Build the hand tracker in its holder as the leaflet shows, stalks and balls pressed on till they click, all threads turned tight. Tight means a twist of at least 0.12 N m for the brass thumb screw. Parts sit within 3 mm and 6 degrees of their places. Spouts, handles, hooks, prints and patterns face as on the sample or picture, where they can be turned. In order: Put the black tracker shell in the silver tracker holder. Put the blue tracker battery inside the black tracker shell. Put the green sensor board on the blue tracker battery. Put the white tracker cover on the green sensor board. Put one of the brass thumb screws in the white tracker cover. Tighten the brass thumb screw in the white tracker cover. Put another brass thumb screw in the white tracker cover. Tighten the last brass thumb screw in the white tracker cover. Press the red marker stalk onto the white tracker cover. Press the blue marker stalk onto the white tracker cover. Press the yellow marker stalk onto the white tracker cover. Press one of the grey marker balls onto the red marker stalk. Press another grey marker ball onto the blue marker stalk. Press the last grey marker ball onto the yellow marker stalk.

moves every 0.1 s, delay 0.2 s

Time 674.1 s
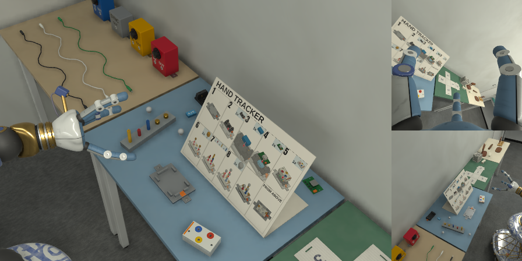C546 R460669424594507534534462414142t500418647i571541647m429541647e372651328

hold
R500497500
R500492500e500492500
R500484500e500483500
R500478500e500479500
R500475500e500480499
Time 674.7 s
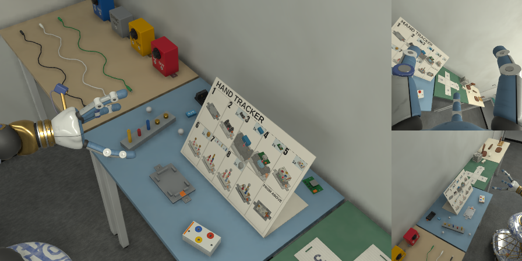C546 R460667424594507534534462414142t500418647i571541647m429541647e372649328

R500477500e500480500
R500479500e500480500
R500480500e500480500
R500480500e500480500
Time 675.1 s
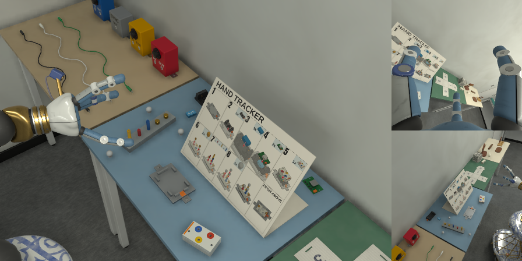C546 R460656424594507534534462414142t500418647i571541647m429541647e371640328

R500480500e500480500
R500481500e500480500
R501486500e500479501
hold
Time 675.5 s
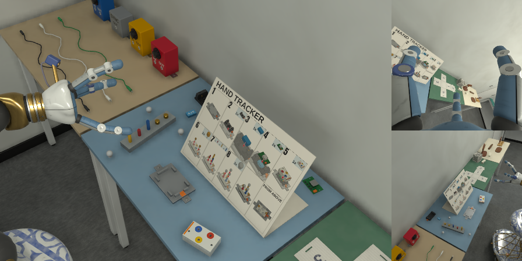C546 R460648424594507534534462414142t500418647i571541647m429541647e371632328

R500500500
hold
hold
hold
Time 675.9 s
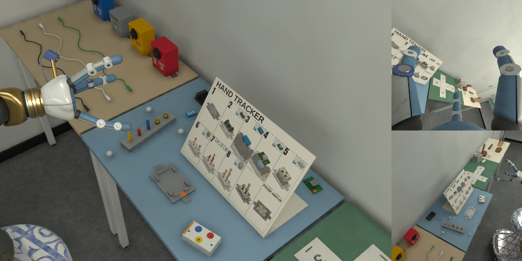C546 R460645424594507534534462414142t500418647i571541647m429541647e372626328

hold
B503501498
B509504494
B517507489
B523509485
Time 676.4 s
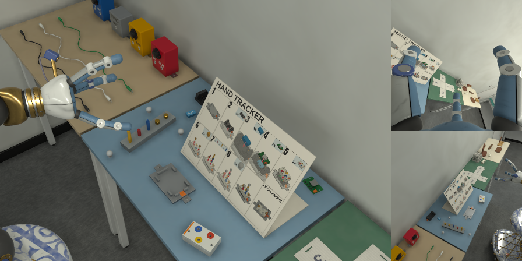C546 R460645424594507534534462414142t500418647i571541647m429541647e372626328

B529511481
B534513477
B538515474
B542517472
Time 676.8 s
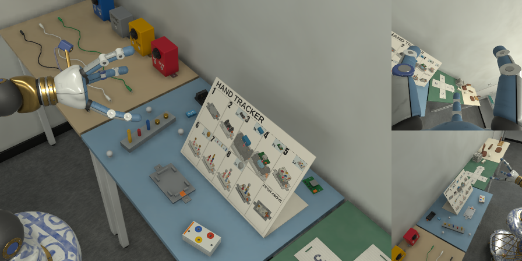C546 R466645432595507529530462412142t500418647i571541647m429541647e373626339

B546518470
B548519468
B549519467
B550519467
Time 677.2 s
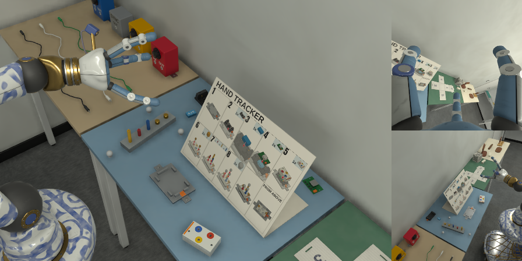C546 R477645445598507521522462410142t500418647i571541647m429541647e376626359

B550519467
B548518468
B545517470
B542516472
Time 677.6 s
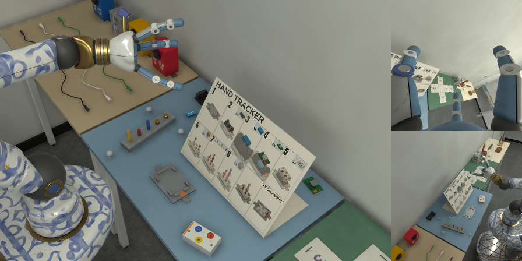C546 R491645458599507511513462409142t500418647i571541647m429541647e381626383

B538515475
B533514478
B528511482
B522509485
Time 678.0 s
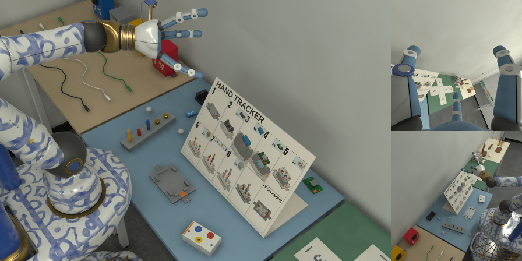C546 R503645467600507503506462408142t500418647i571541647m429541647e388626403

B515506489
B509504494
hold
hold
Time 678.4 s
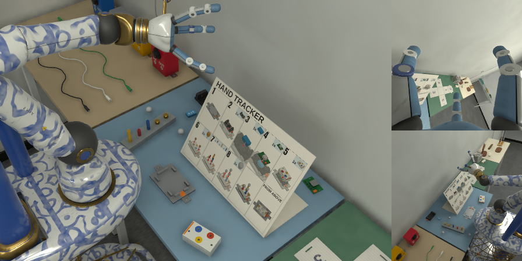C546 R510645472600507498501462408142t500418647i571541647m429541647e393626414

hold
hold
hold
R500500501
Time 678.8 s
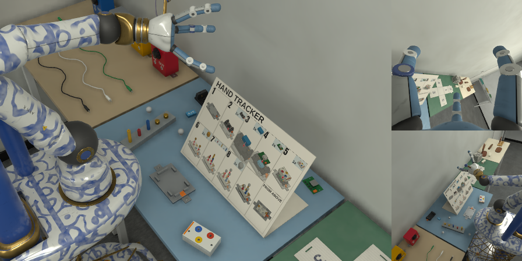C546 R510645472600507498501462408142t500418647i571541647m429541647e393626414

R502499506500498500500
R507498518499494500500
R511498533497489501500
R514500549496484502500
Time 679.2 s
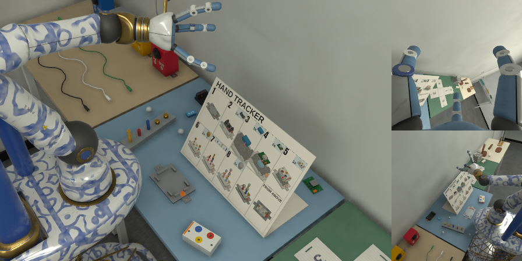C546 R511645474600507499502462408142t500418647i571541647m429541647e394626415

R515503563495479502500
R515508575493475503500
R512515584491472505500
R507526591490469507500
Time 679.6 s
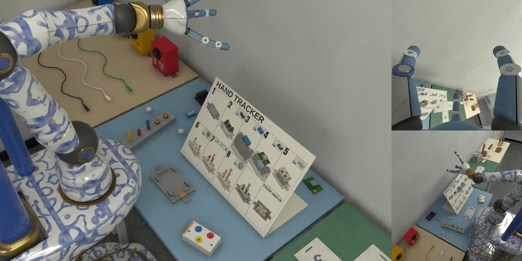C546 R516646494597511521523457413142t500418647i571541647m429541647e403621421

R500538593487466509500
R492551589484465511500
R484564582482465513500
R479573571479466514500
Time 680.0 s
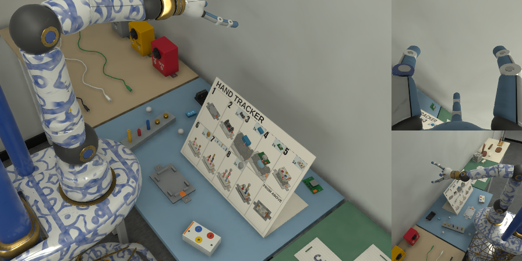C546 R518661539573530561566449445142t500418647i571541647m429541647e422617436

R477578557475467513500
R476581539472470513500e542523552
R480585520470474513500e541529548
R486584501469478511500e536533546
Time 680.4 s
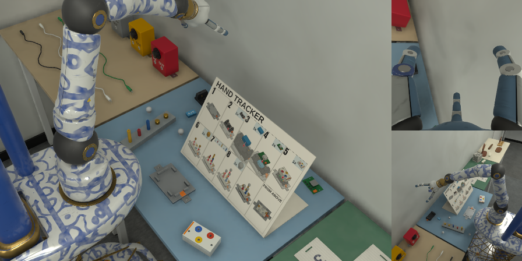C546 R509690564536559572589455493142t500418647i571541647m429541647e442621459

R489579489469481509500e528535543
R493569480469485507500e523535539
R498558474471489505500e518534533
R501547473475492503500e513530527
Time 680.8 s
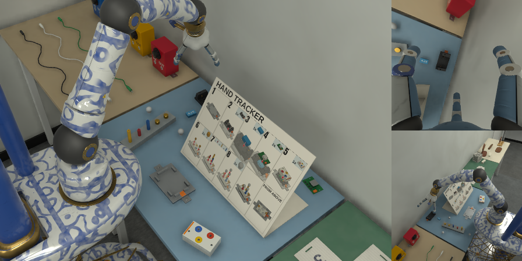C546 R501730565500592538588482544142t500418647i571541647m429541647e457635479

R502536476479494502500e510526522
R503525481483496501500e507521516
R503515487489497500500
R501507494495498500500
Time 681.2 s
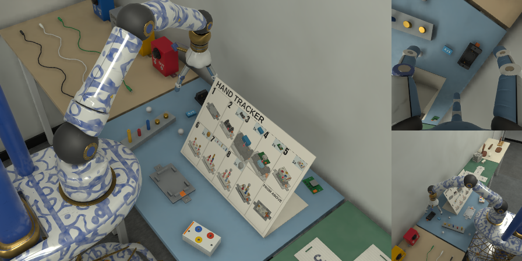C546 R501749553493600503582504557142t500418647i571541647m429541647e463648491

R500502498498500500500
hold
hold
R499499500
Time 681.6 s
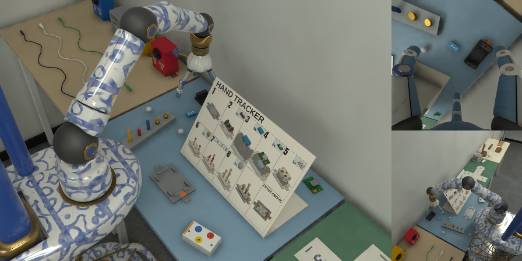C546 R502752550493600495581508558142t500418647i571541647m429541647e464652494

R500498502t500505500i496498500m504498500
R503497506t500510500i491495500m509495500
R506500512500499500500t500507502i490494503m510495503
R508506519t500499500i500500499m500500499
R509513520t500502499i499499499m501499499
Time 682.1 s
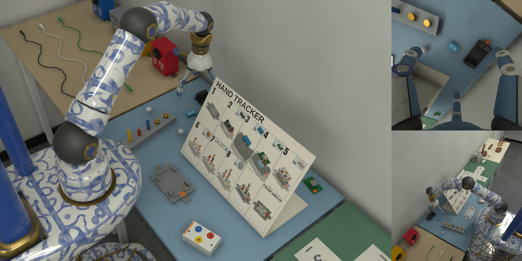C546 R502752551493600495581508558137t500423647i566538647m434538647e464653494

R508521516t500508499i498499499m503498499
R505525511i497498499m503498499
R503527506t500503500i497498500m503498500
R501524503t500501500i497498500m503498500
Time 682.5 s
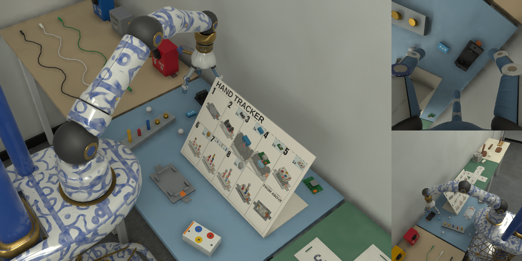C546 R506757559493600495581509558127t500429647i562536647m438536647e467663500

R501516501500499499500
R500508500t500503501i493496501m507496501
R500504500500500500500t500511501i483490501m516491501
Rt500499500i499500500m501500500
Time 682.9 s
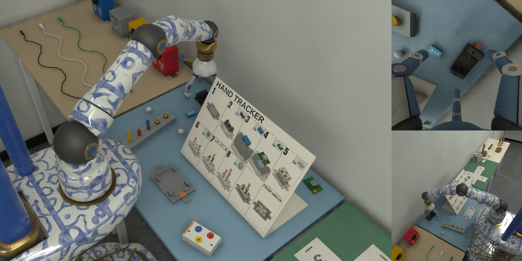C546 R507767561493600495581508559118t500433647i558534647m442533647e469670503

Rt500497499i506503499m494503499
hold
hold
hold
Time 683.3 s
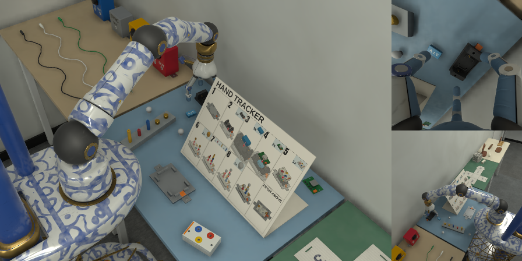C546 R507768561493600495581508559109t500435647i553531648m447531648e469671503

hold
hold
R499501499501501500500
R497502498501502499500
R497504498501502499500
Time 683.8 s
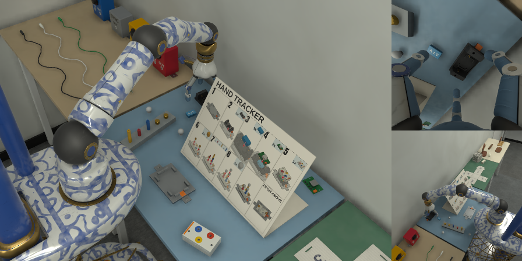C546 R507768561493600495581508559116t500434647i558533647m443533647e469671503

R497507499501501499500
R498510500
R499512500
R500514500
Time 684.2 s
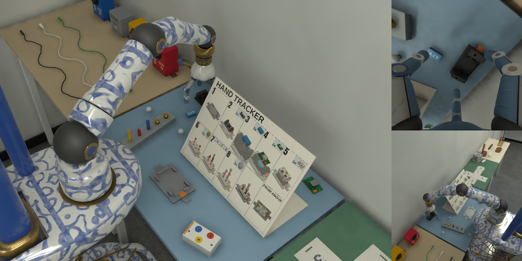C546 R505771560495600497582506557116t500434647i558533647m443533647e468669503

R500514500
R500511500
R500508500t500504500i498499500m502499500
R500505500t500506500i496498500m504498500
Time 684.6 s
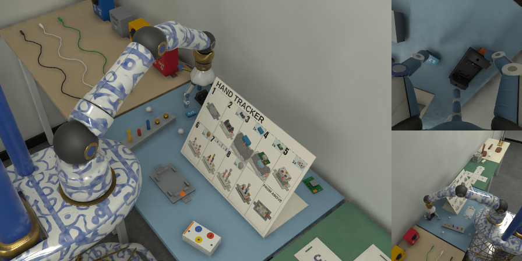C546 R505776560495600497582506557116t500434647i558533647m443533647e469673504

Ri496498500m504498500
Ri496498500m504498500
Ri496498500m504498500
Rt500501500
R500500500t500502500m501500500
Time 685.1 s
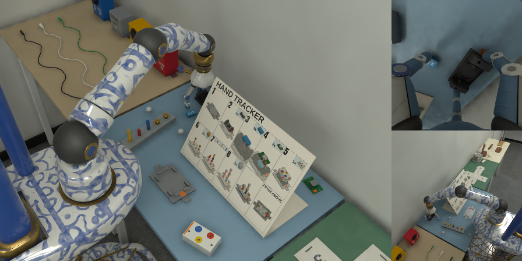C546 R505779560495600497582506557106t500440647i553530647m447530647e469674504

Rt500501500i496498500m504498500
R500499500500501500500t500504500i491495500m509495500
R500495499500502500500t500507500i487493500m513493500
R498489498500504500500
R490482493499513500500t500498500i499503500m501502500
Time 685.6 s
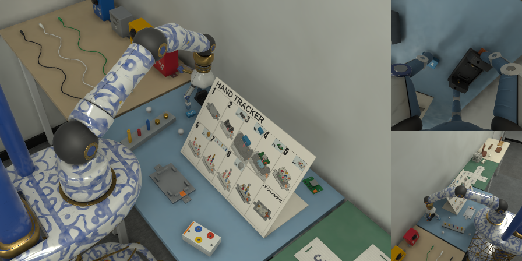C546 R505778560495600497583506556100t500443647i551528646m449528646e469674504

R480478487498523500500t500495500m501504500
R470480480498531500500i499505500m501504500
R464484475497535500500m502503500
R463487470496536500500
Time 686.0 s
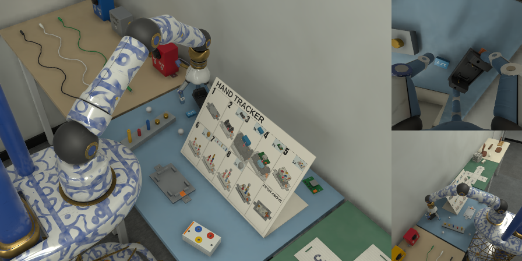C546 R499771556494600496594507533102t500443647i552529646m448529646e465666503

R464490468496537500500i497500500m503500500
R466492465496537500500
R469493462496536500500
R473494459495536500500i496499500m503499500
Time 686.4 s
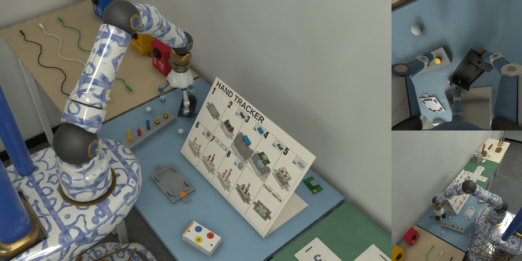C546 R483766543493600495597506479103t500442647i552531647m448531646e453650498

R478495456495537500500m504498500
R484496454495537500500i496498500
R489497452494536500500
R495499451494536499500m504498501
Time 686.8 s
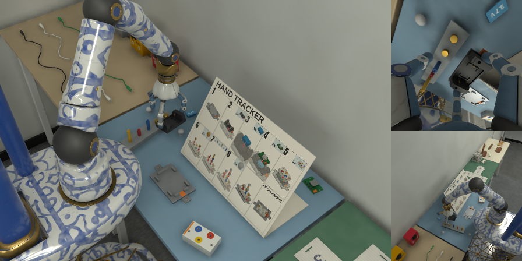C546 R472763524490599494571503430103t500442647i552531646m448530646e444639491

R501500451494536499500m505498501
R507501451493536499500i495498501
R513502453493536499500
R518504454493536498500m505499500
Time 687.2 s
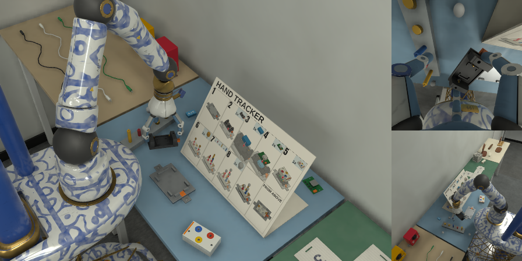C546 R470763503487599492523495403102t500442647i552530646m449529647e441633484

R522506456493535498500i494499500
R524509460493535498500
R526511465493535497500
R523512473493533497500
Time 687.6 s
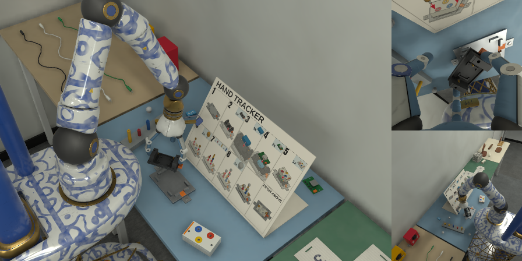C546 R477765486485598490475486404101t500442647i552529647m449529647e445633483

R519513481493530497500i494499500
R512512490495522498500i494500500m506500500
R505509496497514498500
R501505499i493500500
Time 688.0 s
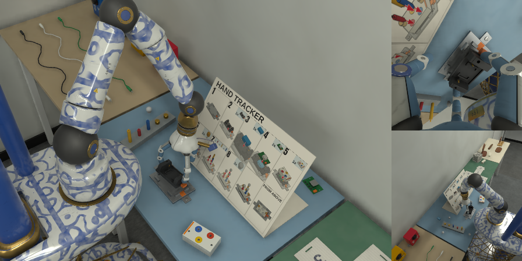C546 R488771473483598488429479433101t500442647i551529647m449529647e454640488

hold
R500500500500500500500m507499500
hold
R500499500
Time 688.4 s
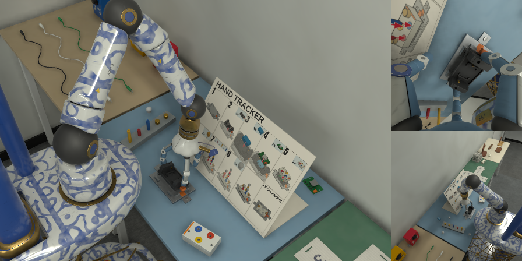C546 R488773472483598487423479440102t500442647i551529647m448529647e456643490

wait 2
Rm508499500
hold
R498501500500499501500i493499499m508499499
R496503501500499502500i492499499
R497504501
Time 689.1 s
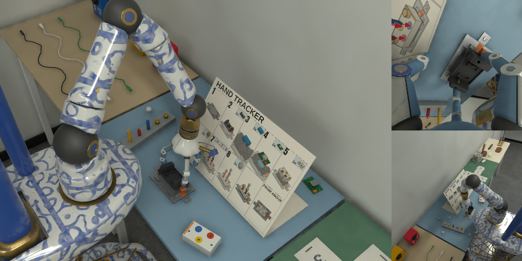C546 R488773473483598487423479440101t500442647i551529647m449529647e456643490

R499504500i492499500m508500500
R500504500
R500504500
R500503500i492499501
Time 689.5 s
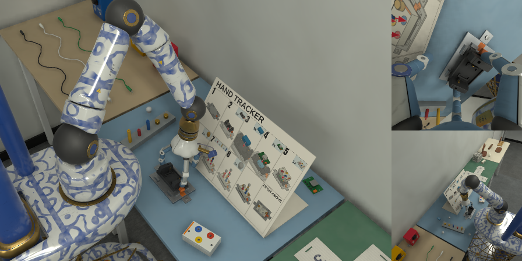C546 R487775473481597487424477439101t500442647i551529646m449529646e457644491

R501502500m509499501
R501501501i491499501
R502500501
R500499500502500497500
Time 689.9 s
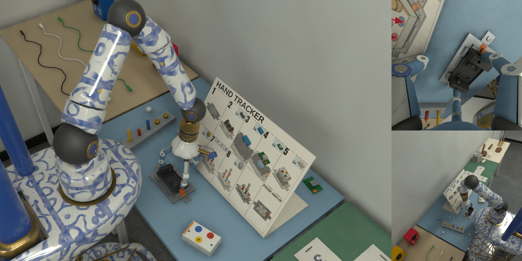C546 R487776473481597487424477440102t500442647i551529646m449530646e458645491

R499499499504500494500
R497499498506500492500
R496500497508500491500i490498501
R496500497508500491500
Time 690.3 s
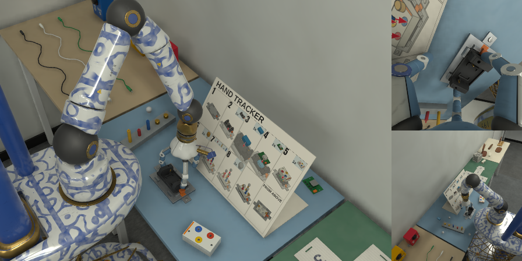C546 R487776473487599491423485439102t500442647i551530647m449530647e458643489

R497499497506500492500m509498500
R498499498503500495500i490497500
hold
hold
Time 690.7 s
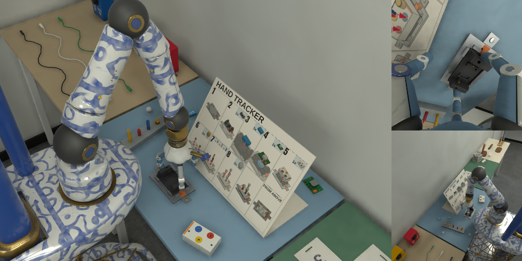C546 R486776472500600501422501438102t500442647i551530647m449530647e461636477

Rm510498501
hold
Rm510497500
Rt500496500i494500500m507499500
Rt500491500i499504501m501503501
R500499500t500489500i503506501m497505501
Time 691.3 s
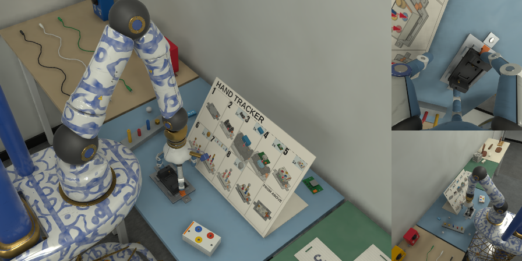C546 R486776472501600502422502438101t500442647i551529647m449530647e462635475

Ri505506501m496506501
R499499499i506506500m495505500
Ri506502499m494502499
Ri505500499m495500499
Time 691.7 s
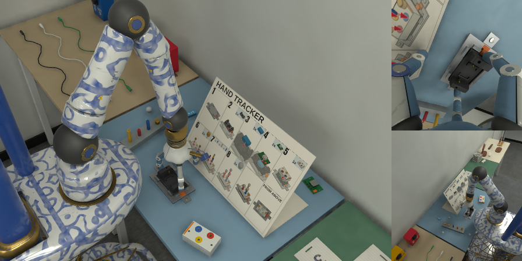C546 R486776472500600502422501438115t500431647i554534648m446534648e462635475

R500499500i503499499
R500495500
R500489501
R496481505501500499500
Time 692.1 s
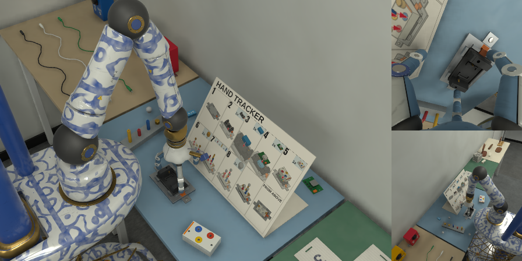C546 R486776472500600502422501438123t500430647i560536647m440535647e462635475

R492476511501501498500
R488480520502501497500
R484487529503501495500t500504500i498498500m501499500
R484491533503502495500t500505500i496497500m503498500
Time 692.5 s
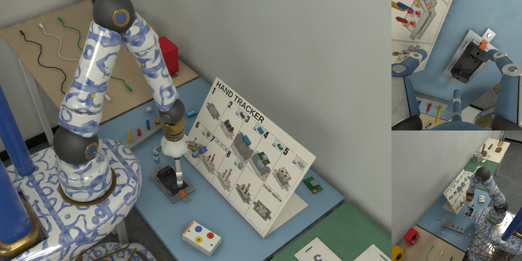C546 R485770473502600503422503438124t500430647i560536647m440535647e452630474

R486493535503502495500t500505500m505496500
R489496537503501495500i496498500m503498500
R492497538503501495500t500504500i494497500m505497500
R495497538504502495500t500508500i491495500m508495500
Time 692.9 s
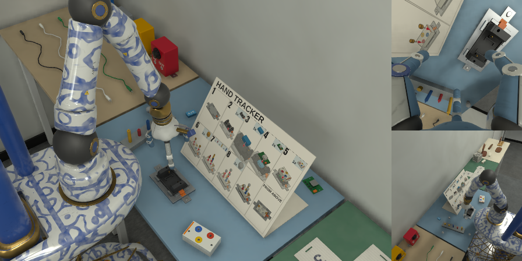C546 R478764488510599506420512441116t500435647i557533647m443533647e439627475

R497498538504502495500t500509500i495497500m510495500
R500499538504501495500t500508500i496497500m509495500
R502499539504501495500t500506500i494496500m504497500
R506500538504502495500t500505500i490494500m504498500
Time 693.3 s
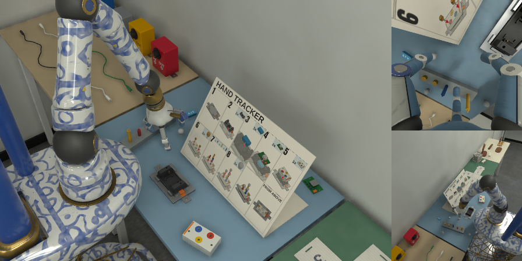C546 R476763505518598511420521443099t500442647i550529647m451528647e431629481

R509501537503502495500t500506500i490494500m506497500e484516521
R512502536503501495500t500507500i491495500m510494500e487517521
R513503536504501494500t500509500i495497500m510494500e493517520
R517505534505501494500t500512500i496498500m509494500e499517519
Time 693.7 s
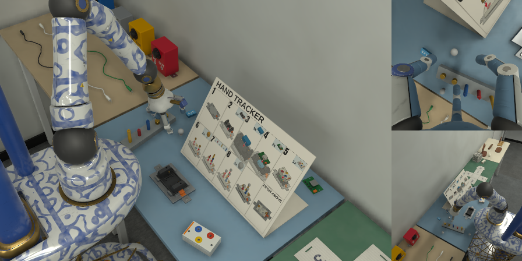C546 R479763521525596514421529447083t500450647i541524647m457525647e423635490

R519506532504501495500t500512500i494496500m506497500e501519519
R521508530504501495500t500511500i490494500m505497500e506519518
R522511528504502495500i489494500m507496500e513518516
R520514522504502495500t500506500i490495500m505497500e521514511
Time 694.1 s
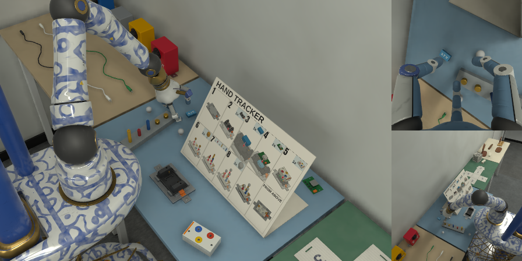C546 R486766536533593519422538450061t500463647i535520647m468519647e421644499

R517516516504501495500t500506500i495497500m505497500e530508505
R511514508504501495500t500501499i499499499m502499499e539500497
R505509503504501496500t500505499i495497498m507496498e542494490
Rt500501500i499499500m503499500e529493490
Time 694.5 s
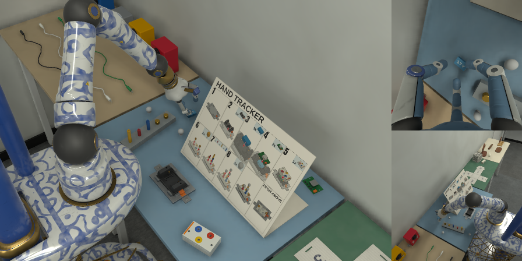C546 R494771546539589522424545453043t500471647i524514647m473515647e428651505

R500499501501500499500t500502500i498499500m502499500
Rt500505498i494496498m506497498
Rt500499500i501501500m500500501
Rt500498501m499500501
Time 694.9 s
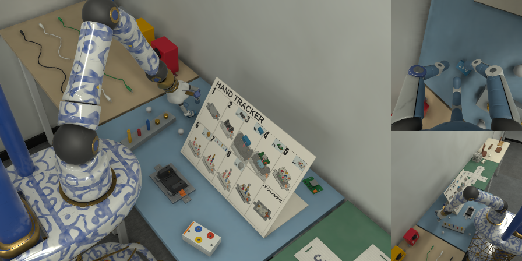C546 R496774548544586525426551456035t500475646i522512646m478513646e439649503

hold
hold
R500504500
R500508500
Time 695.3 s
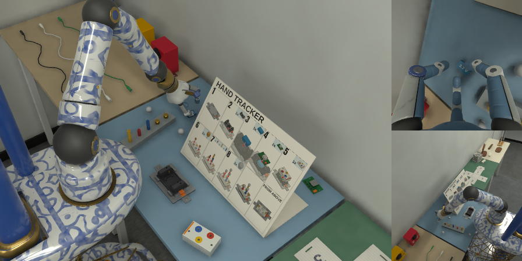C546 R496774548544586525426551456034t500475646i521512646m479512647e439649503

R500511500
R500511500
R500509500
R500507500t500503500i499499501m503499500
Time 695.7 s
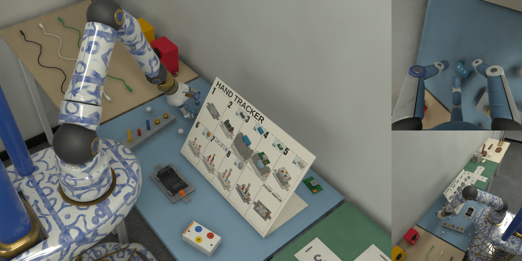C546 R496777548544586525426551456035t500474647i522513646m478512647e442651503

R500504500t500505500i497498501m505497500
R501502500t500505500i496498500
R500501500t500505500i495497500m504498500
Rt500502499i498499499m502499499
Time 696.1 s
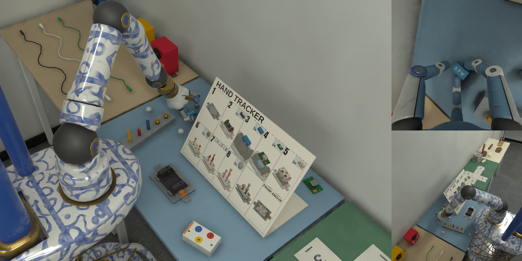C546 R496781548544586525426551456032t500477647i522512647m480511647e445653504

Rt500504498i494497497m506497497
Rt500505498i492495496m509495496
Rt500505498
Rt500503499
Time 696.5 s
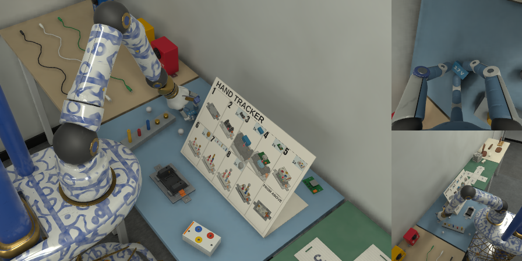C546 R496781548544586525426551456024t500481646i519510646m483509646e446653504

Ri492498497
R500499500m507499497
R500494500500499500500
R499488498499497501500
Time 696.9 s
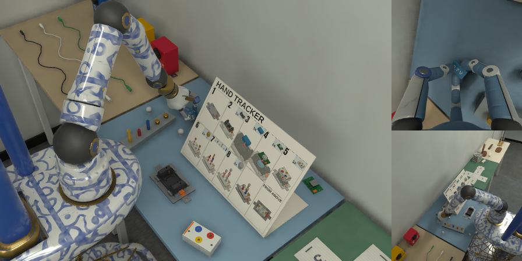C546 R496781548544586525426551456018t500486644i518507646m484506646e446653504

R493480493497491502500
R486475487495485503500
R480476478493479504500
R476480471493474505500
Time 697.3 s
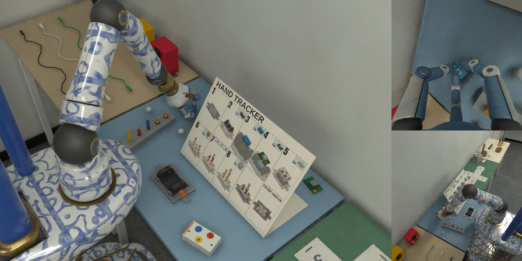C546 R495777547542587526427549453018t500486644i518507646m484506645e444649501

R475485465494472505500
R477488462495472505500
R479492460496471505500
R481494459498471504500
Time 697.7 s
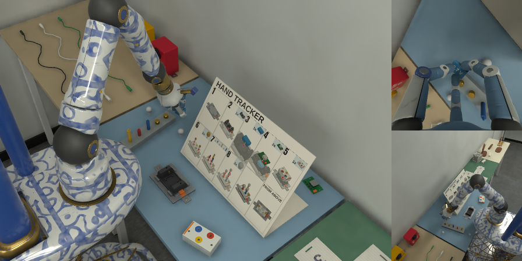C546 R484767535525592530449539424018t500486644i518507646m484506645e449636485

R485496457500471504500
R488497455501471504500
R492499455502471504500
R494500454504471504500
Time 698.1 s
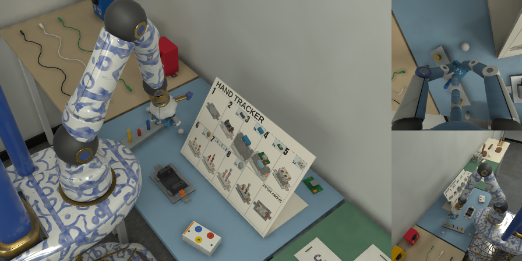C546 R475764518506594535484535408018t500486644i518507646m484506645e464631463

R498502454506471504500
R502503454507472503500
R506505454508474502500
R509507455508477502500
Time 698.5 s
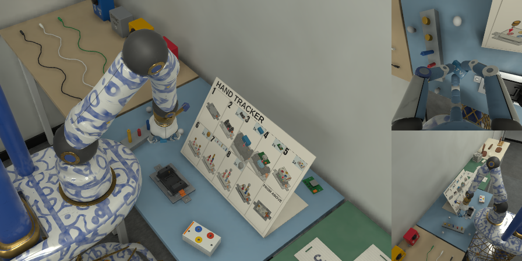C546 R472763498486591539523541412018t500486644i518507646m484506645e476634436

R512509457506482502500
R514512461504489501500
R513515469501495501500
R511516477e505515484
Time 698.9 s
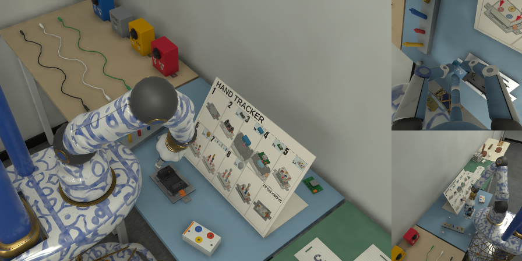C546 R476765479470586542549551430018t500486644i518507646m484506645e480644410

R507513488e506512491
R504509495500500499500e505507498
R501505499
hold
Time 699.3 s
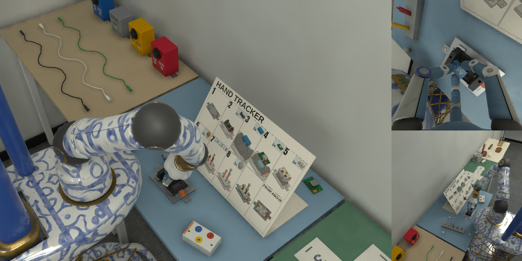C546 R480772469468585542552553433018t500486644i518507646m484506645e482651401

R500500500
hold
hold
R501501499497499502500
R503503498495498503500
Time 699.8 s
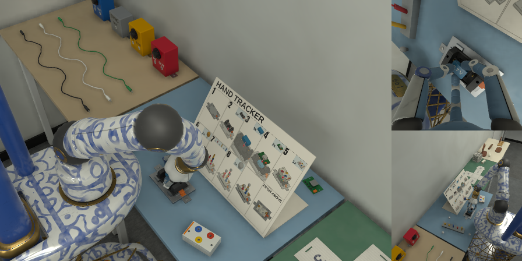C546 R480773468468585542553552433018t500486644i518507646m484506645e483651402

R503505499496499501500
R501506500
R500505500
R500504500
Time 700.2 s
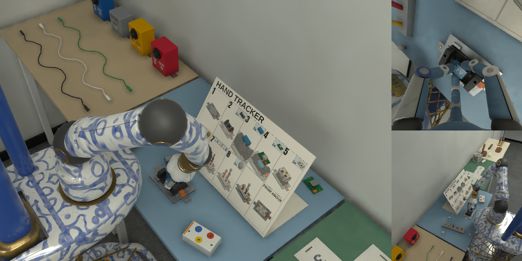C546 R481774468466586537552551431018t500486644i518507646m484506645e485651405

R500503500
R500503500
hold
hold
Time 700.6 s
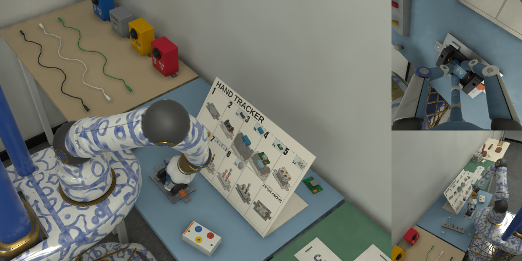C546 R481776468466586537552550431018t500486644i518507646m484506645e487652406

hold
R500499500t500499500i493500498m506500498
Rt500495501i497502499m502503499
R500499500t500491502i501504501m497505501
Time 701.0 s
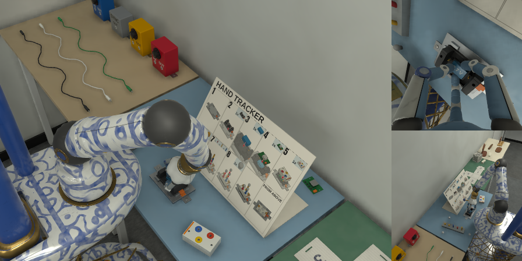C546 R481777468466587537553550431018t500486644i518507645m484506645e487653406

Rt500491502i503504501m495506501
Ri503504501m496505501
Ri503504501
R500499500i503504501
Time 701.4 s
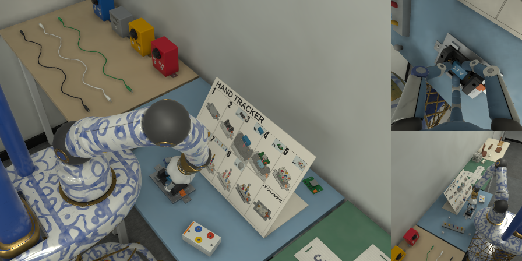C546 R481777468466587537553550431027t500478646i519509646m481510646e487652406

R500495500i504504501
R500490500t500499500i505504501m496502500
R500483500i502501500m498501500
R500479500i500499500m499500500
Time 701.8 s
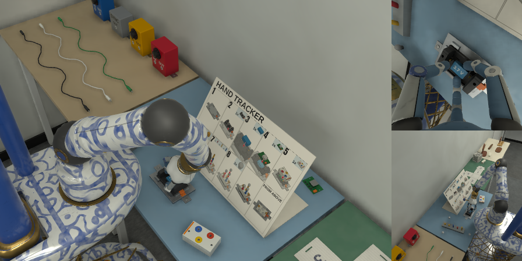C546 R481776468466587537553550431033t500476646i521513646m479512647e486652406

R499477500
R499478500500500501500i499499500
R500483500e488491496
R501489500
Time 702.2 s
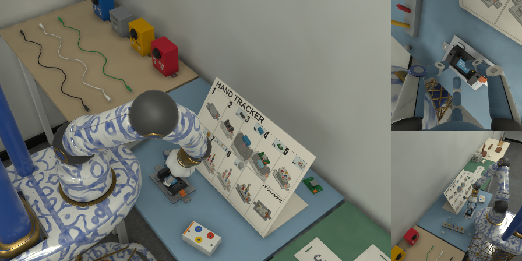C546 R481767468466587537553550431036t500475646i523513647m477513647e480645406

hold
R500498500
hold
hold
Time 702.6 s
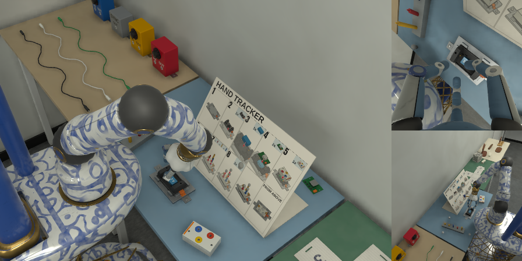C546 R481762468466587536552550431035t500475646i522513647m477513647e476642405

hold
R502501499499498499500
R508501496498494496500e501495511
R517501492497489493500e499489521
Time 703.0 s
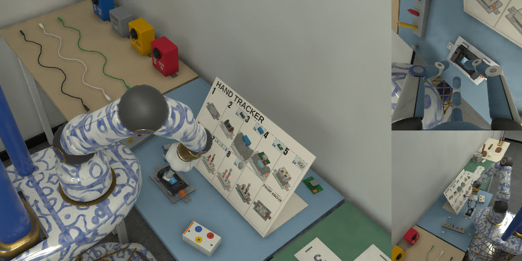C546 R481762468466587536553550431035t500475646i522513647m477513647e476642405

R526498488496483489500e497485531
R536492487495478485500e492480539
R545483488494473482500e486477545
R553470492493469479500e478476547
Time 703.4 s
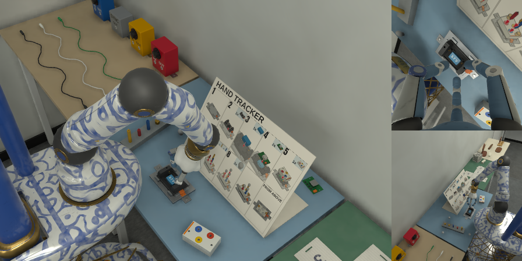C546 R490762463471592526571539442035t500475646i522513647m477513647e475638413

R558456498493466476500e470475545
R558443505493465475500e463477540
R553432511494465475500e458480531
R545426516495467476500e457483521
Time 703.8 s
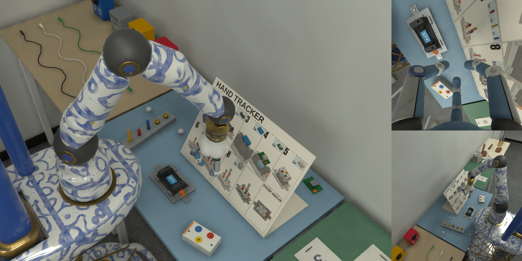C546 R514747460495599509598507481035t500475646i522513647m477513647e466628432

R535426518496471478500e460486513
R524433517497475481500e465490506
R516445514498481485500e472493501
R509461509498487490500
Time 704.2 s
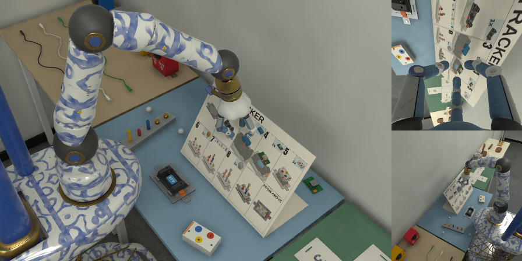C546 R533716467525597507592474528035t500475646i522513647m477513647e449620442

R504480504499493495500
R502494501500498498500
hold
hold
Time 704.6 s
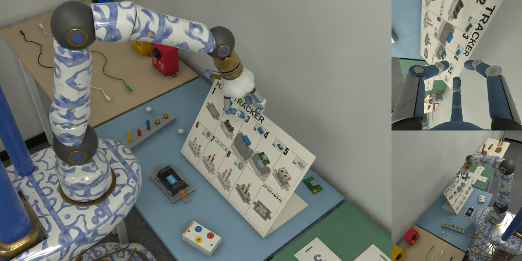C546 R537702470536593511582463543035t500475646i522513647m477513647e440618442

hold
B502498500
B509491500
B519480500
R503501500 B528470500
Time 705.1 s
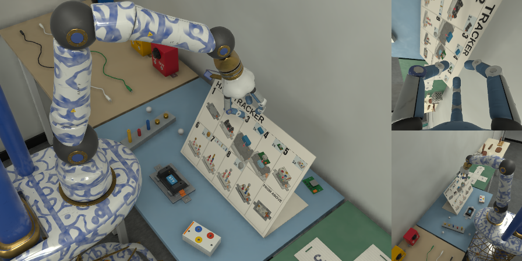C546 R537702470536593511582463543035t500475646i522513647m477513647e441618442

B532466499
R500500500 B532467499
B526472500
B517482500
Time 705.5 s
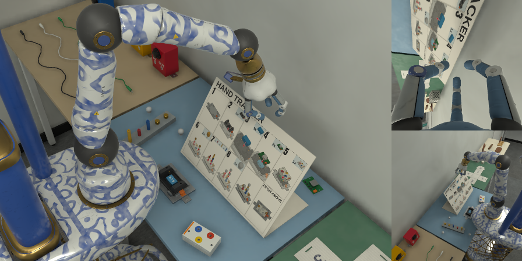C546 R553703467536593511583463543035t500475646i522513647m477513647e456618439

hold
hold
hold
hold
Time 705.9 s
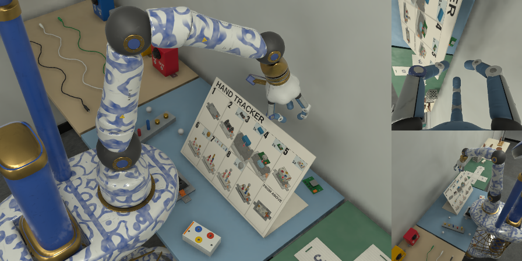C546 R565703465536593511583464543035t500475646i522513647m477513647e468618437

hold
hold
hold
hold
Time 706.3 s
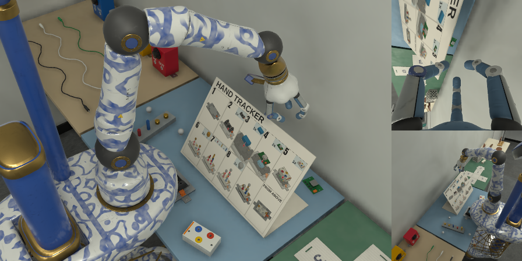C546 R564703466536593510583463543035t500475646i522513647m477513647e467618437

R505499501500500502500
R512500503499500503500
R522506506499500503500
R529513510499500504500
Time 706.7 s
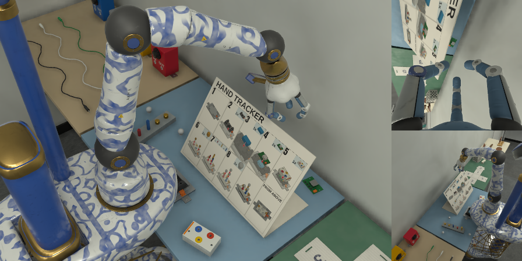C546 R565702466534593510583465543035t500475646i522513647m477513647e468618438

R534523513499500504500
R536532513499499504500
R532539509499499504500
R526543505499500503500
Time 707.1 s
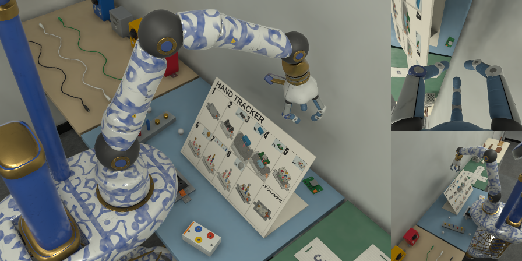C546 R578710471528596509585471544035t500475646i522513647m477513647e484623442

R520547498499500503500
R514549492499500503500
R511549488500500503500
R510549488500500503500
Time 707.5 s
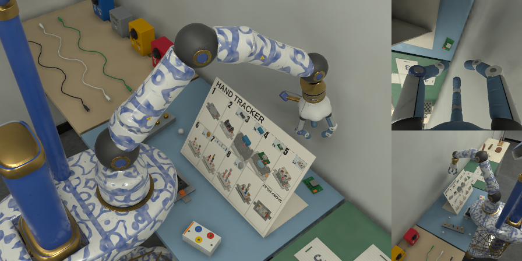C546 R588730471521597507587478545035t500475646i522513647m477513647e501634447

R510550490499500503500
R511550493499499504500
R509548496499499504500
R508546498499500503500
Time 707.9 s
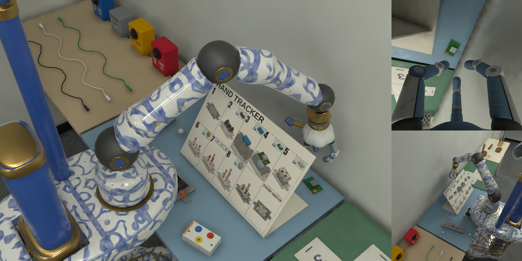C546 R593752467516599506588483545035t500475646i522513647m477513647e514645447

R505538500499500503500
R503530501499500504500
R501520501499500503500
R500512500499500503500
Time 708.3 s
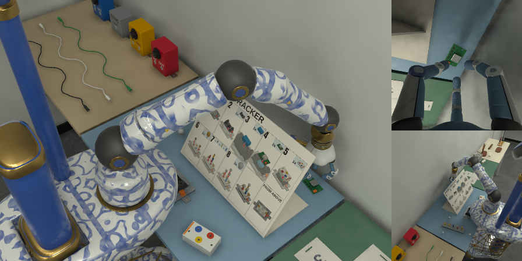C546 R596770466509599505589490545035t500475646i522513647m477513647e524659448

R500505500
hold
hold
hold
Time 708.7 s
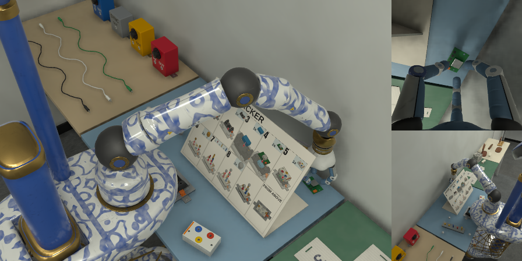C546 R596775466505600504589493545035t500475646i522513647m477513647e527666449

hold
R501501501
R502502501500499500500
R502504502
R503506502
R502508501
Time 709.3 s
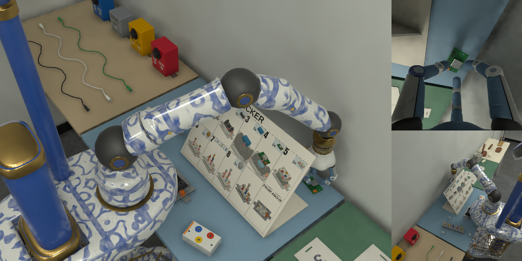C546 R596776467505600504589493546035t500475646i522513647m477513647e527666449

R500510500
R500509500
R500507500t500502500i497499500m502499500
R500504500t500504500i496498500m504498500
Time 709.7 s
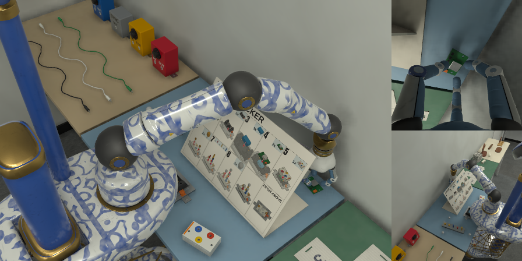C546 R597779467505600504588493546035t500475646i522513647m477513647e528669450

R500502500t500504500i496497500m504498500
R500501500t500504500i496497500m504497500
Rt500504500i496498500m504497500
Rt500502499i496498498m503498498
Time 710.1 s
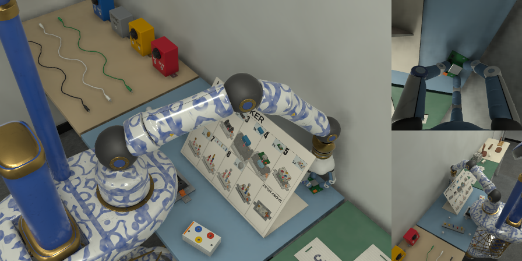C546 R597781467506600504588493546029t500478646i519511647m480511647e529670450

Rt500504498i493496496m507496496
R500499500t500504498
R500494500500500499500
R500488499i495498498
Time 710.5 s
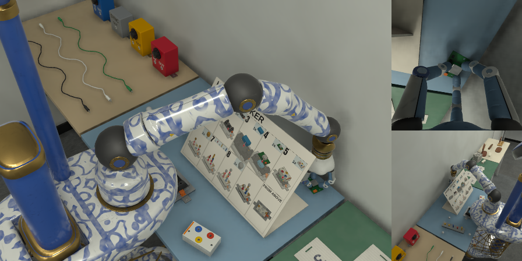C546 R597781467506600504588493546024t500480646i517509646m482510646e529671450

R499477499500499498500
R499466497501499497500m506498498
R498457494501499497500
R498452491500499497500
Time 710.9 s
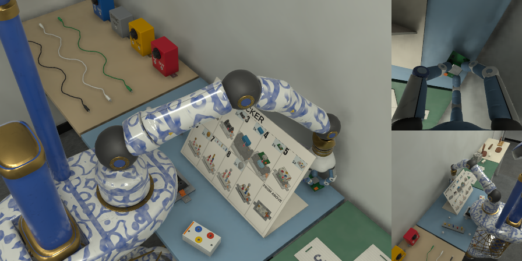C546 R597778467507600504588492546023t500480646i517509646m482510646e527666449

R498451487500499497500
R497452485501499497500
R496452485501499497500
R495452489500499497500
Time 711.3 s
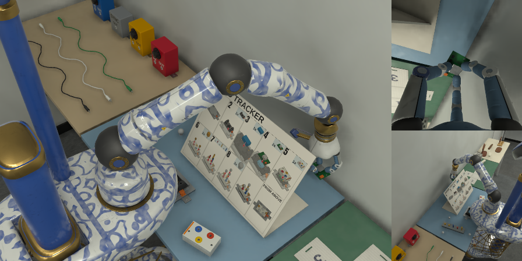C546 R596759464512599505587487548023t500480646i517509646m482510646e519652446

R494454502500499497500
R493456515500499497500
R487457516500499497500
R480458510500499497500
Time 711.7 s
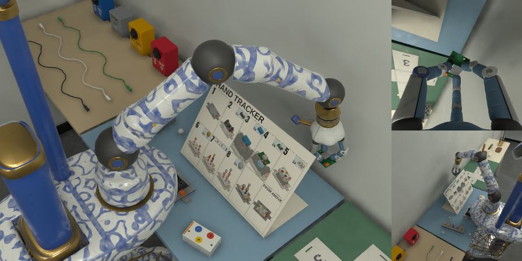C546 R594735460518598506585481549023t500480646i517509646m482510646e510640442

R474460504500500497500
R474463501501500497500
R477469502501499498500
R481476503500499498500
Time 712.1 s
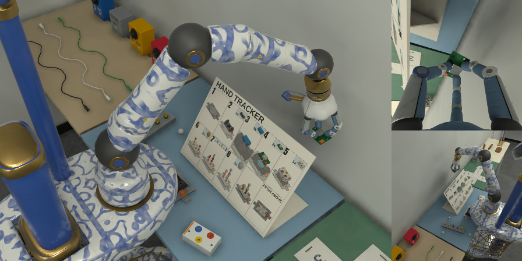C546 R587717464523597506583477550023t500480646i517509646m482510646e496630442

R487484503500499497500
R492491502500499497500
R497496500
hold
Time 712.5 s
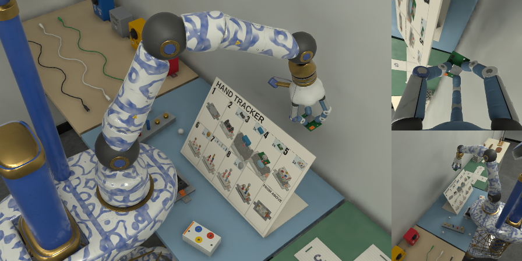C546 R578706466528596507581472551023t500480646i517509646m482510646e485624441

R500500500
hold
B499500500
B493502500
B482505500
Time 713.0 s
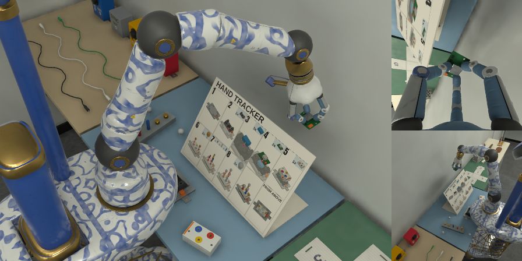C546 R577705466529595508581471552023t500480646i517509646m482510646e483623440

B469508500
B457510500
B449512500
B444513500
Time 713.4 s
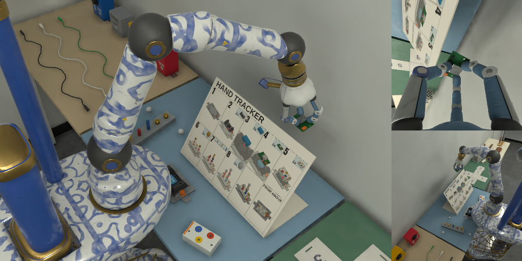C546 R571705463529595507581472552023t500480646i517509646m482510646e476623438

B443514500
B444513500
Rt500504498m506496498 B449512500
B457510500
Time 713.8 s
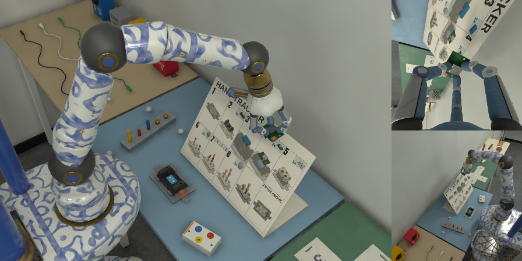C546 R548705453529595508581471552023t500480646i517509646m482510646e454623428

B468508500
B480505500
hold
hold
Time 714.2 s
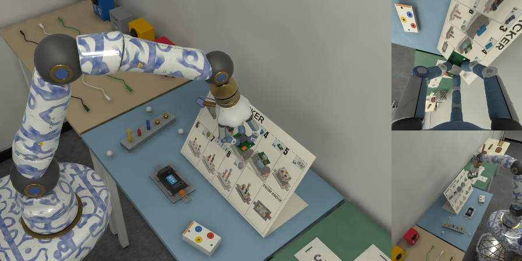C546 R530704445529595508581471552023t500481646i517509646m482510646e436623420

R501501501 B500500500
R496503502500499501500
R491507504499499502500
R486516508499499503500
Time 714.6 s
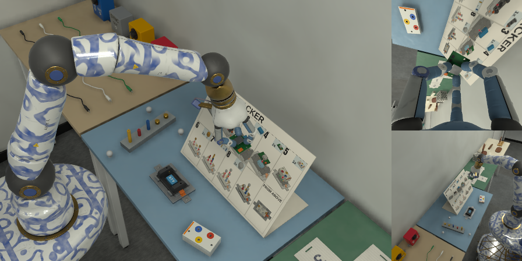C546 R529705444529595508581471552023t500481646i517509646m482510647e434623419

R480524512499499504500
R473529515500498503500
R470534517500498503500
R469536518499499504500
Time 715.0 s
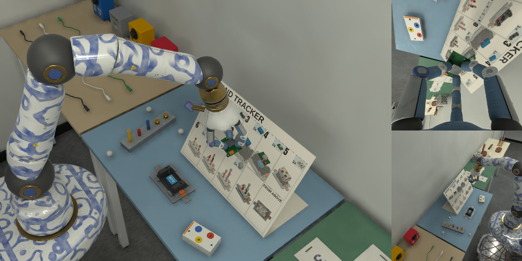C546 R522712447525597507581475553023t500481646i517509646m482510647e433623420

R469536517499499504500
R469536517499498503500
R469536517500498503500
R470537517500499504500m507497497
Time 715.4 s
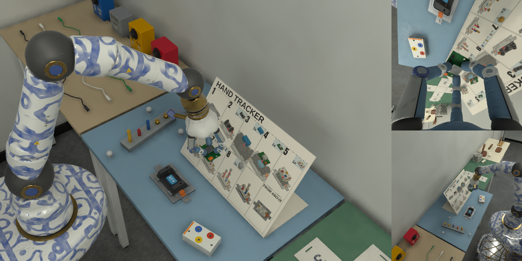C546 R510725454521598506581479555023t500481646i517509646m482510647e432623422

R471537517500499504500
R472538516499498503500
R473540515499498503500
R477540513500499504500
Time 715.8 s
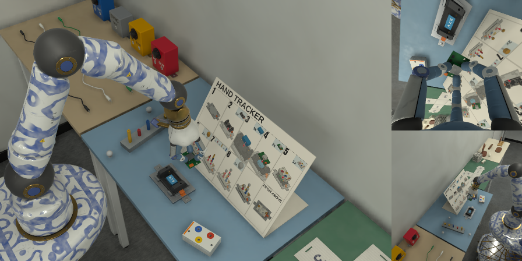C546 R495743462515599506581484557023t500481646i517509646m482510646e435625428

R482539510500499504500
R487535507500499503500
R492529504500498503500
R497519502500498503500
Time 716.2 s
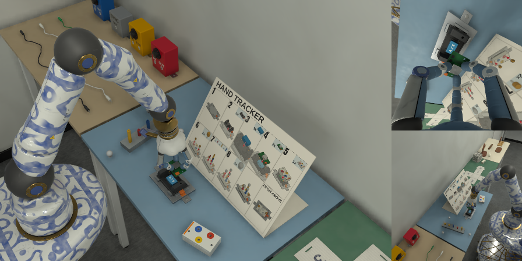C546 R484761467510599505580489559023t500481646i517509646m483510646e442631437

R500511500500499503500
R500505500
hold
hold
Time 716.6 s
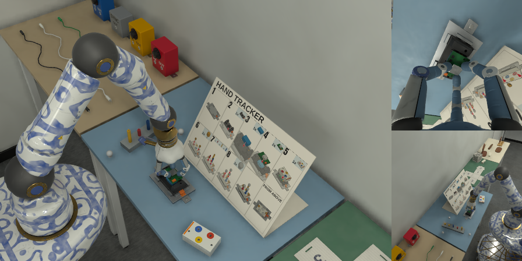C546 R482770469505600504579493561023t500481646i517509646m483510646e448636440

hold
hold
R498501499500499500500
R497502499500498500500
R498503499
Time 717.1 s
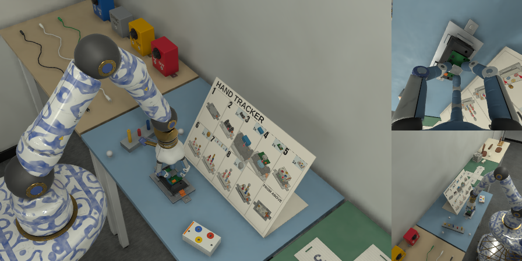C546 R482771469505600505579493561023t500481646i517509646m483510646e449637440

R500505499
R500506500
R500506500
R500507500
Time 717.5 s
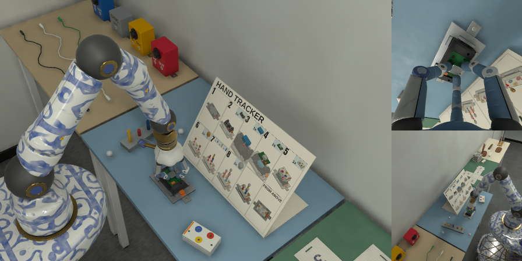C546 R481773468505600505578493562023t500481645i517509646m483510646e449637441

R500508501i496497499
Ri494496498m506496497
R501508500500500499500
hold
hold
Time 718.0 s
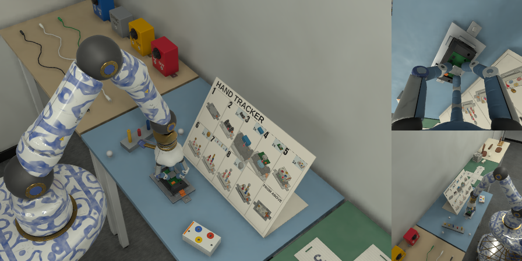C546 R481773468505600505578493562022t500482644i516510645m482510646e450638441

R501503501
R500498501
R500497500
R499498499
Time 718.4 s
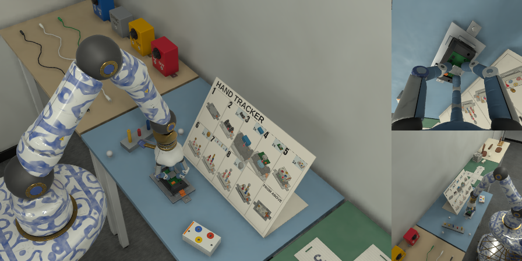C546 R481773468505600505578493562023t500481645i516509646m482510646e450638441

R499500499
R500502500
R500503500
R500504500
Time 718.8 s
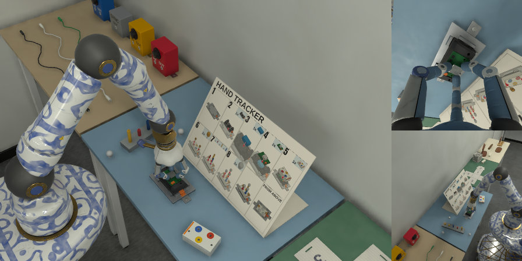C546 R481772468506600505578492562023t500481645i516509646m482509646e449637441

R500505500
R500506500
hold
hold
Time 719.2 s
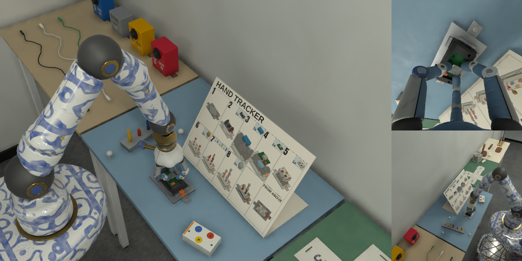C546 R481774468506600505578493562023t500481645i516509646m482509646e450638442

Ri494498498m506498498
hold
hold
Rt500502500i497498499m503499499
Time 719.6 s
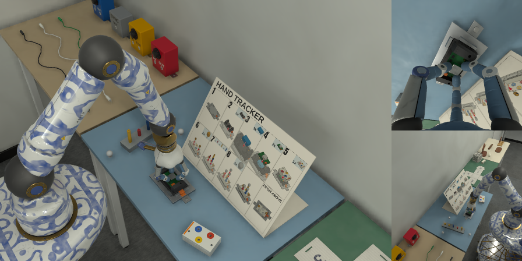C546 R481775468506600505578492562023t500481645i517509646m482509646e450639442

R500499500t500499500i500499500m500499500
Ri501500500m499500500
Rt500498500i501501500m499501500
Rt500498500i502501500m498501500
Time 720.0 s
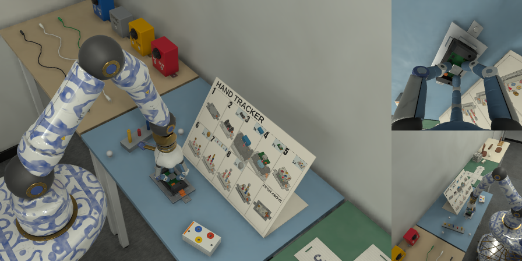C546 R481775468506600505578492562024t500480646i517509646m482510646e450639442

hold
Ri502502500m499501500
R500497500t500499500i502502500m499501500
R500492500t500498501
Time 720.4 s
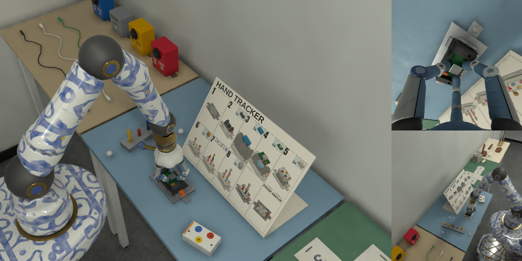C546 R481775468506600505578492562029t500478646i519510647m480511647e450639442

R502487494500503500500t500494501i505503500m495503500
R506483485500508500500t500493501i506503500m495504500
R511484477499517498500t500495500i504502500m496503500
R514489471499528497500t500492500i507504500m493504500
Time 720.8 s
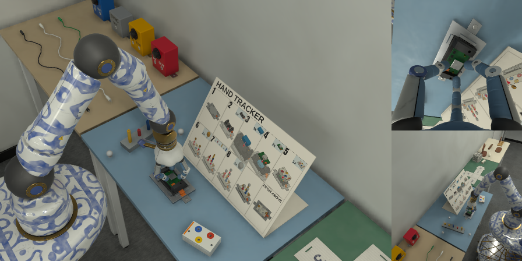C546 R481771467506600505579492561034t500475646i521512647m478512647e449636440

R514494469499536496500t500496500i503502500m496502500
R514496468499540494500t500492500i507504500m493504500
R515497468500542493500t500497500i503502500m497502500
R515498468501543492500t500493500i507504500m493504500
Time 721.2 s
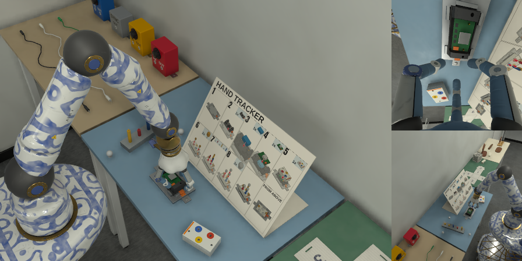C546 R488766454512599499598488519051t500466647i528516647m471517647e444633438

R515499467502543491500t500490500i509505500m491505500
R515500467502542490500i508505500
R515501467503541489500
R515502468504541488500
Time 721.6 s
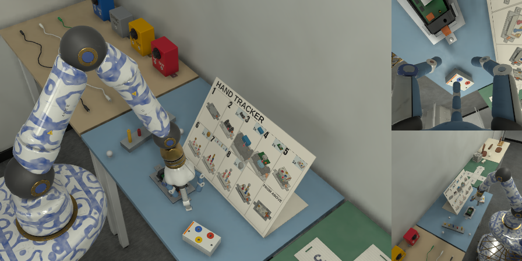C546 R494766441519598492590479463066t500459647i535520647m465520647e441633443

R515502468505541487500
R515503468506540486500
R514504469507537486500
R512506472506532487500
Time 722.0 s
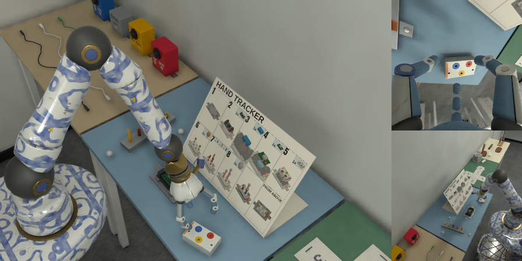C546 R502766425529594481539471413077t500453647i540523647m460523647e443636447

R509507479505524490500
R505507488503515493500
R502505494501508496500
hold
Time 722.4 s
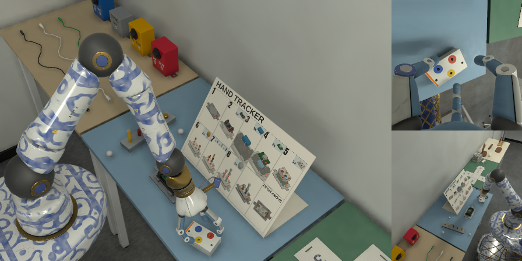C546 R507769414535590475493476403077t500453647i540523647m460523647e449640446

hold
hold
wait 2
R501503500
R502507500
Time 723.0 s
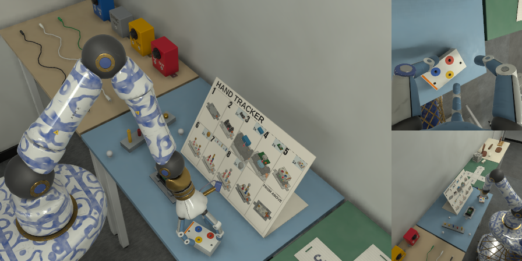C546 R507770413536590474488477404077t500453647i540523647m460523647e451641446

R502508500
R500507500
R500507500
R500507500
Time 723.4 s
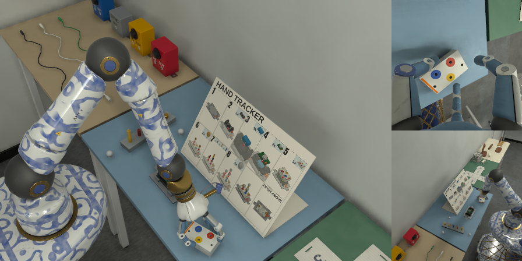C546 R508773413536590474488477403077t500453647i540523647m460523647e453643446

R500507500
R500505499t500503500i498498500m503499500
R500503499t500505500i496497500m504498500
R499502500t500505500i496497500m504498500
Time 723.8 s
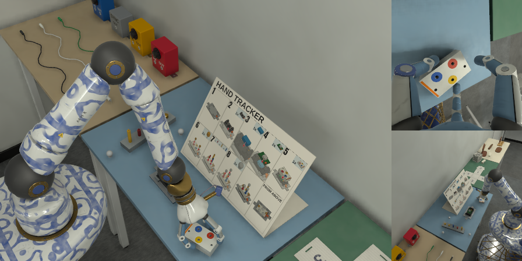C546 R508776413536590474488477404077t500454647i540523647m460523647e455645445

Rt500505500i495498500m504497500
R500500500t500501500i498499500m502499500
Rt500505499i494497499m506496499
Rt500508498i490494497m510494497
R500499500t500510498i489494497m512493497
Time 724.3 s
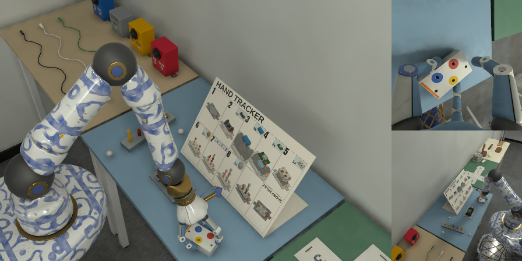C546 R507777413536590474488477403066t500459647i535520647m464521647e456645445

R500495500500499500500i493496498m510492497
R500489502500497501500t500509498i496498499m508490498
R500483507499490505500t500507499i501500501m504491499
R500479513498482509500t500505499i504502501m502492499
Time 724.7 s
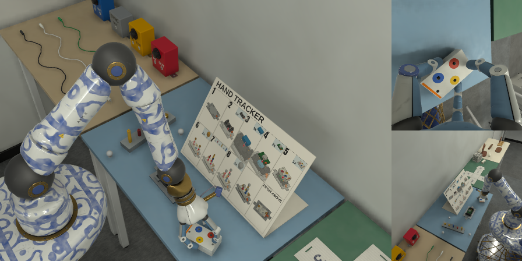C546 R508776413536590474489477403054t500461646i525514644m469522646e456645445

R499481519497475512500t500504500i505503502m501493500
R499485523497470514500t500503499i505503501m501494499
R498488526498468514500i504502501m502495499
R496491526499467513500t500503500i503502501m502497500
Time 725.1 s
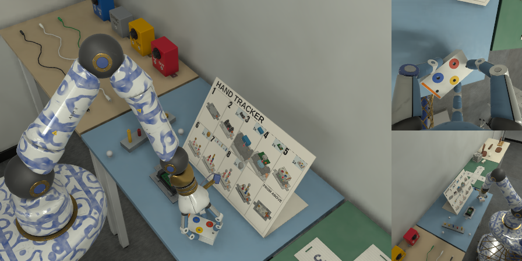C546 R507768419531593480516475405057t500461647i527516645m466521647e449639445

R494493526500466512500t500504499i500500501m504495499
R494494527502465512500t500507499i495497499m508493498
R493495527503465511500i495497499
R492496526504466509500t500505499i498499499m507494498
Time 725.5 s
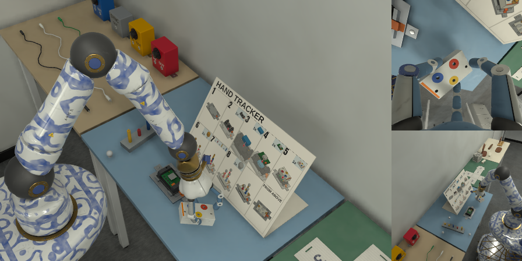C546 R505764430519598491565480426061t500461647i531518646m465521647e447635439

R490497526505466508500t500504499i502501500m504494499
R489498526506465507500t500503499i503502500m502495499
R488499525507465506500i503502501
R486500524508465505500t500503500i503502501m501496500
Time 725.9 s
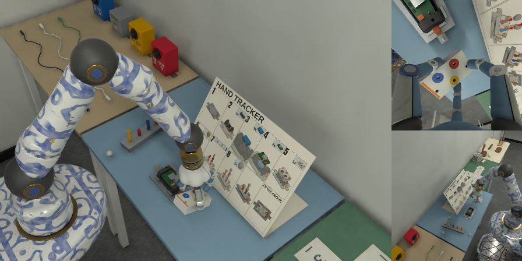C546 R501762442506600503595495469057t500461647i527516645m466521646e449634431

R485500524510466504500t500505499i499500500m505494499
R485500524511466503500t500507499i497498499m507493498e513506478
R484501522511466502500t500506499
R482502521512466501500t500505499m506494499
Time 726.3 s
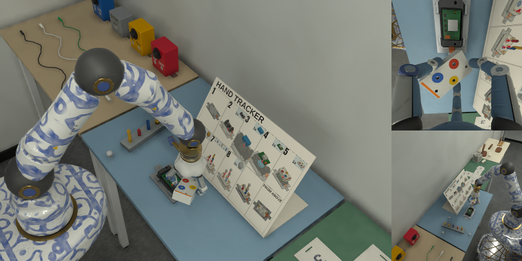C546 R495762454494599515598502522060t500461647i530518646m465521647e453635424

R481503521514466500500t500504499i501501500m504494499
R481503520515467500500i503502501m502495500
R481505518514471499500t500503500m502496500
R482506515512476498500i503501501
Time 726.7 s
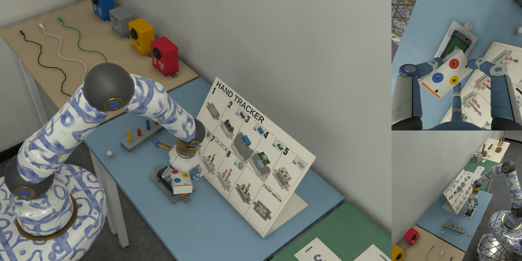C546 R487762464482595527574495567058t500461647i528516645m466521647e459638415

R486507510509483498500i501501500
R492506505506490499500m503496499
R497503502503496500500t500502499i501501500m503497499
hold
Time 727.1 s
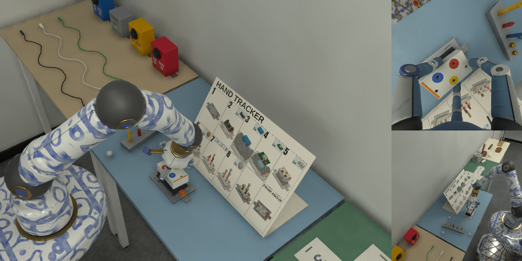C546 R479764470473590535544479587061t500461647i531518646m465521647e464644409

R500500500m502497499
Rt500505499i498498499m505495498
Rt500508499i494496499m509493498
Rt500509498i492495498m511492497
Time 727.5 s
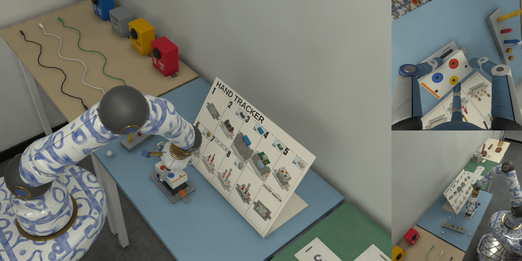C546 R478765471472589537541477588062t500460647i531518646m465521647e466645408

Ri495497499m509492498
Rt500506499i499500500m505492499
Rt500504499i504503501m502493499
R500501500t500503499i505503501m501494499
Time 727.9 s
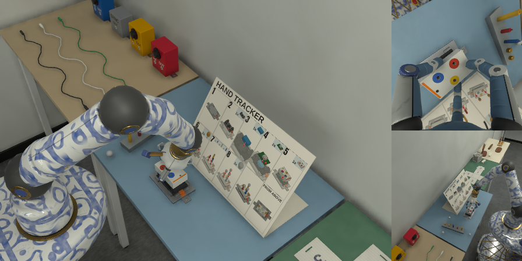C546 R478765471472589537541477588054t500462646i525514645m468522646e466645408

R500502499t500502500i505503501m501495500
R500503499500501500500i504502501m502496500
R500504499t500503499i501501500m504496499
R500506500t500505499i499499500m506495499
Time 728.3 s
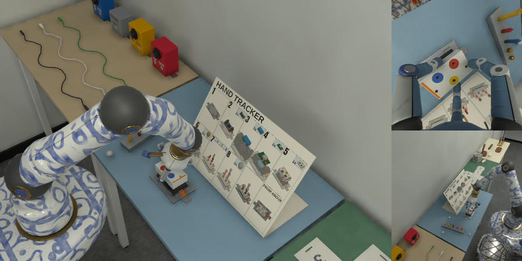C546 R478765471472589537541477588059t500461647i529517646m465521647e466645408

R500509500
R500510500t500505499i498498499m506494498
R500509500
R500506500t500504499i500501500m504495499
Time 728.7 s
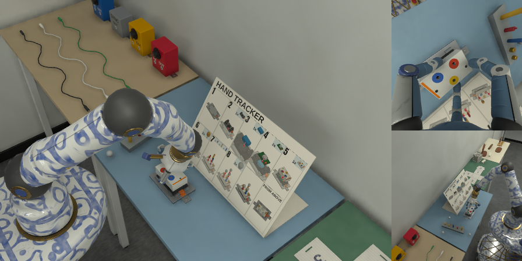C546 R478768471472589537542477588059t500461647i529517646m466521647e468647408

R500504500m503495499
Ri501501501
hold
Rt500505499i500499500m504494499
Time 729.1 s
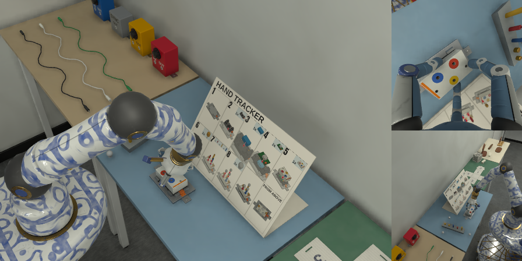C546 R478771471472589537542477588059t500461647i529517645m466521647e469649409

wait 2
Rt500502500m502497500
R500499500t500499500i500501500m501500500
Ri501501500m499500500
Rt500499500i502502500m499501500
Rt500498500i503502500m498501500
Rt500497500i503502500m497501500
Rt500492500i511506501m493504500
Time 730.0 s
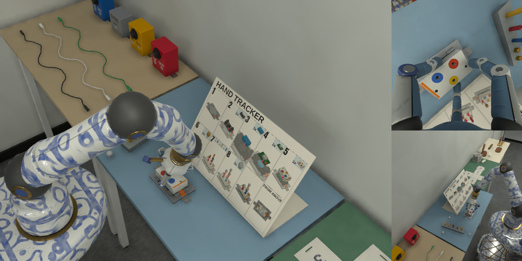C546 R478771471472589537542477588063t500459647i530518646m464522647e469649409

R500496499t500492500i512506501m492504500
R499491500m495503500
R499485505500499500500m497501500
R499480513500497499500i502501500
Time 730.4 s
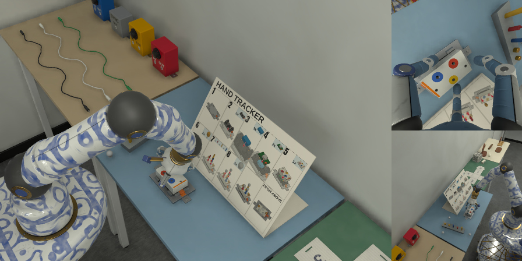C546 R478771471472589537542477588078t500452647i539523647m459525647e469649408

R498481526499493496500
R496487538499487492500t500501500i499500500m500499500
R496494545498484490500i499500500
R496497546498483489500t500504499i495497499m505497499
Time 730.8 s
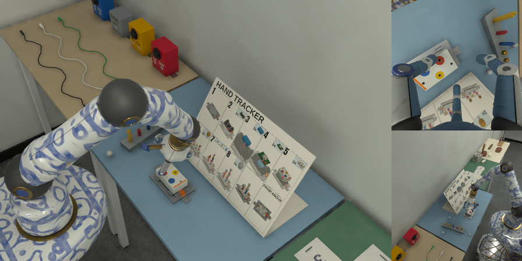C546 R478763477473590535537476590084t500450647i543525647m456525647e465644413

R496497546498482489500t500503500i498499500m502499500
R496498546498481490500t500505500i495497500m505498500
R496500546497481490500t500509500i492496500m508496500
R496501546497481490500t500502500i498499500m503499500
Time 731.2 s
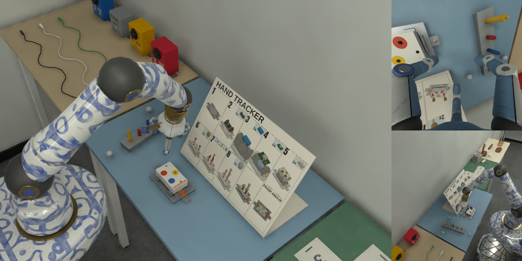C546 R476761498480595525504476597078t500453646i540523647m459523647e462644430

R495502546497481491500t500505500i493496499m507496499
R495503546496481492500t500504500i497498500m503498500
R496505545496481492500t500510500i492495500m508495500
R496507544496481492500t500512500i490494500m510494500
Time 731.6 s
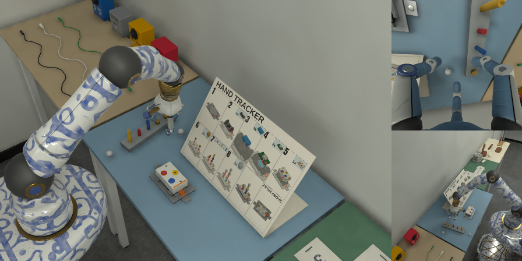C546 R474762516486598516476481595067t500458646i535521647m464521646e459649448

R496509539495481493500t500512500i490494500m510494500
R497512531495481494500t500511500i490494500m510494500
R498512520496484495500t500502499i497498499m503498499
R499510510497489496500t500506498i492496497m508496497
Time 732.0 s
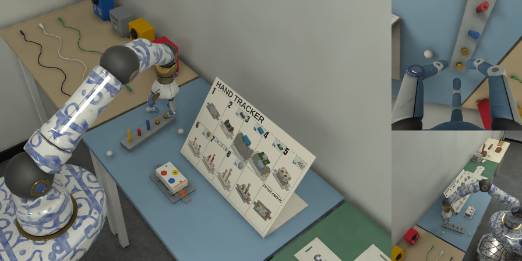C546 R473766536494600504445493583039t500473646i524514647m476514646e455661465

R499506504498494498500t500502500i498499500m503498500
R500503501500498499500t500502500i498499500m502499500
Rt500503499i495497498m504497498
Rt500499501i501500501m499500501
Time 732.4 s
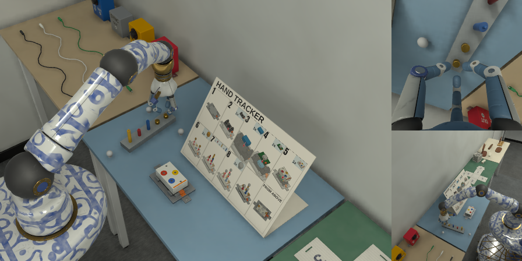C546 R472770540498600499433499574026t500479646i518511645m482511645e452669472

Rt500502500i498499500m503498500
Rt500499501i502501502m498501502
Rt500502500i498499500m502499500
Rt500499501i502501501m498501501
hold
R500502499
R501506499
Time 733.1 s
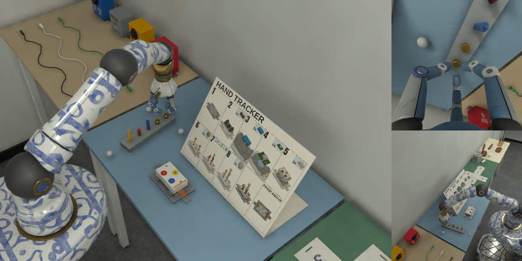C546 R472770540499600500433499574024t500480646i517510646m483510646e452668471

R501509499
R500510500
R500510500
R500508500t500501500i499500500m501500500
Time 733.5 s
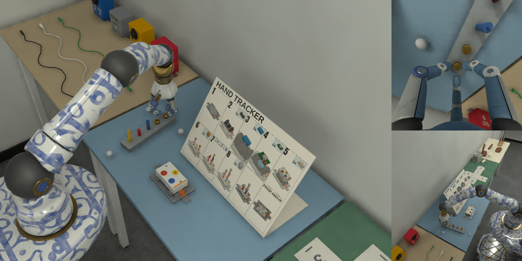C546 R473773540498600500433499574026t500479647i518510647m482510647e453670472

R500505500t500505500i496498500m504498500
R500503500
Rt500505500i496497500m504498500
Rt500505500i496497500m504498500
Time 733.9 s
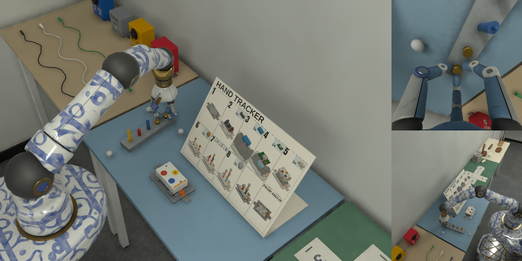C546 R473776540499600500433499575022t500482647i517510647m484509647e453672473

Ri496497500m504498500
Rt500503498i496498498m504498498
Rt500508496i490494494m510494494
R500497500t500512493i484491490m515491490
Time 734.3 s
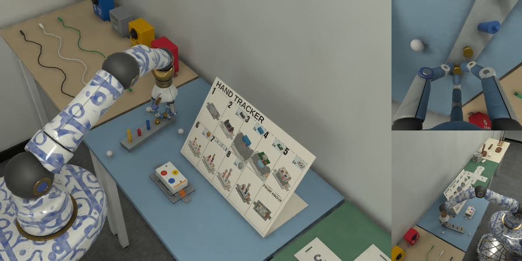C546 R473776540499600500433499575015t500485647i514508648m486508647e453672473

R500491500t500512493i484491490m515491490
R500482496500499499500m515492491
R500473492500496499500t500510495i487492492m512493493
R501471480500487500500t500508497i490494494m510495495
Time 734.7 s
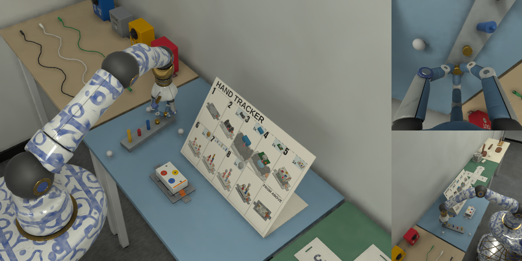C546 R473774540499600500433499574013t500486646i513507646m487507646e453671472

R502475465499476501500t500508496i489493493m511494494
R503482455499469500500t500509496
R503488451499466500500t500510495i487493493m512493493
R502493449499465501500t500512494i485492492m514492492
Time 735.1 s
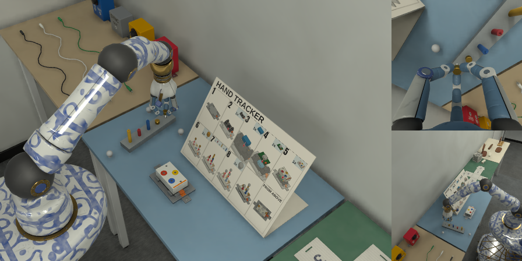C546 R473763529499600500416499555013t500486646i513507646m487507646e454659464

R503496449499465501500i484492491
R503498449499465500500i485491491
R502499449499465500500
R502501451499465501500e508490460
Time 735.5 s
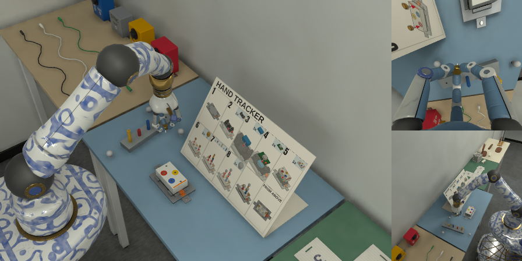C546 R475760507500600500400500505013t500486646i513508646m487507646e457648447

R503503453499465501500
R503504459500466501500
R502505466500468500500
R501507477499474500500
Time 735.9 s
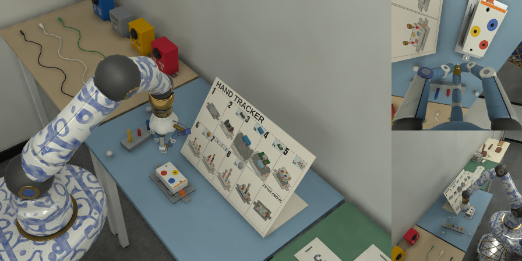C546 R476760486500600500411500454013t500486646i513507646m487507646e460642430

R500507487499483500500
R500505495499491501500
R500502498t500510495i487493493m512493493
Rt500508496i489494494m510495495
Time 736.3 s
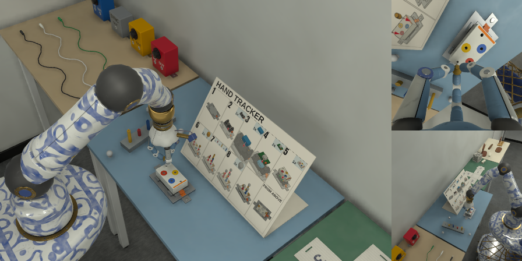C546 R476763477500600500432500427013t500486646i513507646m487507646e462642421

hold
hold
R500501500
R500502501501500499500
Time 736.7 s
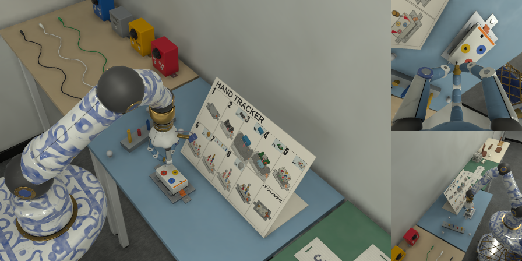C546 R476763477499600500433499426013t500486646i513508646m487507646e463643421

R500503501
R500504500500500500500
R500505499
R500506499
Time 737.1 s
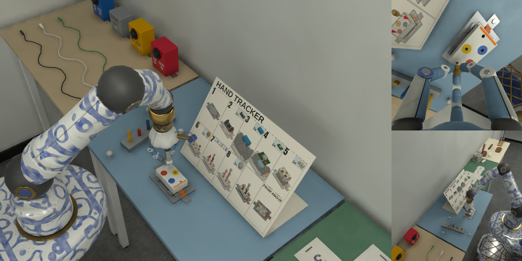C546 R476764477500600501433500426013t500486646i513508646m487507646e463643422

R500505500
R500503500
R500501500
hold
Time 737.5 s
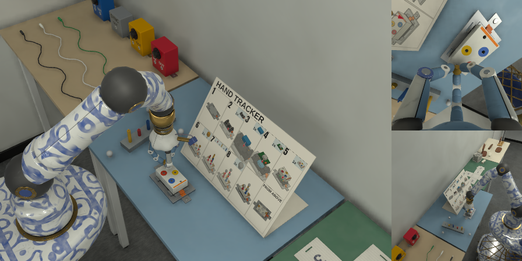C546 R476767477499600500433500426013t500486646i513508646m487507646e464644423

hold
R500502500500493500500
R500503500500485500500
R500504500500483500500
R499504500500483500500
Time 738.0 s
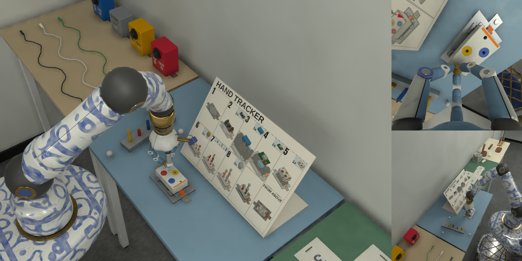C546 R476767477499600500436500423013t500486646i513508646m487507646e465645423

R500503499500483500500
R500502499500488500500
R499501499500513500500t500510495i488493493m512494493
R499501499500540500500t500511495i487492493m514494493
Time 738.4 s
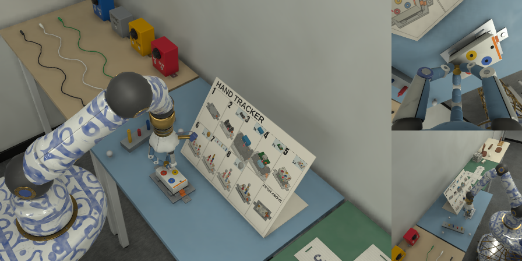C546 R476769477500600500458500409013t500486646i513507646m487507646e467647421

R499501499500552500500t500513494i485492492m515493492
R499501500500555500500
R500501500500555500500m514492492
R499501499500555500500t500512494
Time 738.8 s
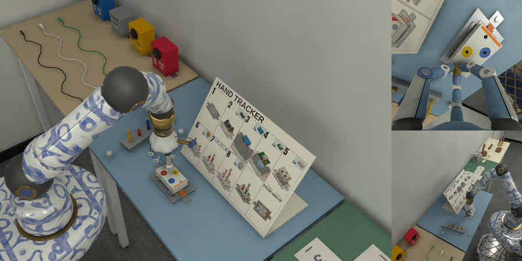C546 R476769477500600500423500436013t500486646i513506646m488507645e464645425

R499501499500555500500
R499501500500555501500
R499501500500555501500
R499501500500555500500
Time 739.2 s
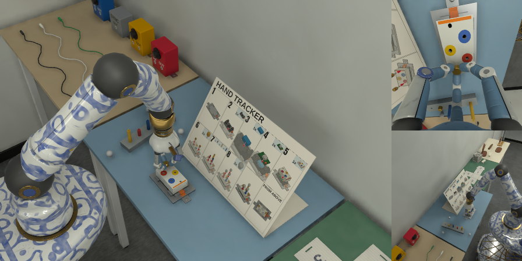C546 R476769477500600500400500502013t500486646i513506646m488507646e459641431

R499501500500555500500
R499501500501555500500
R499501499500555500500
R499500500500555500500
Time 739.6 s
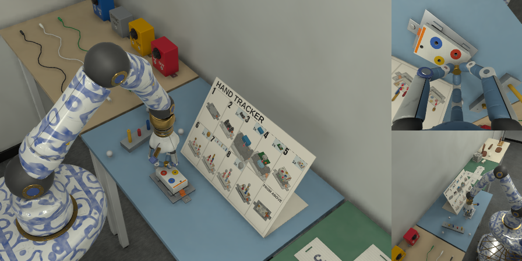C546 R476769477499600500441500580013t500486646i513506646m488507646e453639437

R500501500500555500500i485493492m514490492
R500501500501555500500
R500501500501555500500
R500501500500555501500
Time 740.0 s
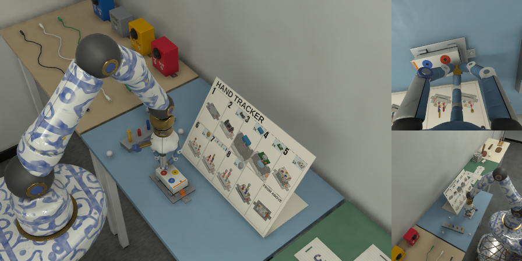C546 R476770477500600500518500598013t500486646i513507646m488508646e448638443

R500501500500555501500
R500501500500555500500
R500501500500554500500
R500501500500554500500
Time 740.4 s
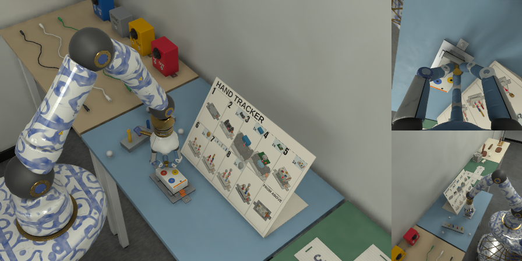C546 R476770477499600500585501553013t500486646i513507646m488507646e444638449

R500501500500555500500
R500501500500555500500
R500501500500555500500i484494491m513490492
R500501499500554499500
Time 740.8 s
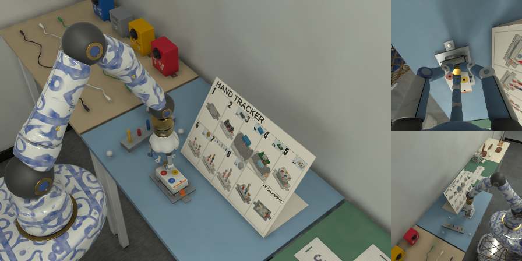C546 R476770477499600500599501485013t500486646i513507646m488507646e438638454

R500501499500554499500
R500501500500555500500
R500501500500555500500
R500501499500555500500
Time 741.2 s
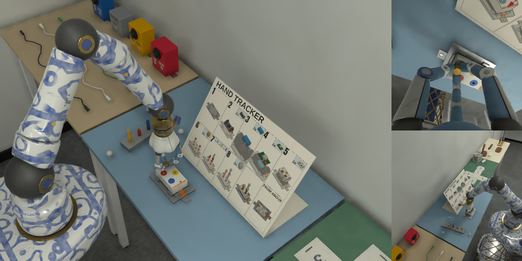C546 R476770476499600500548500413013t500486646i513507646m488507646e433640460

R500501499500555500500
R500501500500554500500
R499501499500554500500
R499501499500555500500
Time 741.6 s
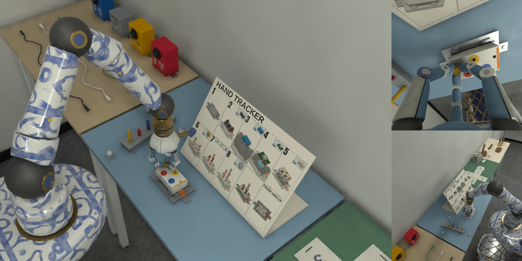C546 R476770476499600500469499405013t500486646i513507646m487506646e428642467

R499501500500555500500
R500501500500551500500i486493492m514493492
R500501500500532500500
hold
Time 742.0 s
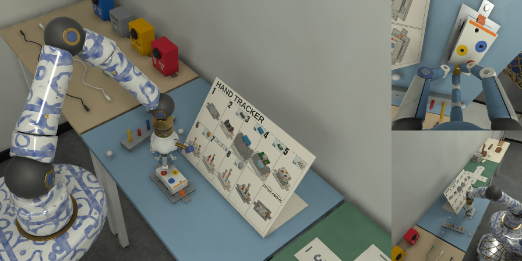C546 R476770476499600500409499458013t500486646i512507645m487506646e422646473

R499501500500502500500
hold
Rt500510495i489494494m511494494
R499500500t500503498i496498498m504498498
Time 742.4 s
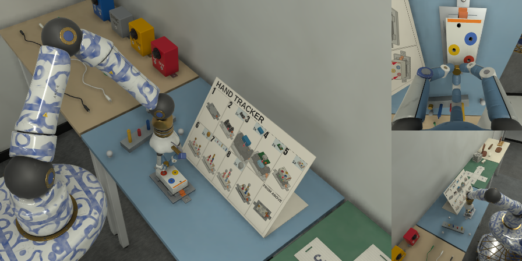C546 R476770476499600500401499485013t500486646i513507646m487507646e420648475

R499499500t500499500i500501500m499500500
R500499500t500499500i501501500m499501500
R500499500500496500500t500499500i501501500m499501500
R500499499500477500500t500498500i502501500m498501500
R500500499500457500500t500497500i502502500m498502500
R500500500500448500500i501501500m498501500
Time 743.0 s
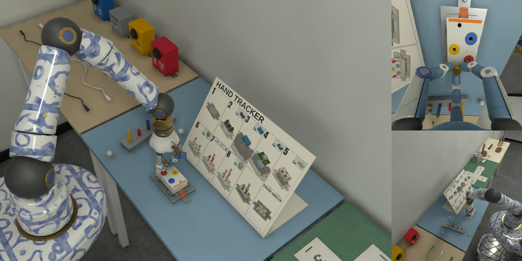C546 R476770476499600500402499478018t500483646i515508646m485508646e420648474

R500499501500447500500m499501500
R500499500500447500500t500499500i501501500m499501500
R500500499500446499500
R500500500500446499500t500499500i502501500
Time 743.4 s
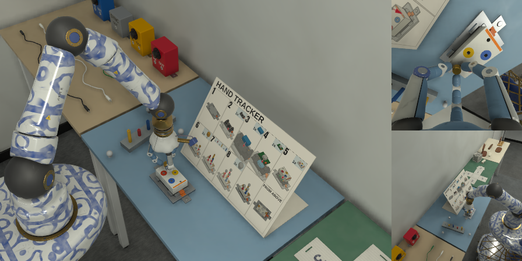C546 R476770476499600500446499416022t500481646i516509646m483509646e425644469

R500500500500447500500m499501500
R501499500500447500500
R500499500499446500500
R500500500500446500500
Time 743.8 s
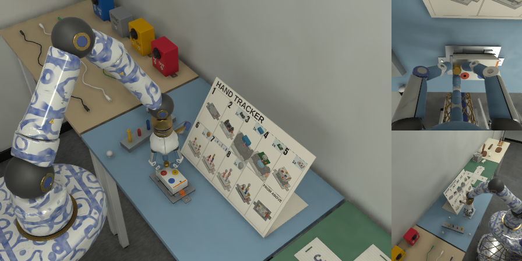C546 R476770476499600500524500403025t500480646i518510646m483510646e431640463

R500500500500447500500
R500500499500447500500
R500500500500446500500
R500500500500446500500
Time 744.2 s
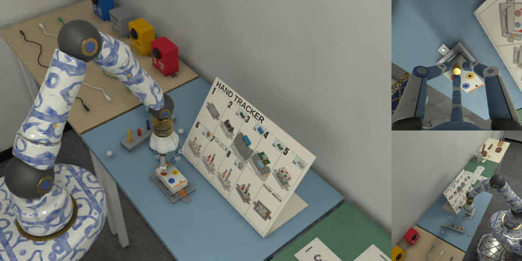C546 R476770476499600500582500443025t500480646i518510646m482510646e436638457

R500499500499447500500
R500499500499447500500
R500500500500447500500
R500500500500447500500
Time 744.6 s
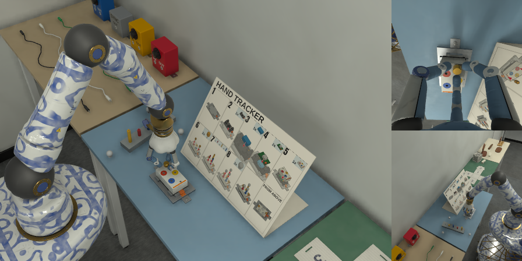C546 R476770476500600500598500521025t500480646i518510646m482510646e441637451

R500500500500446500500
R500500500500446500500
R500500500499447500500
R500500500499447500500
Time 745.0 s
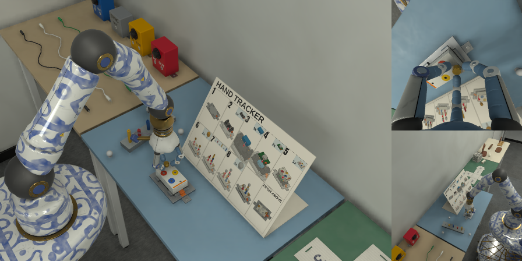C546 R476769477500600500543500590025t500480646i518510646m482510646e446637446

R500500500500447500500
R500500499500447500500
R499500499499446500500
R499500500499446500500
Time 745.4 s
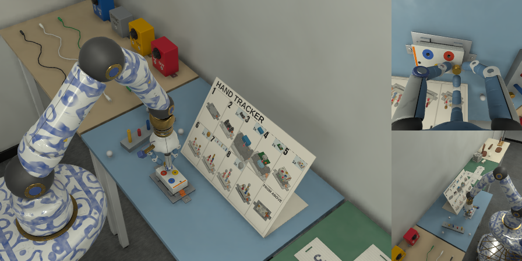C546 R476769477500600500464500593025t500480646i518510646m482510646e451638440

R500500501500447500500
R500500500500447500500
R500500500500447500500
R500500500500446500500
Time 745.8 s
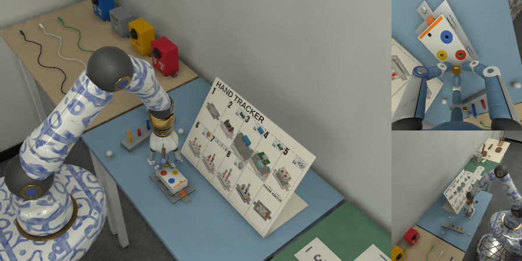C546 R476769477500600500407500537025t500479646i518510646m482510646e456640434

R500500500500446500500
R500500499500447500500
R500500499500447500500
R500500500500446500500
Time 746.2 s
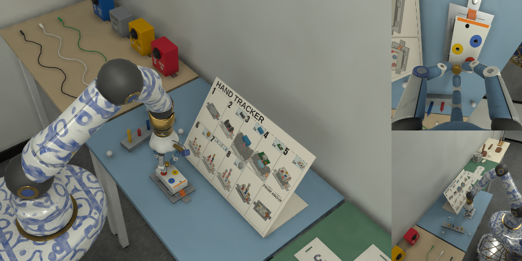C546 R476769477500600500409500458025t500479646i518510646m482510646e462643427

R500500501500450500500
R500500500500469500500
hold
R499500500500499500500
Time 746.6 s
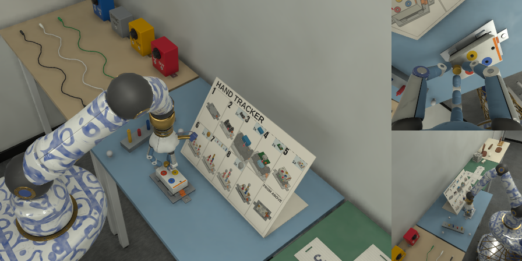C546 R476769477500600501462500407025t500479646i518510646m482510646e467647421

hold
Rt500503500i499499500m502499500
Rt500505500i494496500m504498500
R500501500i492496500
Rt500505500i496498500m504498500
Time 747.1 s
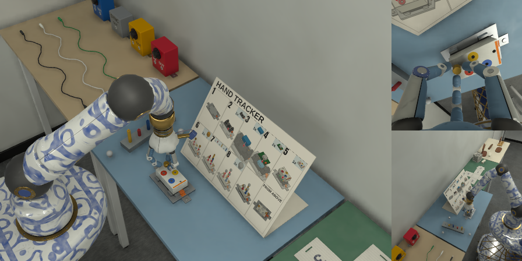C546 R476769477500600501466500406025t500480646i518510646m482510646e467648421

R500500500500504500500t500499500i501501500m504498500
R500500500500523500500t500499500
R500500500500543500500t500504498i495497498m502499498
R500500500500552500500t500509497i489494496m507495496
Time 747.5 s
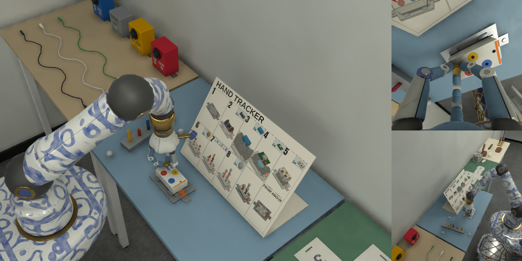C546 R476769477500600501464500407016t500484647i514508647m487508647e467648421

R500500500500553500500t500513494i484491492m512492492
R500500500500553500500t500514493i483490490m514490491
R500500500500554500500
R500499500500554500500m513491492
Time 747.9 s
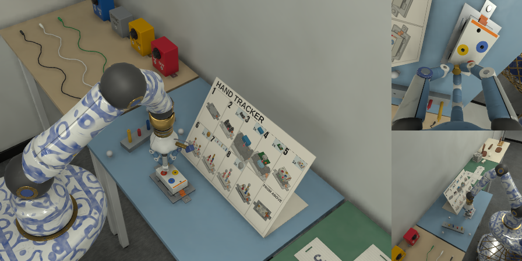C546 R476769477500600501416500445014t500485647i513508647m489508646e463644427

R500499500500554500500
R500500499500554500500
R500500500500553500500
R500499500501553500500
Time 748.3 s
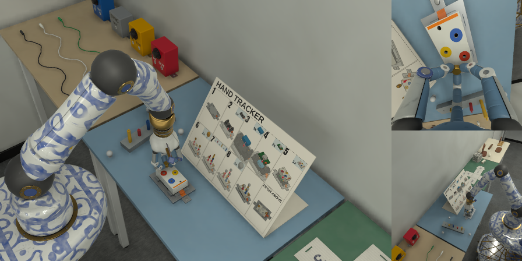C546 R476770477500600500406500533013t500485646i512508646m489508645e457641433

R499500499501554500500
R500500499500554501500
R500500500500553501500
R500500500500553500500
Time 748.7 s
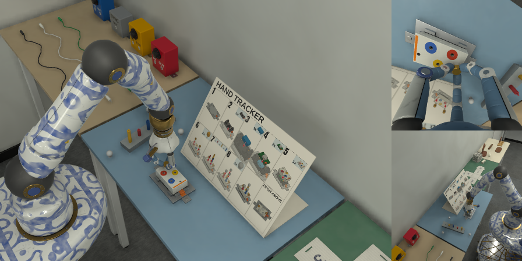C546 R476770477500600501450499587013t500485646i512508646m489508645e452639439

R499500500500554500500
R499500500500554500500
R500500500500553500500
R500500500500553500500
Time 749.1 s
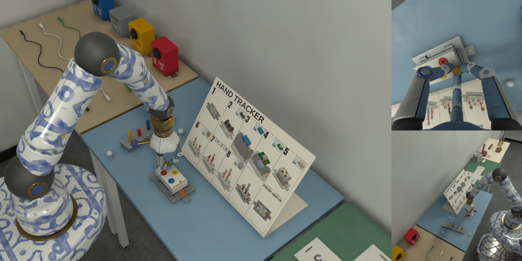C546 R476770477499600500539500592012t500485646i512508646m489508645e447638445

R499500500500554500500m512490492
R499500500501554500500
R500500500501553500500
R500500500500553500500
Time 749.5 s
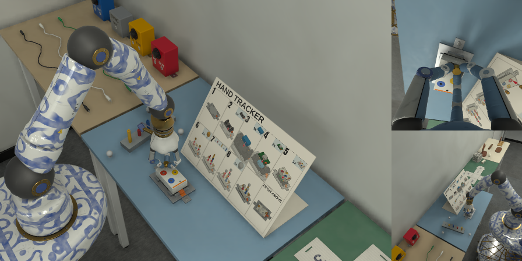C546 R476770477499600500594501534013t500485646i512508646m489508645e442638451

R500500500500553500500
R500499500500553500500
R500499500500554500500
R500500500500554500500
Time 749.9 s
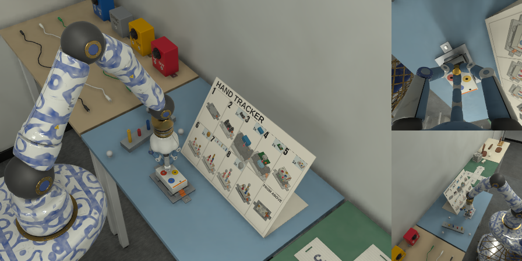C546 R476770476499600500589501455013t500485646i512508646m489507645e437639456

R499500500500553500500
R500499500500553500500
R500500500500554500500
R500500500500554500500i484489490m512491493
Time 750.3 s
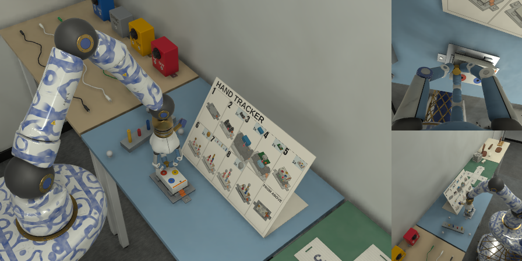C546 R476770476499600500529500404013t500485646i512508646m489507645e432640462

R500499500500553500500
R500500499500553500500
R499500499500554500500
R500500499500554500500
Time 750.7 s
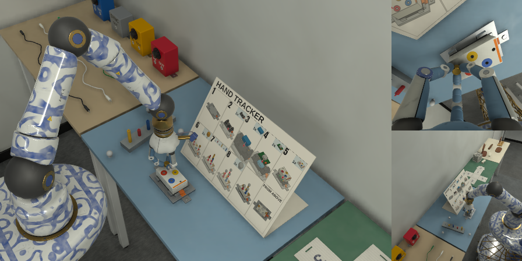C546 R476770476499600500450499414013t500485646i512508646m489507645e426644468

R500500500500550500500
R500500500500531500500
hold
R500500500500501500500t499512495i487490492m509492495
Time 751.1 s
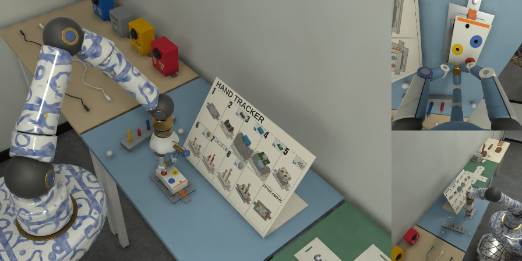C546 R476770476499600500403499476013t500485646i512507646m489507646e421648474

Rt499510495i489492493m507494496
R500499500t499507497i492494495m505495497
R500498500t500503499i497498499m502498499
R500497499t500500499i500501500m500501500
Rt500499500i501500500m499501500
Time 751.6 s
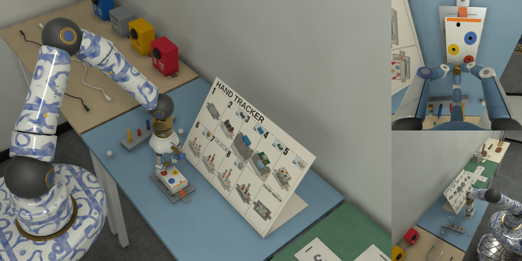C546 R476770476499600500401499485013t500485647i513508646m488507646e420648475

R500499500500496500500t500499499i501501499m499501499
R500500500500478500500t500498499i502501499m498501499
R500500500500457500500t500497500i503501500m497501500
R500499500499448500500i502501500
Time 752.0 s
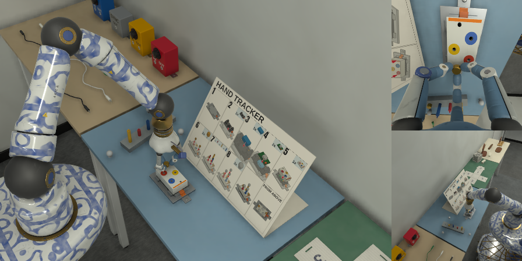C546 R476770476499600500402499478018t500482647i514509646m487509646e420648474

R500499500499447500500i502501500m497501500
R500500500500446500500m498501501
R500500499500446500500m498501501
R500499500500447500500
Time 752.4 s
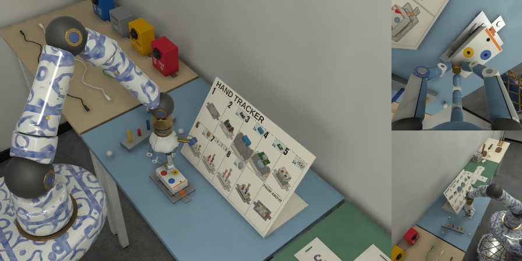C546 R476770476499600499446499416023t500480647i517510646m484510646e425644469

R500500500500447500500
R500500500500446500500
R500500500500446500500
R500499500500446500500
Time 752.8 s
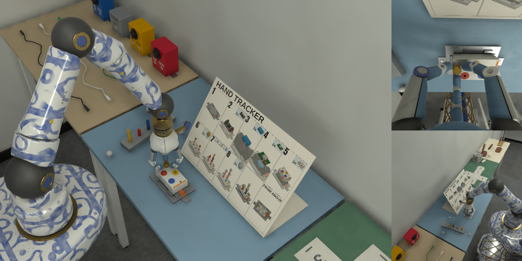C546 R476770476499600499524500403024t500480647i517510646m483511647e430641463

R500499500500447500500
R500500500500447500500
R500500500500447500500
R500500500500446500500
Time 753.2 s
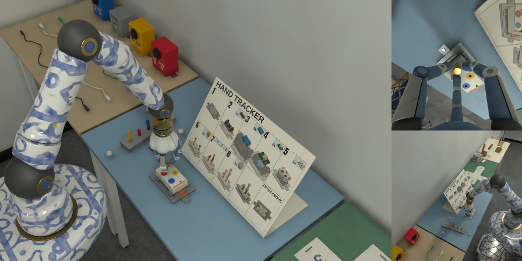C546 R476770476500600500587500451024t500480647i517510646m483511647e436638457

R500500499499446500500
R500500499499447500500
R500499500500447500500
R500499500500447501500
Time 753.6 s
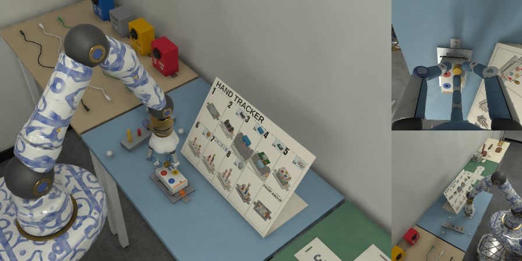C546 R476770476500600500595500531024t500480647i517510646m483511647e441637451

R500500500500447500500
R500500501500446500500
R500500500499446500500
R500500499499447500500
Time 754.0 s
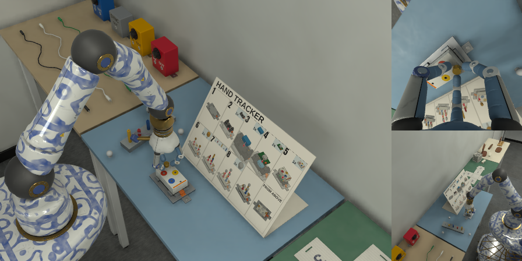C546 R476769477500600500543500590024t500480647i517510646m483511647e446637445

R500500500500447500500
R500500500500447500500
R500500500500447500500
R500500500500446500500
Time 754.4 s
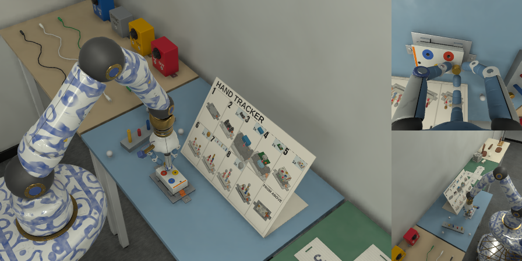C546 R476769477500600500463500593024t500480647i517510646m483511647e451638440

R500500500500446500500
R500500500500447500500
R500500500500447500500
R499500499500447500500
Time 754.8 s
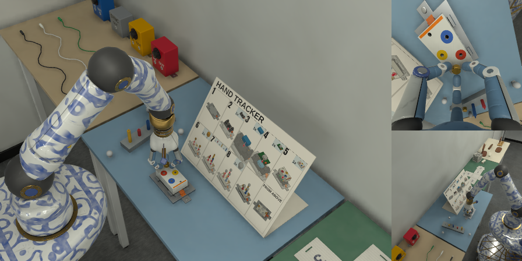C546 R476769477499600501407499537024t500480647i517510646m483511647e456640434

R500500499500447500500
R500500500500446500500
R500500500500446499500
R499500500500446499500
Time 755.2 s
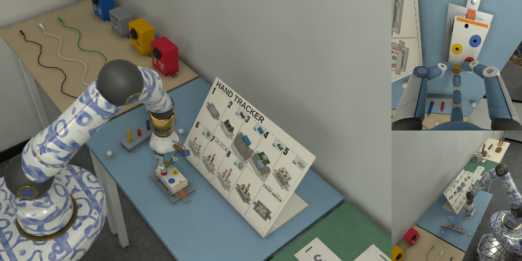C546 R476769477499600501405499468024t500480647i517510646m483511647e462643427

R500500500500450500500
R500500500500470500500
R500500500500490500500
hold
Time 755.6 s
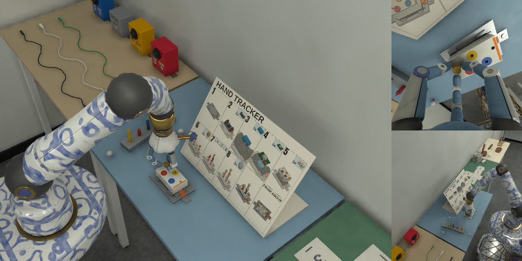C546 R476769477500600501462500407024t500480647i517510646m483511647e467647421

hold
Rt500503500i499499500m502498500
R500501500500500500500t500505500i497498500m504497500
Rt500505500m504497500
R500500500500504500500t500505500i497498500m504497500
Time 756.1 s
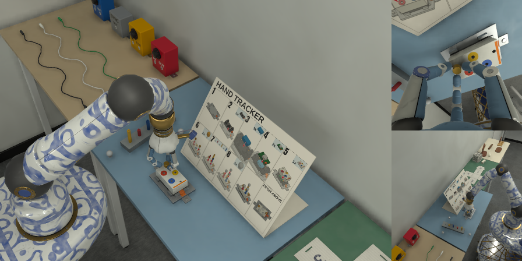C546 R476769477500600501466501406024t500480647i517510646m483511647e467648420

R500499500500523500500t500501500i496498500m504498500
R500500500500543500500t500502499i499500500m501500499
R500500500500552500500t500507497i494497497m507496496
R500500499500553500500t500512495i488494493m512492493
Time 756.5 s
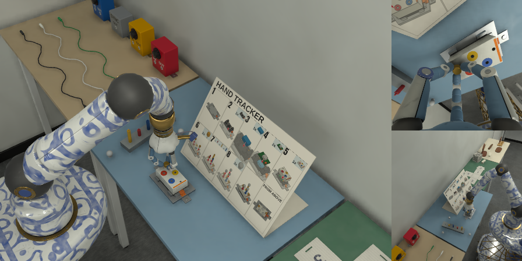C546 R476769477500600501453501412016t500484647i515508647m487508647e467647422

R500500499500554500500t500514493i484491491m515490491
R499499499500554500500m515490491
R499499500500554500500i485492491
R500500500500554501500
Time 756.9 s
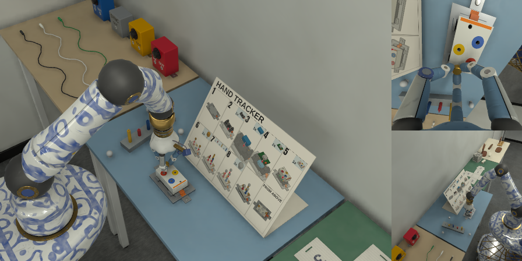C546 R476770477500600500404500473013t500486647i514508646m488507646e461643428

R500500500500553501500m514490491
R499500500500553500500
R499500500500554500500
R499500500500554500500
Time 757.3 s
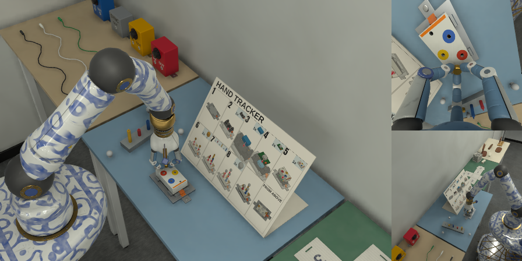C546 R476770477499600500414499552013t500486646i514508646m489507646e456640434

R500500499500553500500
R499500500500553500500
R499499500500554500500
R500500500501554500500
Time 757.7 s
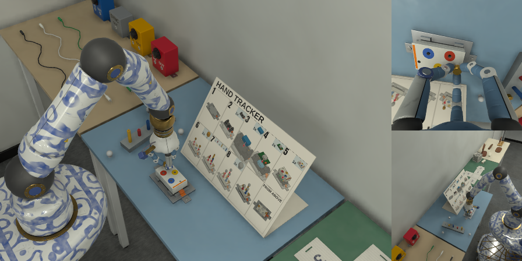C546 R476770477500600500479500598013t500486646i513508646m488507646e451638440

R500500500501553500500
R500499500500553501500
R500499500500553501500
R500500500500554500500
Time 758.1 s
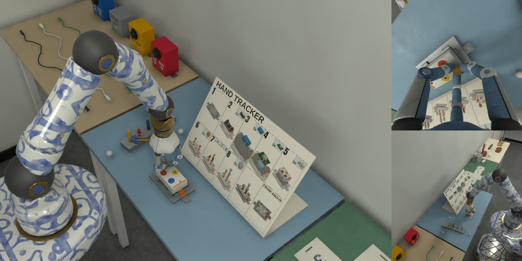C546 R476770476500600500557500582013t500486646i513508646m488507646e446638446

R499500500500554500500
R499499500500553500500
R500499500500553500500
R500500500500553500500
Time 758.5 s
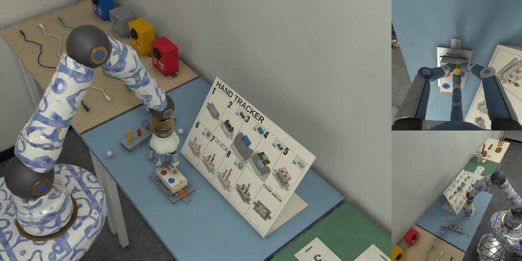C546 R476770476499600500599501514013t500486646i513508646m488507646e441638452

R500500500500554500500
R500499500500554500500
R500499500500553499500m513489491
R500500500500553500500
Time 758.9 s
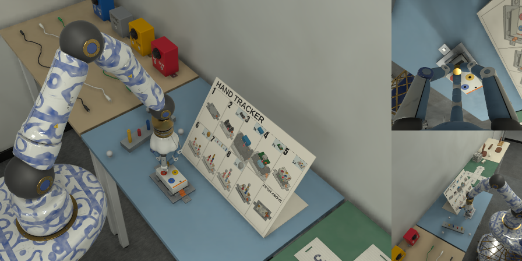C546 R476770476499600500584501446013t500486646i514508646m488507646e436639457

R500500500500554500500
R500500500500554500500
R499500499500553500500
R500499499500553500500
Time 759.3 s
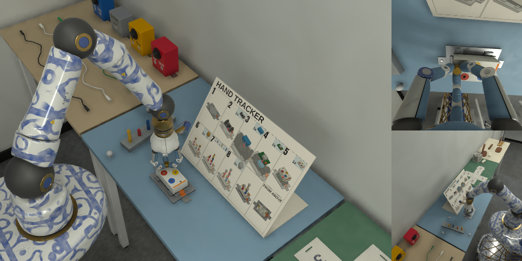C546 R476770476499600500508500400013t500486646i514508646m488507646e431641463

R500499500500554500500
R500500500500554500500
R500500499500553500500
R500500499500550500500
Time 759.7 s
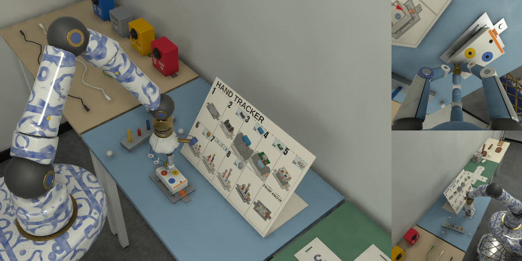C546 R476770476499600500433499426013t500486646i514508646m488507646e425644469

R500500499500531500500
R500500500499511500500
hold
hold
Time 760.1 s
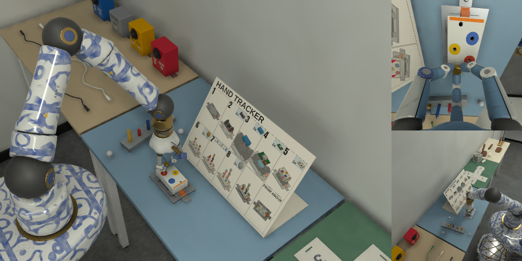C546 R476770476500600500401500483013t500486646i513508646m488506646e421648474

R499498499t500510495i488494494m510492494
R499497499t500503498i496498498m504497498
Rt500499500i501500500m499500500
R500499500500496500500t500499500i501501500m499501500
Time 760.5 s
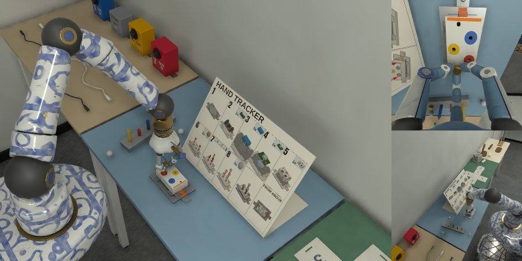C546 R476770476500600499401499485013t500486647i513508646m488507646e420648475

R500499500500478500500t500499500i501501500m498501500
R500500500500459500500t500498500i502501500
R500500499500451500500t500497499i503501499m497502499
R500499500500449500500i501501499
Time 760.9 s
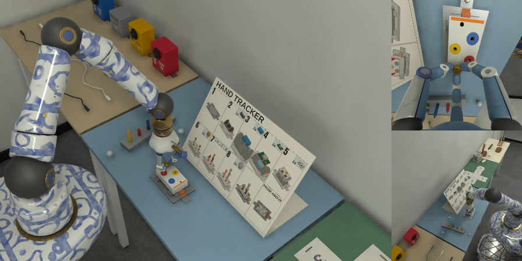C546 R476770476500600499402500478017t500484647i515509646m486507647e421647473

R500499500500449500500t500498500m498502500
R500500500500449500500i500500501m498501501
R500500500500449500500i501500501
R500499500500449500500t500499500
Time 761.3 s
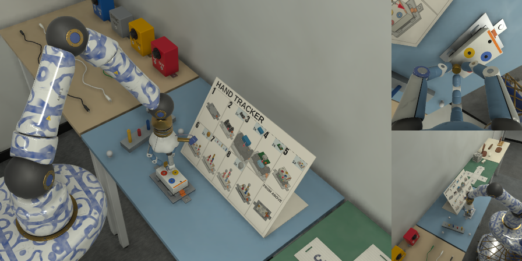C546 R476770476499600500451500413023t500481646i517510645m484509646e426643467

R500499500500449500500
R500500500500449500500i500501500m500501500
R501500500500449500500
R501499500500449500500
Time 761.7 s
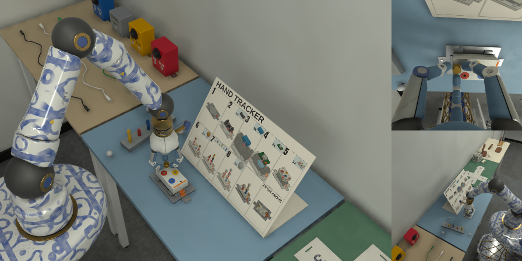C546 R476770476499600500526500403025t500479647i517510646m482510647e432640462

R500500500500449500500
R500500500500449500500
R500500500500449500500
R500499499500449500500
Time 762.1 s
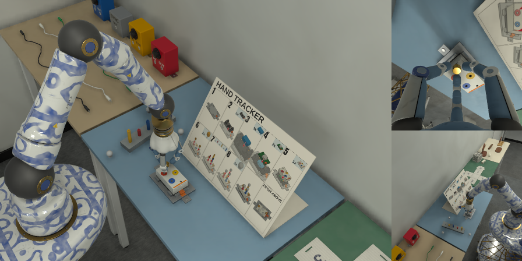C546 R476770476499600500586501450025t500479647i517511646m483511647e437638456

R499500499500449500500
R500500500500449500500
R500500500500449500500
R500499500500449500500
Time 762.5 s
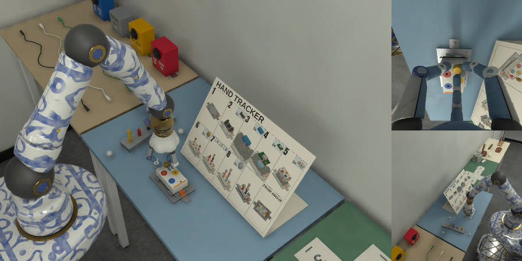C546 R476770476499600500597501525025t500479647i517511646m483511647e442637451

R500499500500449500500
R500500500500450499500
R500500500500450499500
R500500500499449500500
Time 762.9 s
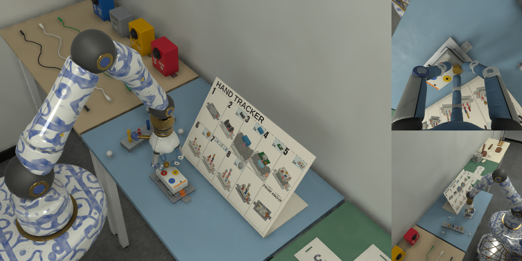C546 R476769477499600500551500586025t500479647i517511646m483511647e446637445

R500500500499449500500
R500500500500449500500
R499500500500449500500
R500500500500449500500
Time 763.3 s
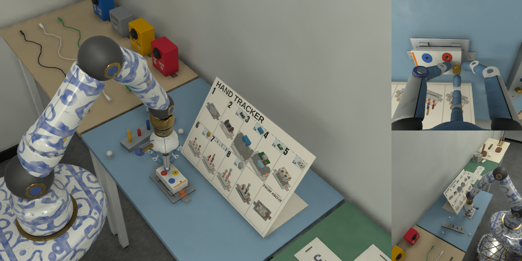C546 R476769477500600500476500597025t500479647i517511646m483511647e451638440

R500500500500449500500
R500500499499449500500
R500500500500449500500
R500500500500449500500
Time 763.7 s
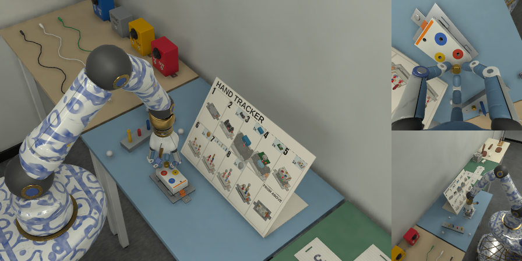C546 R476769477499600500420499560025t500479647i517511646m483511647e456640434

R500500500500449500500
R500500500500453500500
R500500499500471500500
R500500500500490500500
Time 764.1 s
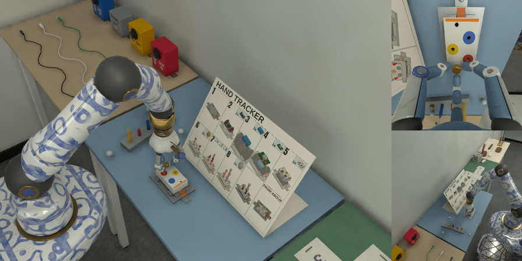C546 R476769477499600500403499477025t500479647i517511646m483511647e461643428

R499500500
hold
hold
hold
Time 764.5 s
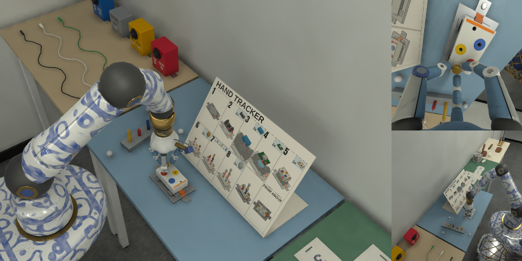C546 R476769477499600500412500453025t500479647i517511646m483511647e463644426

Rt500505500i497497500m504497500
R500501500
Rt500505500i496498500m504497500
R500500500500504500500i496498500m505497500
R500500500500523500500t500499500i496498500
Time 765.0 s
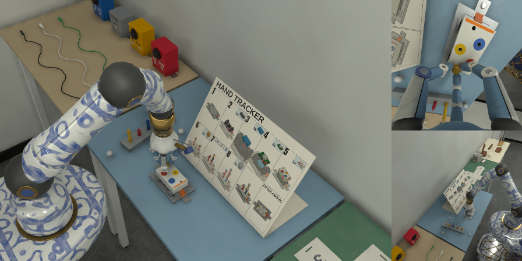C546 R476769477499600500412500453018t500483647i515508646m486508647e463644426

R500500500500543500500t500504498i497498498m504498497
R500500500500552500500t500512495i488494493m512492492
R500500500500554500500t500519491i480489487m520487486
R500500500500554500500t500520489i477488484m522486484
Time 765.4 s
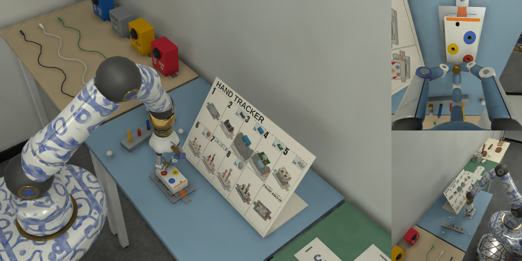C546 R476769477499600500400499495015t500484647i514507646m488508647e461643429

R500500500500554500500i478488485
R500499500500554500500t500518490
R500499500500554500500m521485485
R499500499500554500500
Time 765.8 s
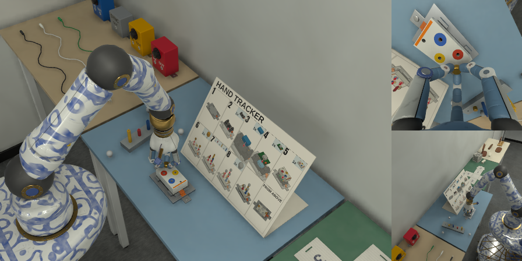C546 R476770477499600500428499570012t500486646i512507646m489508646e455640435

R500500500501554500500
R500500500500554500500
R500500500500554500500
R500500500500554500500
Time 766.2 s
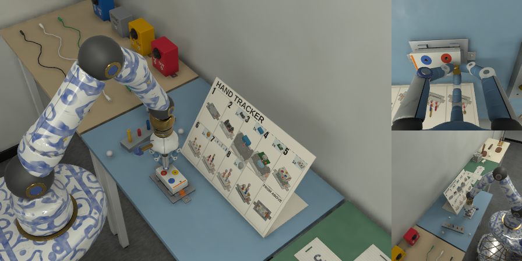C546 R476770477499600500502500600012t500486646i512507646m489508646e450638441

R500499499501554500500
R500499499501554500500
R499500500500554500500
R500500500500554501500
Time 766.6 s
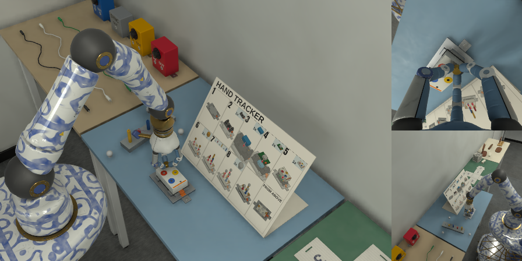C546 R476770477500600500575500566012t500486646i512507646m489508646e445638447

R500500500500554500500
R500500500500553500500
R499500500500553500500
R500500500500554500500
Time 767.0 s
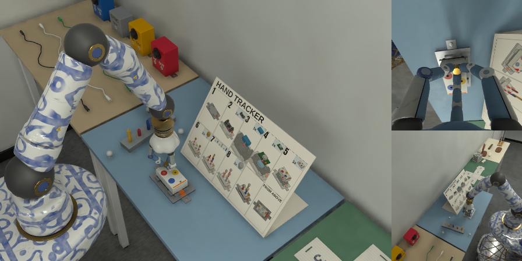C546 R476770476499600500599501490012t500486646i512507646m489508646e440638453

R500500500500550500500t500515492i480490488m517485488
R500499500500531500500t500512494i483494491m512486491
R499499500500511499500
Rt500514493i480494489m512484490
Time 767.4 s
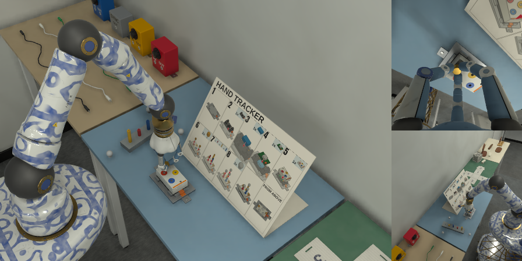C546 R476770476499600500566501425012t500486646i514505646m490509646e435639459

R500500500500500500500t500515492i477493487m514483488
Rt500517491i475492485m516481486
Rt500518490i474492484m517481485
R500500500500504500500m517480485
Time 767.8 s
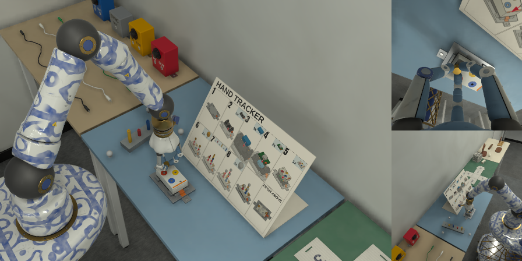C546 R476770476499600500563500422012t500486646i514505646m490509646e434639459

R500500499500523500500
R500500499500539500500
R499499500500530500500t501518490i473493484m516480485
hold
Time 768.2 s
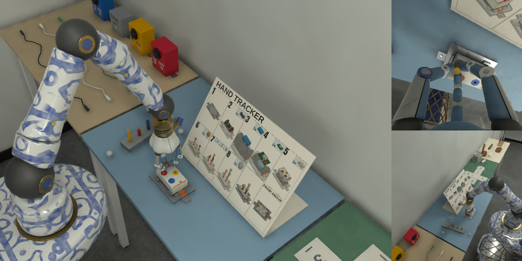C546 R476770476499600500544500410012t500486646i514505646m491508646e434640460

R500500500t501518490i473494484m514479486
hold
Rt501514493i481493489m514486490
R500499500500501500500t500505498i492499497m504494497
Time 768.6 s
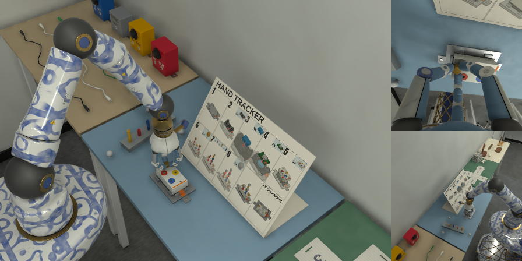C546 R476770476499600500527500404012t500486646i514505646m491509646e432640462

R500498500t500499500i500501500m499500500
Rt500499500i500501500m498500500
Rt500498500i501501500m498500500
Rt500498499i501501499m498500499
Rt500494500i504504500m493502500
Rt500493500i505506500m491502500
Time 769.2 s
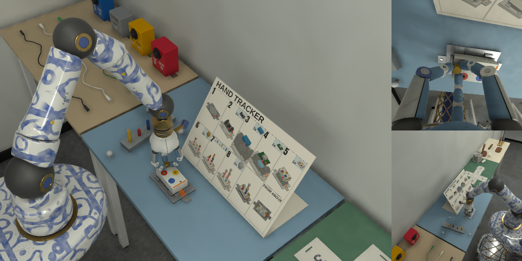C546 R476770476499600500526500404017t500483647i517506647m489511646e432640462

R500497500i504505501m492502501
R500493500i502503500m495501501
R499488504500498500500t500499500
R497485513500493500500i500501500
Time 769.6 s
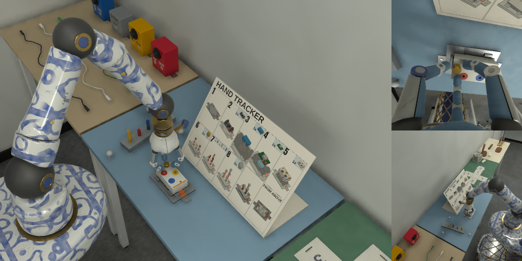C546 R476770476499600500526500404030t500476646i521511646m482512646e431640462

R495486523500484500500m499500500
R494490530500472500500
R494494534500462500500t500501500i499500500m500499500
R494497534500455500500t500505499i494497498m506496498
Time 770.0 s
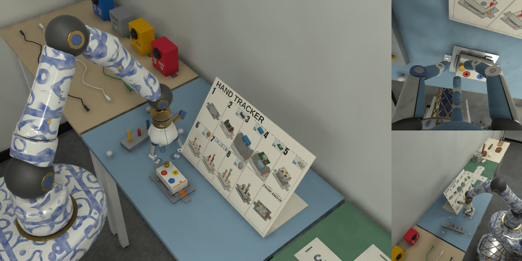C546 R475764482499600500538500407033t500476646i521512646m479513647e428638461

R493499534500452500500t500501500i499499500m501499500
R493500534500452500500t500503499i496498499m504498499
R493500534500452500500t500509497i489493495m511493495
R494500534500452500500t500501500i499500500m501499500
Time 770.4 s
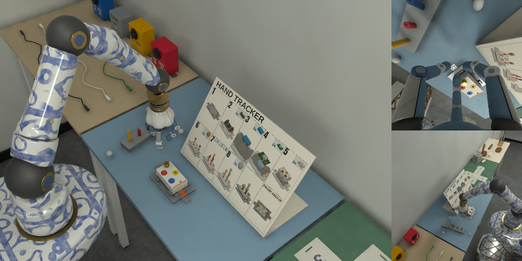C546 R472762497499600499586500449026t500478646i518511646m482510646e428640463

R494502534500452500500t500505499i494497498m506496498
R494503535501452500500t500495502i506503503m494504503
R493504534500451501500
R493506533500452500500
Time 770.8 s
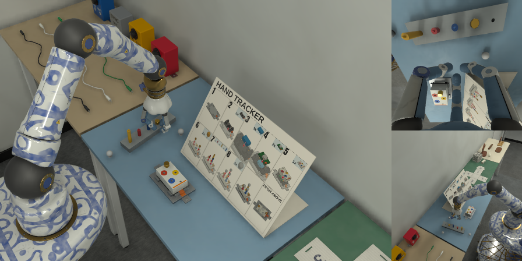C546 R469763512500600499598501520016t500482645i514508644m487507644e431644466

R494509531501455500500
R495512527501461500500
R496513520501469500500
R497511511500479500500
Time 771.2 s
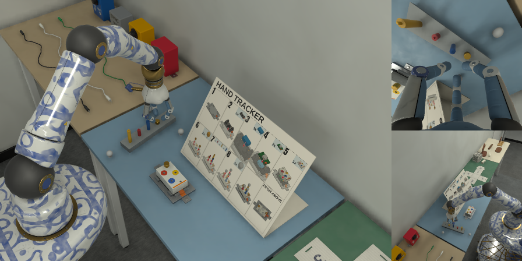C546 R466765525499600499566501575025t500479646i518510646m482510646e436652471

R499507504500489500500
hold
hold
hold
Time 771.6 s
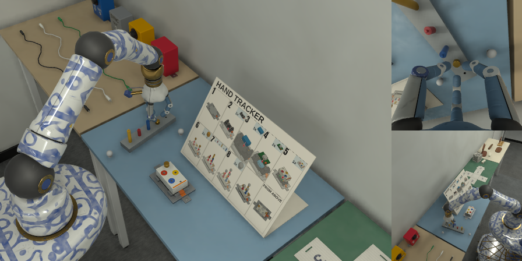C546 R465770532499600499530501596026t500479646i518510646m482511646e439657474

R500500499500500500500
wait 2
R500504500
R500508499
R501510499
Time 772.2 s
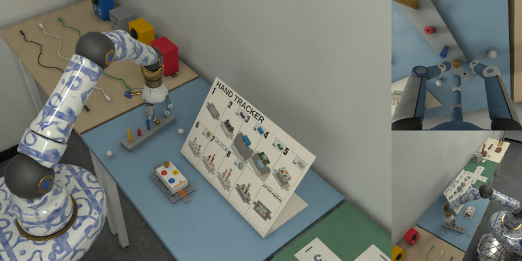C546 R465770532499600499529501596026t500479646i518510646m482511646e439657474

R501511500
R500509500
R499507500t500502500i498499500m502499500
R500505500t500508500i496498500m504498500
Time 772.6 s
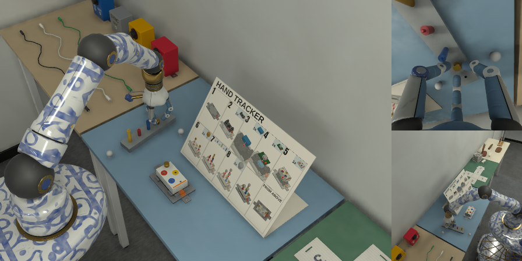C546 R465775532499600499529501596026t500479646i518510646m482511646e440660475

Rt500505500m504497500
Rt500505500i496498500m504497500
Rt500504500i496498500m504497500
Rt500502500i499500500m502499500
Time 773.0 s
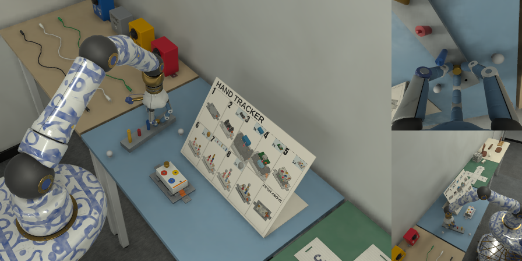C546 R465777532499600499529501596018t500484646i515509646m485509647e440661476

Rt500504497i494497496m507496496
Rt500509495i488493493m513493492
R500495499t500512493i484491490m516491489
R500488499m515491491
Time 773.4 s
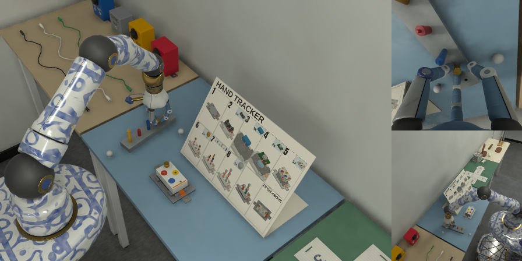C546 R465777532499600499529501596014t500486646i514508646m487507647e440661476

R501478495500497500500
R503471488500492500500m514492492
R508473474500481500500
R513479461500469500500
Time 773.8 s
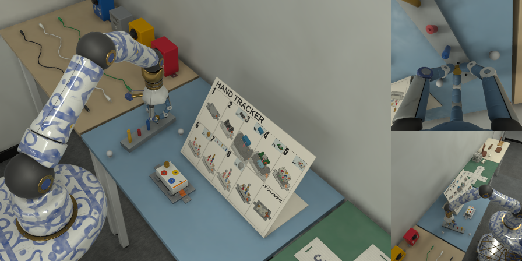C546 R465772531499600499528501596013t500487646i514507646m488507646e439657474

R515486454499460500500
R515491453499454500500
R515494452499452501500
R516495452499452501500
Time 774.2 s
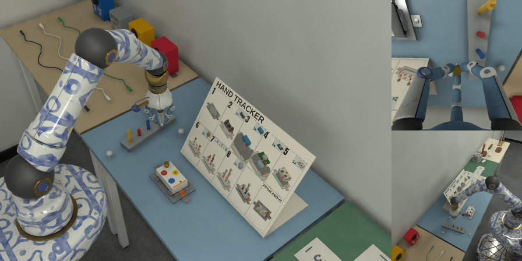C546 R471762514500600500476500597013t500487645i514507646m488507646e443646460

R516497452499452500500
R515499452499451500500
R515500451499451500500
R515501452500452500500e510494464
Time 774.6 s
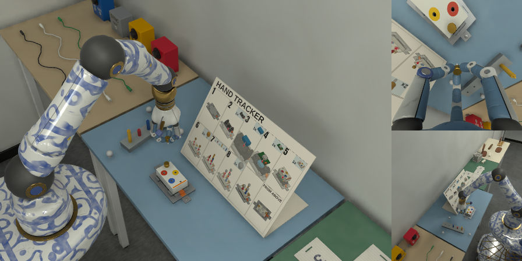C546 R478760493500600500417500556013t500487645i514507646m488507646e450640444

R515502454500452500500
R514503456499453500500
R512505463499458500500
R509506472499465500500
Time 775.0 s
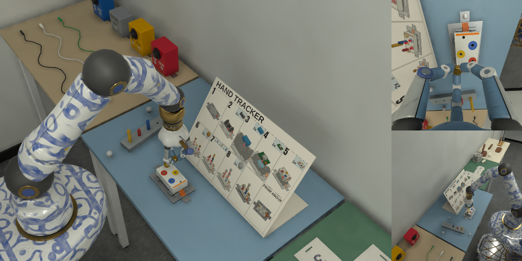C546 R484760472500600501401500486013t500487645i514507646m488507646e455637427

R505506483499475500500
R503506491500485500500
R501504496500493500500
hold
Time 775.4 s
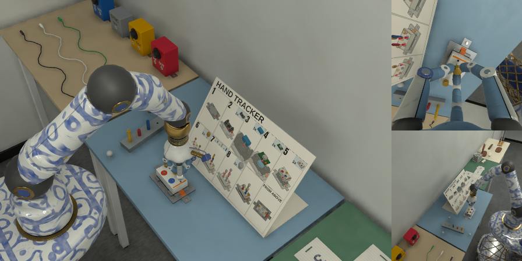C546 R488763462500600500416500445013t500487645i513507646m488507646e459639417

hold
hold
hold
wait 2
R501501500
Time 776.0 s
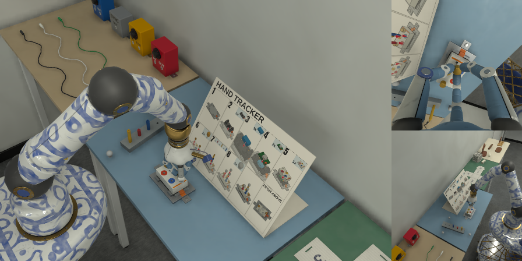C546 R488764461500600500420500440013t500487645i513507646m488507646e460639416

R501502501
R500503501
R500504500
R500505500
R500505500
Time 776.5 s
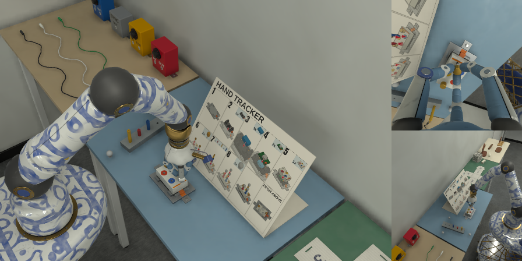C546 R488765461499600500420500440013t500487645i513507646m488507646e461640416

R500504500
R500503500
R500502500
hold
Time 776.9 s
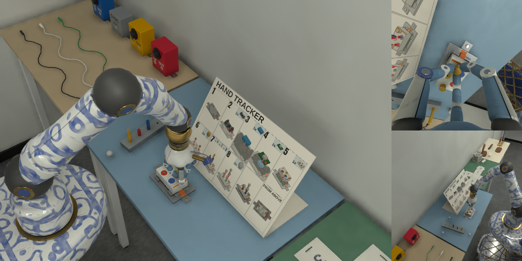C546 R488767461499600500420500440013t500487645i513507646m488507646e462641417

hold
hold
R500501500500493500500
R500503500500486500500
R500504499500483500500
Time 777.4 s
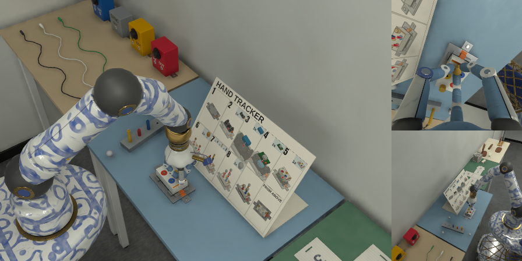C546 R488767461500600500421500439013t500487645i513507646m488507646e462641417

R499504499501483500500
R499503500500483500500e506506491
R500502500500488500500
R500501500500513500500e501501499
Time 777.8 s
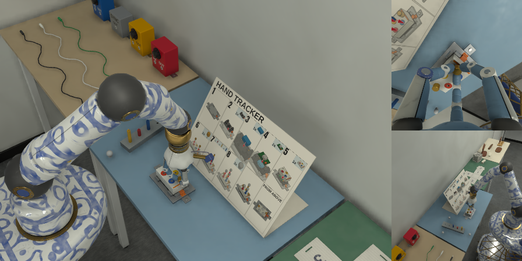C546 R488769461500600501438500421013t500486646i513507646m488507646e464643415

R500500499500540500500
R500500499500552500500
R499500500500554500500
R499500500500554500500
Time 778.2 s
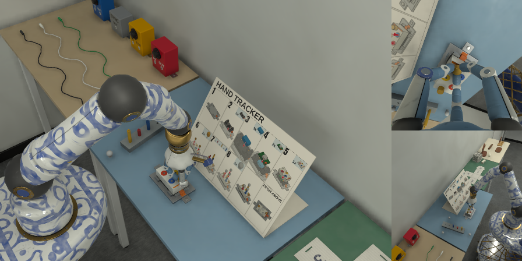C546 R488769461500600501417500445013t500486646i513507645m488507646e464644415

R500500500500554501500
R500500500500553501500
R499500500500553500500
R499500500500554500500
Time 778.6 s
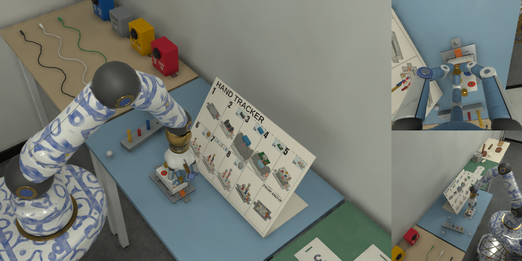C546 R488769461499600501403499523013t500486646i513507645m488507646e460641422

R499500500500554500500
R500500500500554500500
R500500500500553500500
R500500500500553500500
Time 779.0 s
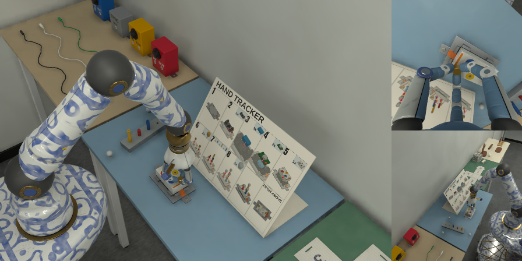C546 R488770461499600501450499587013t500486646i513507645m488507646e457639429

R500500500500554500500
R500500500500554500500
R500500500500553500500
R500500500500553500500
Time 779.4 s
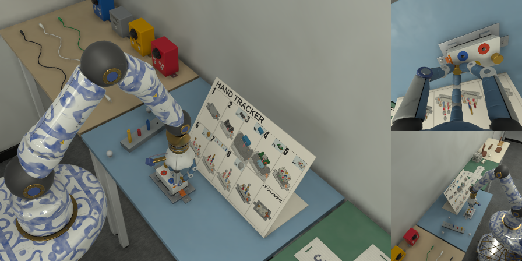C546 R488770461499600500529500596013t500486646i513507645m488507646e453638436

R500500500501553500500
R500500500501553500500
R500500500500554500500
R500500500500554501500
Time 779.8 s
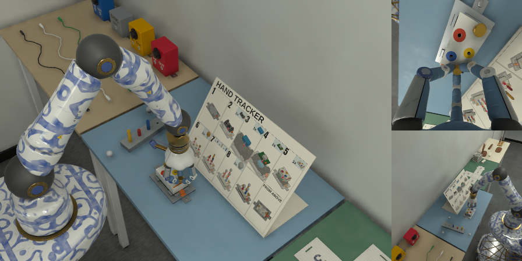C546 R488770461499600501590500544013t500486645i513507645m488507646e449638442

R500500500500553500500
R500500500500553500500
R500500500500553500500
R500500500500553500500
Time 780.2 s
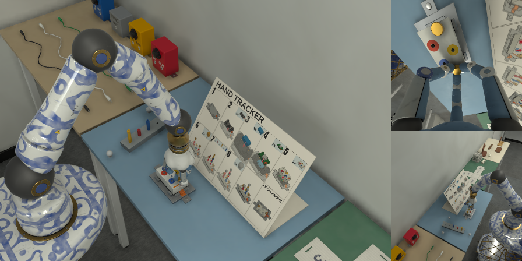C546 R488770461499600500597501475013t500486646i513507645m488507646e445639449

R500500500500554500500
R500500500500554500500e489507519
R500500500500553500500
R500500500500553500500
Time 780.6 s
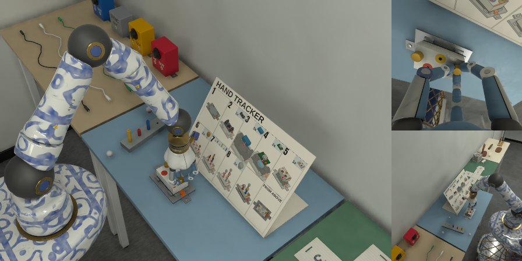C546 R488770461499600500538501408013t500486646i514507645m488507646e441641456

R500500499500554500500
R500500499500554500500
R500500499500553500500
R500500499500553500500
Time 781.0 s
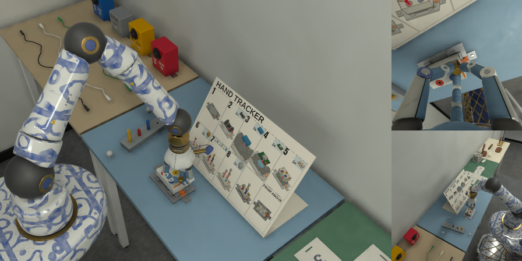C546 R488770461499600500459500409013t500486646i513507645m488507646e437644463

R499500499500554500500e487516521
R499500500500554500500
R500500500500550500500
R500501500500531500500
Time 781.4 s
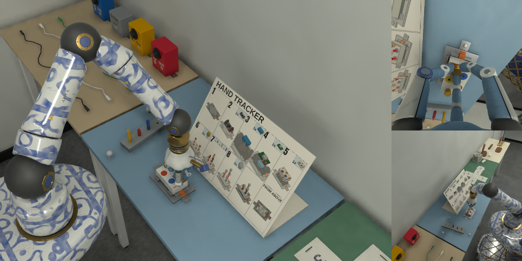C546 R488770461499600500405499467013t500486646i513507645m488507646e432649471

hold
hold
hold
R499499499500500501500t500506497i492496496m507496496
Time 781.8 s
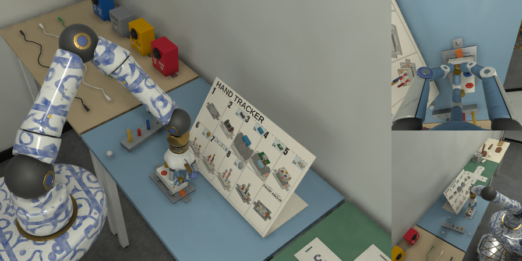C546 R488770461500600500400500505013t500486646i513507645m488507646e429653475

R499498499t500501500i499500500m501500500
Rt500499500i501501500m499501500
R500499500500496500500t500499500i501501500m499501500
R500500500500478500500t500498499i501501499m499501499
R500500500500457500500t500498500i502501500m498501500
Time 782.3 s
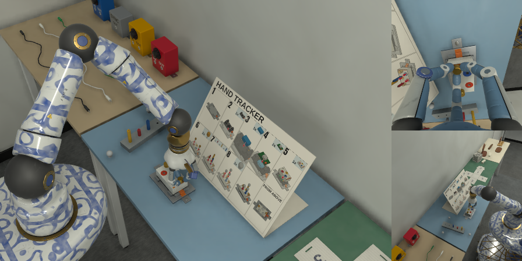C546 R488770461499600500400499505015t500485646i514507646m487507646e429652475

R500499500500448500500i501501500
R500499500500447499500t500499500m499501500
R500500500500446499500t500498500i501501500m498501500
R500500500500446500500m498501500
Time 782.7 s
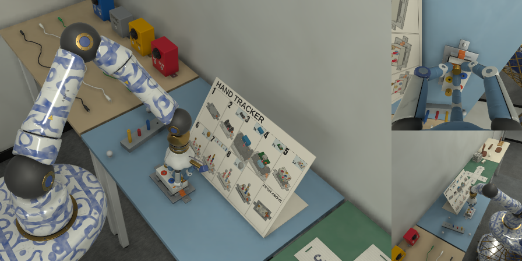C546 R488770461498600500412499453020t500482646i516509646m485508646e432649470

R500499500500446500500t500498501i501501501e508492487
R500499500500447500500i501501501m499501501
R500500500500447500500
R500500500500446500500
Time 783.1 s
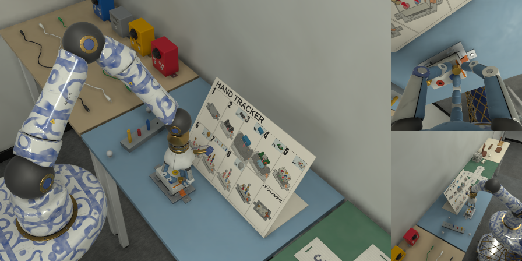C546 R488770461499600500474500403023t500480646i517509646m483510646e436644464

R500500500500446500500
R500500500500446500500
R501499499500447500500
R500499499500447500500
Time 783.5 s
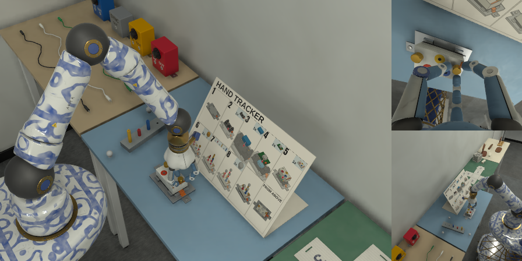C546 R488770461499600500553500415025t500480647i518510647m482510647e440641457

R500500500500447500500
R500500500500446500500
R500500500500446500500
R500500500500447500500
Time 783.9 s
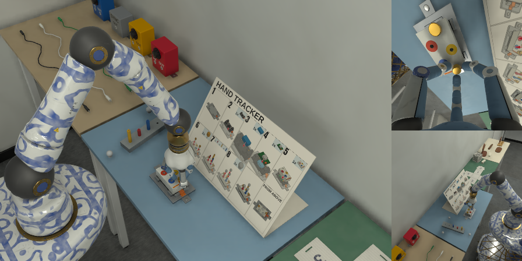C546 R488770461499600500596501470025t500480647i518510647m482510647e444639450

R500500500500447500500
R500499500500447500500
R500500500500447500500
R500500500500446500500
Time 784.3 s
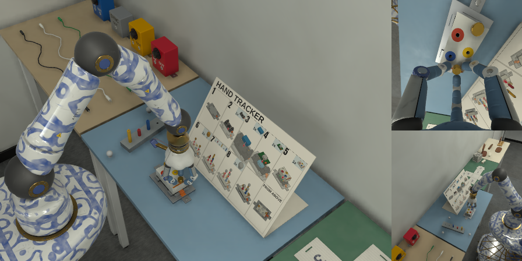C546 R488770461499600500581500558025t500480647i518510647m482510647e448638443

R500500500499446500500
R500500500499447500500
R500500500500447500500
R500500499500447500500
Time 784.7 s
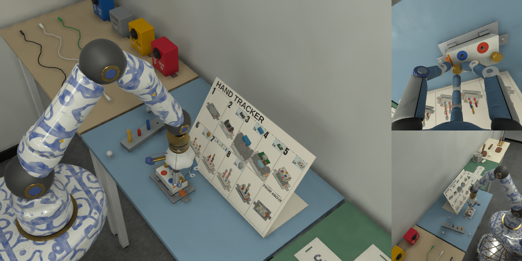C546 R488769461499600500513500599025t500480647i518510647m482510647e452638437

R499500499500447500500
R499500500500446500500
R500499500500446500500
R500499500500447500500
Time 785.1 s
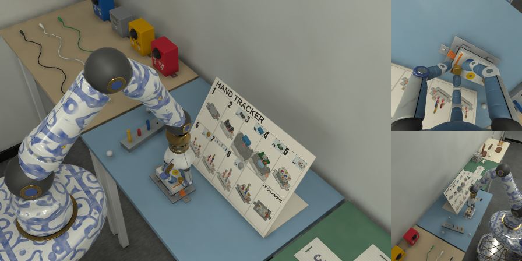C546 R488769461499600500445499584025t500480647i518510647m482510647e456638430

R500500500500447500500e508504487
R500500500500447500500
R500500500500446500500
R500500500500446500500
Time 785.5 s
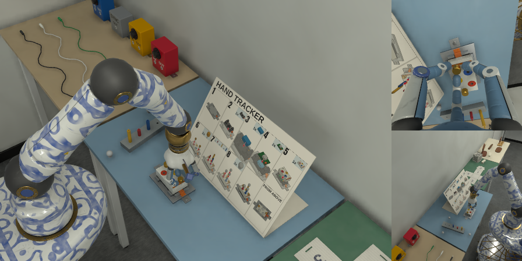C546 R488769461499600500400499507025t500480647i518510647m482510647e460640423

R500500500500447500500
R500500500500451500500e511511478
R500500500500469500500
hold
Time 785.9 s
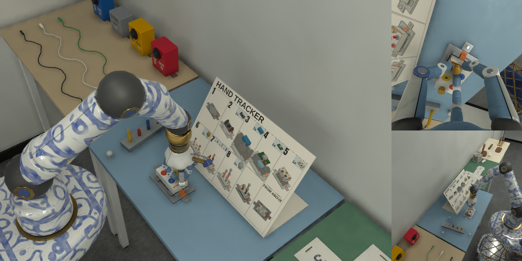C546 R488769461499600500420500440025t500480647i518510647m482510647e464643416

hold
R500500500500500500500
hold
hold
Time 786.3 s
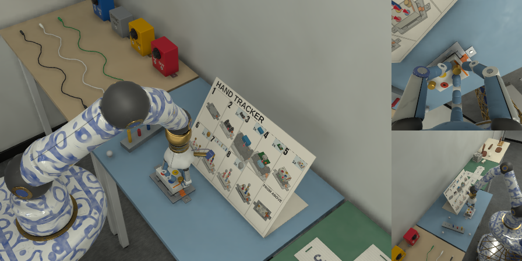C546 R488769461499600500448500415025t500480647i518510647m482510647e466645412

Rt500503500i498499500m503498500e502502495
R500501500t500506500i496498500m505497500
Ri496498500m505497500
R499500500500504500500t500506500i496498500m505497500e502502497
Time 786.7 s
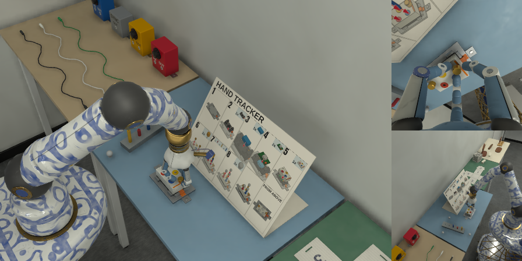C546 R488769461499600500448500414025t500480647i518510647m482510647e466646411

R499500500500523500500t500500499i496497500m501499500e500499500
R500501499501543500500t500504498i496498498m505497497
R500500500500552500500t500510495i490495494m511493493
R500500500500554500500t500514493i485492491m516490490
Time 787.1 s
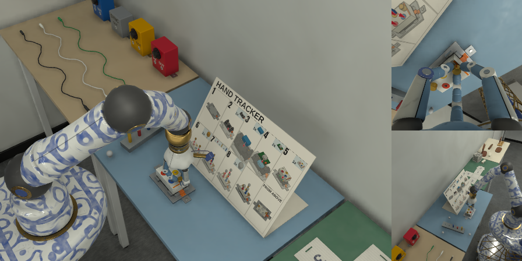C546 R488769461499600500436500423016t500484648i514507647m487508648e467646411

R500500500500554500500t500514493i484492491
R500499500500553500500m515489490
R500499500500553500500
R500499500500554500500m515489491
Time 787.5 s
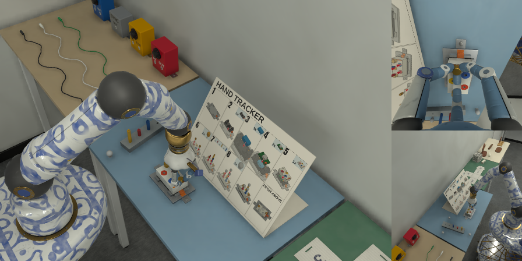C546 R488770461499600501400499493013t500486646i513507646m488508646e463643418

R500499500500554500500
R500500500500554501500
R500500500500553501500
R500499500500553500500
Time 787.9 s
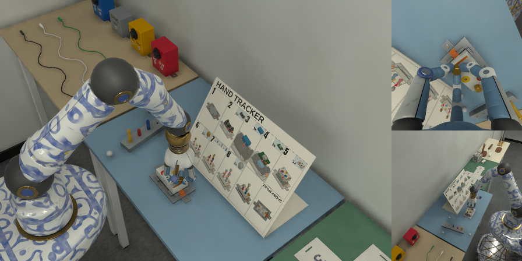C546 R488770461500600501420499560013t500486646i513507646m488508646e459640425

R499499500500554500500
R500500500500554500500
R500500500500553500500
R500499500500553500500
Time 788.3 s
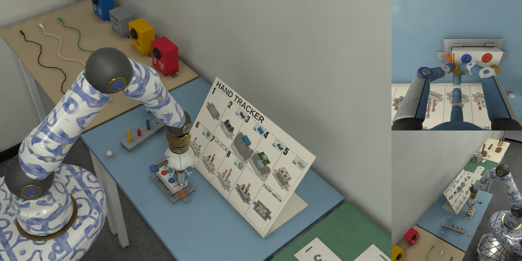C546 R488770461499600501499499600013t500486646i513507646m488508646e455638432

R500499499500554500500
R500500500500554500500
R500500500500553500500m514488491
R500500500500553500500
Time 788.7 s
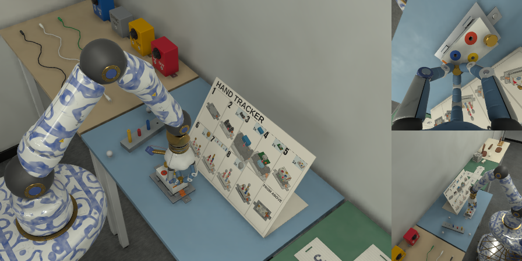C546 R488770461499600500572500569013t500486646i513507646m488508646e451638439

R500499500500553500500
R500499500501554500500
R500500500501554500500
R499500499500553500500
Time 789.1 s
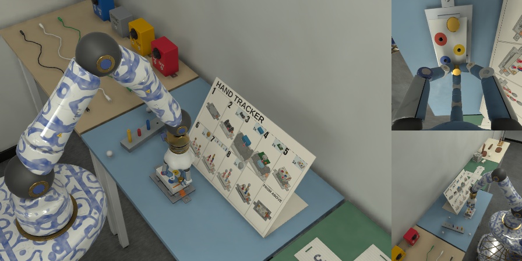C546 R488770461499600500600501505013t500486646i513507646m488507646e448638445

R499499500500553500500
R500499500500553500500
R500500500500554500500
R500500500500554500500
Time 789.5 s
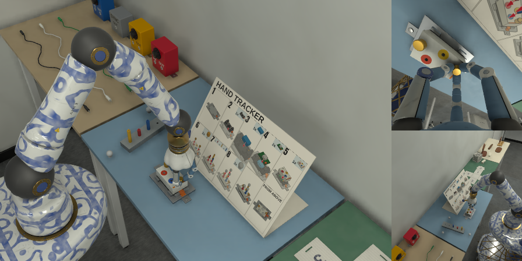C546 R488770461499600500565501424013t500486646i513507646m488507646e444639452

R500500500500553500500
R500500500500553500500
R500500500500554500500
R500499500500554500500
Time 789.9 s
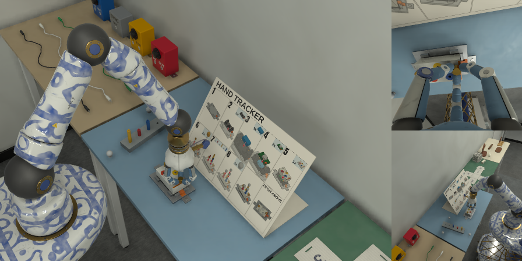C546 R488770461499600500489500401013t500486646i513507646m488507646e440642459

R500500499500553500500
R500500500500553500500e487513520
R500500500500554500500
R500500500500550500500
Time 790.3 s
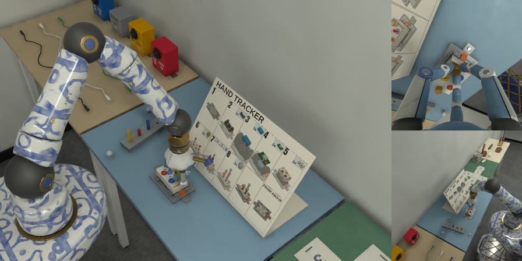C546 R488770461499600500426499433013t500486646i513507646m488507646e436646466

R500500499500531500500
hold
hold
hold
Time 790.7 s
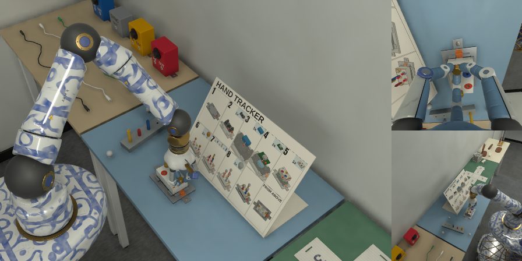C546 R488771461499600500400499501013t500486646i512507646m488507646e431650472

R500498500500500500500t500507497i492496496m507494496
R500497500t500499500i499500500m501500500
Ri501500500m499500500
R500498500500496500500t500499500i501501500m499500500
R500499500500477500500t500498499i502501499m499501499
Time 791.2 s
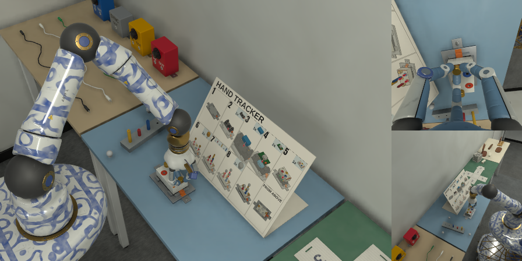C546 R488770461499600500400499505014t500485647i513507646m487508647e431650472

R500499500500457500500t500498499i502501499m498501499
R500500499499448500500t500496500i503501500m497502500
R500500500500447500500t500498500m497502500
R500500500500447500500
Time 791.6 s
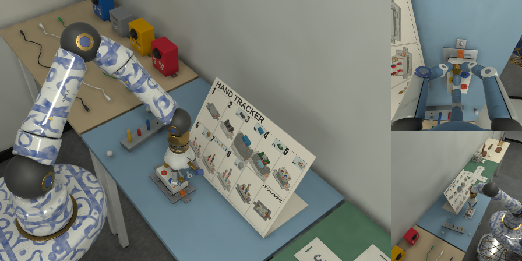C546 R488770461499600500404499471019t500482646i515509646m485508647e433648469

R500499500500446500500t500499500i501501500
R500499500500446500500
R500500500500446500500i501501500
R500500500500447500500
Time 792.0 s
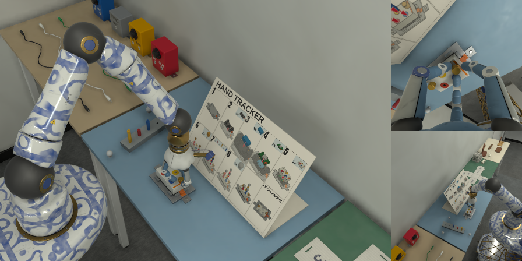C546 R488770461499600500446499416024t500480646i517509646m482510647e437644463

R500500500500447500500
R500499500500446500500
R500499500500446500500
R500500500500447500500
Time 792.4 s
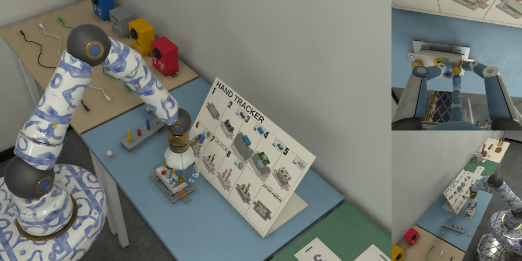C546 R488770461499600500534500406025t500479646i518510646m482510647e441641456

R500500499500447500500
R500500499500447500500
R500499500500446500500
R500500500500446501500
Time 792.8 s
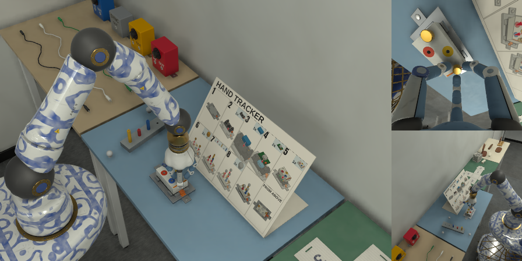C546 R488770461499600500592500461026t500479646i518510646m482510647e445639449

R500500500500447501500
R500500500500447500500
R499500500500447500500
R499500500500447500500
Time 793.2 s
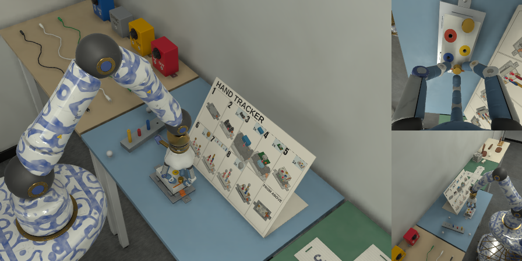C546 R488770461499600500591501541026t500479646i518510646m482510647e449638442

R500500500500446500500
R500500500500446500500
R500500500500447500500
R500500500500447500500
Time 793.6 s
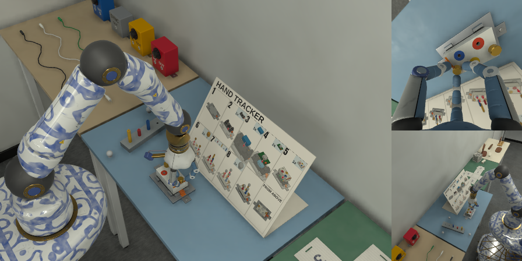C546 R488769461499600500543500590026t500479646i518510646m482510647e453638435

R500499500500447500500
R500499500500447500500
R500500500500446500500
R500500500500446500500e507504488
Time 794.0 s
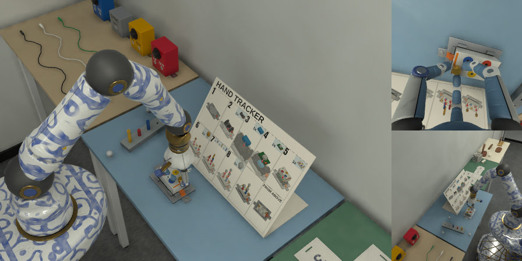C546 R488769461499600500454499589026t500479646i518510646m482510647e457639428

R500500500500447500500
R500500500500447499500
R500500499500446499500
R500500499500446500500
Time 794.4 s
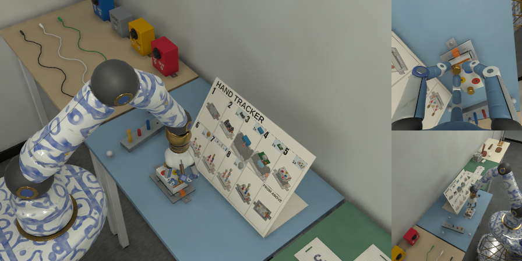C546 R488769461499600500404499527026t500479646i518510646m482510647e460641422

R500500500500447500500
R500500500500447500500
R500500500500450500500
R500500500500469500500
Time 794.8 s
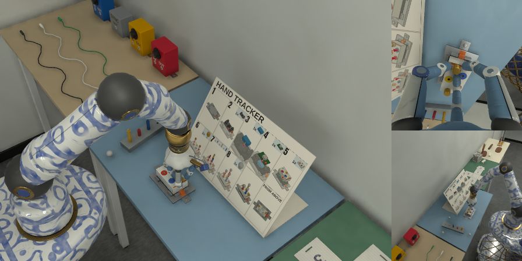C546 R488769461500600500410500457026t500479646i518510646m482510647e464644415

hold
R499500500500499500500
hold
Rt500502500i498499500m502499500
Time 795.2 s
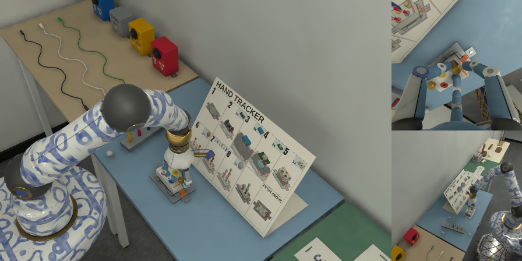C546 R488769461500600501448500415026t500479646i518510646m482510647e467646411

Rt500505500i496498500m504497500
R500501500m504497500
Rt500505500i496498500m505497500
R500500500500504500500t500499500i496498500m505498500
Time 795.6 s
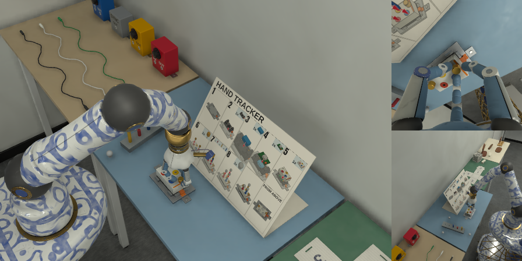C546 R488769461500600501448500415020t500482646i516509646m484509647e466646411

R500500500500522500500t500499500i496498500m501500500
R500500500500542500500t500504498i496498498m505497497
R500500500500552500500t500510496i490495494m510493493
R500500500500554500500t500514494i485492490m516490490
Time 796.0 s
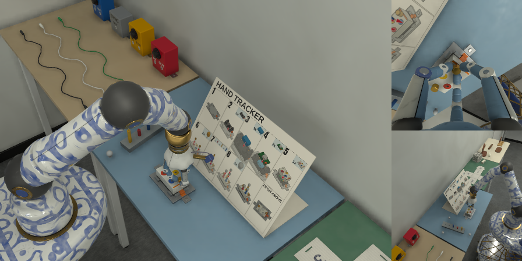C546 R488769461500600500430500429016t500483647i513507647m487508647e466645412

R500500500500554500500i484492490m516490490
R500499500500554500500
R500499500500554500500i485492491
R500500500500554500500
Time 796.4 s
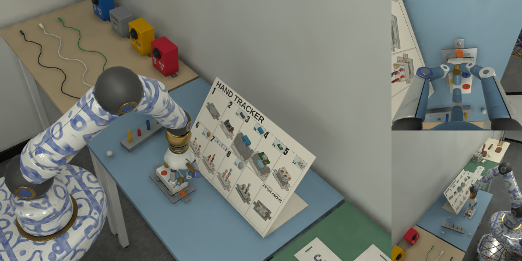C546 R488770461499600500400499492013t500485646i512507646m488508646e462642419

R500500500500553500500
R500499500500553500500
R500499500500554500500
R500500500501554500500
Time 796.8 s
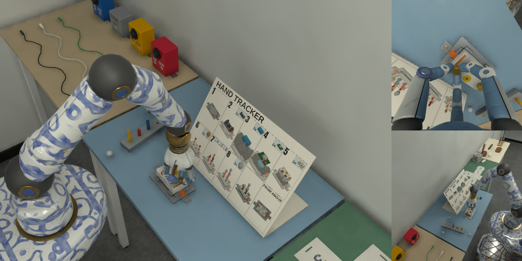C546 R488770461500600500433500575013t500485646i512507646m488508646e458640427

R500499500501553500500
R500499500500553501500
R500500500500554501500
R500500500500554500500
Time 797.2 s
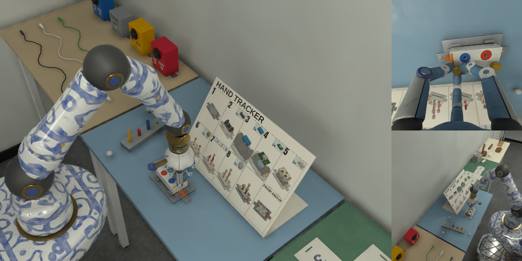C546 R488770461499600501509499600013t500485646i512507646m488508646e454638433

R500499500500553500500
R500499500500553500500
R500500500500554500500
R500500500500554500500t500512494i485493491
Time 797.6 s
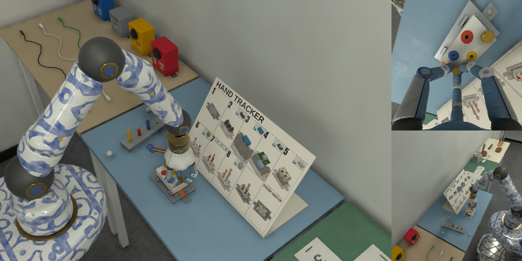C546 R488770461499600500579501562013t500485646i512507646m488508646e451638440

R500500499500553500500
R499499500500553500500
R499499500500553500500
R500500500500553500500
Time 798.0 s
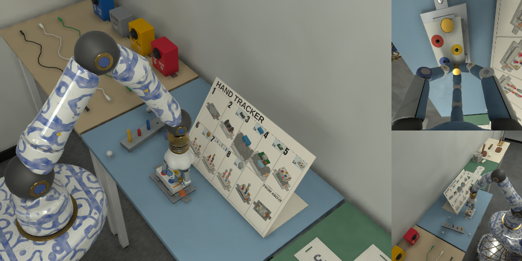C546 R488770461499600500599501485013t500485646i512507646m488508646e447639446

R500500500500554500500
R500500500500554500500
R500500500500553500500
R500500500500553500500
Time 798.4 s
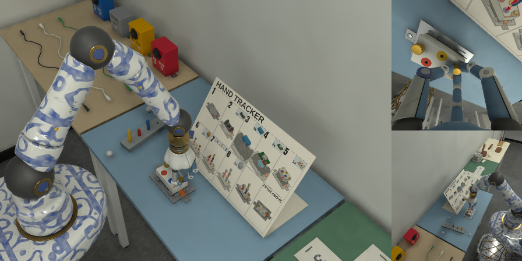C546 R488770461498600500556501417013t500485646i512507646m488508646e443640453

R500500500500554500500
R500499500500554500500
R500500500500553500500
R499500500500553500500
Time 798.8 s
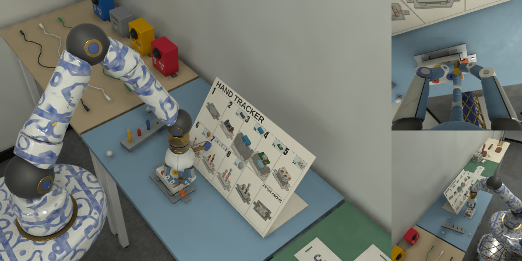C546 R488770461498600500478500402013t500485646i512507646m488508646e439643460

R500500499499554500500
R500500499499554500500
R500500500500553500500
R500499500500550500500
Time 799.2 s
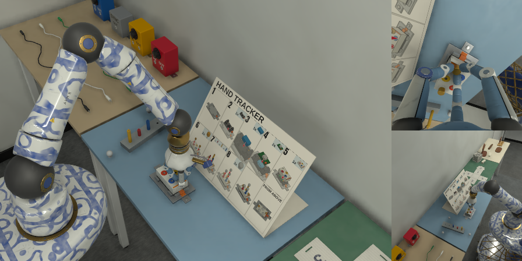C546 R488771461499600500414499449013t500485646i512507646m488508646e435646467

R500499500500531500500i484494492m515491491
R500500500500511500500
Rt500511495i487495493m513492493
Rt500508496i489496494m511493494
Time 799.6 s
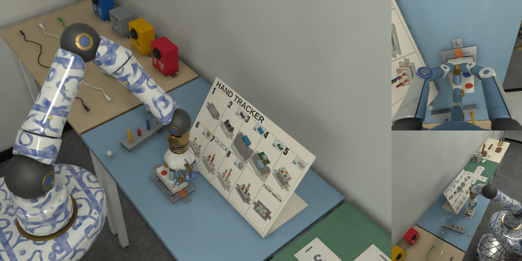C546 R488770461499600500400499503013t500485646i512507646m488508646e431650472

Rt500506497i492497496m508495496
R500498500t500502499i497499499m503498499
R500497500t500499500i501500500m500500499
Rt500499500i501500500m499500500
R500499500500496500500t500498500i501501500m499501500
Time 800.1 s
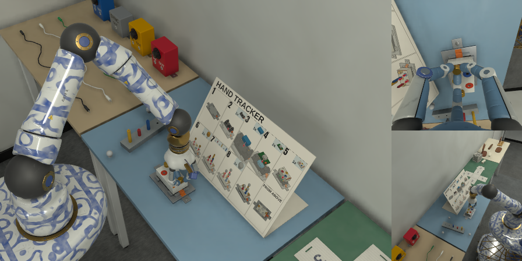C546 R488770461499600500400499505015t500485646i513508646m487509647e431650472

R500499500500478500500t500498500i502501500m499501500
R500499499500458500500t500497499i502501499m498501499
R500500499500450500500e507491489
R500500500500448500500t500498500i502501500m497501500
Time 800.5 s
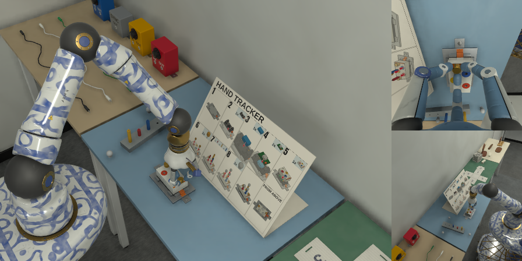C546 R488770461499600500402499482019t500482646i515509647m486510647e432649471

R500500500500448500500t500499501
R500499500500448499500
R500500500500448499500
R500500500500448500500i501500500m499500500
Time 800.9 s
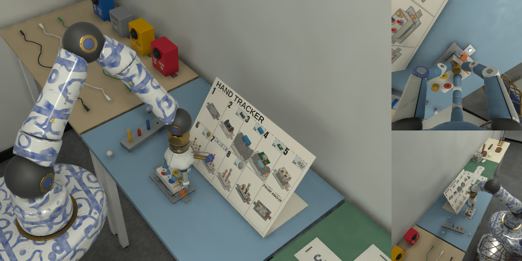C546 R488770461499600500443499418024t500480646i517510646m483511646e435645465

R500499500500448500500
R500499500500448500500
R500500499500448500500
R500500500500448500500
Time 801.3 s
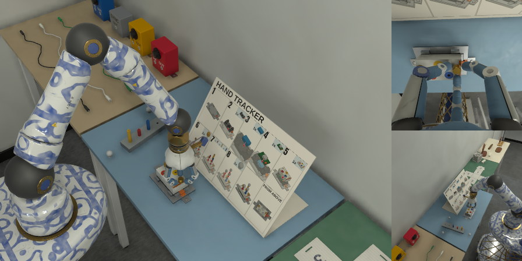C546 R488770461499600500519500402025t500480647i518510646m483511646e439641458

R500500500500448500500
R500499500500448500500
R500500499500448500500
R500500500500448500500
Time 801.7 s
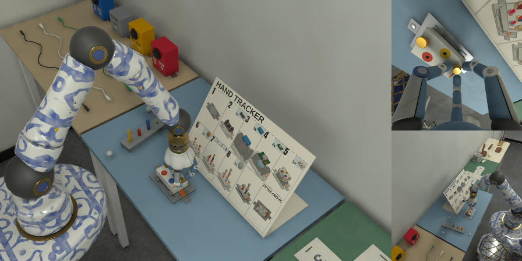C546 R488770461499600500584501445025t500480647i518510646m482511646e443639452

R500499500500448500500
R500499500500448500500
R500500500500449500500
R500500500500449500500
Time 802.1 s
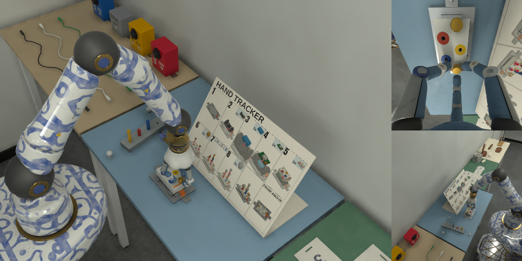C546 R488769461499600500598501521025t500480647i518510646m482511646e447638445

R500500500499448500500
R499500500499448500500
R500500500500448500500
R500500500500448500500
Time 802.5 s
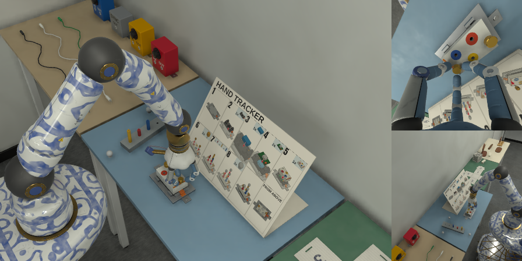C546 R488769461499600500553501585025t500480647i518510646m482511646e451638439

R500500500500449500500
R499500500500449500500
R500500499500448500500
R500500499500448500500
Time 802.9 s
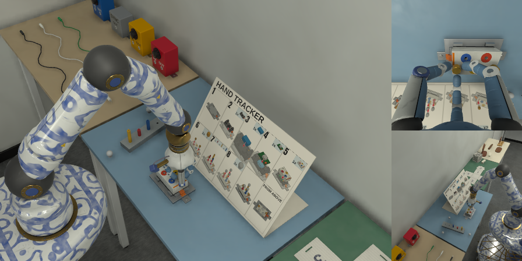C546 R488769461499600500487500599025t500480647i518510646m482511646e455638432

R500500500500448500500
R500500500500452500500
R500500500500470500500
hold
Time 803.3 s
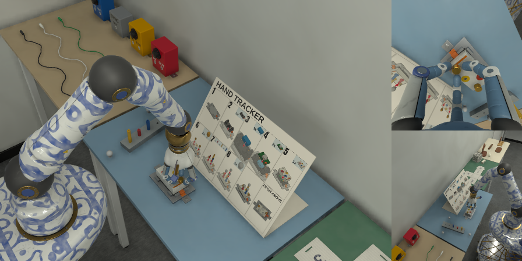C546 R488769461499600500415499553025t500480647i518510646m482511646e459639425

R500499500500499500500
R500499500
R500500500t500503500i498499500m502498500
R500501500t500505500i496498500m504497500
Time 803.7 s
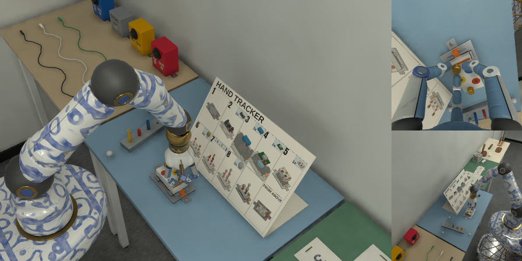C546 R488769461499600501407499537025t500480647i518510646m482511646e460640423

R500501500t500505500
Rt500505500i496498500m504497500
R500500500500504500500t500499500i496498500m504497500
R499500500500522500500t500499500i498499500m500499500
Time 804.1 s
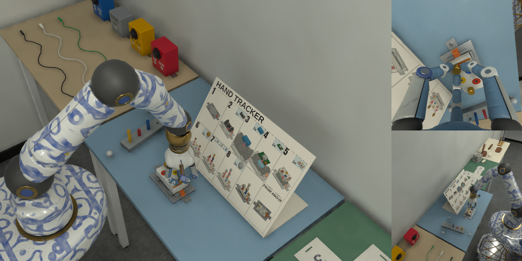C546 R488769461499600501407499537017t500484647i515508646m486508647e460640423

R499500500500541500500t500508496i492495495m509495495
R500501500500550500500t500517492i484491490m517490489
R500500500500552500500t500521489i477488485m523486484
R500500500500552500500i478489485
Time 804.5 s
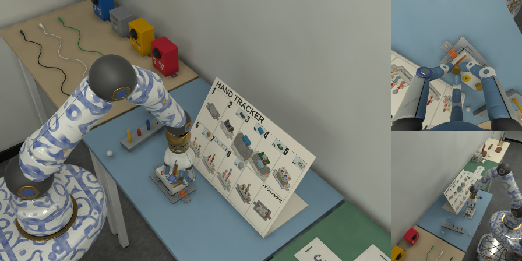C546 R488770461499600500431499572014t500485646i513506646m487508646e458639426

R500500500500551500500m522485484
R500499500500551500500t500518490
R500500500500552500500
R500500500500552500500
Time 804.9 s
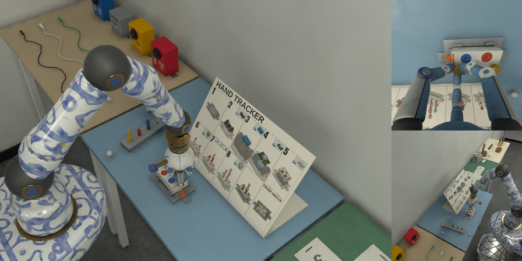C546 R488770461499600500502500600012t500487646i512506646m488508646e455638433

R500499500501551500500
R500500500501551500500
R500500500500552500500
R500500500500552501500
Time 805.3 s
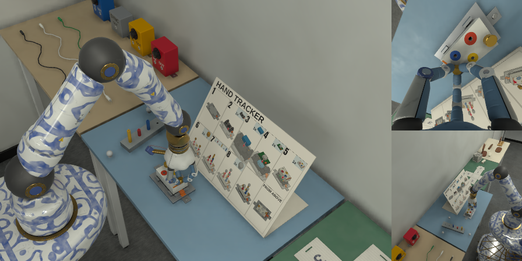C546 R488770461499600501572500569012t500487646i512506645m488508646e451638439

R500500500500551500500
R500500500500551500500
R500500500500551500500i478490486m521484484
R500500500500552500500
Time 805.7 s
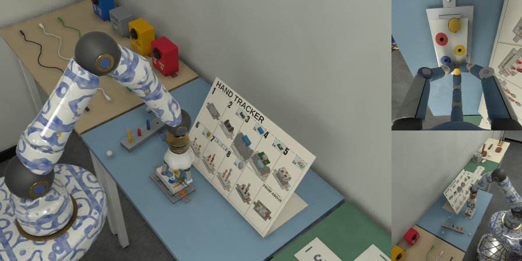C546 R488770461499600500600501497012t500487646i512506645m488508646e448638445

R500500500500552500500
R500500499500551500500
R500500499500551500500
R500500500500552500500
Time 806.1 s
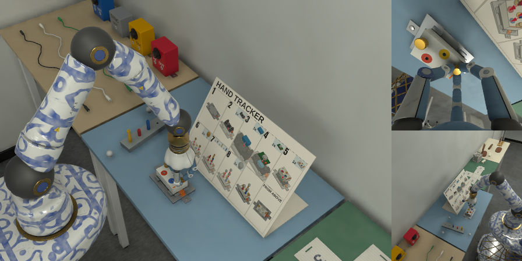C546 R488770461499600500575501434012t500487646i512507646m488508646e444640452

R500500500500552500500
R500500500500551500500t500513494i483494491m514487490
R500500500500548500500i483495491m513486490
R500500500500530500500t500514493i481495490m513484490e492506513
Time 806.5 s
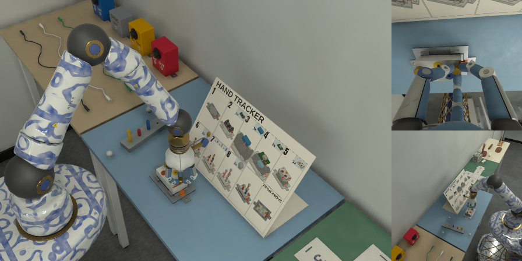C546 R488770461499600500497500400012t500486646i513505646m489509646e440642458

R500500500500511500500t500516492i478496488m514482488
Rt500517490i474495486m515480486
Rt500518489i473495484m516479485
Rt500514492i481493489m515487489
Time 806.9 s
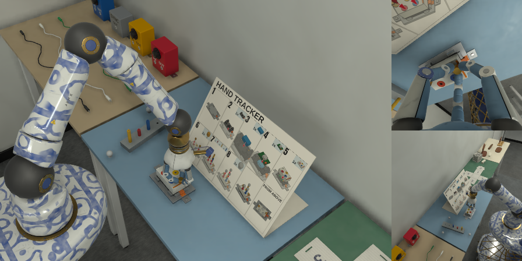C546 R488770461499600501461500408012t500486646i515504646m490510645e437644463

R500499499t500505498i493499497m504494497
Rt500499500i501500500m499500500
Rt500499500i501501500m498500500
Rt500498500i501501500m498500500
Rt500498500i501502500m498500500
R500499500t500494500i504504500m494502500
Rt500492500i505506500m492502500
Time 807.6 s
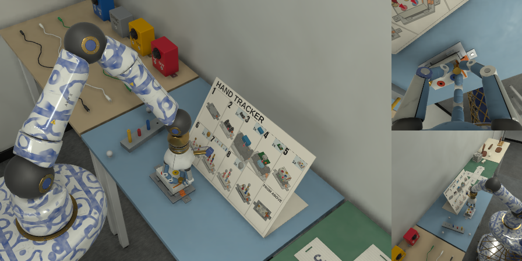C546 R488770461499600500461500408017t500484647i517504646m489512646e437644463

R500497500m493501501
R500492500i502504501m495500501
R496487505500497500500
R490484515500493500500m498500500
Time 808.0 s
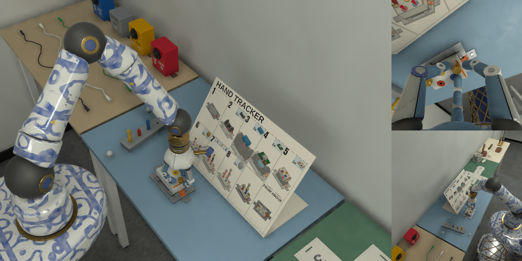C546 R488770461499600500461500408030t500476647i521510646m482513646e437644463

R483486526499487500500i500501500
R476490536499482500500
R473494540500479500500t500505500i495498500m504497500
R472497541500478500500
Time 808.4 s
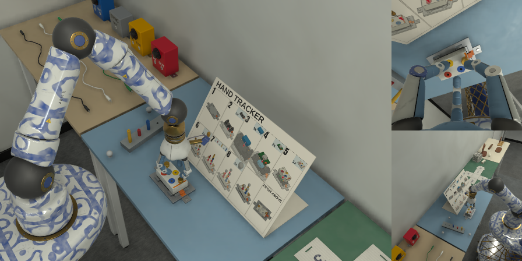C546 R484764467499600500472500404033t500475647i522512647m479513647e430640463

R472498542500477500500t500505500m504497500
R472499543500477500500t500503499i495497498m504498498
R472500541501478500500t500508497i489494495m510494495
R472501541501478501500t500501500i499500500m501500500
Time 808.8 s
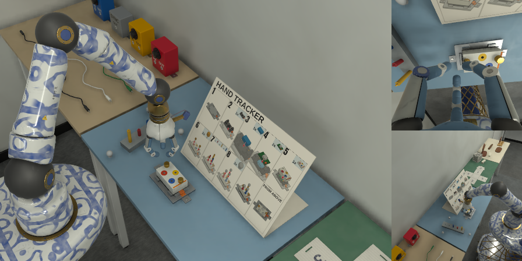C546 R472762485499600499505499400024t500480647i518510647m482510647e420639466

R473502541500478501500t500498501m498501502
R474504540500478500500
R477505535501478500500i503501501
R481506528501478500500
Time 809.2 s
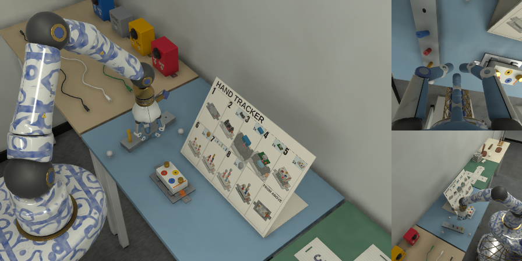C546 R460762503499600499538499407017t500483646i513508646m486508645e414641470

R487506520501480500500
R493506512500485500500
R497505505500491500500
hold
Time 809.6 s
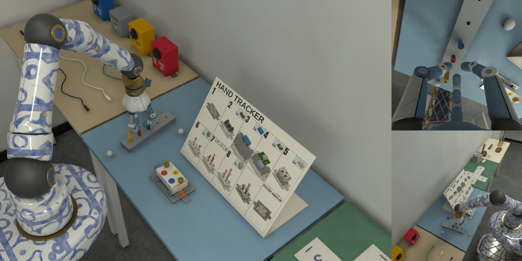C546 R451765515500600499566500425021t500481646i516509646m484509647e411645473

hold
hold
hold
hold
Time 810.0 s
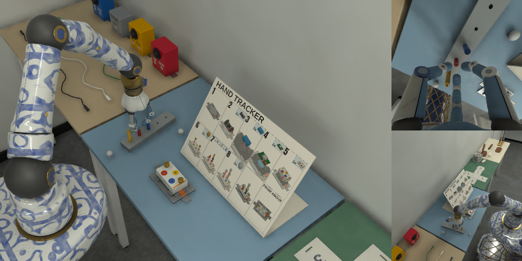C546 R450766517500600499572499430021t500481646i516509646m484509647e412646474

R499503499
R499506499500499501500
R500509500
R500511500
R500513500
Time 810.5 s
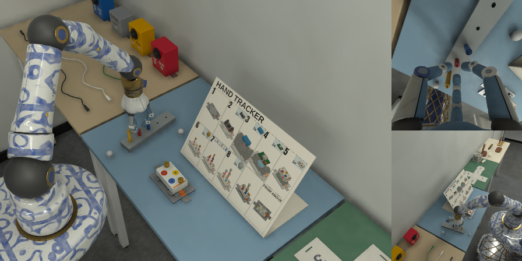C546 R450768517499600499572500431021t500481646i516509646m484509647e412646475

R500513500
R500511500
R500508499t500502500i498499500m502499500
R500504499t500505500i496498500m504498500
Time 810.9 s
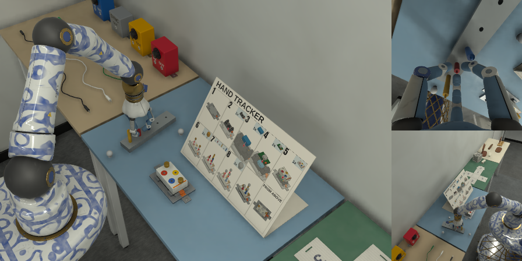C546 R450774517499600499572500431021t500481646i516509646m484509647e414649477

R500502500i496498500
R500501500t500505500i496498500m505497500
Rt500505500i496497500m504497500
Rt500505500i496497500m505497500
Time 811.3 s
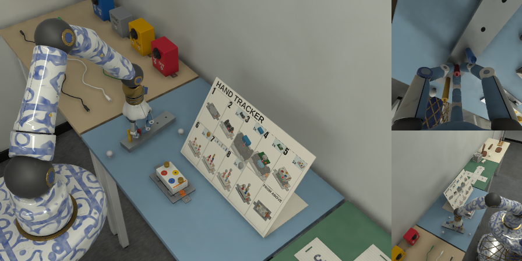C546 R450776517499600499572500431013t500486646i513507647m487507647e414651478

Rt500501500i498499499m502499499
R500499500t500504497i494497496m507496496
R500495500t500507495i490494493m510494493
R500489499t500509495i489494493m511494493
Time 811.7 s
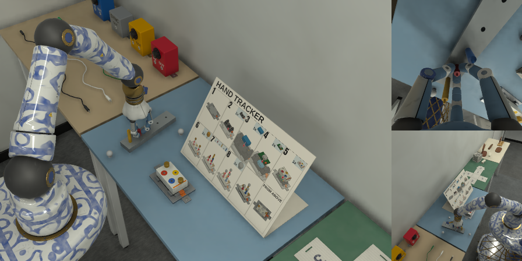C546 R450775516499600499572500431009t500488647i511507647m489506647e414651478

R502479495t500508496i490494494
R506471489
R511471480500499500500
R515477471
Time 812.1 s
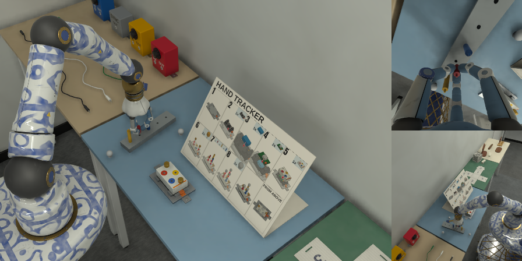C546 R450771516499600499572500431007t500488646i510506646m490505646e413647475

R517484466500499500500
R518489463
R519493462499499500500
R519496462
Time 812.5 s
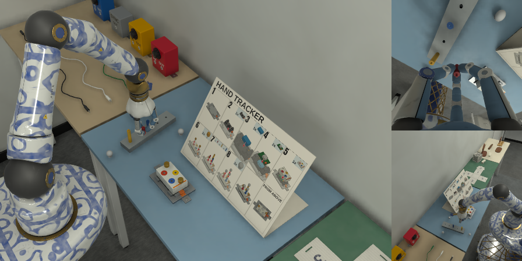C546 R456760504499600500573501432007t500488646i510506646m490505646e415638466

R520499462499499500500
R520501462
R519504462500499500500
R518506464
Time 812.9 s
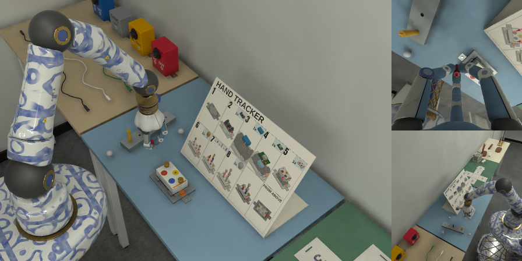C546 R466758486499600500574501433007t500488646i510506646m490505646e421633458

R515510470
R511513478499499500500
R507512487
R503509494500499500500
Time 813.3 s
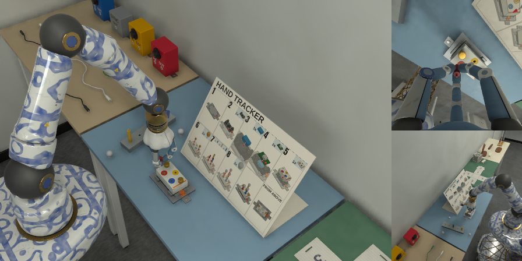C546 R473762472499600500575501434007t500488646i510506646m490505646e428633453

R501505498
hold
hold
hold
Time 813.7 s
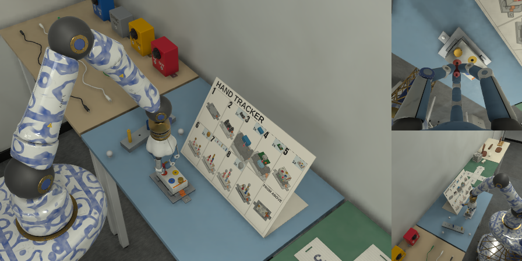C546 R474765469498600500576501435007t500488646i510506646m490505646e432634454

hold
R500501500
R501503500
R501504500
R500504500
R500504500
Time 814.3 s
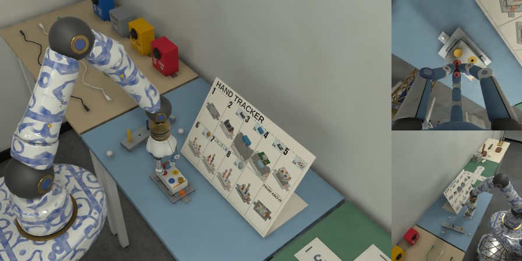C546 R474766469499600500576501435007t500488646i510506646m490505646e433635454

R500505500
R500504500
R500503500
Ri491494495m511495494
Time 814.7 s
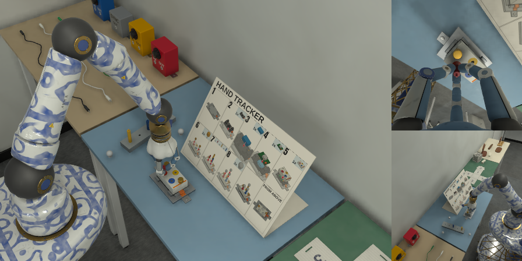C546 R475768469499600500576501435007t500488646i510506646m490505646e434636455

hold
hold
R500502500t500515492i482489488m519490487
R500505500t500524484i471483476m530483475
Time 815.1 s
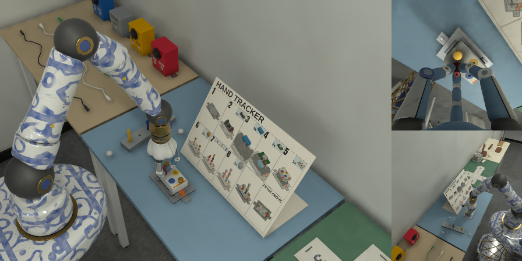C546 R474769469498600500576501435007t500488646i510506646m490505646e435636455

R500507500t500528480i467480470m534481468
R500509500
R500511500
R500513500i466481470
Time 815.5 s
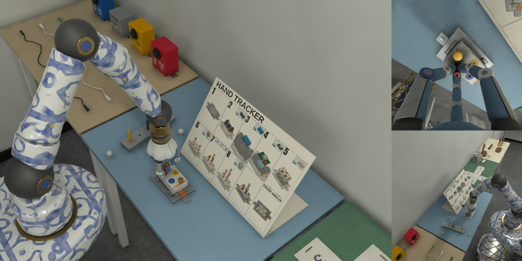C546 R474769469499600500576501435005t500490645i510505645m491505645e435637455

hold
hold
R500506500t500524484i469482474m531482474
R500501500t500520488i473485480m527484480
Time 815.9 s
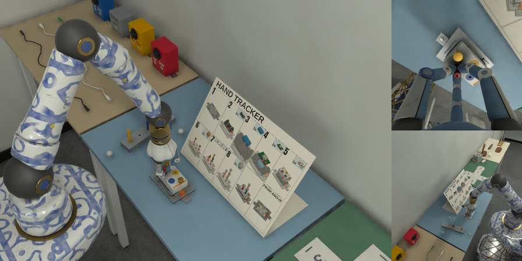C546 R474770469499600501575501434004t500490644i510505645m492505644e436637456

R500498500t500518490i476486483m523486483
R500495500t500516491i479488485m522487484
Rt500515492i480489487m520488486
R500497500t500514493i481490488m519489488
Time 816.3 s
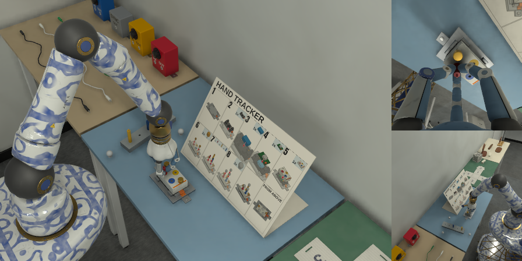C546 R474769469499600500576501435006t500489645i510505645m491505645e435637455

Ri482490489m518490489
Rt500513493i483491489m517490489
hold
Rt500512493m516490489
Ri484491489
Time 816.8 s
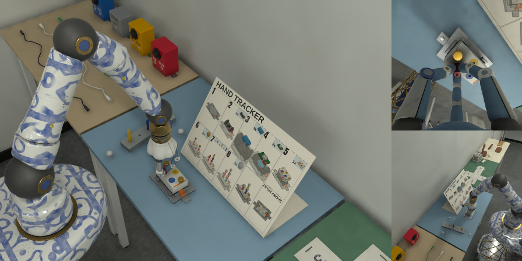C546 R474768469498600500576501435006t500489646i510506646m491506646e434636455

Ri484491490
R500500500
R500501500
R500502500t500509496i488493493m512493493
Rt500503499i496498498m504498498
Rt500499500i501500500m500501500
R500499500i501501500m499501500
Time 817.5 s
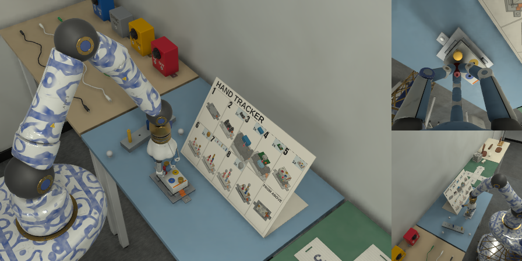C546 R474769469498600500576501435007t500489646i511506646m491505646e435637455

Rt500499499i501501499m499501499
Rt500498499i502501499m498501499
Rt500494500i505503500m494503500
Rt500492501i507504501m492504501
R500496500t500493501
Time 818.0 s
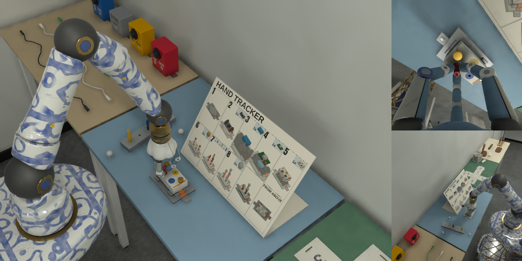C546 R474769469499600500576501435013t500486646i513507646m488507646e435636455

R500491500m496502500
R499484502
R497476507500499500500
R494477519500497500500
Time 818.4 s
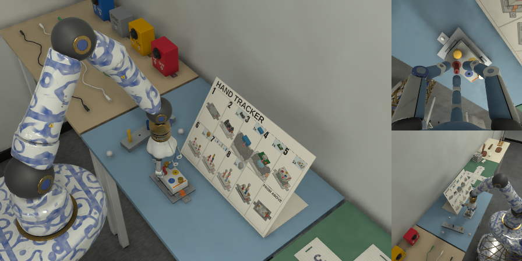C546 R475767469499600500576501434028t500478647i519511647m481511647e434635454

R490485533500494500500t500501500i499500500
R488493541500493500500
R487496542500494500500t500505498i494497497m505497498
R487498542500494500500t500503500i497499500m502499500
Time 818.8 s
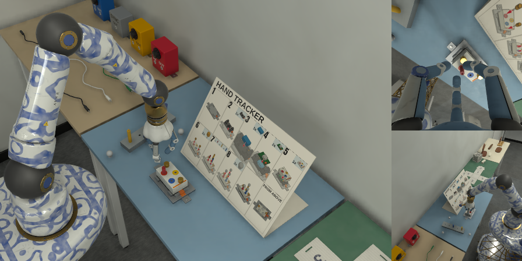C546 R471758480499600500579501439028t500478647i519511647m481511646e426632454

R487499543500493500500t500502499i497498499m502499499
R487501543500493500500t500506498i493495497m507496497
R487501542501493500500t500501500i500499500m500500501
R487502542501494500500t500504499i495497498m505497498
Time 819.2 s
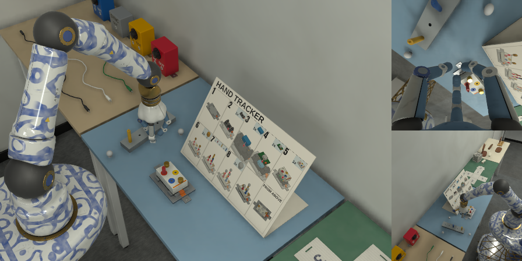C546 R466757498499600499585500447021t500482646i515509646m483510645e422636461

R488504541500494500500t500497502i504503502m498501502
R489506537500493500500e493517519
R490508531501493500500m497502502
R493508521501494500500i502501501
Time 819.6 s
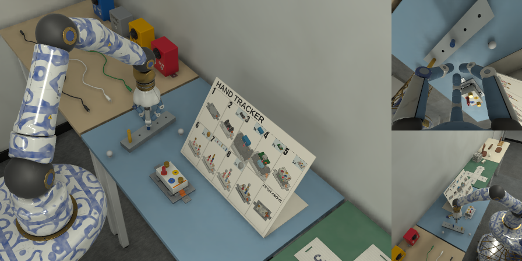C546 R460759516499600499590500456016t500484646i513508645m486508645e419642470

R497508511501495500500t500499500
R499506504501496500500
hold
hold
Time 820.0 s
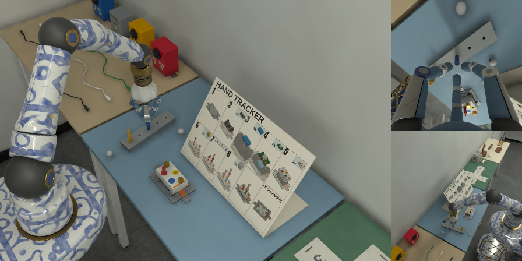C546 R457763524499600499593501464021t500482647i516509646m484509646e418648475

hold
hold
R500505499
R500510499
R500512500
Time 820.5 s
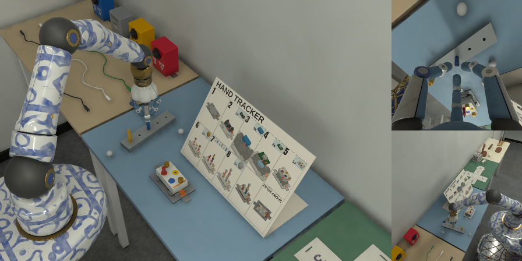C546 R458763524499600500594501465021t500481647i516509646m484509646e418648475

R500513500
R500514500
R500515500
R501512500
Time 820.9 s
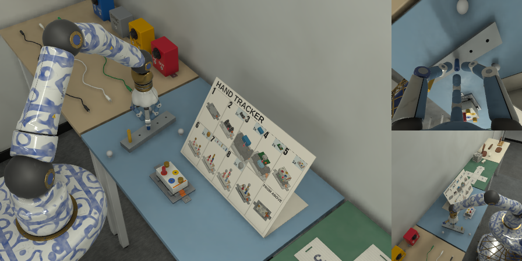C546 R457769524499600500594501465021t500481647i516509646m484509646e420651477

R501508500t500503500i498499500m502499500
R500505499t500505500i496498500m504498500
Rt500505500
R500500500t500505500i496498500m504497500
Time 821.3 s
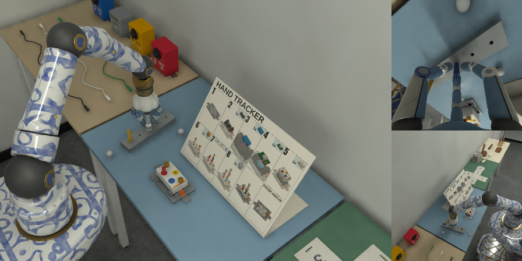C546 R458774524499600499594501465019t500483647i515509646m485509647e421654479

Rt500505500i496498500m504497500
R500500500t500505500i496498500m504497500
Rt500501499i499499499m502499499
R500499500t500504497i495497496m506497496
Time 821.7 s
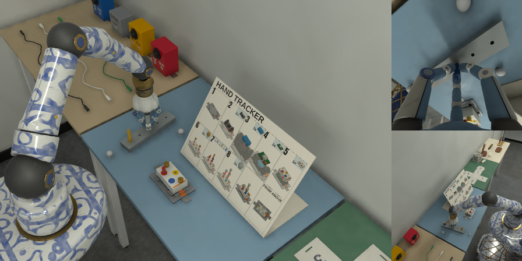C546 R458774524499600500594501465010t500488647i512507647m489506647e421654479

R500495500t500507496i491494494m510495494
R501488499t500509496i489494494m511494494
R505479495m510494494
R511473489499501500500t500508496
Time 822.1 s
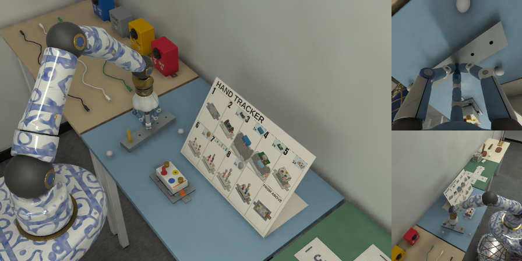C546 R458772524499600500594501465008t500489646i511506646m490506646e421654479

R518473479
R523478471
R525484465500500500500
R525488462
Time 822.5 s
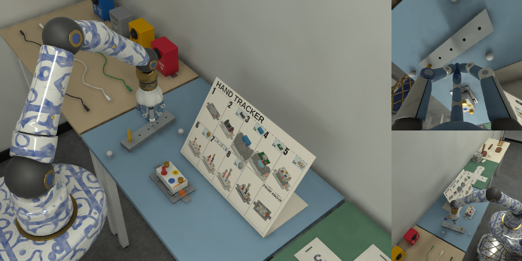C546 R462763519499600499593501464007t500490646i511506646m490506646e421647473

R523492460
R520495458
R517497457499501500500
R515499456
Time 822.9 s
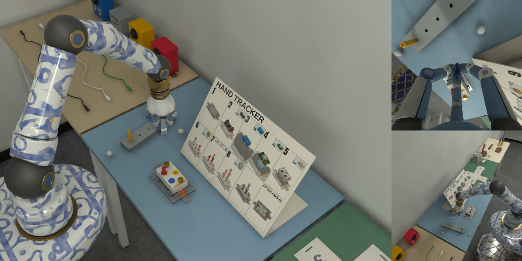C546 R473757503499600500593501464007t500490646i511506646m490506646e426640464

R512501455
R510502454
R506505455m509493495
R503507457500501500500
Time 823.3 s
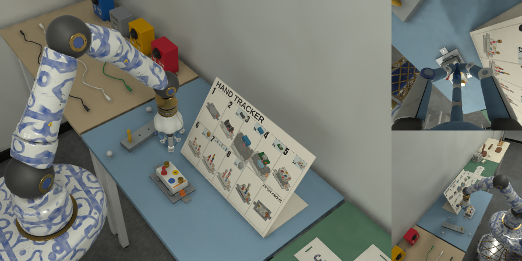C546 R480757481499600500593501463007t500490646i511506646m490506646e431635456

R501510464
R499512473
R499511484
R499508493
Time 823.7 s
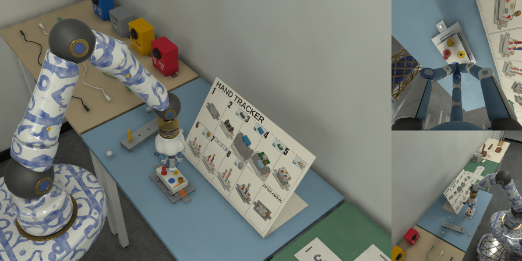C546 R481760464499600500593501463007t500490646i511506646m490506646e435632448

R499505498
hold
hold
hold
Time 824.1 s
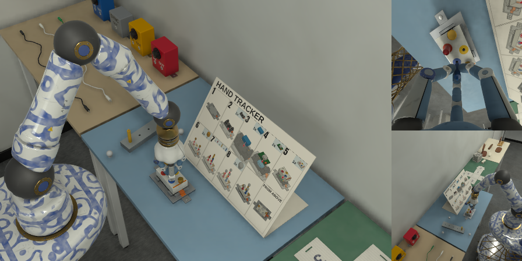C546 R481763461499600500593501463007t500490646i511506646m490506646e437633448

hold
R500500500
R500502501
R500504501500500499500
R500504500
R500504500
R500504500
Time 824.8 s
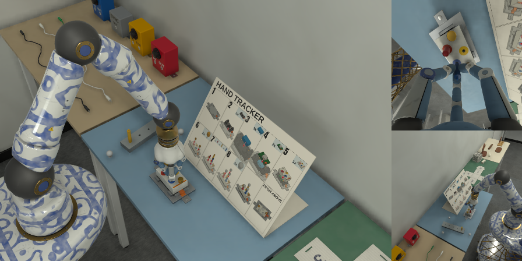C546 R481765462500600500593500463007t500490646i511506646m490506646e437634448

R500504500
R500505499
Ri490496495m509492494
hold
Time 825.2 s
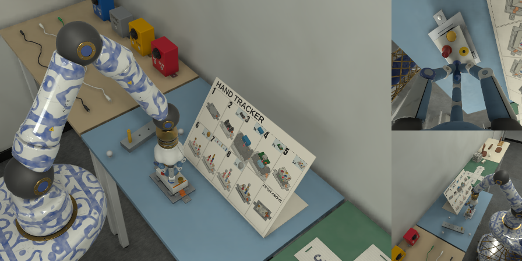C546 R481766462500600500593500463007t500490646i510506646m490506646e438634449

hold
R500500500
R500496500
R499496500
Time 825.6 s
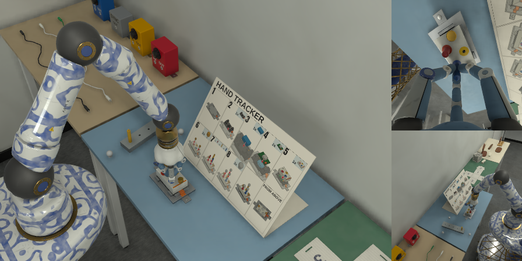C546 R481766462500600500593500463007t500489646i510506645m490505646e438634449

R498498499
R499500499
R500501500
R500503500
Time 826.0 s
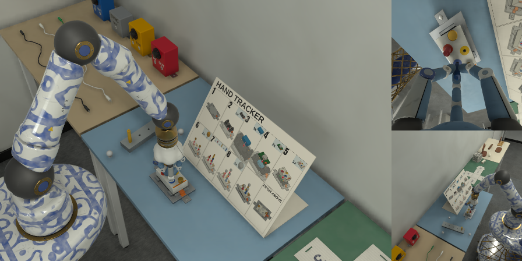C546 R480765461500600500593500463007t500489646i510506646m490505646e437634448

R500504500
R500504500
R500504500
hold
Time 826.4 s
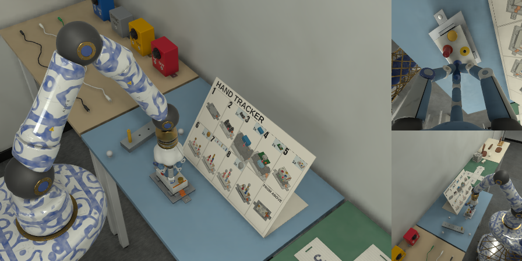C546 R480766461500600500593500463007t500489646i510506646m490505646e438634449

hold
hold
R500502500t500516491i482490489m519489487
R500505500t500525483i471483477m529483475
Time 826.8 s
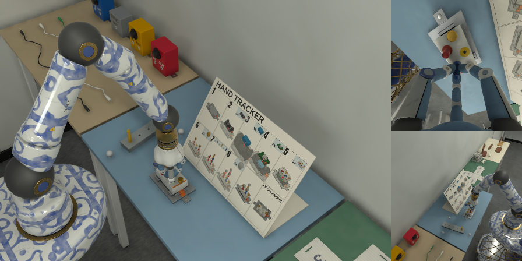C546 R480767461500600500593500463007t500489646i510506646m490505646e439635449

R500507500t500528480i467481471m534480469
R500509500i467481471m533480469
R500511500m533480470
R500513499i467480470m533481470
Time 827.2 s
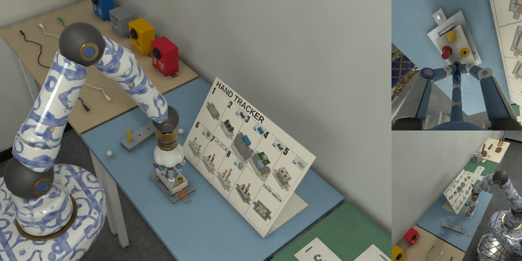C546 R480768462500600500593500463005t500491645i510506645m491505645e439635449

hold
hold
R500506500t500525484i469481474m531482474
R500501500t500521487i474484480m527484480
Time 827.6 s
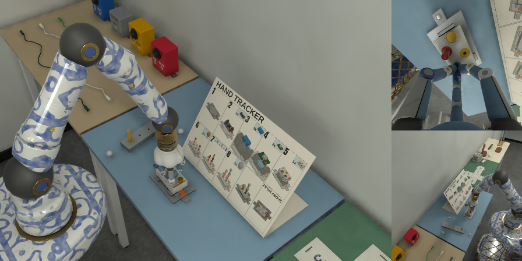C546 R480768462501600500593500463005t500491645i509506645m491505644e440636449

R500498499t500518489i477486483m524486483
R499495499t500516490i479487485m521488485
R499495500t500515492i481488487m520489487
R500497500t500514492i482489488m519489488
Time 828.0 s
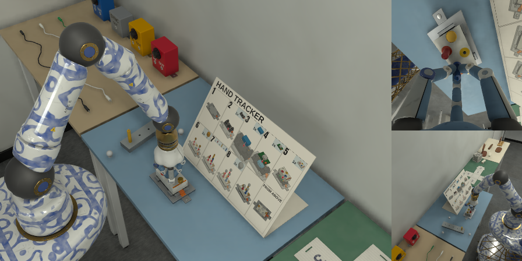C546 R480767461500600500593500463005t500490645i510506645m490506645e439635449

Rt500514493i483490489m517490489
Rt500513493i483491490
Ri484491490m516491490
hold
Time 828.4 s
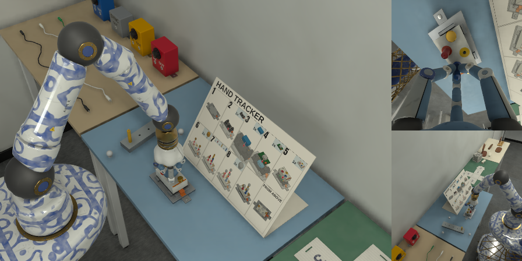C546 R480767461500600500593500463006t500490646i510506645m490505646e438635449

hold
R500501500i484492490m515491490
R500503500t500510495i488494493m512493493
Rt500503498i496498498m504498498
R500499500t500499500i501500500m499500500
Rt500499500i501500500m499500500
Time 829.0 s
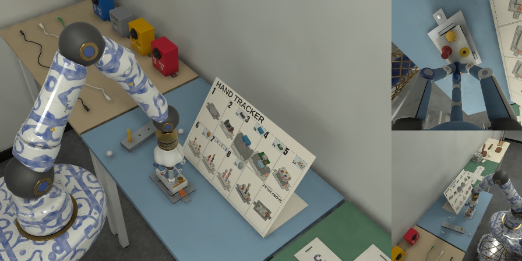C546 R480767461500600500593500463007t500489646i510506646m490506646e439635449

Rt500498500i501501500m499501500
Rt500498500i502501500m499501500
Rt500494500i505503500m495503500
Rt500491500i507504500m493504500
R500497500
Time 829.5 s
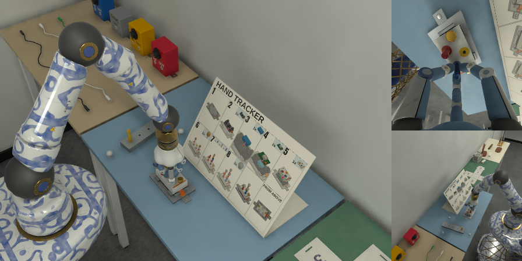C546 R480767461500600500593500463012t500487646i513507646m488507646e439635449

R500492500
R499483500m498501500
R498474501
R492473509500497500500
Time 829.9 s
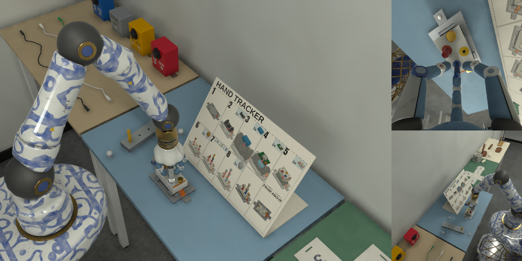C546 R481765462500600500593500463027t500478646i519511646m482511646e438634448

R484481521500492500500
R478490529499488500500t500502500i499499500m501500500
R475495532499484501500t500503499i495497498m505497498
R474497533500482501500t500501500i499499500m501499500
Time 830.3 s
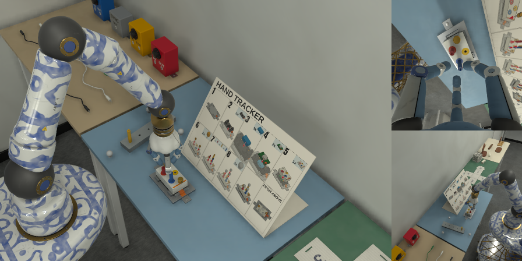C546 R478756464500600500594500466029t500478646i520511646m481511646e430629445

R475498532500482500500t500501500i498499500m502499500
R475499532500482500500t500506498i493496497m507496497
R475500532500482501500t500499500i500500501m500500501
R475501532500483501500t500504499i495497498m505497498
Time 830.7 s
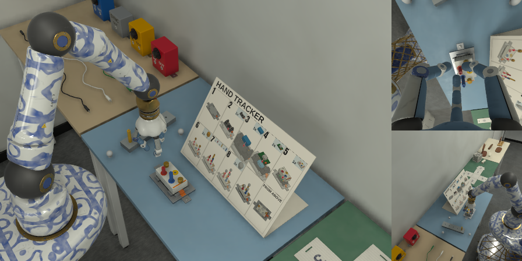C546 R466754480500600499600500493024t500480646i517510646m483510646e424628448

R475501532501483500500t500499502i502501502m497502502
R475503532501482501500t500502500i497498499m503498499
R475504532500482501500t500498501i503502502m497502502
R477505529500482500500
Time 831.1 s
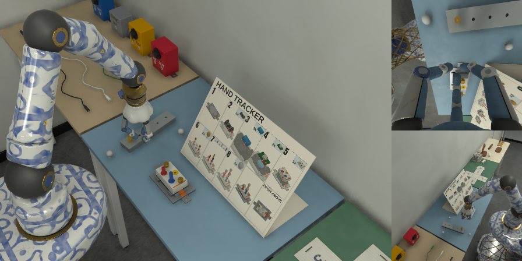C546 R456754492500600499599500516016t500483645i514508645m487508645e420630453

R480507524501483500500
R486508518501486501500e497508512
R493508510500490501500
R497506504500494500500
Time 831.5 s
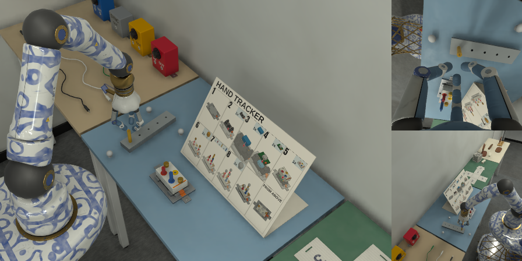C546 R445756506500600499589501545021t500481646i516509647m484509647e418633459

R499502501501497500500
R500500500
hold
hold
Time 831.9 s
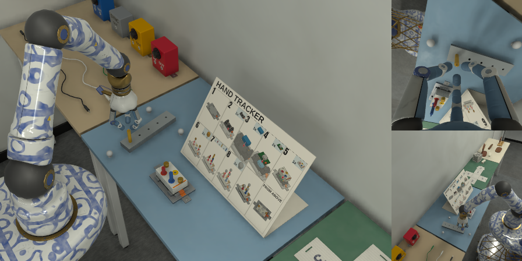C546 R442759509499600499584501555021t500481646i516509647m484509647e417635462

hold
R500504500
R501509499
R501512500
R500512500
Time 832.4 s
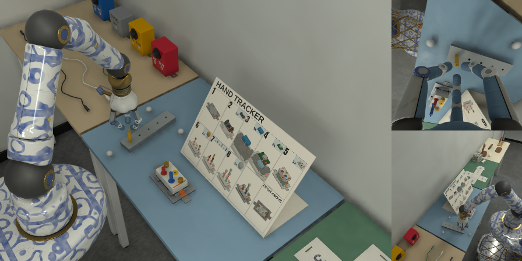C546 R442760509499600499584501555021t500481646i516509647m484509647e418635462

R500513500
R500514500
R500514500
R500513500
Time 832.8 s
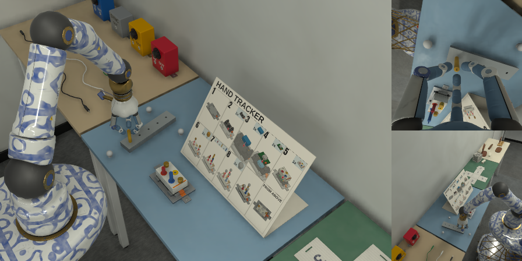C546 R443764509499600499584501555021t500481646i516509647m484509647e419638465

R500511499
R500507499t500502500i497498500m503498500
R500504500t500505500i495497500m505497500
R500502500
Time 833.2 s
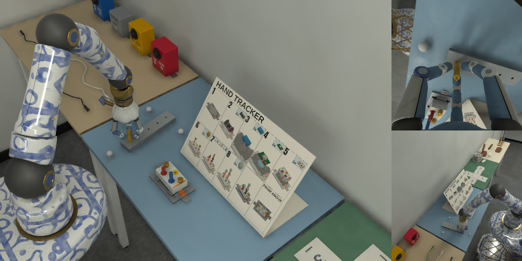C546 R443771509499600499584501555021t500481646i516509647m484509647e421641468

R500501500t500505500i495497499m505497499
Rt500505500i495497499m505497499
Rt500502500i499500500m501500500
Rt500502498i496497497m504497497
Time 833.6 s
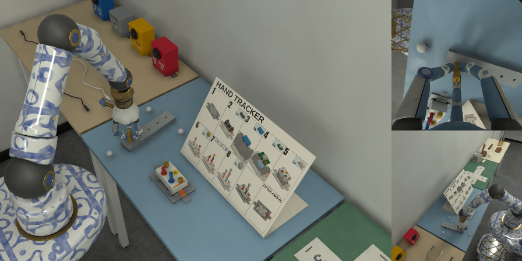C546 R443772509499600499584501555011t500486646i512507647m489507647e421642469

R500499500t500505497i491495495m509495495
R500495500t500508495i488493493m511493493
R501488499t500508496i489494494
R505479495i490495494
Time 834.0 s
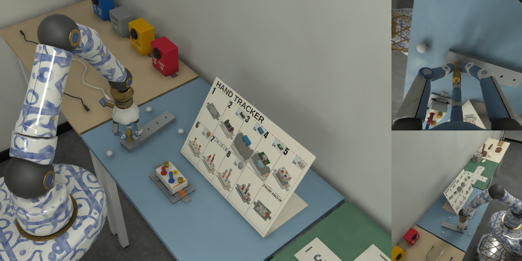C546 R443772509499600499584501555009t500487646i511506646m490506646e421642469

R510471491
R517472483500499500500
R524477475
R530483471
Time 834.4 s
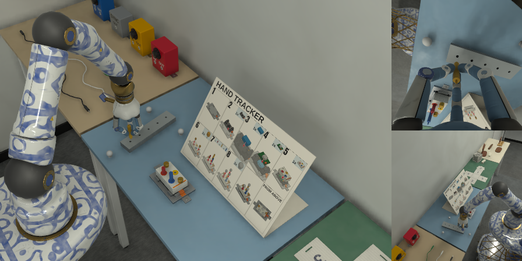C546 R445764507499600500584501555007t500488646i510505646m490506646e420637463

R532489469499499500500
R532494469
R532497468499499500500
R533499468
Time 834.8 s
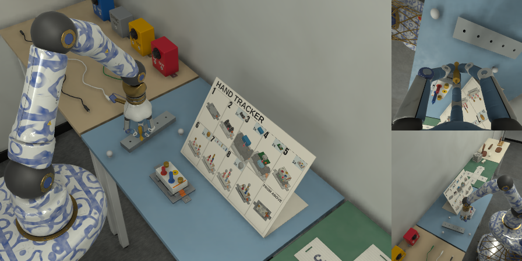C546 R457756495499600500583501556007t500488646i510505646m490506646e424631453

R533501468500499500500
R532504469
R530507470
R525510475499499499500
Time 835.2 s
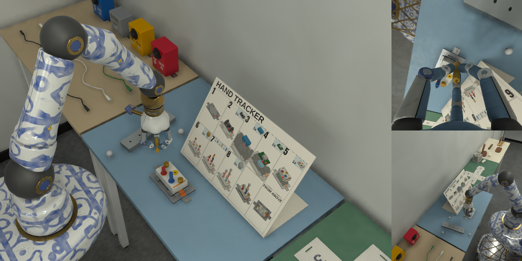C546 R469755483499600500582501557007t500488646i510505646m490506646e431630447

R519512482
R511512490500499500500
R505509496
R501505499
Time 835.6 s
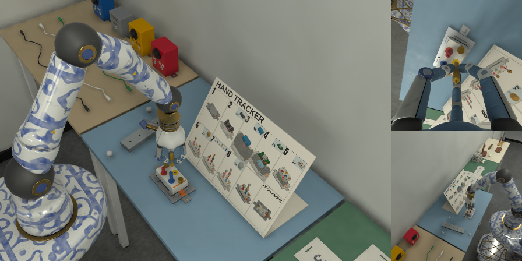C546 R482759471499600500581501558007t500488646i510505646m490506646e439633445

R499501500500500499500
hold
hold
hold
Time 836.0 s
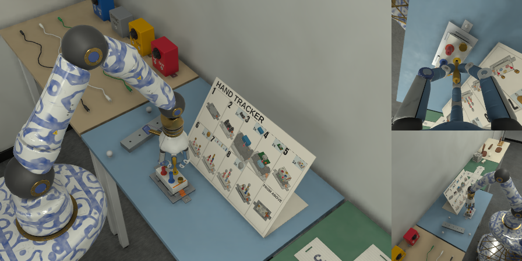C546 R483762470499600500581501559007t500488646i510505646m490506646e441634445

R500501500500500501500
R500502500
R501504501
R500505501
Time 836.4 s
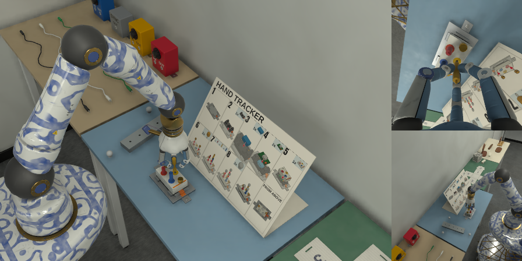C546 R483762470498600500581501559007t500488646i510505646m490506646e441634445

R500504500
R500504499
R500504500
R500503500
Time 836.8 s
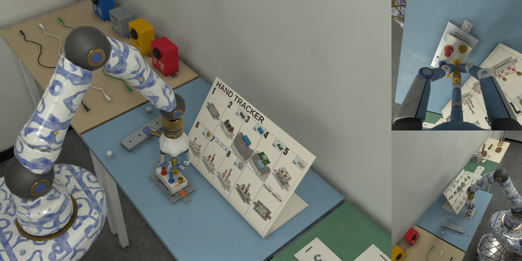C546 R484764470498600500581501559007t500488646i510505646m490506646e443635446

Rt500508496i490496495m509494495
hold
hold
R500503500t500515492i481490488m518488488
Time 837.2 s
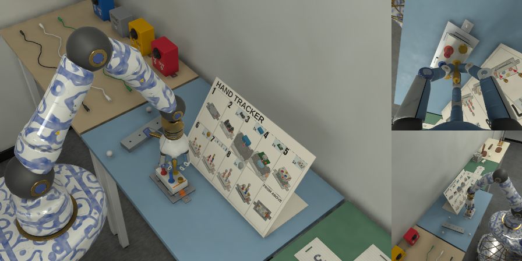C546 R484765470498600500581501559007t500488646i510505646m490506646e443636446

R500506500t500524484i470484475m529482475
R500507500t500528480i466481469m533480469
R500509500
R500511500
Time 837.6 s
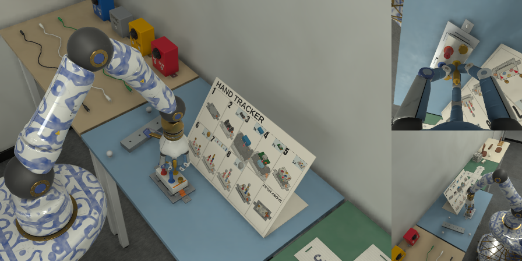C546 R483766470498600500581501559005t500489645i509505645m491505645e444636447

R500512500t500526482m533481469
R500512500m533481470
hold
hold
R500512500
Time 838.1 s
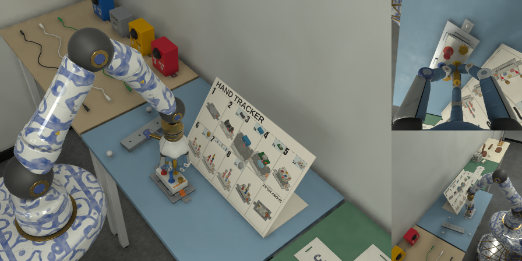C546 R484767470499600500581501559005t500490644i509505645m491505645e444637447

R500513500
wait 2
R500507500t500522487i472483477m529484477
R499502500t500519490i475485482m525486482
R499498500t500517491i478487484m522487484
R500496500t500515492i480488486m520488486
R500496500t500514492i481489487m519489487
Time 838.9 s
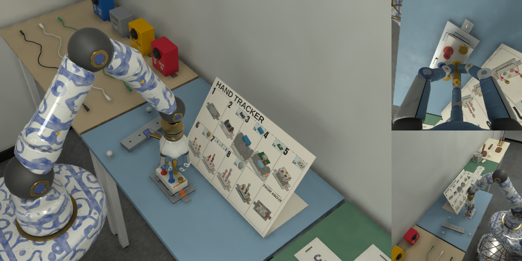C546 R484767470499600500581501559005t500489645i509505645m491505645e444637447

Rt500514492i482490488m518490488
Rt500513493i483491489m517491489
hold
Ri484491490m516491490
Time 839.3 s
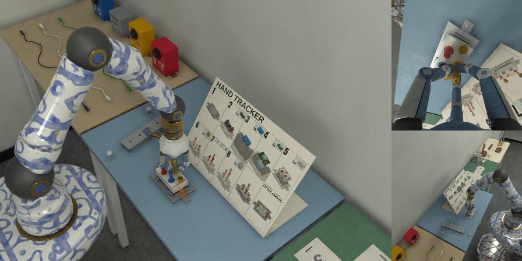C546 R483765470498600500581501559006t500488646i509505645m491505645e443636446

Rt500512493
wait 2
R500501500t500512494m515492491
R500502500t500509495i488494493m512494493
Rt500503499i496498498m504498498
R500499500t500499500i501500500m499500500
Rt500499500i501500500m499500500
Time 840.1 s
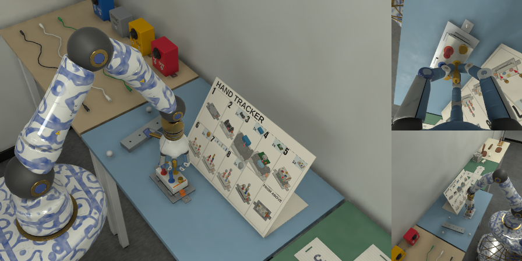C546 R484766470498600500581501559007t500488646i510505646m490505646e444636446

Rt500498500i501501500m499501500
Rt500498499i502501499m499501499
Rt500495500i506503500m495503500
Rt500493500i507504500m493504500
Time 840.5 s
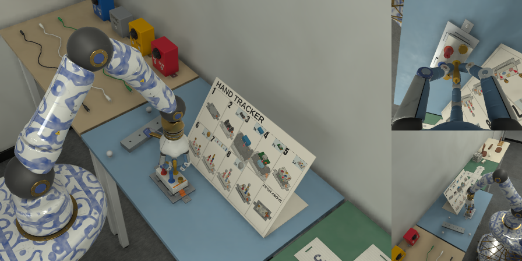C546 R484766470498600500581501559012t500485646i512506646m488506646e444636446

Rt500494501i506504501
R500497500
R500491500m498502500
R499481499i501501500
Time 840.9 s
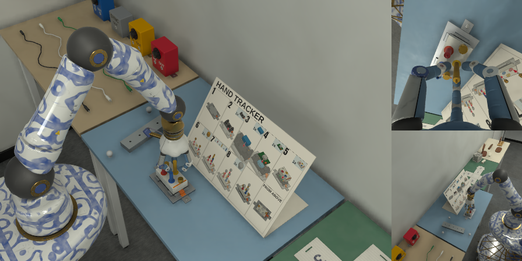C546 R484766470498600500581501559026t500478646i518510646m482510646e444636446

R499471500
R491470509500497500500t500498500i502501500m498501500
R479477523499494500500
R473487534499491501500t500499500
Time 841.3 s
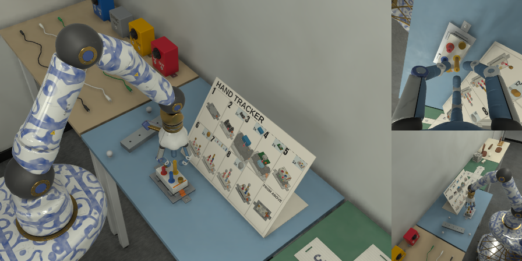C546 R483758470498600500581501559028t500478647i519511646m481511646e439632443

R474494541500488501500
R481498546500487500500
R488501549500486500500
R498505550501486500500
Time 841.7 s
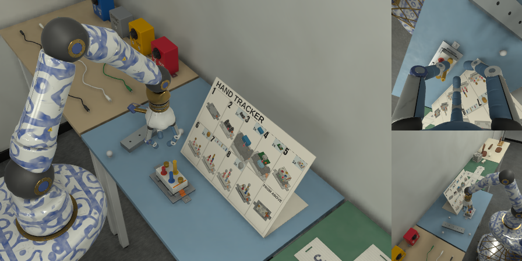C546 R472751486498600499571502571032t500476647i521512647m479512646e432630445

R508508548501487500500
R517513545501487500500
R523518541501486500500
R527523534501486499500
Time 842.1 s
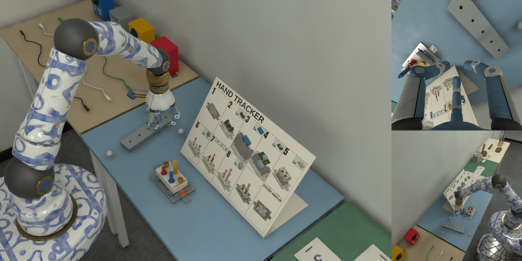C546 R473753507498600499555502584032t500476647i521512647m479512646e434637456

R527528527501486499500
R522530518501487499500
R516529510501487500500
R509523504501488500500
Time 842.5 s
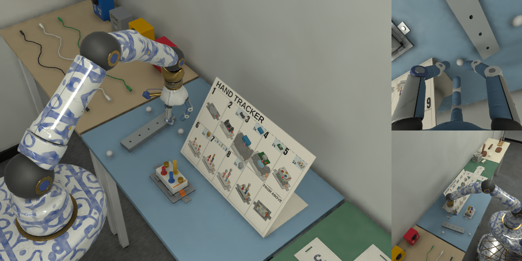C546 R482762520498600498538502592032t500476647i521512647m479512646e444653467

R504516501501491499500
R501508500501494499500
hold
hold
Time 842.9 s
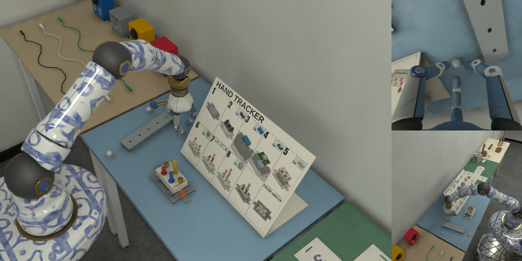C546 R486773523499600499521501598032t500476647i521512647m479512646e449662470

hold
hold
R500503500
R500506500
R500507500
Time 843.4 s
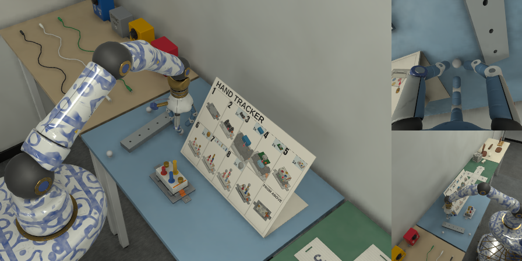C546 R487773523499600500520501598032t500476647i521512647m479512646e449662470

R500507500
R500508499
R500508499
R500507500
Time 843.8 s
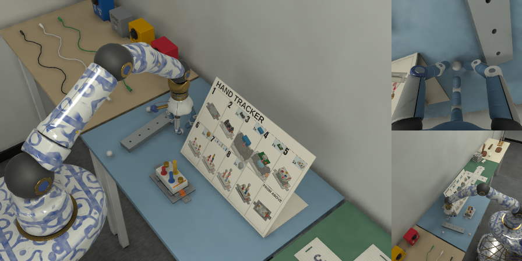C546 R487777523499600500520501598032t500476647i521512647m479512646e450664471

R500506500t500503500i498499500m502499500
R500504500t500508500i493496500m506496500
R500502500t500510500i491495500m510494500
R500501500t500503499i495497498m504498499
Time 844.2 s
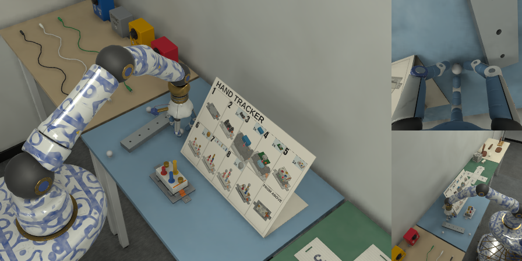C546 R487780523499600499520501598029t500478647i520511647m480512646e450666471

Rt500506497i492495496m508496496
Rt500508496i489493494m510494494
Ri490494495
R500499500
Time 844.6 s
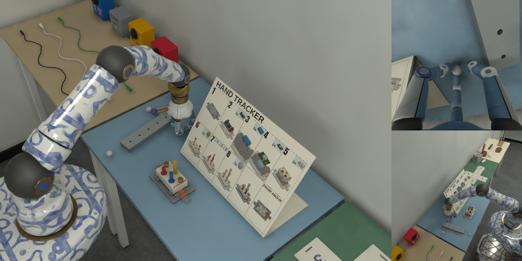C546 R487780523499600500520501598018t500483646i515509646m485509646e450666472

R500494500
R499488499500499500500
R497477497500496500500
R494468493500495500500
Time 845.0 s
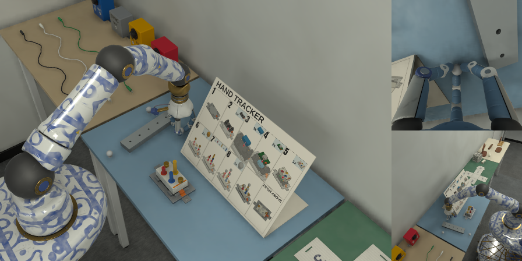C546 R487778523499600500520501598017t500484646i514508646m485508646e450665471

R488464485500494500500
R483465477500494500500e484462480
R480470468500494500500e483462477
R479477462499494501500
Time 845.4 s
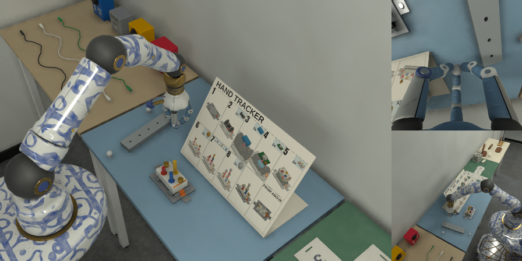C546 R484767520499600500513500599017t500484646i514508646m485508646e447655466

R482484457499494501500
R485489455499494501500
R489493453499494501500
R493497451499494500500
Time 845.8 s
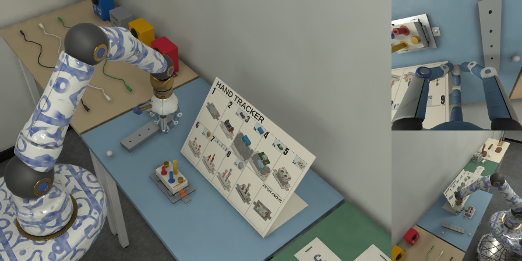C546 R475756502500600500503500600017t500484646i514508646m485508646e440639454

R498500452499494500500
R502502455499495501500
R505505462499495501500
R505507470500494500500
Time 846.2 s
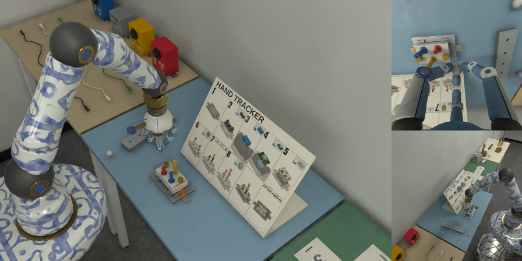C546 R472754483500600500494500600017t500484646i514508646m485508646e437630442

R504507482500494500500
R503506491499495500500
hold
hold
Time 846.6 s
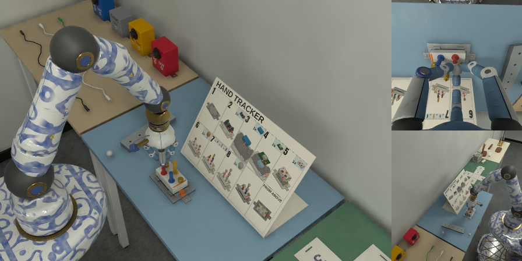C546 R474757470499600500485499599017t500484646i514508646m485508646e439629436

R500500499
hold
R500500500
Ri491493495m510496495
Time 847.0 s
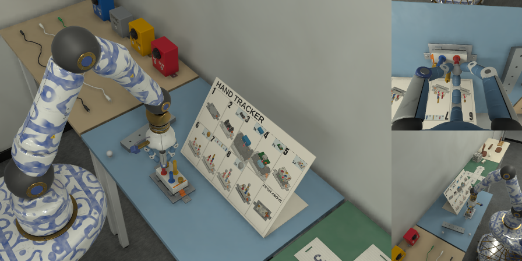C546 R474758469499600500484500599017t500484646i514508646m485508646e439629436

hold
hold
R500501500
R500502500
R500504500
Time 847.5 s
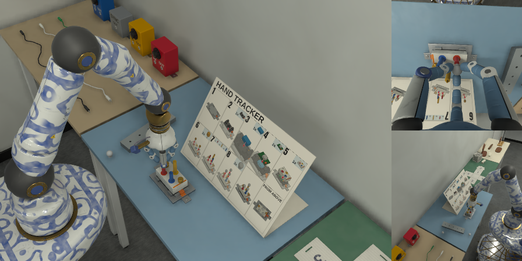C546 R474758469499600500484500599017t500484646i515508646m485508645e439629436

R500505500
R500504500
R500503500
R500503500
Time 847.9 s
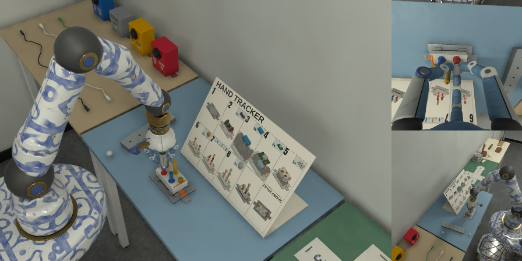C546 R474760469499600500484500599017t500484646i515508646m485508645e440630437

R500503500
Rt500508496m508495496
hold
hold
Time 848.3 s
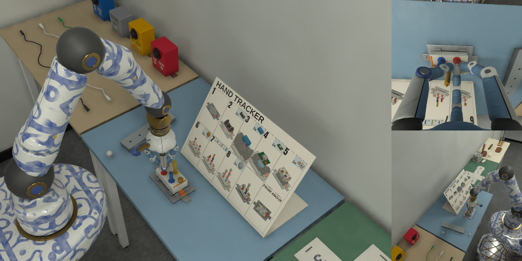C546 R474761469499600500484500599017t500484646i515508646m485508645e441631438

R500503500t500515493i482489489m518490490
R500505500t500524485i471482477m529484479
R500507500t500528481i466480471m533481472
R499509500
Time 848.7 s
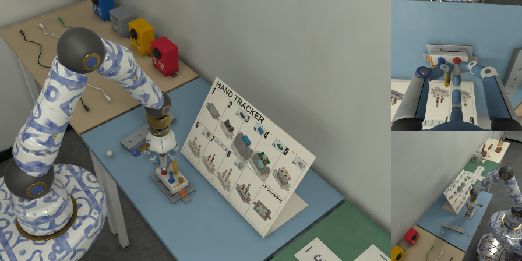C546 R474762469499600500484500599016t500485646i514508646m485508645e442631438

R499511500i467480472m532481473
R499512500i466481472m533481473
R500512500t500527483
hold
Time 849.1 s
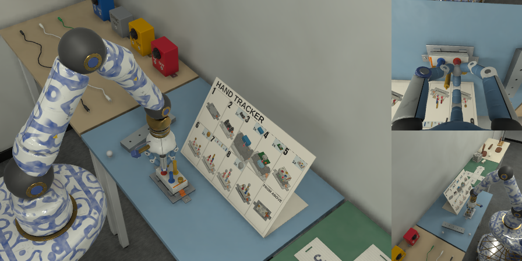C546 R474762469500600500484500599015t500486645i514508645m486508644e442632439

hold
R499506501t500522487i471483479m528484480
R499501501t500519490i475486483m524486484
R500498500t500517492i478487486m522488487
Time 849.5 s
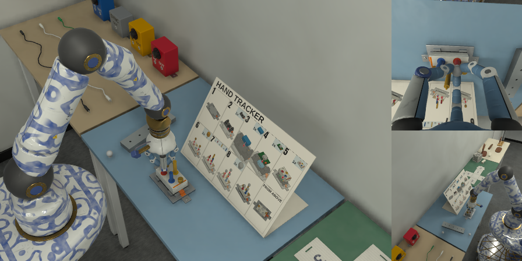C546 R474763469500600500484500599015t500486644i514508644m486508644e442632439

R500495500t500516493i480489488m520489489
Rt500514493i481489489m518490489
Ri482490490m517491490
Rt500513493i483490490
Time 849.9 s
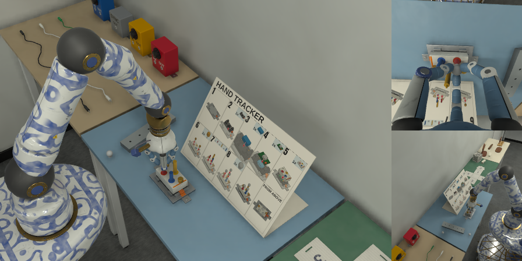C546 R474761469499600500484500599015t500485646i514508645m486508645e441631438

Ri484490490m516492490
Rt500512494m516492491
Ri485491491m515492491
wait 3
R499500500t500509496i489493494m511494494
Rt500503499i496498498m504498498
R500499500t500499500i501500500m499500500
Ri501501500m499501500
Rt500498500i501501500m499501500
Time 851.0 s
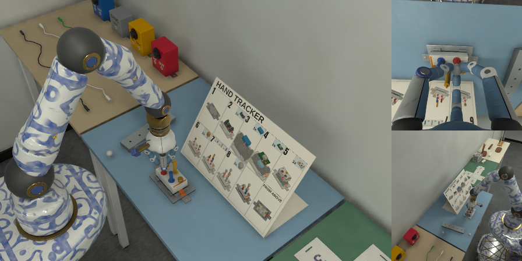C546 R474761469499600500484500599017t500484646i514509646m485508646e441631438

Ri502501500m499501500
Rt500494500i505503500m495503500
Rt500491500i507504500m493504500
R500497500i506504500
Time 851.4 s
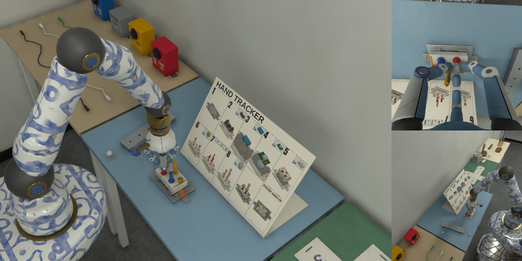C546 R474761469499600500484500599022t500482646i516510646m483509646e441631438

R500492500i504502500
R499487504t500498500
R497483514
R494484527
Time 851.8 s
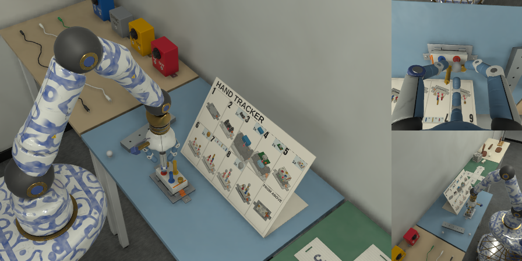C546 R474759469499600500484500599037t500473646i523513646m477513646e440630437

R491489540m499501500
R489494549t500504500i497498500m503499500
R488497552t500503499i496498499m504498499
R488500552t500501500i499500500m500500501
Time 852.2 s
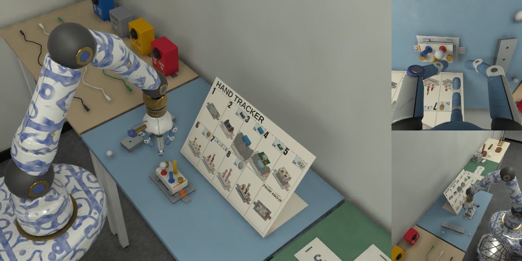C546 R471753483499600499484501599038t500472646i523513646m476513646e437629440

R489501551t500501500i499499500m501500500
R489502551t500506499i494496498m506497498
R488503551t500500501i500499500m501500500
R488505551t500504499i494497498m506496498
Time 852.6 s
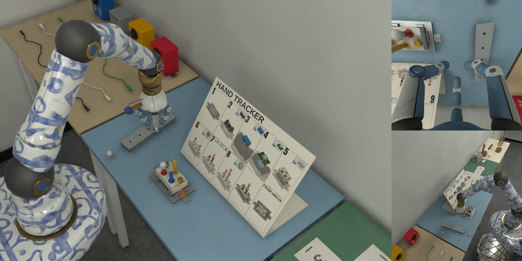C546 R466753506499600499484501599033t500475646i521512646m479512646e437635452

R489507551t500498501i503502502m498501502
R489510550501499500500m498501501
R489513549
R490517546i501501500
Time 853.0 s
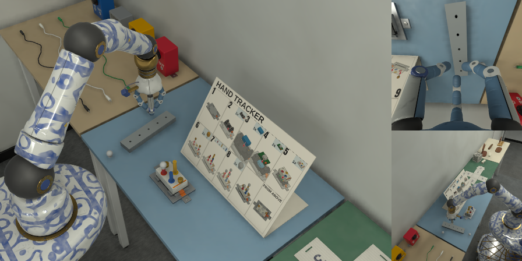C546 R461755528499600499484501599027t500478646i518510646m482511646e436645465

R492523541
R494527533
R496527521
R498523511
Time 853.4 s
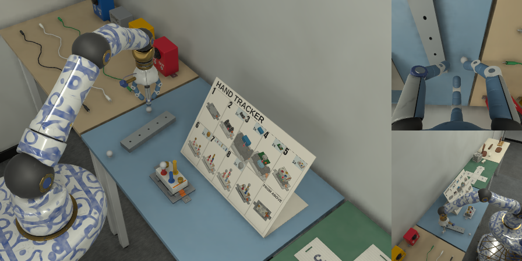C546 R457764547499600498483501599031t500476647i520512647m480512646e435661478

R500516504
R501509501
R501503500
hold
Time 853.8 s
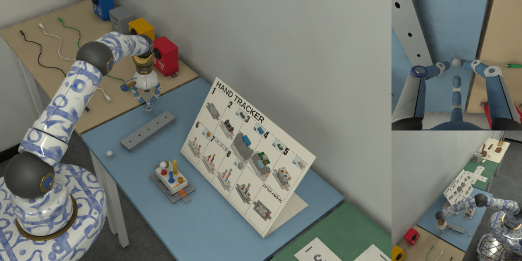C546 R456773552499600499483501599031t500476647i520512646m480512646e435671484

hold
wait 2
R500503500
R500506500
R500508499
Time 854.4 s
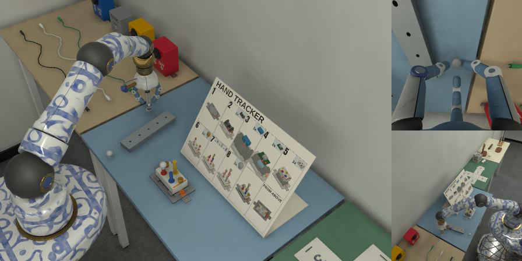C546 R456773552499600499483500599031t500476647i520512646m480512646e435672484

R500508499
R500508500
R500507500
R500507500
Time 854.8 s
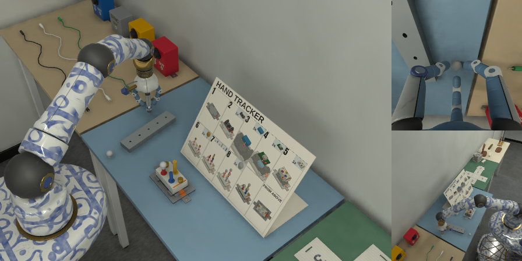C546 R456776552499600499483501599031t500476647i520512646m480512646e435674484

R500506500t500503500i498499500m502499500
R500504500t500509500i493496500m507496500
R500502500t500504500i497498500m503498500
Rt500505498i494496498m506497498
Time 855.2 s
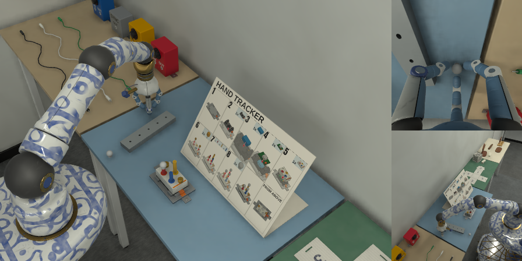C546 R456780552499600499483500599030t500477647i520512646m480512646e435676485

Rt500508496i490494495m510494495
Rt500507497i492495496m508495496
Ri493496497m506496497
R500499500t500505498
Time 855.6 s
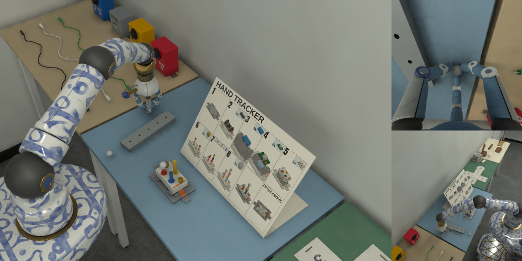C546 R456780552499600499483500599019t500483646i515509646m485509646e435676485

R500494500
R500487499
R501477496
R502468492
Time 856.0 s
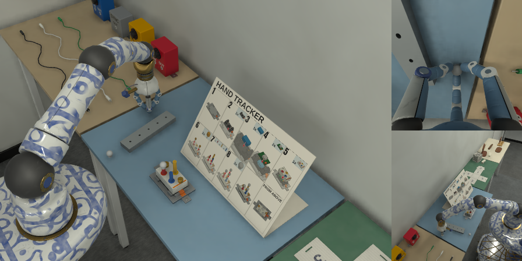C546 R456778552499600499483500599017t500484646i515509646m485508645e435675485

R505461483500501500500
R507460472
R510464463t500506498i491495496m508496497
R512471457t500507497i490494495m509495496
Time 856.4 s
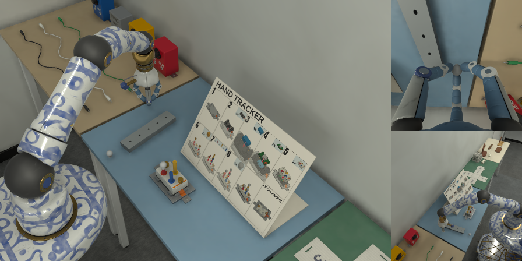C546 R457764546499600500484500599017t500484646i515509646m485508645e435664480

R513478453t500508497m510495496
R514483450
R515487449e499473470
R515490449
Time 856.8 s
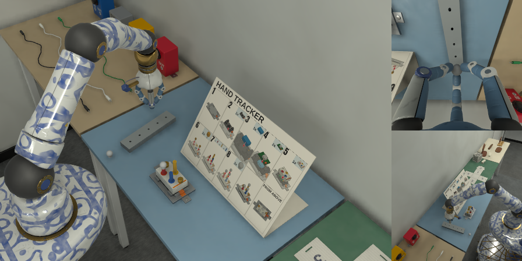C546 R462752528499600501484499599017t500484646i514508646m486508646e436646466

R514493448499501500500
R514495448
R515497448
R515499448
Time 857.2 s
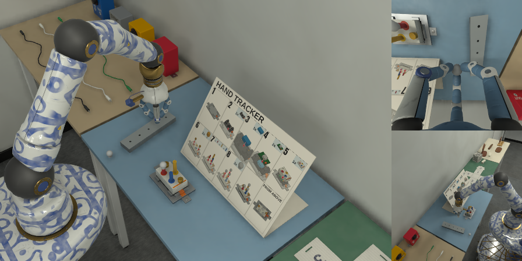C546 R469748505500600501485499599017t500484646i514508646m486508646e436635452

R514501448
R514502449
R514505451
R513507455499501501500
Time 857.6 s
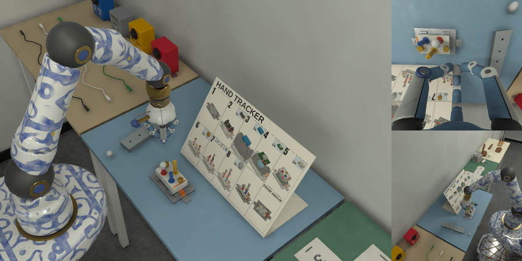C546 R475748483499600501485499599017t500484646i514508646m486508646e436629440

R510509464
R507510473
R504510484
R503508493
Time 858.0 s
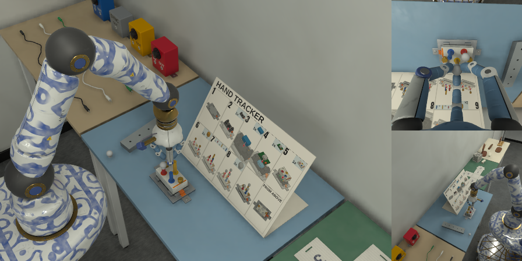C546 R480751466499600501485499599017t500484646i514508646m486508646e438627432

R501505498
hold
hold
hold
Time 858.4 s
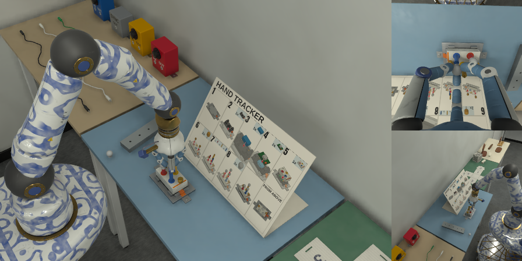C546 R481754462498600500485500599017t500484646i514508646m486508646e440628432

hold
R500501499
R499502499
R499504500
R500505500
R500505500m510494494
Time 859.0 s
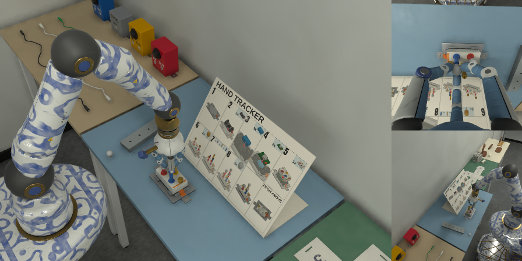C546 R481755462499600500485500599017t500484646i514508646m486508646e440628432

R500503500
R500503500
R500503500t500505498i493497497m506496497
hold
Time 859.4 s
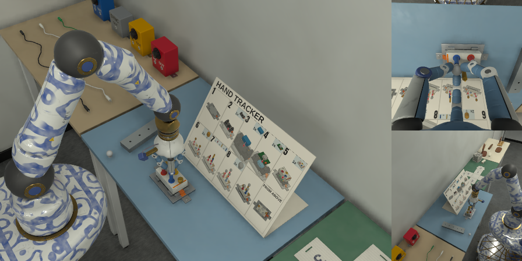C546 R481757462498600500486500599017t500484646i514508646m486508646e442629433

hold
hold
R500503500t500511495i487492493m513493493
R500505500t500518490i478487486m522488486
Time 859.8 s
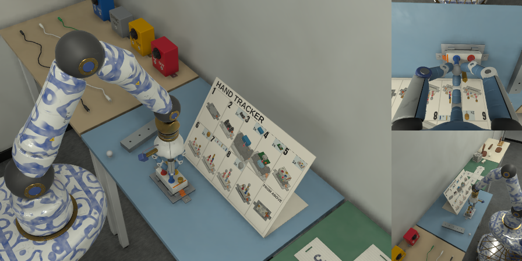C546 R481758462499600500485500599017t500484646i514509646m485508646e442630433

R500507500t500522487i473484481m527485481
R500509500t500524485i470482477m530483477
R500510500t500526483i468481474m532481474
R500512500t500527482i467480472m533481473
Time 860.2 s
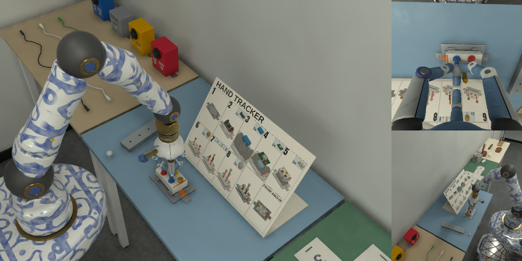C546 R481759462499600500486500599015t500485645i513508645m486508645e443630433

Rm533481473
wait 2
R500506500t500523487i472483479m528484480
R500501501t500519490i475485484m525486484
R500497501t500517491i478487486m522487486
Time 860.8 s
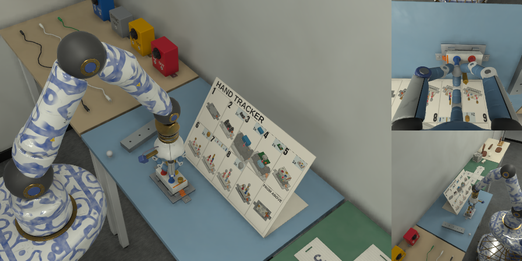C546 R481759461499600500485500599014t500486644i513508644m486508644e443630433

R500495500t500516492i480488488m520489488
Rt500515493i481489489m519490489
R500497500t500514493i482489489m518490490
Rt500512495i484491491m515491492
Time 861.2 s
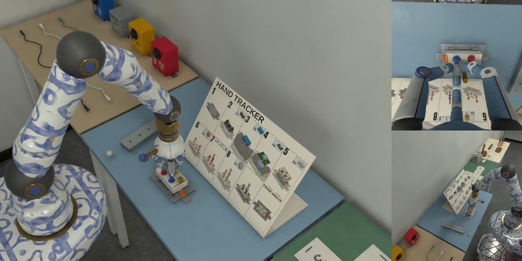C546 R481758462498600500485500599016t500485645i514508645m486508645e442630433

Rt500513494i483490490m516491491
Ri484490491
Rt500512494
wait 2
R500502500
R500503500t500509496i488493494m512493494
Rt500503499i496497498m504498498
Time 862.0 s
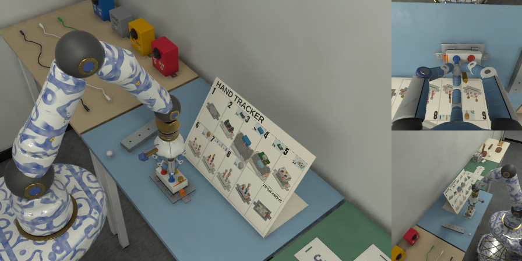C546 R481758462499600500486500599016t500485646i514508646m486508646e442630433

R499499499t500499500i501500500m499500500
Ri501501500m499501500
R500499500t500499500i501501500m499501500
Rt500498500i502501500m499501500
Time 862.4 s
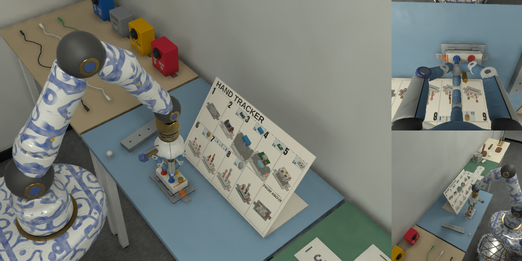C546 R481758462499600500486500599018t500483647i515509646m485509646e442630433

Rt500494500i505503500m496503500
Rt500491500i507504500m493504500
R500498500i506503500
R500493500i504502500
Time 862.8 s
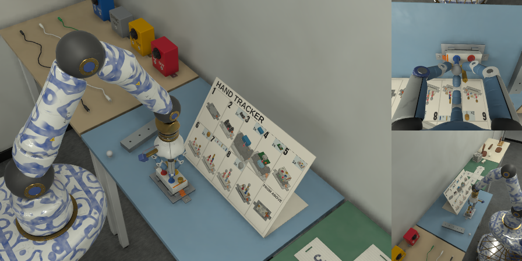C546 R481758462499600500485500599024t500480647i517510646m483510646e442630433

R496487503
R488482508t500499500
R478483514500499500500i501500500
R467488521500498500500
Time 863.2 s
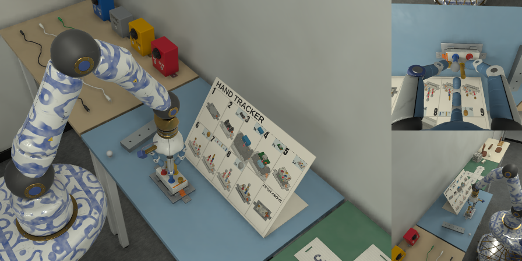C546 R480754463499600500486500599038t500473647i523514646m477513646e440628432

R461494525500498500500t500504500i497498500m503498500
R459498526500498500500t500504499i496497499m504498499
R460501526500498500500t500501500i499500500m500500501
R460503526500498501500t500502499i498499499m502499499
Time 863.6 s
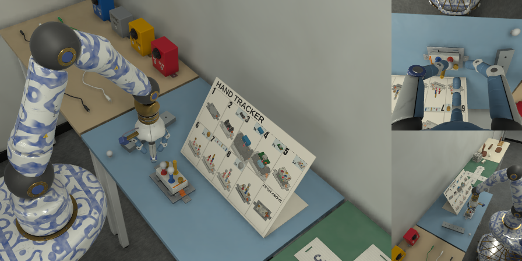C546 R465750472500600500483500599036t500474647i522513646m478513646e431624433

R460505526500498501500t500507498i492496497m508496497
R460508526t500501500i499500500m501499500
R461512525500498500500t500504499i495497498m506497498
R462516524t500497501i504502502m496502502
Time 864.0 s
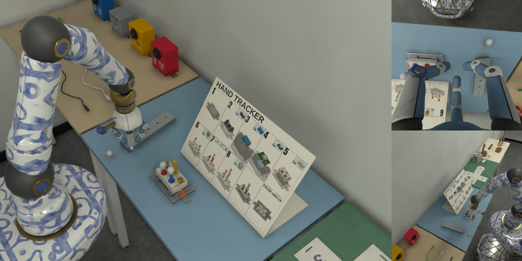C546 R447751483500600499480501598025t500479645i517510645m483510645e425624438

R465522523501498501500
R470528519501498501500m496502502
R478531515501498500500
R487529509501498500500
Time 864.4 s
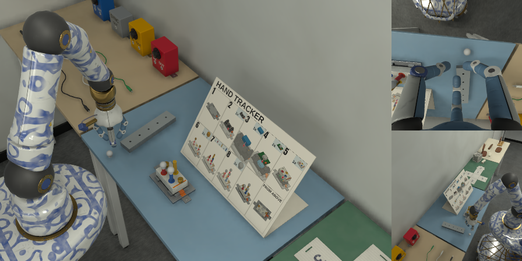C546 R431760493500600499478501597030t500477646i520511646m480511646e422628448

R493524504
R498516501500499500500
R500509500500498500500
hold
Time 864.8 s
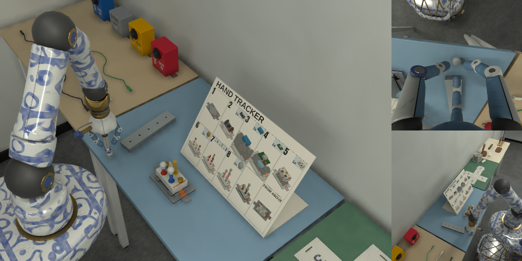C546 R426771496500600499476501597031t500477646i521512646m480512647e422635460

hold
hold
hold
hold
R500503500
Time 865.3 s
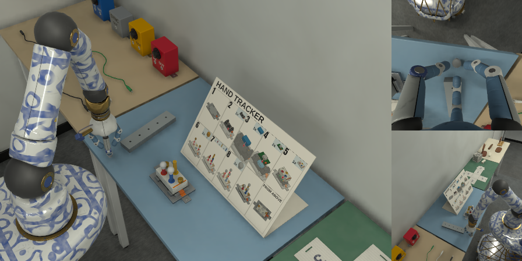C546 R426773496500600499474501597031t500477646i521512646m480512647e422636462

R500506500
R500507500
R500507500
R500508500
R500508500
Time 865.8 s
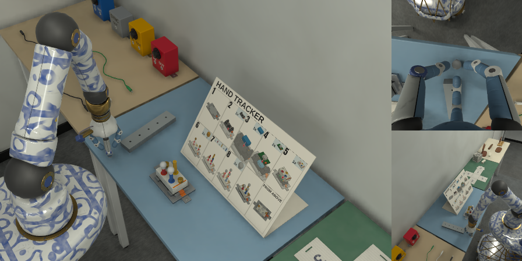C546 R426775496500600499474501597031t500477646i521512646m480512647e422638464

R500507499
R500506499t500501501i498499500m503499500
R500504500t500507501i493496500m507496500
R500502500t500505500i497498500m503498500
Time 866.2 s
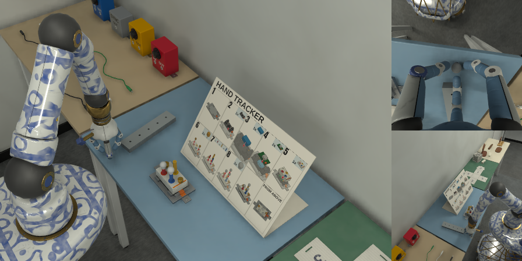C546 R426779496500600499474501597031t500477646i521512646m480512647e423640466

Rt500505498i494496497m506496497
Rt500503500i498499500m502499500
R500500500t500500501m499500500
Rt500502499i497499499m503498499
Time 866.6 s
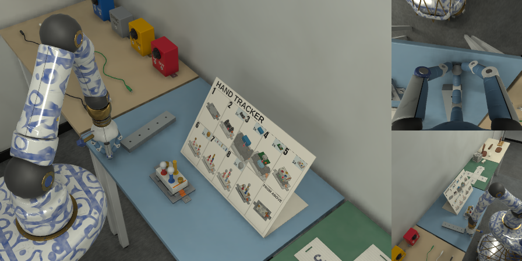C546 R426780496500600499474501597020t500482646i516509646m484509646e423641467

R500499500t500505497i493496496m508495496
R500495500t500508495i490494494m511494494
R500488500t500507497
R502477499i492495496
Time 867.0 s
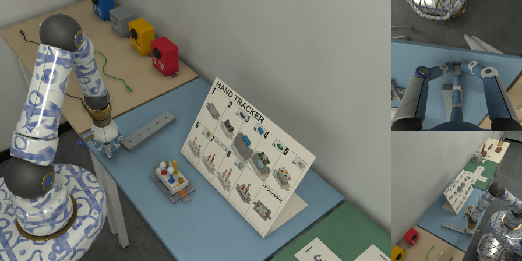C546 R426780496500600499474501597018t500483646i515509646m485508646e423641467

R505467497m509495496
R512461494t500507497
R519459491
R527463487
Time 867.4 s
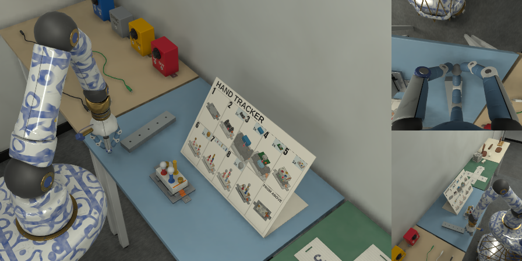C546 R427772496500600499474501597017t500483646i515508645m486508645e422635459

R533469484
R538476482
R541482481500499500500
R543487480
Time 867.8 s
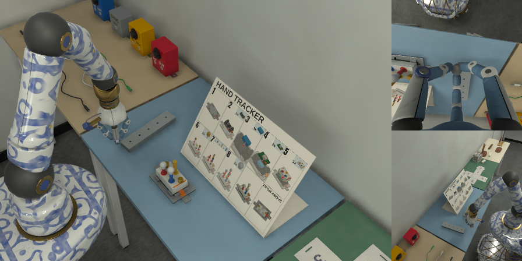C546 R438754491500600500474500597017t500483646i515508645m486508646e424626444

R544491480
R544494480499500500500
R544497479
R543500480
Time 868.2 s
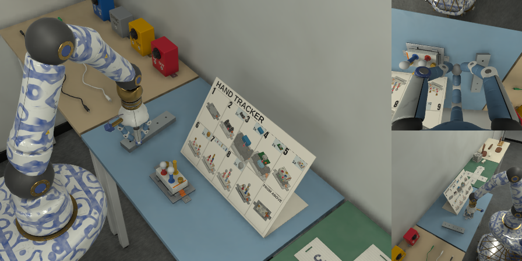C546 R457748483499600500473499596017t500483646i515508645m486508646e428624436

R541502481
R534505484500499499500
R527506487
R517506492
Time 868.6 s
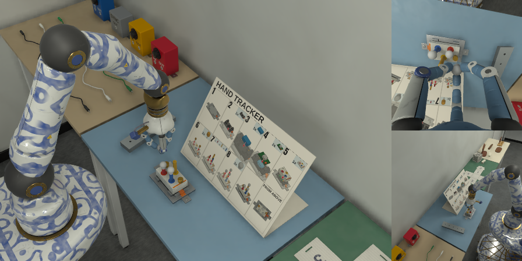C546 R475748474498600500473500596017t500483646i515508645m486508646e436627433

R508506496
R503504498
hold
hold
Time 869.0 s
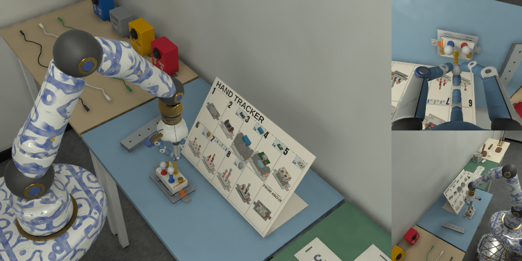C546 R483751470499600500472500596017t500483646i515508645m486508646e441629433

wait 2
R499501500
R499502500e499501504
R500504500
R500505500
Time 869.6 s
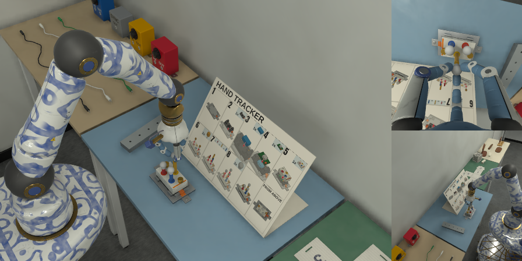C546 R484751470499600500472500596017t500483646i515508645m486508646e441629433

R500505500
R500504500
R500503500
R500502500
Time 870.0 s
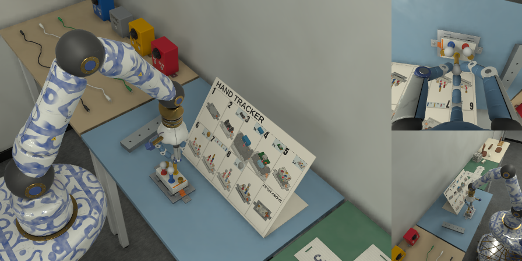C546 R483753470499600500472500596017t500483646i515508645m486508646e442630434

hold
hold
hold
R500503500t500515493i482491490m517489489
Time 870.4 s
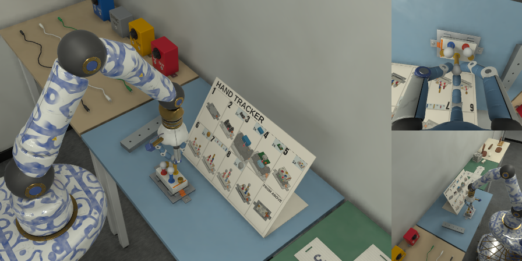C546 R484754470499600500472500596017t500483646i515508645m486508646e443630435

R500506500t500524486i471485479m528483478
R500507500t500528482i467482473m533480472
R500508500
R499510500
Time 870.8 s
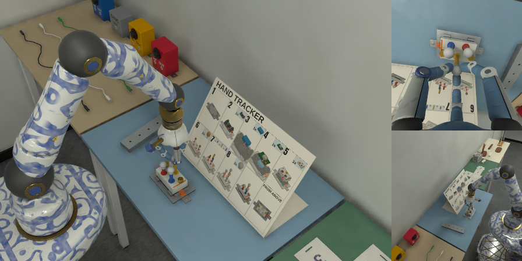C546 R484755470499600500472500596015t500484645i514508645m486508645e443631435

R499512500i468481473m533481472
hold
hold
R499506500t500524485i470482477m531482476
R499501500t500520489i475485483m526485482
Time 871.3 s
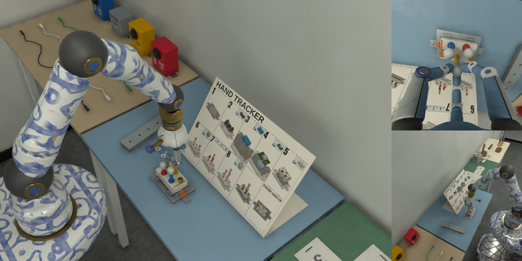C546 R484756470500600500472500596014t500485644i513508644m487508644e444631435

R500498500t500517491i478487486m523487485
R500495500t500516492i480489487m521488487
R500495500t500514493i482490489m519489489
Rt500513493i483490489m517490489
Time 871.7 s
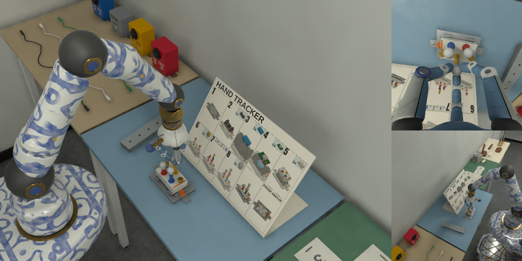C546 R484755470499600500472500596015t500484645i514508645m487508645e443631435

Ri484491490m517491490
Rt500512494i485492491m516491491
hold
Rm515492491
Ri485492492
Rt500511495i486492492m514492492
hold
R500501500
R500502500t500509496i489494494m511494494
Rt500503498i496498498m504498498
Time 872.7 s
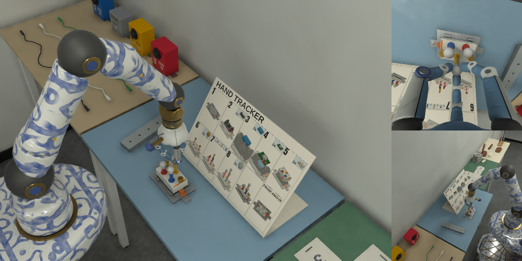C546 R484754470499600500472500596016t500484646i514508645m486508645e443630435

Rt500499500i501500500m499500500
Rt500499500i501501500m499501500
R500499500t500498500i501501500m499501500
Rt500498500i502501500m499501500
Rt500495500i505503500m495503500
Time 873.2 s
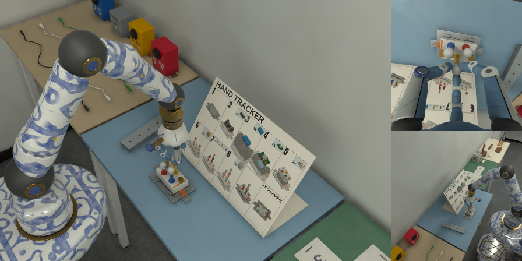C546 R484755470499600500472500596020t500482646i516509646m484509646e443631435

Rt500493500i507504500m493504500
R499496500t500493501i506504501
R499491500t500498501i502501501m498501501
R500483499t500497501i502502501m497502501
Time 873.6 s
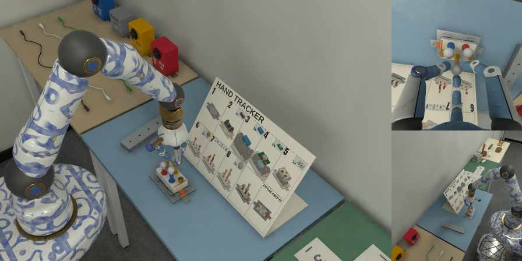C546 R484754470499600500472500596030t500477646i520511646m480511646e443631435

R500474499t500498500i502501500
R498469498
R495467497
R490469494
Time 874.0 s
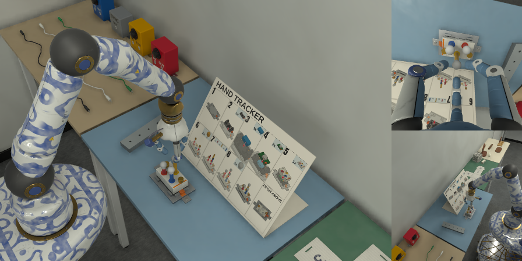C546 R484749470499600500472500596038t500473647i523513647m477513647e439628432

R485473490
R481481486
R479490484
R482497487
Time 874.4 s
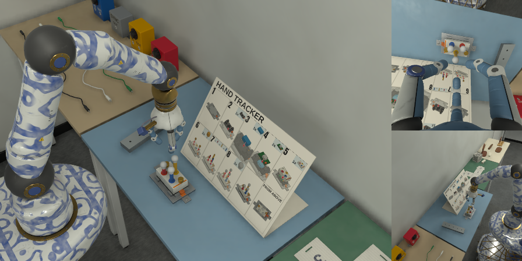C546 R480735468500600500472500596041t500472647i524514646m475514647e428622426

R488502492
R495503496
hold
R500500500
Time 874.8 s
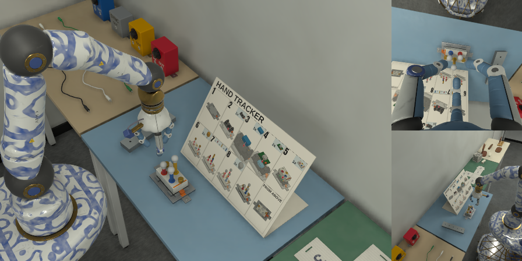C546 R472732462500600500472500596041t500472647i524514646m475514647e421619422

hold
hold
hold
hold
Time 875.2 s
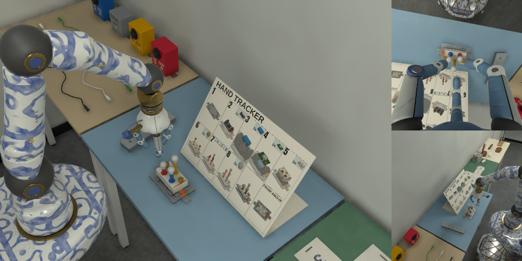C546 R471732461499600500472500596041t500472647i524514646m475514647e421619422

hold
hold
hold
hold
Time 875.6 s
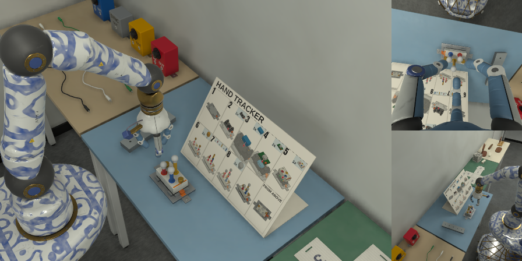C546 R472732461499600500472500596041t500472647i524514646m475514647e421619422

done
